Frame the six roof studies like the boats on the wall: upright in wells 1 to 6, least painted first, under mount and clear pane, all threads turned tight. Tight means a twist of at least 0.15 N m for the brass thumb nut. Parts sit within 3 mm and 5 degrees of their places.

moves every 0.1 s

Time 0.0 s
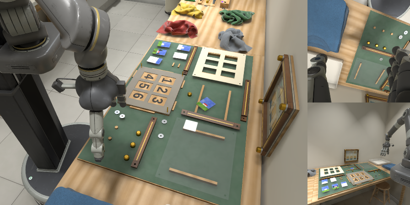C545 R468623352500600500507500600152t500408676i530590678m500590678r470590678e404512414

hold
R500498500
R500493500e500493500
R500487500e500486500
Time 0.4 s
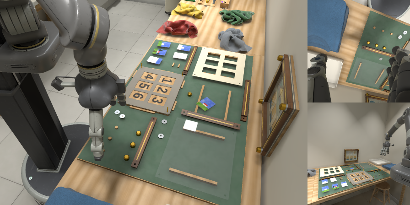C545 R468620352500600500507500600152t500408676i530590678m500590678r470590678e404511414

R500482500e500481500
R500477500e500479501
R500474500e499478502
R500476501e499479501
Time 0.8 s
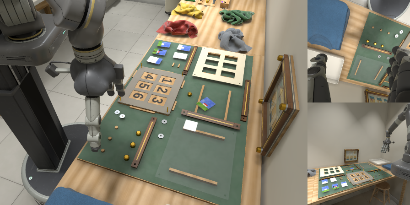C545 R468610352500600500507500600152t500408676i530590678m500590678r470590678e404501415

R500480500e500480500
R500481500e500480499
R500480500e500480499
R500479500e500480500
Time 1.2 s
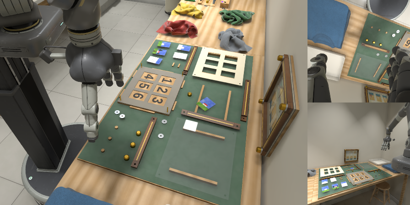C545 R468602352500600500507500600152t500408676i530590678m500590678r470590678e403492415

R500480500e500480500
R500481500e500480500
R500480500e500480500
R500479500e500480500
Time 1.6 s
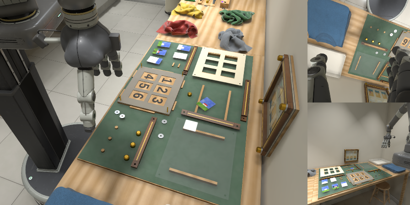C545 R468592352500600500507500600152t500408676i530590678m500590678r470590678e404483415

R500480500e500480500
R500482500e500480500
R500483500e501480499
R500486500e501481498
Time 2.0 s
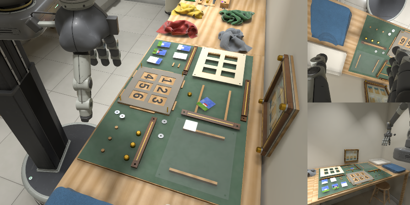C545 R468584352500600500507500600152t500408676i530590678m500590678r470590678e404475414

R500492500e501488499
Re500497500
hold
hold
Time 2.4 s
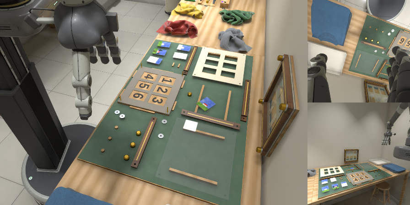C545 R468583352500600500507500600152t500408676i530590678m500590678r470590678e404472414

hold
hold
B501500501
B503500506
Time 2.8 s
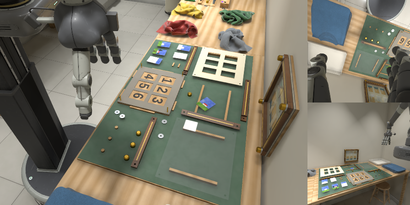C545 R469583352500600500507500600152t500408676i530590678m500590678r470590678e404472414

B506500514
B509500523
R502500502 B512500531
B515501538
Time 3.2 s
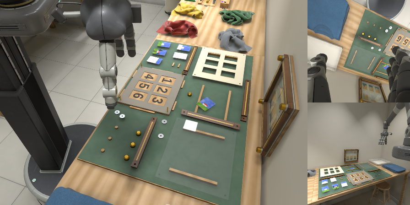C545 R481583361500600500499500600152t500408676i530590678m500590678r470590678e411472417

B518501545
B521501550
B524501556
B526501562
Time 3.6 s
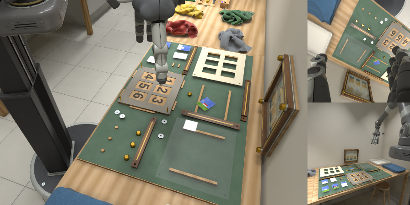C545 R502583378500600500486500599152t500408676i530590678m500590678r470590678e426472424

B527502567
R500499501 B529502572
R500499502 B531502574
B532502576
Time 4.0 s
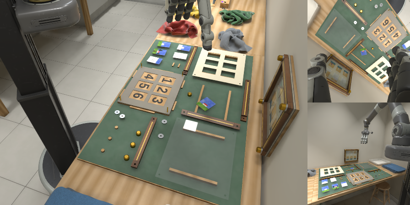C545 R529583410500600500464500593152t500408676i530590678m500590678r470590678e444472439

B533503579
B533503581
B533503580
B533503579
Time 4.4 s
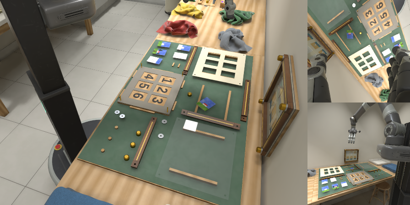C545 R552583460500600500440500580152t500408676i530590678m500590678r470590678e461472461

B533503578
B533503577
B532502574
B530502571
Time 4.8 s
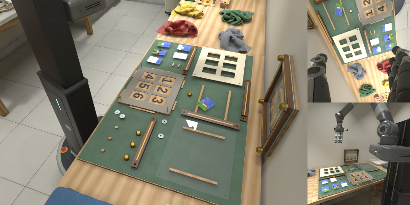C545 R561583505500600500423500563152t500408676i530590678m500590678r470590678e472472485

B528502568
B526502564
B524502558
R500500499 B521502552
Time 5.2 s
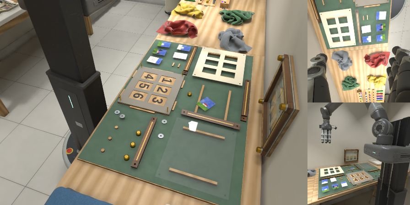C545 R559583543500600500412500547152t500408676i530590678m500590678r470590678e476472506

B519502545
B516501538
B513501531
R500499499 B510501525
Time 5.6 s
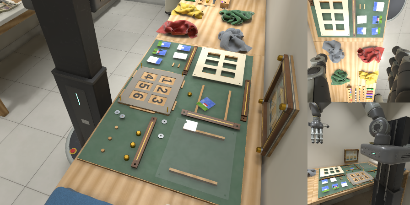C545 R556583564500600500407500537152t500408676i530590678m500590678r470590678e477472520

B507501519
B504501511
R501500498
hold
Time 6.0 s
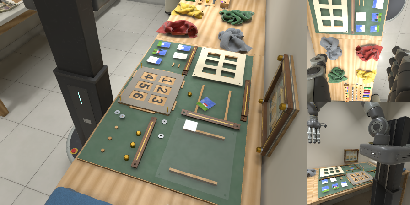C545 R554583568500600500406500535152t500408676i530590678m500590678r470590678e477472524

R500500499
hold
hold
hold
hold
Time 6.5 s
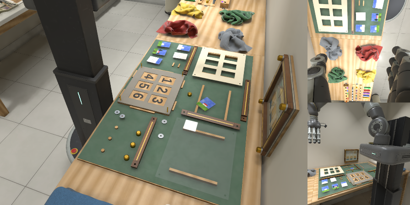C545 R554583568500600500406500535152t500408676i530590678m500590678r470590678e477472523

B500500500
Ri500505498r500505498
Ri500516492r500516492
Ri500522488r500522488
Ri500523486r500523486
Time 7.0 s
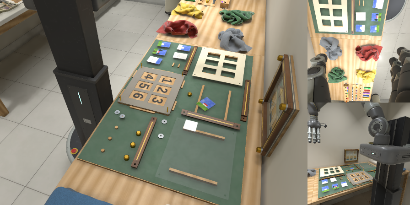C545 R554583568500600500406500534152t500408676i530604672m500590678r470604672e477472523

Ri500516489r500516489
Ri500513490r500513490
Ri500509493r500509493
hold
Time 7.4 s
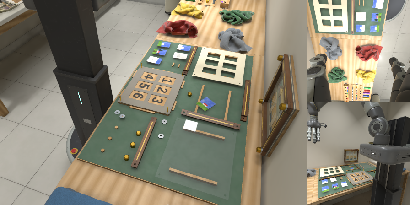C545 R554583568500600500406500534152t500407676i530623659m500590678r470623659e477472523

Rt500504500m500497500
R499504499500502500500t500512500m500489500
R498509497500504500500m500488500
R498516494500507500500t500510499m500489499
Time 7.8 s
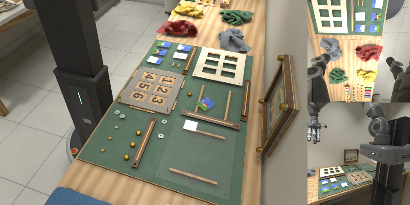C545 R554584568500600500407500537144t500415677i530625657m500583679r470625657e477472524

R497522492500510500500t500508499m500490499
R496526490500512500500t500507500m500489500
R495528489500513500500t500507500m500488500
R495528490500514500500t500507500m500488500
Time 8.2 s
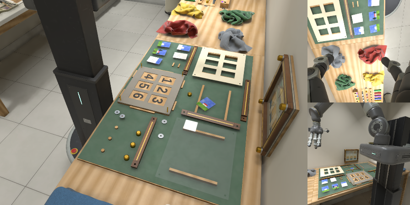C545 R552596564500600500415500553118t500425676i530625657m500567678r470625657e479473524

R496528490500514500500t500507500m500488500
R496528490500513500500t500508500m500488500
R496528489500513499500t500508500m500488500
R495528489500513499500t500509500m500488500
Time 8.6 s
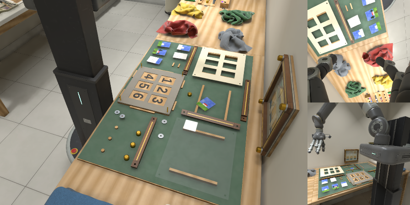C545 R551607560500600500427500568099t500432676i530625657m500554678r470625657e483476525

R495528489500513500500t500509500m500488500
R495528490500513500500t500510500m500488500
R496528490500513500500t500510500m500488500
R496528490500513500500t500510500m500490500
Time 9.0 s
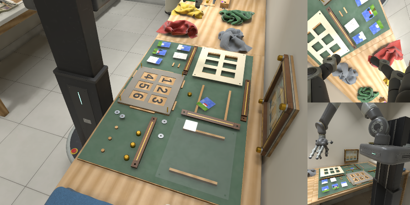C545 R549620555500600500442500582074t500442676i530625657m500540678r470625657e488480527

R495528489500513499500t500510500m500495500
R495528489500513499500t500511500m500496500
R495528490500513500500t500512500m500498500
R496528490500513500500t500512499
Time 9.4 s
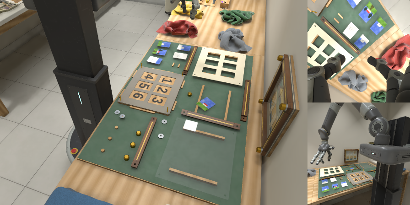C545 R547632550500600500461500592055t500454676i530625657m500532678r470625657e493485529

R496528490500513500500t500502499m500497499
R496527489500513500500t500506498i500497502m500488497r500497502
R495526490500513499500t500505500i500499500m500501500r500499500
R496524491500512499500t500504500i500501499m500503501r500501499
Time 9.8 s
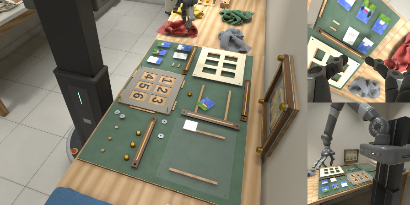C545 R545645546500600500480500598041t500462675i530623658m500526676r470623658e499491531

R496522492500511500500t500504501
R497520491501510500500t500504499i500498502m500493498r500498502
R496520491501510500500t500502500i500499500m500501500r500499500
R496520492500510500500
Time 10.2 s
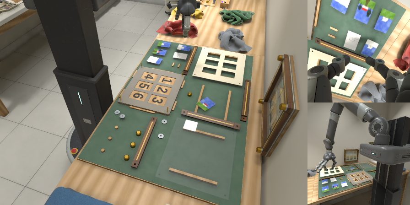C545 R543656541499600500500500600037t500467675i530623658m500527677r470623658e504497531

R497520492499510499500i500502498r500502498
R497520493500510499500i500502499r500502499
R496519493500510500500i500501500r500501500
R496519492500510500500
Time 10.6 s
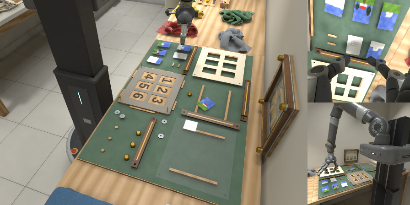C545 R542665538500600500515500599041t500467675i530626656m500531678r470626656e508503532

R496520492500509500500
R497518493500508500500
R498516495500506499500
R499511497500504499500
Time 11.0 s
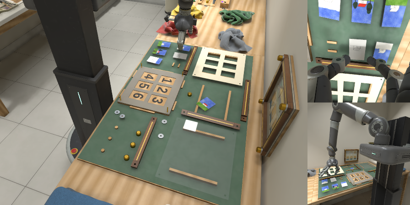C545 R540673535500600500528500596041t500467675i530625657m500531678r470625657e512509531

R500506499
R500503500
hold
R500500500
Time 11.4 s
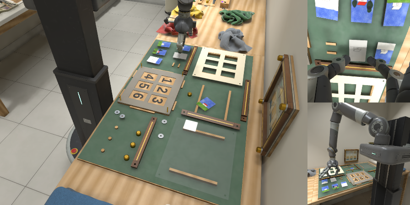C545 R540675535500600500529500596041t500467675i530625657m500531678r470625657e513511531

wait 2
R499503500
R499507500
R499512500501500500500
R499516501
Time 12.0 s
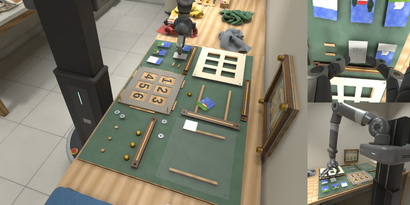C545 R540678535501600500529500596041t500467675i530625657m500531678r470625657e514513531

R499517500
R500514500
R500509500500500500500
R499505500
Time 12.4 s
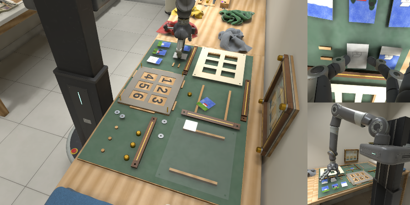C545 R540684535500600500529499596041t500467675i530625657m500531678r470625657e517519531

hold
hold
hold
Rt500504500m500496500
hold
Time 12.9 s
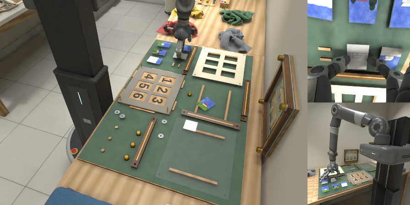C545 R540685535500600500529499596040t500467675i530625657m500531678r470625657e517519531

Rm500496500
Rt500504500m500496500
Rt500504500m500496500
Rm500496500
Rt500501500m500498500
Rt500503499i500498502m500494498r500498502
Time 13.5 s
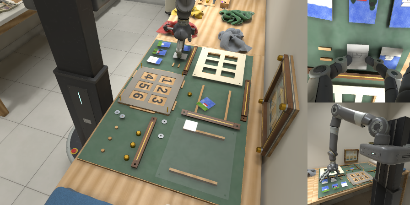C545 R540685535500600500529499596031t500472676i530625657m500526678r470625657e517519531

Rt500505498i500493506m500491497r500493506
Ri500492507r500492507
Ri500492507r500492507
Ri500492506r500492506
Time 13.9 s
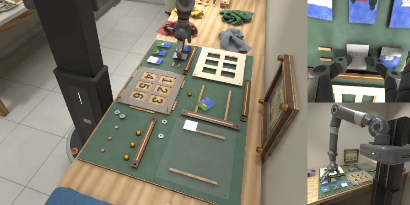C545 R540685535500600500529499596031t500471675i530617663m500526678r470617663e517519531

Rt500505499i500492506r500492506
Ri500493505r500493505
Ri500494504r500494504
R500498499i500497502r500497502
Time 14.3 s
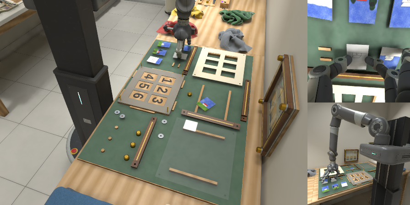C545 R540685535500600500529499596031t500471676i530609670m500526678r470609670e517519531

R500494499
R498489494i500498501r500498501
R493484484
R489484471500501500500
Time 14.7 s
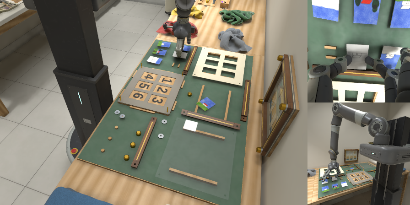C545 R538680532500600500529500596031t500471676i530606671m500525678r470606671e516515528

R484489458i500497502r500497502
R482494450500501500500
R480497446500502500500
R479499446i500499500r500499500
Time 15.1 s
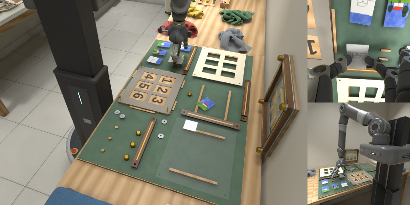C545 R530677511501600500531499595031t500471676i530603673m500525678r470603673e515510510

R480500447499502501500
R481502450
R482503454500501500500i500497501r500497501
R486505461500501500500
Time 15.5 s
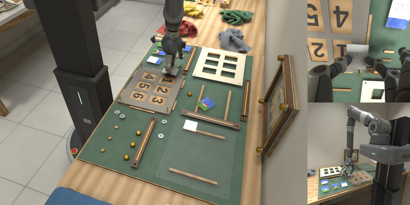C545 R522677489500600500533500594031t500471676i530602673m500525678r470602673e512510490

R490508472i500496502r500496502
R494509484499501500500i500495502r500495502
R497507493
R499505497
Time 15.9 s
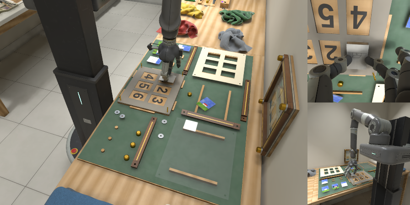C545 R519681480500600500534500594031t500471676i530596676m500525678r470596676e512513483

hold
hold
hold
R499503501
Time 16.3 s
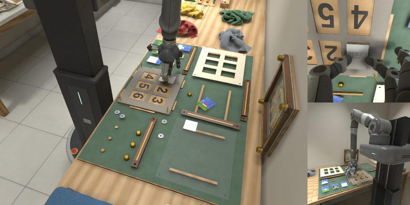C545 R518682480500600500534500594031t500471676i530595676m500525678r470595676e512514483

R499505502
R500505502
R500504501
hold
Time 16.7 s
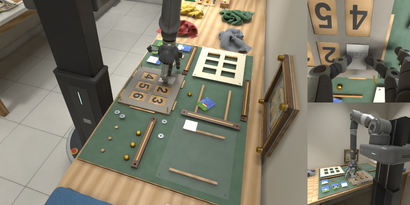C545 R518684480500600499534500594031t500471676i530595676m500525678r470595676e513516483

hold
R500500500
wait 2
Rt500503499i500507497m500495498r500507497
Rt500499500i500517491m500501500r500517491
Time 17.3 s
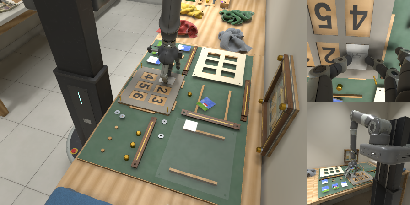C545 R518684480500600500534500594031t500471676i530596676m500525678r470596676e513516483

Rt500496500i500525484m500505500r500525484
Ri500522485m500506500r500522485
Ri500514489r500514489
hold
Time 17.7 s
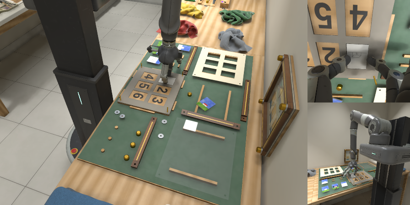C545 R518684480500600500534500594039t500468676i530622659m500530678r470622659e513516483

hold
hold
R500495500
R499489501t500499500
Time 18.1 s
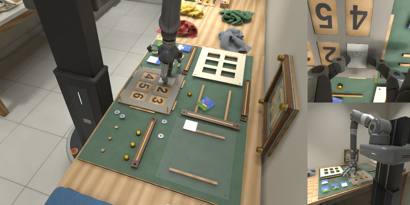C545 R518682480500600499534500594041t500467676i530624657m500531678r470624657e513515483

R497482506
R495477514
R491479528500501500500
R486484541500502500500
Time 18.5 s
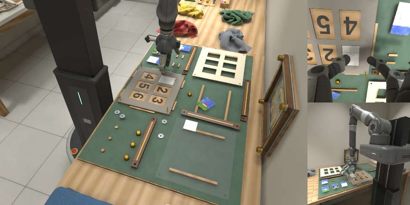C545 R515674489500600500535500594042t500466676i530624657m500531678r470624657e510507490

R483491550500502500500
R481496553500502501500e503496541
R481500552500503501500e503500540
R483502548e502503541
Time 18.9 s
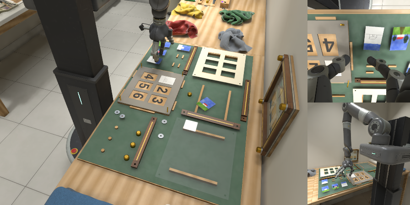C545 R508672510500600499538501592042t500466676i530624657m500531678r470624657e511504508

R486504540501501500500e502505535
R489506531501502500500e502507526
R493507519e503508516
R497506509e503506507
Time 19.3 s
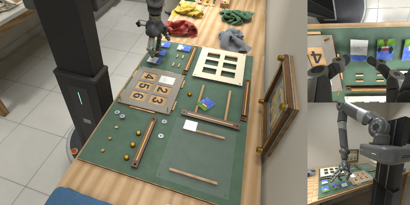C545 R503675524500600500541500591042t500466676i530624657m500531678r470624657e512507521

R499503504e502503501
Re501501498
hold
hold
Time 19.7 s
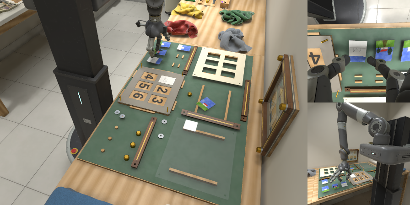C545 R503675525500600500540500591042t500466676i530624657m500531678r470624657e513508522

R500506500
R500512500
R500517500
R500520499
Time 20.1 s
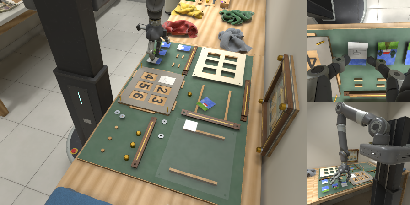C545 R503681525500600500540500591042t500466676i530624657m500531678r470624657e516513522

R500516499
R500508500
R500503501
hold
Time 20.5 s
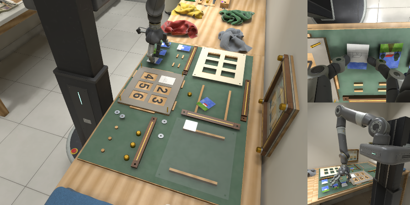C545 R503685525500600500540500591042t500466676i530624657m500531678r470624657e518518522

R500500500
Rt500504500m500496500
Rt500505500
Rt500505500m500496500
Rt500505500m500496500
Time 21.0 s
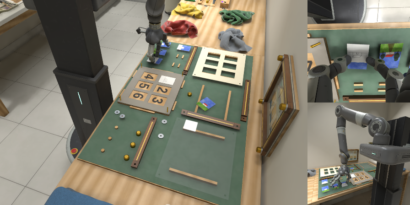C545 R503685525500600500540500591035t500470676i530624657m500528678r470624657e518518522

Rt500505500m500496500
Rt500505500m500496500
Rt500502499m500498499
Rt500504499i500496504m500493498r500496504
Rt500505498i500493506m500491497r500493506
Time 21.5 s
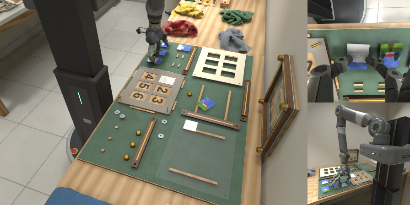C545 R503685525500600500540500591031t500473676i530624658m500527678r470624658e518518522

Ri500493506r500493506
Ri500492506r500492506
Ri500492506r500492506
Ri500492506r500492506
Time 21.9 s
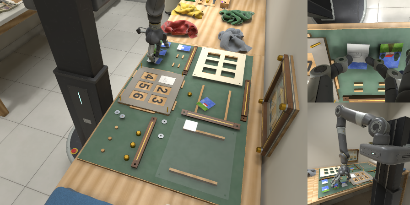C545 R503685525500600500540500591031t500473676i530614665m500527678r470614665e518518522

R500499500i500492505r500492505
R500495499i500492505r500492505
R500490496
R502485485500499500500i500493504r500493504
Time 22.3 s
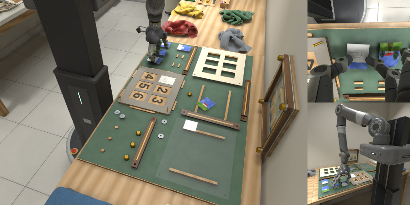C545 R503682524500600500540500591031t500473676i530605671m500527678r470605671e517515521

R504484472
R507487457500499500500
R508493446500498500500i500497501r500497501
R508497441500498500500
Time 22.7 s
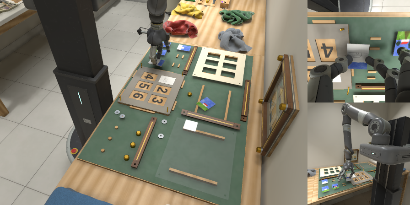C545 R506677506500600500538500592031t500473676i530600674m500527678r470600674e514509505

R509499441i500497501r500497501
R509500441500499500500i500496502r500496502
R509501442499498500500
R508502446499498500500
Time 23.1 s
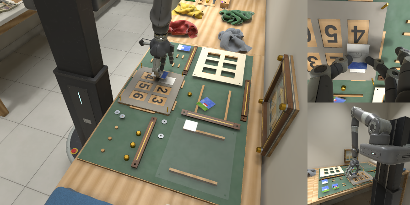C545 R509677483500600500536500593031t500473676i530596676m500527678r470596676e509509482

R507504452
R505507463500499500500
R504509475
R502508488
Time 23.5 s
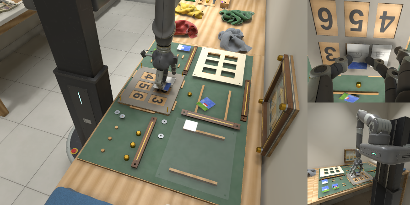C545 R511679464500600500534500594031t500473676i530595677m500527678r470595677e505512467

R501506496
R500504499
hold
hold
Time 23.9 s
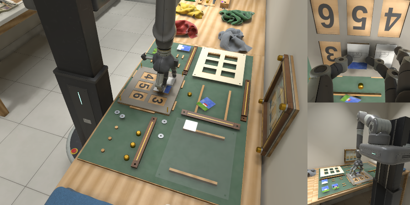C545 R512682462500600500534500594031t500473676i530595677m500527678r470595677e505514467

hold
R500502501
R500504500500499500500
R500505500
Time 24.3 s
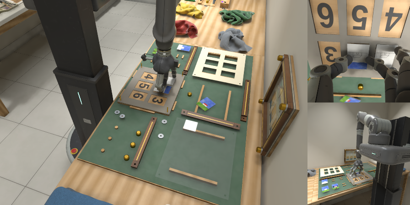C545 R512683462500600500534500594031t500473676i530595677m500527678r470595677e506515467

R500504500
hold
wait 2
Rt500504498i500503498m500492497r500503498
Rt500500499i500514492m500497499r500514492
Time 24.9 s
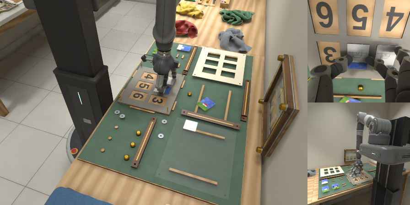C545 R512684462500600500533500594031t500472676i530595676m500527678r470595676e506516467

Rt500496500i500517491m500502500r500517491
Rt500495500i500522486m500505500r500522486
Rt500495500i500518487r500518487
Ri500513490r500513490
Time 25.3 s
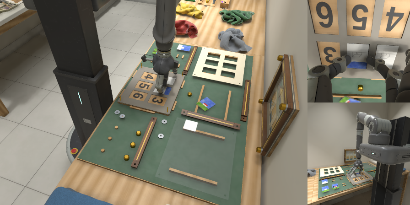C545 R512684462500600500533500594037t500469676i530615665m500529678r470615665e506516467

hold
hold
R500497500
R500492500i500501499r500501499
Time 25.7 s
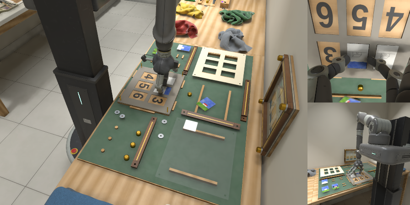C545 R512683462500600500533500594041t500466676i530624658m500531678r470624658e506516467

R501484504500503500500
R504475510500510499500
R508474521500521500500r500502498
R513479535500534500500i500502498
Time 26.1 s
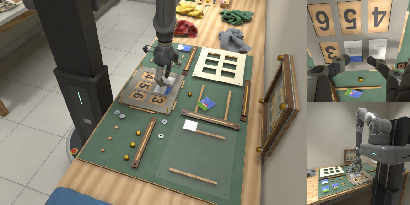C545 R514674467500600500549500587041t500466676i530623658m500531678r470623658e503507472

R517487547500545500500
R519494552500550501500
R519498553500551501500
R520499553500552500500
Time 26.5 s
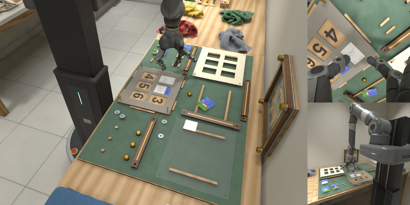C545 R521670486500600500591501540041t500466676i530623659m500531678r470623659e509503494

R519500552500551499500e508502555
R517500548500547499500e504503556
R516500545501543500500e500504558
R516500542501541500500e496506559
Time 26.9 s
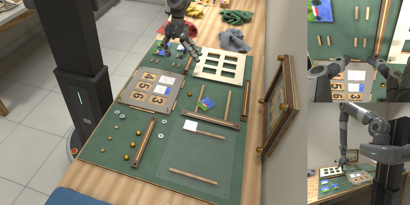C545 R529670508500600499594500466041t500466676i530623659m500531678r470623659e511505520

R515500540500539500500
R514500540500538499500
R515500541500539499500
R515500540500540500500
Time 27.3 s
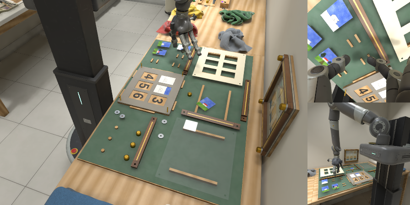C545 R537670528500600500551500414041t500466676i530623659m500531678r470623659e506509547

R516501541500540500500
R515502541499540500500
R514504539499538500500
R512508535500533499500
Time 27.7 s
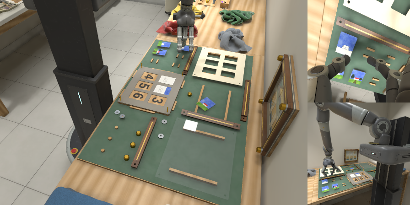C545 R544671546499600500492500400041t500466676i530623659m500531678r470623659e496519571

R509510526500525499500
R506509514500515499500
R503506505500506499500
R500503501
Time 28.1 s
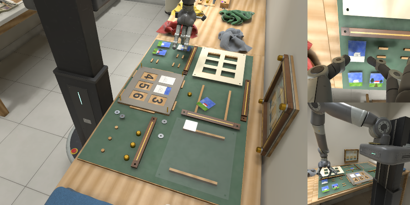C545 R547675553500600499466499406041t500466676i530623659m500531678r470623659e493526578

R499501500501500500500
hold
hold
R501505501
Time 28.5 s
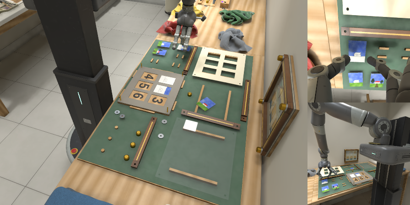C545 R547675553500600500466500406041t500466676i530623659m500531678r470623659e493526577

R501512501
R501518501
R501520500
R500516500
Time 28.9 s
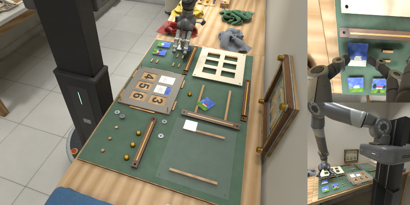C545 R547682554500600500466500406041t500466676i530623659m500531678r470623659e496532577

R500509500
hold
R499500500
hold
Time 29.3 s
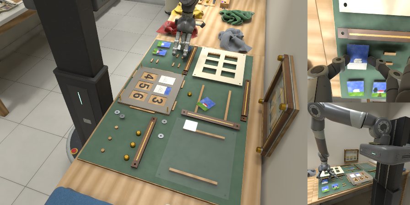C545 R547685554500600500466500406041t500466676i530623659m500531678r470623659e496534577

Rt500504500i500502498m500496500r500502498
hold
Rt500505500m500496500
Rt500504500m500496500
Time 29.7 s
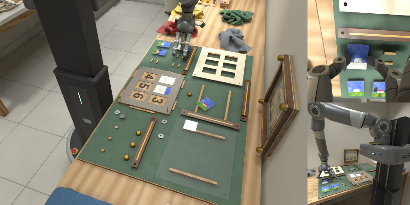C545 R547685554500600500466500406034t500470676i530622660m500528678r470622659e496534577

Rt500504500m500496500
Rt500504500m500496500
Rt500501500m500498500
Rt500504499i500501499m500494498r500500499
Rt500505498i500496504m500491497r500495504
Ri500492506r500492506
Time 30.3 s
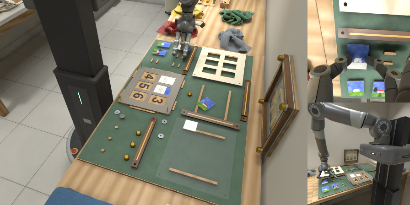C545 R547685554500600500466500406031t500472676i530621660m500526678r470620661e496534577

Ri500491507r500493505
Ri500492506r500496503
Ri500492505r500499501
R500499500i500494504
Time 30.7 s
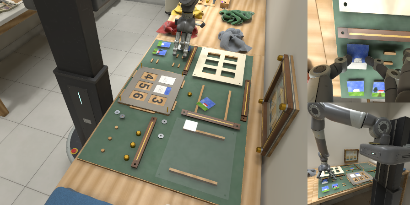C545 R547685554500600500466500406031t500472676i530610669m500526678r470608671e496534577

R500495499i500495503
R499489497i500494503
R495483487
R491481474i500496502r500499500
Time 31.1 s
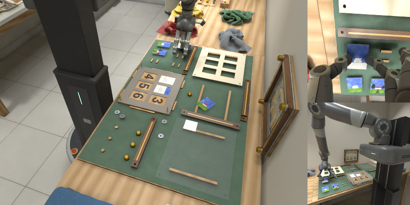C545 R546681553500600500467500406031t500472676i530603673m500526678r470609670e496529576

R486485459i500495502
R481491448
R479496443i500495502r500495503
R478499441i500496502r500493504
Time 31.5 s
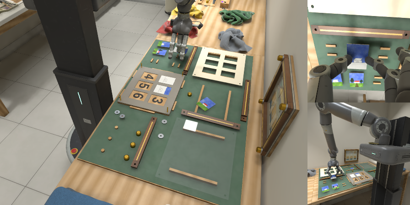C545 R538676530501600500467501406031t500472676i530597675m500526678r470607671e503520563

R478500441
R478500441
R478500441499500501500r500497501
R478500441
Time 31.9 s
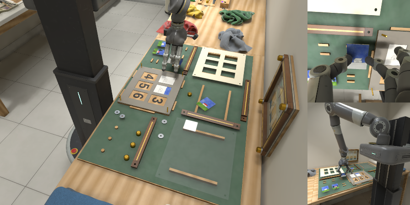C545 R528676504500600500466500406031t500472676i530594677m500526678r470600674e512518545

R478500442r500497501
R478500442r500497501
R479500441
R479500441
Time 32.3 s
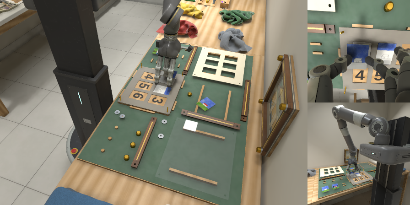C545 R520676481500600500466500406031t500472676i530594677m500526678r470596676e518520526

R478500442
R479500444
R481503448
R483506454
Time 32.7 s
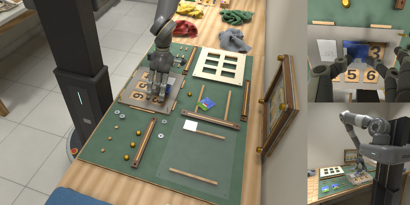C545 R509676453500600500467500406031t500472676i530594677m500526678r470596676e521525507

R487509466
R492511478
R496510489
R499507497
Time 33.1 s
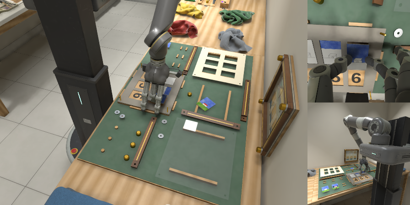C545 R505681442500600500466500406031t500472676i530594677m500526678r470596676e522531497

R500503500500500499500
hold
R500500500
hold
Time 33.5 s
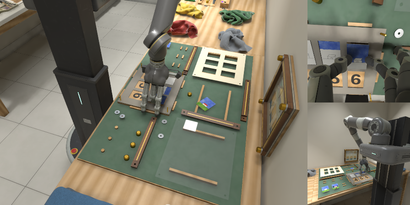C545 R505682442500600500466500406031t500472676i530594677m500526678r470596676e522532496

hold
R500503501
R500505501
R501505501
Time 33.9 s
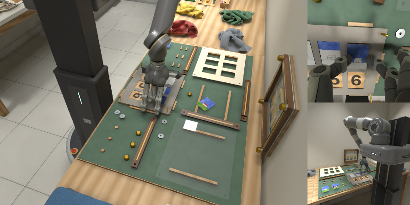C545 R505683442500600500466500406031t500472676i530594677m500526678r470596676e522533496

R501504500
R500502500
hold
hold
Rt500505499i500503498m500493498r500502499
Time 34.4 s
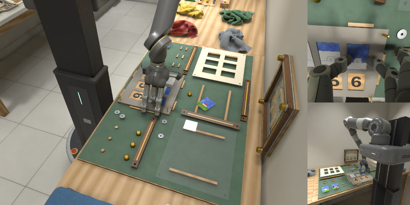C545 R505684442500600500466500406031t500472676i530594677m500526678r470596676e522534496

Rt500501500i500515492m500498499r500513493
Rt500497500i500522487m500503500r500521488
Rt500495500i500526483m500505500r500519489
Rt500495500m500505500r500516489
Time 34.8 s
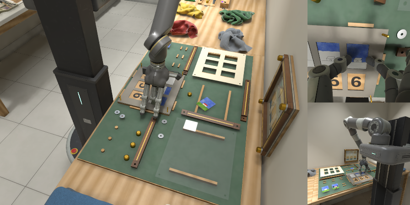C545 R505684442500600500466500406034t500470676i530615665m500528678r470614666e522534496

Rt500496500i500510492r500511491
Ri500503497r500506494
hold
R500497500
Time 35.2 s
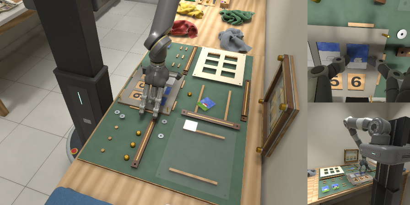C545 R505684443500600500466500406041t500466676i530624657m500531678r470623658e522534496

R500491500
R500483504t500501500
R501475511
R502474524
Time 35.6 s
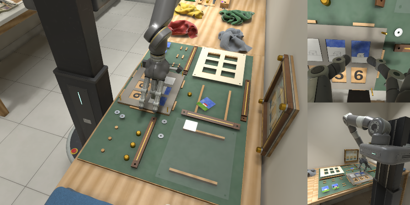C545 R506675446501600500466500406041t500467676i530625657m500531678r470624657e521527499

R504479541500499501500
R505487554e492477541
R506494561500499500500
R505498563500498500500
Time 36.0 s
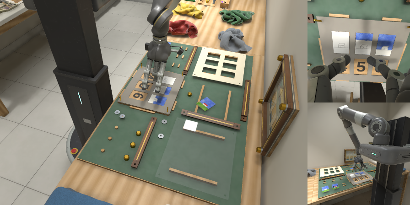C545 R508670470500600499468500405040t500467676i530625657m500531678r470624657e518517517

R505499564
R506500565501499500500
R506501564501498500500
R506500563e481489538
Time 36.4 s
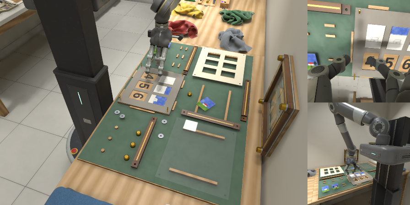C545 R511670499500600500470500405040t500467676i530625657m500531678r470624657e511513539

R506500564500499500500e479487533
R506500564500498500500
R506500564
R506500563501499500500
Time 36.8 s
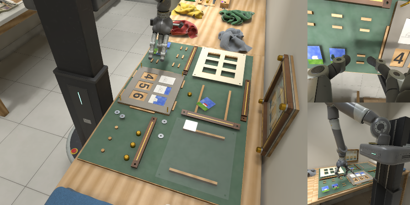C545 R514670527500600499472499404040t500467676i530625657m500531678r470624657e502507553

R506500560501499500500
R506500558501499500500
R506501557501499500500
R505504553500499500500
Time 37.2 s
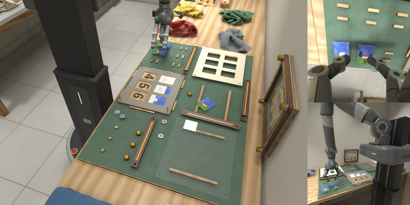C545 R516671553500600500474500404040t500467676i530625657m500531678r470624657e494506563

R504508544500499500500
R503510532
R503509517
R502507506
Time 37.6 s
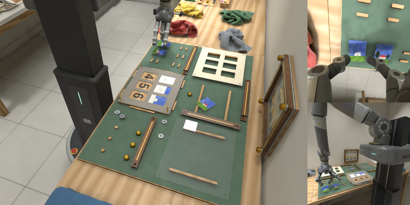C545 R518675565500600500474500403040t500467676i530625657m500531678r470624657e487512576

R501503502
hold
hold
hold
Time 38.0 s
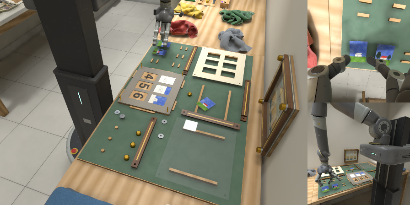C545 R518675565500600500474500403040t500467676i530625657m500531678r470624657e487513576

R499506500
R499512500
R499518499
R500520499
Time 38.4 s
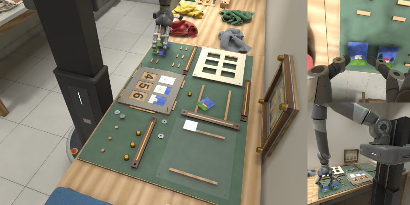C545 R517681565500600500474500403040t500467676i530625657m500531678r470624657e491516575

R500515500
R500508500
hold
hold
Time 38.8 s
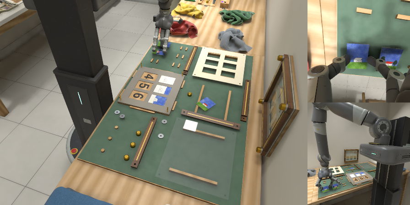C545 R517685565500600500474500403040t500467676i530625657m500531678r470624657e494520574

R501500500
Rt500504500m500496500
Rt500505500m500495500
hold
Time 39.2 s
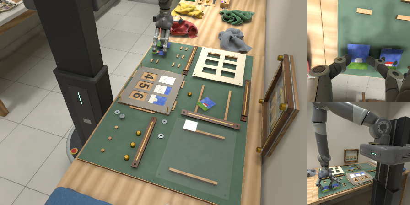C545 R517685565500600500474500403035t500470676i530625657m500528678r470624657e494520574

Rt500505500m500495500
Rt500505500m500495500
Rt500501500m500499500
Rt500503499i500498502m500495498r500499502
Rt500506498i500493506m500490497r500496504
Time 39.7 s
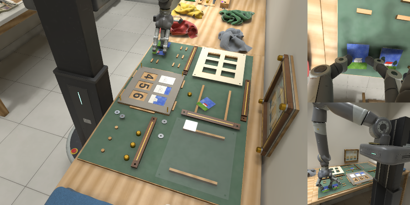C545 R517685565500600500474500403031t500472676i530624657m500526678r470624657e494520574

Ri500493506r500493506
Ri500492506r500493506
Ri500492506r500492506
Ri500492506r500492506
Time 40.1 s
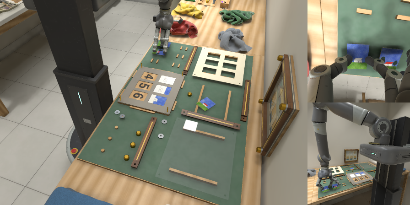C545 R517685565500600500474500403031t500472676i530615665m500526678r470617663e494520574

Ri500492505r500492506
R500499500i500492505r500492505
R499495499i500492505r500492505
R498489496i500492505r500492505
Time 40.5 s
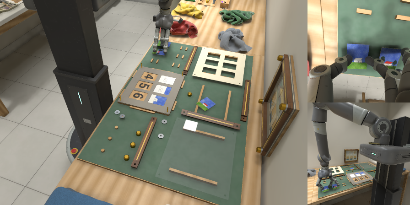C545 R517684564500600500474500403031t500472676i530606671m500526678r470607670e493519574

R496484485i500492504r500492504
R492482472
R490487463500501501500e513484475
R489494460i500496501r500495502e504496493
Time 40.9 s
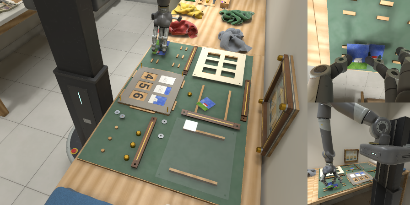C545 R514677554500600500474500404031t500472676i530598675m500526678r470599674e496511565

R489497459500501500500
R486499453500502500500
R484500443500502500500
R484500437499502500500
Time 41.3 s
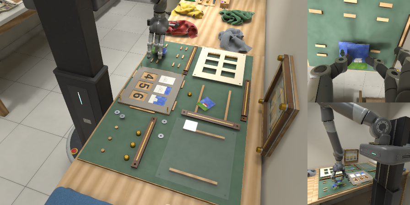C545 R508676532500600500471500404031t500472676i530594676m500526678r470595676e498515567

R484500438499502500500
R483500440500502500500e524520481
R483501440500502500500e528520472
R485502444499502500500e526522469
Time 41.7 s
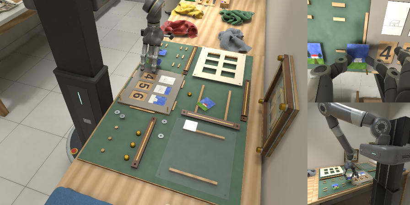C545 R501676505500600500468500405031t500472676i530594676m500526678r470595676e508524558

R486505450
R489508462499501500500
R492510474
R496510487
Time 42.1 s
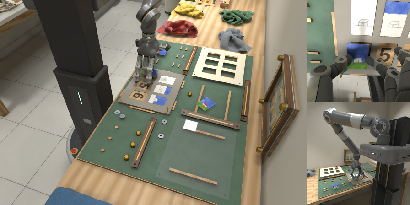C545 R496680488500600500466500406031t500472676i530594676m500526678r470595676e516534547

R499507496500500500500
R500503499
R500501500
hold
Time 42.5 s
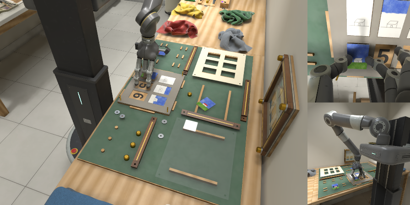C545 R495682486500600500467500406031t500472676i530594676m500526678r470595676e517537546

hold
R499502500
R499505500
R499506500
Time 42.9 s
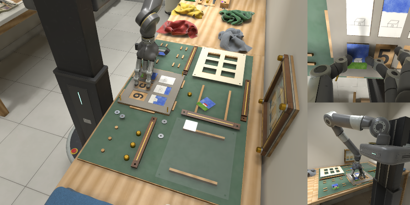C545 R495683487500600500467500406031t500472676i530594676m500526678r470595676e518538546

R500504500
hold
hold
hold
Rt500505498i500503499m500492497r500503499
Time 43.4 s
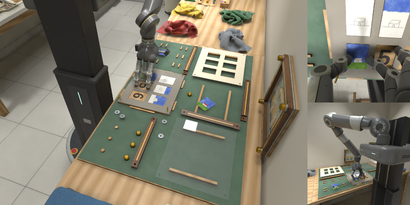C545 R495684487500600500466500406031t500472676i530594676m500526678r470595676e518539547

Rt500501499i500512494m500497498r500514493
Rt500496500i500522488m500503500r500517491
Rt500495500i500521487m500505500r500520487
Rt500495500i500516489r500516489
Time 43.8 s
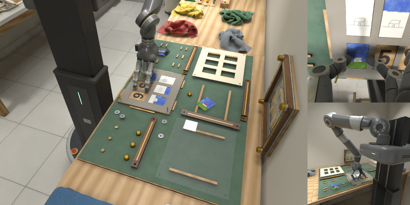C545 R495684487500600500466500406037t500469676i530615664m500529678r470614665e518539547

Rt500497500i500511491r500513489
hold
hold
R500498501
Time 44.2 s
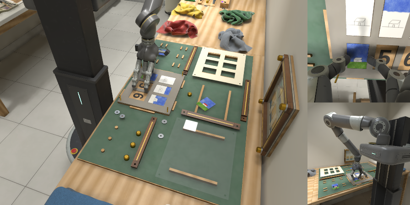C545 R495684487500600500466500406041t500467676i530624657m500531678r470624657e518539547

R500492501i500501499
R503485498500497500500t500492500m500508500
R508478493500491500500t500490500m500510500
R518477487501480499500m500508500e498477490
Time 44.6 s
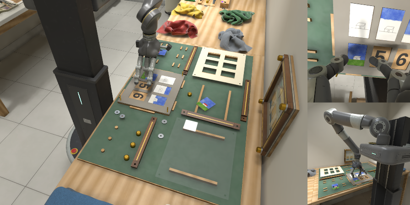C545 R497678485500600500472500404051t500462676i530624657m500537678r470624657e516533546

R530481479501467499500e501482483
R538488473501458499500t500498500e505490478
R543494470501453499500e508497474
R545498469502451499500e510502471
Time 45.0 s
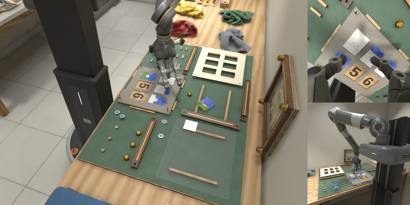C545 R515672473502600503542502409059t500458676i530624657m500540678r470624657e518528537

R545499468502450499500
R545500468502450499500
R545500469502451499500
R545500469502451500500
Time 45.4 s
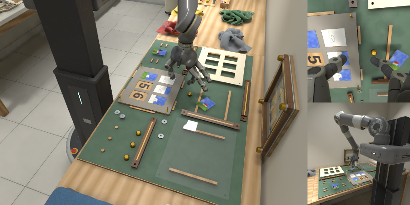C545 R535672458498600507593504465059t500458676i530624657m500540678r470624657e522530522

R545500469501451500500
R544500470501452500500e505516470
R543501471501454501500
R537504475501459501500
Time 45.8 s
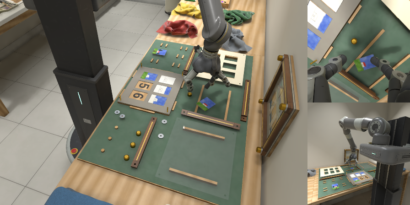C545 R552672447492600506596506529059t500458676i530624657m500540678r470624657e524537508

R531507479501467500500
R521509486500478500500
R511508493500488499500
R505505498500495499500
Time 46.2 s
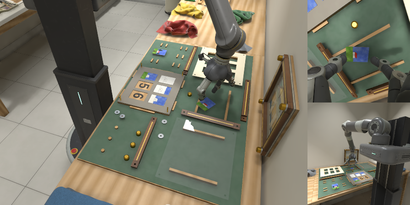C545 R562675440489599504578506562059t500458676i530624657m500540678r470624656e525544499

hold
hold
hold
hold
R499504500
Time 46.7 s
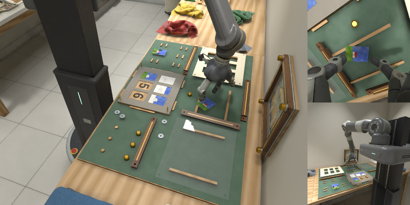C545 R562676440490599504578506562059t500458676i530624657m500540678r470624656e525544499

R499508500
R498513500
R498516501
R497517501
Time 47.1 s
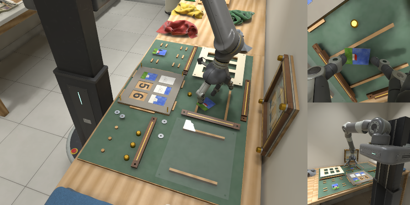C545 R561680440489599504578506562059t500458676i530624657m500540678r470624657e525548498

R498514501
R499509501
R500504500e500504502
Re500502503
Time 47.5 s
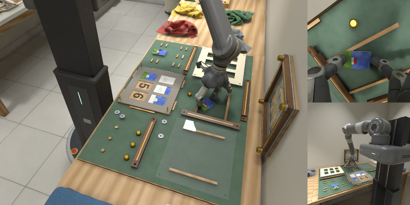C545 R561685440490599504578506562059t500458676i530624657m500540678r470624656e525551498

hold
hold
Rt500504500m500496500
Rt500505500m500495500
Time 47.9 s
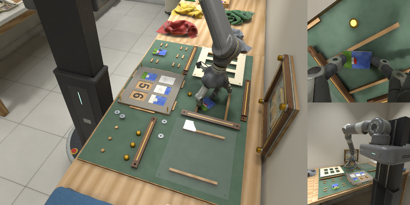C545 R561685440490599504578506562058t500458676i530624657m500540678r470624656e525552498

Rt500505500m500495500
Rt500505500m500495500
Rt500505500m500495500
Rt500505500m500495500
Rt500502499m500498499
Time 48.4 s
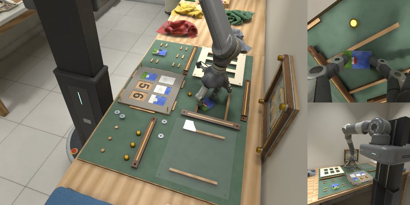C545 R561685440490599504578506562049t500463676i530624657m500535679r470624656e525551498

Rt500504499i500497503m500493498r500499501
Rt500507498i500494505m500490497r500496504
Ri500493506m500490498r500493506
Ri500492506r500492506
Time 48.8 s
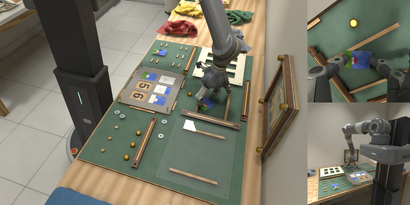C545 R561685440490599504578506562049t500462676i530619662m500535678r470620661e525551498

Ri500492506r500492506
Ri500492506r500492506
Ri500492505r500492505
R499495501i500492505r500492505
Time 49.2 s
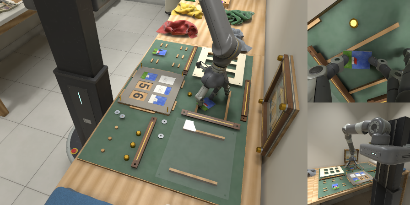C545 R561685440490599504578506562049t500463676i530609669m500535678r470610668e525551498

R497489502500501500500i500492505r500492505
R488483505500505499500i500492505r500493504
R476481510500510499500i500492504r500493504
R462484516499515499500i500493504r500493504
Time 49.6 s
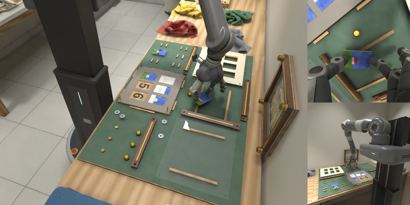C545 R553678443492600504584505553049t500463676i530599674m500535678r470602672e525542501

R451490521499520498500i500494503r500494503e496469520
R445495524499523498500r500494503e495472518
R444498525498523499500
R443500525499523499500
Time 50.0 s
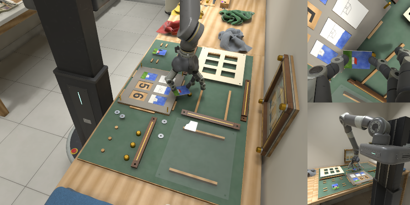C545 R533676453496600504597503526049t500463676i530595676m500535678r470596676e522528508

R443501525499523499500
R443501524498523500500e495486505
R445501524498523500500e498493510
R449502524499521500500
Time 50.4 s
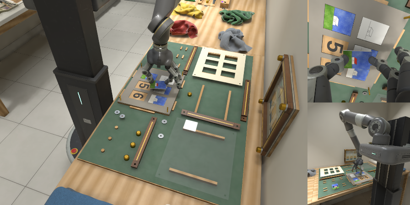C545 R508677464499600502599501490049t500463676i530595676m500535678r470595676e520522510

R455505521499519500500
R465509515499514500500
R477510510499509500500
R488509505500505501500e503513502
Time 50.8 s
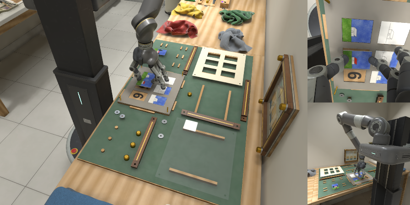C545 R492680471500600500595500468049t500463676i530595676m500535678r470595676e522528515

R496507501500502501500e502507499
R499504500e501504499
Re500501499
R500500500500500499500
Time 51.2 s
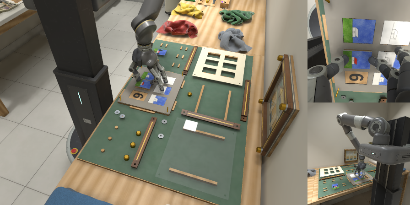C545 R491682471499600500594501466049t500463676i530595676m500535678r470595676e522530515

hold
R500500500
hold
R500502500
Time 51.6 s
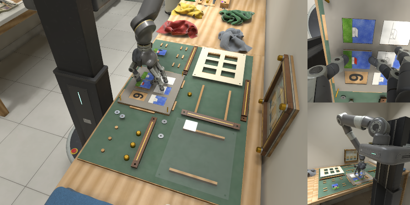C545 R491682471500600500594500466049t500463676i530595676m500535678r470595676e523530515

R499505500
R499505500
R500504500
hold
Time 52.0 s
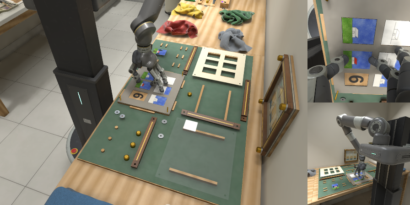C545 R491684471500600500594500466049t500463676i530595676m500535678r470595676e523532515

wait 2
Rt500505499i500502499m500491498r500503499
Rt500501499i500514492m500497499r500513493
Rt500497500i500522487m500503500r500521488
Rt500495500i500522486m500505500r500526483
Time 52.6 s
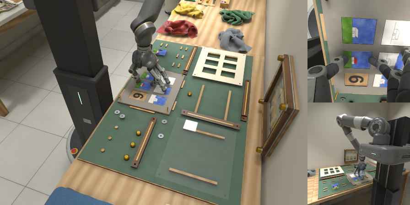C545 R491684471500600500594500466049t500462676i530607670m500535678r470606670e523533515

Rt500495500i500516489m500506500
Rt500497500i500510492m500504500
Ri500506495m500501500r500503497
hold
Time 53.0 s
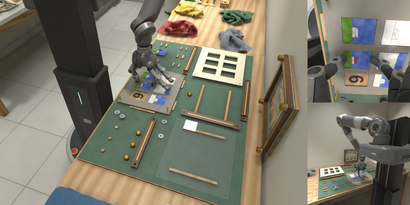C545 R491684471500600500594500466059t500458676i530624658m500540678r470623659e523533515

R500497500r500502498
R500492500r500503497
R501485503t500499500m500501500e495481501
R503477510e491470505
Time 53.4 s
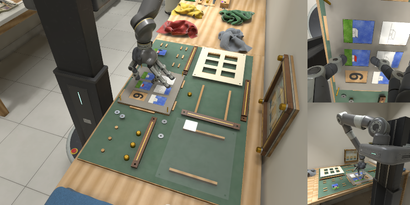C545 R491680472500600500594500466058t500458676i530625657m500540678r470622659e522528516

R506476522r500504496e487468516
R510480537e484469531
R513487550e482474539
R515493556500499500500e482479541
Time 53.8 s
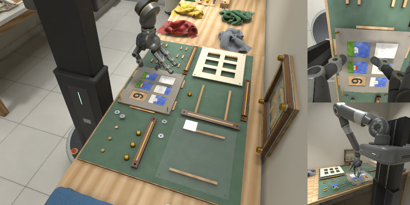C545 R495671487500600500594500466060t500458676i530625657m500541678r470622659e515515528

R515498558e482483539
R516500559500499500500e481485534
R516500560e481486527
R516500559500499500500
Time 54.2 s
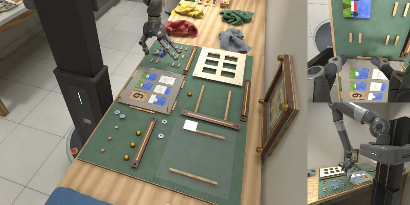C545 R503671516500600499595499468060t500458676i530625657m500541678r470622659e507508543

R516500557
R515502555501498500500
R513504548
R511507538
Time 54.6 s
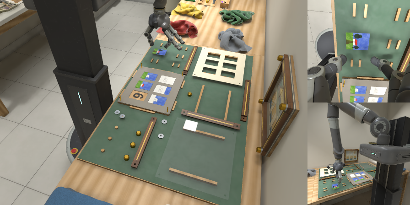C545 R510672539500600500595500469060t500458676i530625657m500541678r470622659e502505549

R508508525
R504508513
R501505506
R500502502
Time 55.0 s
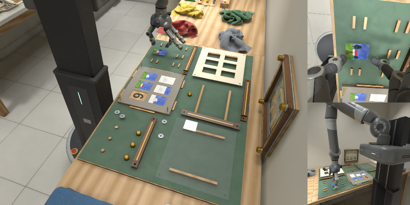C545 R511675545500600500595500469060t500458676i530625657m500541678r470622659e503508551

hold
hold
hold
R500503500e503503498
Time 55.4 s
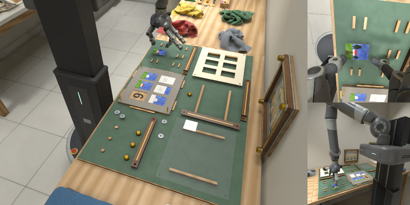C545 R511675544500600500595500470060t500458676i530625657m500541678r470622659e503508551

R500508500e504508502
R500513499e504514508
R500516499e503517513
R499516500e502518513
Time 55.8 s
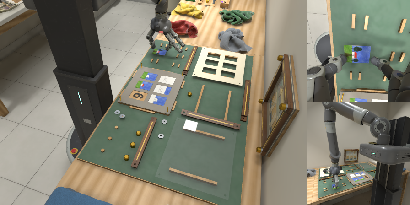C545 R511681544500600500595500470060t500458676i530625657m500541678r470622659e505513554

R500513500e501515511
R500509500e500510508
R500505500e500505504
Re500502502
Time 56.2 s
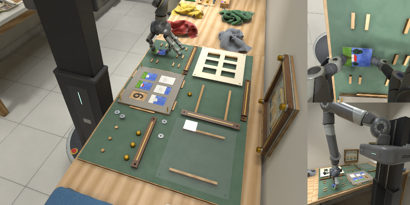C545 R511685544500600500595500469060t500458676i530625657m500541678r470622659e506518557

hold
hold
Rt500504500m500496500r500503498
Rt500505500m500495500
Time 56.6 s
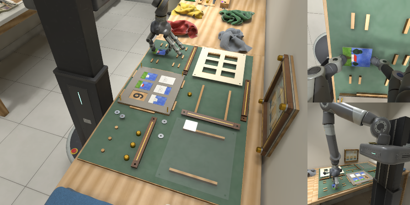C545 R511685544500600500595500469059t500458676i530625657m500540678r470623659e506518557

Rm500495500
Rt500505500m500495500
Rt500505500m500495500
Rt500505500m500495500
Rt500501500m500498500
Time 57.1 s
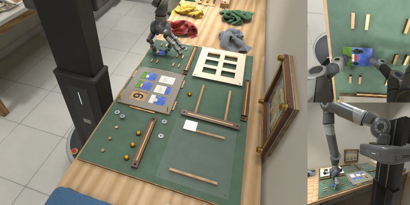C545 R511685544500600500595500470049t500463676i530625657m500535679r470625657e506518557

Rt500504499i500498502m500494498r500497502
Rt500506498i500493506m500490497r500493506
Ri500491508r500493506
Ri500491507m500490498r500492506
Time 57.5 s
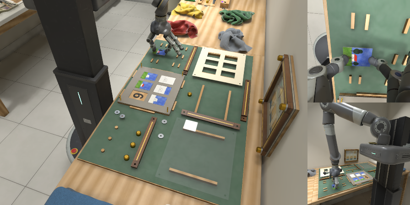C545 R511685544500600500595500470049t500462676i530619662m500535678r470619661e506518557

Rt500506499i500492506r500492506
Ri500492506r500492506
R500499500i500492505r500492505
R500495500i500493504r500492505
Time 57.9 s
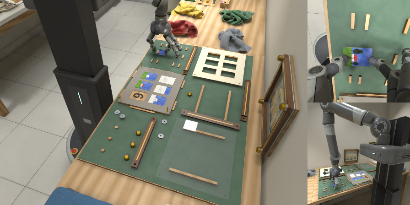C545 R511684544500600500595500470049t500462676i530608670m500535678r470608669e506518557

R499490497i500497502r500492505
R496485489i500494503r500492505
R493482477r500491504
R490485463i500496502r500494503
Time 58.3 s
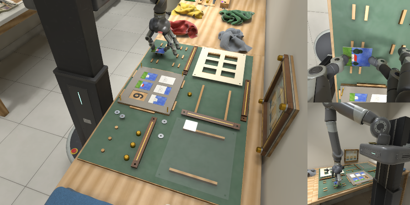C545 R510679539501600500595499470049t500462676i530602673m500535678r470600674e504512554

R486490452i500496502r500496502e505497488
R485495446500501500500i500496502r500497501e510505486
R484498443
R483500443
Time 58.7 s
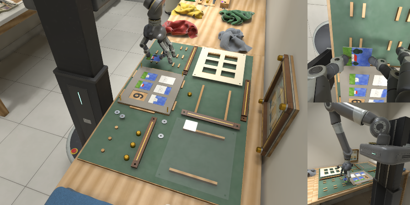C545 R503676516501600500595500469049t500462676i530598675m500535678r470594676e508514549

R484500444500501501500i500498501e519516474
R484500444e521515464
R484500442499501500500e519516461
R483500443e517516459
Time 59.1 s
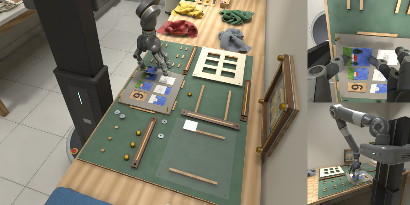C545 R495676488500600500595500468049t500462676i530596676m500535678r470594676e516521535

R483500444e515515455
R484500445499501500500e511514451
R485502446e508514451
R487504451e506514457
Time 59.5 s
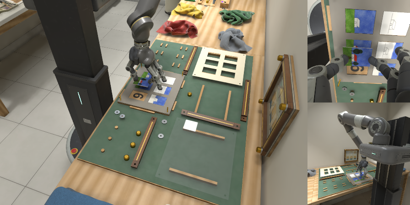C545 R487676464500600500594500467049t500462676i530596676m500535678r470594676e522527513

R487506459e504514463
R491508470e502516472
R494510480e502516482
R497509490500501500500e502513491
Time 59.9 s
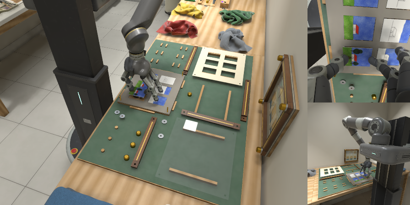C545 R484680452500600500594500467049t500462676i530596676m500535678r470594676e523533500

R500507497e502507498
hold
hold
hold
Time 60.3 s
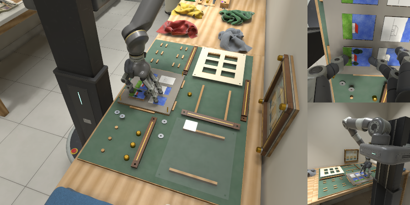C545 R484682451500600500594500466049t500462676i530596676m500535678r470594676e523535499

R500503499
R500505499500499500500
R500505500
R500504500
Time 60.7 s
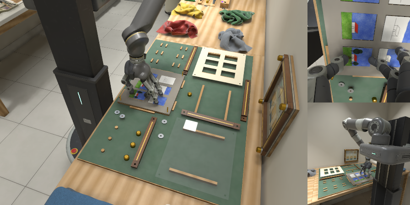C545 R484684451500600500594500467049t500462676i530596676m500535678r470594676e524537499

hold
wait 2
Rt500506499i500502499m500492498r500503499
Rt500502499i500513492m500497499r500513493
Rt500497500i500518489m500503500r500525485
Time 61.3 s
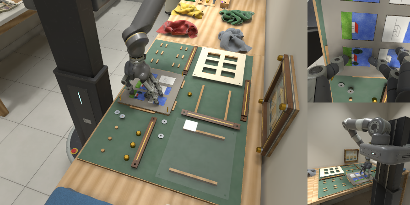C545 R484684451500600500594500467049t500462676i530599674m500535678r470598675e524538498

Rt500496500i500524484m500505500r500521487
Rt500495500i500518487m500506500r500515490
Rt500497500i500511491m500504500r500510492
hold
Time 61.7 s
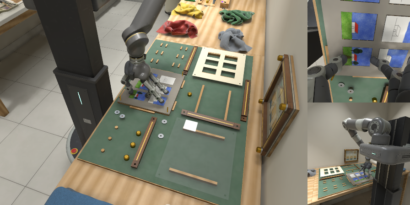C545 R484684451500600500594500467058t500458676i530622659m500540678r470621660e524538498

Ri500503497
R500498500i500504496
R500492500
R501484501
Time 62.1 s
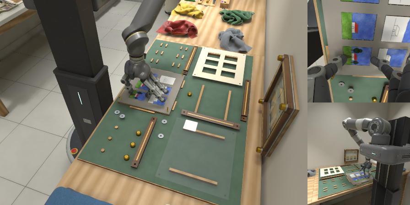C545 R484682451500600500594500467059t500458676i530622660m500540678r470625657e523536499

R505476503i500503497
R514473508t500508500m500492500
R527475515t500512500m500488500
R538481521t500512500m500488500e490469528
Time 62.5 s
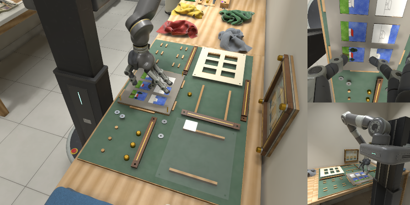C545 R488673454500600500594500467052t500461676i530621660m500537678r470625657e521523506

R547489526t500512500m500488500
R552495528t500512500m500489500
R553499530t500503499i500503497m500496499r500498501
R553500530t500502500i500504496m500498500r500500501
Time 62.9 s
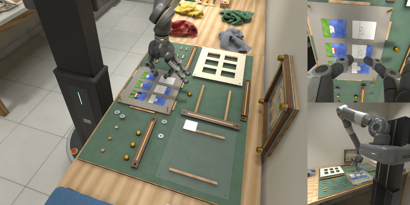C545 R512668467500600500594500467023t500476676i530620661m500522678r470624657e517516521

R553500529t500501500i500504496m500498500
R553500529t500505499i500503498m500493498r500498502
R553500529t500499500i500505496m500499500r500501500
R554500530t500503499i500503497m500496499r500499501
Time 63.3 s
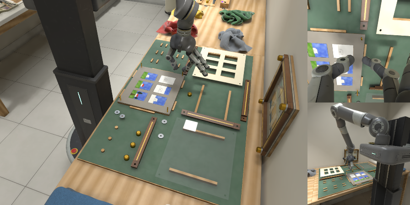C545 R533668478500600500594500467018t500477675i530621660m500518677r470623658e516520534

R553500530t500502501i500503497m500501502r500502499
R553500529500501499500t500501500i500501499m500499500r500499500
R553500529t500504499i500499500m500494498r500494505e500522520
R553500529t500501500i500505496m500501500r500501499e501525517
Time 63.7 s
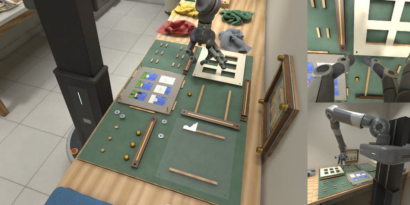C545 R560668492499600500594500466015t500479675i530620661m500517677r470622659e516528545

R553500529i500505496m500502501e502525512
R551501528t500499501i500505496
R548502527i500503497
R541505522
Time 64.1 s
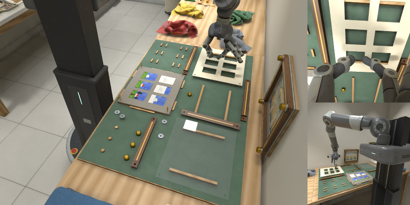C545 R583669505499600500594501466016t500479676i530624658m500519678r470624657e517540548

R532509517
R521510511i500503497
R511509506i500504496
R504506502
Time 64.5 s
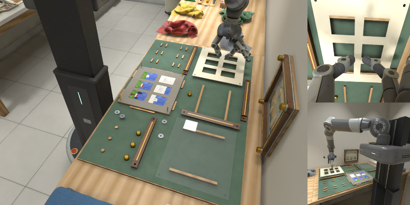C545 R593673510499600500594500466017t500479676i530622660m500519678r470624657e519549546

hold
hold
hold
hold
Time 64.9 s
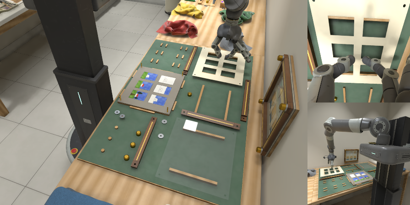C545 R593673510500600500594500466017t500479676i530622660m500519678r470624657e519549546

R500503500
R499508500
R499514500
R500517500
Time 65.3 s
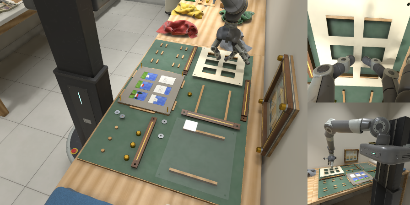C545 R593677511500600500594500466017t500479676i530622660m500519678r470624657e519552546

R500517499
R500514500
R499509500
R500504500
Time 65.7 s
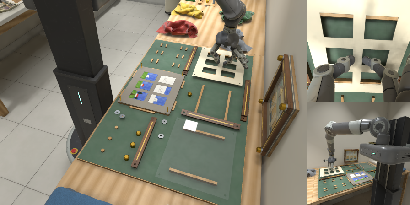C545 R593683510500600500594500466017t500479676i530622660m500519678r470624657e520556544

R500501500
hold
hold
Rt500504500i500503497m500496500
Rt500505500m500495500
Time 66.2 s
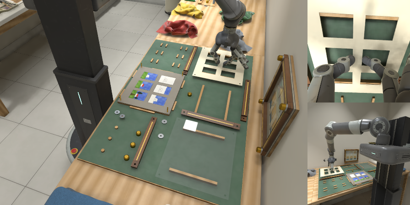C545 R593683510500600500594500466016t500479676i530621660m500518678r470624657e520556544

Rt500505500m500495500
Rt500505500m500495500
Rt500505500m500495500
Rt500505500m500495500
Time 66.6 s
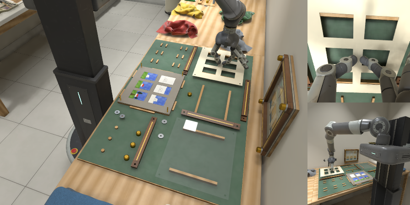C545 R593683510500600500594500466004t500485676i530621661m500512678r470624657e520556544

Rt500505500m500500499
Rt500502499m500496498r500500501
Rt500504497i500501499m500492496r500495505
Rt500504497i500496503m500490496r500493506
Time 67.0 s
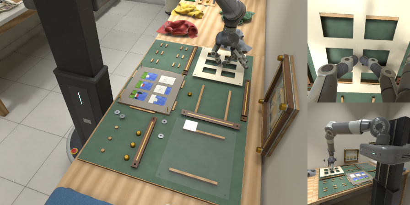C545 R593683510500600500594500466003t500486676i530620661m500512678r470623659e520556544

Ri500493505r500491508
Rt500505498i500494505r500491507
Ri500497502r500494504
Rr500495503
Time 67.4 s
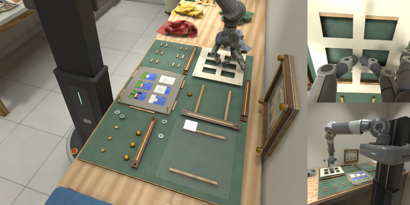C545 R593683510500600500594500466003t500486676i530609670m500512678r470611668e520556544

Ri500500499r500495503
R500499500r500493504
R500494500i500503498r500493504
R499488500500499500500r500494504e499493504
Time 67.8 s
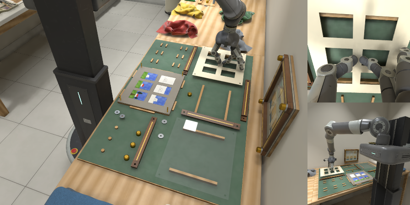C545 R593683510500600500594500466003t500486676i530605672m500512678r470605671e520556544

R495480498500495500500r500495503e497482506
R488474494500489500500e497472505
R476474488500477500500r500499500e496461502
R463481482500465501500e496454493
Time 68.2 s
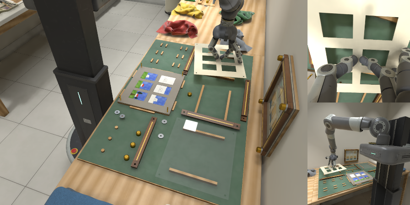C545 R587673508501600500599499485003t500486676i530607671m500512678r470600674e518543546

R456488478500459501500r500499500e500446470
R455494477500457501500r500497501e500447457
R455497478500455501500e498457456
R452499478500454501500e496465457
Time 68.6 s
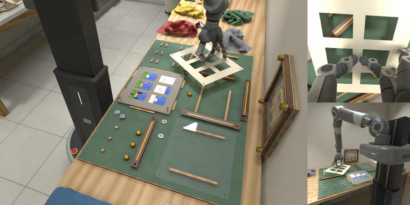C545 R565669497501600500582499557003t500486676i530607671m500512678r470598675e518521530

R450500477500452501500
R449500475500451501500
R448500474500450501500
R448499474500450501500
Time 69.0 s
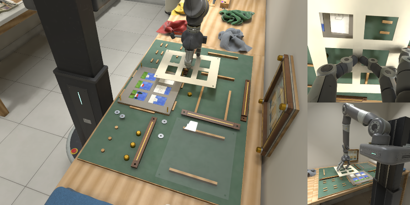C545 R542670486500600500520500598003t500486676i530607671m500512678r470598675e514509507

R448499475500450500500
R448500475500451500500
R449501475500451501500
R450501476500451501500
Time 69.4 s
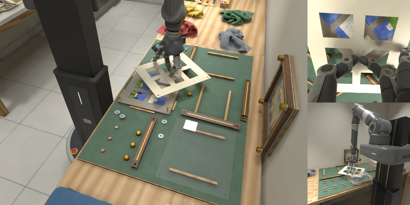C545 R519670475500600500446500584003t500486676i530607671m500512678r470598675e506503484

R453502478500455500500
R456504479500459500500
R465508483500467501500
R476511488500477501500
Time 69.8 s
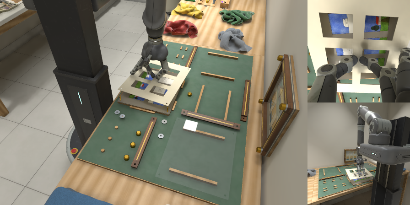C545 R502672467500600500409500541003t500486676i530607671m500512678r470598675e501504471

R487511494500488501500
R494508498499496500500
R499504499499499500500
R500501500
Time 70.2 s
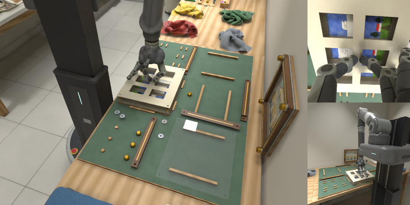C545 R500675466500600500406500533003t500486676i530607671m500512678r470598675e502507469

hold
hold
R500500500
R500500500500501500500
hold
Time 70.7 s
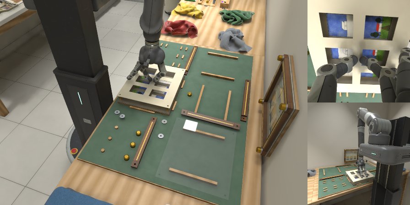C545 R500675466500600500406500534003t500486676i530607671m500512678r470598675e503508469

R499501499e502501502
Re503502503
R500501500
hold
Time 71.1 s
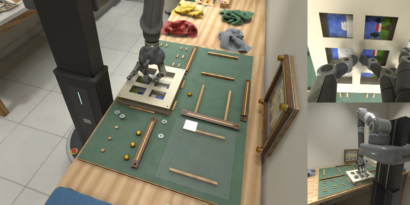C545 R499676466500600500406500534003t500486676i530607671m500512678r470598675e503508470

R500500500
hold
hold
R500501500
R500503500
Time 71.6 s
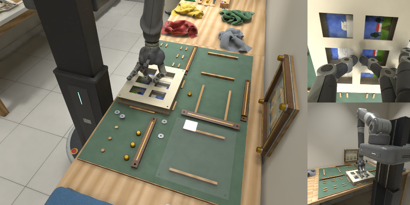C545 R499676466500600500406500534003t500486676i530607671m500512678r470598675e504508470

R500504500
R500504500
Re503503503
hold
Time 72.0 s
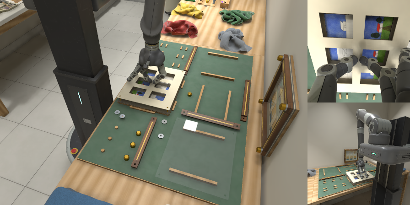C545 R499678466500600500406500534003t500486676i530607671m500512678r470598675e505510470

R500500500
hold
hold
R500503500
R500508501
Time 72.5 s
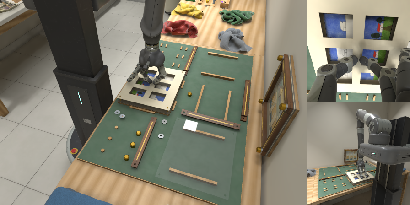C545 R499679466500600500406500534003t500486676i530607671m500512678r470598675e505511470

R500511500e508512503
R500511500e509512505
R499508500e507510504
R500505500e504506503
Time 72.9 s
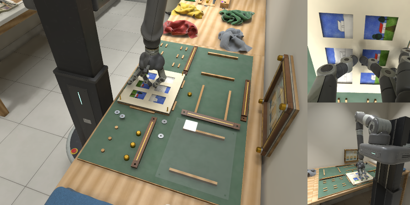C545 R499683466500600500406500534003t500486676i530607671m500512678r470598675e509516472

Re502503502
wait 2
R500500500
Ri500503498
Rt500503499i500505496m500495498r500507497
Rt500499499i500513490m500501499r500516490
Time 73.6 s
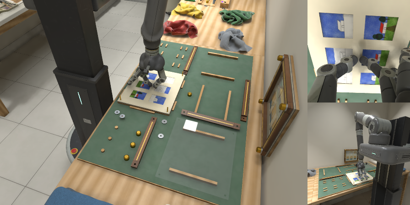C545 R500684466500600500406500534003t500486676i530608670m500512678r470598675e509517472

Rt500496500m500505500r500521486
Rt500495500m500506500r500518487
hold
R500499500i500505496r500506495
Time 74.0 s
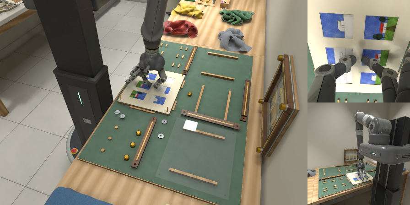C545 R500684466500600500406500534012t500482676i530617664m500517678r470620660e509516472

R500495500i500505496r500504497
R499490500i500505496
R499483500i500505495e493483504
R500479500i500504496e490478505
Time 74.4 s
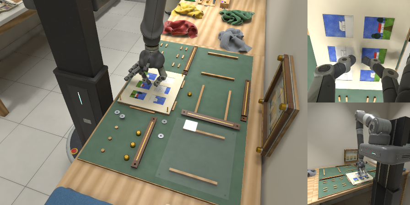C545 R499679466500600500406500534013t500481676i530621660m500517678r470625657e507512473

R500482501i500504496e490481503
R500487500e492487501
Re496493500
R500498500
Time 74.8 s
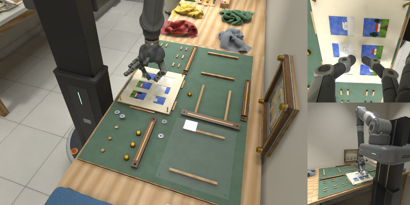C545 R499673466500600500406500534013t500481676i530621660m500517678r470625657e504506474

R500500500
hold
Ri500503497
Rt500490504i500499500m500510504r500495504
Rt500469508i500490507m500530506r500485511
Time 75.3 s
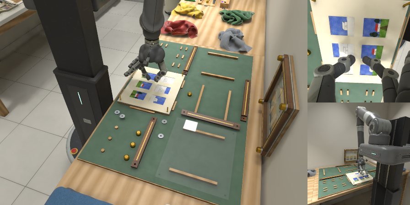C545 R499673466500600500406500534023t500476678i530618663m500523680r470622659e504506474

Rt500446506i500480513m500557504r500475517
Rt500440498i500476513m500553500r500474516
Rt500453493m500539495r500479511
Rm500523493
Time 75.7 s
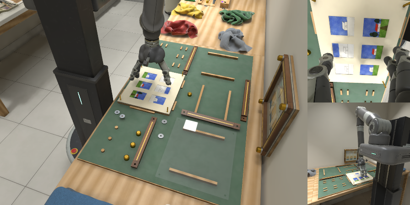C545 R499673466500600500406500534133t500421681i530592678m500577683r470596676e504506474

Rt500486495
Rt500493497
Rm500503499
Rt500498499 B494500500
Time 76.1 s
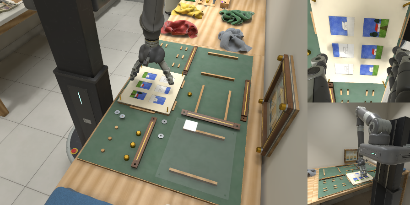C545 R499673466500600500406500534152t500408676i530591678m500590678r470591678e504506474

B484500500
B473500500
B462500500
B453500499
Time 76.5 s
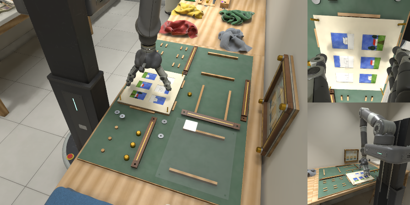C545 R495673453500600499406500534152t500407676i530591678m500590678r470591678e500506464

B446500499
B441500500
B437500500
B435500500
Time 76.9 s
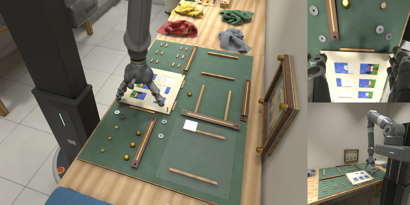C545 R485673428500600500406500534152t500407676i530591678m500590678r470591678e491506439

B435500499
B438500499
B442500500
B449500500
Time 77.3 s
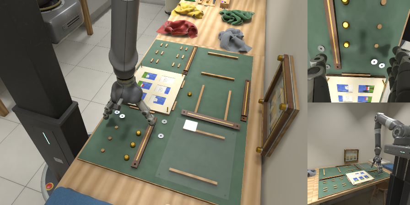C545 R476673402500600500406500534152t500407676i530591678m500590678r470591678e482506413

B457500500
B466500500
B476500500
B488500500
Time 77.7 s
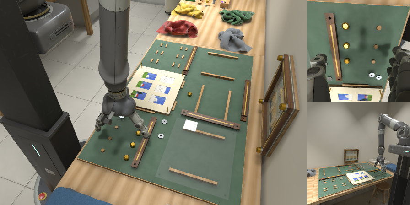C545 R471673389500600500406500534152t500407676i530591678m500590678r470591678e476506398

hold
hold
hold
hold
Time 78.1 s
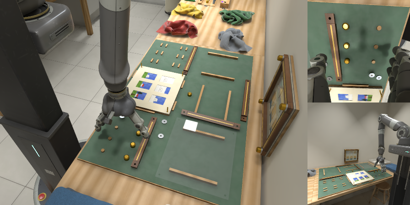C545 R471673390500600500406500534152t500407676i530591678m500590678r470591678e476506398

hold
hold
hold
R500495500
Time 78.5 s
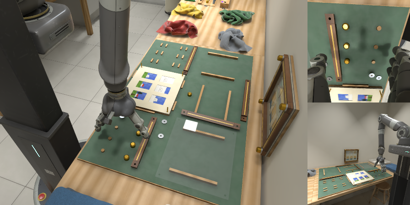C545 R471673390500600500406500534152t500407676i530591678m500590678r470591678e476506398

R500488500
R501479500500501500500
R505473499500502500500
R515472496500507500500
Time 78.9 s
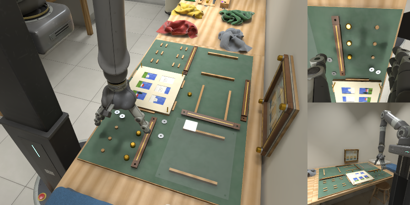C545 R472665389500600499407500536152t500407676i530591678m500590678r470591678e469497397

R527473492500513500500
R541480489500520500500
R551488487501525500500
R556495487501527500500
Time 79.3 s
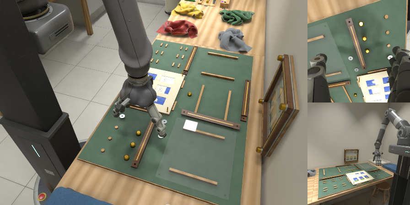C545 R489656385500600499421500561152t500407676i530591678m500590678r470591678e460493389

R557499486500527500500e514516498
R557500486500527500500e522517508
R557500486500527499500e524519511
R556500486500526499500
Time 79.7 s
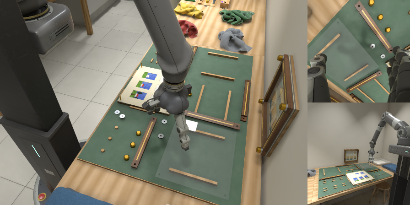C545 R518655378499600500458499591152t500407676i530591678m500590678r470591678e468500391

R552501487499525499500
R545503489499521499500
R536504491499517499500
R524504493500511499500
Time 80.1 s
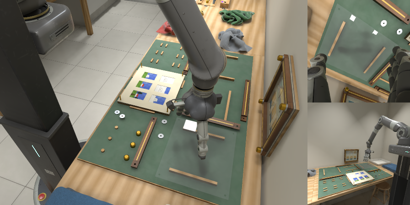C545 R536657373500600500487500599152t500407676i530591678m500590678r470591678e476510393

R513503496500506499500
hold
R501500500
hold
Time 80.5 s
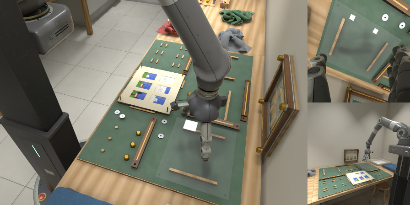C545 R538657372500600500491500600152t500407676i530591678m500590678r470591678e478513394

hold
R499501500
R499505500e501504502
R500512500e501512502
R500520500e501520500
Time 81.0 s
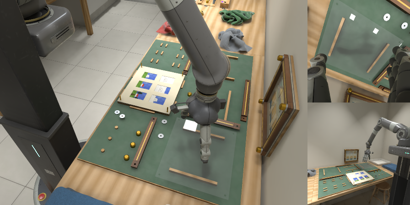C545 R538660372500600500490500600152t500407676i530591678m500590678r470591678e478516394

R500525500e501524499
R500524500e501524499
R500522500e500522500
R500521500e500521500
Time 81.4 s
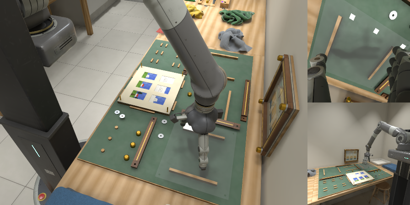C545 R538672372500600500490500600152t500407676i530591678m500590678r470591678e479526394

R499519500e500519500
R499514500e499515501
R500506500e498509501
Re499503500
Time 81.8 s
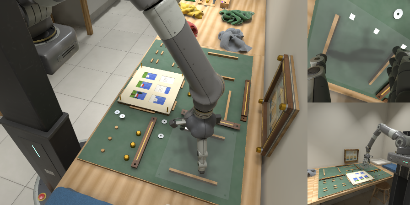C545 R538677372500600500490500600152t500407676i530591678m500590678r470591678e478533394

hold
hold
hold
R499508500500501500500
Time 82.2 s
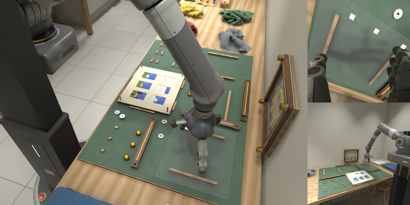C545 R538677372500600500491500600152t500407676i530591678m500590678r470591678e478532394

R499514499
R500516499
R500513499
R499510500
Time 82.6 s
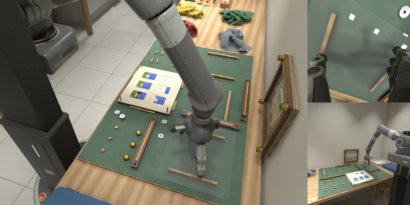C545 R538684372500600500491500600152t500407676i530591678m500590678r470591678e480537393

R500505500499500500500
R502503499i500499500
R506503498
R511503496m500500501
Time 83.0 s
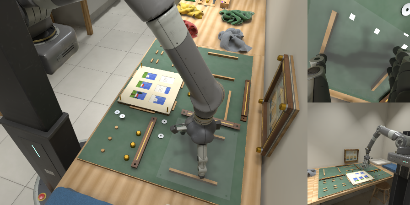C545 R540684371500600500491500600152t500407676i530592678m500591677r470591678e481538393

R514503495
R516503495i500498501m500499501r500499501
R517503495
R517503494i500497501r500498501
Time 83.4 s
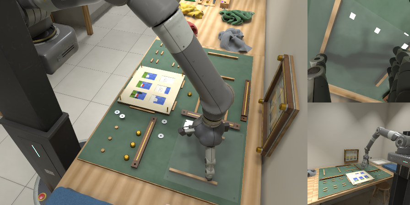C545 R546684369500600500491500600152t500407676i530592678m500591678r470592678e482543393

R518503494
R518504494m500498500
R518503494500500500500r500498501
R518503494500500502500
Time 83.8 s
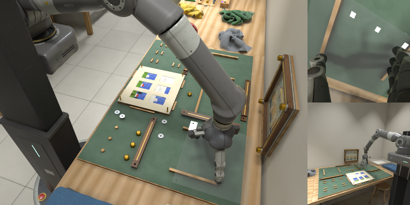C545 R554684366499600501491499600152t500407676i530590678m500590678r470591678e484549392

R518503494501500504500i500498501r500498501
R517503495502500507500t500501501i500499501m500499501
R515503495503500508500i500501500
R512504496503500507500m500500501
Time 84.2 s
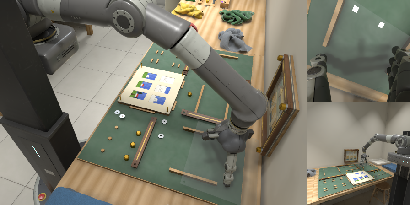C545 R560684363489599504492495600152t500407676i530590679m500590678r470591678e488564394

R508504497502500505500
R504504499501500503500t500501500m500500499r500498501
hold
hold
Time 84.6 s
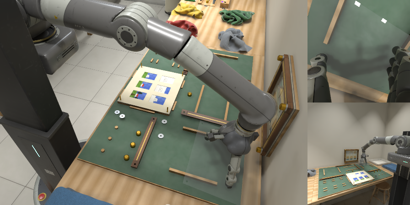C545 R562684363485599505492494599152t500407676i530590678m500591677r470591678e489574395

R500503501r500497501
Rt500503500i500498500m500496501r500495501
R500502501t500511500i500489500m500488501r500488500
R500499501t500513500i500488500m500487501r500488500
R500496501t500512500i500489500m500488500r500489500
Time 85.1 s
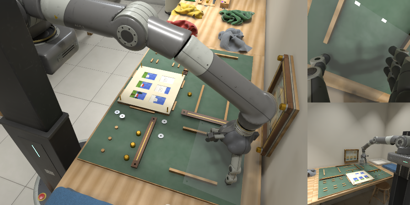C545 R562683363485599505492494599142t500415676i530581679m500581678r470582678e489574395

R499492500t500509500i500489500m500489500r500489500
R500488500t500507500i500489500m500489500r500489500
R500486500t500506500i500489500m500489500r500489500
R499487501t500507500i500489500m500489500r500489500
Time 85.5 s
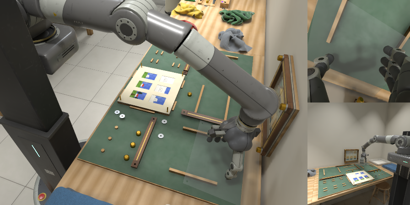C545 R562679363485599505492494599119t500425676i530568678m500567678r470569678e489570395

R500487500500499500500t500507500i500489500m500489500r500489500
R499489501499498500500t500508500i500489500m500489500r500489500
R497490502498496499500t500509500i500489500m500489500r500489500
R494492503496493499500t500510500i500489500m500488500r500488500
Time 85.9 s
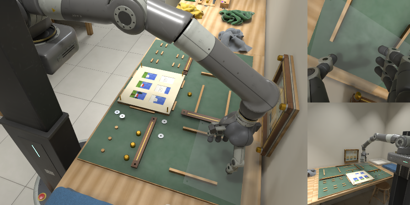C545 R561674363486599502487496599095t500434676i530553678m500552678r470554678e489562395

R492494504495491498500t500510500i500488500m500488500r500488500
R492495505495490498500t500510500i500488500m500488500r500488500
R492495504495490498500t500510500i500488500m500488500r500488500
R492495503494490497500t500510500i500488500m500488500r500488500
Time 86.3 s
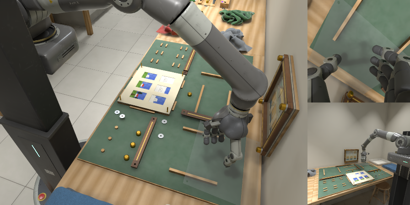C545 R558672365489599493474504596073t500444676i530541678m500540678r470541678e487550399

R492495504494489497500t500511500i500488500m500487500r500488500
R492495505495489497500t500511500i500487500m500487500r500487500
R492496505496490497500t500512500i500487500m500489500r500487500
R492497503495490497500t500512500i500494500m500494500r500494500
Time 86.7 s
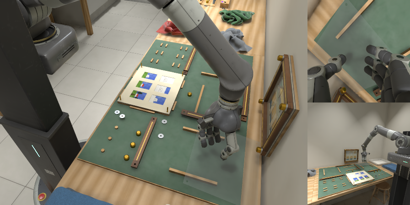C545 R554670367497599483457514589043t500458677i530525679m500524678r470525678e485539402

R491498503495490496500t500513500i500495500m500496500r500495500
R491499504496490496500t500513500
R491500504496490496500t500514500
R492500503495489496500t500503499i500498499m500498499r500498499
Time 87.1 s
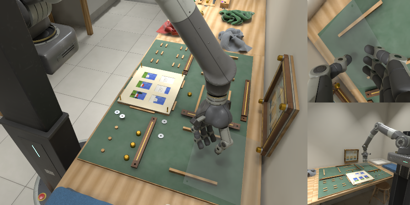C545 R551670368507597477445523580026t500472677i530522679m500521678r470522678e483531406

R492500503496490496500t500503500i500500499m500500499r500499500
R491500504496490496500t500504500
R491500503496490495500t500504500i500501500m500501500
R491501504497490495500
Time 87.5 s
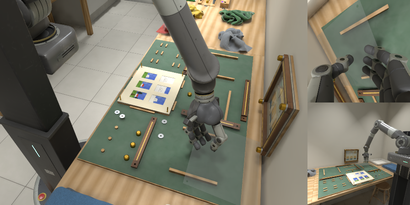C545 R547670369517595473435532569023t500475676i530521678m500521678r470521678e481525410

R492500503497489495500
R491500503497489495500
R491501504497490495500
R491502503497490495500
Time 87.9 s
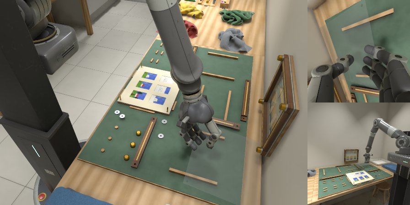C545 R544670371529591472427540556022t500476676i530522678m500521678r470521678e480522416

R491502503497490495500
R491502503498490495500
R491503503498490494500
R492503502498490494500
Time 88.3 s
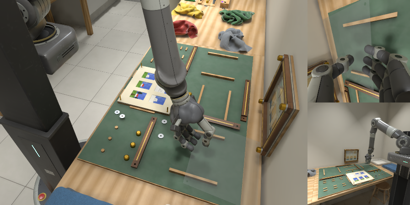C545 R540671372540588474424547544022t500476676i530522678m500521678r470521678e482523426

R492502503498489494500
R492502502498490494500
R492503501499491495500
R495504502499493496500
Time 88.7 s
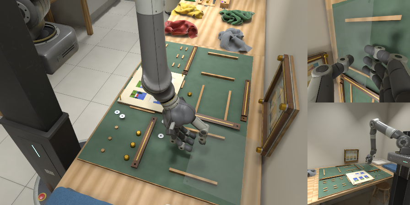C545 R537672374551583480422555530022t500476676i530522678m500521678r470521678e485526430

R496506501499496497500
R498507501500498499500
R499507500
R500505500
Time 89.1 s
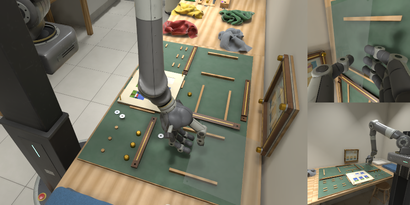C545 R536675374553583481422556528022t500476676i530522678m500521678r470521678e487529430

R500503500
hold
R500501500
hold
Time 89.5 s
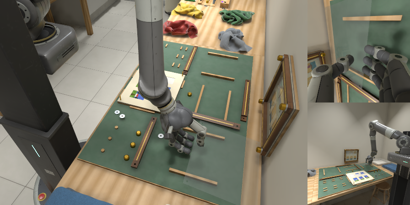C545 R536676374553583481422556528022t500476676i530522678m500521678r470521678e487530430

hold
R499503500500500499500
R498508500499500497500
R497513500499500497500
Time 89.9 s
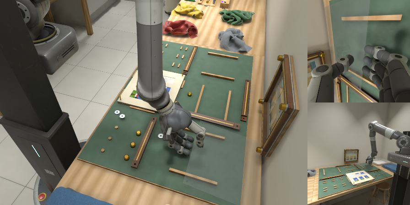C545 R536678374555581480424559527022t500476676i530522678m500521678r470521678e488533431

R496515500499500497500
R498511499499500497500
R500506499
R504502499
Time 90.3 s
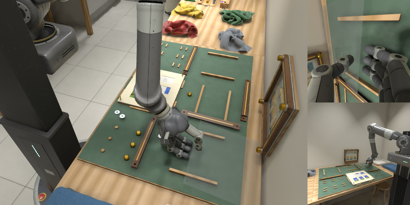C545 R536682373558579479425561527022t500476676i530522678m500521678r470521678e491539431

R507501498
R508502497
R509502497
R507501498e500501496
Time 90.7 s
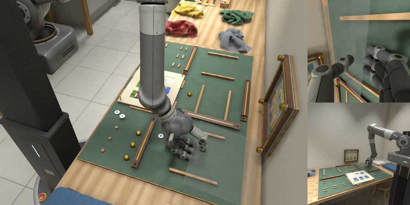C545 R540683372558579479425561527022t500476676i530522678m500521678r470521678e491540431

R505500498t500503500i500497501m500498501r500498500e500501497
Rt500505498i500499500m500499500r500497499e500500499
R500499500t500504500i500497500m500497500r500496500
R498499501t500504499i500498499r500498499
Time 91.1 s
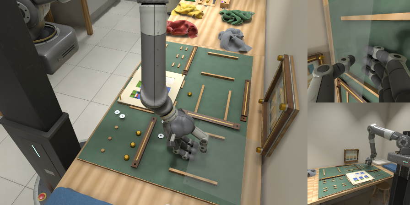C545 R540683372557579479425561527017t500479676i530520678m500520678r470518678e491540430

R498499501t500508498i500495499m500495499r500496499
R499497501500500498500t500501500i500499500m500499500r500499500
R500495500499500496500t500505498i500497499m500498499r500497499
R500494500498500494500t500508496i500496498m500496498r500494498
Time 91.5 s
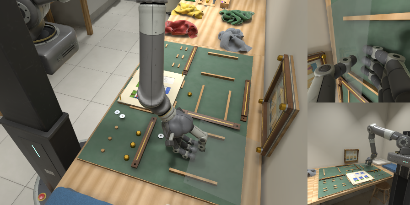C545 R540681372561577479428564526010t500484674i530517677m500517677r470516678e491540431

R499494500498500494500t500510496i500495498m500495498
R499494500498500494500t500511495i500494498m500494498r500493498
R500494500498500494500t500510495i500494498m500494498r500494497
R500493500497500493500t500508496r500494497
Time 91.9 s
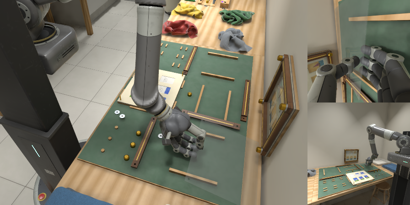C545 R540678372567570476434571524000t500491671i530513676m500513676r470512676e492541432

R501492500497500492500t500509496i500494498m500494498r500492497
R501492500497500492500t500509497r500493498
R501492499497500492500i500495499m500495499e501504496
R501492500497500492500i500495499
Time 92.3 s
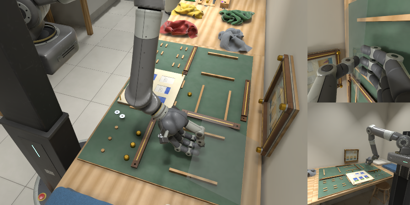C545 R541675372575560473443580520000t500491672i530512676m500512676r470511676e493543433

R501491499498500492500t500510496i500494499m500494499r500493498
R501492499498500492500t500509496
R501493499498500493500t500508497m500495499
R501494500498500494500t500507497i500496499m500496499r500494499
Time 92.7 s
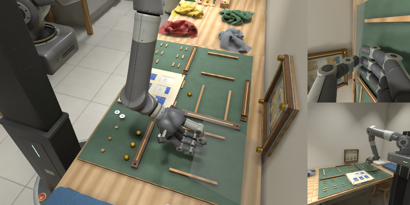C545 R541671371581552471451586518000t500491673i530511676m500511677r470511676e493545431

R502493500498500494500t500506498i500497499m500497499r500495499
R502493500497500494500
R501494499498500494500t500505498i500498499m500498499r500496499
R500497499499500496500t500504499i500498500m500498500
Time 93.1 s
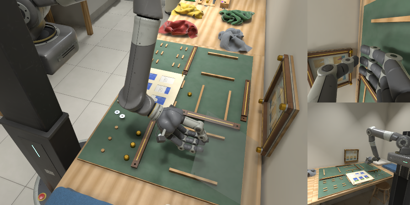C545 R542668371585544470459590515000t500490674i530511677m500511677r470511677e494547430

Rt500503499i500499500m500499500r500498499
Rm500499500
Rt500505498i500498499m500498499r500497499
Rt500511495i500494498m500495498r500493498
Rt500515493i500492497m500492497r500491497
Rt500515492
Rt500515492i500492497m500492497r500490496
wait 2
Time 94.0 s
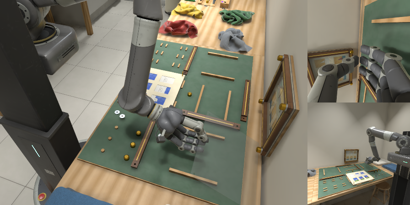C545 R542668371585543469460590514000t500491674i530511677m500511677r470510677e494548429

R498498501499500498500
R495496502499500496500
R490493504498500494500
R485491505497500491500e502506488
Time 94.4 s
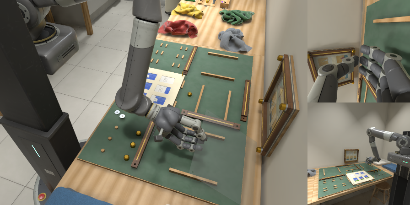C545 R540666372587538469464593513000t500490674i530511677m500511677r470510677e494549428

R483490505497500490500e501509481
R483490506496500490500e500511478
R484490506496500489500e500515477
R484490506496500489500e500515476
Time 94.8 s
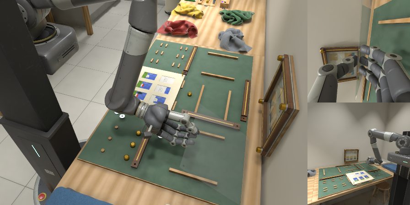C545 R533662375591523466478597508000t500490674i530511677m500511677r470510677e494553420

R484490506496499489500e499515473
R486491505497499490500e496515468
R490493503498500492500e495513472
R493495502498500494500
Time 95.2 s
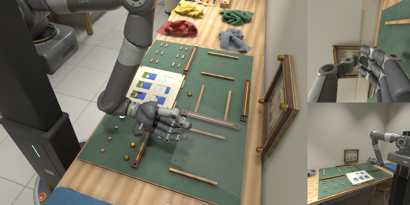C545 R527658377593510466491600503000t500489674i530511677m500511677r470510677e493557409

hold
hold
hold
hold
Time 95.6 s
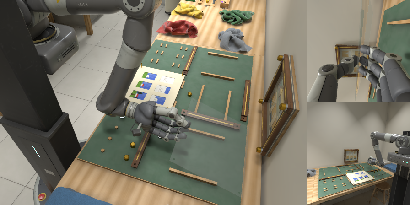C545 R526657377594507466493600502000t500489674i530511677m500511677r470510677e493559407

R501499507t500517491r500491497
R502497516500500500500
R505495529500500502500
R508494540501499504500e503483530
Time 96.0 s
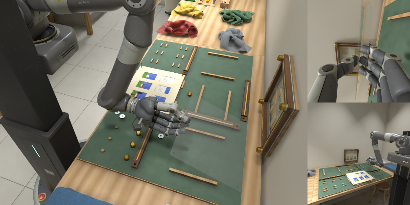C545 R526656382594508466492600503000t500489674i530511677m500511677r470511678e494556412

R508494547501500504500e502481532
R507493548501500504500e500480533
R505494549501500503500e500482532
R503496550501500502500e499490529
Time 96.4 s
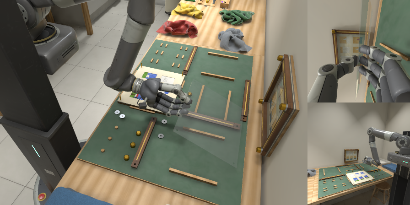C545 R530654405593516466484599505000t500489674i530511677m500511677r470510678e494548427

R499497550e500497527
R496498550e501502528
R495499550e501503531
R494499549e500504531
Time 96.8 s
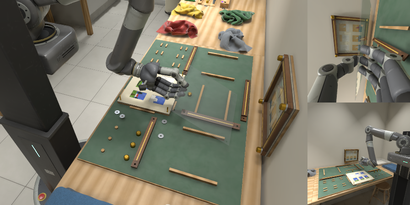C545 R529653428593518466483598505000t500489674i530511677m500511677r470510678e494547440

R488500547e499507533
R482501543
R474502539499499497500
R468503537m500493498e487516561
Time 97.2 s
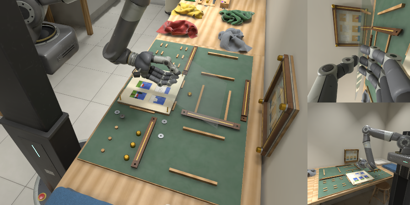C545 R521653447593516467484599505000t500489674i530511677m500511677r470510678e492551458

R465504536499500497500e482514562
R464503533499501497500e475513564
R464504529499501497500e471513561
R464504526499500497500e468515555
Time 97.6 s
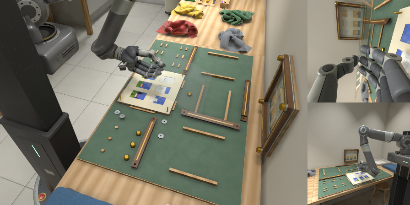C545 R507655461593514467487599504000t500489674i530511677m500511677r470510678e482556484

R464505520499500497500
R466505515499500497500
R466505513499500497500e466516539
R466505512499500497500
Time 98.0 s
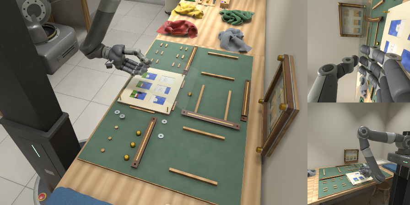C545 R490657470594509468491600502000t500489674i530511677m500511677r470510678e468563504

R467506511499500497500
R470506511499500497500
R478507508
R487508504499501499500e480507514
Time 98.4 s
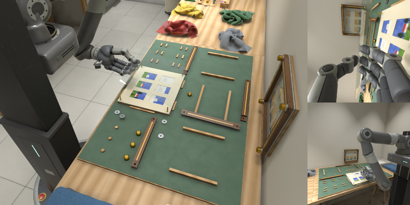C545 R477660475594506468494600501000t500489674i530511677m500511677r470510678e453569516

R495507502e486506509
R498505501e495503504
Re499502501
hold
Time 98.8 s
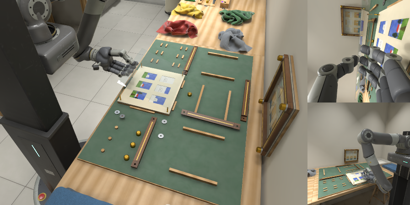C545 R475663475594506467494600501000t500489674i530511677m500511677r470510678e450571518

Rt500518491i500493498
hold
hold
hold
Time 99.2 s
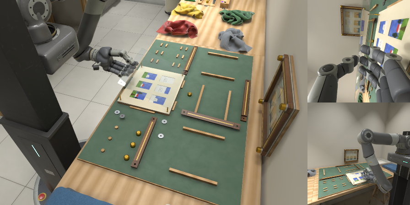C545 R475662475594506467494600501000t500489674i530512677m500511677r470510678e450571518

R499501500
R499501499
R499502499
R499504499
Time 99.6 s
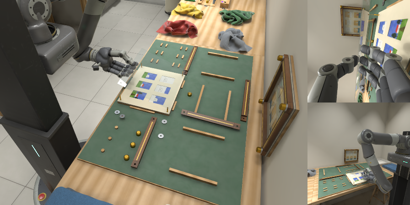C545 R475663475594506467494600501000t500490674i530512677m500511677r470510678e450571519

R500505500
R500505500
R501505500
R501505500
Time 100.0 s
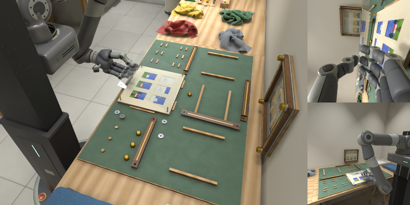C545 R475666475594506467494600501000t500490674i530512677m500511677r470510678e450574519

R500504500
R501502500t500518490i500492497r500492497
hold
hold
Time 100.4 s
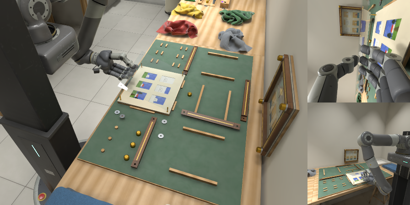C545 R475667475594506467494600501000t500490674i530511677m500511677r470510678e449575519

hold
R500503500
R500506500
R500507499500499499500
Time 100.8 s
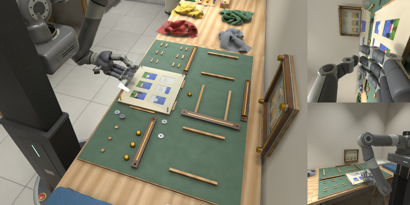C545 R475668475594506467494600501000t500490674i530511677m500511677r470510678e449576519

R500507499500499501500t500514493i500494498m500495498r500494498
R500504500501500504500t500505498i500498500m500498500r500498500
R500501500503500507500t500499500i500501500m500501500r500501500
R500500500503500508500t500498500i500502500m500502500r500502500e524487485
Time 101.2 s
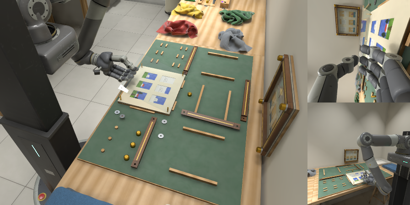C545 R475670475594512468488599503000t500489675i530512678m500512678r470511678e453575517

R500500500503500508500t500497500i500503500m500503500r500503500
R500502500504500510500i500503500m500503500r500503500
R499506500504500511500t500498500
R499507500504500512500
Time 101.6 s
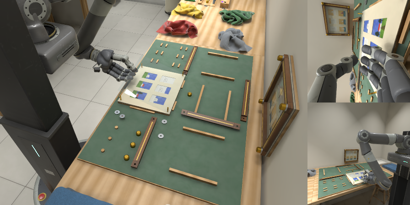C545 R475672475591527469474596508006t500486675i530516678m500515678r470515678e465570508

R499507500504500512500r500501499e533495467
R499507500504500512500e533496464
R499507500504500512500t500498500i500501500m500501500
R500506500504499512500m500501499
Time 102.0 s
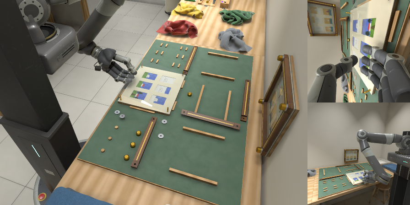C545 R474676475584546470457589514007t500485675i530516678m500516678r470516678e478568493

R501505499504499511500i500501499
R501504499504500511500e527497454
R500504500504500512500e526498449
R500504500505500512500e522499448
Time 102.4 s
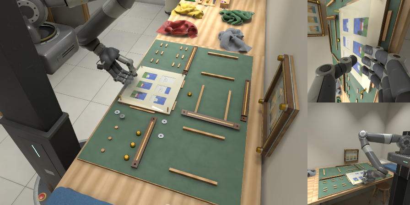C545 R474678475575561474442579519010t500484675i530518677m500517677r470516678e490566473

R501504499505500511500t500497500i500502500m500502500r500503500e518500449
R501504499503499509500t500496501i500502501m500502501r500504501e513501458
R500503500503499507500t500496501i500502501m500503501e509503465
R500503500503500507500t500497501
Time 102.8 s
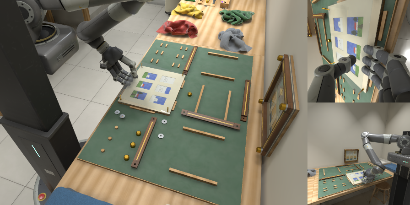C545 R474680475565572478431569523015t500481675i530520678m500519678r470520678e496567454

R501503499502500506500i500501500
Rt500498500
R500500501501500501500r500499500
hold
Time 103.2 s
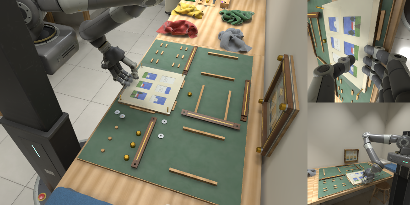C545 R474681475561576479428564525018t500479676i530521678m500521678r470520679e497567447

hold
R498500500500500501500t500499500i500501500r500500499
R496500501500500502500r500501499
R496500501501500502500
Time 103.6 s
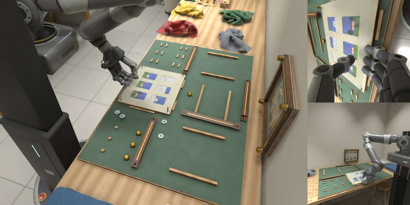C545 R474681475560577479427564525019t500478676i530521678m500521678r470520678e497567446

R496500501501500502500t500498500m500502500r500502500
R496500501501500503500r500501500
R496501502501500504500
R496502502e502504492
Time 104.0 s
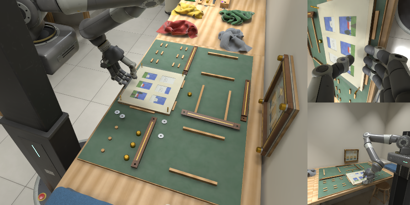C545 R472681476556580481424560526023t500476676i530522678m500522678r470522678e497567444

R495500502i500499500m500499500
R492491502
R490482503e499485507
R494486502e499490503
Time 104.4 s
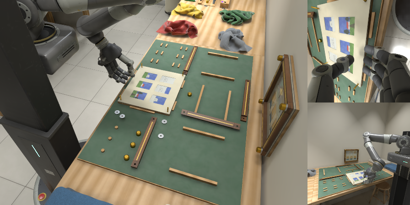C545 R469679477556581481424559526022t500476676i530522678m500522678r470522678e497565446

R498496500500500500500e501495500
hold
hold
R503496502500500500500
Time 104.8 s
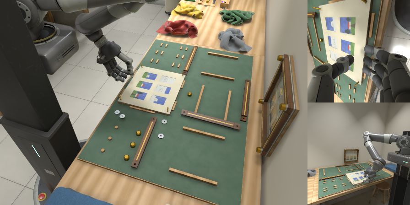C545 R468677477556581481423559526022t500476676i530521678m500522678r470522678e497564446

R506492503500500501500
Re498483501
R501499500e494477517
Re491474525
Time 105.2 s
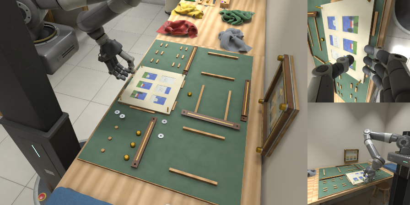C545 R470675478555581481423558526022t500476676i530521678m500522678r470522678e495557448

Re489474526
Re488475524
Re487476523
Re486476523
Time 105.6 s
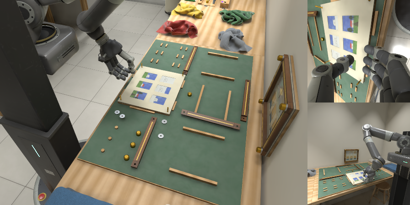C545 R470675478555581481423558526022t500476676i530521678m500522678r470522678e490546459

Re484477525
Re484479523
Re483481522
Re482481522
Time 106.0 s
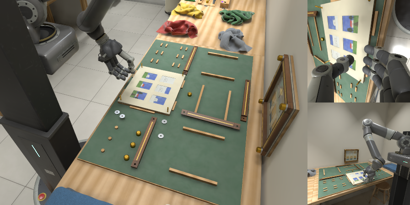C545 R470675478555581482423558526022t500476676i530521678m500522678r470522678e483537470

Re480482523
Re480483522
Re479485521
Re478486521
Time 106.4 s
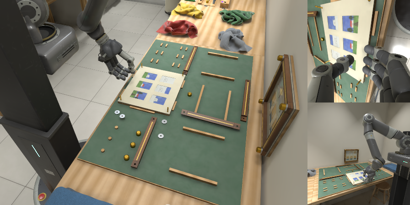C545 R470675478555581482423558526022t500476676i530521678m500522678r470522678e474530480

Re478487521
Re477489520
Re477490519
Re476491519
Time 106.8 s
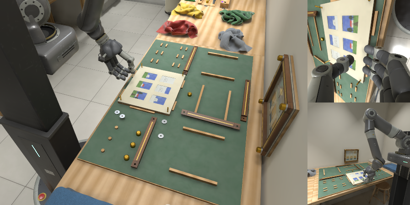C545 R470675478555581482423558526022t500476676i530521678m500522678r470522678e464525489

Re476492518
Re476493517
Re475494517
Re475495517
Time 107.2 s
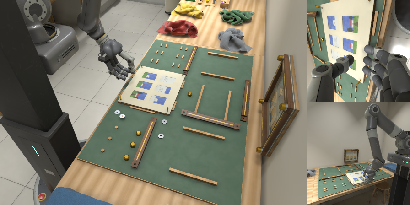C545 R470675478555581482423558526022t500476676i530521678m500522678r470522678e453522497

Re475496516
Re475497515
Re475498515
Re475499515
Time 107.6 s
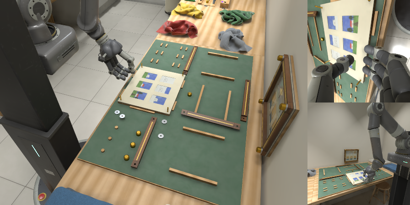C545 R470675478555582481423558526022t500476676i530521678m500522678r470522678e443521504

Re474500514
Re474501513
Re474501512
Re474502512
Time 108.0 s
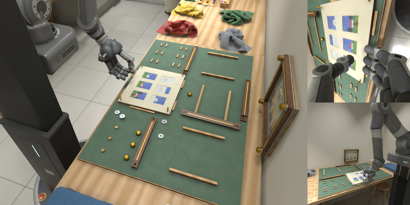C545 R470675478555582482423558526022t500476676i530521678m500522678r470522678e431521509

Re474503512
Re474504511
Re474505510
Re475505509
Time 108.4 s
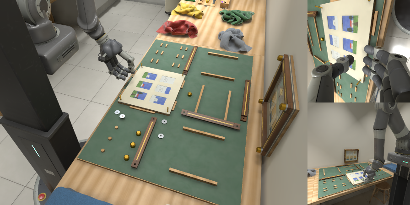C545 R470675478555582481423558526022t500476676i530521678m500522678r470522678e420523514

Re475506509
Re476506508
Re477507507
Re478507507
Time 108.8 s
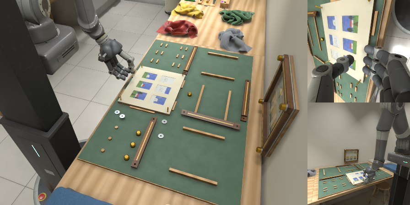C545 R470675478555582481423558526022t500476676i530521678m500522678r470522678e410526518

Re479507506
Re479508505
Re480508505
R509497505501500502500t500495500i500506500m500506500r500505500e496499500
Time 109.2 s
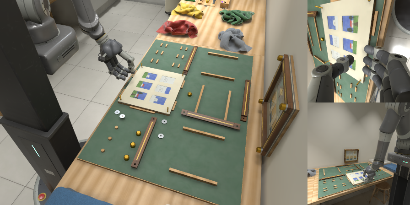C545 R470675478555582481423558526022t500476676i530521678m500522678r470522678e401529520

R524492514502500505500e521484490
R539492522502501508500e541477483
R549495527503501509500i500502500m500502500
R553497531504500510500
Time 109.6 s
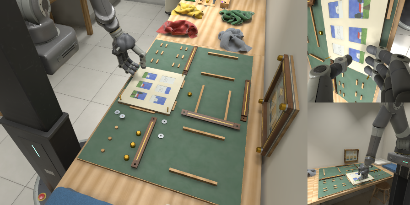C545 R482672485547586483418550528032t500472676i530527678m500527678r470526678e416521514

R555498531504500511500
R555498530504500511500
R555499531504500511500
R554499532504501511500e547511484
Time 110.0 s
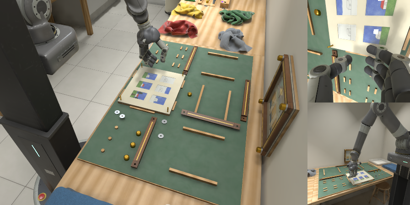C545 R509672501531594488411533531033t500471676i530527678m500527678r470527678e439520505

R554500531504501510500e544517486
R553500531505500510500e543523487
R551500529505500510500e541527487
R547501528504500509500
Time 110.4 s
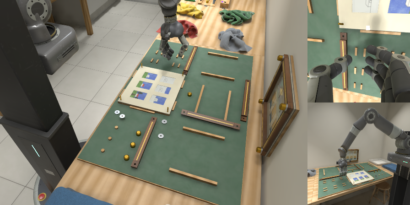C545 R532672514515599493407516533033t500471676i530527678m500527678r470527678e457531500

R542502525504500508500
R538503524504500507500
R534506520503500506500
R528509517503501505500
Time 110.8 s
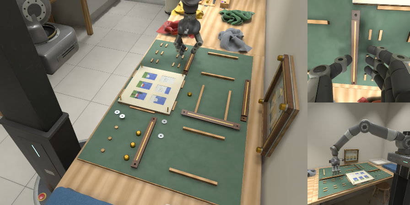C545 R549673524503600497406504534033t500471676i530527678m500527678r470527678e471548496

R518510512502501503500
R509508506502500501500
R503504503
hold
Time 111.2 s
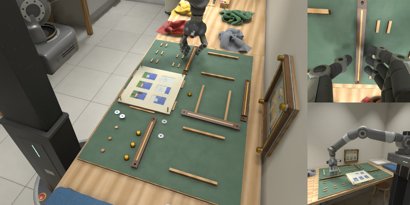C545 R555677527500600499406500534033t500471676i530527678m500527678r470527678e476558494

R499500500500500500500
hold
R500500500
hold
R500503500
R499507501
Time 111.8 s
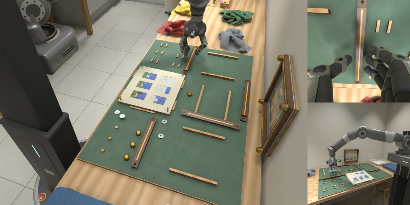C545 R555677527500600499406500534033t500471676i530527678m500527678r470527678e476558494

R499513501501499500500
R499517501
R500517500
R500515500500500499500
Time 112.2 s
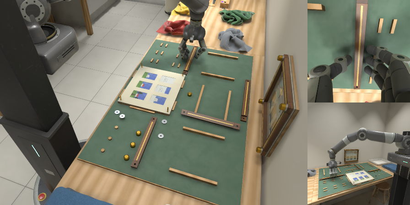C545 R554684527500600500406499534033t500471676i530527678m500527678r470527678e477563494

R500510500
R500505500
R500502500
hold
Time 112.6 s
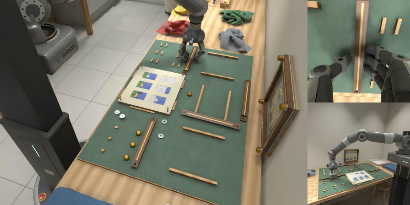C545 R554687527500600500406500534033t500471676i530527678m500527678r470527678e478565494

R500500500t500502500i500497500m500497500r500497500
Rt500505500i500495500m500495500r500495500
Ri500495500m500494500r500495500
Rt500505500i500495500m500494500r500495500
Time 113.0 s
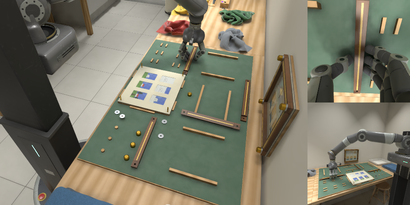C545 R554687527500600500406500534024t500475676i530523678m500523678r470522678e478565494

Rt500505500i500495500m500494500r500495500
Rt500505500i500495500m500494500r500495500
Rt500501500i500499500m500499500r500499500
Rt500504498i500498499m500498499r500498499
Rt500508497i500496498m500496498r500497498
Rt500511496i500495498m500494498r500495498
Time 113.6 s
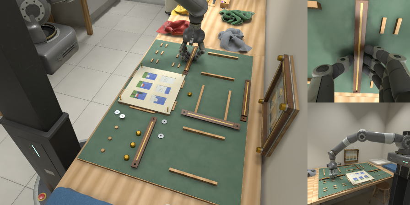C545 R554687527500600500406500534020t500477676i530520678m500520678r470520678e478565494

hold
Ri500495498r500495498
hold
hold
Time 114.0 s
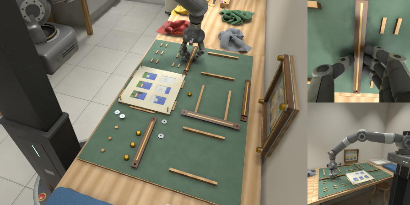C545 R554687527500600500406500534019t500477676i530520678m500520678r470520678e478565494

R500494500
R499487500
R497477499
R493470495e492471504
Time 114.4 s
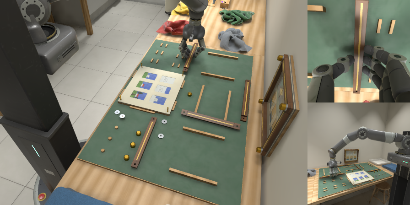C545 R553680527501600500406500534019t500477676i530520678m500520678r470520678e477560494

R482470488
R470474481
R460482474
R455491470e485454488
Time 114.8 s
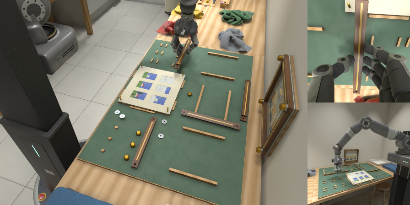C545 R542670519501600501406501534019t500477676i530520678m500520678r470520678e469538493

R451497469e486458485
R449498467e488462483
R447499465e490465479
R447500465
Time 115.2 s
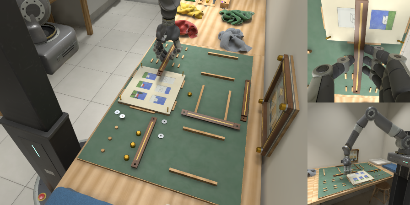C545 R516670503501600501406501534019t500477676i530520678m500520678r470520678e464521485

R448500465
R448500465
R447501466
R448501466
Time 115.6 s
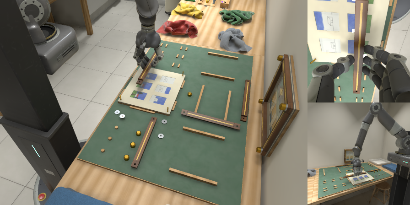C545 R493670488501600501406501534019t500477676i530520678m500520678r470520678e459510477

R452503469
R457505472
R467508478
R478511485
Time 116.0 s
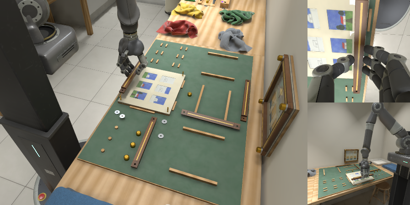C545 R477672478501600500406501534019t500477676i530520678m500520678r470520678e459506470

R488511492
R495508497
R499504500
hold
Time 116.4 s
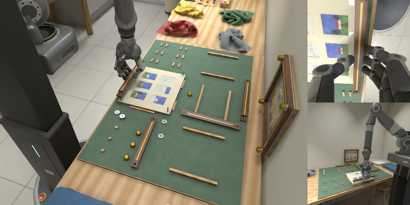C545 R474676475500600500406500534019t500477676i530520678m500520678r470520678e462508470

hold
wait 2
R501500499
R502501499
R501503500
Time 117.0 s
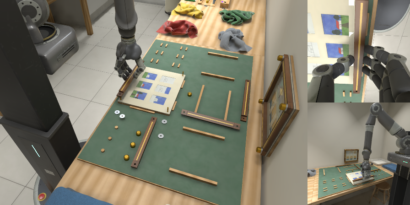C545 R474676475500600500406500534019t500477676i530520678m500520678r470520678e463509470

R500504500
R500504500
R500504500
R500505500
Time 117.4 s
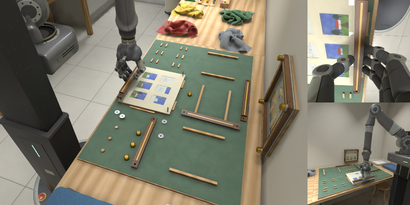C545 R474678475500600500406500534019t500477676i530520678m500520678r470520678e464510470

R500506500
R499506500
R499505500
R500505500
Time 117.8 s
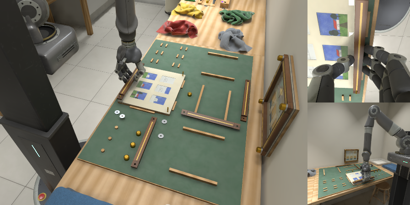C545 R474680475500600500406500534019t500477676i530520678m500520678r470520678e466513471

R500505500
R500505500
R500504500
hold
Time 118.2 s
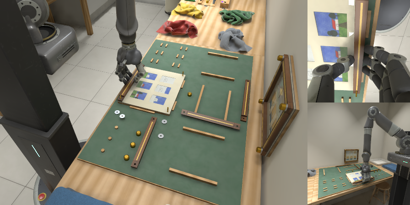C545 R474683475500600500406500534019t500477676i530520678m500520678r470520678e468515471

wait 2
Rt500506498i500497499m500496499r500497499
Rt500501500i500499500m500499500r500499500
Rt500499500i500501500m500501500r500501500
Rt500497500i500503500m500503500r500503500
Rt500497500i500504500m500504500r500504500
Rt500494500i500506500m500507500r500506500
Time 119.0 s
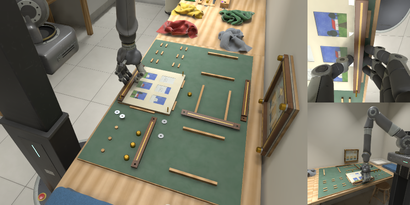C545 R474683475500600500406500534025t500474676i530523678m500523679r470523678e468515471

Rt500496500m500505500
hold
hold
hold
R500498500
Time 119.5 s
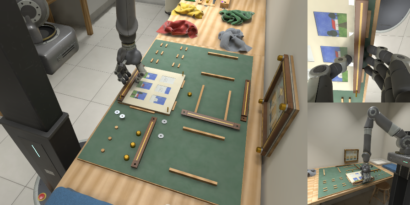C545 R474683475500600500406500534033t500471676i530527678m500527679r470527678e468515471

R500492500
R500488500
R500486500
R500489500
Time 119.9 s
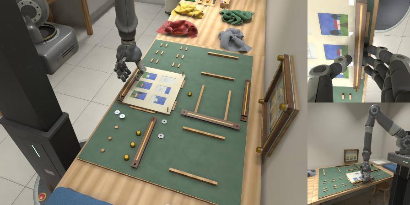C545 R474678475500600500406500534034t500471676i530527678m500528679r470527678e465511470

R500494500
hold
hold
hold
B504500500
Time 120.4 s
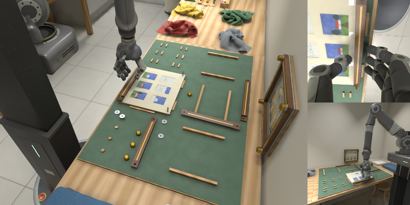C545 R474677475500600500406500534034t500471676i530527678m500528679r470527678e463509470

B514500500
B526500500
B537500500
B546500501
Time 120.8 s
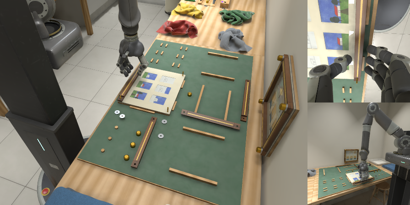C545 R478677485500600500406500534034t500471676i530527678m500528679r470527678e467509479

B553500501
B559500500
B563500500
B564500501
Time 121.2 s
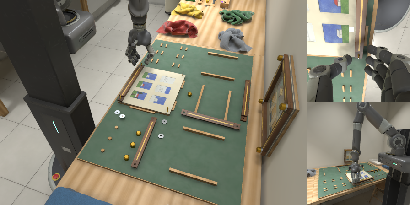C545 R486677509500600500406500534034t500471676i530527678m500528679r470527678e476509504

B563500501
B561500500
B556500500
B549500500
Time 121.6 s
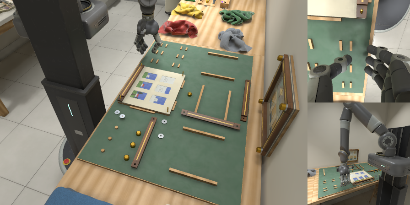C545 R495677532500600500406500533034t500471676i530527678m500528679r470527678e485509529

B541500501
B531500501
B520500500
hold
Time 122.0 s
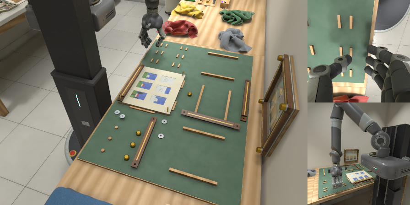C545 R501677549500600500406500533034t500471676i530527678m500528679r470527678e490509543

hold
hold
hold
hold
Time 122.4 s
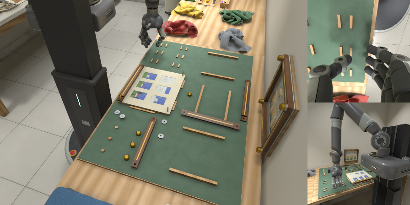C545 R500677548500600500406500533034t500471676i530527678m500528679r470527678e490509543

R500494500
R500487499
R501477498500501500500
R505470496500504500500t500498500i500502500m500502500r500502500
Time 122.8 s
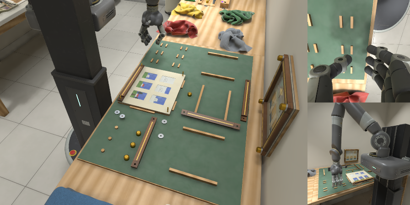C545 R501671548500600500406500534034t500471676i530527678m500528679r470527678e485504541

R514469488500512500500
R525472479500520500500
R537481470500529501500
R545490463499536501500e507502491
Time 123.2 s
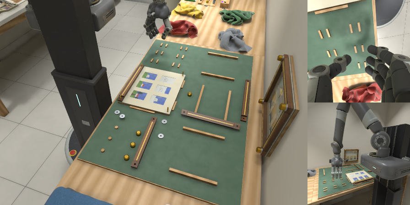C545 R511659539500600501420500560037t500469676i530529678m500529679r470529678e479497533

R549496460499538500500e515508496
R549499460500539500500e520512496
R549500459500539500500
R549500459499538500500
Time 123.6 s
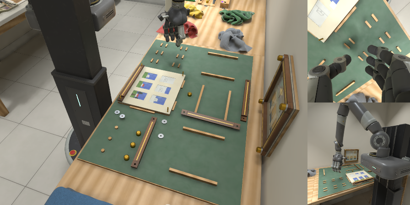C545 R533658521500600501468499595037t500469676i530529678m500529679r470529678e487502531

R548500460499539499500
R548500460499539499500
R548500459499539500500
R549500460500539499500e527531500
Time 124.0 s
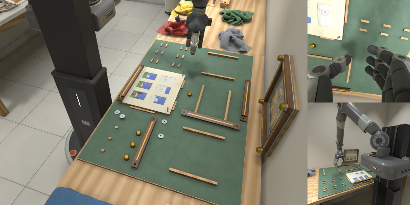C545 R554658503499600500528501596037t500469676i530529678m500529679r470529678e498513531

R549501460500538499500
R548500459500538499500
R548500459499539499500
R549500459499539499500
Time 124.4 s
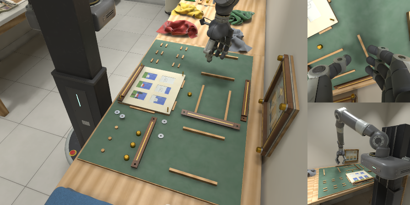C545 R576658484499600500578501563037t500469676i530529678m500529679r470529678e511529528

R549501460500539499500
R547501460500538499500
R543500463500534499500e519546472
R539500467500531498500
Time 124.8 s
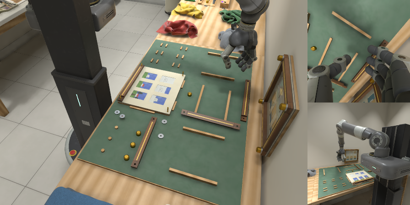C545 R596658467498600500599502510037t500469676i530529678m500529679r470529678e521550516

R534502472499527498500
R528504476500522498500
R524505479500519498500
R518505484500514499500
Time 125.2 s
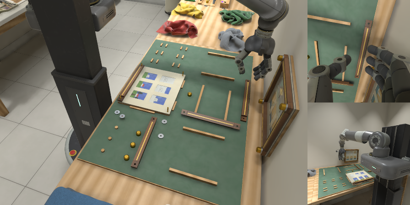C545 R609659456499600500597501474037t500469676i530529678m500529679r470529678e524567500

R512505490500509499500
R506503495
R502501498500501499500
R501500500
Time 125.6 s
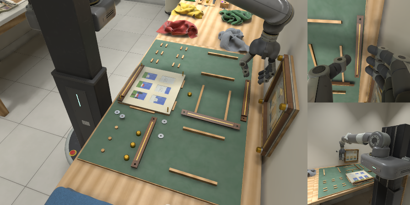C545 R612661453499600500594501466037t500469676i530529678m500529679r470529678e524574492

hold
hold
hold
R500503500
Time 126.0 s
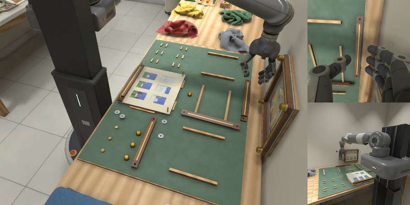C545 R612661453500600500594500466037t500469676i530529678m500529679r470529678e524574492

R500511500e500510502
R500520500e500517502
R500521500e500518501
R500517500e500517501
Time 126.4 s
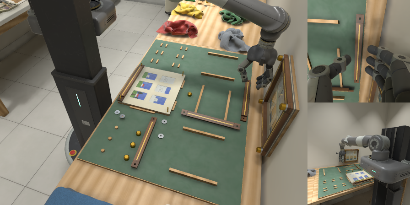C545 R612669454500600500594500466037t500469676i530529678m500529679r470529678e524581492

R500516500e500517501
R500517500e500517501
R500514500e500515501
R500507500e500510501
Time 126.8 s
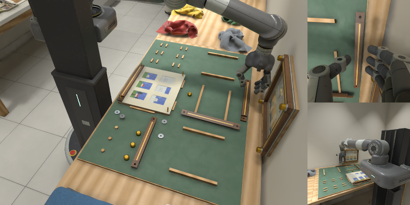C545 R612676453500600500594500466037t500469676i530529678m500529679r470529678e524588493

hold
hold
hold
hold
R499504499
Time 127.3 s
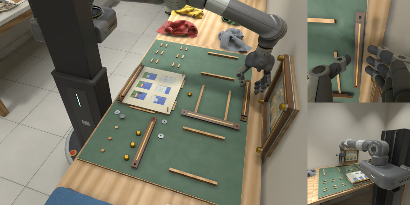C545 R612676454500600500594500466037t500469676i530529678m500529679r470529678e524589493

R499508499500501499500
R499514499
R499518499
R499519498
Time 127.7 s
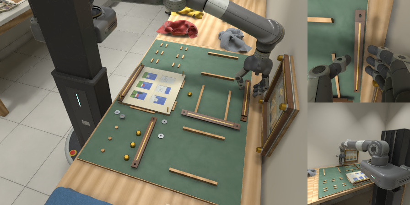C545 R612682453500600500594500465037t500469676i530529678m500529679r470529678e524592492

R500516499
R500510501
R499505500
R500501500
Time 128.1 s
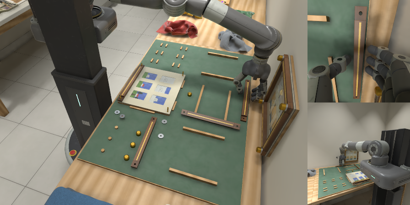C545 R612687453500600500594500465037t500469676i530529678m500529679r470529678e523595491

hold
hold
Rt500505500i500495500m500494500r500496500
Rt500506500r500495500
Ri500494500m500494500r500495500
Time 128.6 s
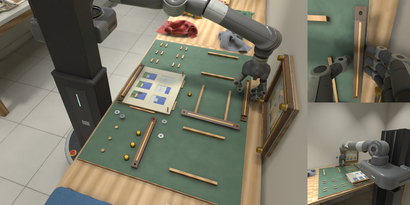C545 R612687453500600500594500465029t500472676i530526678m500525679r470526678e523595491

Rt500506500i500494500m500493500r500495500
Rt500506500i500494500m500493500r500495500
Rt500506500i500494500m500493500r500495500
Rt500501499i500494500m500498499r500495500
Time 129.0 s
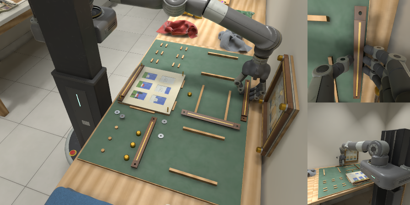C545 R612687453500600500594500465021t500476677i530520679m500520679r470521678e523595491

Rt500501499i500499500r500495500
Rt500506498i500498499m500495498r500498499
Rt500513496i500496498m500493498r500497498
Rt500518494i500493497m500491497r500495497
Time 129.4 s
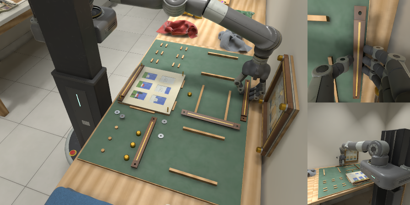C545 R612687453500600500594500465019t500476676i530519678m500519678r470520678e523595491

Rt500518494i500492497m500491497r500494498
Rm500490497r500493498
Rt500516494
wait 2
R500498500
R500494500
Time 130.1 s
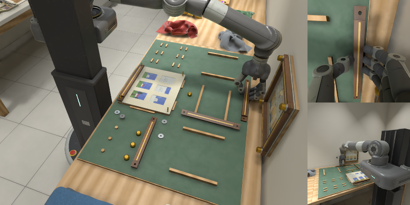C545 R612687453500600500594500465018t500477676i530519678m500519679r470520678e523595491

R500487500e500487500
R500480500e499479499
R500475499e500476500
R499482500e500484502
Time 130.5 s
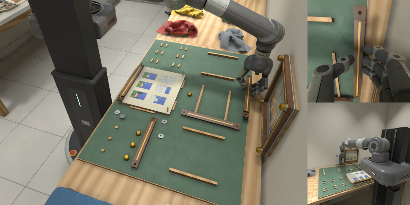C545 R612678453501600500594499465018t500477676i530519678m500519679r470520678e523587491

R499483500e500484502
R500483501e500482500
R500481500e499481500
R500482500e499482500
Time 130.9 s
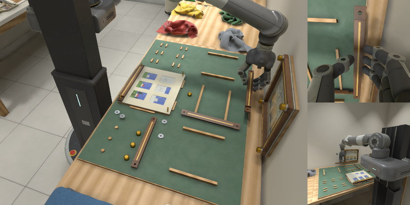C545 R612671453501600500594499465018t500477676i530519678m500519679r470520678e523579492

R500481500e499482499
R500479500e499480500
R500478500e500479500
R499483500e500484501
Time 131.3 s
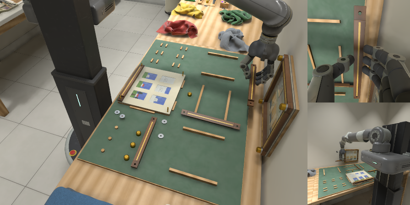C545 R612662453501600500594499465018t500477676i530519678m500519679r470520678e523570492

R499484500e500484500
R500480501e500480500
R500480500e499480500
R499485500e499484498
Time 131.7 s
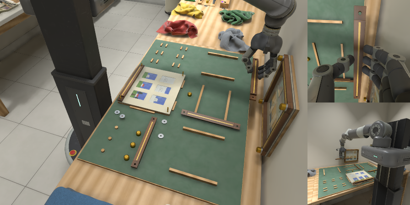C545 R612654453501600500594499465018t500477676i530519678m500519679r470520678e523562492

R500493500
R500498500
hold
hold
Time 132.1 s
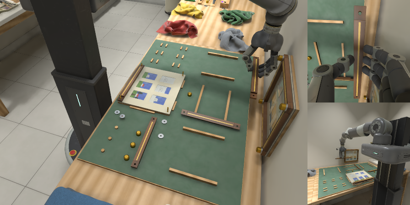C545 R612652453500600500594500465018t500477676i530519678m500519679r470520678e523560491

hold
hold
R496499501
R490499503
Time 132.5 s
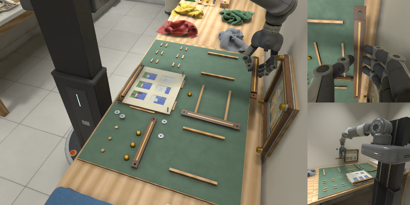C545 R612652453500600500594500465018t500477676i530519678m500519679r470520678e524559493

R484499506
R481499507500500500500
R483499507
R487499504
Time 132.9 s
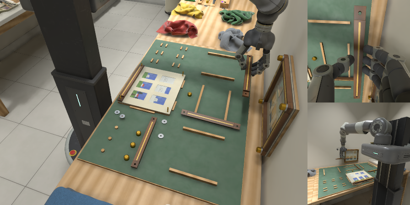C545 R605652455501600500594499465018t500477676i530519678m500519679r470520678e524549504

hold
R498500501
hold
hold
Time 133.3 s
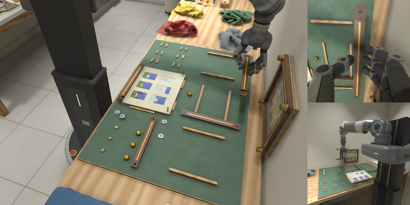C545 R603652456501600500594499465018t500477676i530519678m500519679r470520678e524547506

hold
B494500500
Ri500492497m500491497r500492497 B484500500
B473500500
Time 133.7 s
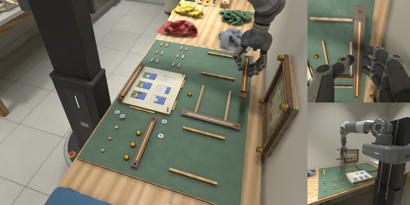C545 R601652453500600500594500465018t500477676i530519678m500519679r470520678e523547503

B463500499
B454500499
B447500499
B441500499
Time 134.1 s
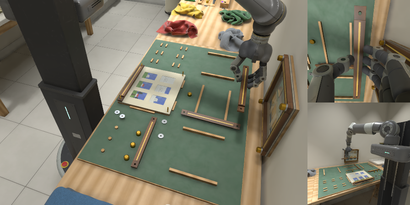C545 R595652435501600500594500465018t500477676i530519678m500519679r470520678e517547485

B437500499
B435500500
B435500500
B437500499
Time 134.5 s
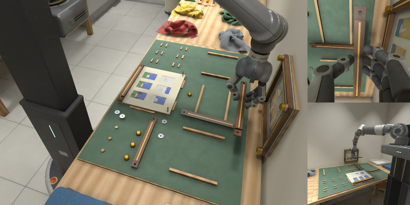C545 R584652404501600500594500465018t500477676i530519678m500519679r470520678e507547458

B441500499
B447500500
B454500500
B462500499
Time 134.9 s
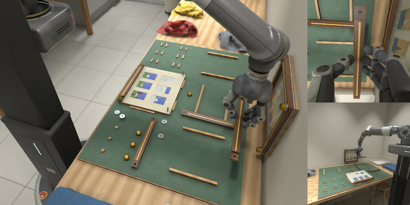C545 R576652383501600500594499465018t500477676i530519678m500519679r470520678e499547435

B472500499
B484500500
B494500500
hold
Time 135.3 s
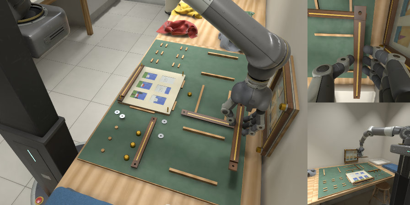C545 R574652377501600500593499464018t500477676i530519678m500519679r470520678e496547427

hold
hold
hold
hold
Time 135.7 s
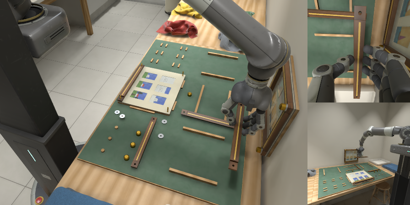C545 R574652377501600500593499465018t500477676i530519678m500519679r470520678e496547427

R499500502
R496502508
R491504516
R485507530
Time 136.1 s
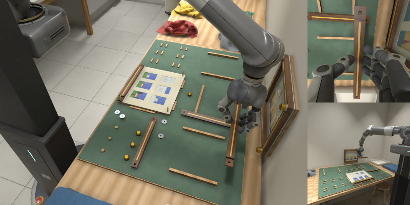C545 R571653382501600500593499464018t500477676i530519678m500519679r470520678e496545431

R479510542
R474513549
R473513552
R473513552500499501500e487490545
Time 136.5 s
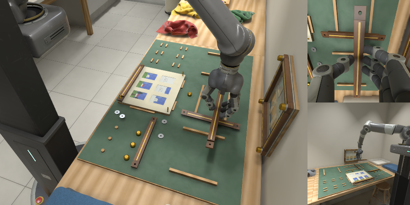C545 R562658401501600500594499465018t500477676i530518678m500519679r470519678e492537450

R473514553
R473513553
R473511553
R473510553
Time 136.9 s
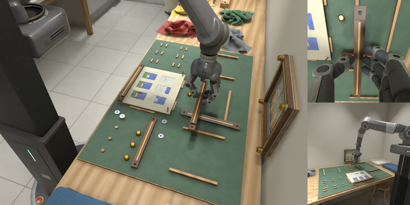C545 R550664425501600500594499465018t500477676i530518678m500519679r470519678e485533468

R472510553
R473509552500499501500
R474509550e477499535
R476510547
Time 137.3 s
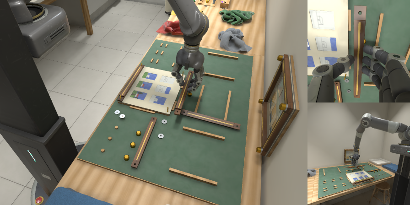C545 R537669451500600500594500466018t500477676i530518678m500519679r470519678e476531484

R479510541
R484510530
R490511518
R495510510
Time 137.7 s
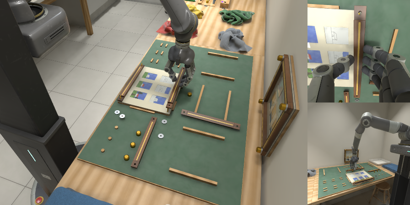C545 R531673462500600500594500466018t500477676i530518678m500519679r470519678e470533492

R498507504
hold
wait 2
R500500500
hold
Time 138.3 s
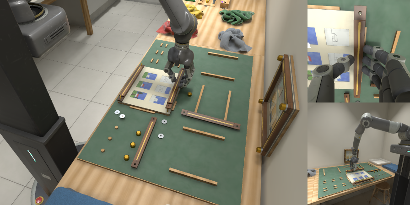C545 R530675463500600500594500466018t500477676i530518678m500519679r470519678e470534492

R500500499500500502500
R500500498499501503500
R501502499499501503500
R501503500500501503500
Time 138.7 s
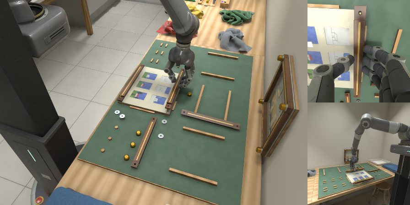C545 R530676463496600500594503465018t500477676i530518678m500519679r470519678e470536492

R500504499
R500505499
R500505501
R500505501
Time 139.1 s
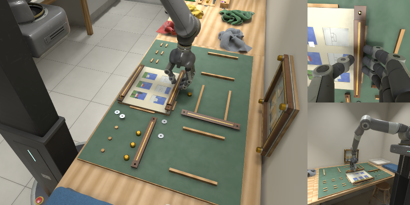C545 R531678463495600500593505465018t500477676i530518678m500519679r470519678e472538492

R500505500
R501505499
R501505500
R500505500
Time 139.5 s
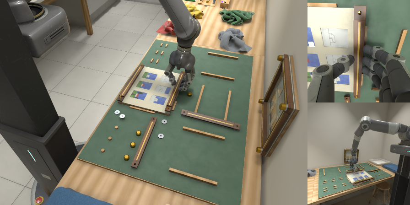C545 R531680463495600500593505465018t500477676i530518678m500519679r470519678e472540491

R500505500i500492497m500492498r500492497
R500505499
R500503500
R501501500
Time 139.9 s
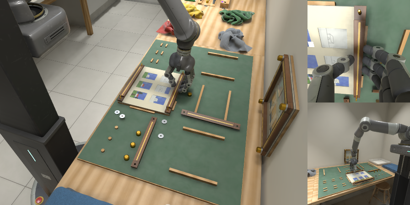C545 R531682462495600500593505465018t500477676i530518678m500519679r470519678e473541491

hold
hold
Rt500511496i500494498m500494498r500494498
Rt500503499i500498499m500498499r500498499
Rt500499500i500501500m500501500r500501500
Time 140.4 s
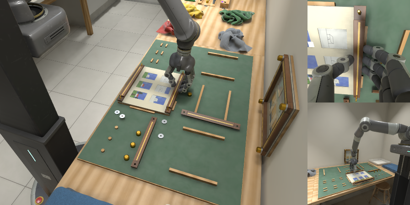C545 R531682463495600500593505465020t500476676i530519678m500519679r470519678e473541491

Rt500498500i500503500m500503500r500503500
Rt500497500i500504500m500504500r500504500
Rt500496500i500506500m500505500r500505500
Rt500494499i500507500m500507499r500505500
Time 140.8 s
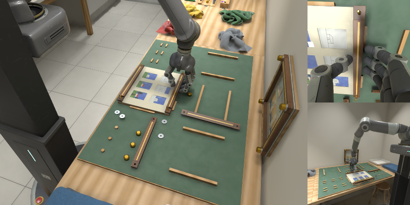C545 R531682462495600500593505465028t500472677i530524678m500524679r470524678e473541491

Rt500496499r500504500
Rt500499499
Rm500501500
R499499500t500501500
R500494500
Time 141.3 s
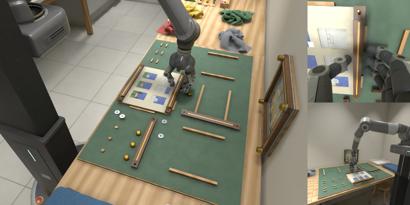C545 R531682462495600500593505465035t500470676i530528678m500528678r470527678e473541491

R502487497500497500500t500498500i500502500m500502500r500503500
R507481488500489500500t500498500
R514479476500479499500
R523483463501466499500e518486471
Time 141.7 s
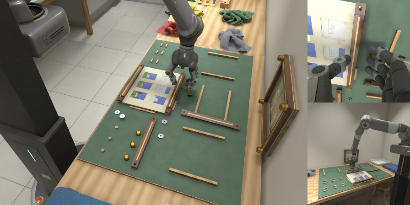C545 R534675457496600499598504481037t500468676i530529678m500529678r470530678e475535487

R529490453501456499500e525491459
R532496448501453499500
R532498448501453499500
R531500449501453499500
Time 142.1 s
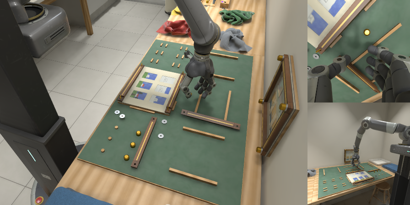C545 R547672435498600499587502549038t500468676i530529678m500530678r470530678e486533466

R530501451501455499500
R526504458501461499500
R521507467501469499500
R512508480501481499500
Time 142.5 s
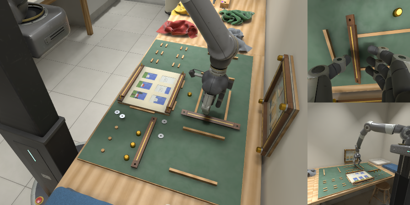C545 R559674416499600500544501590038t500468676i530529678m500530678r470530678e493537444

R506506490500491499500
R502503497
R500501500500499500500
hold
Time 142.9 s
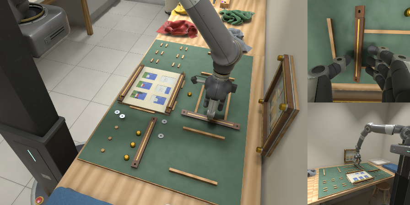C545 R561676414500600500536500593038t500468676i530529678m500530678r470530678e494539441

hold
R500508499e501508502
R500516499500501499500
R500522499
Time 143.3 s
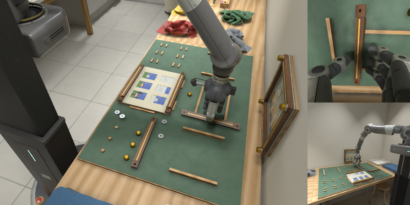C545 R560679413500600500536500593038t500468676i530529678m500530678r470530678e495542441

R501522499
R499516498
R499509497
R497504495
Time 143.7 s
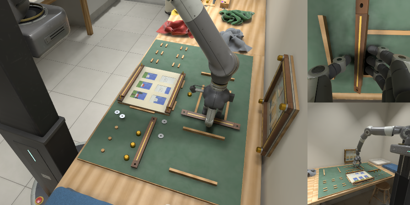C545 R560687412500600500537500593038t500468676i530529678m500530678r470530678e495548439

R497501493
R497500492
R497500494
R499500498
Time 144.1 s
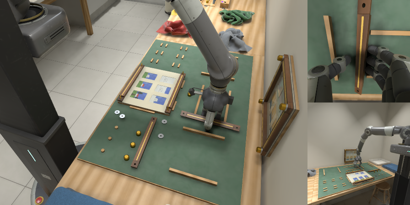C545 R559687409500600500537500593038t500468676i530530678m500530678r470530678e495547438

R501500502
R502500505
R502500506
R501500504
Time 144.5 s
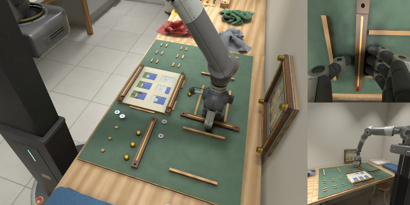C545 R560687411500600500537500593038t500468676i530529678m500530678r470530678e495548438

hold
hold
Rt500504500i500496500m500496500r500496500
Ri500495500m500495500
Rt500505500m500495500r500496500
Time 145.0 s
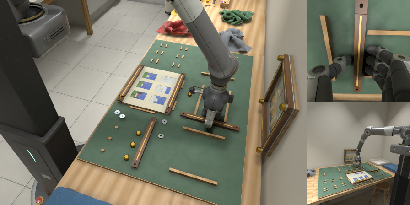C545 R560687411500600500537500593035t500470676i530528678m500528678r470528678e495548439

Rt500504500i500495500m500495500r500496500
Rt500505500i500495500m500495500r500496500
Ri500495500m500495500r500496500
Rt500505500i500495500m500495500r500496500
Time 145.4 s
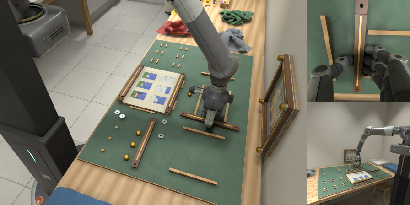C545 R560687411500600500537500593023t500475676i530521678m500522678r470523678e495548439

Rt500505500i500495500m500495500r500496500
Rt500499500i500495500m500499500r500496500
R500500501t500499500i500501500r500495500
Rt500505499i500498499m500497499r500499500
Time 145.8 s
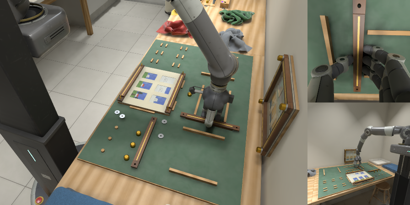C545 R560687411500600500537500593022t500474676i530518679m500520678r470520678e495548439

Rt500510497i500497498m500496498r500499499
Rt500513496i500495498m500494498r500498499
Rt500511496i500495498r500497498
Rr500496498
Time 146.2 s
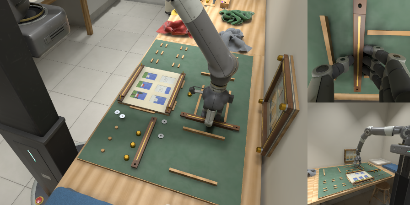C545 R560687411500600500537500593019t500476676i530519678m500519678r470520678e495548439

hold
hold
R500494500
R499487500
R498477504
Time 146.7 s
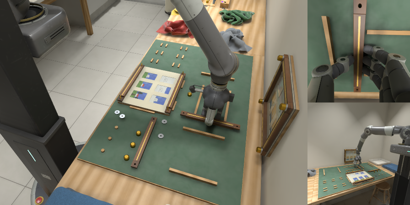C545 R560684411501600500537500593019t500477676i530519678m500519678r470520677e495545439

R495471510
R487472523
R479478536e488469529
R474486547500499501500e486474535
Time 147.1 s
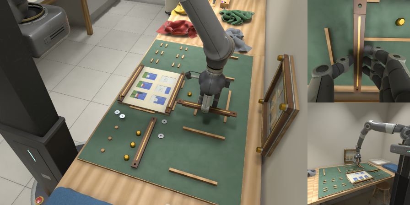C545 R555673421501600500537499593019t500477676i530519678m500519678r470520677e491532447

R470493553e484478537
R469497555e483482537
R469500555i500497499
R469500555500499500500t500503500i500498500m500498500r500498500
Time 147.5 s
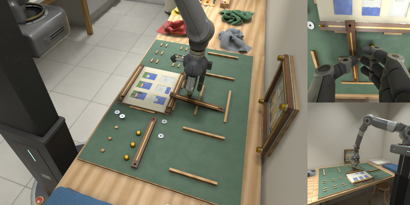C545 R541671445501600500536500593005t500485673i530514676m500514676r470517676e484523463

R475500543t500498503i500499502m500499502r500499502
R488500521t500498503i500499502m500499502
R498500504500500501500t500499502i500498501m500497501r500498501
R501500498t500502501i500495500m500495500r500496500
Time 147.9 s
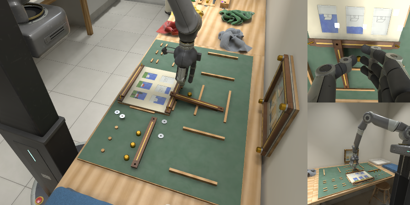C545 R535671457501600500535500594006t500484675i530513678m500513678r470516678e480520470

Rt500503501i500495500m500494500r500495500
Rt500504501i500495500r500495500
R500499499t500494500i500509500m500509500r500506500
R502497497t500486500i500519500m500514500r500516500
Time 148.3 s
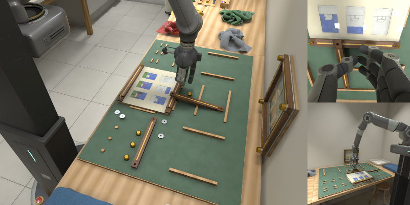C545 R535671457500600500535500594000t500486676i530509678m500509678r470512678e480520470

R507495493500499502500t500482500m500520500
R514495484501498504500i500514500r500512500
R521498475502498505500r500506500
R527500468503498507500i500503500
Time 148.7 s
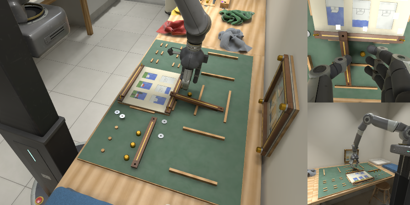C545 R540669450495600501533500594035t500470676i530529678m500528679r470528678e484523464

R528502468503497507500
R523504473502498506500
R516505481501499504500
R509505489501499502500
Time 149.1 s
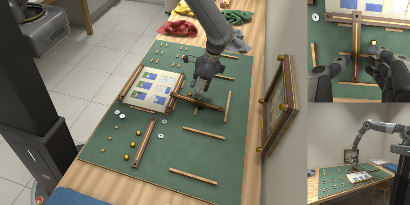C545 R550671438486599504530500595038t500468676i530529678m500529679r470529678e491534453

R504505495
hold
hold
hold
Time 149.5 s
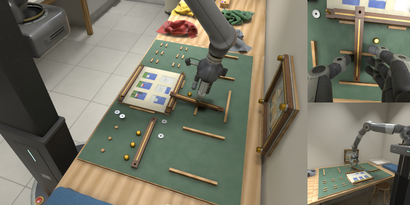C545 R551672437485599505529500596038t500468676i530529678m500529679r470529678e492536451

hold
R500504500
R499509500
R498515500
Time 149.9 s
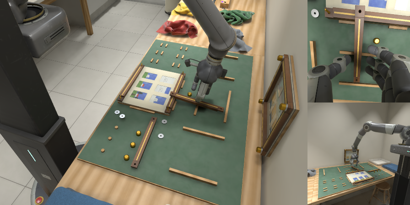C545 R551674437485599505529500596038t500468676i530529678m500529679r470529678e492538451

R498519501499499499500
R497519501
R498515501e502513503
R498510500
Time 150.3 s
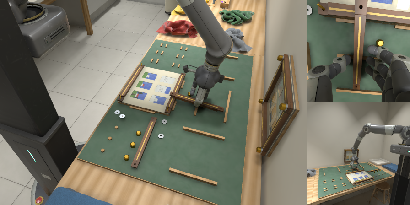C545 R550682437486599504528501596038t500468676i530529678m500529679r470529678e493543452

R499505500
R499502500
hold
R500500500
Rt500505500i500496500m500495500r500496500
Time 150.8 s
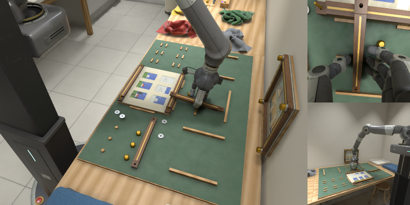C545 R550683437486599504528500596038t500468676i530529678m500529679r470529678e493544452

Rt500506500i500495500m500494500r500495500
Ri500495500m500494500r500495500
Rt500506500i500495500m500494500r500495500
Rt500506500i500495500m500494500r500495500
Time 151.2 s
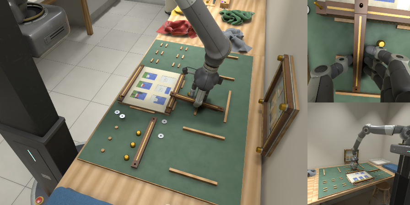C545 R550683437486599504528500596025t500474676i530524678m500523679r470524678e493544452

Rt500506500i500495500m500494500r500495500
Rt500501499i500495500m500498499r500495500
Rt500502499i500499500m500497499r500499500
Rt500506498i500498499m500496498r500499499
Rt500511497i500497499m500495499r500498499
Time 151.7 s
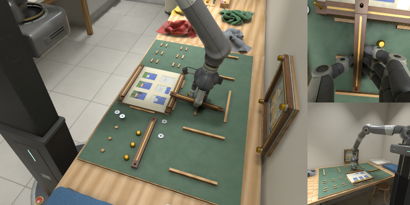C545 R550683437486599504528500596021t500476676i530521678m500520679r470520678e493544452

Rt500513496i500496498m500494498r500496498
Rm500493498
Rt500511496i500495498r500495498
Rt500510496
hold
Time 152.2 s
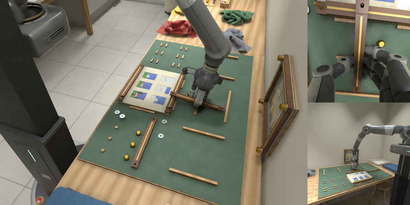C545 R550683437486599504528500596019t500478676i530521678m500520679r470520678e493544452

R500499500
R500494500
R499488501
R495482507
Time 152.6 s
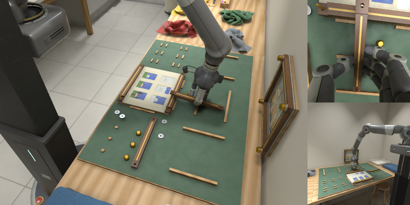C545 R550681437486599504528500596019t500478676i530521678m500520679r470520678e492542453

R490478516500501499500
R482480529500501498500
R474485540499501498500
R469492548499501497500
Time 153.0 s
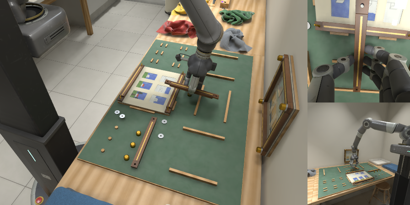C545 R543673449489599504530500595019t500478676i530521678m500520679r470520678e487529461

R467497551499501497500e477481537
R467499550498501497500
R468499550498501497500
R468500550499501498500
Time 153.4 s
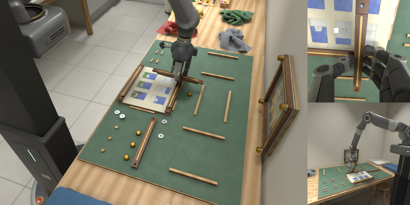C545 R530672469494600502531500595019t500478676i530521678m500520679r470520678e476522477

R468501549499501498500
R470502545499501497500
R474504541500501497500
R480507531500501498500e482504522
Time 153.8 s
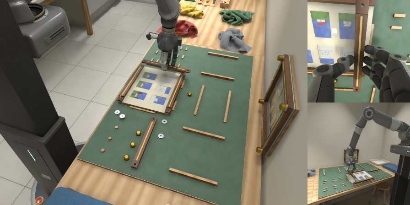C545 R516673492499600500533500594019t500478676i530521678m500520679r470520678e466519490

R487510520
R494509510
R498507503
R499503501
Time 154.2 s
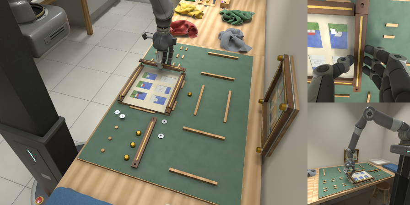C545 R512677497500600500534500594019t500478676i530521678m500520679r470520678e463522495

hold
hold
hold
R501500499500500499500
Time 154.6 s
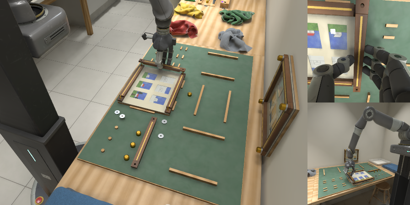C545 R512677498499600500534500594019t500478676i530521678m500520679r470520678e463522495

hold
R500501499
R500502498499500499500
R501503497
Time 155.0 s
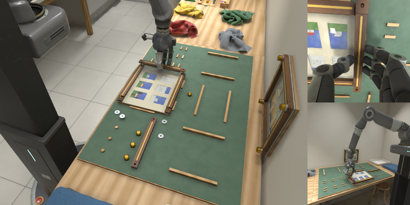C545 R512678497501600500534500594019t500478676i530521678m500520679r470520678e463523495

R500504499
R500505499
R500505500
R500505501
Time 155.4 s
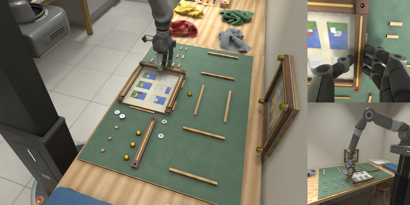C545 R512680497501600499534500594019t500478676i530521678m500520679r470520678e463524495

R500505501
R500505500
R500505500
R500505500
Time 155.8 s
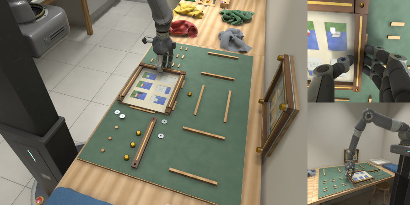C545 R512682497501600499534500594019t500478676i530521678m500520679r470520678e464526495

R500503500
hold
hold
Rt500505499i500497499m500496499r500497499
Rt500500499i500499500m500499500r500499500
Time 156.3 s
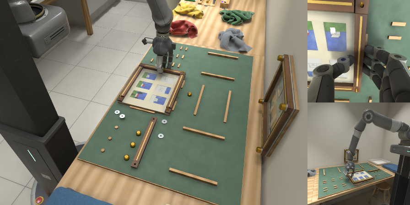C545 R512683497501600499534500594019t500478676i530521678m500520679r470521678e464527495

Rt500498500i500502500m500502500r500502500
Rt500497500i500503500m500503500r500503500
Rt500497500i500504500m500504500r500504500
Rt500494500i500505500m500507500r500505500
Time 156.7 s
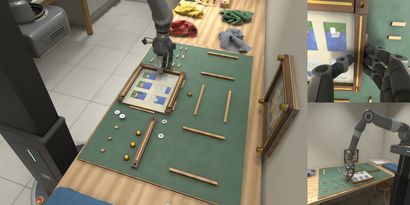C545 R512683497501600499534500594025t500475676i530523678m500523679r470523678e464527495

Rt500494500m500505500
Rt500496500m500503499r500503500
hold
Ri500501500
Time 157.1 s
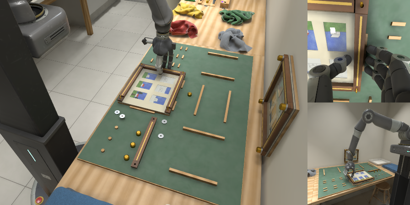C545 R512683497501600499534500594034t500470676i530527678m500527678r470527678e464527495

R500498500
R500493500
R499485497500501500500t500501500m500499500
R498478490500504500500
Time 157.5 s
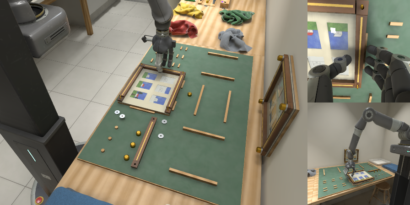C545 R512680496501600499534500594034t500470676i530528678m500528678r470527678e464524495

R496477478500509500500i500499500
R494481463500515500500
R492487451500519500500e508480479
R490493445500522501500e513485475
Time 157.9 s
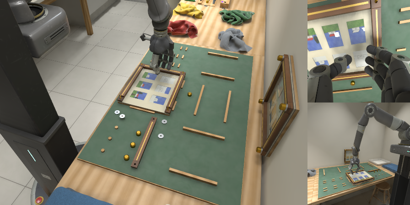C545 R509671478501600499557500582033t500471676i530527678m500527678r470527678e465514488

R489498443500523501500e518488468
R490500442500523500500e520490464
R490500441500524500500
R489500442500524501500
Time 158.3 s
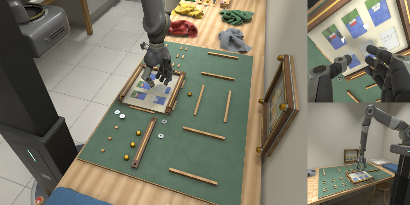C545 R504671452501600499583500556033t500471676i530527678m500527678r470527678e473509471

R489500441500523501500
R489500442500523500500
R490500442500523500500e513497453
R489500441500523500500e510499457
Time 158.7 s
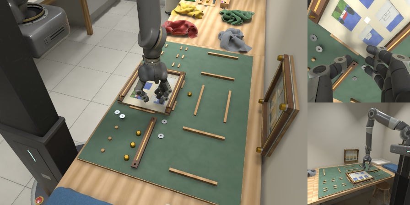C545 R499671426500600499597500524033t500471676i530527678m500527678r470527678e481506449

R489500442500524500500e508500458
R490500443500524500500
R490501444500522500500
R490502448500521500500
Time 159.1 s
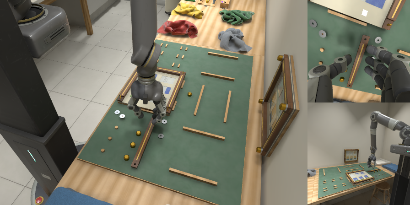C545 R495671404500600500600500492033t500471676i530527678m500527678r470527678e483507431

R492505456500518500500
R494509466500513500500
R496510477500509500500
R498508488500505500500
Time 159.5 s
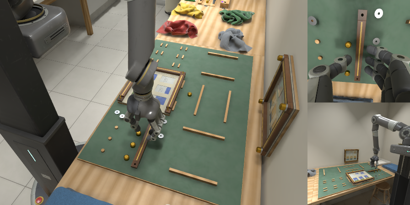C545 R492675388500600500595500470033t500471676i530527678m500527678r470527678e485512420

R500505496
hold
R500500500
hold
hold
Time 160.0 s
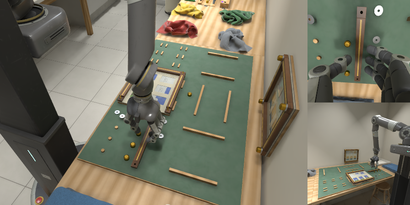C545 R492676387500600500595500469033t500471676i530527678m500527678r470527678e486513419

R500504500
R500509500
R500515499
R500519499499501500500
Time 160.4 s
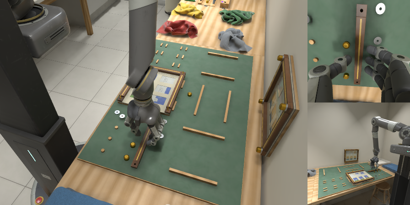C545 R492681387500600500595500469033t500471676i530527678m500527678r470527678e487516417

R499519499
R500515499500500500500
R501509500
R500505501
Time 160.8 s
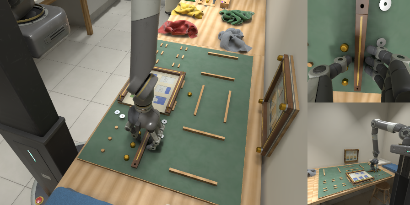C545 R492687387500600500595500469033t500471676i530527678m500527678r470527678e489522415

hold
R500500500
hold
Rt500504500i500496500m500496500r500496500
R500500500t500505500i500495500r500495500
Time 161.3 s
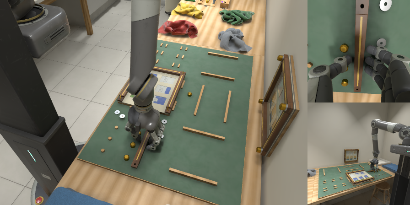C545 R492687387500600500595500469033t500471676i530527678m500527678r470527678e489523415

Rt500505500i500495500m500495500r500495500
Rt500505500i500495500m500495500r500495500
Rt500505500i500495500m500495500r500495500
Rt500502500i500495500m500495500r500495500
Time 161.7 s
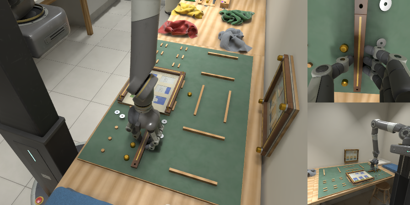C545 R492687387500600500595500469022t500476676i530521678m500521678r470522678e489523415

Ri500499500m500499500r500499500
Rt500506498i500498499m500498499r500498499
Rt500510496i500497498m500497498r500497498
Rt500511496i500495498m500496498r500496498
Rt500511496m500495498r500495498
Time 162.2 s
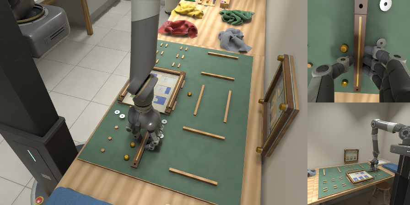C545 R492687387500600500595500469020t500477676i530520678m500520678r470521678e489523415

Rt500510497
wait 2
R500495500
R500489501500499500500
R500481504500496500500
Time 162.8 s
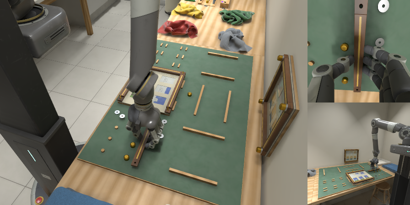C545 R492684387500600500595500470019t500477676i530520678m500520678r470521678e489521416

R498475510500491500500
R499475522500480500500
R498480534500469500500
R497487544500461500500
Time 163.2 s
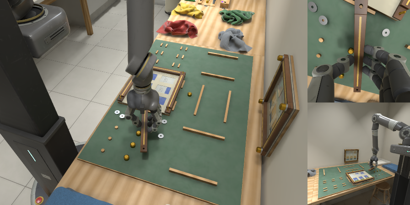C545 R492674399501600500600499506019t500477676i530520678m500520678r470521678e484510421

R497493548500456501500
R497498545500458501500e498493516
R497500541500462500500e500498527
R497501540500463500500e500502542
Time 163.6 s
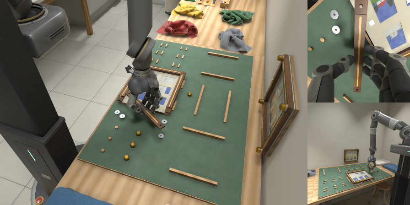C545 R491673418500600500577500564019t500477676i530520678m500520678r470521678e483506429

R497503542501462500500e498505551
R497505539501464500500e496507552
R498507530500472500500e496511550
R499508519500482500500e497512538
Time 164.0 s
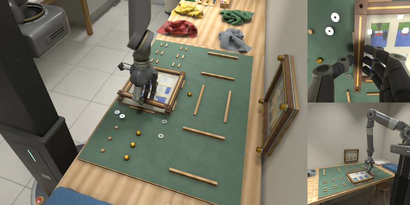C545 R490675433500600500542500591019t500477676i530520678m500520678r470521678e482509451

R500507509500491500500e498511524
R500505502500497500500e499508513
R500502500e500503506
Re500501501
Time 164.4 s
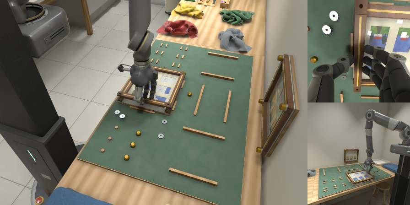C545 R490677435500600500534500594019t500477676i530520678m500520678r470521678e481512459

hold
hold
R500500500
R500501499
R500502499
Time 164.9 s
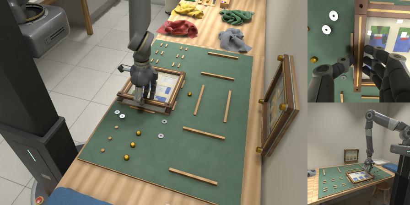C545 R490677435500600500534500594019t500477676i530520678m500520678r470521678e481513459

R500502498500501500500
R500502498
R500504499
R500505500e500508511
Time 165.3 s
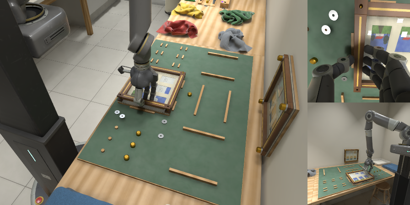C545 R490679434500600500535500594019t500477676i530520678m500520678r470521678e482514459

R500505499e499510515
R500505499e500509512
R500505499e501507507
R500505500e501506504
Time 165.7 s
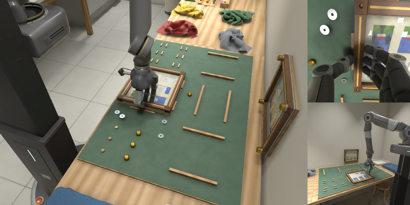C545 R490681434500600500535500594019t500477676i530520678m500520678r470521678e482518464

R499505500e501506502
R500504500
R500502500
hold
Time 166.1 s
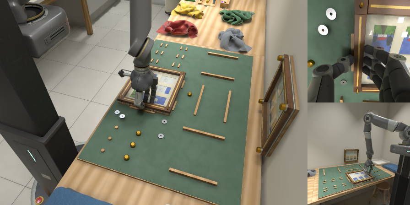C545 R490683434500600500535500594019t500477676i530520678m500520678r470521678e482520464

hold
Rt500508497r500496499
Rt500503499i500498500m500498500r500498500
Rt500499500i500501500m500501500r500501500
Rt500498500i500502500m500502500r500502500
R500500500t500497500i500503500m500503500r500503500
Rt500496500i500504500m500504500r500504500
Rt500495500i500506500m500505500r500505500
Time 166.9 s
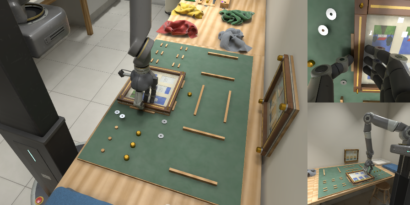C545 R490683434500600500535500594025t500475676i530522678m500523678r470523678e482520464

hold
hold
hold
hold
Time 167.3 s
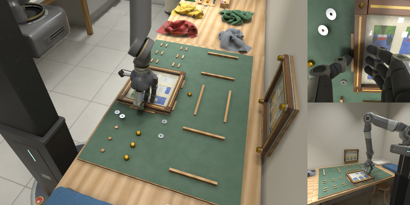C545 R490683434500600500535500594033t500470676i530528678m500527678r470527678e482520464

R500496500
R500491500
R500485500
R500481500
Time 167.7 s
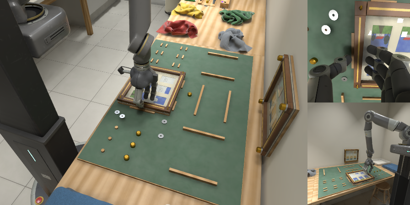C545 R490679434500600500535500594033t500470676i530528678m500527678r470527678e481516464

R500482500e494480490
R500487500e496485491
R500493500e497492496
Re499497498
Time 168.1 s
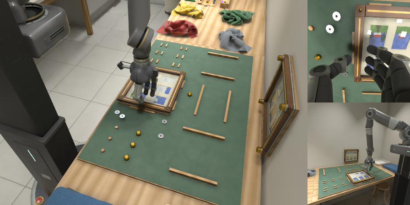C545 R490673434500600500535500594033t500470676i530528678m500527678r470527678e479509461

hold
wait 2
Rt500494502i500510502m500507502r500510503
Rt500475506i500531506m500525505r500532506
Rt500456505i500564498m500547504r500564498
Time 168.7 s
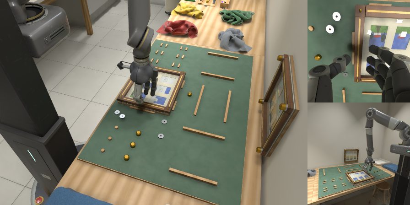C545 R490673434500600500535500594048t500464678i530539682m500535681r470539682e479509460

Rt500446499i500575483m500551499r500575483
Rt500456494i500556480m500537495r500557480
Rt500475494i500530485m500521495
Rt500488496i500516490r500516489
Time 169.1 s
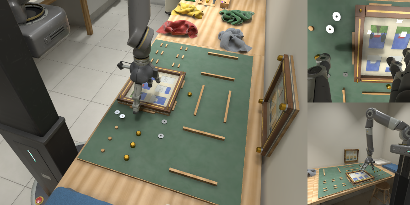C545 R490673434500600500535500594151t500412678i530613666m500586679r470613666e479509460

Rt500495498i500511491r500511491
Rt500500499i500508493m500499500
R501500499500501500500t500510499m500489499r500505496
R502500497500503500500t500511499m500489499
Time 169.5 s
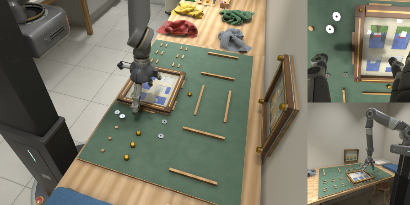C545 R490673434500600500535500594151t500411677i530621660m500586679r470624657e479509460

R505500495500505500500t500510499m500490499
R507500493500507500500t500508499m500489499
R508500492500508500500t500508500m500488500
R509499492500508500500t500507500m500488500
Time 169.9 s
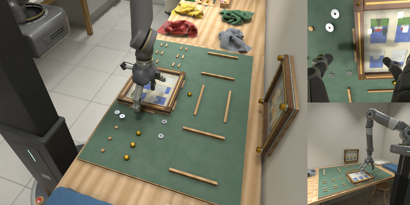C545 R493673431500600500544500590124t500423676i530622660m500571678r470625657e480510457

R509499492500508500500t500507500m500487500
R509500492499509500500t500507499m500487500
R510500492499509500500t500507499m500487500
R509500492500508500500t500508499m500487500
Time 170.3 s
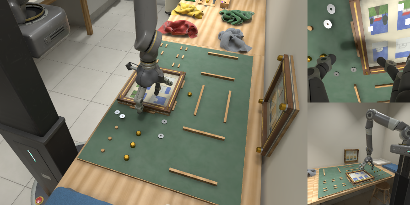C545 R497673427500600500556500583101t500432676i530622660m500555678r470625657e481511457

R509500491500508500500t500509500m500488500
R509500491500509500500t500510500m500488500
R509499492500509500500t500510500m500488500
R510499492500509500500t500510500m500488500
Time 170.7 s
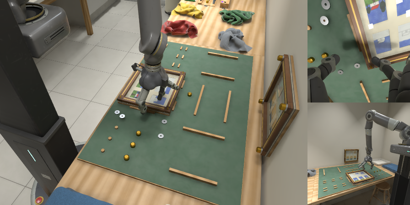C545 R501673423500600500567500574076t500441676i530622660m500541678r470625657e482513457

R509500492500509500500t500510500m500488500
R509500492500508499500t500512500m500488500
R509500493500508499500t500512500m500488500
R508501492500508500500t500512500m500488500
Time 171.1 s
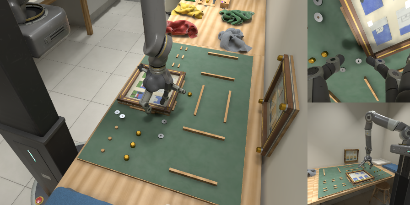C545 R505673420500600500576500565050t500454676i530622660m500527678r470625657e483515457

R508501493500507500500t500512500m500490500
R507501494500506500500t500512500m500495500
R506501494500506500500t500512500m500496500
R506501494500506500500t500512500m500498500
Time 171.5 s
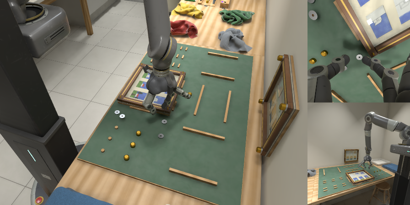C545 R508673417500600500582500557028t500467676i530622660m500518678r470625657e484517457

R507501494500506500500t500512500
R506502494500506500500t500508500
R506501494500506500500t500502499i500502498m500495498r500499501
R506501494499506500500t500501500i500503497m500500501r500499500
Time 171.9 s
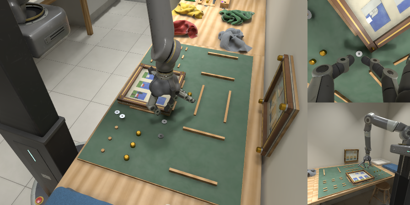C545 R511674414500600500587500549015t500477676i530622660m500516678r470625657e485520457

R505503496499505500500t500501500m500499500
R504504498500503499500t500505499i500502498m500495498r500499501
R502504498500502499500t500501500i500504496m500501500r500504497
R500504499t500501500i500504496m500499500
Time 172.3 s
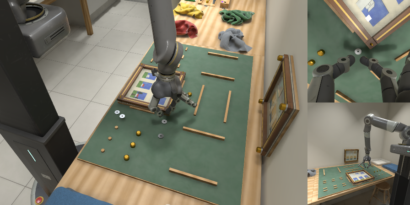C545 R513676413500600499590500543010t500479675i530620661m500513677r470621660e486522457

R500504500t500503499i500502498m500496498r500501499
Rt500500501i500504496m500502501r500503498
R500501500t500502499i500504497m500498499r500502498
Rt500505499i500501499m500495498r500498502
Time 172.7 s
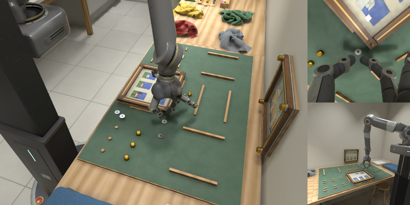C545 R513677413500600499590500543010t500480675i530620661m500513677r470623659e486523457

Rt500501501i500505496m500504501r500502498
Rt500500501
hold
R499503500
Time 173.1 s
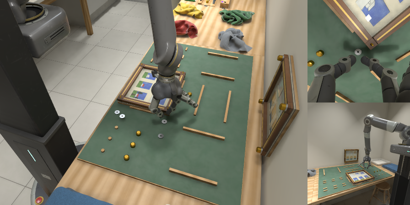C545 R513677413500600499590500543011t500481676i530624658m500516678r470624657e486523457

R499507500501500500500
R500512500
R501516499
R501517500
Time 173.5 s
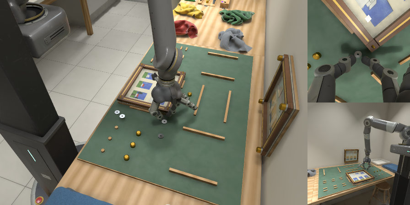C545 R513682413500600500590500543012t500481676i530624657m500517678r470625657e488527455

R500515501
R500509500500500500500
R499505499
hold
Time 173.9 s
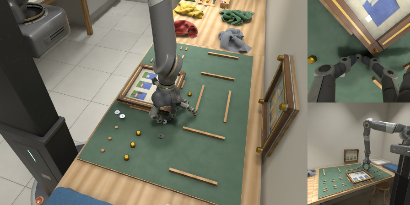C545 R512687413500600500590500543012t500481676i530624657m500517678r470625657e490531454

hold
hold
Rt500505500m500495500
hold
Rm500495500
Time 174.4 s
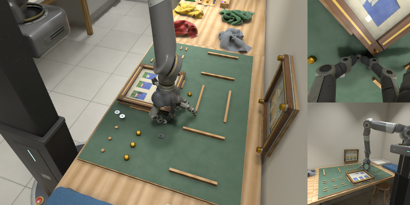C545 R512687413500600500590500543008t500483676i530624657m500515678r470625657e490531454

Rt500505500m500495500
Rt500505500m500495500
Rm500495500
Rt500501500m500497499r500499501
Rt500503498i500496503m500493496r500495505
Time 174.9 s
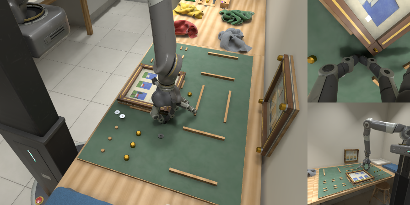C545 R513686413500600500590500543000t500488676i530624657m500511679r470625657e490531454

Rt500504498i500493506m500492496r500493506
Ri500493506r500493506
Rt500504498i500492506r500492506
Ri500492506r500492506
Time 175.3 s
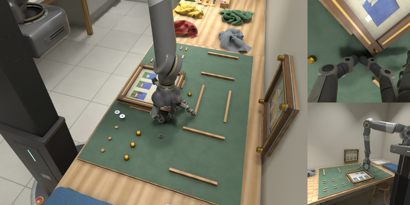C545 R513686413500600500590500543000t500488676i530617664m500511678r470617664e490531454

Ri500492506r500492506
R500499500i500492505r500492505
R499494500
R500486501
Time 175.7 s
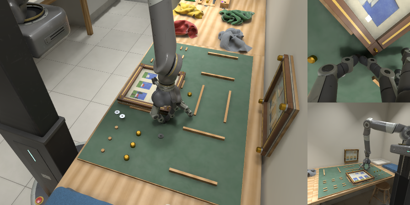C545 R513686413500600500590500543000t500487676i530608670m500510678r470608670e489530454

R501476503i500496502r500495502
R503470510i500495503r500495503
R507470522
R512476534
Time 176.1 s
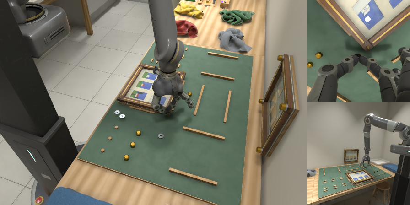C545 R514675416500600500590500543000t500487676i530602673m500510678r470602673e484520460

R516485547e481497540
R519492555e481505543
R520497558e482510540
R520500558e482513537
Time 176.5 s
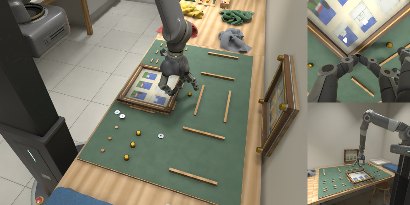C545 R521669437500600500590500543000t500487676i530601674m500510678r470601673e476521477

R520501557e483515533
R520500558e484516530
R520501558
R519502555
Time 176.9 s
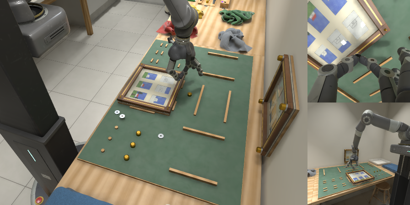C545 R531669466499600500590501543000t500487676i530601674m500510678r470601674e469528491

R517504550
R515506543
R511509531
R507510519500500499500
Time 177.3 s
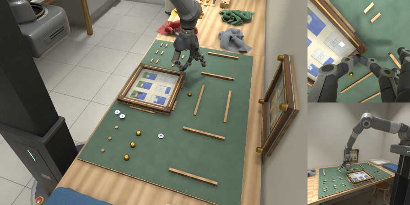C545 R538672485499600500590501543000t500487676i530601674m500510678r470601674e466537497

R504508509
R501505503
hold
hold
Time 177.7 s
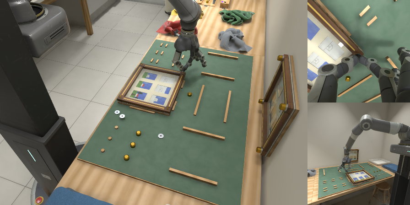C545 R539675487500600499590500543000t500487676i530601674m500510678r470601674e466540498

R500500500
hold
R501501500
R501502500
R501503500
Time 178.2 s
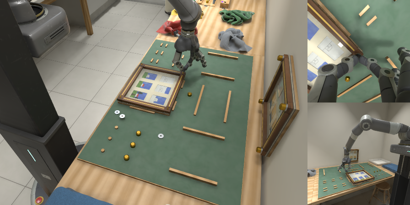C545 R539675488500600500590500543000t500487676i530601674m500510678r470601674e466540498

R500504500e500505501
R500505500e500508502
R500505500
R500505500
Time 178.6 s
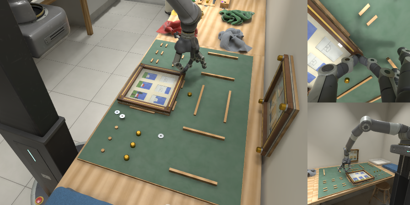C545 R539677488500600500590500543000t500487676i530601674m500510678r470601674e466542498

R499505500
R500504500
hold
hold
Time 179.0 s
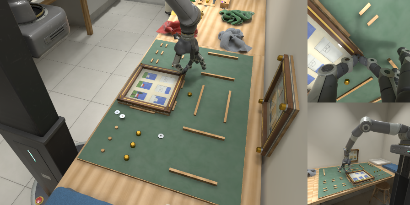C545 R539679487500600500590500543000t500487676i530601674m500510678r470601674e467543498

R500500500
hold
hold
hold
R500500500
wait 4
Rt500504498i500501499m500494497r500501499
Rt500501499i500510494m500498498r500509494
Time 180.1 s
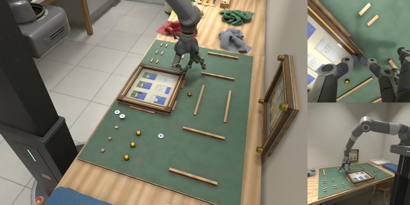C545 R539678487500600500590500543000t500487676i530601674m500510678r470601674e466543498

Rt500497500i500516490m500503500r500519487
Rt500495500i500518488m500505500r500522485
Ri500514489m500506501
Ri500509492
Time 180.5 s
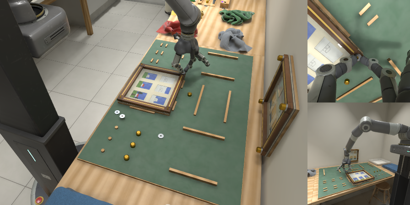C545 R539678487500600500590500543007t500483676i530619662m500514678r470622659e466543498

Rm500502500
hold
hold
hold
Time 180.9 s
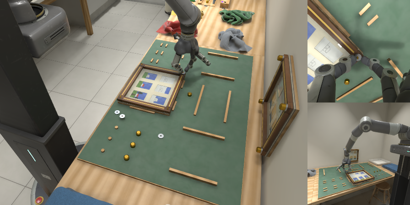C545 R539678487500600500590500543010t500482676i530624657m500516678r470624657e466543498

R499496498
R498491494500499500500t500499500m500501500
R494487482500498500500
R490486468500498500500
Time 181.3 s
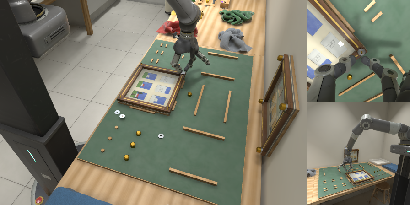C545 R537674482500600500589500545012t500481676i530624657m500516678r470624657e467539497

R486489454500497500500
R482494445500496501500e512477479
R481498441500495501500e515481475
R481500440500495501500e517483471
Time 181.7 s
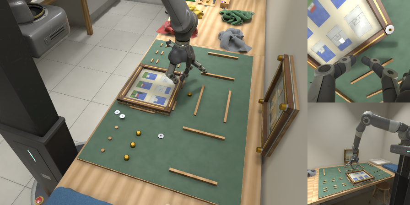C545 R530672458500600500586500551012t500481676i530624657m500517678r470624657e472528488

R480500441500495501500
R480499441500496500500
R481499441499496500500
R481500441499495501500e517490459
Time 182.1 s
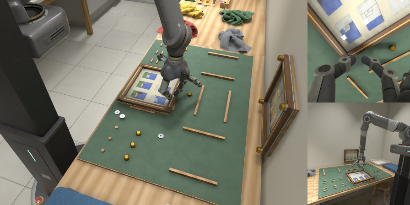C545 R521672431500600500582500557012t500481676i530624657m500517678r470624657e480521471

R481500441500495501500e516492457
R480500441500496500500e514493455
R482501444500496500500
R483503448500496500500
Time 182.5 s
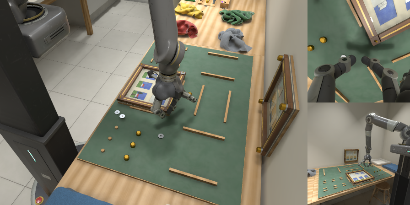C545 R512672406500600500578500563012t500481676i530624657m500517678r470624657e486517450

R486507458500497500500
R490509469499498500500
R494509482
R497507492500499500500
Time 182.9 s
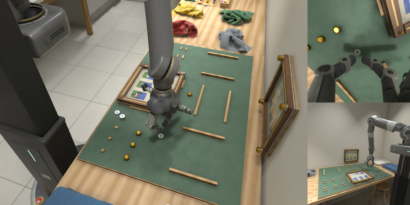C545 R508676394500600500576500565012t500481676i530624657m500517678r470624657e489519436

R499504497
hold
R500500501
hold
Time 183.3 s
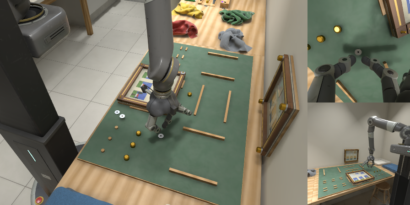C545 R508677394500600500576500565012t500481676i530624657m500517678r470624657e489520435

hold
hold
R500503500
R500508500
R501514500
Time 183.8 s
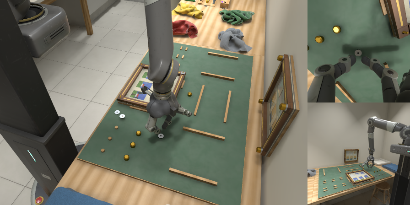C545 R508678394500600500576500565012t500481676i530624657m500517678r470624657e490521434

R501517500e505515501
R500516500e505516501
R499513500e504512498
R500509500500500500500e502506496
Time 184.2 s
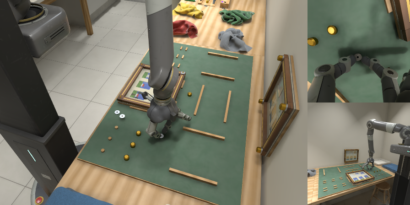C545 R508686394500600500576500565012t500481676i530624657m500517678r470624657e492527434

R500505499e501503497
Re500500499
hold
Rt500504500m500496500
Rt500505500m500495500
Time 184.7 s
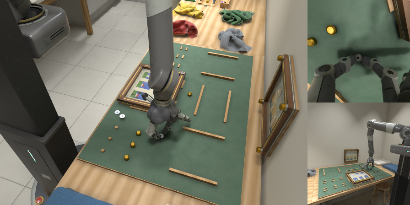C545 R508687394500600500576500565012t500481676i530624657m500517678r470624657e492528433

hold
Rt500505500m500495500
Rt500505500m500495500
Rt500505500m500495500
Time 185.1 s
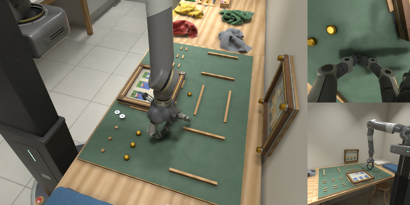C545 R508686394500600500576500565001t500487676i530624657m500511678r470624657e492528433

Rt500501500m500497499
Rt500503498i500497503m500493497r500497503
Rt500504498i500493506m500492496r500493506
Ri500493506
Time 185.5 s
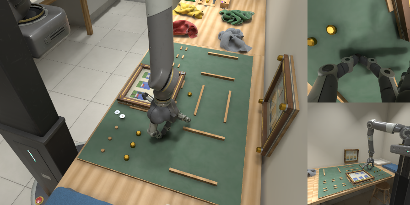C545 R508686394500600500576500565000t500487676i530620661m500511678r470620661e492528433

Ri500492506r500492506
Ri500492506r500492506
Ri500492506r500492506
R500500500i500492505r500492505
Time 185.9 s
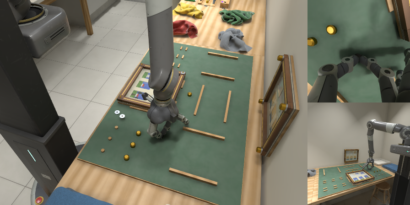C545 R508686394500600500576500565000t500487676i530612667m500511678r470612667e492528433

R500495500i500492505r500494504
R500488501i500493504r500495503
R501477505500497500500i500493504r500495503
R502470511500491500500
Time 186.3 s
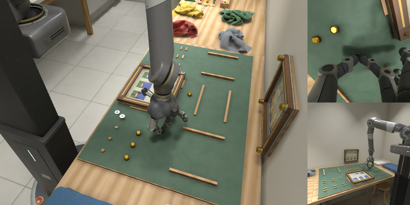C545 R508681395500600500575500567000t500487676i530603672m500510678r470605671e491523435

R506471526500479500500
R510477540500468501500
R512487550499461501500r500498501
R512496552499459500500
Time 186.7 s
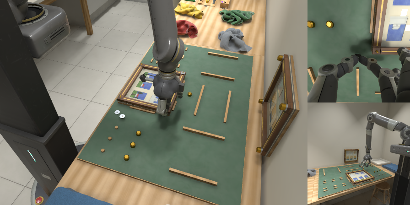C545 R513671414500600499531501595000t500487676i530601674m500510678r470602673e485513445

R510504543500466500500e496500519
R508508531501476500500e500506513
R504508517501486500500e502506505
R502506506500495500500e502504500
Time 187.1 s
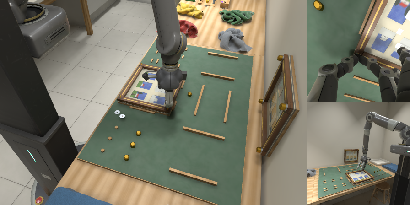C545 R516673425500600500500500600000t500487676i530601674m500510678r470602673e484514451

R500503501e502502498
Re501501498
hold
hold
R500500500
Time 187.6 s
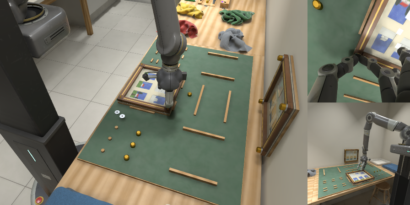C545 R516674425500600499499501600000t500487676i530601674m500510678r470602673e485515450

R501502500
R501504500
R500505500
R500505501
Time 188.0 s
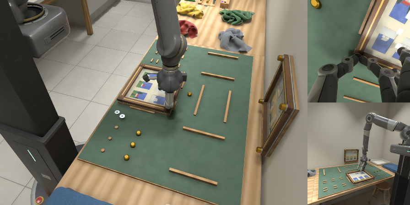C545 R516676425500600499499501600000t500487676i530601674m500510678r470602673e485516450

R500505501
R500505500
R500505500
R500504500
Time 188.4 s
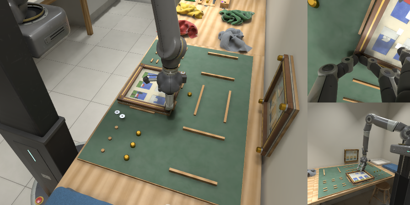C545 R516678425500600499499501600000t500487676i530601674m500510678r470602673e486518449

hold
hold
Rr500499500
Rt500502499i500506497m500495498r500505497
Rt500498499i500516490m500501499r500515490
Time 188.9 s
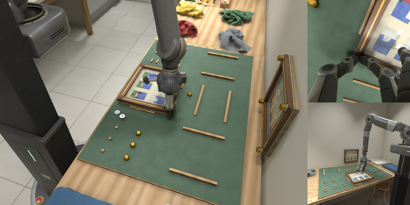C545 R516678425500600499499501600000t500487676i530602673m500510678r470602673e486518449

Rt500496500i500522484m500505500r500516490
R500501500t500495500i500518486r500516489
Rr500512491
Rt500497500
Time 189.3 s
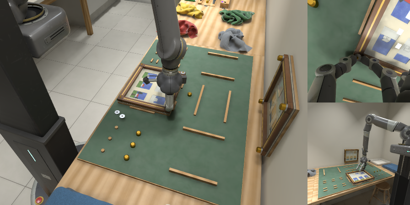C545 R516679425500600499499501600009t500483676i530623658m500515678r470622660e487518449

Rt500499500
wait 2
R498496500500498500500
R493491500500494500500m500501500
R479488500500485500500
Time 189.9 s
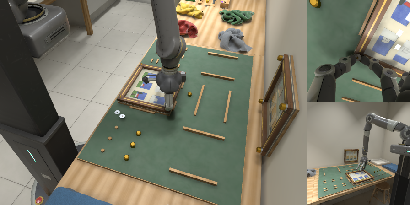C545 R515677425500600499495501600010t500482676i530624657m500515678r470623658e486516448

R465488500500475500500e494474462
R453492500500466501500e494476448
R447495501500460501500
R443498503501457500500
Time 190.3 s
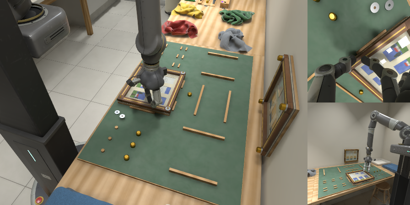C545 R496673425500600499448501585011t500482676i530624657m500516678r470623658e483506430

R441499503501456500500e497496482
R443501501500457501500e501501505
R440502502500455501500e504506524
R450504503501464501500e506513534
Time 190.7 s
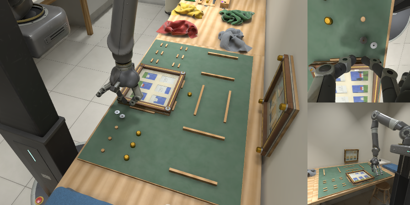C545 R474673426500600499409500543011t500482676i530624657m500516678r470623658e483506429

R464507501500474501500e507517534
R477508500499484501500
R489506499500492500500
R496503499500497500500
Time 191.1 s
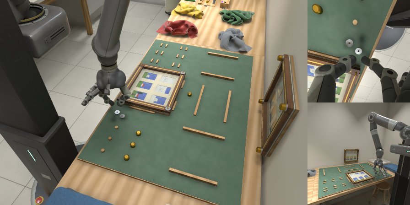C545 R460676427500600500400500508011t500482676i530624657m500516678r470623658e486513439

hold
R500501500
hold
hold
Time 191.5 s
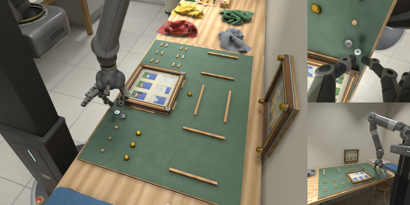C545 R459677427500600500400500508011t500482676i530624657m500516678r470623658e486513440

R501503500
R501507500
R500513500
R500517500500499500500
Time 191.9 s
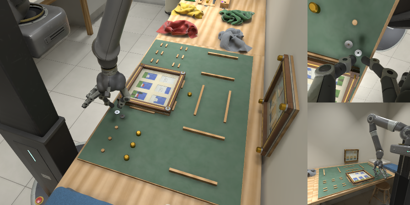C545 R459680427500600500400500508011t500482676i530624657m500516678r470623658e488517440

R500517500
R500515500500500500500
R500510500
R500505500
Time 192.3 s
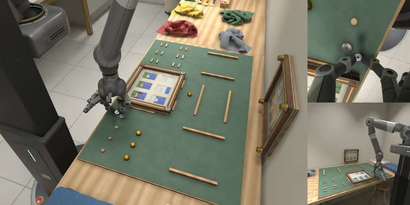C545 R460687427500600500400500507011t500482676i530624657m500516678r470623658e490525442

hold
hold
Rt500503500m500496500
Rt500505500m500495500
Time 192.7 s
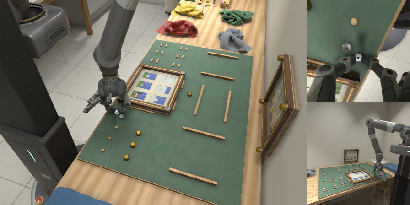C545 R460687427500600500400500507010t500482676i530624657m500516678r470623658e490525442

Rm500494500
R500501500t500506500m500500499
Rt500506500m500501499
hold
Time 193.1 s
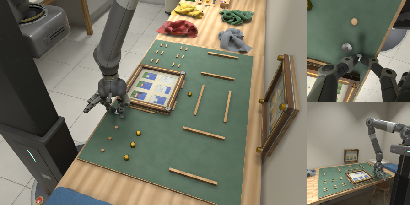C545 R460687427500600500400500507003t500488676i530624657m500514678r470623658e490525442

Rt500502499i500499501m500495499r500501499
Rt500503498i500496504m500490497r500497502
Ri500493506r500494505
Ri500492506r500493506
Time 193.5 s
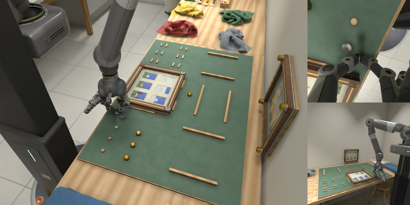C545 R459687427500600500400500507000t500488676i530620661m500512678r470616664e490525442

Ri500492506r500495504
Ri500492506r500497502
Ri500492505r500497502
R500501500i500492505
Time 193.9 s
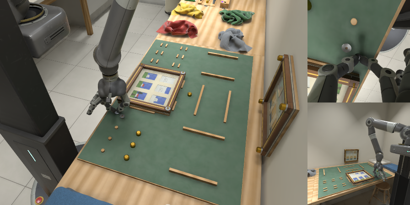C545 R459687427500600500400500507000t500488676i530610668m500512678r470612668e490525442

R500496500i500492505r500497502
R500489500
R501479502i500494504r500497502e491475496
R502470506e485465498
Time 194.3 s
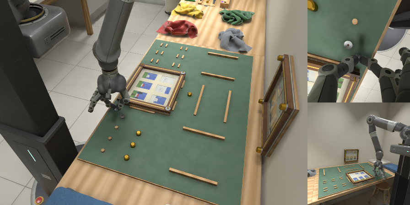C545 R460680428500600500400500507000t500488676i530603673m500511678r470609669e488519441

R506469518e480461509
R510473533e477464521
R514481547i500499500r500498501e477473532
R517489555e478482538
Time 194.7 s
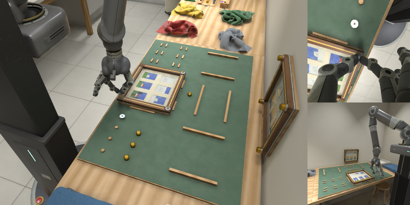C545 R465669444500600500400500507000t500488676i530600674m500511678r470607670e479504450

R519496560e480491540
R519500561r500498501e482496538
R519500561
R519500561r500497501
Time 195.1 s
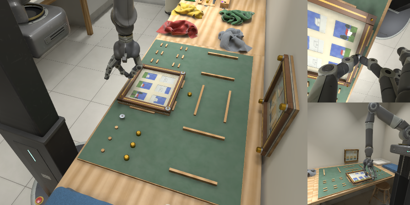C545 R474669471500600499400500507000t500488676i530600674m500511678r470605672e470501467

R519500560
R518501559r500497501
R517503555r500497502
R516505550
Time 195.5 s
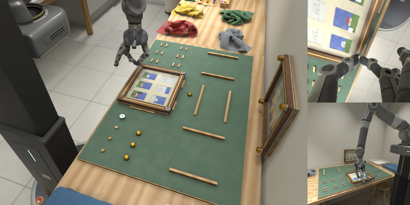C545 R481670496499600499400500507000t500488676i530600674m500511678r470601673e464504480

R513508539
R508511527e496515517
R504510514
R502507505
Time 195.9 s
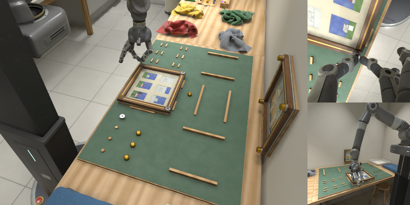C545 R485674506500600499400500507000t500488676i530600674m500511678r470600674e462510488

R501504500
hold
hold
hold
R499500500
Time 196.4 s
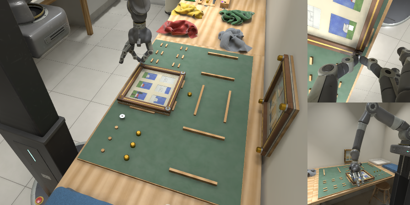C545 R485675506500600500400500507000t500488676i530600674m500511678r470600674e462511488

R499502500
R499504500
R499504500
R500504500
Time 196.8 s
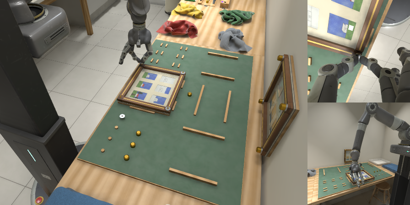C545 R485676506500600500400500507000t500488676i530600674m500511678r470600674e463512489

R500505500
R500505500
R500504500
R500503500
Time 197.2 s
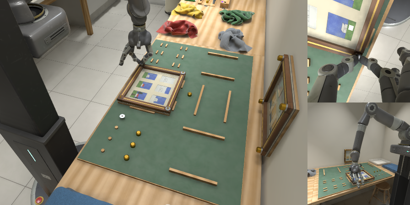C545 R485678506500600500400500507000t500488676i530600674m500511678r470600674e463514489

hold
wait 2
Rt500502499i500505497m500496498r500505497
Rt500498500i500516490m500501500r500515491
Rt500495500i500520487m500504500r500516490
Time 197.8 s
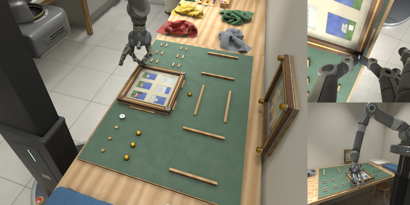C545 R485678506500600500400500507000t500487676i530605671m500511677r470606671e464514489

Rt500495500i500516489m500505501r500516489
Rt500495501i500510492r500510492
Rt500497500i500506495r500509493
Rt500499500
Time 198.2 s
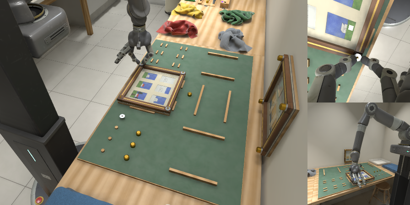C545 R485679506500600500400500507009t500482676i530622659m500515678r470622660e464514489

hold
hold
R500495499
R499490496t500499500m500501500
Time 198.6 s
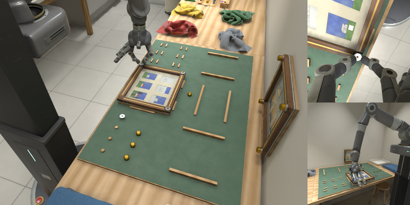C545 R485677506500600500400500507010t500482676i530624657m500515678r470624658e463514489

R497486487500501500500
R495484475500503500500
R493486461500504500500
R490491450500504500500
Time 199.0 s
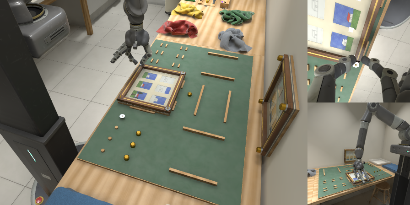C545 R482671493500600500401500512011t500481676i530624657m500516678r470624658e464506482

R489496445500505500500
R488499443500505500500
R488499443499505500500
R488499443499505500500
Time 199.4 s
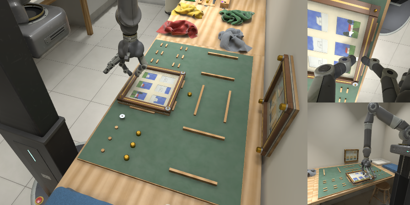C545 R477670471501600500402501518011t500481676i530624657m500516678r470624658e471502468

R488500443500505501500
R488500442500505501500e519501454
R489500442500505500500e517502453
R488501444500505500500e514503453
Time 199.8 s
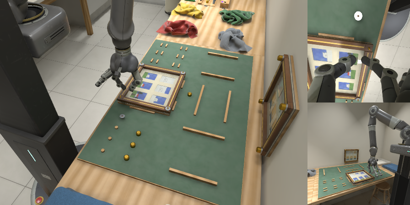C545 R471670442500600500404500527012t500481676i530624657m500516678r470624658e478502449

R488502447499505500500e510504455
R490503452499504500500e508505458
R492506461500503500500e508508465
R495508471500502500500e507511475
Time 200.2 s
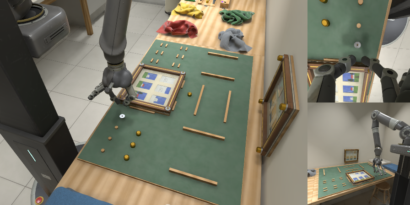C545 R466672423500600500405500532012t500481676i530624657m500516678r470624658e482505429

R497509483499502500500e506510486
R498507493e504508495
R499504498e502504500
R500501500500500500500e501501502
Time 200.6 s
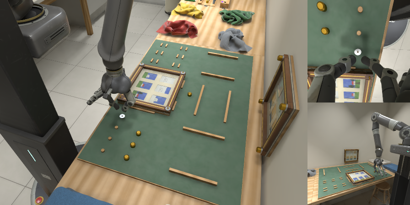C545 R466675419500600500406500533012t500481676i530624657m500516678r470624658e484509425

hold
hold
R500503500
R500508500
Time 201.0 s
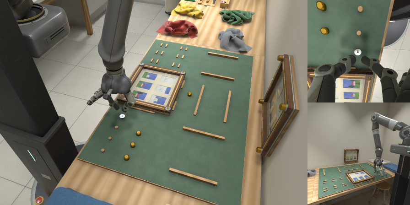C545 R466676419500600500406500533012t500481676i530624657m500516678r470624658e485509425

R500513500
R500517499
R500517499
R500514500
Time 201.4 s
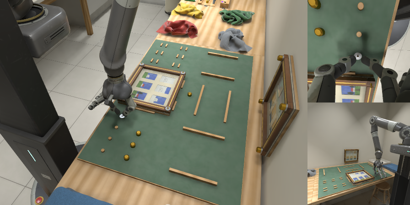C545 R466682419500600500406500533012t500481676i530624657m500516678r470624658e488517426

R500509500
R500504500
hold
R500500500
Rt500505500m500495500
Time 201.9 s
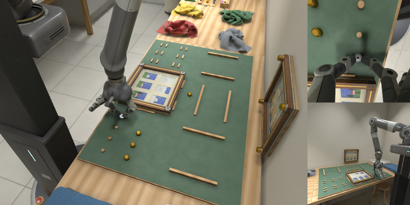C545 R466685419500600500406500533012t500481676i530624657m500516678r470624658e489520426

hold
R500500500t500505500m500495500
Rt500505500m500494500
Rt500505500m500494500
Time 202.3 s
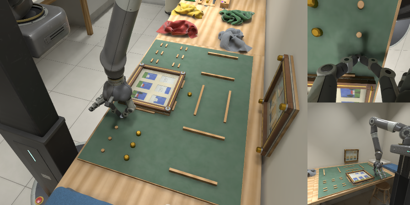C545 R466685419500600500406500533002t500486676i530624657m500512679r470624658e489520426

Rt500505500
Rt500502499i500499501m500496498
Rt500504498i500493506m500492496r500496503
Rt500504497r500493506
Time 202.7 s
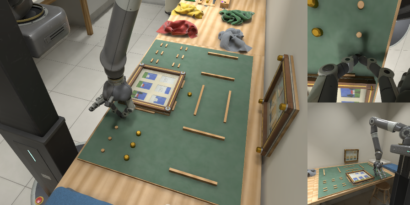C545 R466684419500600500406500533000t500487676i530624657m500510679r470624658e489520426

Ri500492506r500492507
Ri500492506r500495504
Ri500492506r500496503
Ri500492505r500497502
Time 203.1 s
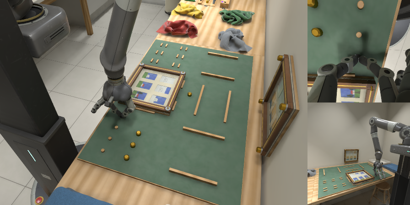C545 R466685419500600500406500533000t500487676i530613666m500510678r470614666e489520426

R501499500i500492505
R501494500i500492505r500499501
R499486502i500492504r500497502
R498477505
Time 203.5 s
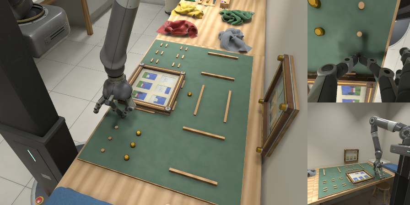C545 R466682419500600500406500533000t500487676i530603672m500510678r470611668e488516427

R498474514e486472509
R496477527
R494484537r500498501
R493492543
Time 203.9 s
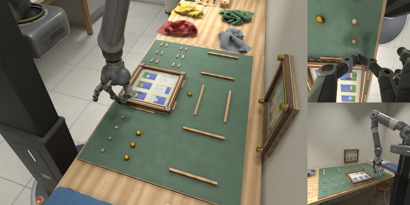C545 R464672430500600500406500533000t500487676i530600673m500510678r470608670e482506436

R494500540
R496506529r500497501
R497508517
R499507507r500496502
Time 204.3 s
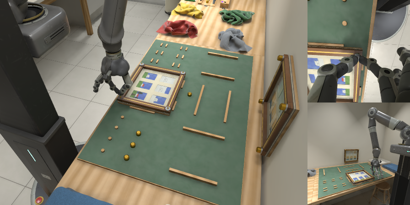C545 R463673443500600499406500533000t500487676i530600673m500510678r470605671e481507451

R500504502r500495502
hold
R500500500
hold
hold
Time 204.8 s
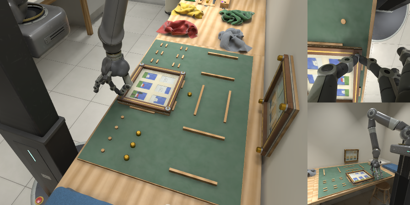C545 R462674444500600500406500533000t500487676i530600673m500510678r470599674e481508451

R499501500
R499503499
R499505499
R499505500e504506497
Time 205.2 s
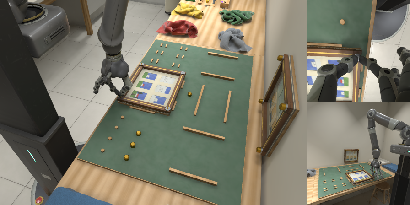C545 R462676444500600500406500533000t500487676i530600673m500510678r470599674e482510451

R500505500
R500505500
R500505500
R500505500
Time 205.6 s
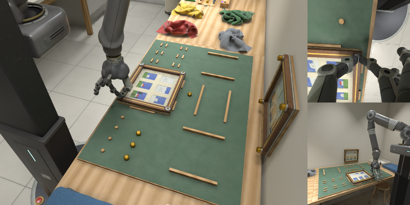C545 R462678444500600500406500533000t500487676i530600673m500510678r470599674e484513450

R500504500
R499502500
hold
hold
R500500500
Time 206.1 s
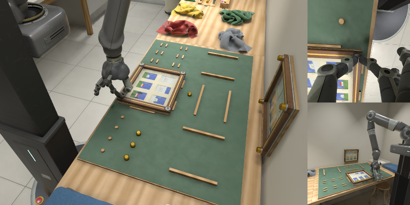C545 R462679444500600500406500533000t500487676i530600673m500510678r470599674e484513451

hold
hold
hold
R500500500
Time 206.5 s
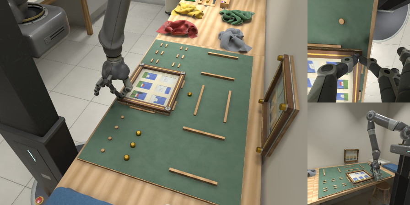C545 R462679444500600500406500533000t500487676i530600673m500510678r470599674e484513451

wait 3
Ri500501500r500501500
Rt500502499i500508496m500496498r500508496
Rt500498500i500514491m500502499r500515491
Rt500496500i500516490m500505499r500516490
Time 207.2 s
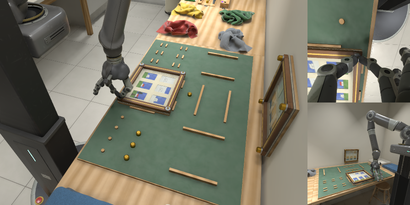C545 R462679444500600500406500533000t500487675i530604672m500510678r470604672e484513451

Rt500495501i500515489m500506500r500515489
Ri500510492r500511491
Rt500498500i500508494r500508493
hold
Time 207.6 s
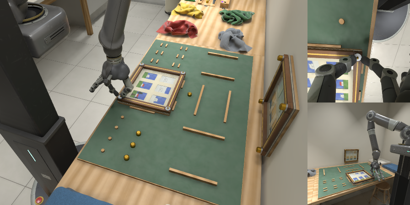C545 R462679444500600500406500533010t500482676i530622659m500516678r470622658e484513451

hold
hold
R499495500
R499490500
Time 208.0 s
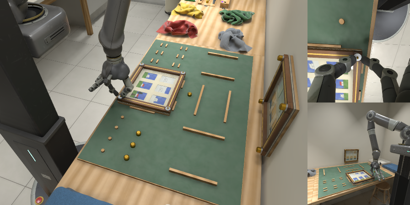C545 R462678444500600500406500533010t500482676i530624658m500516678r470624657e484512451

R499487500
R500488500
R500493500
hold
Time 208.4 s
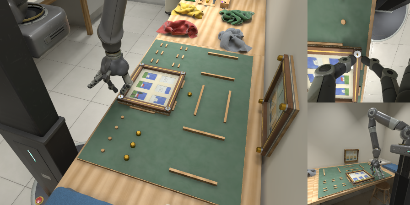C545 R462673444500600500406500533010t500482676i530624658m500516678r470624657e481507450

hold
hold
Rt500490504m500510503
Rt500468508m500535507
Rt500445505m500553504
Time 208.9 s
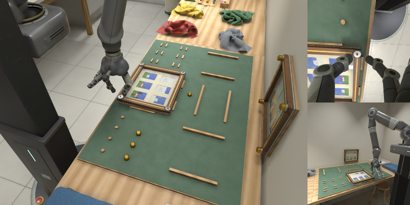C545 R462673444500600500406500533047t500465682i530624658m500536684r470624657e481507450

Rt500439498m500562497
Rt500452493m500544493
hold
Rt500486495m500509497
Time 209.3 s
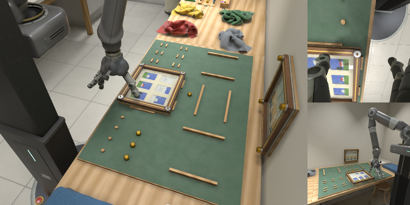C545 R462673444500600500406500533150t500414678i530624658m500587679r470624657e481507450

Rt500493497
Rt500501499m500496500
R501499497500501500500t500510499m500488500
R503499494500502500500t500511500m500488500
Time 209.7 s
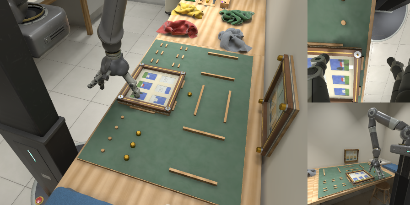C545 R462673443500600500406500534143t500416676i530624658m500582679r470624657e481507450

R505499490500503501500t500511499m500490499
R508499486500504501500t500508499m500489499
R509498483500505500500t500507500m500489500
R509498483500506500500t500506500m500488500
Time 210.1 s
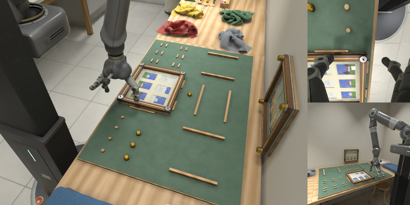C545 R465673438499600500408499539122t500425676i530624658m500570678r470624657e482506442

R509499483501506500500t500507500m500487500
R509500482501505501500t500507500m500488500
R509500482500505501500t500508500m500488500
R509499483500506500500t500508500m500488500
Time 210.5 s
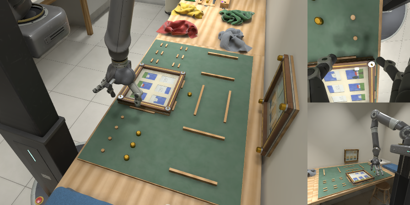C545 R469672429498600501412498548097t500433676i530624658m500554678r470624657e482505432

R509500483500506500500t500509500m500488495
R508500482500506501500t500509500m500488490
R508500482500505501500t500510499m500487483
R509500483500505500500t500510500m500489487
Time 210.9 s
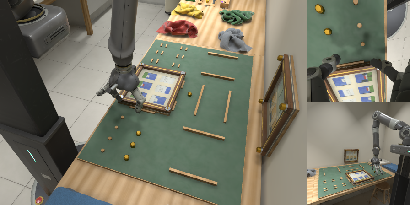C545 R473672421497600501417497555069t500443676i530624658m500536665r470624657e482505422

R509500483500506500500t500510500m500489492
R509500482500506500500t500512493m500491498
R509500482500506500500t500512488m500495499
R508500483501505501500t500511484m500497500
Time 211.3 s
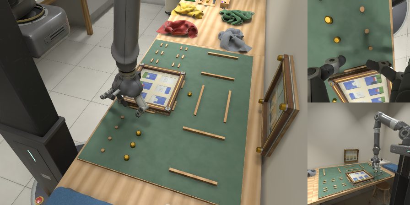C545 R477672414497600502422497562048t500456671i530624658m500527660r470624657e480504413

R509500483501505500500t500512487
R509500483500506500500t500510492
R508501484500505500500t500508497
R507502486500504500500t500505500
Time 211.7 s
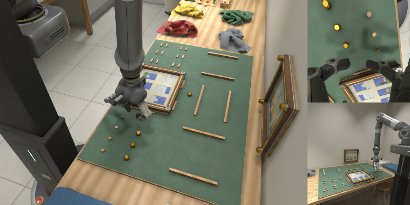C545 R481673406497600503427496568033t500469657i530624658m500526660r470624657e478505405

R506503487500504500500t500494504m500497499r500500501
R506504488500504501500t500502501m500499500r500501500
R506504488500504501500
R506503488500504500500m500501500
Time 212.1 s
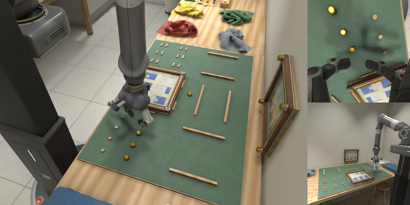C545 R483674400496600503432495573031t500470659i530624658m500525660r470625656e478507399

R505503489501504500500
R504505490501503500500
R503507494
R502508497500501500500
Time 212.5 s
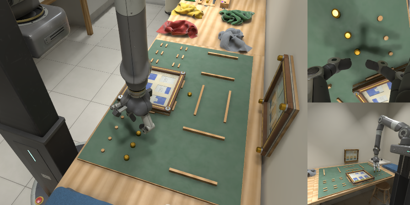C545 R485676397496600504434494575030t500472658i530624658m500525660r470625657e477509394

R501507499
R500507500
R500506500
R500504500
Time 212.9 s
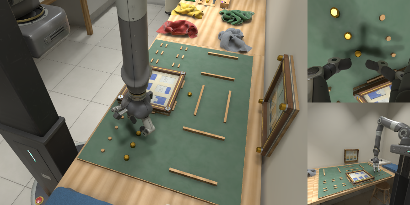C545 R485680396496600504435494576030t500472658i530624658m500525660r470625657e479512394

hold
hold
hold
R500504500
R500509500499500499500
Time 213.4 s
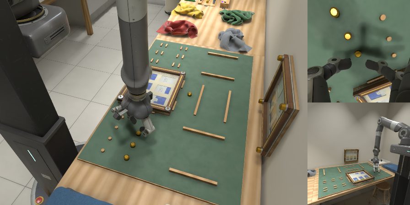C545 R485681396496600504435494576030t500472658i530624658m500525660r470625657e479513394

R499514500
R499518501
R499518500
R499514500
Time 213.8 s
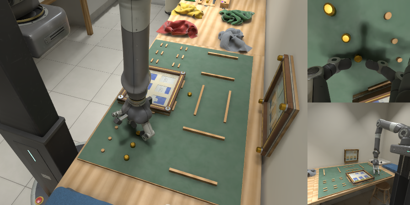C545 R485687397497600503435495576030t500472658i530624658m500525660r470625657e483520394

R499509501
R500505501
R500502500
hold
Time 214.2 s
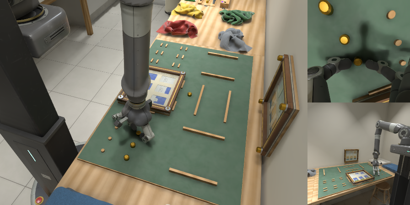C545 R485691397497600503435495576030t500472658i530624658m500525660r470625657e484523394

Rt500503499m500496500
Rt500504499m500495500
Rt500504500m500495500
Rt500504500m500495500
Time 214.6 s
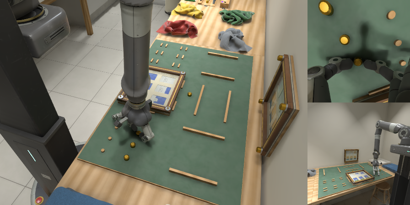C545 R485691397497600503435496576022t500475658i530624658m500521660r470625657e484523394

Rm500495500
Rt500503500m500495500
Rt500504500m500495500
Rt500504500m500499500
Rt500500499m500498499r500499501
Rt500501498i500497502m500495497r500496503
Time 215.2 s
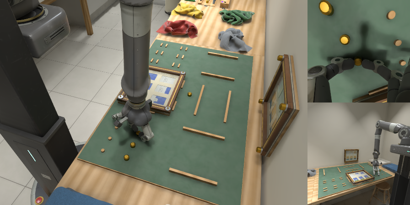C545 R485690397497600503435496576015t500478659i530624658m500517661r470625657e484523394

Ri500493506r500492507
Rt500503499i500492507m500494498r500492506
Rt500503499i500494504r500492506
Ri500496503m500496499r500492506
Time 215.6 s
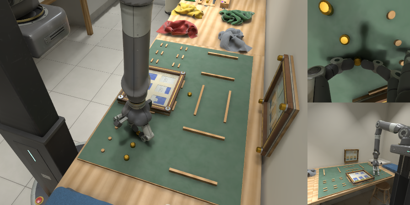C545 R485690397497600503435496576014t500478658i530614666m500515660r470616664e484523394

Ri500496502r500492505
R500499500i500494504r500492505
R500495500i500495503r500493504
R500488501t500504498i500494504m500495498r500493504
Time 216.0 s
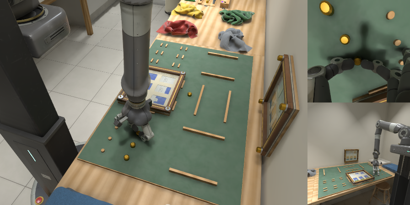C545 R485690397497600503435496576013t500478658i530608669m500515660r470607670e483522394

R500478503500499500500
R500470507500496500500i500496502r500495502
R500469520500490500500
R500473534500483500500
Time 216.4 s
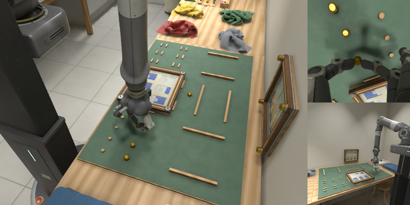C545 R485678401497600503429496570013t500478658i530603672m500515660r470600673e480510399

R500482548499476500500i500497501
R500490558499471500500
R500496563500469500500
R499499564500468500500
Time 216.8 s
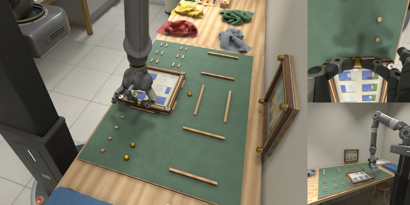C545 R485672425497600501406497535013t500478658i530600674m500515660r470600673e482505424

R499500563500468499500
R499500563500468499500
R499500563500468499500
R500500563501468499500
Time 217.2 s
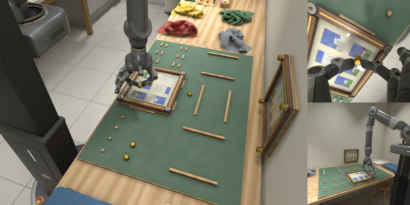C545 R485672453498600499401498486013t500478658i530600674m500515660r470600673e479505452

R500500563501468500500
R500500563501469500500
R499500562501469499500
R499501561501469499500e494508522
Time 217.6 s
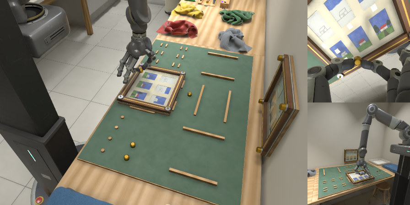C545 R485673481499600499420498440013t500478658i530600674m500515660r470600673e474506467

R500503556501472499500e501512512
R501505549501476499500e505515507
R501509537501481499500e505516508
R500511524501488500500e504516509
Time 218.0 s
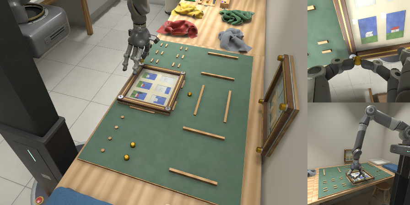C545 R485675503500600499448499415013t500478658i530600674m500515660r470600673e475513472

R499510512501494500500e503512506
R500507504e503508502
R500504500
hold
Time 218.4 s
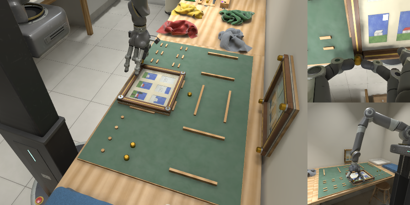C545 R485678506500600500453500412013t500478658i530600674m500515660r470600673e477517473

hold
hold
hold
R499500499
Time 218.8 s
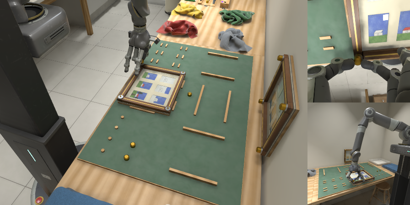C545 R485679506500600500452500412013t500478658i530600674m500515660r470600673e477517473

R499501499
R499503499500499500500
R500504499
R500504500
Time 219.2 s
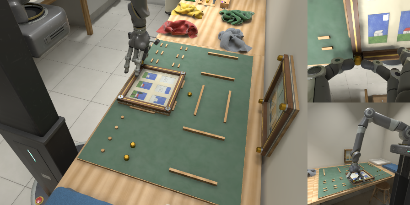C545 R485680506500600500453500412013t500478658i530600674m500515660r470600673e477517474

R500503500
R500502500
hold
hold
R500501501497512502500
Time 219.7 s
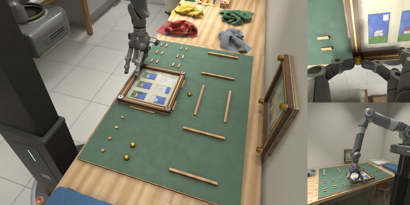C545 R485681506500600500453500412013t500479658i530600674m500515660r470600673e477518474

R500500501495526503500
R500500501497539502500
R500501500499551501500t500503500m500493497
R500500500500556500500
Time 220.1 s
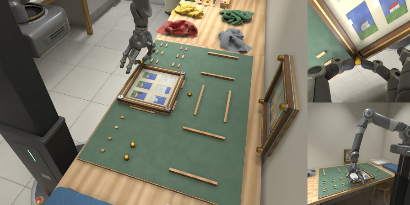C545 R485681506495600497413495452013t500479657i530600674m500515661r470600673e477519475

R500500500500556500500
R500501500500556500500
R500501500500556500500
R500501500500556500500
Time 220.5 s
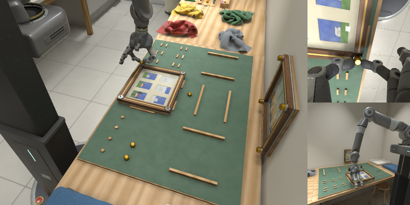C545 R485681506495600502407495536013t500479658i530600674m500515661r470600673e474517479

R500501499500555500500
R500501499500555500500
R500501499500556501500
R500501499500556501500
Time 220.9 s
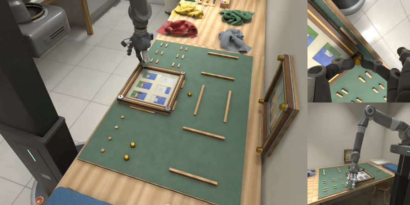C545 R485681507498600505467494594013t500479658i530600674m500515661r470600673e470516483

R500501499499556500500
R500501499499556500500
R500501499500555500500
R499501499500555500500
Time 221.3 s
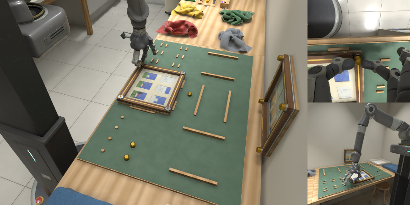C545 R486681507503600505551495586013t500479658i530600674m500515661r470600673e465516489

R499501499500556500500e480502521
R499501499500556500500
R499501499500558500500
R499501499499556500500
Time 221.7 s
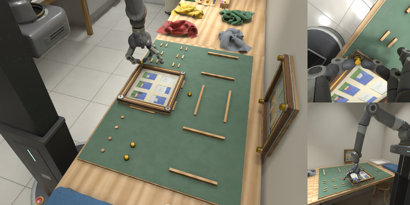C545 R486681506505600502596495528013t500479658i530600674m500515661r470600673e455517498

R499501500499555500500
R499501500500555500500
R499501500500554500500
R499501500499553500500
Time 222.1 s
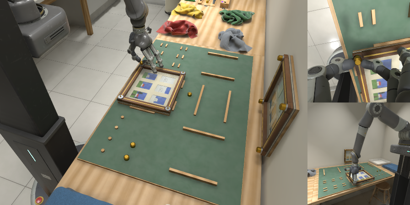C545 R486681506504600498584496445013t500479658i530600674m500515661r470600673e441523511

R499500501499553499500
R499500501499553499500
R499501500500553500500
R499501501500552500500m500493495
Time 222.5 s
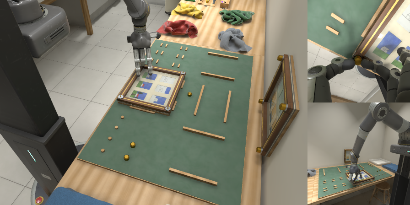C545 R486681506501600495516495401013t500479658i530600674m500515661r470600673e429531518

R499501501500553500500
R500500501500553500500
R500500501499553500500
R500500501499553500500
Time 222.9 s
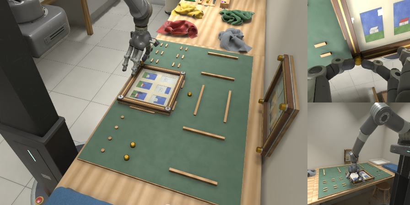C545 R485681506496600496431495428013t500479658i530600674m500516661r470600673e424537521

R500500501500553500500
R500500501500543500500
R500500500500521500500
R500500500500505500500
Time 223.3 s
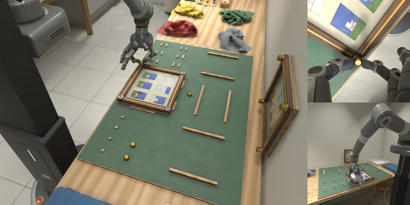C545 R485681506495600499402495479013t500479658i530600674m500516661r470600673e422541523

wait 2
Rt500501500m500496498
Rt500501500m500499500
Rt500498500m500501500
Rt500497500m500503500
Rt500495500m500505500
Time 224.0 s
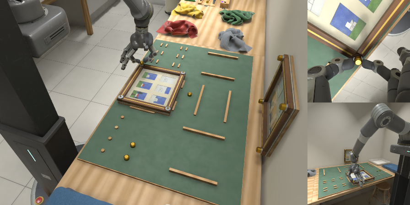C545 R485681506495600499402495479015t500478658i530600674m500517661r470600673e422541523

R500500500t500495500i500507496m500507500r500507496
Rt500497500i500514491r500513492
Ri500519488m500503499r500515491
Ri500516489r500512492
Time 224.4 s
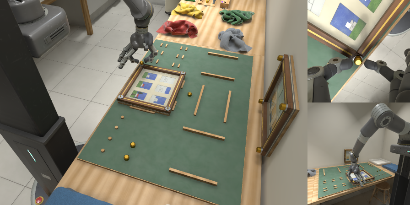C545 R485681506495600499402495479025t500474658i530613666m500523661r470611667e422541523

Ri500511492r500509494
R500500500500490500500i500506495r500508494
R500500500500468500500t500501500r500506495
R500500500500452500500r500505496
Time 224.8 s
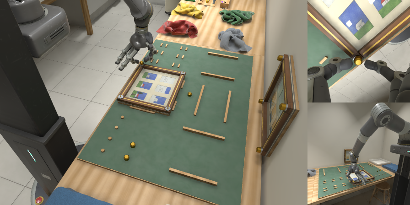C545 R485681506495600498409495458026t500474658i530624658m500523660r470621660e423539522

R500500499500447500500i500501499
R500500499500446500500
R500500500500446500500
R500500500500447500500
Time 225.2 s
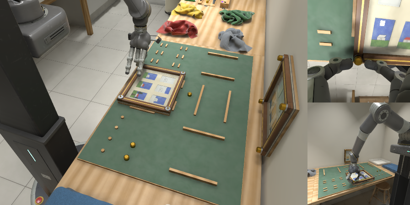C545 R485681506499600495480495402025t500475658i530625657m500523660r470624657e427534520

R500500500500448500500
R500500500500449500500
R500500500500449501500
R500500499500449501500
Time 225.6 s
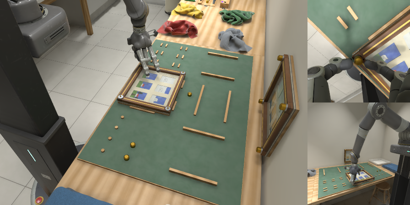C545 R486681506503600495556495418025t500475658i530625657m500523660r470624657e434527515

R500500500500449500500
R500500500500447500500
R500499500500446500500
R500499500500445501500
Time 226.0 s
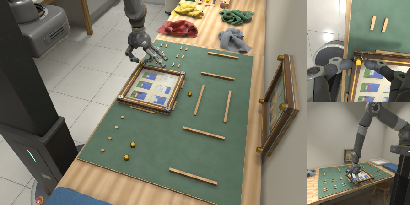C545 R485681506505600499599494486025t500475658i530625657m500523660r470624657e447519506

R500500500500445501500
R500500500501445501500
R500500500501444501500
R501500500501444500500
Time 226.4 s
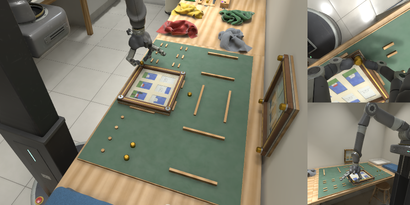C545 R486681506504600503574495567025t500475658i530625657m500523660r470624657e460516494

R500500500500445500500
R499500500500445500500
R499500500500444501500
R500500500500444501500
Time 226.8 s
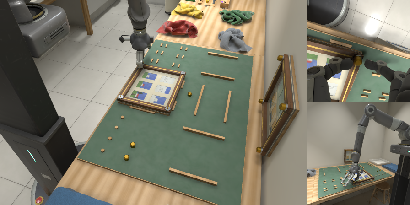C545 R485681507500600505497495600025t500475658i530625657m500523660r470624657e467516487

R500500500500444500500
R499500499500445500500e508502491
R500500500500445500500
R500500500500444500500
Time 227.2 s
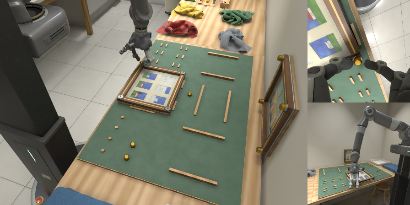C545 R485681507496600503422495562025t500475658i530625657m500523660r470624657e471517482

R500500500500444500500
R500500500500444501500t500501500m500499500
R500500499500444500500t500505500m500495500
R500500499500445500500e506503493
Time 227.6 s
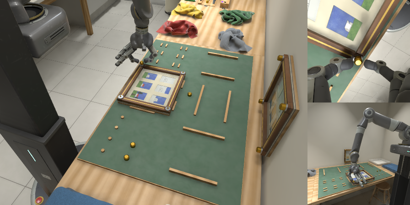C545 R485681506495600499402495480020t500477658i530625657m500521660r470624657e475519477

R500500500500460500500t500505500m500495500
R500500500500483500500t500504500m500495500
R500500500500511500500m500495500
R499500500500538500500t500498499m500495500
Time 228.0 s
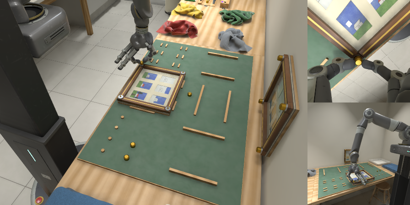C545 R485681506495600498407495463013t500480659i530625657m500517660r470624657e476519476

R499501500500552500500t500500499m500498499
R500501501500555500500t500502498i500495504m500496497r500495504
R501500500500555500500t500504498i500493506r500493506
R500500500500554500500i500493506m500495498r500492506
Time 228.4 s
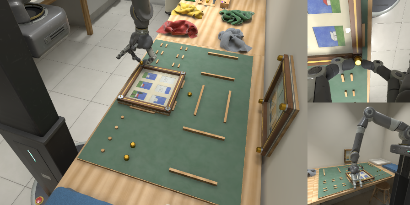C545 R485681506495600503415495552013t500479658i530620661m500516660r470619661e473518479

R500500500500554500500i500492506r500492506
R500500500500554500500i500492506r500492506
R500500500500554500500i500492506r500492505
R500500500500553500500i500492505r500492505
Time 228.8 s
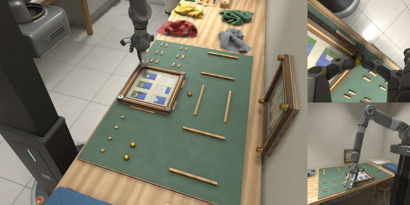C545 R485681507499600505482495598013t500479658i530611668m500516660r470610668e469517484

R500501500500553500500i500493505r500492505
R500501500499554500500i500495503r500493504
R500500500499554500500i500495503r500494504
R499501500500554500500i500498501e483501518
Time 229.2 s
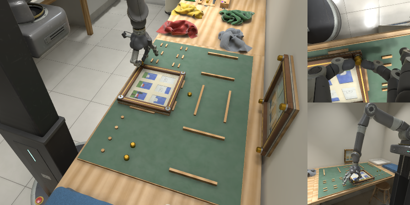C545 R486681507503600504561495579013t500479658i530604672m500516660r470602673e464516490

R499501500500554500500i500498501
R499501500500555500500
R499501500500554500500
R499501500500554500500
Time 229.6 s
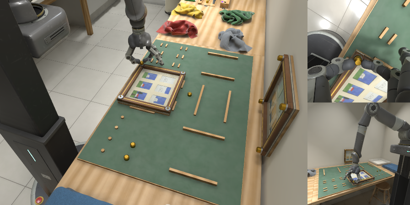C545 R486681506505600501598495517013t500479658i530603673m500516660r470601674e455517499

R499501500499554500500i500498501m500495497r500499500
R499501500499553500500
R499501500500553499500
R500501500500552499500
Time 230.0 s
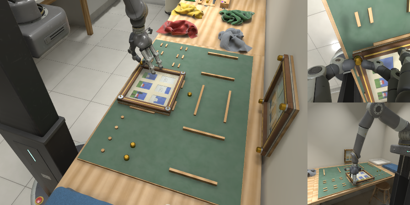C545 R486681506504600497572495431013t500480658i530601673m500516660r470599674e440523511

R500501500500551500500
R500500500499551500500
R500500500499552500500
R500501500500552500500
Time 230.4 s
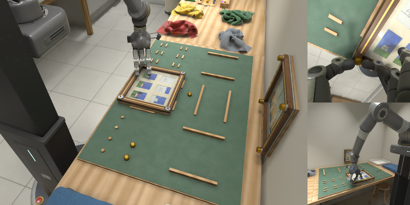C545 R485681506500600495511495401013t500480658i530601673m500516660r470600674e429531518

R500500500500552500500
R500500500500553500500
R500500500499554499500
R500500500499554500500
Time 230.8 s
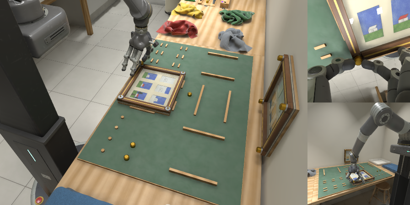C545 R485681506496600496434495425013t500480658i530601673m500516660r470600674e424537521

R500500500500554500500
R500500500500554500500
R500500500500554500500
R500500500500554500500
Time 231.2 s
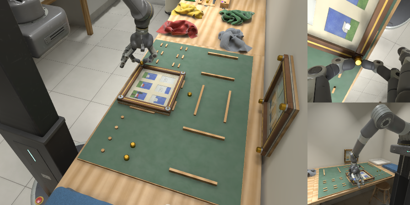C545 R485681506495600501401494509013t500480658i530601674m500516660r470600674e421542523

R500500500500546500500
R500500500500524500500
R500500500500506500500
hold
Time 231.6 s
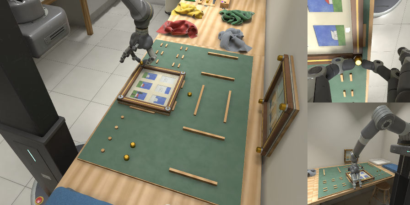C545 R485681506495600502408494540013t500480658i530601674m500516660r470600674e420544524

hold
Rt500502500i500499500m500496498
Rt500501500i500499500m500499500
Rt500499500i500501500m500501500
Rt500497500i500501500m500503500
Rt500495500m500505500
Ri500507496m500506500r500508495
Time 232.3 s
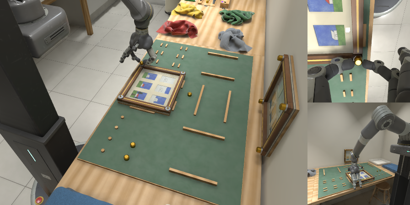C545 R485681507495600502408494539018t500477658i530602674m500519660r470600674e420544524

Ri500514491r500515491
Ri500515490r500516490
Ri500513490r500513491
Ri500511491r500511492
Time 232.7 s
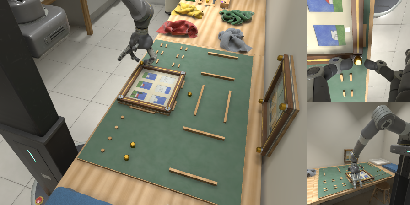C545 R485681506495600502408494539024t500475658i530616664m500523660r470616664e420544524

R500500500500492500500r500508493
R500500500500470500500i500505496
R500500500500452500500r500501499e502494499
R500500499500446500500r500505496
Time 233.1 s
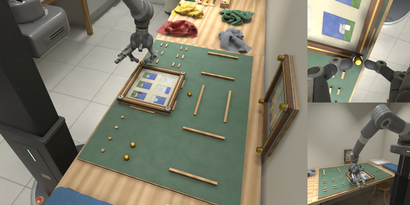C545 R485681506495600501401495509025t500474658i530624657m500523660r470620661e421543523

R499500499500445500500r500505496
R500500500500446500500
R500500500500446500500
R500500499500446500500e514484493
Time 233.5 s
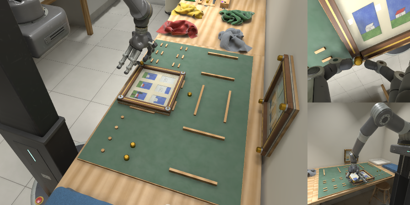C545 R485681506496600496435495425025t500474658i530625657m500523660r470624658e424538522

R500500500500446500500e522476488
R501499500500445500500
R501499500500446500500r500502498
R500500500500446500500
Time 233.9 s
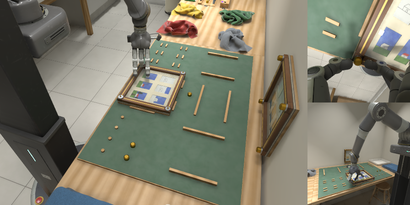C545 R486681506501600495513495401025t500474658i530625657m500523660r470623658e433529516

R500500500500446500500
R500500499500445501500
R500500499500444501500
R500499500500443500500
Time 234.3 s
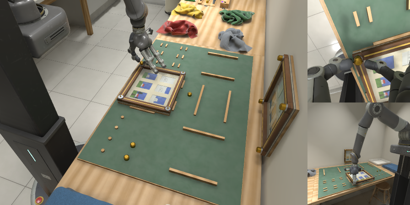C545 R486681506504600496577495436025t500474658i530625657m500523660r470623659e445521508

R500499501500443500500
R500500500500444501500
R500500500500444501500
R500500500501443501500
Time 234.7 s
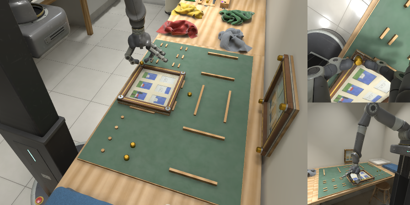C545 R486681506505600501595495530025t500474658i530625657m500523660r470623659e457517497

R500500501501443501500
R500500500500444500500
R499500500500444500500
R499500500500443501500
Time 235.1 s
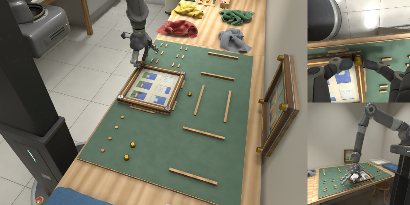C545 R485681507503600504547495588025t500474658i530625657m500523660r470623659e466516488

R500500499500444501500
R500500499500444500500
R500500500500443500500
R500500500500443500500
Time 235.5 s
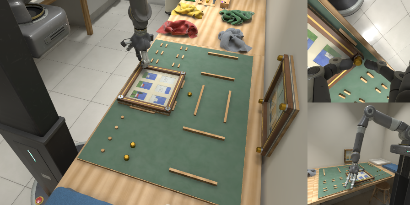C545 R485681507498600504451495587025t500474658i530625657m500523660r470623659e471517482

R500500500500444501500
R500500500500444501500
R500500499501443500500t500502500m500498500r500502498e509504489
R499500499501443500500t500505500m500495500
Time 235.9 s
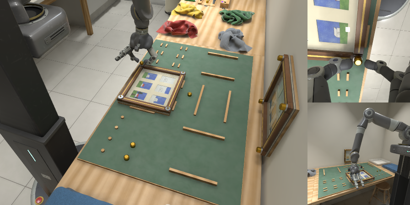C545 R485681506495600501404495528025t500475658i530625657m500523660r470623659e476519476

R499500500500444500500m500495500
R501500500500461500500t500504500m500495500
Rt500499500m500495500
R500500500500515500500m500495500
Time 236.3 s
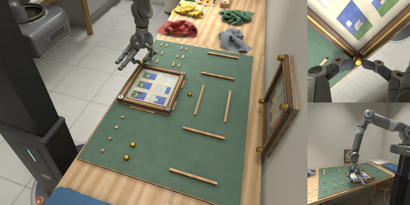C545 R485681506495600498408494461015t500479658i530625657m500517660r470622659e478520473

R499500500500540500500t500499500m500499500
R500500501500552500500t500502499i500498501m500497498r500501499
R501500501499554500500t500503498i500494505m500496497r500497503
R500500501499554500500i500493506r500494505
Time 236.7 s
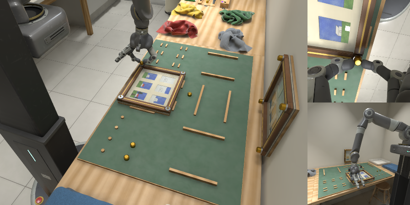C545 R485681506495600501405494531013t500479657i530622659m500515660r470621661e476519477

R500500501500554500500t500503499i500492506m500495498r500493506
R500500500500554500500i500492506r500494505
R500500500500554500500i500492506r500495504
R500500500500554500500i500492505
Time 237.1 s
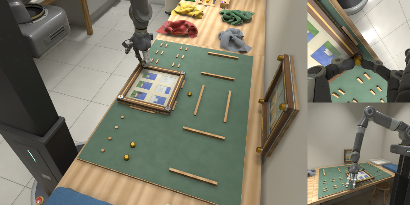C545 R485681507498600505460495591013t500479657i530613666m500515660r470613666e471517482

R500501500500554500500i500492505r500498502
R500501499499554500500
R500501499499554500500i500494503
R499501500500554500500i500495503r500498501
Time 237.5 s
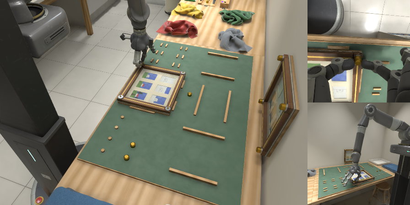C545 R486681507502600504542495591013t500479658i530605671m500515660r470611668e466516488

R499501499500554500500
R499501499500553500500i500497501r500496502
R499501500499553500500r500496502
R499501500499554500500r500496502e475505525
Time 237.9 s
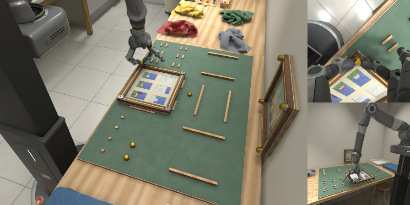C545 R486681506505600502592495540013t500479658i530600674m500515660r470607670e459517495

R499501500500554500500r500495503e472507526
R499501500500554500500
R499501500500554500500r500496502
R499501500499554499500
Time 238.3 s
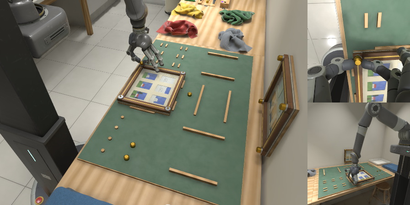C545 R486681506504600498585495448013t500479658i530600674m500515660r470602673e446521507

R499501500499554500500
R499501500500554500500
R499501500500554499500
R499501501499554500500
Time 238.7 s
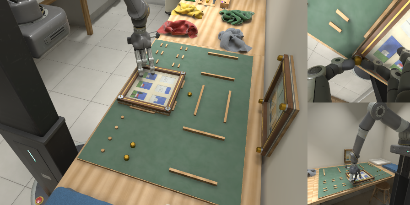C545 R485681506501600495518495402013t500479658i530600673m500515660r470600674e433528516

R499501501499553500500
R500501501500553500500
R500501501500554500500
R500501500500554500500
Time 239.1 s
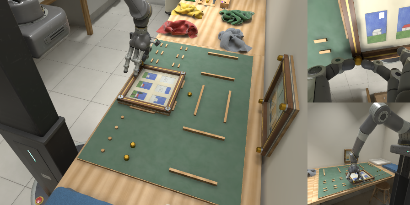C545 R485681506497600496448495415013t500479658i530600673m500516660r470600674e427536520

R500501501499554500500
R500501500499554500500
R500501500500554499500
R500501500500554500500
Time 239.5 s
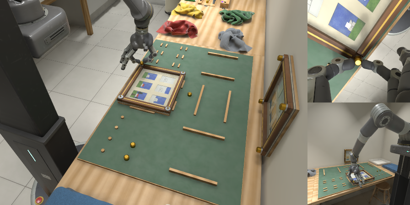C545 R485681506495600500400495492013t500479658i530600673m500516660r470600674e422541522

R500501500500554500500
R500501500500538500500
R500501500500515500500
hold
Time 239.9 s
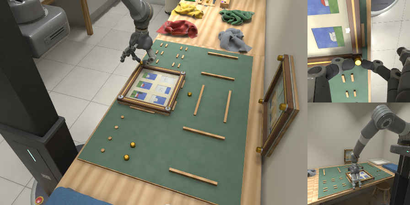C545 R485681507495600503411495545013t500479658i530600673m500516660r470600674e420543523

hold
Rt500502499m500497498
Rt500501500m500499500
Rt500499500m500501500
Rt500497500m500503500
Rt500495500m500504500
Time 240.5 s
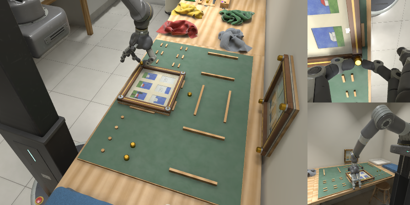C545 R485682507495600503411495546014t500479658i530600673m500516660r470600674e420543523

Rt500494500i500503498m500507500r500503498
Rt500497500i500513493r500513492
Ri500518489r500518488
Ri500517489r500518488
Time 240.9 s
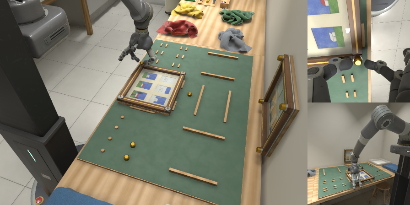C545 R485682507495600503411495545026t500474657i530613666m500523660r470614665e420543523

Ri500512491r500511492
R500499500500493500500i500508494r500507494
R500499500500473500500i500505496
R500500500500454500500
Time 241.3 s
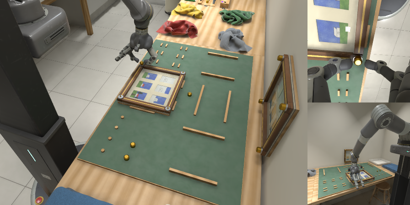C545 R485681507495600502404495528026t500474657i530624658m500523660r470623658e421542523

R500501499500446500500r500502499
R500500500500446500500
R500499500500446500500i500501499
R500499500500446500500
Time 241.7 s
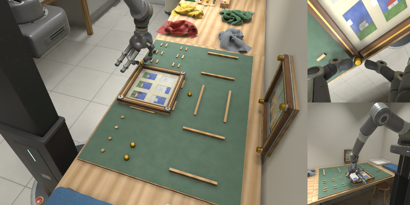C545 R485682506495600497415495448026t500474658i530623658m500523660r470625657e425538521

R501500500500446500500
R500500499500446500500i500502498
R500500500500446500500
R500500499500446500500
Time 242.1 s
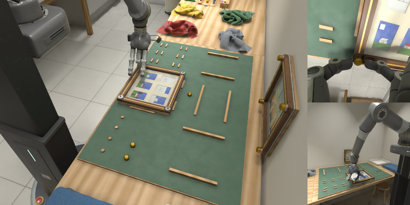C545 R485682506500600495493495400026t500474658i530623659m500523660r470625657e430532518

R500500500500447500500
R501499500500447500500
R500500500500446500500i500503497
R500500500500446500500
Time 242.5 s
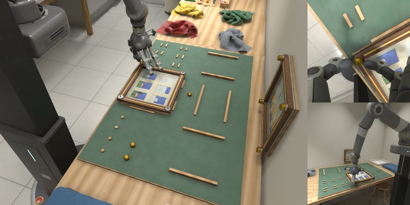C545 R485682506503600496561495421026t500474658i530623659m500523660r470625657e439524512

R500500500500446501500
R500499500500446501500
R500499500500446500500
R500500500500447500500
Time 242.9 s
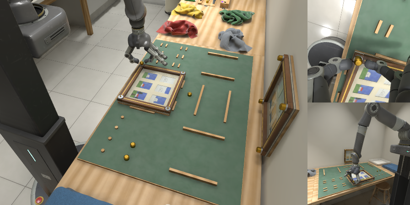C545 R486681506506600500600494503026t500474658i530622659m500523660r470625657e452518501

R500500500500447501500
R500500500500447501500
R500500500501447501500
R500500500501446500500
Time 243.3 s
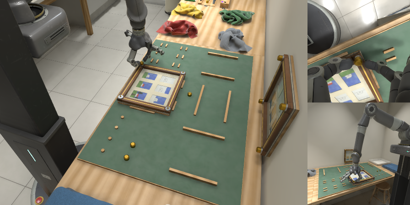C545 R486682507504600503572495569026t500474658i530622659m500523660r470625657e462517492

R500500500500446500500
R499500500500447500500
R499500500500447501500
R500500500500447501500
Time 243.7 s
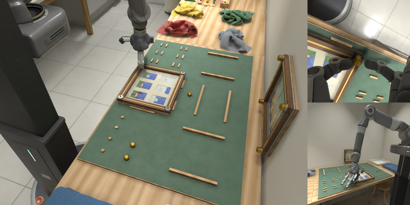C545 R485682507499600505487495599026t500474658i530622659m500523660r470625657e468517485

R501500500500447500500
R500500499500446500500
R499500500500446500500e509502490
R500500500500447500500t500505500i500502498m500495500
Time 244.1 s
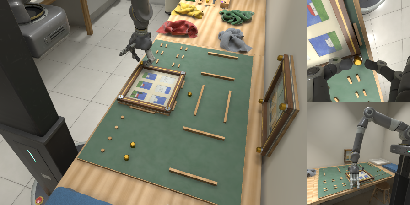C545 R485681507496600503417495556026t500474658i530622659m500523660r470625657e473518480

R500500499500447500500
R499500499500453500500m500495500
R500500500500474500500t500503500m500495500
R500500501500500500500t500503500m500495500
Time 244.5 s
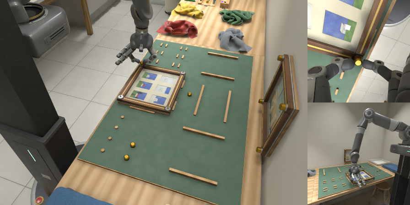C545 R485682506495600500400495506015t500479658i530621660m500517660r470625657e476519476

R500500501500528500500t500503500m500495500
R500500500500547500500t500499499m500499499
R500501500500554500500t500501498i500501499m500496497r500497502
R499501500500555500500t500502498i500496503m500496497r500493506
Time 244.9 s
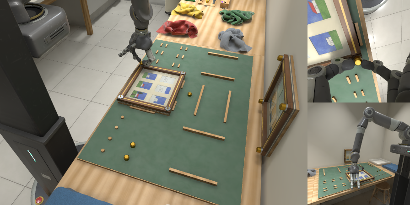C545 R485682507496600503421495561013t500479657i530621660m500515660r470624658e474518479

R500500500500554500500t500503499i500494505m500496498r500493506
R500500500500554500500i500494504m500496499r500492506
R500500500500554500500i500497502r500492506
R500500500500554500500i500498501r500492506
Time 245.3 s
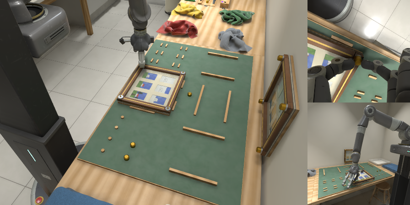C545 R486682507500600505493495600013t500479657i530610669m500515660r470614665e469517485

R499501500500553500500i500501499r500492505
R499501500500553500500r500493505
R499501500500554500500
R499501500500554500500i500504497r500496502e481502520
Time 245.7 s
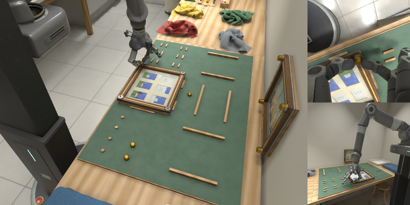C545 R486682507504600504569495572013t500479657i530607671m500515660r470607671e464517491

R499501500499553500500r500499500
R499501500499556500500
R499501500500555500500r500497501
R499501500500553500500
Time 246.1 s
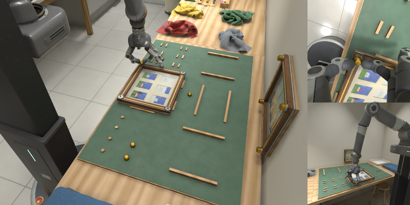C545 R486682506505600499599495486013t500479658i530606671m500516660r470603672e453518501

R499501500500553500500
R499501500500554500500
R499501500499554500500
R499501500499553500500
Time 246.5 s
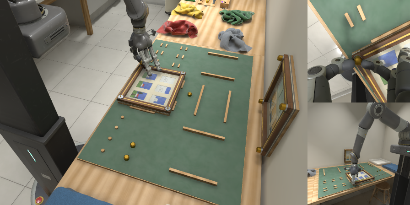C545 R486682506503600496564495423013t500479658i530606671m500516660r470601673e439525513

R499501501499553499500
R499501500500554499500
R500501500500554500500
R500501500500554500500
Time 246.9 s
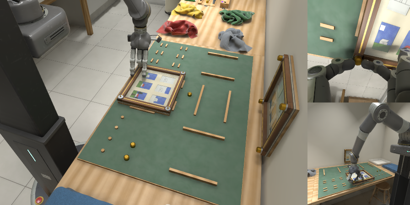C545 R485682506499600495486495401013t500479658i530606671m500516660r470601673e429532519

R500501500500554500500
R500501500500554500500
R500501501499553500500
R499501501499554500500
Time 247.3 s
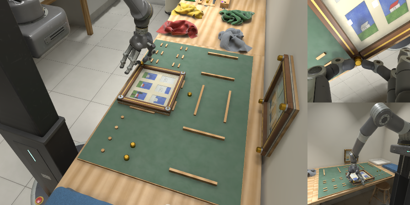C545 R485682506495600497412494453013t500480657i530606671m500516660r470601673e424539522

R499501501500554500500
R500501500500554500500r500499501
R500501499500554500500
R500501500500547500500
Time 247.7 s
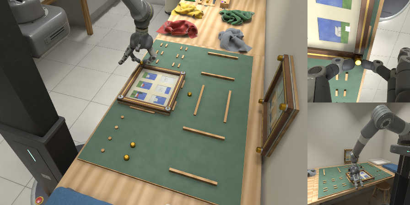C545 R485682506495600502406495532013t500479658i530606671m500516660r470601674e421543523

R500501500500526500500m500495498
hold
hold
Rt500502499i500506496
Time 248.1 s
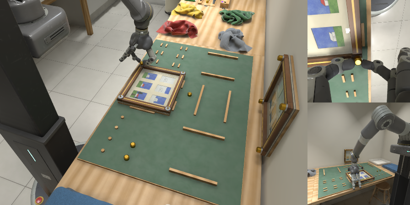C545 R485682507495600503411495546013t500479658i530606671m500516660r470600674e420544523

R500501499500500500500t500501499i500502499m500498499
Rt500499500i500499500m500501500
Rt500498500i500498501m500502500
Rt500497500m500503500
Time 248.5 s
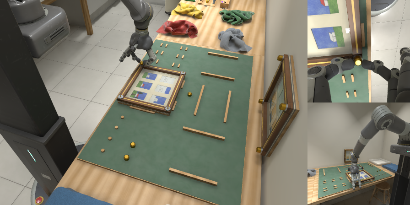C545 R485682507495600503411495546015t500478658i530606671m500517660r470600674e420544523

Rt500495500i500497502m500505500
Rt500497500i500506496m500506500r500509495
Ri500513491r500516490
Rr500516489
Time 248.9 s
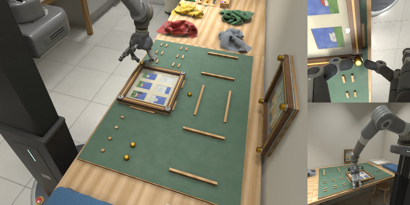C545 R485682506495600503411495546024t500475657i530611668m500522660r470608670e420544523

Ri500511492r500514490
R500500500500499500500i500507494r500510492
R500500500500483500500r500507494
R500500500500461500500i500505496
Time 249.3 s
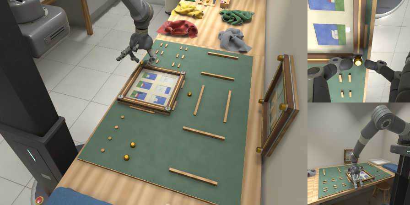C545 R485682506495600502407495536025t500474657i530620661m500523660r470621660e421543523

R500500500500449500500i500505496r500505496
R500500500500446500500r500503497
R500500500500446500500r500504496
R500499500500446500500i500502498r500501499
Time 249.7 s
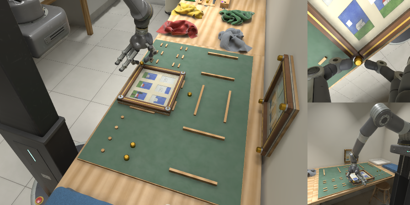C545 R485682506495600498410495457025t500474657i530623659m500523660r470624658e424539522

R500500499500446500500r500501499
R500500499500446500500
R500500499500446500500
R500499501500448500500
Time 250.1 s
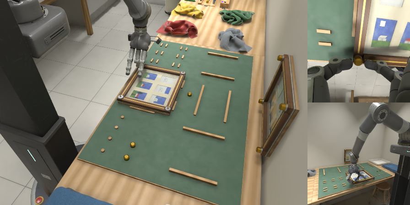C545 R485682506499600495481495402025t500474657i530623659m500523660r470624657e429533519

R500500500500449500500e511488493
R500500500500448500500
R500500500500449500500
R501499500500449500500
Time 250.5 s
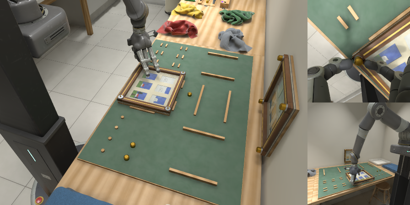C545 R485682506503600495549495413025t500474657i530623659m500523660r470624657e435527515

R500499499500448501500
R500500500500447501500
R500500500500447500500
R500500500500446500500
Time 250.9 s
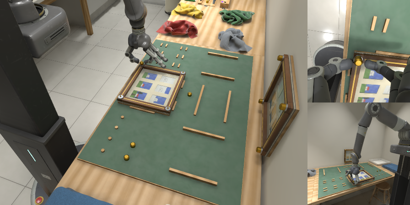C545 R486682506505600499599494487025t500474657i530623659m500523660r470625657e448520505

R500500500500446501500
R500500501501447501500
R500500500501447501500
R500499500500446500500
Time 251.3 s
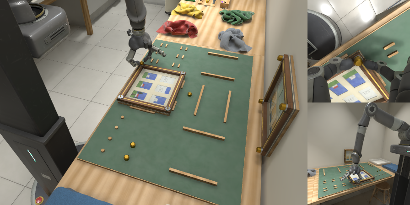C545 R486682506504600503576495565025t500474657i530623659m500523660r470625657e461517494

R500499500500446500500
R499500500500447501500
R500500500500447501500
R500500500500447500500
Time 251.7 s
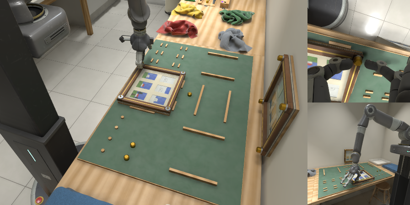C545 R485682507500600505513495599025t500474657i530623659m500523660r470625657e467517487

R500500500501447500500
R499500500500446500500
R500500499500446500500
R500500500500446501500
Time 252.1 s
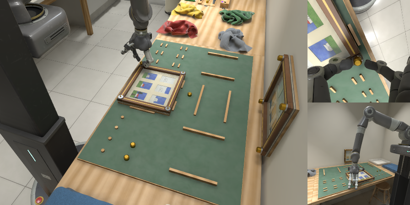C545 R485682507496600503427495568025t500474657i530623659m500523660r470625657e472518482

R500500499500447500500e508503491
R500500499500447500500
R499500500500457500500
R500500500500479500500
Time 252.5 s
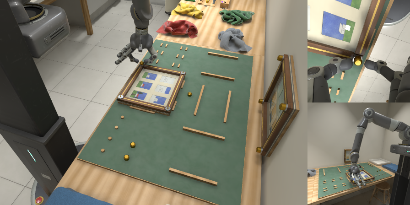C545 R485682506495600500401495509025t500474657i530623659m500523660r470625657e475519478

hold
hold
Rt500503500i500502498m500497500
Rt500505500m500495500
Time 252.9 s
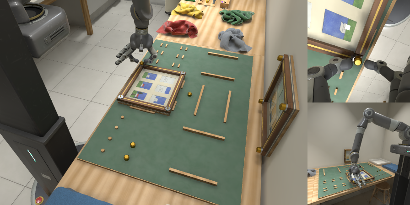C545 R485682506495600500400495504023t500476657i530622659m500522660r470625657e475519477

R501500500500500500500
Rt500504500m500495500
Rt500503500m500495500
Rt500498500m500495500
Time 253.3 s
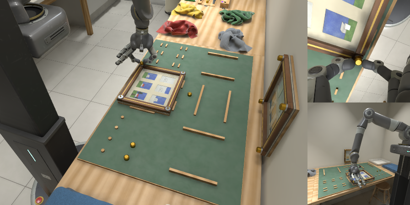C545 R485682506495600500400495504014t500479658i530622660m500517660r470625657e475519477

Rt500500499m500498499
Rt500502498i500501499m500496497r500497503
R500501499500502500500t500504499i500499500m500495497r500494505
R500500500500512500500t500503499i500499501r500493506
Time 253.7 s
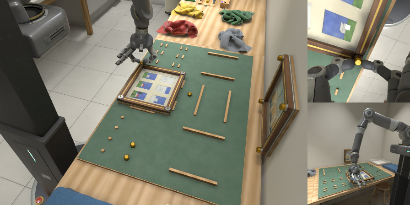C545 R485682506495600500400495508014t500479657i530619662m500516660r470621660e475519477

R500500500500525500500
R500501500500531500500t500503499i500501499m500494498r500496503
R500500500500532500500t500504498i500499500m500493497r500496503
R500500500500532500500i500498501r500495503
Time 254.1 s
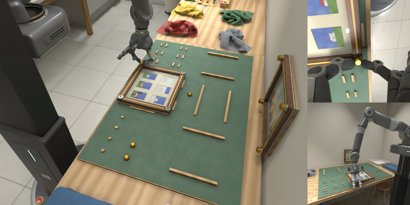C545 R485682506496600503415495552013t500479657i530618663m500516660r470615664e473518479

R499501500500532500500t500505498i500496503m500491496r500495503
R500501500500532500500t500506498i500493505r500496503
R499501500500532500500t500506497i500492505m500490495r500497502
R499501500500531500500t500507497i500494504m500489495r500497502
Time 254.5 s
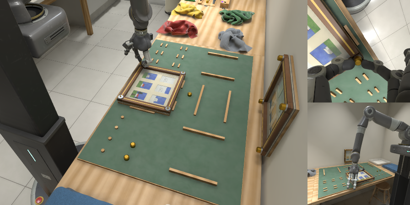C545 R485682507498600505450495586013t500479658i530610668m500516660r470610668e471517482

R499501500500531500500i500496503r500497502
R500501500500532500500t500508496i500497502m500488494r500497502
R500501500500532500500i500496502m500487494r500496502
R500501500500532500500
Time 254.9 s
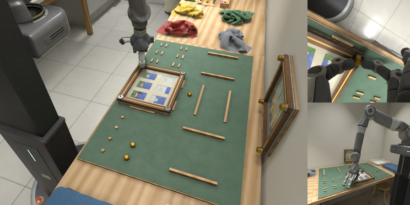C545 R485682507500600505491495599013t500480658i530607670m500516660r470607670e469517485

R500501500500532500500t500509496i500497502m500486493r500497502
R500501500500532500500t500509495i500497502m500485492r500497502
R500501500500532501500
R499501500500532501500t500510495i500496502m500484491r500496502
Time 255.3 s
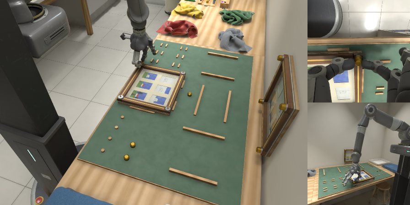C545 R486682507502600505545495589013t500480658i530603672m500516660r470603672e466517488

R500501500500532500500
R499501500500532500500t500511494i500496502m500482490r500496502
R500501500500531500500
R500501499499520500500t500512493i500496502m500481489r500496502
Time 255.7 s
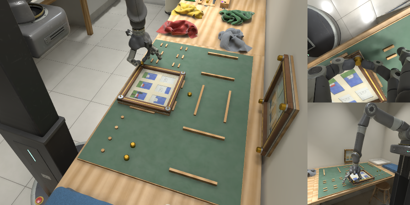C545 R486682507504600504578495563013t500480658i530600674m500516660r470600674e462517492

hold
R499501500500501500500i500496502m500480489r500496502
hold
R499501500500502500500
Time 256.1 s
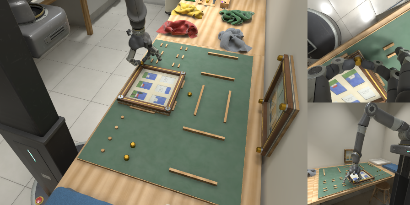C545 R486682507504600503581495558013t500480658i530596676m500516660r470596676e461517493

R499501500500513500500
R499501499500525500500e490501510
R499501499500520500500
R499501500
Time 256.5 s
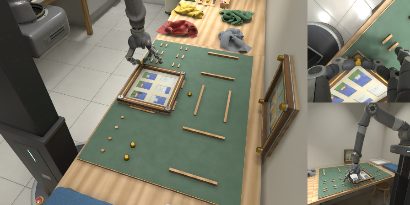C545 R486682507505600502593495536013t500480658i530595676m500516660r470595676e458517496

hold
hold
Rt500507496m500488494
Rt500501500m500499500
Rt500499500m500501500
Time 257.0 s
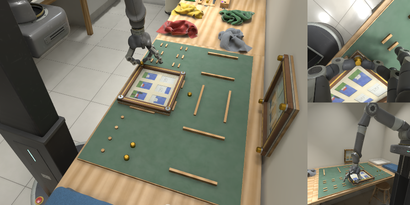C545 R486682507505600502593495535013t500480658i530595676m500516661r470595676e458517496

Rt500497500m500503500
Rt500495500m500504500
Rt500493500i500507497m500508500r500507497
Rt500496500i500517491m500507500r500516491
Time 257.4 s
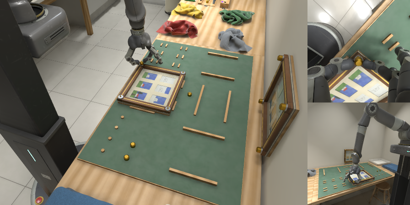C545 R485682506505600502593495535021t500476658i530597676m500520660r470596676e458517496

Ri500522486m500504500r500519489
Ri500519487r500516489
Ri500513490r500514489
Ri500508494r500510492
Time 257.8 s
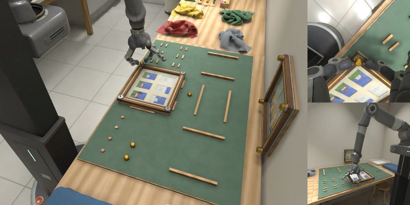C545 R485682507505600502593495535027t500473658i530620661m500524660r470617663e458517496

Ri500504496r500507494
Rr500504497
hold
Ri500501499
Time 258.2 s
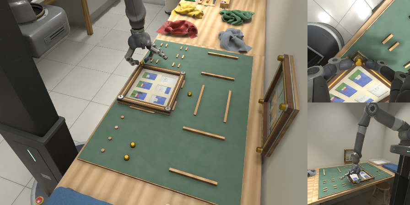C545 R485682507505600502593495536027t500473658i530624657m500524660r470625657e458517496

R500498499i500501499
R500494497500499500500
R500489489500496500500t500499500m500501500
R499486475500490500500
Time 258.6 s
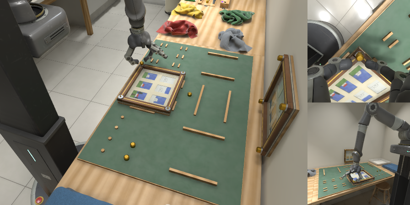C545 R485678503505600502591495540028t500473658i530624657m500525660r470625657e459515494

R499487462500483500500
R499492452500479501500
R499496447500477501500
R499499443500475501500
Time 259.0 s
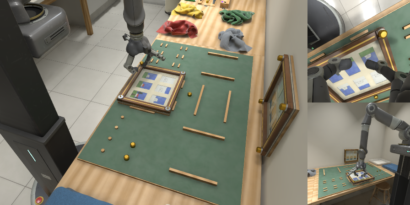C545 R485675482504600503573495568029t500473658i530624657m500525660r470625657e471508474

R498500440500474501500
R498500439500473500500
R498500439500473500500
R498500439500473501500e514500441
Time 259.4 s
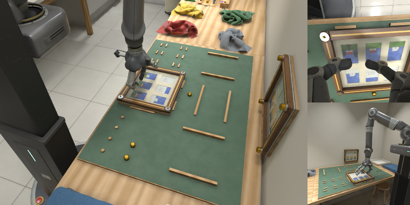C545 R484675455502600505538495592029t500473658i530624657m500525660r470625657e481507449

R498500438500473501500
R498500438500474500500
R498500439500474500500
R498500439499473500500
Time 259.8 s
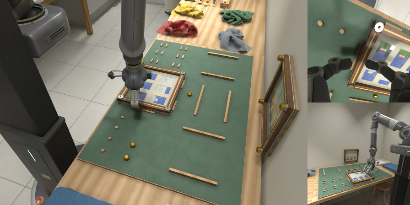C545 R482675427500600506498494600029t500473658i530624657m500525660r470625657e483507423

R499500438499473500500
R499500439500473500500
R498500440500474500500
R498501442499475500500
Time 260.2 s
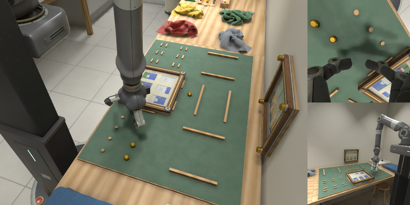C545 R481675400498600505457494590029t500473658i530624657m500525660r470625657e478507399

R499504448499477500500
R499507459500482500500
R499509470500487500500
R500509483499493500500
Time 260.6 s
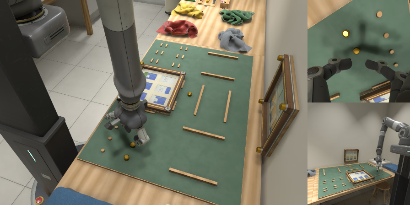C545 R481678384496600505436494577029t500473658i530624657m500525660r470625657e470511380

R501507493499497500500
R501504498
hold
hold
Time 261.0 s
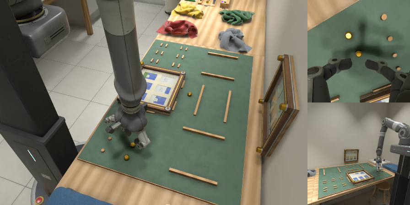C545 R481680382496600504434495575029t500473658i530624657m500525660r470625657e471513379

hold
R499503501
R498508500
R498514500
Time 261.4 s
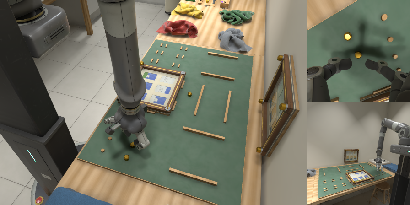C545 R480683382496600504434495575029t500473658i530624657m500525660r470625657e472515380

R499517501
R499517501500501499500
R499514500
R499510501500500500500
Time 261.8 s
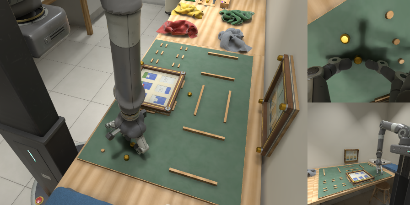C545 R480690383497600504435495576029t500473658i530624657m500525660r470625657e476521381

R500505500
hold
R500500500
Rt500505500m500495500
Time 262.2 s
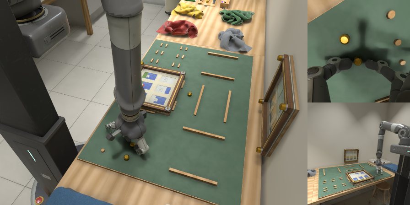C545 R480690383497600504435495576029t500473658i530624657m500525660r470625657e477523381

hold
Rt500505500m500495500
Rt500503500m500494499
Rt500503500m500495499
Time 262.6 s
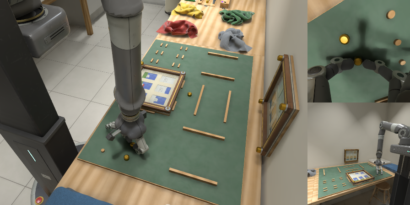C545 R480690383497600504435495576018t500477658i530624657m500519660r470625657e477523382

Rt500503500m500495500
Rt500503500m500495500
Rt500500499i500499501m500498499r500499501
Rt500501498i500496504m500496497r500493506
Ri500493506
Rt500504498i500492506m500495498r500492506
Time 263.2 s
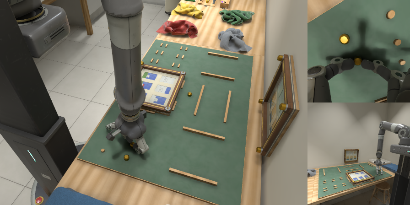C545 R480690383497600504435495576014t500478658i530621660m500516659r470620661e477523382

Rt500504499i500492506r500492506
Ri500492506r500492506
Ri500492505r500492505
Ri500492505r500492505
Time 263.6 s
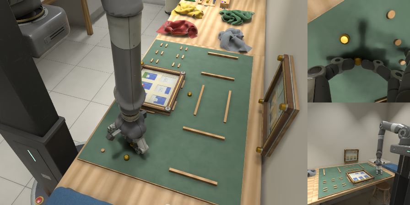C545 R480690383497600504435495576014t500479658i530611667m500516660r470611668e477523382

R500500500i500492505r500493504
R500495500i500494504r500492504
R499489500i500494504
R499480502500498500500
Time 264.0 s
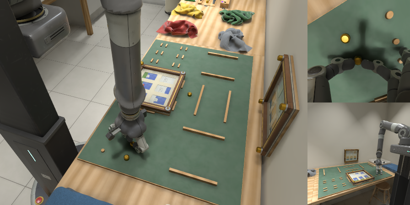C545 R480688383497600504435495576013t500479658i530603672m500516660r470601673e476520381

R498473507500496500500
R495472518500489500500
R491475529500481499500
R490483535499476499500e514482551
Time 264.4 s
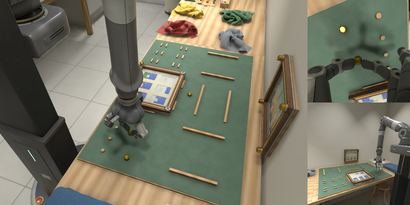C545 R478676390497600503423496563013t500479658i530601674m500516660r470600673e475509390

R490491538499475500500e518492558
R489495537499475500500e517497562
R489497537500475499500e514501564
R489499537500475499500
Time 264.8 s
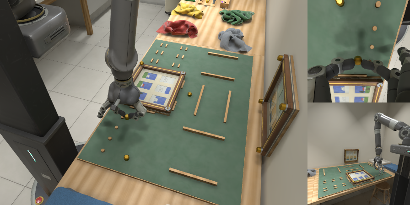C545 R473673407498600501404498529013t500479658i530601674m500516660r470600673e482506417

R489500537500475500500
R489501539500475500500
R488501540500474499500
R487501542500472499500
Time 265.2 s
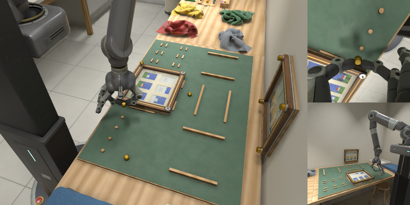C545 R469674424498600500401498490013t500479658i530601674m500516660r470600673e483509447

R487502544500471499500
R488505541500472499500e479510562
R490508532500478499500e483512547
R494509521500486499500
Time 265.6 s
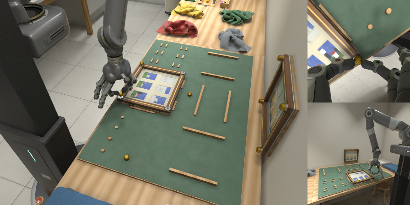C545 R463676441500600500413500451013t500479658i530601674m500516660r470600673e475514473

R497508510501493500500
R499506504
hold
hold
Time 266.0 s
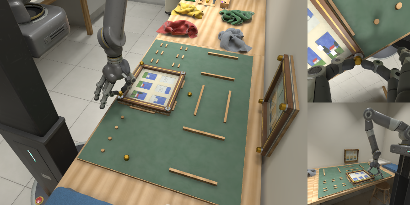C545 R463678444500600500416500446013t500479658i530601674m500516660r470600673e474517477

hold
R500501499
R499502498
R499503498
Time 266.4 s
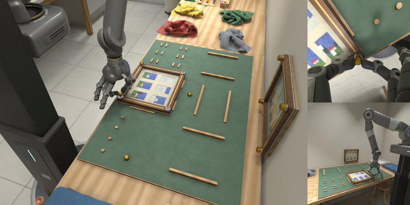C545 R463679444500600500416500446013t500479658i530601674m500516660r470600673e475518477

R499504499
R500505500
R500504500
R500502500
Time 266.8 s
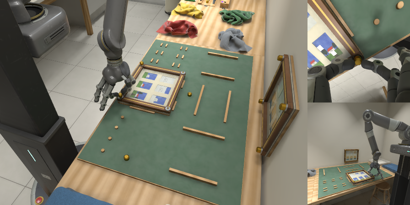C545 R462681443500600500416500446013t500479658i530601674m500516660r470600673e475520478

R500501500
Ri500499500
Ri500500499m500495498r500501500
Rm500494498
R500501501499508501500i500501500
R500501501497520504500r500499501
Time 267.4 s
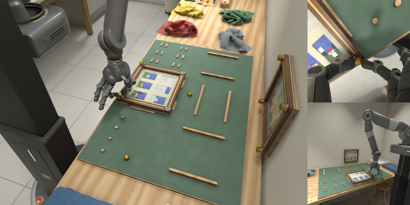C545 R462681444499600499411498454013t500479658i530601673m500516660r470601673e476519477

R501501501498534504500i500499501
R500501501500548502500
R500501500501555501500e519494451
R500501500501557501500
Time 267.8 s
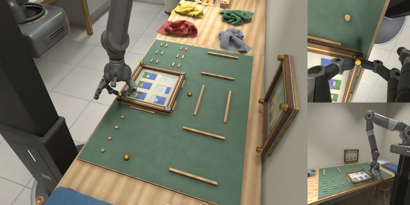C545 R463681444495600501403495524013t500479658i530600674m500516660r470600674e482516460

R500501500500557500500e513499457
R500501500500557500500
R500500500501557500500
R500500500501557501500
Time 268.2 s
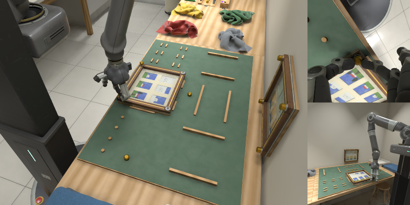C545 R463681444499600505457495590013t500479658i530600674m500515660r470600674e486515443

R500501500501557501500
R500500500501556500500
R500500500500556500500e504507463
R500500500500556500500
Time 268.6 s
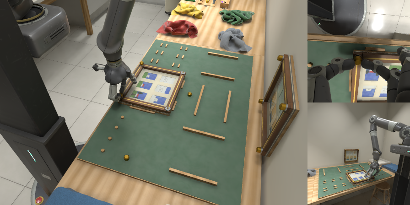C545 R463681444503600504541495591013t500479658i530600674m500515661r470600674e488517428

R499500500501556500500
R499500500501555500500e501512461
R499500500501555500500
R499500500501556500500e498515463
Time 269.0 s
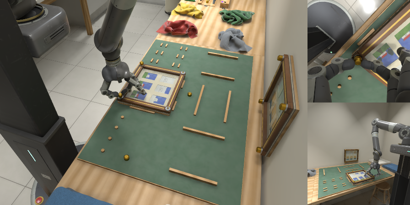C545 R463681444505600502592495538013t500479658i530600674m500515661r470600674e489522413

R499500501501556500500e497516464
R499500501501555500500e497516467
R500500500500555500500e496517469
R500500500500556500500
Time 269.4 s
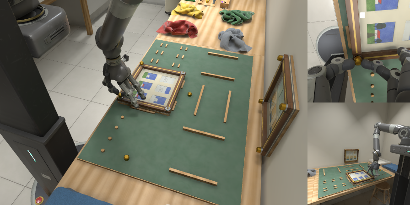C545 R463681443504600497583495444013t500479658i530600674m500516661r470600674e487529398

R499500500500556500500e494518472
R499500500501555500500
R499500500501555500500e492517475
R499500501500556500500m500493496e492517476
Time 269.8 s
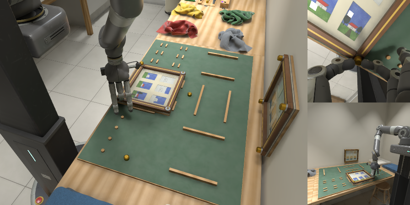C545 R463681443500600495511495401013t500479658i530600674m500516661r470600674e484536387

R499500501500556500500e491517478
R499500501500556500500t500502499e491514480
R499500501500555500500e490514480
R499500501500554500500e489513479
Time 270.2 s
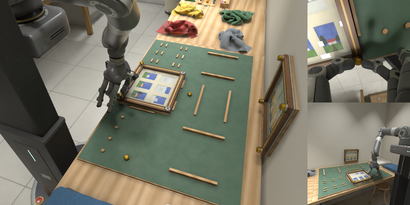C545 R463681443496600496432494427013t500479658i530600674m500516661r470600674e480543377

R500500501500553499500m500493495e488515479
R500500502500553499500
R500500502500552500500
R500500502501549500500e494500492
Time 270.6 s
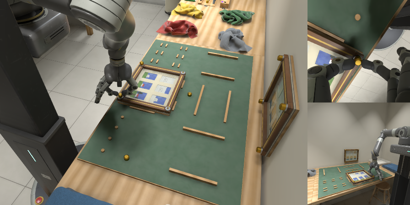C545 R463681443495600499401495489013t500479658i530600674m500516661r470600674e475548369

R500500502501542500500e497497497
R501500501500524500500
hold
R501499501
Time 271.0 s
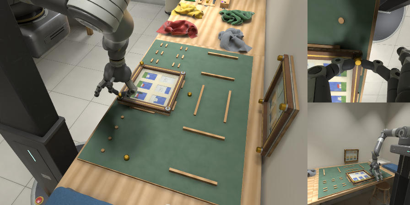C545 R462681444495600502405495530013t500479658i530600674m500516661r470600674e474547368

R501499501500499500500
Rt500502500m500495497
Rt500501500m500499499
Rt500499500m500501500
Rt500497500m500503500
Rt500496500m500504500
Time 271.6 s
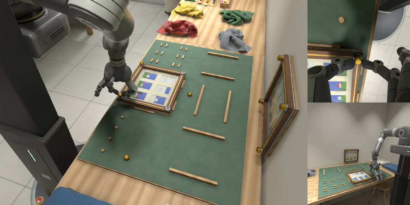C545 R463681444495600502405495529015t500479658i530600674m500517661r470600674e474547369

Rt500495500i500509495m500507500r500509495
Rt500497500i500516490r500516490
Ri500516490r500516489
Ri500515489r500513490
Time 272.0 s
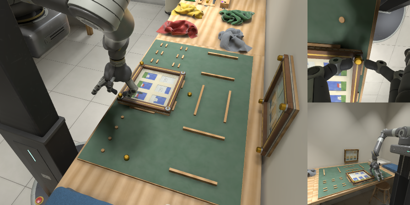C545 R463681444495600502404495529025t500475658i530613666m500523661r470613666e474547369

Ri500510492r500510492
R500501500500496500500i500507494r500507494e504496506
R500501500500478500500e515480524
R500500500500460500500i500502498r500502498
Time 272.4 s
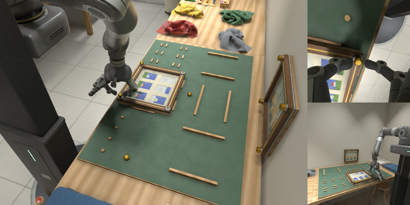C545 R463681444495600500400495506026t500474658i530623658m500523661r470623658e477543373

R500499501500451500500e515480529
R499499500500448500500i500501499e512485525
R499500499500447500500
R500500500500446500500e510487527
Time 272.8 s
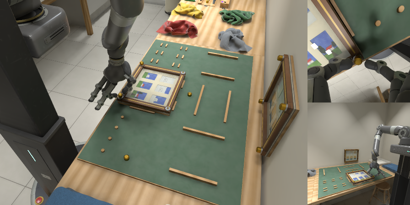C545 R463681443496600497427495432026t500474658i530624657m500523661r470624657e484535386

R501500500500446500500
R500500499500446500500e508487527
R500500500500447500500e507489526
R500500500500447500500e505490526
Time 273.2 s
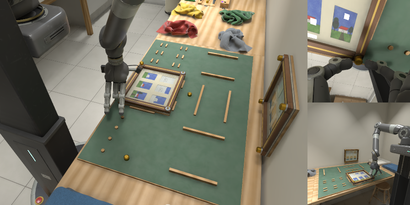C545 R463681443500600495491495401026t500474658i530624657m500523661r470624657e487530397

R501500500500446500500
R500500500500446500500e504488529
R500499500499447500500
R500500500499447500500e502490528
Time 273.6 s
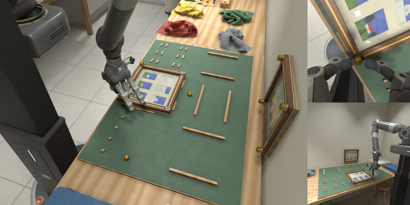C545 R463681443504600497575495434026t500474658i530624657m500523661r470624657e489524411

R501500501500447500500
R500500500500447500500
R500499500500446500500
R499500500500447500500e499493526
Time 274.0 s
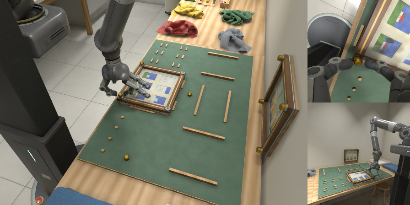C545 R463681444505600501599495511026t500474658i530624657m500523661r470624657e489520423

R500500500500447500500
R500500500500447500500
R500500501500447500500e497495527
R500500500499447500500
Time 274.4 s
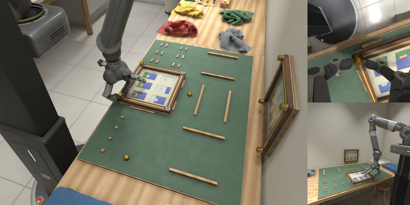C545 R463681444503600505567494574026t500474658i530624657m500523661r470624657e488517435

R500500500499447499500
R500500501500447500500e495497525
R500500500500447500500
R500500499500447500500
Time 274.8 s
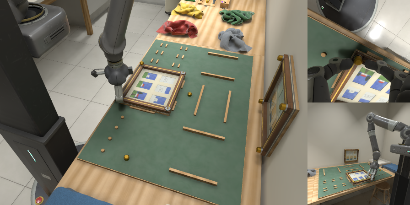C545 R463681444500600506490494599026t500474658i530624657m500523661r470624657e486516447

R499500500499447500500
R499500501499446500500
R500500501500447500500e489502533
R500500500500447500500t500503500m500497500
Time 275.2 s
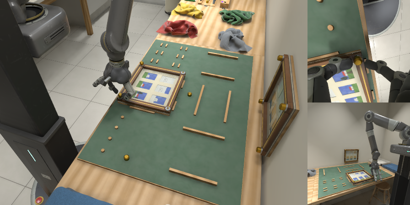C545 R463681444495600503414494550026t500474658i530624657m500523661r470624657e482517461

R500500499500447499500t500505500m500494500
R500500500499449499500t500505500e481508543
R499500501499466500500t500504500m500494500
R500500500t500503500m500494499
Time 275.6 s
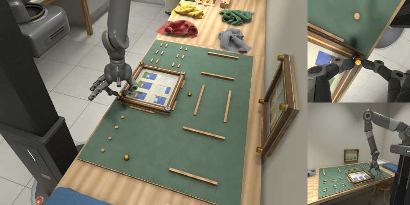C545 R463681444495600500400495492015t500479658i530624657m500518661r470624657e476519477

R500500499500517500500t500503500m500494500
R500500500500542500500t500499499m500498499
R500500500500554500500t500501498i500497503m500496497r500497503
R501501500500555500500t500502498i500493505m500495497r500494505
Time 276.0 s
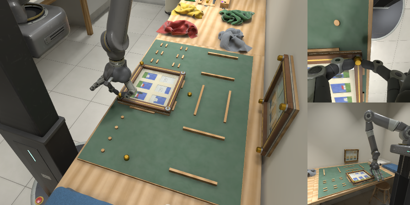C545 R463681444496600502414495550013t500479658i530623658m500516660r470623658e480517466

R501501501500555500500t500503498i500493506m500494497r500492506
R501500501501555500500t500503499i500492506r500492506
R501500500501554500500i500492506r500492506
R501500500501553500500i500492505r500492505e509500465
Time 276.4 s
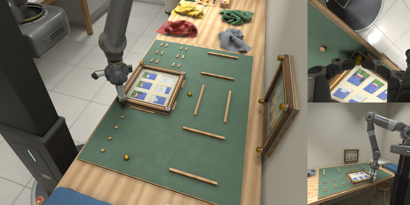C545 R463681444499600505471495595013t500479658i530615665m500516660r470614665e485516452

R501500500500553500500i500492505r500492505
R501501500500554500500i500492505r500492505
R501501500501554500500e507503466
R501500500501554500500i500494504r500494503
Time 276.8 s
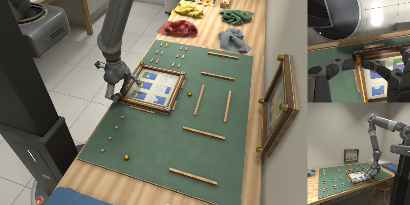C545 R463681444504600504560495580013t500479658i530605671m500516660r470605671e488517439

R501501500501554500500i500495503r500495503
R500501500501553500500e504507468
R500501500501554500500
R500501499500554500500e503508468
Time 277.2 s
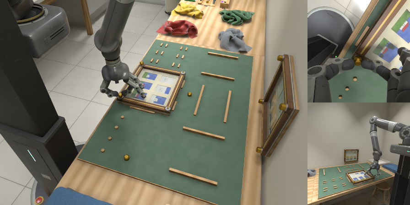C545 R463681444506600500600494508013t500479658i530601673m500515660r470600673e489519426

R500501500500553500500
R500501500501553500500
R499501500501554500500e500511467
R499501500500554500500
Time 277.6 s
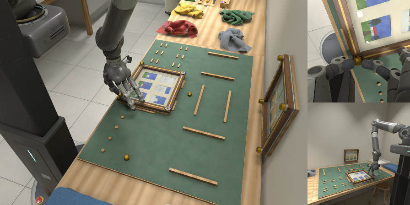C545 R463681443504600496572495431013t500479658i530601673m500516660r470600674e489524413

R499501500500554500500e498514469
R499501500501554500500
R499501501501554500500e495514469
R499501501500554500500e495514471
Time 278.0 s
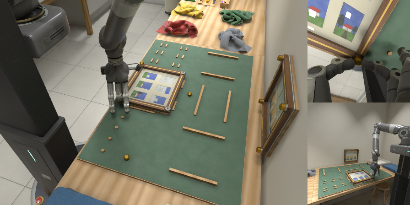C545 R463681443500600495497495400013t500479658i530601673m500516660r470600674e488529399

R500501501500553500500e493516470
R500501501500553500500
R500500501500554500500e491514473
R500501501500554499500
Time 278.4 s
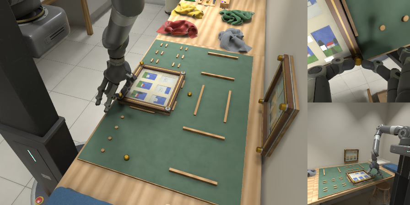C545 R463681443496600496424494436013t500479658i530601673m500516661r470600674e484535387

R500501501501554499500e488517472
R500500501501554500500e486517471
R500500501500553500500e486518472
R500501501500552500500
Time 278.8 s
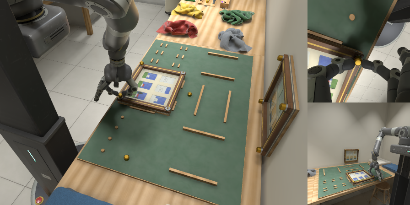C545 R463681443495600500400495503013t500479658i530601673m500516661r470600674e478542375

R501501501500550500500e486516477
R501500501500547500500e490510485
R501500501500538500500e496501494
R501501501500520500500
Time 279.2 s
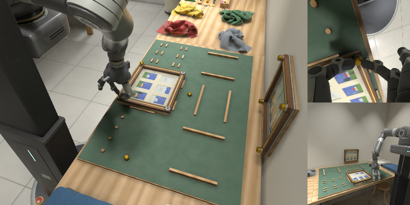C545 R463681444496600503428495569013t500479658i530601673m500516661r470600674e474546368

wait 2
Rt500502499m500495497
Rt500501500m500498499
Rt500499500m500501500
Rt500498500m500502500
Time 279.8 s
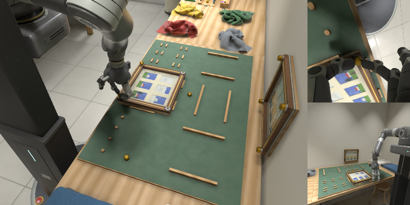C545 R463681444496600504429495570014t500479658i530601673m500516660r470600674e474546368

Rt500496500m500504500
Rt500495500m500505500
Ri500510494m500506500r500510494
Rt500498500i500515490r500516490
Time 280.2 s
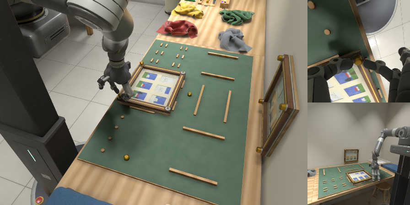C545 R463681444496600504429495570024t500475658i530605671m500522660r470605671e474546368

Ri500516489r500516490
Ri500512491r500513491
R500500500500499500500i500508494r500510492
R500500500500483499500i500505496
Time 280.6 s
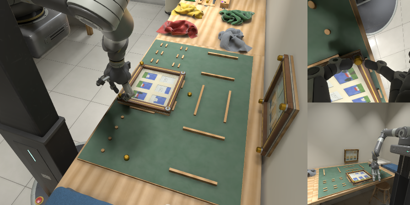C545 R463681444496600504428495569026t500474658i530619661m500523661r470620661e474546368

R499500500500462499500i500504497r500504496e513484519
R499499500500451500500i500503498r500502498e515481526
R500500500500449500500i500503498e514482526
R500500500500448500500e513485527
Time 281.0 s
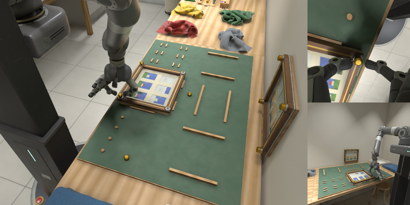C545 R463681444495600500400495499026t500474658i530624657m500523661r470624657e480539378

R500500499499447500500e513484529
R501499500499446500500e512484531
R500499500500444500500
R500500500500443501500e510484533
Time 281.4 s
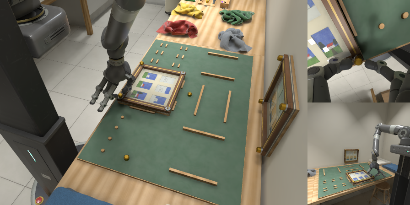C545 R463681443497600497427496432026t500474658i530625657m500523661r470624657e485532392

R500500500500443500500
R500500500500443500500e506489531
R500500500499443500500
R500499500499443500500e504488532
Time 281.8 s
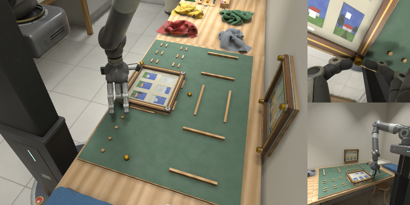C545 R463681443501600495507495400026t500474658i530625657m500523661r470624657e489526406

R500499501500443500500
R500500500500443500500
R500500499500444500500e501490531
R500500500500444500500e500491528
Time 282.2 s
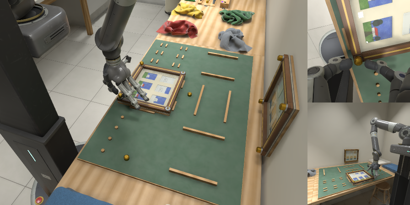C545 R463681444505600498587495452026t500474658i530625657m500523661r470624657e490522420

R500500500499443500500
R500500500499443500500e498493530
R500500501500444500500
R500500500500444500500
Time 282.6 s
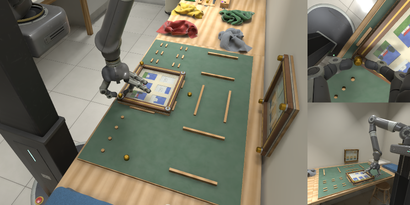C545 R463681444505600502593494537026t500474658i530625657m500523661r470624657e489519432

R500500500500443500500
R500500501500443500500
R500500500499444500500e494497527
R500499500499444499500
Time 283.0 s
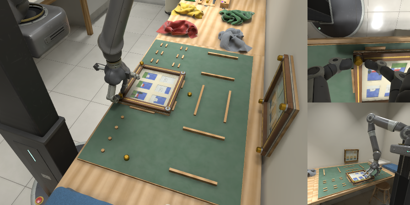C545 R463681444502600505530495595026t500474658i530625657m500523661r470624657e487517444

R500499501500444500500
R499500501500444500500
R500501500500443500500
R500500500499443500500
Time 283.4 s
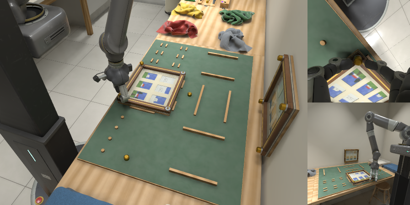C545 R463681444497600505445494583026t500474658i530625657m500523661r470624657e484517458

R500500500499444500500
R500500500500444500500t500505500m500494500
R500500500500444499500e480510545
R499500500500451499500
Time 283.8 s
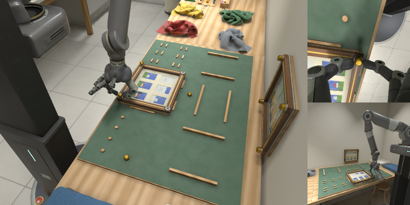C545 R463681444495600502401495511018t500478658i530625657m500519661r470624657e476520476

R499500501499473500500t500504500m500494499
R500500500499500500500m500494500
R500500499500528500500t500498500
R500500499500548500500t500499499m500498499
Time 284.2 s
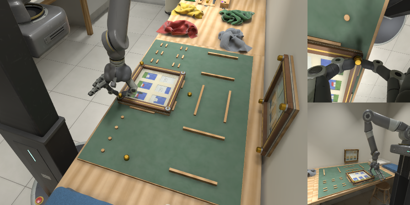C545 R462681444495600501403495525013t500479658i530625657m500515661r470624657e475520478

R501501500500555500500t500502498i500495504m500496497r500496504
R502501501500555500500i500493506m500496497r500493506
R502501501500555500500t500503499i500493506m500494497r500493506
R502500501501556500500i500492506r500492506e514496460
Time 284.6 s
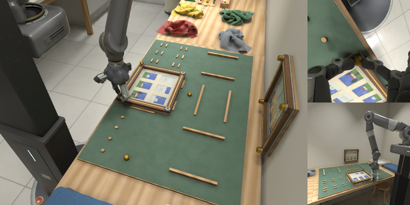C545 R462681444498600504454495589013t500479657i530618663m500516660r470618663e482517462

R502500501501556500500i500492506r500492506
R502501500501555500500i500492506r500492506
R502501500500555500500i500492505r500492505
R501500500500555500500i500493504r500493504e507501468
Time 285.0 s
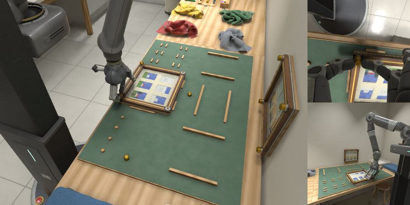C545 R463681444501600505525495597013t500479658i530610669m500516660r470610669e486517449

R501501500501555500500
R501501499501555500500i500495503r500494503
R501501499500555500500t500503499i500495503r500494503
R501501499500555500500
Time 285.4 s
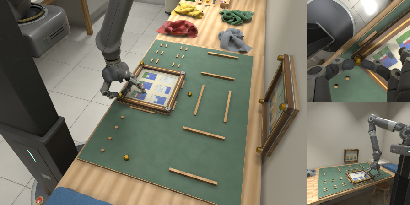C545 R463681444505600501593495536013t500479658i530602673m500516660r470601673e488518436

R500501499501555500500
R500501499501555500500e503508466
R500501499500555500500
R499501499500555500500e502510468
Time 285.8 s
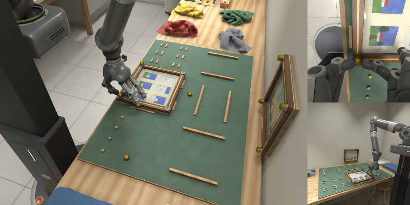C545 R463681444505600497589495454013t500479658i530601674m500516660r470600674e489520424

R499501500500555500500
R499501500501555500500e500512466
R499501500501555500500
R499501500500555500500e497514466
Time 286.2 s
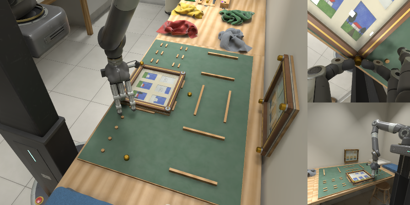C545 R463681443501600495524495403013t500479658i530601674m500516660r470600674e489524410

R499501501500554500500
R499501501500554500500e495515467
R499501501500555500500
R499501501501555500500e492515468
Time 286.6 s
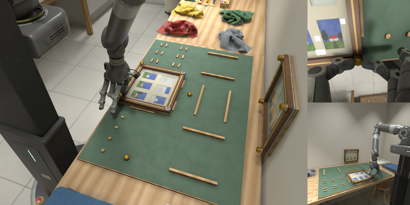C545 R463681443497600495453494412013t500479658i530601674m500516660r470600674e487530397

R499501501501555499500e491516467
R499501502500555500500e490517468
R500501502500554500500e489517469
R500500502500554500500e487517469
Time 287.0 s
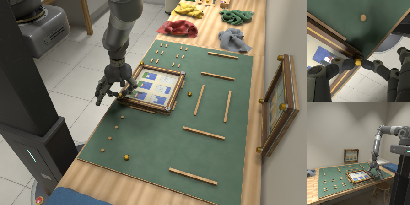C545 R463681443495600498403495476013t500479658i530601674m500516660r470600674e482537383

R500501502500553500500
R500501502501552500500e485519473
R501501502501549499500e484519472
R501500501500546499500
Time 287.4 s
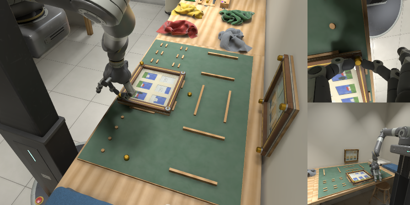C545 R462681444496600503420495560013t500479658i530601674m500516660r470600674e476544371

R501500501500531500500
R501501501500512500500
R501501501500502500500
hold
R500500500500500500500
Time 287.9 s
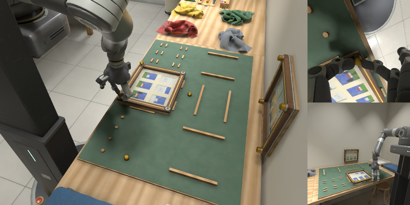C545 R463681444497600504434495575013t500479658i530601674m500516660r470600674e474547368

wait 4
Rt500502499m500497499
Rt500499500m500499500
Rt500498500m500502500
Rt500497500m500503500
Rt500496500m500505500
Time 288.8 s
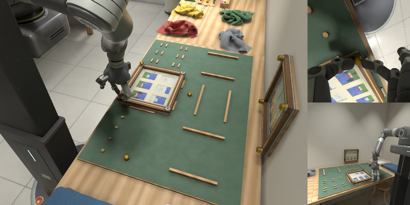C545 R463681444497600504434495575015t500478658i530601674m500516660r470600674e474547368

Ri500512493m500507500r500512493
Ri500516490m500505500r500516490
Ri500516489r500516490
Ri500512491r500513491
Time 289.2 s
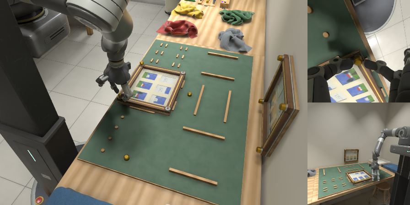C545 R463681444497600504434495575024t500475658i530613667m500523660r470612667e474547368

Ri500509492r500510493
R500500500500489500500r500506495e509488514
R500500500500470500500i500502498r500503497e518475530
R501500501500458500500i500503497
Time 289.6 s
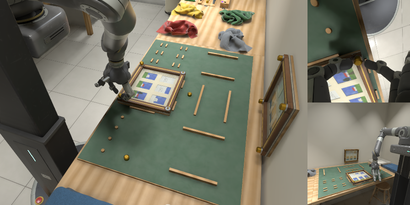C545 R463681444496600503419495559025t500474658i530620662m500523660r470622660e478541374

R501500501500452500500i500503497r500504496e515480531
R500500499500449500500i500503497
R499500499500448500500i500503497e513482534
R500500500500447500500i500506494e511484533
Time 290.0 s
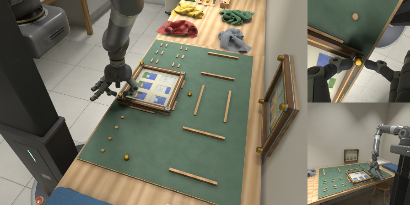C545 R463682444495600500401495486025t500474658i530618663m500523660r470622660e484533389

R500500500500446500500e510485534
R500500500499446500500e509486534
R500499500499446500500
R500500500500446500500e505488534
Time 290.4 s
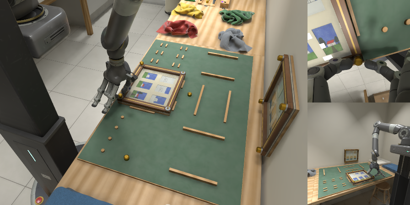C545 R463682443498600496444495417025t500474658i530619662m500523660r470622660e488527404

R500500500500446500500e504489532
R500500500499446500500
R500499500499446500500e502490533
R500500500500446500500
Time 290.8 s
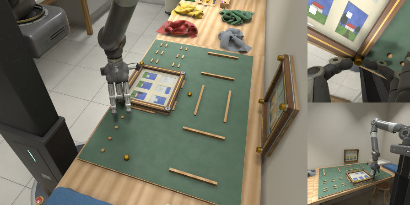C545 R463682444502600495525495403025t500474658i530619662m500523660r470622660e490522418

R500500500500446500500
R500500500500447500500
R500500501499447500500e498494527
R500500500499447500500
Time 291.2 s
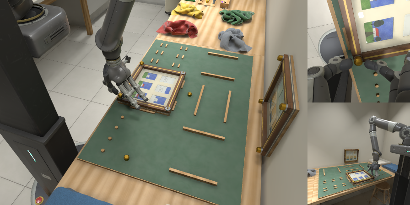C545 R463682444505600498583495445025t500474658i530619662m500523660r470622660e489519431

R500499500500447500500
R500499500500447500500
R500500500499446500500
R500500500499446500500
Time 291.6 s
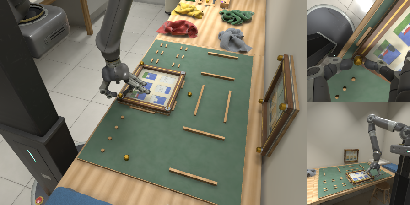C545 R463682444505600502593494535025t500474658i530619662m500523660r470622660e488518442

R500500501500447500500
R500500500500447500500
R500500500500447500500e494500524
R500500501500447500500
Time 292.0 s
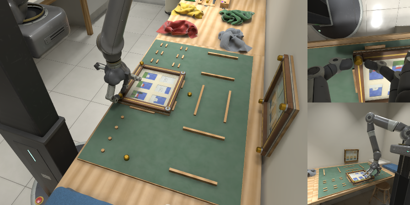C545 R463682444502600505537494593025t500474658i530619662m500523660r470622660e485517453

R500500500499447500500
R499500500499447500500
R499500500500447500500
R500500500500447500500t500504500m500495500r500503497e486506534
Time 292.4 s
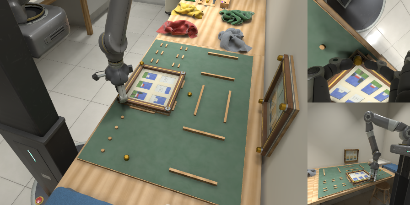C545 R463681444498600505456494589025t500474658i530619662m500523660r470622660e481519467

R500500500500446499500t500505500
R500500500500450499500m500495500
R500500501499470500500t500504500m500494500
R500500500499495500500t500503500m500495500
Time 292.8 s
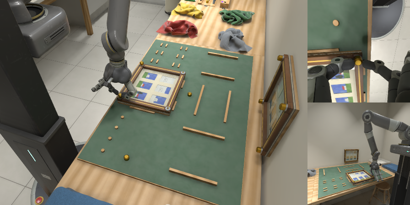C545 R463681444495600502409495541015t500479658i530619662m500517660r470621660e474522482

R500500499500523500500t500498500m500495500
R500501500500545500500t500499499m500498498
R500501500500554500500t500501498i500503497m500495497r500501499
R501501500500555500500t500503498i500499501r500497503
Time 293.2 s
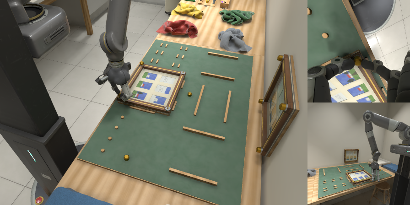C545 R463682444497600504444495583014t500478657i530619662m500515660r470621661e479519471

R501500500500555500500t500503499i500496503m500495498r500494504e515494461
R501500500500555500500i500496503r500494505
R501500500501555500500i500496503r500494504
R501500500501554500500i500495504r500492505
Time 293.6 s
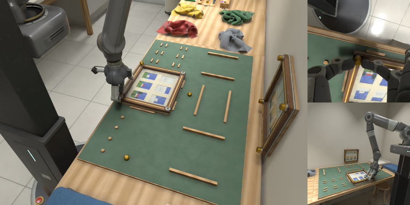C545 R463682444502600505525495597013t500479657i530614666m500515660r470615666e484518456

R501501499501553500500i500495503r500497502
R500501499501554500500i500498502r500502498
R500500499500554500500
R500501499500553500500i500497502
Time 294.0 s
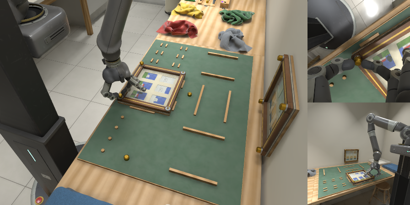C545 R463682444505600502589494546013t500479657i530610669m500515660r470606672e487518445

R500501499501553500500i500497502e506503470
R500501500501554500500
R499501500501554500500
R499501500500553500500e504506470
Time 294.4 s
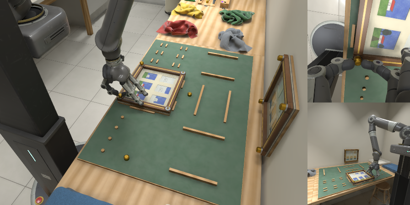C545 R463682444506600498593494465013t500479657i530608670m500516660r470605672e489519433

R499501500500553500500
R499501500501553500500
R499501500501554500500
R499501501501554500500e501508468
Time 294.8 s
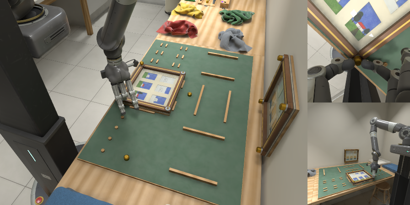C545 R463682443502600495536494407013t500479657i530608670m500516660r470605672e490522420

R499501501500553500500e500510466
R499501501500553500500
R499501501501554500500
R500501501501554500500e494515463
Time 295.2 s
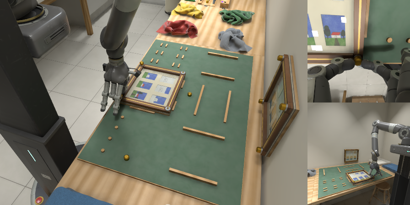C545 R463682443498600495455495411013t500479657i530608670m500516660r470605672e489526406

R500501501500553500500
R500501501500553500500e492516464
R500501501500554500500
R500501501501554499500e489517465
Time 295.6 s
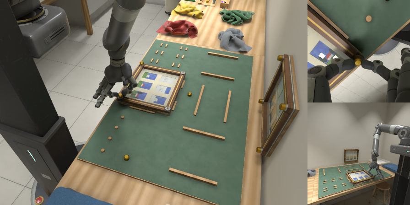C545 R463682443494600498404494473013t500479657i530608670m500515660r470605672e485532391

R500501501500552499500e488519466
R501501501500551500500e486520466
R501501501500551500500
R501501501500549500500e485520471
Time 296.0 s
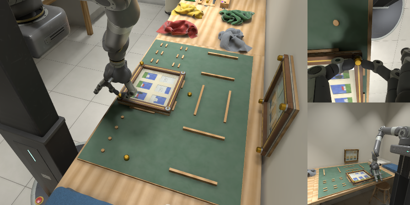C545 R463682444495600503414495551013t500479657i530608670m500515660r470605672e479540377

R501501500500534500500
R500501500500514499500
R500501500
hold
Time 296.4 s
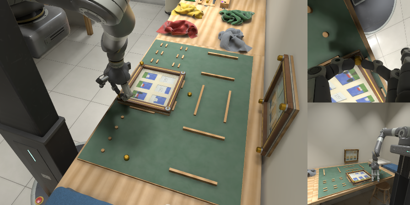C545 R463682444497600504434495575013t500479658i530607670m500515660r470605672e476544371

Rr500506496
Rt500501499m500498499r500503498
Rt500499500m500501500r500500501
Rt500498500m500502500r500499500
Rt500496500m500503500
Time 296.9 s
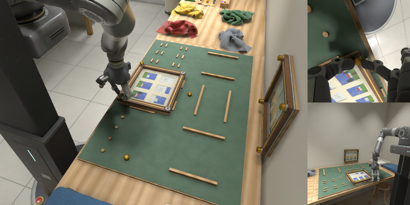C545 R463682444497600504433495575014t500479657i530607670m500516660r470605672e476544371

Rt500495500m500505500
Rt500497500i500506496m500507500r500508495
Ri500511492m500505500r500514491
Rr500515489
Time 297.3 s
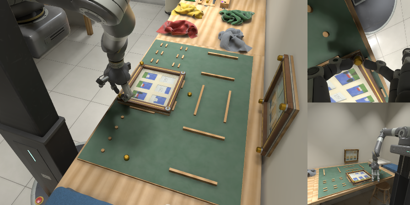C545 R463682444497600504433495574025t500475657i530612667m500522660r470611668e476544371

Ri500509493r500512491
Ri500508493r500508493
R500500500500484500500
R500500500500463500500r500503498e512485521
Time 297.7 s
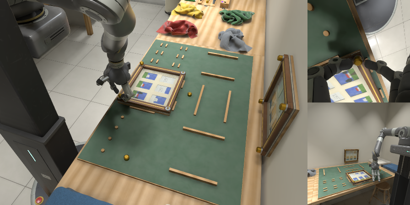C545 R463682444497600504426495567026t500474657i530621660m500523660r470621660e477543373

R500500500500452500500i500504496r500505496e514482527
R500500500500448500500r500503497e514482530
R500499500500447500500e513482532
R500499500499447500500i500505496e513482533
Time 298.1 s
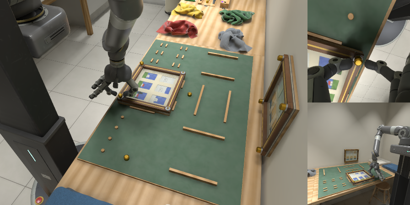C545 R463682444495600501400495506026t500474657i530621660m500523660r470625657e483535386

R500500500499447500500
R500500500500447500500i500503497e509485533
R500500500500447501500e507487531
R500500499500447500500
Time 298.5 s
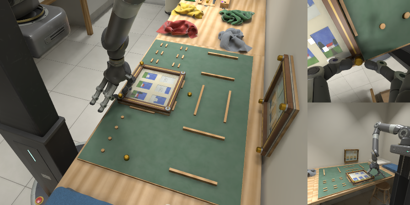C545 R463682444497600497428495431026t500474657i530625657m500523660r470624657e488528400

R500500500500447500500e505488534
R500499500499447500500
R500499500499447500500e503490533
R500500500500447500500
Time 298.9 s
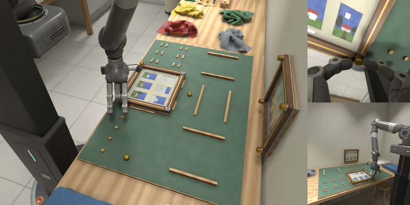C545 R463682444501600495512495401026t500474657i530625657m500523660r470624657e490523415

R500500500500462500500
R500500500500484500500
hold
hold
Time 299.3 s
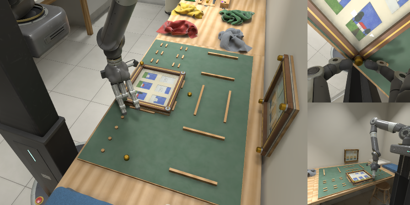C545 R463682444503600496546495411026t500474657i530625657m500523660r470624657e490522421

hold
hold
R500499499t500504500m500496500
Rt500505500m500495500
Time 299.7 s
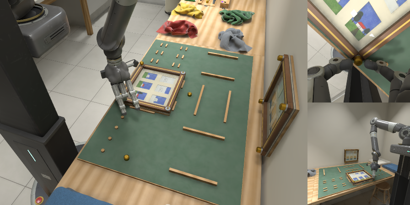C545 R463682443503600496545495411023t500476657i530625657m500522660r470624657e490522420

Rm500495500
Rt500504500m500495500
Rm500495500
Rt500499500m500495500
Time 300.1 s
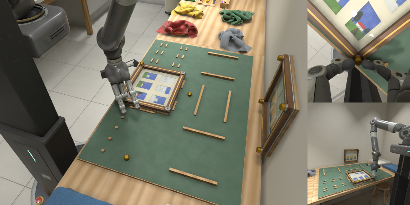C545 R463682443503600496545495411013t500479658i530625657m500516660r470624657e490522420

Rt500498500m500495500
Rt500502498i500498502m500495497r500498502
R499500500500502500500t500503499i500495505r500495504
R499501501500513500500t500504499i500493506m500495497r500494505
R499500501500526500500t500505499i500495504m500494497r500494505
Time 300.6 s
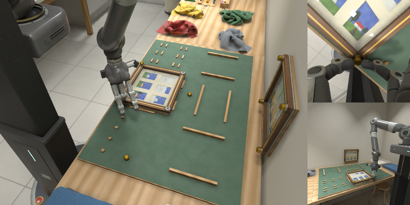C545 R463682443502600496542495409013t500479658i530622659m500515660r470621660e490522419

R500500500500532500500i500497502m500492497r500494504e499506481
R500501500500532500500t500505498i500496503m500491496r500494504
R500501500500532500500i500494504r500495504
R500500500500532500500t500506497i500494505m500490495r500496503e498507478
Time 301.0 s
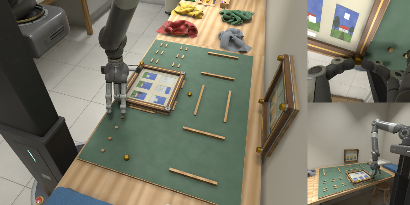C545 R463682443500600495489495401013t500479658i530615664m500515660r470614665e489524411

R500500500500532500500i500495504r500496503
R500501500500533500500i500495503m500489494r500496502
R500501500500532500500t500507496i500499501m500488494r500497502e497508478
R500501500500532500500t500508496i500499501m500487493r500497502
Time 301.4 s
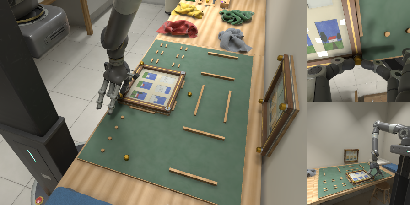C545 R463682443497600495448495415013t500479658i530610669m500515660r470609668e488527402

R500500500500532500500i500498501r500497502
R501500500500532500500i500501499m500486492r500496502e495509478
R500501500500532500500t500509495i500501499m500485492
R500501500501532500500i500497501m500484491r500497502e496505487
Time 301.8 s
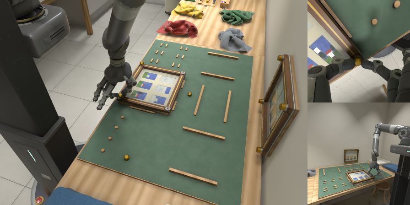C545 R463681443495600497411495455013t500479658i530610668m500515661r470605671e486531393

R500501501500532500500e498501493
R500501501500532500500t500510494i500494503m500483490r500497502e499499498
R500501501500532499500t500511494i500494504m500482490r500496502e499500497
R501501501500532500500i500494504m500481489r500496502e499500497
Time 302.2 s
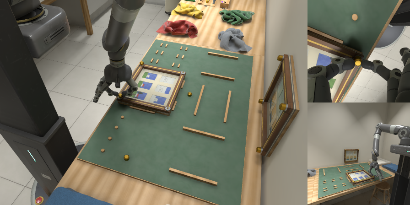C545 R462682443495600500400495502013t500479658i530604672m500515660r470602673e485531391

R501500501500533500500t500512494i500494503r500496502e498501495
R501501500500530500500t500512493m500480488r500496502
R501501500500518500500
Rt500513493i500497501r500497501
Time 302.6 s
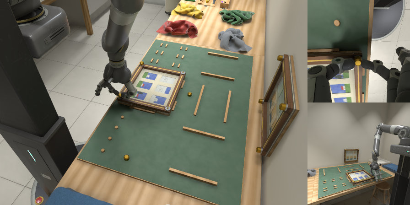C545 R462681443495600502409495541012t500480658i530598675m500515661r470598675e484532388

R501501500500501500500
hold
R501501500500502500500t500512493i500498501m500479487r500499501
R501501501500514500500
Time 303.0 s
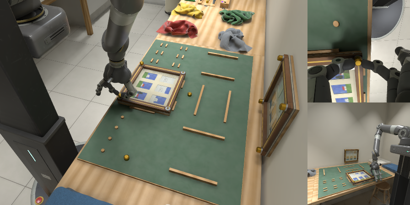C545 R462681443495600502410495544012t500480658i530596676m500516661r470596676e483532387

R501501501500525500500
R501501500500519500500e494510483
hold
hold
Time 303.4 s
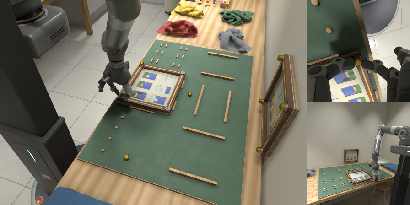C545 R462681444496600504423495564012t500480658i530594676m500516661r470595676e481535382

Rt500509495m500484491
Rt500503498m500494497
Rt500499500m500501500
Rt500498500m500502500
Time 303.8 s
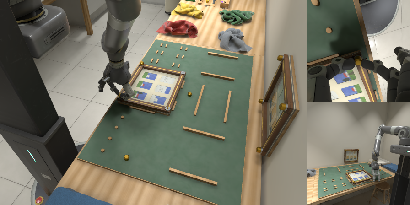C545 R463682444496600504423495564013t500480658i530594676m500516661r470595676e481535382

Rt500496500m500504500
Rt500495500m500505500
Rt500495500i500514493m500509500r500514492
Ri500517491m500506500r500517491
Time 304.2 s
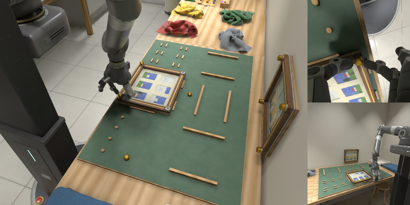C545 R463682444496600504424495564025t500475658i530601673m500523661r470601673e481535382

Ri500517490m500503500r500517490
Ri500516489r500516489
Ri500513490r500512491
Ri500510492r500510492
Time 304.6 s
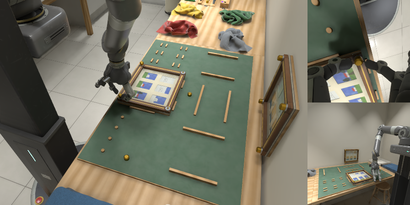C545 R463682444496600504424495564028t500473658i530620661m500525661r470621661e481535382

Ri500506495m500499499
hold
hold
R500495498500498500500r500501499
R501491495500493500500t500499500m500502500
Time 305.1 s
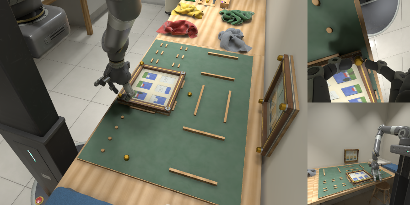C545 R463682443496600504423495564027t500473658i530625657m500524660r470624658e481534382

R502489486500482500500
R503489477500469500500e500459527
R505492471500460500500e504453545
R507495468500455500500e502463541
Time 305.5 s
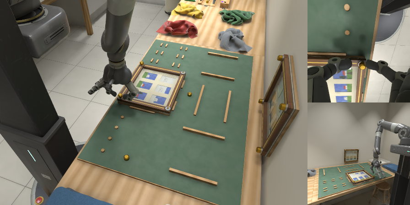C545 R464677436495600502406495533030t500473658i530625657m500526660r470623658e481518393

R507497464500451500500e499475529
R507499461499449500500
R507500461499448500500
R507500462499448500500r500502498
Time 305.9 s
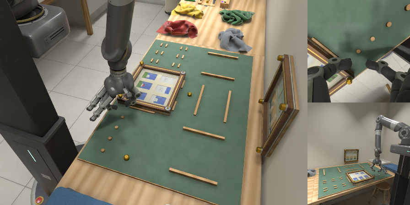C545 R467676417496600498414495449030t500473658i530625657m500526660r470623658e481510402

R506500462499448500500
R506500461500448500500
R506500461500448500500
R506500461499448500500
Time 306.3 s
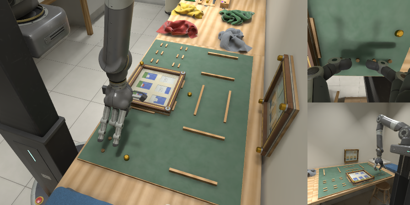C545 R470676400499600496477495403030t500472658i530625657m500526660r470623659e479508400

R506500462499448499500
R506500462500448500500
R506501461500448500500
R507502461500449500500
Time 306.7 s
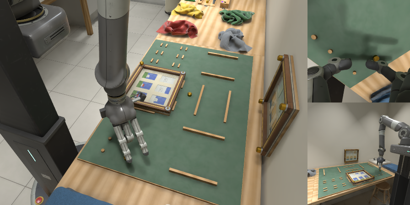C545 R473676383503600496555495417030t500472658i530625657m500526660r470623659e475508390

R505505465500453500500
R505508470500460499500
R503508480499473499500
R502507490499486500500
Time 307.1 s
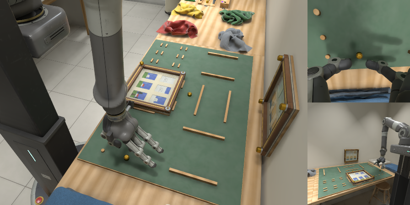C545 R474679370505600498593495463030t500472658i530625657m500526660r470623659e470512379

R502504497500494500500
R500501499
R499500499
hold
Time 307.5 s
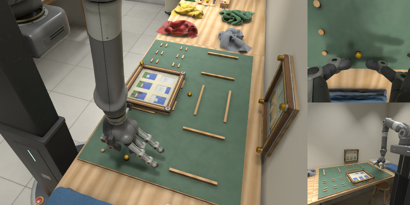C545 R475680369505600499595495468030t500472658i530625657m500526660r470623659e469513377

hold
hold
R500504500
R500508499499501500500
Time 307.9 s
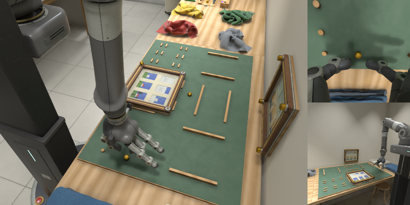C545 R475681369505600499595495468030t500472658i530625657m500526660r470623659e470513377

R500514499
R501517499
R501517499
R501514499
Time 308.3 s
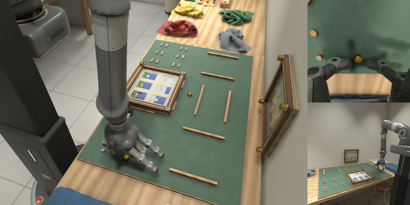C545 R475688368505600498594495467030t500472658i530625657m500526660r470623659e474520378

R500509500
R500505500
hold
hold
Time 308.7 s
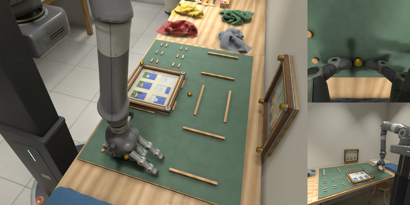C545 R475691368505600498594494467030t500472658i530625657m500526660r470623659e475523378

Rt500504500m500496500r500502498
Rt500505500m500495500
Rm500495500
Rt500503500m500495500
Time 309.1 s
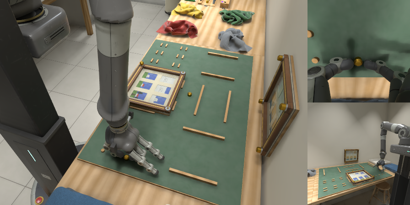C545 R475691368505600498594494467021t500477658i530625657m500521660r470622659e475523378

Rt500503500m500495500
Rm500495500
Rt500503500m500495500
Rt500499500m500499500
Rt500501499i500498502m500497498r500501499
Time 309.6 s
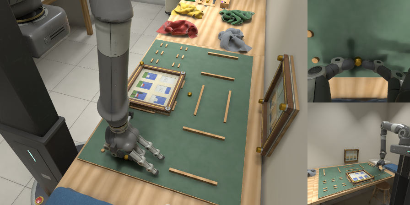C545 R475690368505600498594494467016t500478658i530625657m500517661r470622659e475523378

Rt500502498i500493506m500496497r500497503
Ri500493506r500494505
Rt500503499i500492506m500495499r500493505
Rt500503499i500492506m500496499r500494505
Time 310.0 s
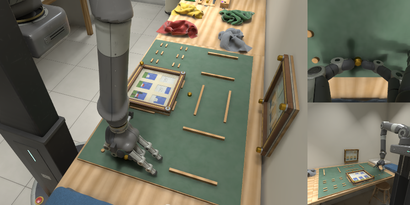C545 R475690368505600498594494467014t500478658i530616664m500516659r470615665e475523378

Ri500492506r500494504
Ri500492505r500493505
R500500500i500492505r500495503
R500495500i500494504r500495503
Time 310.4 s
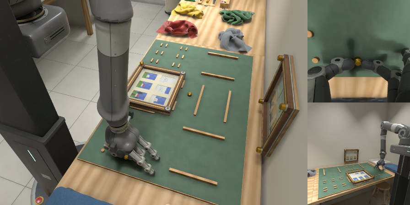C545 R475690368505600498594494467014t500479658i530607670m500516660r470608670e475523378

R500488500t500503499i500493504m500495499
R501479501500497500500i500495502r500496502
R502472505500492500500
R507473511500480501500t500504498i500498501r500496502
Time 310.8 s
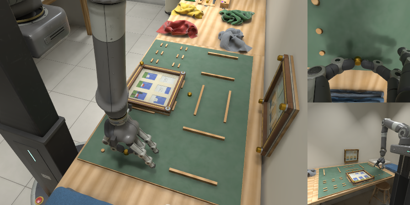C545 R476682369506600498596494472013t500479658i530601673m500515660r470604672e471514379

R512478518500467501500m500495497r500496502
R516484523500457501500
R519489526500451501500
R520494527500449501500
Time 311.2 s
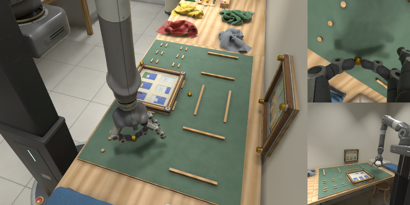C545 R483674378505600501594495534013t500479658i530600674m500515660r470601674e470507384

R519498527500449501500
R518500526500450501500e493505484
R518500526500450500500e492508481
R519500526500451500500e496509486
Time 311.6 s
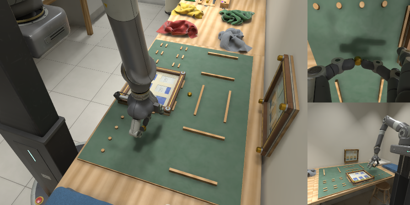C545 R492674392501600503533497594013t500479658i530600674m500515660r470601674e468508379

R519500527500451500500e502510493
R519500526500451499500e505509499
R518500526499451499500e507509503
R518499526499451499500
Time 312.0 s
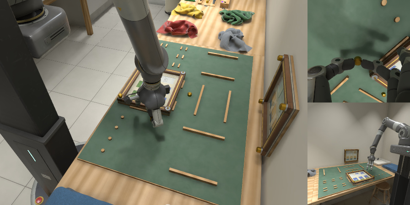C545 R500673403500600502459498591013t500479658i530600674m500515660r470601674e470513378

R518499527499451500500
R518500527499451499500
R518501527500451499500e511510508
R517502526500450499500e511512508
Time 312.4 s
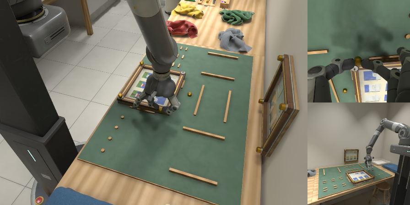C545 R508674415499600501407499538013t500479658i530600674m500515660r470601674e475517382

R519503526500449499500e512512511
R517506524500454499500e514510518
R513508520500464499500e514508520
R508508513500476499500
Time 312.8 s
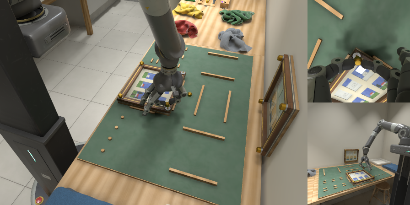C545 R515677425500600500403500476013t500479658i530600674m500515660r470601674e480521389

R504507505500488499500
R501505501
hold
R500500500500500500500
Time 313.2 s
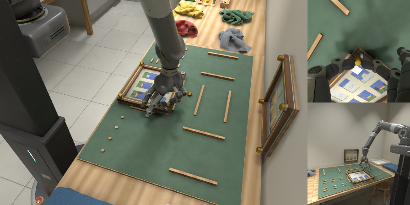C545 R516679425500600500405501469013t500479658i530600674m500515660r470601674e482523390

hold
R500500500
R500500500
R500501498
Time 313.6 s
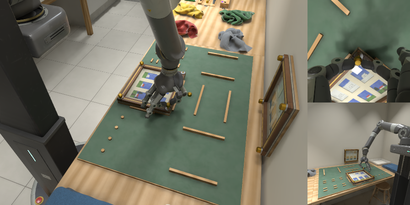C545 R516679425500600500405500469013t500479658i530600674m500515660r470601674e482523390

R499502496
R499503497
R500504499
R500505500
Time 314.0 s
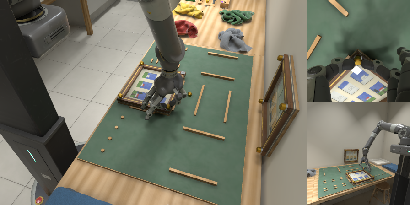C545 R516680424500600500405500469013t500479658i530600674m500515660r470601674e482524390

R500504500
hold
hold
R500501500499511503500
R500501500499525506500
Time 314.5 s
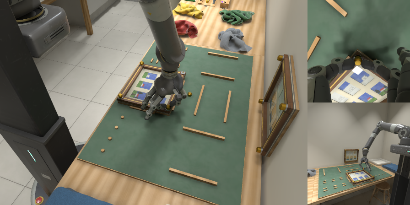C545 R516681424499600500403499476013t500479658i530600674m500516660r470601674e483525390

R500501500500538504500e503499509
R500501500500549501500
R499501500500553501500
R500501500500554501500
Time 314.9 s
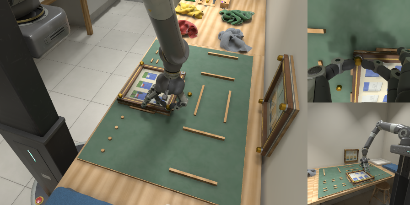C545 R516681425496600503410495543013t500479657i530600674m500516660r470601674e484524394

R500501500500554500500
R500500500500554500500t500503500
R500500500500555500500
R500501500500555501500
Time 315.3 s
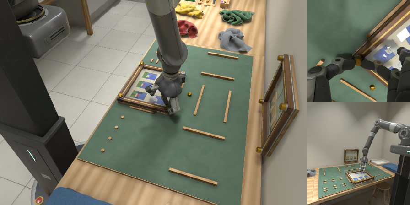C545 R516681425499600505472495596013t500480658i530600674m500516660r470601674e485520402

R500501500500555501500
R500501500500556500500
R500501500500556500500
R500501500500556500500
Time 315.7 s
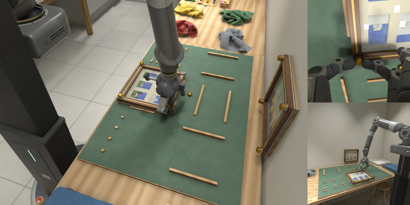C545 R516681425503600504554494584013t500480658i530600674m500516660r470601674e487517413

R500501500500556500500
R500501499500556500500
R500501499500556500500
R500501499500556500500
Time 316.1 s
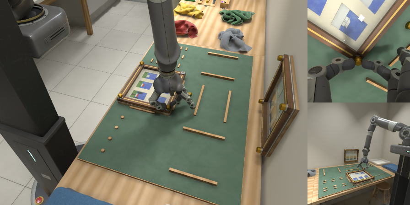C545 R516681425506600501599494512013t500480658i530600674m500516660r470601674e488516424

R499501499500556500500
R499501500500556500500
R499501500500556500500
R499501500500555500500
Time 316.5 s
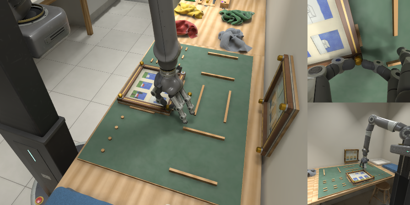C545 R516681424504600496573494432013t500480658i530600674m500516660r470601674e488517434

R499501500500555500500
R499501500500556500500
R499501500500556500500e499507525
R499501500500555500500
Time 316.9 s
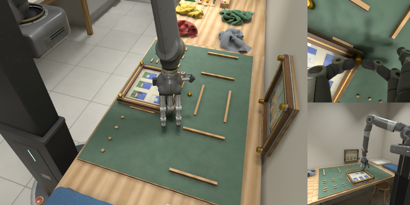C545 R516681424500600495496495400013t500480658i530600674m500516660r470601674e487519445

R499501500500555500500
R499501500500556500500
R499501500500556500500
R499501500500555500500
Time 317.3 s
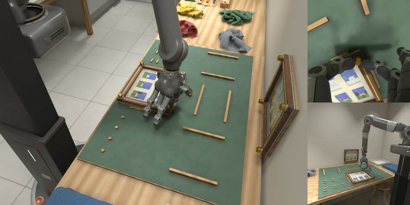C545 R516681424496600497421496439013t500480658i530600674m500516660r470601674e486524457

R499501500500555501500e497514522
R499501500500556501500
R499501500500556500500
R499501500499555500500
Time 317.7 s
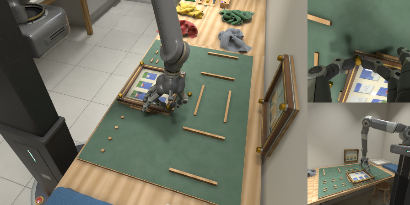C545 R516681425496600502402495521013t500480658i530600674m500516660r470601674e485529466

R499501500500538501500t500502499m500493496
R499501500500515500500
R499500500500503500500
hold
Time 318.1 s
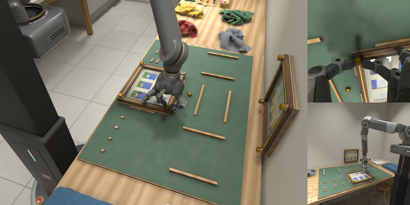C545 R516681425496600503416495553013t500479658i530600674m500516660r470601674e484532470

Rm500494497
Rt500501500m500497499
Rt500499500m500501500
Rt500498500m500502500
R500501500t500497500m500504500
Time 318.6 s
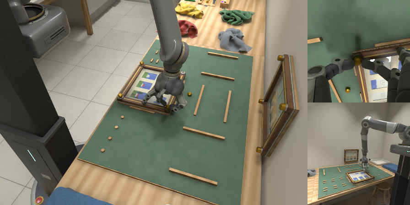C545 R516681425496600503415495553015t500478658i530600674m500517660r470601674e484532470

Rt500495500m500505500
R500500500i500509495m500506500r500509495
Rt500498500i500516490r500516490
Ri500516490r500516489
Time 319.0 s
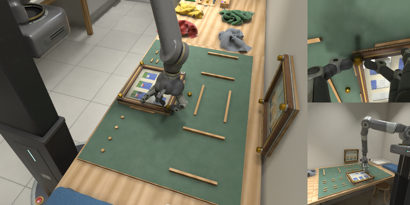C545 R516681425496600503415495553025t500474658i530610668m500523660r470611667e484532470

Ri500515489r500514489
R500500500500499500500i500510492r500510492
R500500500500482500500i500507494
R500500500500459500500r500504497e503490487
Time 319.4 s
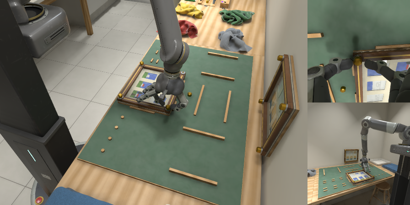C545 R516681425495600502406495535025t500474658i530623658m500523660r470623658e484532469

R500500500500447500500i500502498
R500500499500444500500
R500500500500444500500i500501499
R500499500500444500500
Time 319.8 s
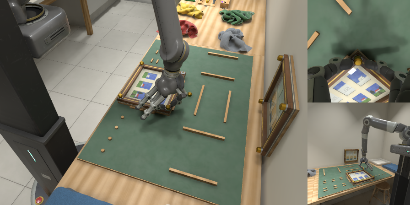C545 R516681424495600498408495461025t500474658i530624657m500523660r470625657e486526461

R500499500500444500500e504486474
R500500500500444500500
R500500500500445500500
R500500500500445500500
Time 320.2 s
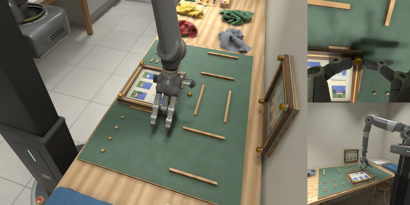C545 R516681424499600495481495402025t500474658i530624657m500523660r470625657e487520450

R500500500500444500500
R500500500500444500500
R500500500500445500500
R500500500501445500500
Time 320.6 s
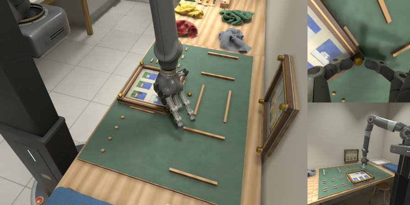C545 R516681424504600496563494423025t500474658i530624657m500523660r470625657e488517438

R500500500501444500500
R500500500500444500500
R500500500500445500500
R500500501500445500500
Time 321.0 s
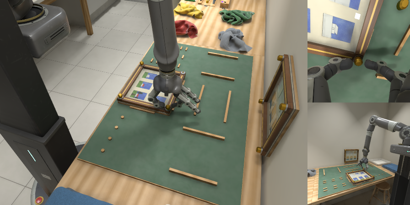C545 R516681425506600500600494499025t500474658i530624657m500523660r470625657e488517427

R500500500500445500500
R499500500500444500500
R499500500500444500500
R500500500500445500500
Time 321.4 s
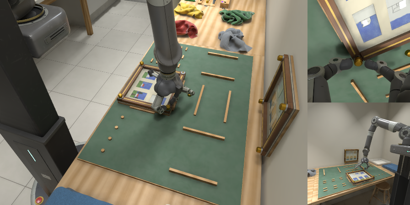C545 R516681425504600504565494576025t500474658i530624657m500523660r470625657e487517417

R500500500500445500500
R499500500500444500500
R500500500500444500500
R500500499500444500500
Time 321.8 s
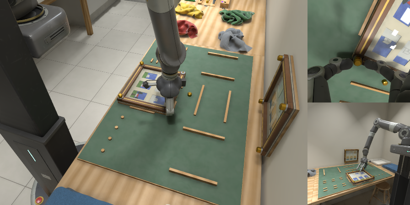C545 R516681425500600505484495599025t500474658i530624657m500523660r470625657e486519405

R500500499500445500500
R500500500500446500500t500501500m500499500
R499500500500447500500t500505500m500495500
R500500500500447500500
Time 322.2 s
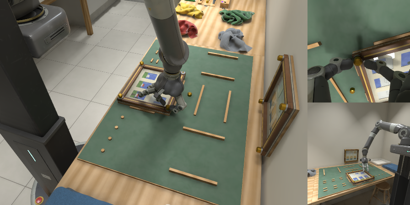C545 R516681425496600503416495554021t500477658i530624657m500521660r470625657e484523396

R500500500500459500500t500505500m500495500
R500500501500481500500t500504500m500495500
R500500501500508500500t500498500m500495500
R499500501500534500500m500495500e501496506
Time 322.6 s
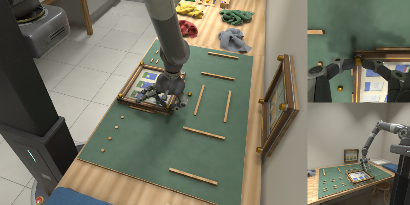C545 R516681425495600502407495536014t500479659i530624657m500517661r470625657e484524394

R499500500500548500500t500501498i500499501m500497498r500499501
R500500500500552500500t500504498i500495505m500496497r500493506
R501501500500553500500i500493506
R501501500500553500500t500504499i500493506m500496498r500492506
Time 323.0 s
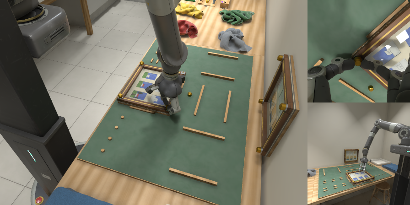C545 R516681425499600505468495595013t500479657i530619662m500516660r470619662e485521400

R500500500500554500500i500492506r500492506
R500501500500554501500i500492506r500492506
R500501500500554501500i500492506m500495498r500492505
R500501500500554500500i500492505r500492505
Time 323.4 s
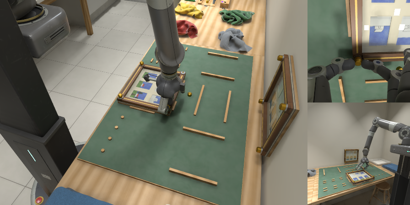C545 R516681425502600505540495592013t500479658i530612667m500516660r470611668e487518411

R500501500500554500500r500493504
R500501500500554500500r500493504
R500501500500554500500i500496502r500494503
R499501499500554500500i500495503
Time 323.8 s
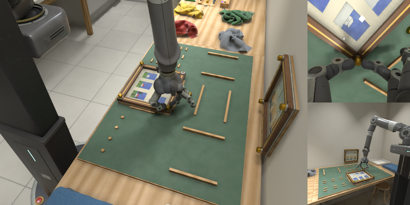C545 R516681425506600502595494531013t500479658i530605671m500516660r470602673e488517421

R499501499500554501500
R499501499500554501500
R499501499500554500500
R499501500500554500500
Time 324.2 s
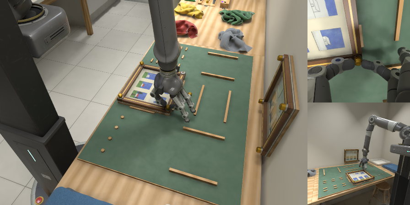C545 R516681424505600497581494441013t500480658i530601674m500516660r470600673e488517431

R498501500500554500500
R498501500500554500500
R498501500500554501500
R498501500500554501500e499507524
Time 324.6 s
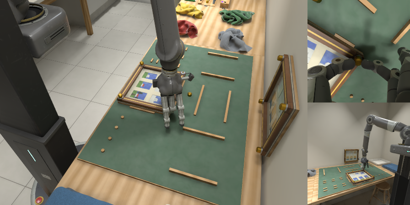C545 R516681424501600495520495402013t500480658i530601674m500516660r470600673e488518442

R498501500500554500500
R498501500500554500500
R498501501500554500500
R498501501500553500500
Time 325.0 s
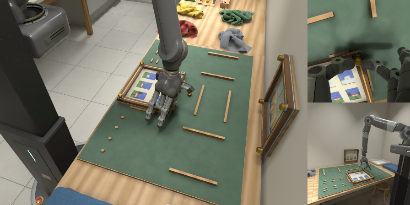C545 R516681424497600496440495420013t500479658i530601674m500516660r470600673e487522453

R499501501500553500500
R499501501500554500500
R499501501500554500500
R499501501500554501500e497513517
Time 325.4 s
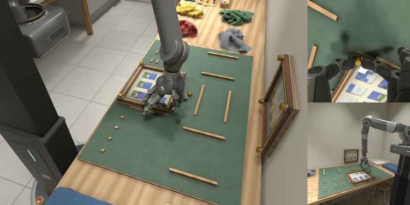C545 R516681424495600500400495501013t500479658i530601674m500516660r470600673e485528464

R500501501500554501500
R500501501500554500500
R500501501500554500500
R500501501500554500500
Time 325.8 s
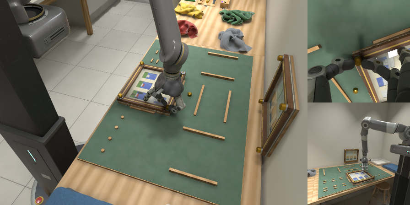C545 R516681425497600504435495575013t500479658i530601674m500516660r470600673e484533471

R500501500500545500500e497507510
R500501500500524500500
hold
hold
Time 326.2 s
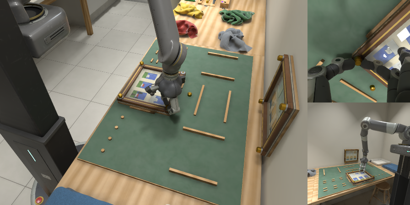C545 R516681425499600505462495592013t500479658i530601674m500516660r470600673e483535473

Rt500502499i500499500m500496499
Rt500501499m500498499
Rt500499500i500501500m500501500
Rt500498500i500501500m500502500
Rt500496500m500504500
Rt500495500m500505500
Ri500509494m500506500r500510494
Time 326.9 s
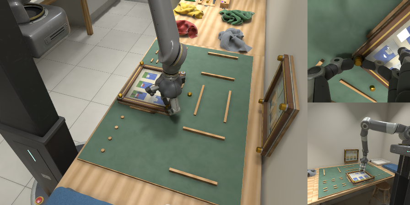C545 R516682425498600505461495592019t500476658i530601674m500519660r470600673e483535473

Rt500498500i500514491r500517490
Ri500515490r500519488
Ri500514489r500513490
R500500500500498500500i500510492r500508493
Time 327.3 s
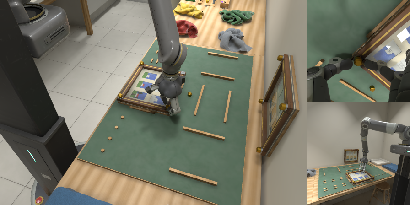C545 R516682425498600505461495592025t500474657i530617663m500523660r470620661e483535473

R500500500500481500500i500507494r500504496
R500500500500459500500i500504497r500503497
R499500500500448500500e504490487
R499500499500446500500i500501499
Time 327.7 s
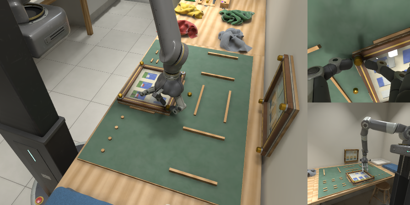C545 R516682425497600504427495568026t500474658i530624657m500523660r470618662e484533470

R500499500500446500500r500507494
R500500500499446500500e503489485
R500500500499446500500i500503497r500508493
R500499500500446500500r500503497
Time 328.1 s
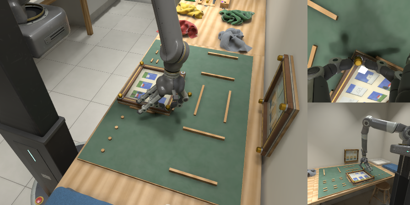C545 R516682425495600499402495481026t500474658i530622660m500523660r470624658e486527463

R499500500500446500500
R499500499500446500500
R500500500500446500500
R500500500500446500500
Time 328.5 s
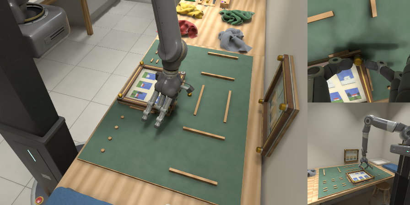C545 R516682424498600495449495414026t500474658i530622659m500523660r470624657e487522453

R500499500500446500500
R500499500500447500500
R500500500500447500500
R500500500500446501500
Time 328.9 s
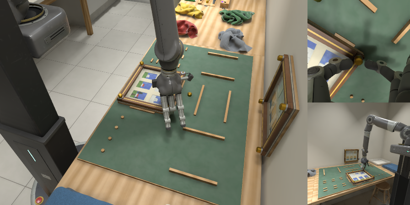C545 R516681424502600495530494405026t500474658i530622659m500523660r470625657e488518441

R500500500500446501500
R500500500500447500500
R500500500501447500500
R500500500501446500500
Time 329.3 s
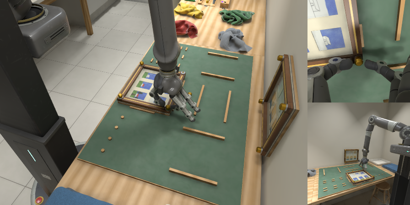C545 R516682425505600498591495459026t500474658i530622659m500523660r470625657e488517431

R500500500500446500500
R500500500500447500500
R500500500500447500500
R500500500500446500500
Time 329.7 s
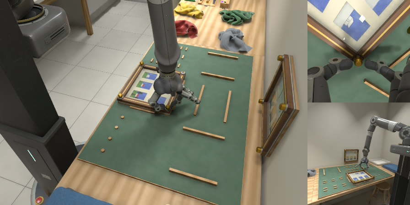C545 R516682425505600502591495541026t500474658i530622659m500523660r470625657e488517421

R499500500500446500500
R499500500500446500500
R500500500500447500500
R500500500500447500500
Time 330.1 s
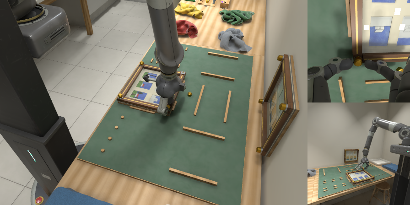C545 R516682425502600505530495595026t500474658i530622659m500523660r470625657e487518411

R500500500500446500500
R500500500500446500500e496510471
R500499500500447500500
R500500499500448500500t500502500i500502498m500498500
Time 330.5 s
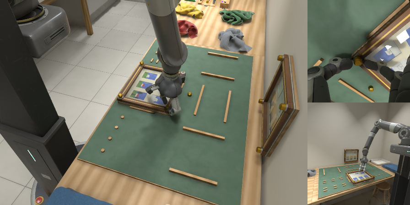C545 R516682425498600505459495591026t500474658i530622659m500523660r470625657e485522399

R500500500500449500500t500505500m500495500
R499500500500449500500
R499500500500463500500t500504500i500503497m500495500
R500500501500484500500t500503500m500495500
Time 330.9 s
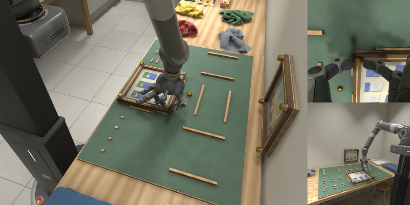C545 R516681425495600502406495532017t500478658i530621660m500519660r470625657e484525394

R500500501500511500500t500498500m500495500
R499500501500536500500m500495500
R499501500500549500500t500501499i500503497m500498499r500499501
R501501500500552500500t500503499i500499501m500497498r500493506
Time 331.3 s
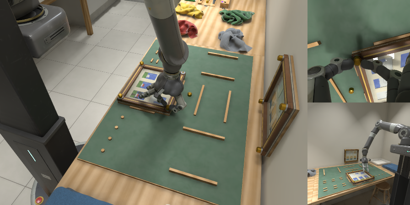C545 R515681425496600503421495561014t500477658i530621660m500515660r470625657e485523397

R501500500500552500500i500496503
R501500500500553500500t500504499i500494505m500495498r500492506
R500501500500554500500i500494505r500492506
R500501500500554500500i500493505m500495498r500492506
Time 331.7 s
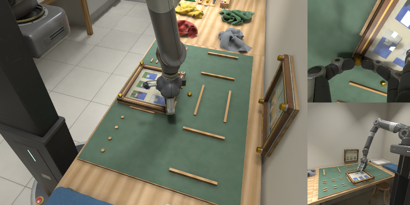C545 R516681425501600505501495600013t500479658i530615665m500515660r470616664e486519406

R500501500500554501500i500496503r500492505
R500501500500554501500i500497502r500492505
R499501500500555500500i500497502r500492505
R499501500500554500500i500499501r500492504
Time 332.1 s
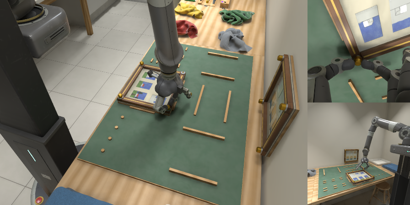C545 R516681425504600503575495566013t500479658i530610669m500515660r470606671e487517417

R499501500500554500500i500498501r500494503
R499501500500554500500
R499501500500554500500
R498501500500554500500i500498501
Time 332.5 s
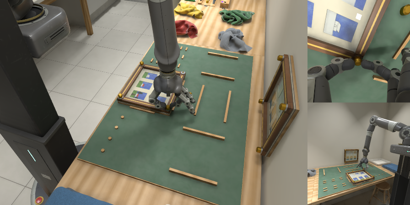C545 R517681425506600499599494488013t500479658i530608670m500515660r470600673e488517426

R498501500500554500500i500497502
R498501500500554501500
R498501500500554501500
R498501500500554500500
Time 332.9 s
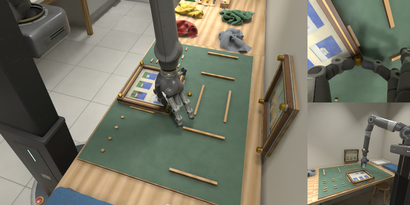C545 R516681424503600496565495424013t500479658i530605672m500516660r470600673e488518437

R498501500500554500500
R498502501500554500500e499507523
R498502501500554500500
R498501501500554500500
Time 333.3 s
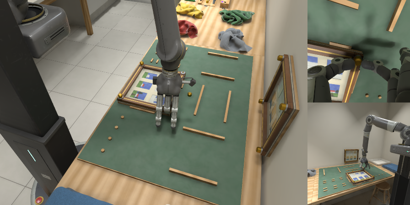C545 R516681424499600495476495403013t500479658i530605672m500516660r470600673e488520447

R499501501500553500500
R499501501500553500500
R499501501500554500500
R499501501500554501500
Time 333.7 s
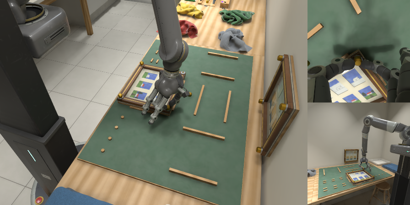C545 R516681424496600498412495453013t500479658i530605672m500516660r470600673e486525460

R499501501500554501500e498513517
R500501501500554500500
R500501501500554500500
R500501501500554500500
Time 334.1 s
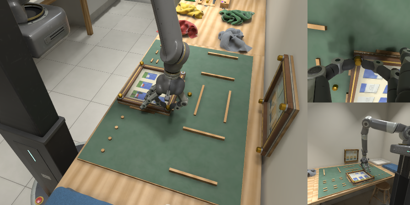C545 R516681425495600502406495534013t500479658i530605672m500516660r470600673e485531467

R500501501500554500500
R500501500500554500500
R500501500500543500500
R500501500500521500500
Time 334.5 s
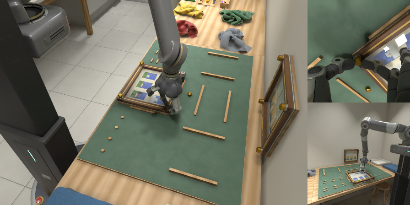C545 R516682425498600505457495590013t500479658i530605672m500516660r470600673e483535473

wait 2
Rt500502499m500496498
Rt500501500m500498500
Rt500499500m500501500
Rt500498500m500502500
Rt500496500m500504500
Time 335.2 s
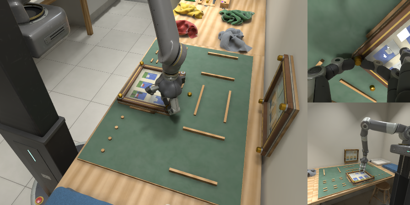C545 R516682425499600505462495592014t500479658i530605672m500516660r470600673e483535473

Rt500495500m500505500
Ri500509494m500506500r500511494
Rt500498500i500512491r500517489
Ri500515489r500518488
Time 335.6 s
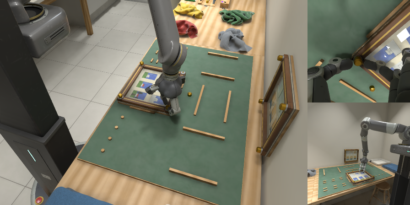C545 R516682425499600505461495592025t500474658i530611668m500522660r470609669e483536473

Ri500512491r500513490
R500500500500498500500i500508493r500509493
R500500500500479500500t500501500
R499500500500458500500i500503497r500503497e503491490
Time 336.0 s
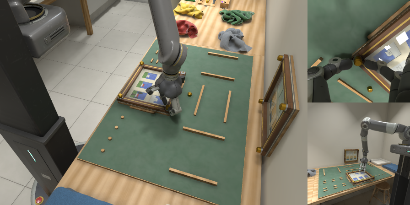C545 R516682425498600505449495586026t500474658i530620661m500523660r470623658e484535472

R499500500500448500500r500502499
R500500499499446500500i500505496
R500500499499446500500i500505496e503489486
R499500500500446500500
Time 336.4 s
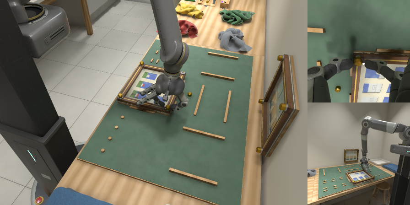C545 R516682425495600501402495521025t500475657i530623658m500523660r470625657e485530467

R500499499500446500500i500501499
R500499500500446500500i500501499
R500500501500446500500
R499500500500446500500i500502498e504488476
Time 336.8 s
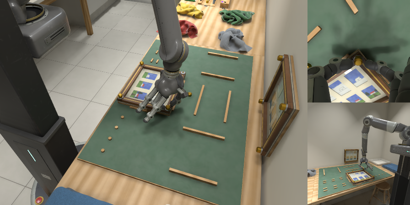C545 R516682425496600498414495450025t500475657i530623659m500523660r470625657e486525459

R500500499500446500500
R500500499500447500500
R500500500500447500500
R500499500500446500500i500503497
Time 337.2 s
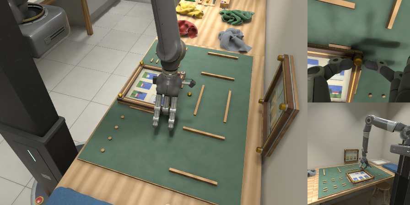C545 R516682424500600495490495401025t500475657i530623659m500523660r470625657e488520447

R500499500500446500500
R500500500500447500500
R500500501500447500500
R500500501500447500500
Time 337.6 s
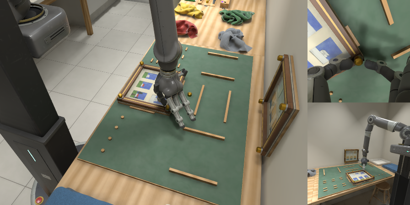C545 R516682424504600496567494426025t500475657i530622659m500523660r470625657e488518436

R500500500500447500500
R500500500500447500500
R500500500500447500500
R500500500500447500500
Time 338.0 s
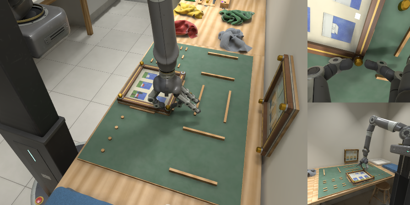C545 R516682425506600499599494490025t500475657i530622659m500523660r470625657e488517426

R500500500500446501500
R500500500500446501500
R499500500500447500500
R499500500501447500500
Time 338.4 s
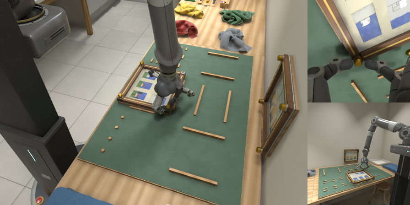C545 R516682425504600503574495567025t500475657i530622659m500523660r470625657e488518416

R499500500500447500500
R500500499500447500500
R500500500500446500500e496508470
R500500500500446500500t500503500i500502498m500497500
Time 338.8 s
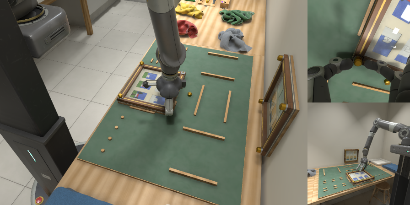C545 R516682425500600505489495599025t500475657i530622659m500523660r470625657e486520404

R500500500500446500500t500505500m500495500
R500500500500449500500
R500500500500468500500t500504500i500503497m500495500
R500500500500491500500t500498500m500495500
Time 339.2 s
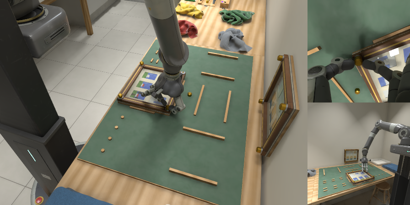C545 R516682425496600504428495569016t500479658i530621660m500518660r470625657e485523397

R499500501500519500500m500495500
R499500501500543500500t500499500m500499499
R501500501500553500500t500502499i500501499m500497498r500497503
R501500500500555500500t500503499i500497503m500497498r500493506
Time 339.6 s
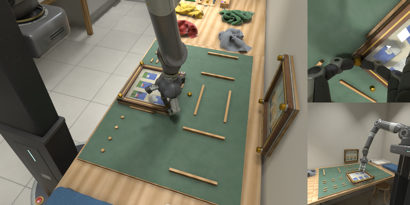C545 R516682425499600505472495596015t500477658i530621661m500516659r470624657e486521402

R500500500500555500500t500504499i500494504r500493506
R500500499500554500500i500494505m500497499r500492506
R500501500500554500500i500494504m500496499r500492506
R500501500500554500500i500492505r500492506
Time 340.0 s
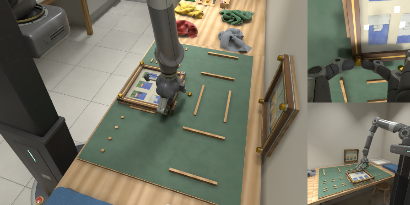C545 R516682425503600504553495584013t500479657i530615665m500516659r470615665e487518413

R500501499500553500500i500497502r500492505
R500501499500553500500i500502498r500494504
R499501499500554500500
R499501499500554500500r500495502
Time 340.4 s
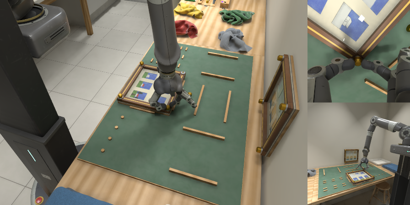C545 R516682425506600501598494517013t500479657i530606672m500516660r470607670e488517423

R499501499500554501500r500497502
R499501499500554501500r500497502
R498501500500554500500r500496502
R498501500500554500500i500506496r500498501
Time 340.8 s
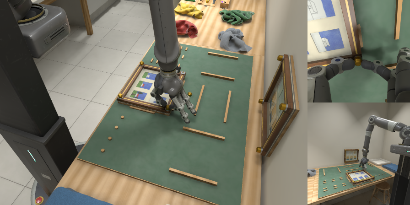C545 R517682424504600497578494438013t500479657i530605672m500516660r470603673e488517433

R498502500500554500500
R498502500500553500500r500499500
R498502500500553500500
R498502501500554500500
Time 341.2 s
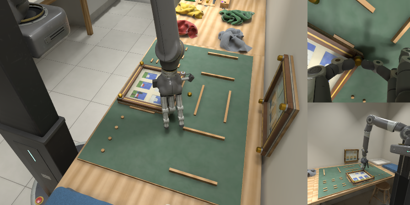C545 R516682424502600495517495402013t500479657i530608670m500516660r470601674e488519444

R498502501500554501500e498509526
R498502501501554501500
R498502501500553500500
R498502501500553500500
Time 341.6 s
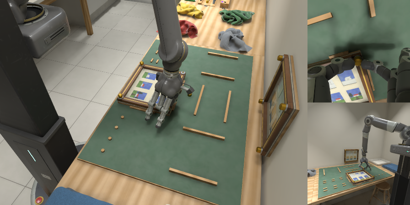C545 R516682424497600496430495428013t500479657i530608670m500515660r470600674e487523455

R499501502500554500500
R499501502500554501500
R499502501500554501500
R499502501500554500500
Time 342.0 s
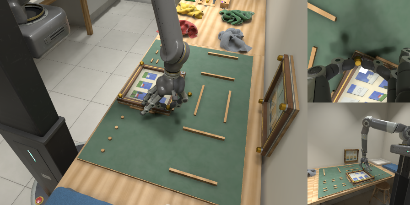C545 R516682424495600500400495504013t500479657i530608670m500516660r470600674e485530466

R500502501500553500500e498511512
R500502501500554500500
R500502501500554500500
R501501502501551500500
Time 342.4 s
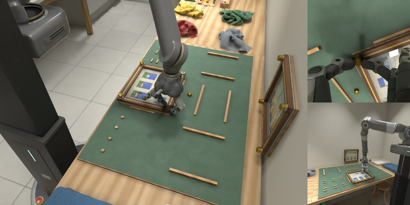C545 R516682425497600504436495577013t500480657i530608670m500516660r470600674e484534471

R500502501501533500500m500495498
R499502500500512501500
hold
hold
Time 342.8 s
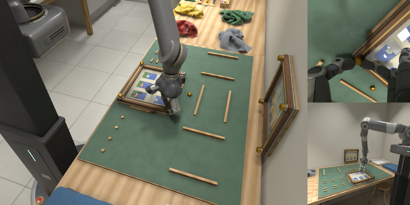C545 R516682425498600505462495593013t500479658i530608670m500516660r470600674e483536474

R500500500500500500500
hold
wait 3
Rt500501500i500501499m500498499
Rt500499500i500501500m500501500
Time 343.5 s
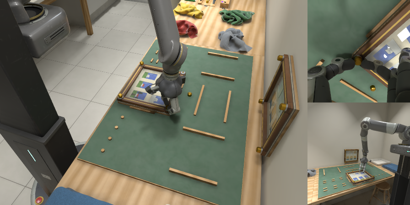C545 R516682425498600505463495593013t500479658i530608671m500516660r470600674e483536474

Rt500498500i500501500m500502500
Rt500496500m500503500
Rt500495500i500503498m500506500r500503498
Rt500497500i500508494r500513492
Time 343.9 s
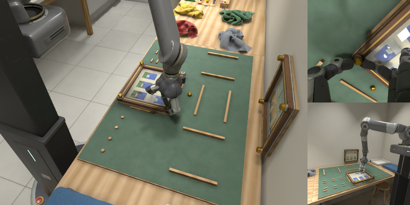C545 R516682425498600505462495593020t500476658i530608670m500519660r470600673e483536474

Ri500511492m500504500r500518488
Ri500508494r500518488
Rr500513491
R500500500500499500500i500505496
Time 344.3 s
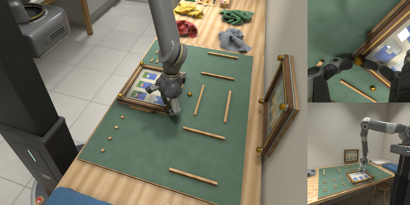C545 R516682425498600505462495593025t500475657i530617664m500523660r470621660e483536474

R499501500500483500500i500505495r500503497e504493489
R499501500500461500500i500505495r500501499
R499500499500449500500i500505496r500501498
R499501500500446500500i500506494r500505496
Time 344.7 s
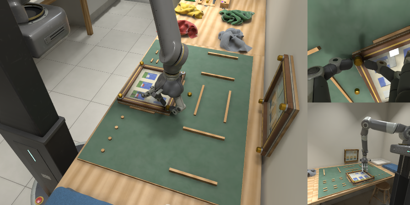C545 R516682425497600504430495571025t500474658i530618663m500523660r470621660e485532469

R500500500500445500500e504489484
R500500500500445500500
R500499500500445500500i500503497r500503497
R499500500500445500500i500503497
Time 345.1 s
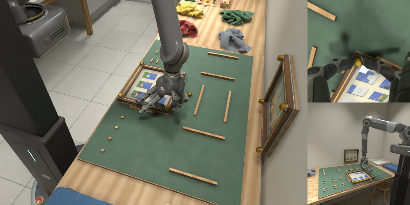C545 R516682425495600500400495494025t500474658i530619662m500523660r470624658e486527462

R500500500500445500500i500503497e503487479
R500500499500446500500i500506495
R500499499500446500500
R499500500500445500500
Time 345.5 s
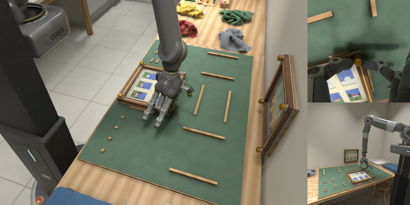C545 R516682424498600496448495415025t500474658i530622660m500523660r470623659e487522452

R500500501500445500500i500503497
R500500500500446500500
R500500500500446500500i500501499
R500499500500446500500i500503497
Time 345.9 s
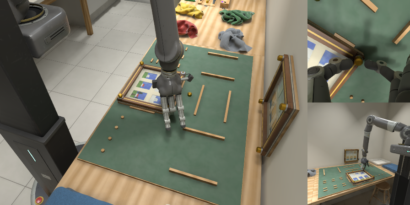C545 R516682424502600495531495405025t500474658i530622660m500523660r470623659e488519440

R500499500500446500500
R500500500500445500500
R500500500500445500500
R500500500500446500500
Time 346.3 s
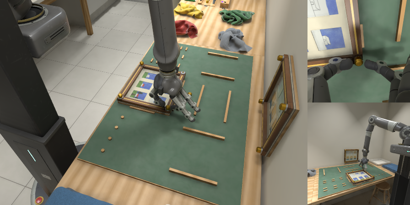C545 R516682425505600498592494461025t500474658i530622659m500523660r470623659e488517430

R500500500500461500500
R500500500500483500500
hold
hold
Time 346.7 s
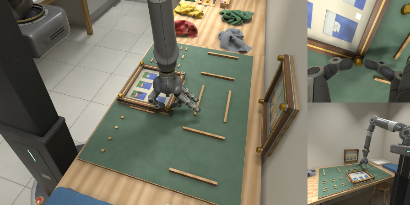C545 R516682425506600500600494497025t500474658i530622659m500523660r470623659e488517426

hold
R500499499
R500498498t500504500i500503498m500496500r500502498
Rt500505500m500495500
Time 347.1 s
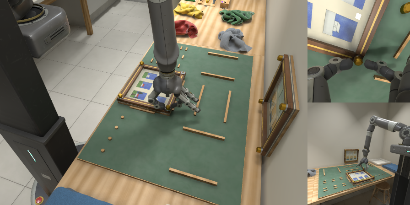C545 R516682424506600500600494496025t500475658i530622659m500523660r470623659e488517426

Rm500495500
Rt500504500m500495500
Rm500495500
Rt500503500m500495500
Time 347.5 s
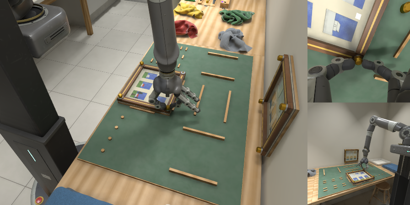C545 R516682424506600500600494496014t500479658i530624657m500517660r470622660e488517426

Rt500500499m500497498
Rt500502498i500496503m500495497r500501499
R499501500500502501500t500503498i500494505m500494497r500499500
R499500500500514501500r500499501
R499500500500526500500t500504498i500496504m500493497
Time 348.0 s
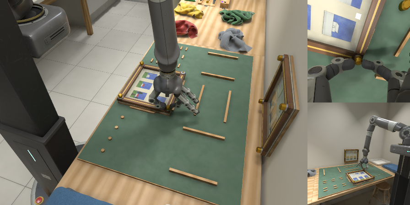C545 R516682424505600499600495492013t500480658i530620660m500516660r470619662e488517427

R499501500500531500500i500495504m500492497r500501499
R500501500500532500500t500505498i500494505m500491496r500499500
R500500499500532500500
R500500500500532500500t500506497i500496503m500490495r500496503
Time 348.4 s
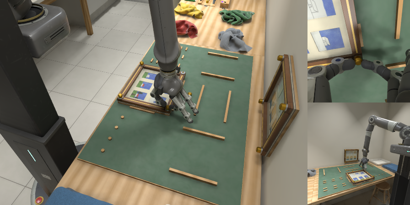C545 R516682424504600497581495442013t500480658i530614666m500516660r470617663e488517432

R500501500500532500500r500492505
R500501500500532500500t500507497m500489495
R500501499500532500500i500498501m500488494r500493505
R500501499500532500500t500508496i500497502m500487493r500496503e500502511
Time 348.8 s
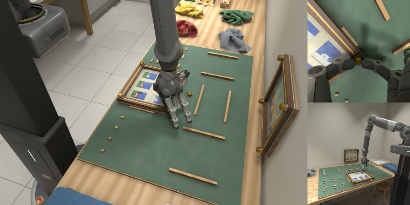C545 R516682424502600496543495410013t500480658i530611667m500516660r470610668e488518438

R500501499499532500500i500496502r500496503
R500501499499532500500t500509495i500496503m500486492r500496502
R500501499500532500500i500496503m500485492r500496502
R500501499500532500500t500510495i500495503r500497502
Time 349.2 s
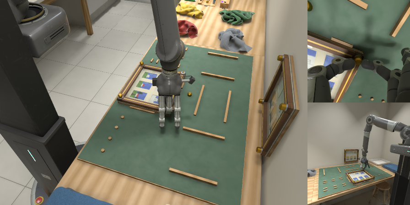C545 R516682424500600495496495400013t500480658i530607670m500516660r470604671e488519444

R500501499499532500500i500498501m500484491r500497502
R501501499499532500500
R501501499500532500500t500512494i500498501m500483490r500497502e499506513
R500501499500532500500
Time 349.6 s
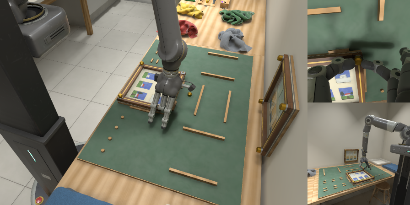C545 R516682424497600496449495414013t500480658i530605672m500516660r470602673e487522451

R500501499500532500500t500512493i500496502m500481489r500497501
R500501499499530500500t500513493i500496502
R500501499499519500500
Ri500496502m500480488r500497501
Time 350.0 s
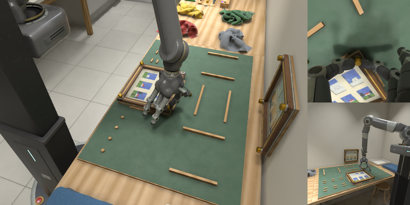C545 R516681424496600497420495440013t500480658i530601674m500516660r470599674e487524457

R499501500
Ri500496501r500497502
R499501500500502500500
R499501500500514500500
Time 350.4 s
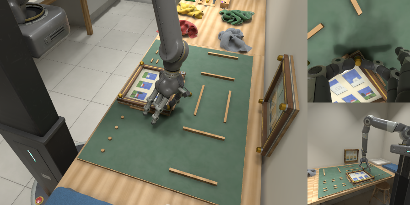C545 R516681424496600497418495443013t500480658i530595676m500516660r470596676e487524458

R499501500500525501500
R499501500500519501500
hold
Ri500499501r500499500
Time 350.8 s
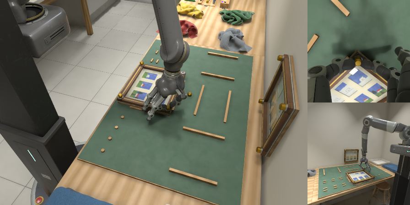C545 R516681424495600498406495465012t500480658i530595675m500516660r470595676e486526461

hold
Rt500510495m500485492
Rt500503498i500500499m500494497r500501500
Rt500499500m500501500
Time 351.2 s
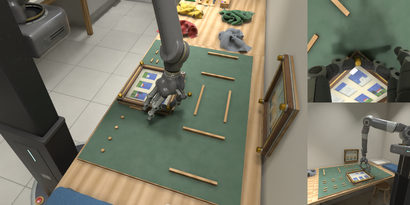C545 R516681424495600498407495465012t500480658i530594676m500515660r470594677e486526461

Rt500498500i500501499m500502500
Rt500496500m500504500
Rt500495500m500505500
Rt500493500i500512494m500507500r500514492
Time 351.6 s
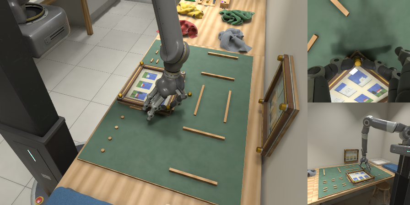C545 R516682424495600498406495465020t500476658i530596675m500520660r470596676e486527461

Rt500497500i500521488r500521487
Rr500520487
Ri500513492r500516489
Ri500509494r500511492
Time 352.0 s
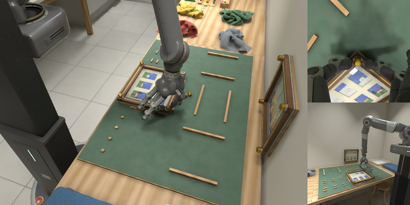C545 R516682424495600498406495465027t500473658i530616664m500524660r470617663e486527461

Ri500508494r500507494
Ri500506495
Rr500502498
hold
R500499501r500503497
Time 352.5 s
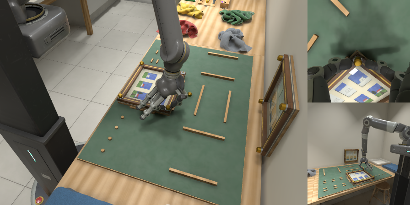C545 R516682424495600498407495465027t500473658i530624657m500524660r470621660e486527461

R501496501500497500500r500505496
R502493502500492500500t500499500m500502500
R505492506500480500500r500504496e498489495
R508492511500467500500r500501499e498488494
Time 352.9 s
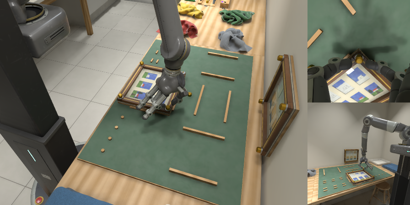C545 R517679425495600497413495451029t500473658i530624657m500525660r470625657e486524460

R512494513500458500500
R513497515500452500500
R514498516500449500500
R514498516500449500500
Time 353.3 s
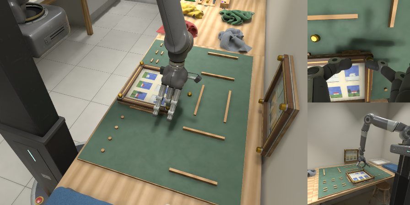C545 R523677432498600495467495406030t500473658i530624657m500526661r470625657e485520458

R514499516500449500500
R514499516501449500500
R514499516501449500500
R514499515500450499500
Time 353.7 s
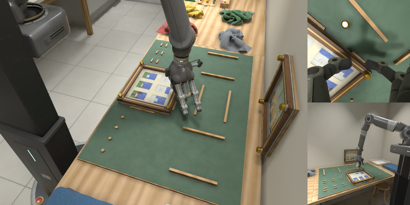C545 R528677438502600495536495407030t500473658i530624657m500526661r470625657e486519453

R513500516500450499500
R513500516500449500500
R513501515500449500500
R514501515501449500500
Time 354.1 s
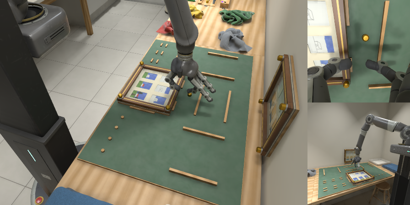C545 R534677445505600497592494461030t500473658i530624657m500526661r470625657e488520447

R514501515500449500500
R514502515500451500500
R513504514500455500500
R511505511500461500500
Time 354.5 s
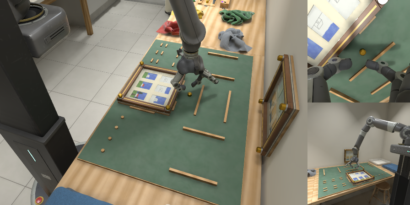C545 R541678453505600502590495544030t500473658i530625657m500526661r470625657e490524439

R507505508501474500500
R503505504501487500500
R501503501500495500500
R500501500
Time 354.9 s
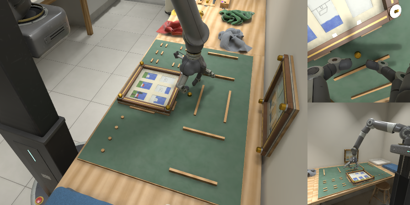C545 R544680455504600503575495566030t500473658i530625657m500526661r470625657e492527436

hold
hold
R500503500
R501508499
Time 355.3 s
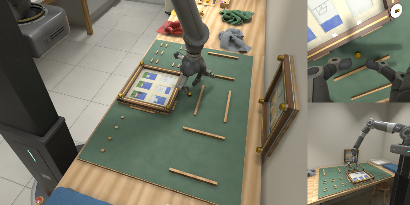C545 R544681455504600503575495566030t500473658i530625657m500526661r470625657e492528436

R501514499500501499500
R501518499
R501517499
R501514500
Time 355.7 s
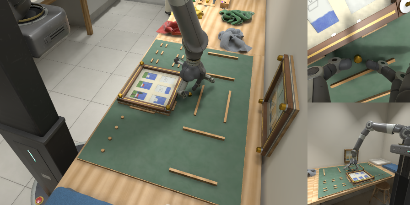C545 R545688454505600503576494565030t500473658i530625657m500526661r470625657e493534437

R500509500
R500505500
hold
hold
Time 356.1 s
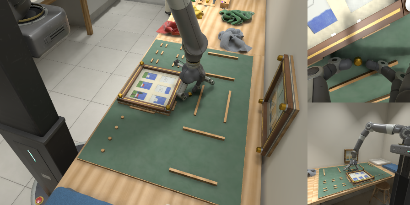C545 R544691454505600503576494565030t500473658i530625657m500526661r470625657e494536437

hold
Rt500505500m500494500
hold
Rt500505500
Rt500503500m500494500
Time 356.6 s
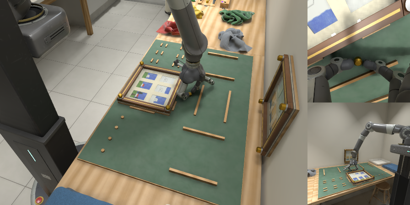C545 R544691454505600503576494565020t500477658i530625657m500520661r470625657e494536437

Rt500503500m500494500
Rm500494500
Rt500499499m500499499
Rt500500499i500498502m500497498r500497502
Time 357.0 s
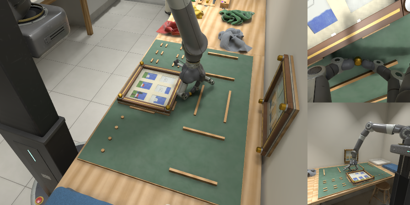C545 R544690454505600503576494565016t500478658i530625657m500517661r470625657e494536437

Rt500502498i500494505m500495496r500493506
Ri500493506m500496498r500493506
Rt500503499i500492506m500496499r500492506
Ri500492506r500492506
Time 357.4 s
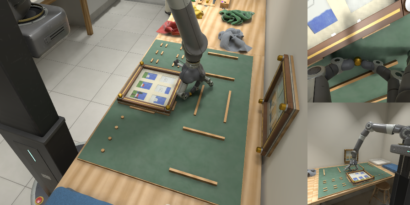C545 R544690454505600503576494565014t500478657i530616664m500515659r470616664e494536437

Rt500503499i500492506r500492506
Ri500492505m500496499r500492505
Rt500504499i500493505r500492505
R500497500i500494503r500493504
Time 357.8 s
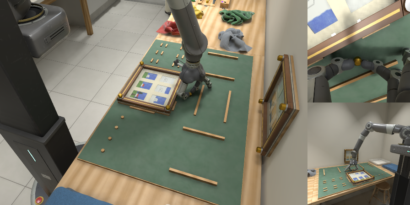C545 R544690454505600503576494565013t500478658i530608670m500515660r470607670e494536437

R500492500i500495503r500493504
R500484501500498500500
R500475503500495500500i500496502m500494498
R498473507500485501500
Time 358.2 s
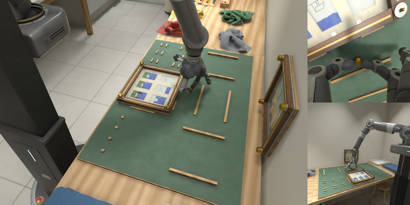C545 R544684455505600504573494568013t500479658i530603673m500515661r470601673e492530436

R498477513500471501500
R497484517499460501500
R497488521499452500500e500499491
R497492523499449500500e501503492
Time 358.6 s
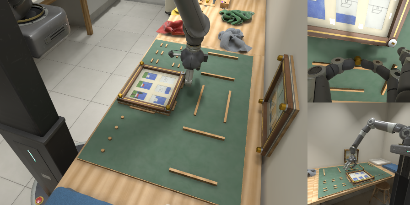C545 R543675463501600504514495599013t500479658i530601674m500515661r470601674e491526433

R496495523498448500500e502506497
R496498523498448500500e502507500
R496500523499448500500e502508502
R496500523499448499500e502508503
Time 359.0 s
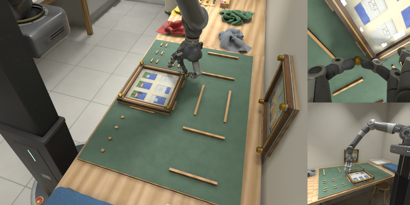C545 R541674473499600502438498578013t500479658i530601674m500515661r470601674e492529432

R495500523499448499500e502508504
R495501523500449499500e502508505
R496502523500449499500e502509506
R496504520500454499500
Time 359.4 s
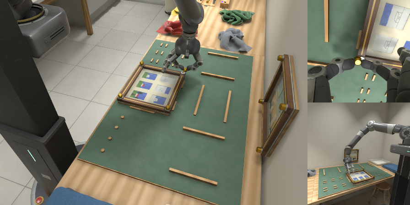C545 R540675482500600501402499520013t500479658i530601674m500515661r470601674e493533435

R497506516500463499500
R498507510500475499500
R499507505500488499500
R500505502
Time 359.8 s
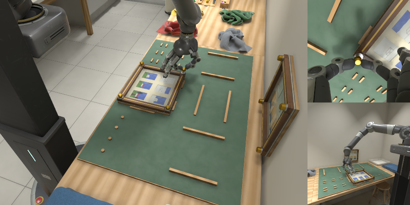C545 R539678487501600500402501479013t500479658i530601674m500515661r470601674e494536437

R500502501500500500500
hold
R500499500500500500500
hold
R499500499
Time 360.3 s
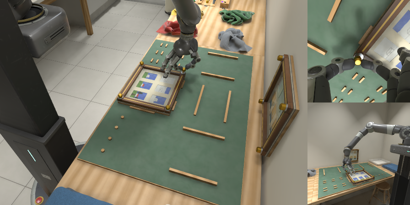C545 R539678487500600500402500479013t500479658i530601674m500515661r470601674e494537437

R497501498
R498502498
R499503499
R499504499
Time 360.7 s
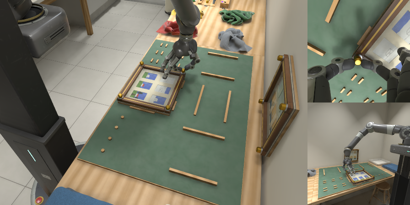C545 R538680487500600500402500479013t500479658i530601674m500515661r470601674e494537437

R500505500500499500500
R500504500
hold
hold
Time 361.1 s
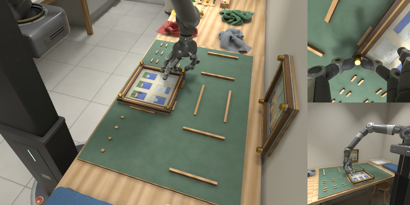C545 R538681487501600500402501479012t500479658i530601674m500515661r470601674e494538437

R500501500500512503500
R500501501500525506500
R500501501500537504500
R500501500500545502500
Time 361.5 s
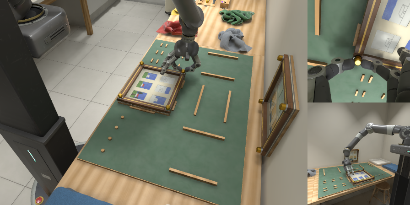C545 R538681487495600501402495521012t500479658i530601674m500515661r470601674e494539438

R500501500500549500500e499496503
R500501500500550500500
R500501500500550500500
R500501500500550500500
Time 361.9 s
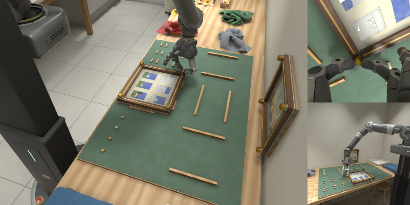C545 R538681487498600504444495583012t500479658i530601674m500515661r470601674e494536440

R500501500500550500500
R500501499500551501500
R500500499500552501500
R500500499500553500500t500504499i500499500m500493497
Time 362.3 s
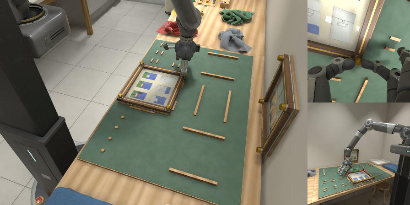C545 R539681488501600505520495598012t500479658i530601674m500515661r470601674e492532447

R500501499500554500500
R499500499500555500500
R499501499500556500500
R499501499500556500500
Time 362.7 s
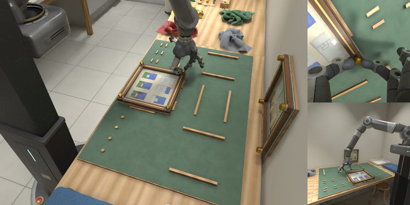C545 R539680487505600503587494549012t500480658i530600674m500515661r470601674e488529459

R499501499500556500500
R499501499500557500500
R499500499500557500500
R499500499500557501500
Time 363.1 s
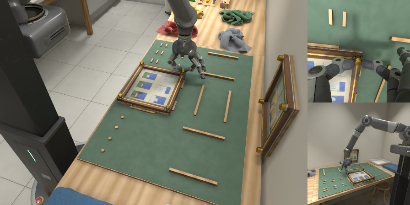C545 R539680487505600499593495464012t500480658i530600674m500515661r470601674e483529471

R499501499500557501500e489507524
R499501499500557500500
R498500499499557500500
R498500499499556500500
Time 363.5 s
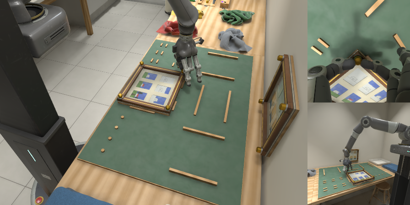C545 R539680487502600495531495405012t500480659i530600674m500515661r470601674e478533482

R498501500500556500500
R499501500500557500500e491513516
R499501500500557500500
R499500500500557500500
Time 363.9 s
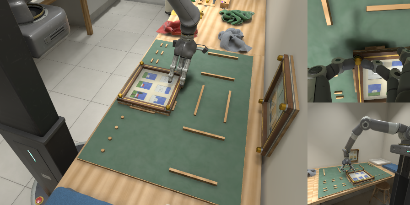C545 R538680487498600496446495416012t500479659i530600674m500515661r470601674e473538489

R499500500500556500500
R499501501500556500500
R500500501500556500500
R500500501500557500500
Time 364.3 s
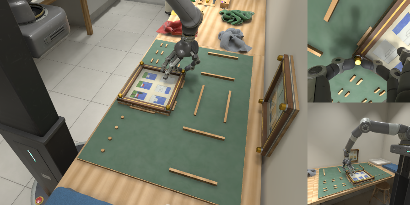C545 R538680487495600499403495476012t500479659i530600674m500515661r470601674e470544495

R500500500500555500500
R500500500500536500500
R500500500500514500500
hold
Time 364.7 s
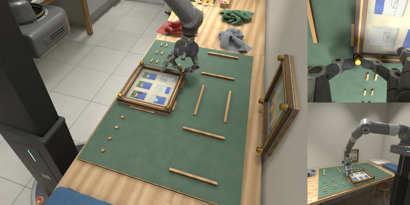C545 R538680487496600502405495532012t500479659i530600674m500515661r470601674e467547498

hold
Rt500503498m500494496
Rt500501499m500497498
Rt500499500m500501500
Rt500498500m500502500
Rt500496500m500504500
Rt500493500i500506497m500509500r500506497
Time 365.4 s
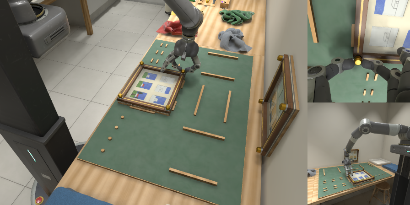C545 R538680487496600502405495531014t500478659i530600674m500516661r470601674e467547498

R500500500t500496499i500514492m500507499r500514491
Ri500516490r500516489
Ri500515490r500515489
Ri500512491r500511492
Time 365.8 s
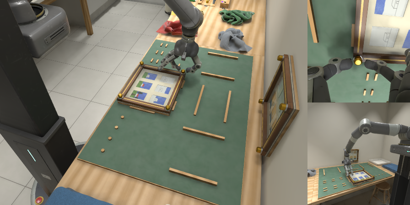C545 R538681487496600502405495531026t500474657i530615664m500523660r470616663e467547498

R500500500500498500500i500508493r500508494
R500500500500480500500t500501501i500505496e506495494
R500500500500457500500
R500500499500446500500t500501500r500501499
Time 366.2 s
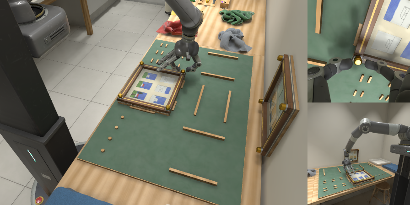C545 R538681487495600501401495509026t500474658i530624657m500524660r470624658e469545496

R500500499500443500500
R500499500500443500500
R500500500499443500500
R500500500499443500500
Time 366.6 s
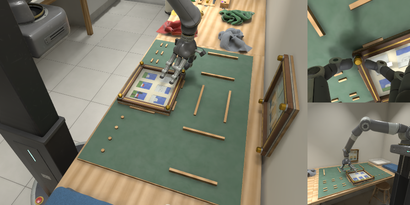C545 R538681487497600496438495422025t500475658i530624657m500524660r470625657e472540491

R500500500500443500500
R500499500500443500500e511484481
R500500499500444500500i500500499
R500500500500444500500
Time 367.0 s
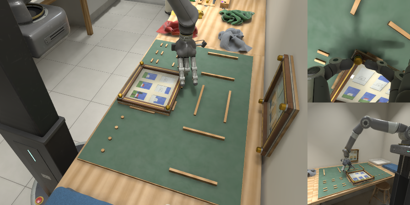C545 R539681487502600495522495403025t500475658i530624658m500524660r470625657e477534484

R500500500500443500500i500501499
R500500500500443500500i500503497
R500500500500444500500i500503497
R500499500500444500500i500505496
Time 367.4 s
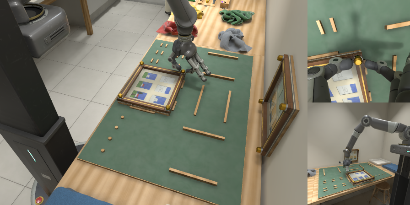C545 R539681487505600497584494446025t500475658i530621660m500524660r470625657e481530474

R499500500500443501500i500503497
R500500500500443501500
R501500500500443500500i500504496
R500500500500444500500
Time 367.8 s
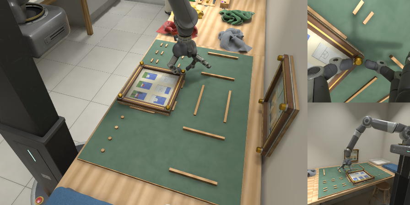C545 R539681487505600502591494541025t500475658i530620661m500524660r470625657e487529462

R499500500500444500500i500505496
R500500500500444500500i500505496
R500500500500445500500
R499500500500447500500i500501499
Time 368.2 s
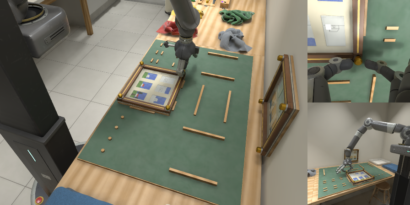C545 R539681487502600505527495596025t500475658i530624657m500524660r470625657e491531450

R499500500500448500500
R500500500500449500500
R500500500500450500500
R500500500500450500500
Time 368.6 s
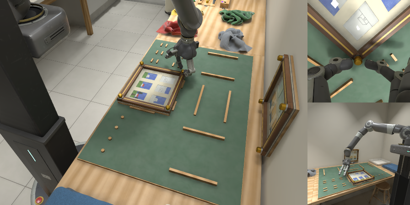C545 R538681487498600505450495587025t500475658i530624658m500524660r470625657e493535442

R499501500500451500500
R500500500500451500500
R500500500500450500500e503511490
R499501500500450500500m500499500e504515485
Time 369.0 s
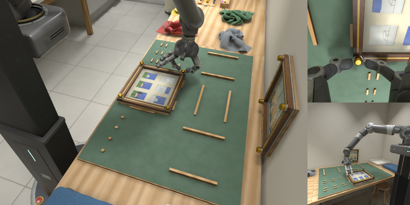C545 R538681487496600502407495537025t500475658i530624658m500524660r470625657e495540437

R500500499500451500500t500505500m500495500e504520475
R500500500500451500500e504527472
R500500500500459499500m500495500e502520479
R500500500500478499500t500503500m500495500
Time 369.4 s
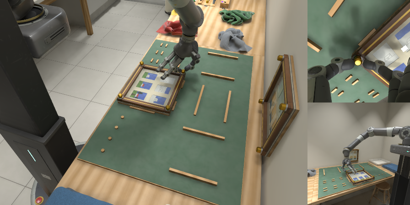C545 R538681487495600499407495463018t500478658i530624658m500520660r470625657e496549427

R499500501500502500500t500498500m500495500
R499500500500528500500m500495500e500491510
R499500500500544500500m500495500e498478523
R500500500500549500500t500502499i500501499m500498498r500499501e497477528
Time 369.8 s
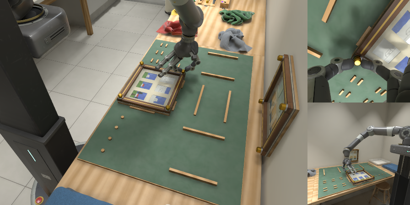C545 R538681487495600500401495488014t500477658i530624658m500514660r470625657e495544431

R501500501500550500500t500504498i500497502m500496497r500495504
R502500501500550500500i500493505r500493506
R501500499500549501500t500504499i500492506m500495498r500493506
R501500499500549500500i500496503r500492506
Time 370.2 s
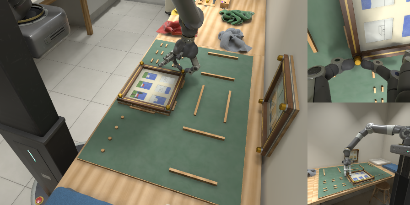C545 R538681487496600503421495561013t500478657i530613667m500515660r470619662e494539437

R500500499500549500500i500499501r500492506
R500500500500549500500r500492506
R500500499500550500500i500502499r500492505
R500501499500550500500
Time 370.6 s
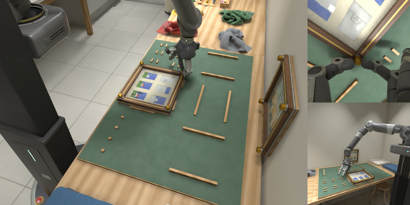C545 R538681488500600505485495599013t500479658i530611668m500515660r470609669e493534443

R500501499500550501500
R500501499500551501500r500496502
R500501499500553500500i500499500r500495502
R499501499500554500500
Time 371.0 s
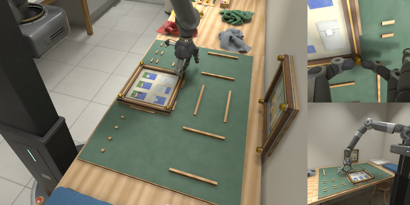C545 R539681487503600504560494580013t500479658i530611668m500515661r470603672e490531452

R499501499500554500500i500498501r500497502
R499501499500554500500i500495503
R499501499500555500500i500494504
R499501499500554501500
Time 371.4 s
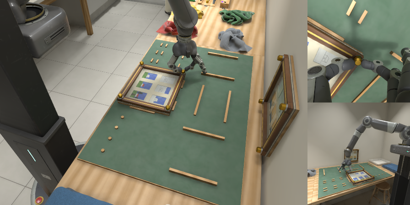C545 R539681487506600502598494518013t500479658i530607670m500516661r470601674e486529464

R499501499500554501500
R499501499500554500500
R498501499499554500500e490506523
R498501500499554500500
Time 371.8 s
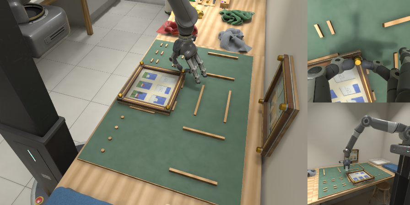C545 R539681487504600497572495431013t500479658i530604673m500515661r470600674e481531475

R499501500500554500500
R499501500500554500500
R500501501500554500500
R500501501500554500500
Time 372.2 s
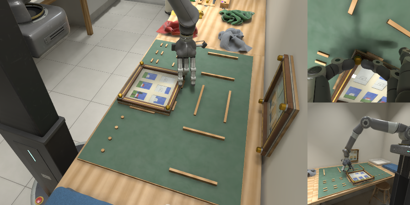C545 R539681487500600495496495400013t500479658i530604673m500515660r470600674e477535484

R499501501500554500500
R499501500500554500500
R500501500500554500500
R500501500500554500500e494511510
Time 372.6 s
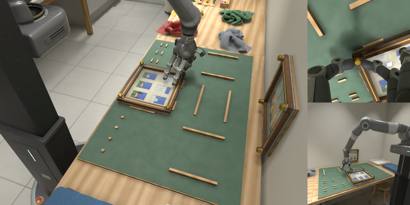C545 R538681487496600497423495436013t500479658i530604673m500515660r470600674e473540491

R500501500500553500500
R500501500500554500500
R500501500500554500500
R500501500500547501500
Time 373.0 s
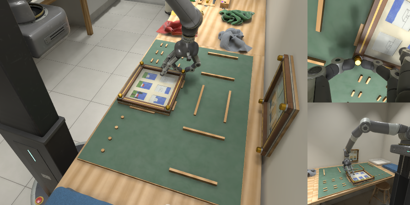C545 R538681487496600501400495504013t500479658i530604673m500515660r470600674e469545495

R500500500500526501500
Re496506505
hold
hold
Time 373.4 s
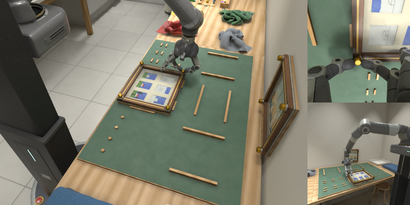C545 R538681487495600502407495537013t500479658i530604673m500515661r470600674e468547497

R500501499500500500500t500502499m500496498
Rt500501500m500499500
Rt500499500m500501500
Rt500497500m500503500
Rt500495500m500504500
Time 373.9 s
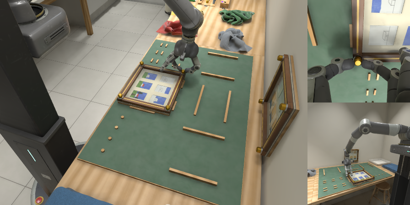C545 R538681487495600502407495537015t500478658i530604673m500517660r470600674e468547497

R500500500t500494500i500503498m500508500r500503498
Rt500497500i500511492r500513492
Rt500499500i500514491r500516490
Ri500515489r500516489
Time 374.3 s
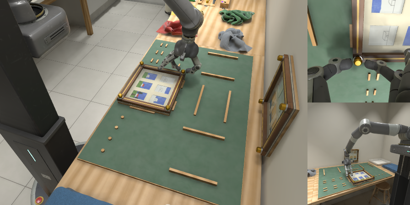C545 R538681487495600502407495537026t500474658i530615665m500523660r470613666e468547497

Ri500511491r500512490
R500500500500493500500i500507494r500509493
R500500500500472500500
R500500500500454499500i500502498
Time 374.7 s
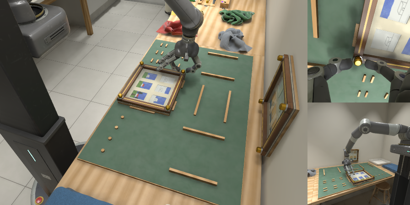C545 R538681487495600501402495518026t500474658i530623658m500524660r470624658e469546496

R500500500500447499500i500501499r500501499
R499500499499445500500e508488489
R500499500499445500500
R500499500500446500500
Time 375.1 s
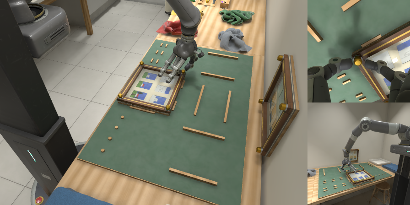C545 R538681487497600496428495431026t500474658i530624657m500524660r470625657e472541492

R500500500500446500500
R500500500500447500500
R500500500500446500500
R500500499500446500500
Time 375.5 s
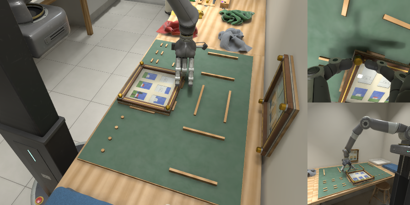C545 R538681487501600495503495400026t500474658i530624657m500524660r470625657e475536486

R500499500500446500500
R500499500500446500500
R500500500500447500500e512491477
R500501500500447500500
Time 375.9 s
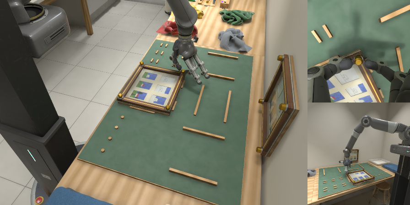C545 R539681487504600497576495436026t500474658i530624657m500524660r470625657e480532477

R501499500500446500500
R500499500500446500500
R499500500500446500500
R500500500500446500500
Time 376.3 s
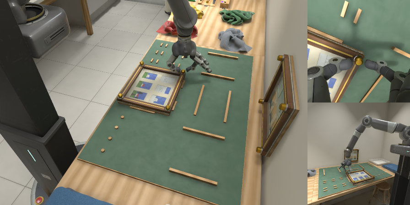C545 R539681487506600501599494515026t500474658i530624657m500524660r470625657e485529467

R500500500500447500500
R500500500500447500500
R500500500500446500500
R500500500500447500500
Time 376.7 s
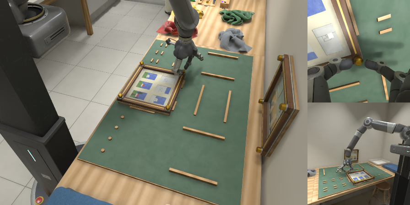C545 R539681487504600504555494583026t500474658i530624657m500524660r470625657e489530455

R500500500500448500500
R499500500500448500500
R499500500500449500500
R500500500500449500500
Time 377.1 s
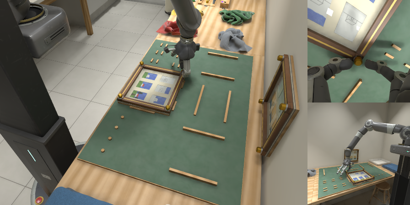C545 R538681487500600505488495599026t500474658i530624657m500524660r470625657e492534445

R500500500500449500500
R500500500500451500500
R499501500499451500500
R500500500499451500500e503511490
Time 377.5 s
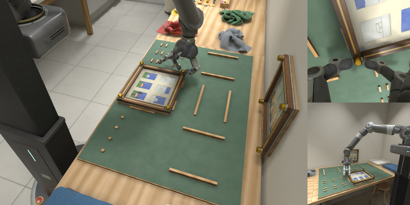C545 R538681487496600503416495554026t500474658i530624657m500524660r470625657e494538439

R500500500500451500500
R500500499500451500500
R500500500500451500500t500505500m500494500
R499500501500449500500e503514486
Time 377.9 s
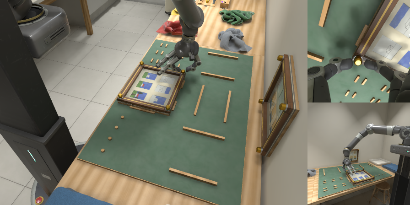C545 R538681487495600500401495491025t500475658i530624657m500523660r470625657e495542436

R499500500500457500500e504520478
R501500499500478500500t500504500m500494500
R501500500500502500500t500498500m500494500
R499500502500527500500m500494500
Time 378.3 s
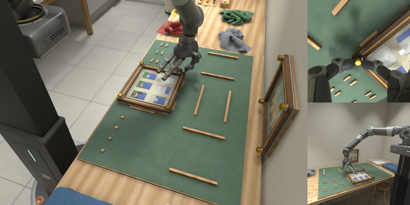C545 R538681487495600498408495462014t500478658i530624657m500516661r470625657e496546430

R499500501500544500500t500500499m500498499e498487512
R500501501500550500500t500503499i500496504m500496497r500495504
R501500502500550500500i500493506m500496497r500493506
R500500501500550500500t500504499i500493506m500495497r500493506
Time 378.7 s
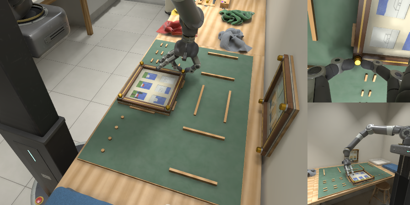C545 R538681487495600502407495535013t500478658i530620661m500515660r470620661e495542434

R501500499500550500500i500492506r500492506
R500500499500550500500i500492506m500495498r500492506
R500500500500549500500i500492506r500492506
R500500500500549500500i500492505r500492505
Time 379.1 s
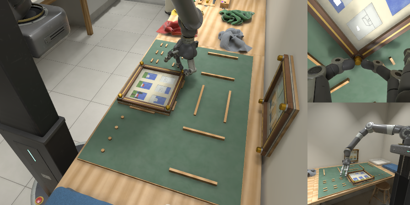C545 R538681488498600505457495590013t500479658i530611668m500515660r470611668e494538438

R500501499500549500500i500494504r500492505
R499501499500550500500
R499501499500551500500i500495503r500494503
R499501499500552501500i500497502
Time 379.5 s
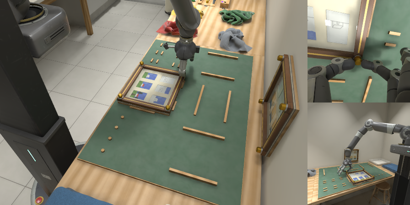C545 R539681487502600505533494594013t500479658i530605672m500515660r470603672e492533446

R499501499500553501500
R499501499500554500500
R499501499500554500500
R499501500500554500500
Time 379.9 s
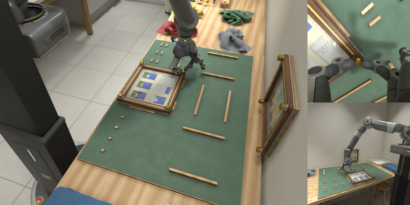C545 R539681487505600503592494538013t500479658i530604672m500515660r470601673e489530456

R499501500500554500500
R499501500500554500500
R499501500500554500500
R499501500500554501500
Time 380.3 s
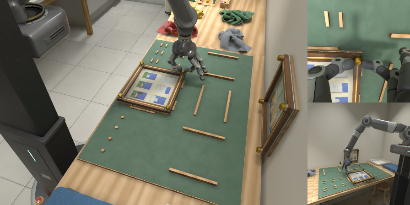C545 R539681487506600499594494467013t500479658i530604672m500515660r470601673e484530468

R499501500500554501500
R499501500500554500500e490506521
R499501500500554500500
R499501500500554500500
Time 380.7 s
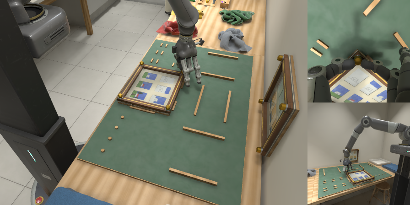C545 R539681487502600496538495407013t500479658i530604672m500515660r470601673e480532478

R499501500499554500500
R499501500499554500500
R499501500500554500500e493509513
R499501500500554500500
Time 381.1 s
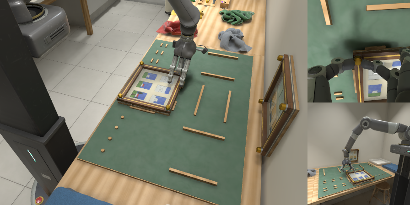C545 R538681487498600496456495410013t500479658i530604672m500515660r470601673e476537486

R500501500500554500500
R500501500500554500500
R500501500500554500500
R500501500500554500500
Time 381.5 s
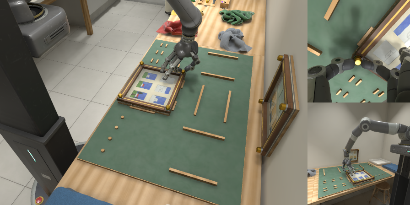C545 R538681487495600499404495473013t500479658i530604672m500515660r470601673e472541491

R500501500500554500500
R500501499500547500500e487518517
R500501499500526500500
hold
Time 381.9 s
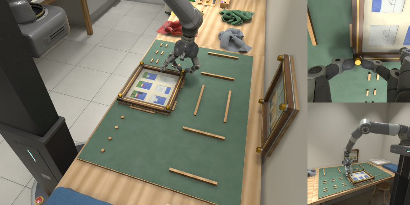C545 R538681487496600502407495538013t500479658i530604672m500515660r470601673e468547497

R500501499i500500499m500495498r500499501
Ri500501499r500501500
Rt500502499m500497499r500501500
Rt500501500i500501500m500499500r500500499
Rt500499500i500500501m500501500r500499500
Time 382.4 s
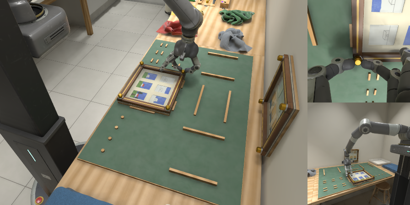C545 R538681487496600502407495537013t500479658i530605672m500515660r470602673e468547497

Rt500497500i500499501m500503500
Rt500495500m500504500
Rt500494500i500501499m500508500r500503498
Rt500497500i500510493m500506500r500513493
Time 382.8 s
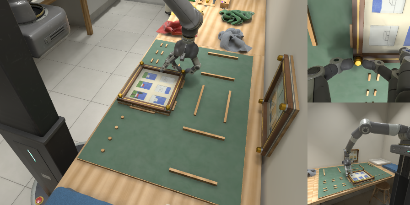C545 R538682487496600502407495537019t500476658i530604673m500518660r470601673e468547497

Rt500499500i500516489r500515491
Ri500515488r500515490
Ri500511491r500511491
R500499500500493500500i500507494r500509493
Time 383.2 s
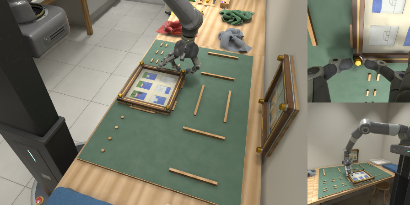C545 R538682487496600502407495537026t500474658i530620661m500523660r470619662e468547497

R500500500500471500500r500506495
R500500500500451500500
R500500500500444500500
R500500499500443500500
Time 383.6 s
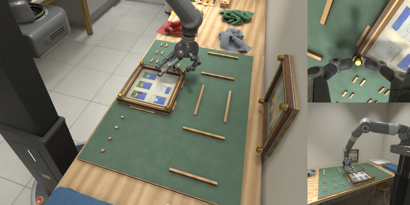C545 R538682487495600499403495475026t500474658i530625657m500523660r470624657e471544494

R500500500500443500500
R500500500499444500500
R500499500499444500500
R499500499500443500500
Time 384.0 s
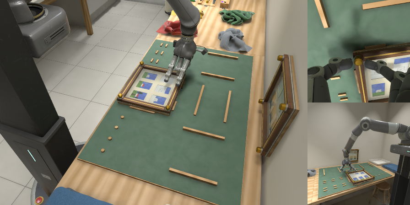C545 R538682487498600495458495409026t500474658i530625657m500523660r470624657e473539490

R500499500501443500500
R500499500500444500500
R500500500500444500500
R500501500500444500500
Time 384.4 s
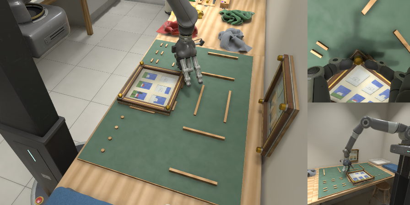C545 R538682487502600495544495410026t500474658i530625657m500523660r470624657e478534482

R501499500500444500500
R500499500500444500500
R500500500500444500500e514493470
R500500500500443500500
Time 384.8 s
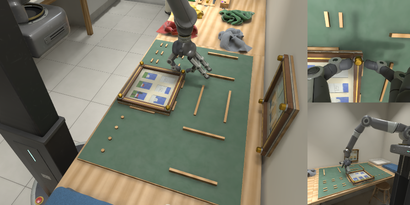C545 R539681487505600498594494466026t500474658i530625657m500523660r470624657e483530471

R500500500500444500500
R500500500500444500500
R500500500500444500500
R500500500500444501500
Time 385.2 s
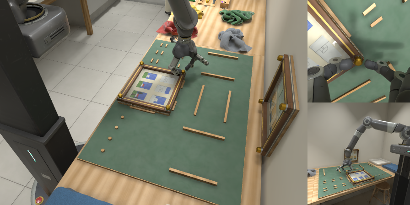C545 R539681487505600503580494560026t500474658i530625657m500523660r470624657e488530459

R500500500500445501500
R499500500500446500500
R499500500500447500500
R500500500500449500500
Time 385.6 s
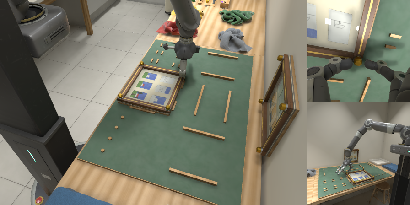C545 R538681487501600505518495598026t500474658i530624657m500523660r470624657e492533447

R500500500500450500500
R500500500500450500500
R499500499500451500500
R499500499500451500500
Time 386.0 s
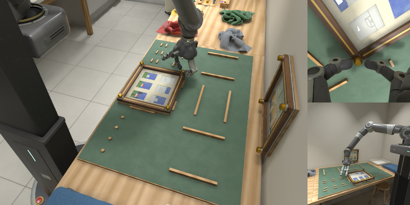C545 R538681487497600504436495577026t500474658i530624657m500523660r470624657e494537440

R500500500500451500500
R500501500500451500500
R499500501500451500500t500504500m500495500e503512488
R499500500500449500500t500505500e504520475
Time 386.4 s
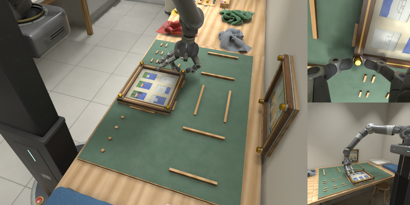C545 R538681487495600501401495511025t500475658i530624657m500523660r470624657e495541436

R500500499500449500500t500505500m500495500e504527469
R501500499500467500500t500504500m500495500e502519480
R500500501500491500500t500498500m500495500
R499501502500520500500m500495500e499489513
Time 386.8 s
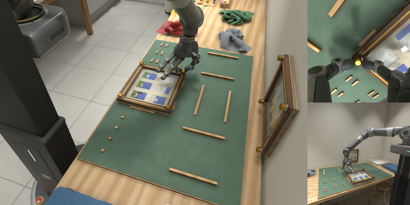C545 R538681487495600498407495463014t500479658i530624657m500516660r470624657e496549428

R499501501500543500500m500498500e497476528
R500500500500552500500t500502499i500499501m500498498r500499501e495473532
R501499500500553500500t500505498i500493506m500496497r500495504
R501499500500552500500r500493506
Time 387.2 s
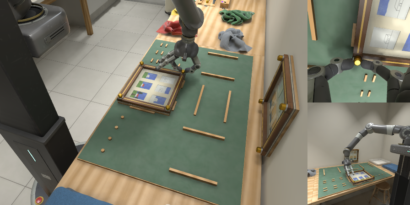C545 R538681487495600502406495535013t500478658i530623659m500514660r470623658e494539439

R501500499500551500500i500492506m500496498r500493506
R501500500500551500500t500503499i500492506m500495498r500492506
R500500500500552500500i500492506r500492506
R500500500500552500500i500492505
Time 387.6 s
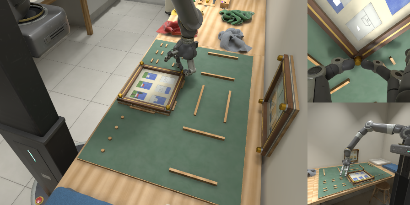C545 R538681487499600505460495591013t500479657i530613666m500515660r470613666e493535444

R500501499500551501500i500492505r500494504
R500501499500552501500i500494504r500495503
R500501499500553500500i500493504
R499501499500553500500i500495502r500496502
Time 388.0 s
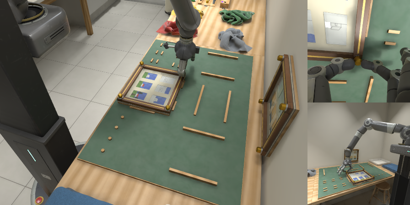C545 R539681488503600505538494592013t500479657i530605672m500515660r470607670e490531453

R499501499500555500500i500497501r500496502
R499501499500556501500i500498501r500496502
R499501499500557501500r500496502
R499501499500557500500
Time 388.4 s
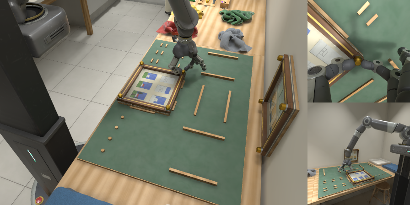C545 R539681487505600502595494531013t500479658i530601673m500515660r470603672e486530464

R498501499500556500500
R498501499500556501500
R498501499500557501500
R498501500499557500500
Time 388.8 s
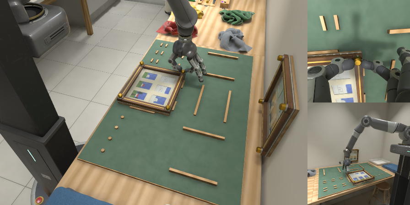C545 R539681487505600498584495446013t500479658i530600674m500515660r470601673e481531476

R498501500499557500500
R498501500500557500500e489511520
R498501500500556500500
R498501500500556500500
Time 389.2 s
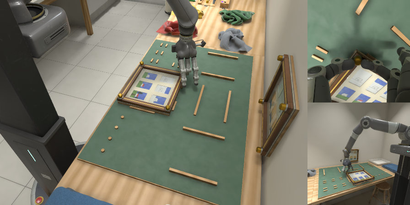C545 R539681487501600495512495401013t500479658i530600674m500515660r470601673e475536486

R499501501500556500500
R499501501500557500500
R499501501500557500500
R499501501500556500500
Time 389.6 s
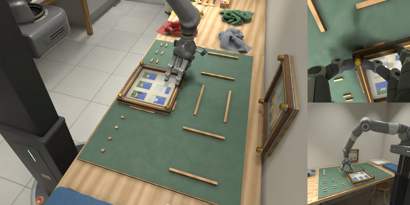C545 R538681487497600496439495421013t500479658i530600674m500515660r470601673e471542493

R500501501500556500500
R500501500500557500500
R500501500500557500500
R500501500500554500500e496510506
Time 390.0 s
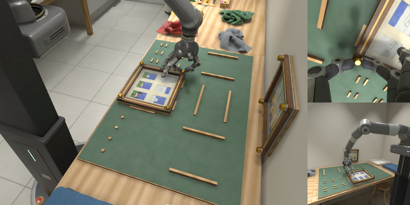C545 R538682487495600500400495496013t500479658i530600674m500515660r470601673e467548498

R500501500500534500500
R500501500500512500500
hold
hold
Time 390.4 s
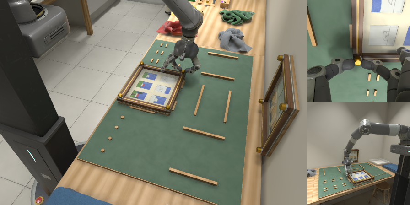C545 R538682487496600502407495537013t500479658i530600674m500515660r470601673e466549499

Rt500501500m500497499
Rt500501500m500499500
Rt500499500m500501500
Rt500497500m500503500
Rt500495500m500505500
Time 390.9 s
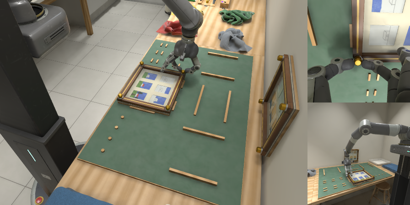C545 R538682487496600502407495537016t500477658i530600674m500517660r470601673e466549499

Rt500495500i500506497m500508500r500506497
Rt500498500i500515491m500506500r500514491
Ri500516490r500516489
Ri500515489m500501500r500515489
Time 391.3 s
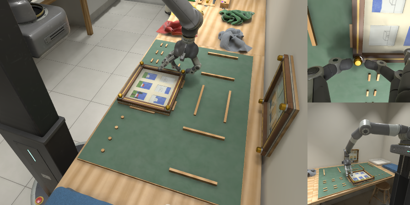C545 R538682487496600502407495537026t500474658i530614666m500523660r470615665e466549499

Ri500511491r500511492
R500500500500490500500i500508493r500507494
R500500499500468500500i500505496
R500499499500451500500r500501499
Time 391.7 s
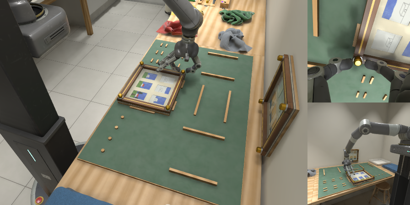C545 R538682487495600500400495505026t500474658i530624657m500523660r470620661e467548498

R500500500500446500500i500501499r500505496
R500500500500446500500r500505496
R500500500500446500500
R500499500500446500500
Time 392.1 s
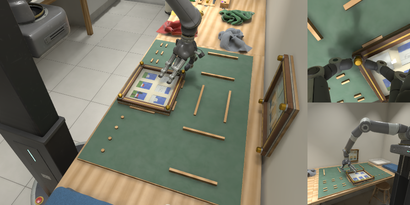C545 R538682487497600497430495429026t500474658i530624657m500523660r470624658e471543494

R500500499500446500500
R500500499500446500500
R500499500500446500500
R500499501500446500500
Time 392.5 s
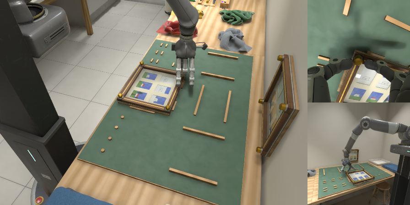C545 R538682487500600495496495400026t500474658i530624657m500523660r470623658e474538488

R500500500500447500500
R500500500500447500500r500502498
R500500500500446500500e513489476
R500500500500446500500
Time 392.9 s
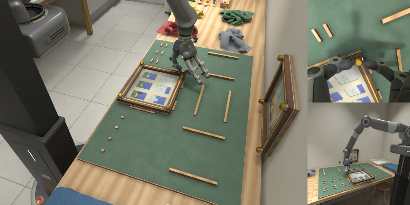C545 R539682487504600496572495431026t500474658i530624657m500523660r470623659e479533480

R500499500500446500500
R500499500500446500500
R500500500500447500500
R500501500500447500500
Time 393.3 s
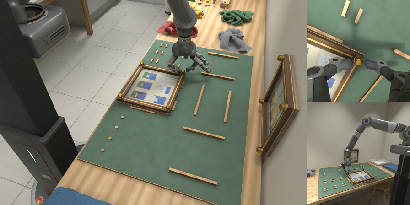C545 R539682487506600501598494517026t500474658i530624657m500523660r470623659e484530469

R500500500500446500500
R500499500500446501500
R500500500500447501500
R500500500500447500500
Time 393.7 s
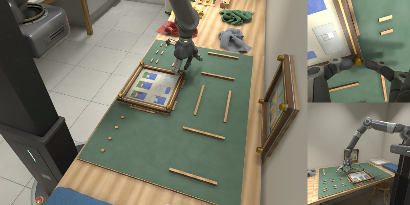C545 R539682487503600504553495585026t500474658i530624657m500523660r470623659e489531457

R499500500500446500500
R499500500500457500500
R500500500501479500500
R500500500
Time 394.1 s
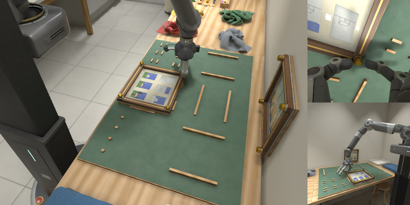C545 R539682487501600506505494600026t500474658i530624657m500523660r470623659e491533449

hold
hold
Rt500505500m500495500r500502498
hold
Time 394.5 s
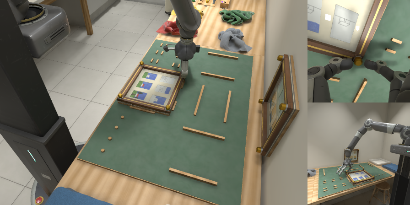C545 R538682487501600506505494600022t500476658i530624657m500521660r470622659e491533448

Rm500495500
Rt500503500m500495500
Rt500503500m500495500
Rt500503500m500495500
Rt500500499m500497498
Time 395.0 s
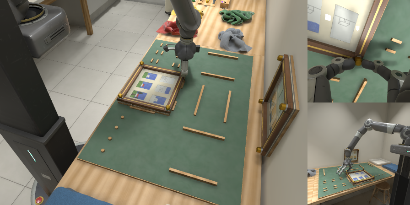C545 R538682487501600506506494600014t500480658i530624657m500517661r470622659e491533448

Rt500501498i500497503m500495497r500501499
R500501500500506500500t500503498i500495504m500493497r500499500
R500500500500519500500i500494505m500494498r500499501
R500500500500529500500i500494505
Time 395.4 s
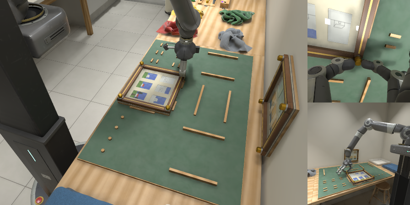C545 R538682487502600506524494597013t500479658i530619661m500516660r470618663e491532450

R500501500500532500500t500504498i500495504m500493497r500501499
R500501499500532500500t500505498i500495504
R500501499500532501500i500496503m500492496r500498501
R500501499500532501500t500505498i500496503m500491496r500496503
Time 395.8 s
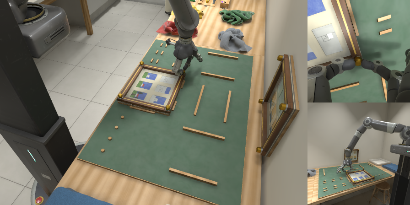C545 R539682487504600505563494578013t500480658i530614665m500516660r470619662e489530457

R500501499500532500500t500506497i500496502m500490495r500494504
R500501499499532500500i500496502m500489495r500493505
R500501499499532500500t500507497i500497502m500489494r500494504
R499501499500533500500i500497502m500488494r500494504
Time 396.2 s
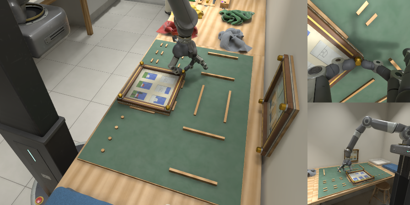C545 R539682487505600502594494533013t500480658i530610668m500516660r470611668e486530464

R499501499500533500500
R499501499500532500500t500508496i500497502m500486493r500496503
R499501500500532500500i500497502m500485492r500496502e495502512
R499501500500532500500t500509495i500496502r500496502
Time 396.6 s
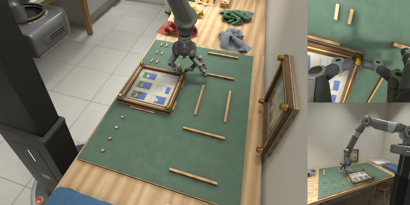C545 R539681487506600499598494484012t500480658i530606670m500516661r470605671e483530471

R499501500500532500500i500496502m500484491
R499501500500532500500t500510495i500496502m500483491r500497501
R499501500500532500500
R499501500500532500500t500511494i500497502m500482489r500497502
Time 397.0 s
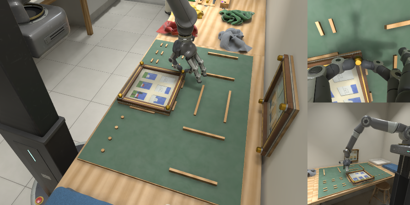C545 R539681487505600497579494439013t500480658i530602672m500516661r470602672e480531477

R499501500500533500500
R499501500500526500500t500512493i500496502m500480488r500496502
R500501501500513500500
Ri500496502m500479487r500496502
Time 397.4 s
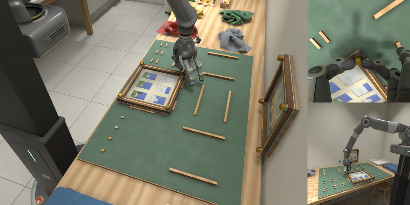C545 R539681487503600496557495418012t500480658i530598674m500516661r470598675e478533481

hold
hold
R499501500500514500500i500498501r500498501
R499501500500526500500
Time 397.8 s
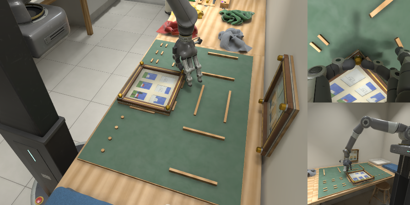C545 R539681487503600496545495411012t500480658i530596676m500516661r470596676e477534483

R500501501500519500500
R500501501500507500500
hold
hold
Rt500506497m500489494
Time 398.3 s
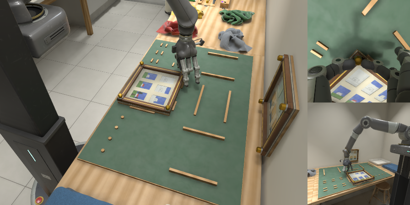C545 R539681487502600495534495406012t500480658i530595676m500516661r470595676e476535484

Rt500499500m500499500
Rt500498500m500501500
Rt500497500m500503500
R499501500t500496500m500505500
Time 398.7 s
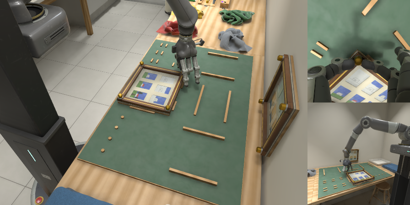C545 R539682487502600495534495406016t500478658i530595676m500517660r470595676e476535485

Rt500494500i500508496m500509500r500508496
Rt500496500i500517491r500517491
Ri500517490m500504500r500517490
Ri500516489r500516489
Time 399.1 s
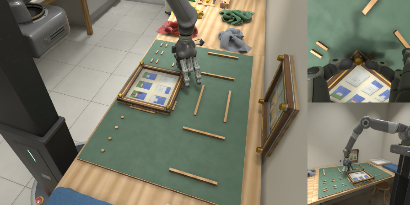C545 R539682487502600495534495406027t500474658i530611668m500525660r470611668e476535485

Ri500514490r500514489
Ri500511491
Rr500507494
Ri500503497
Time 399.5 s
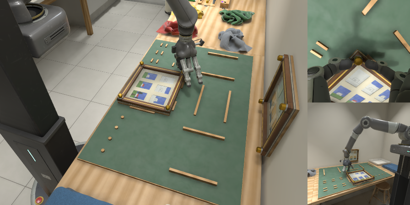C545 R539682487502600495534495406028t500473658i530623658m500525660r470623658e476535485

hold
Ri500501499
R500497500
R500493500
R499485500t500492500m500508500
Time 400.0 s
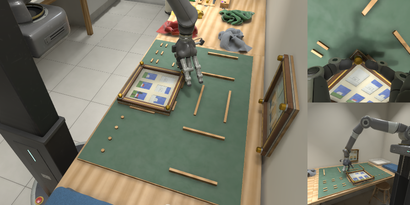C545 R539681487502600495534495406028t500473658i530624657m500525660r470624657e476534484

R497474501501500500500t500489501m500511501
R494465502502500501500
R491459502t500494501
R491457502501500501500
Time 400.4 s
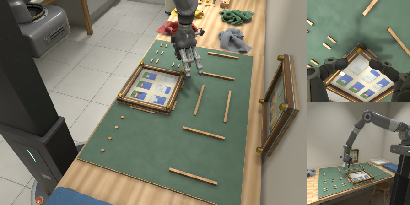C545 R537668487502600497534497406047t500464659i530624657m500534661r470624657e472521483

R491458503502500502500
R492466503502500502500
R495477502
R497488501
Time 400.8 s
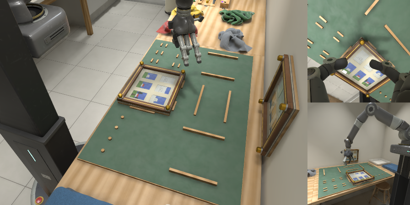C545 R533651489501600500534500406049t500462659i530624657m500535661r470624657e467508481

R499495501
hold
hold
hold
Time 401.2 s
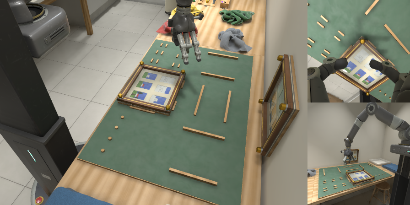C545 R533650489500600500534500406049t500462659i530624657m500535661r470624657e466508481

hold
hold
hold
hold
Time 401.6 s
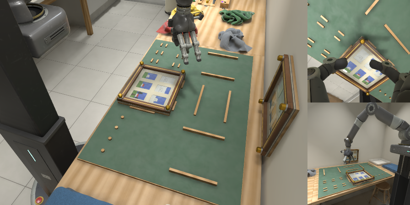C545 R533650489500600500534500406049t500462659i530624657m500535661r470624657e466508481

hold
hold
hold
hold
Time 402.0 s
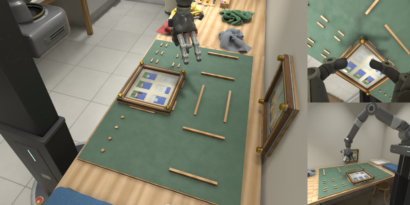C545 R533650489500600500534500406049t500462659i530624657m500535661r470624657e466508481

done
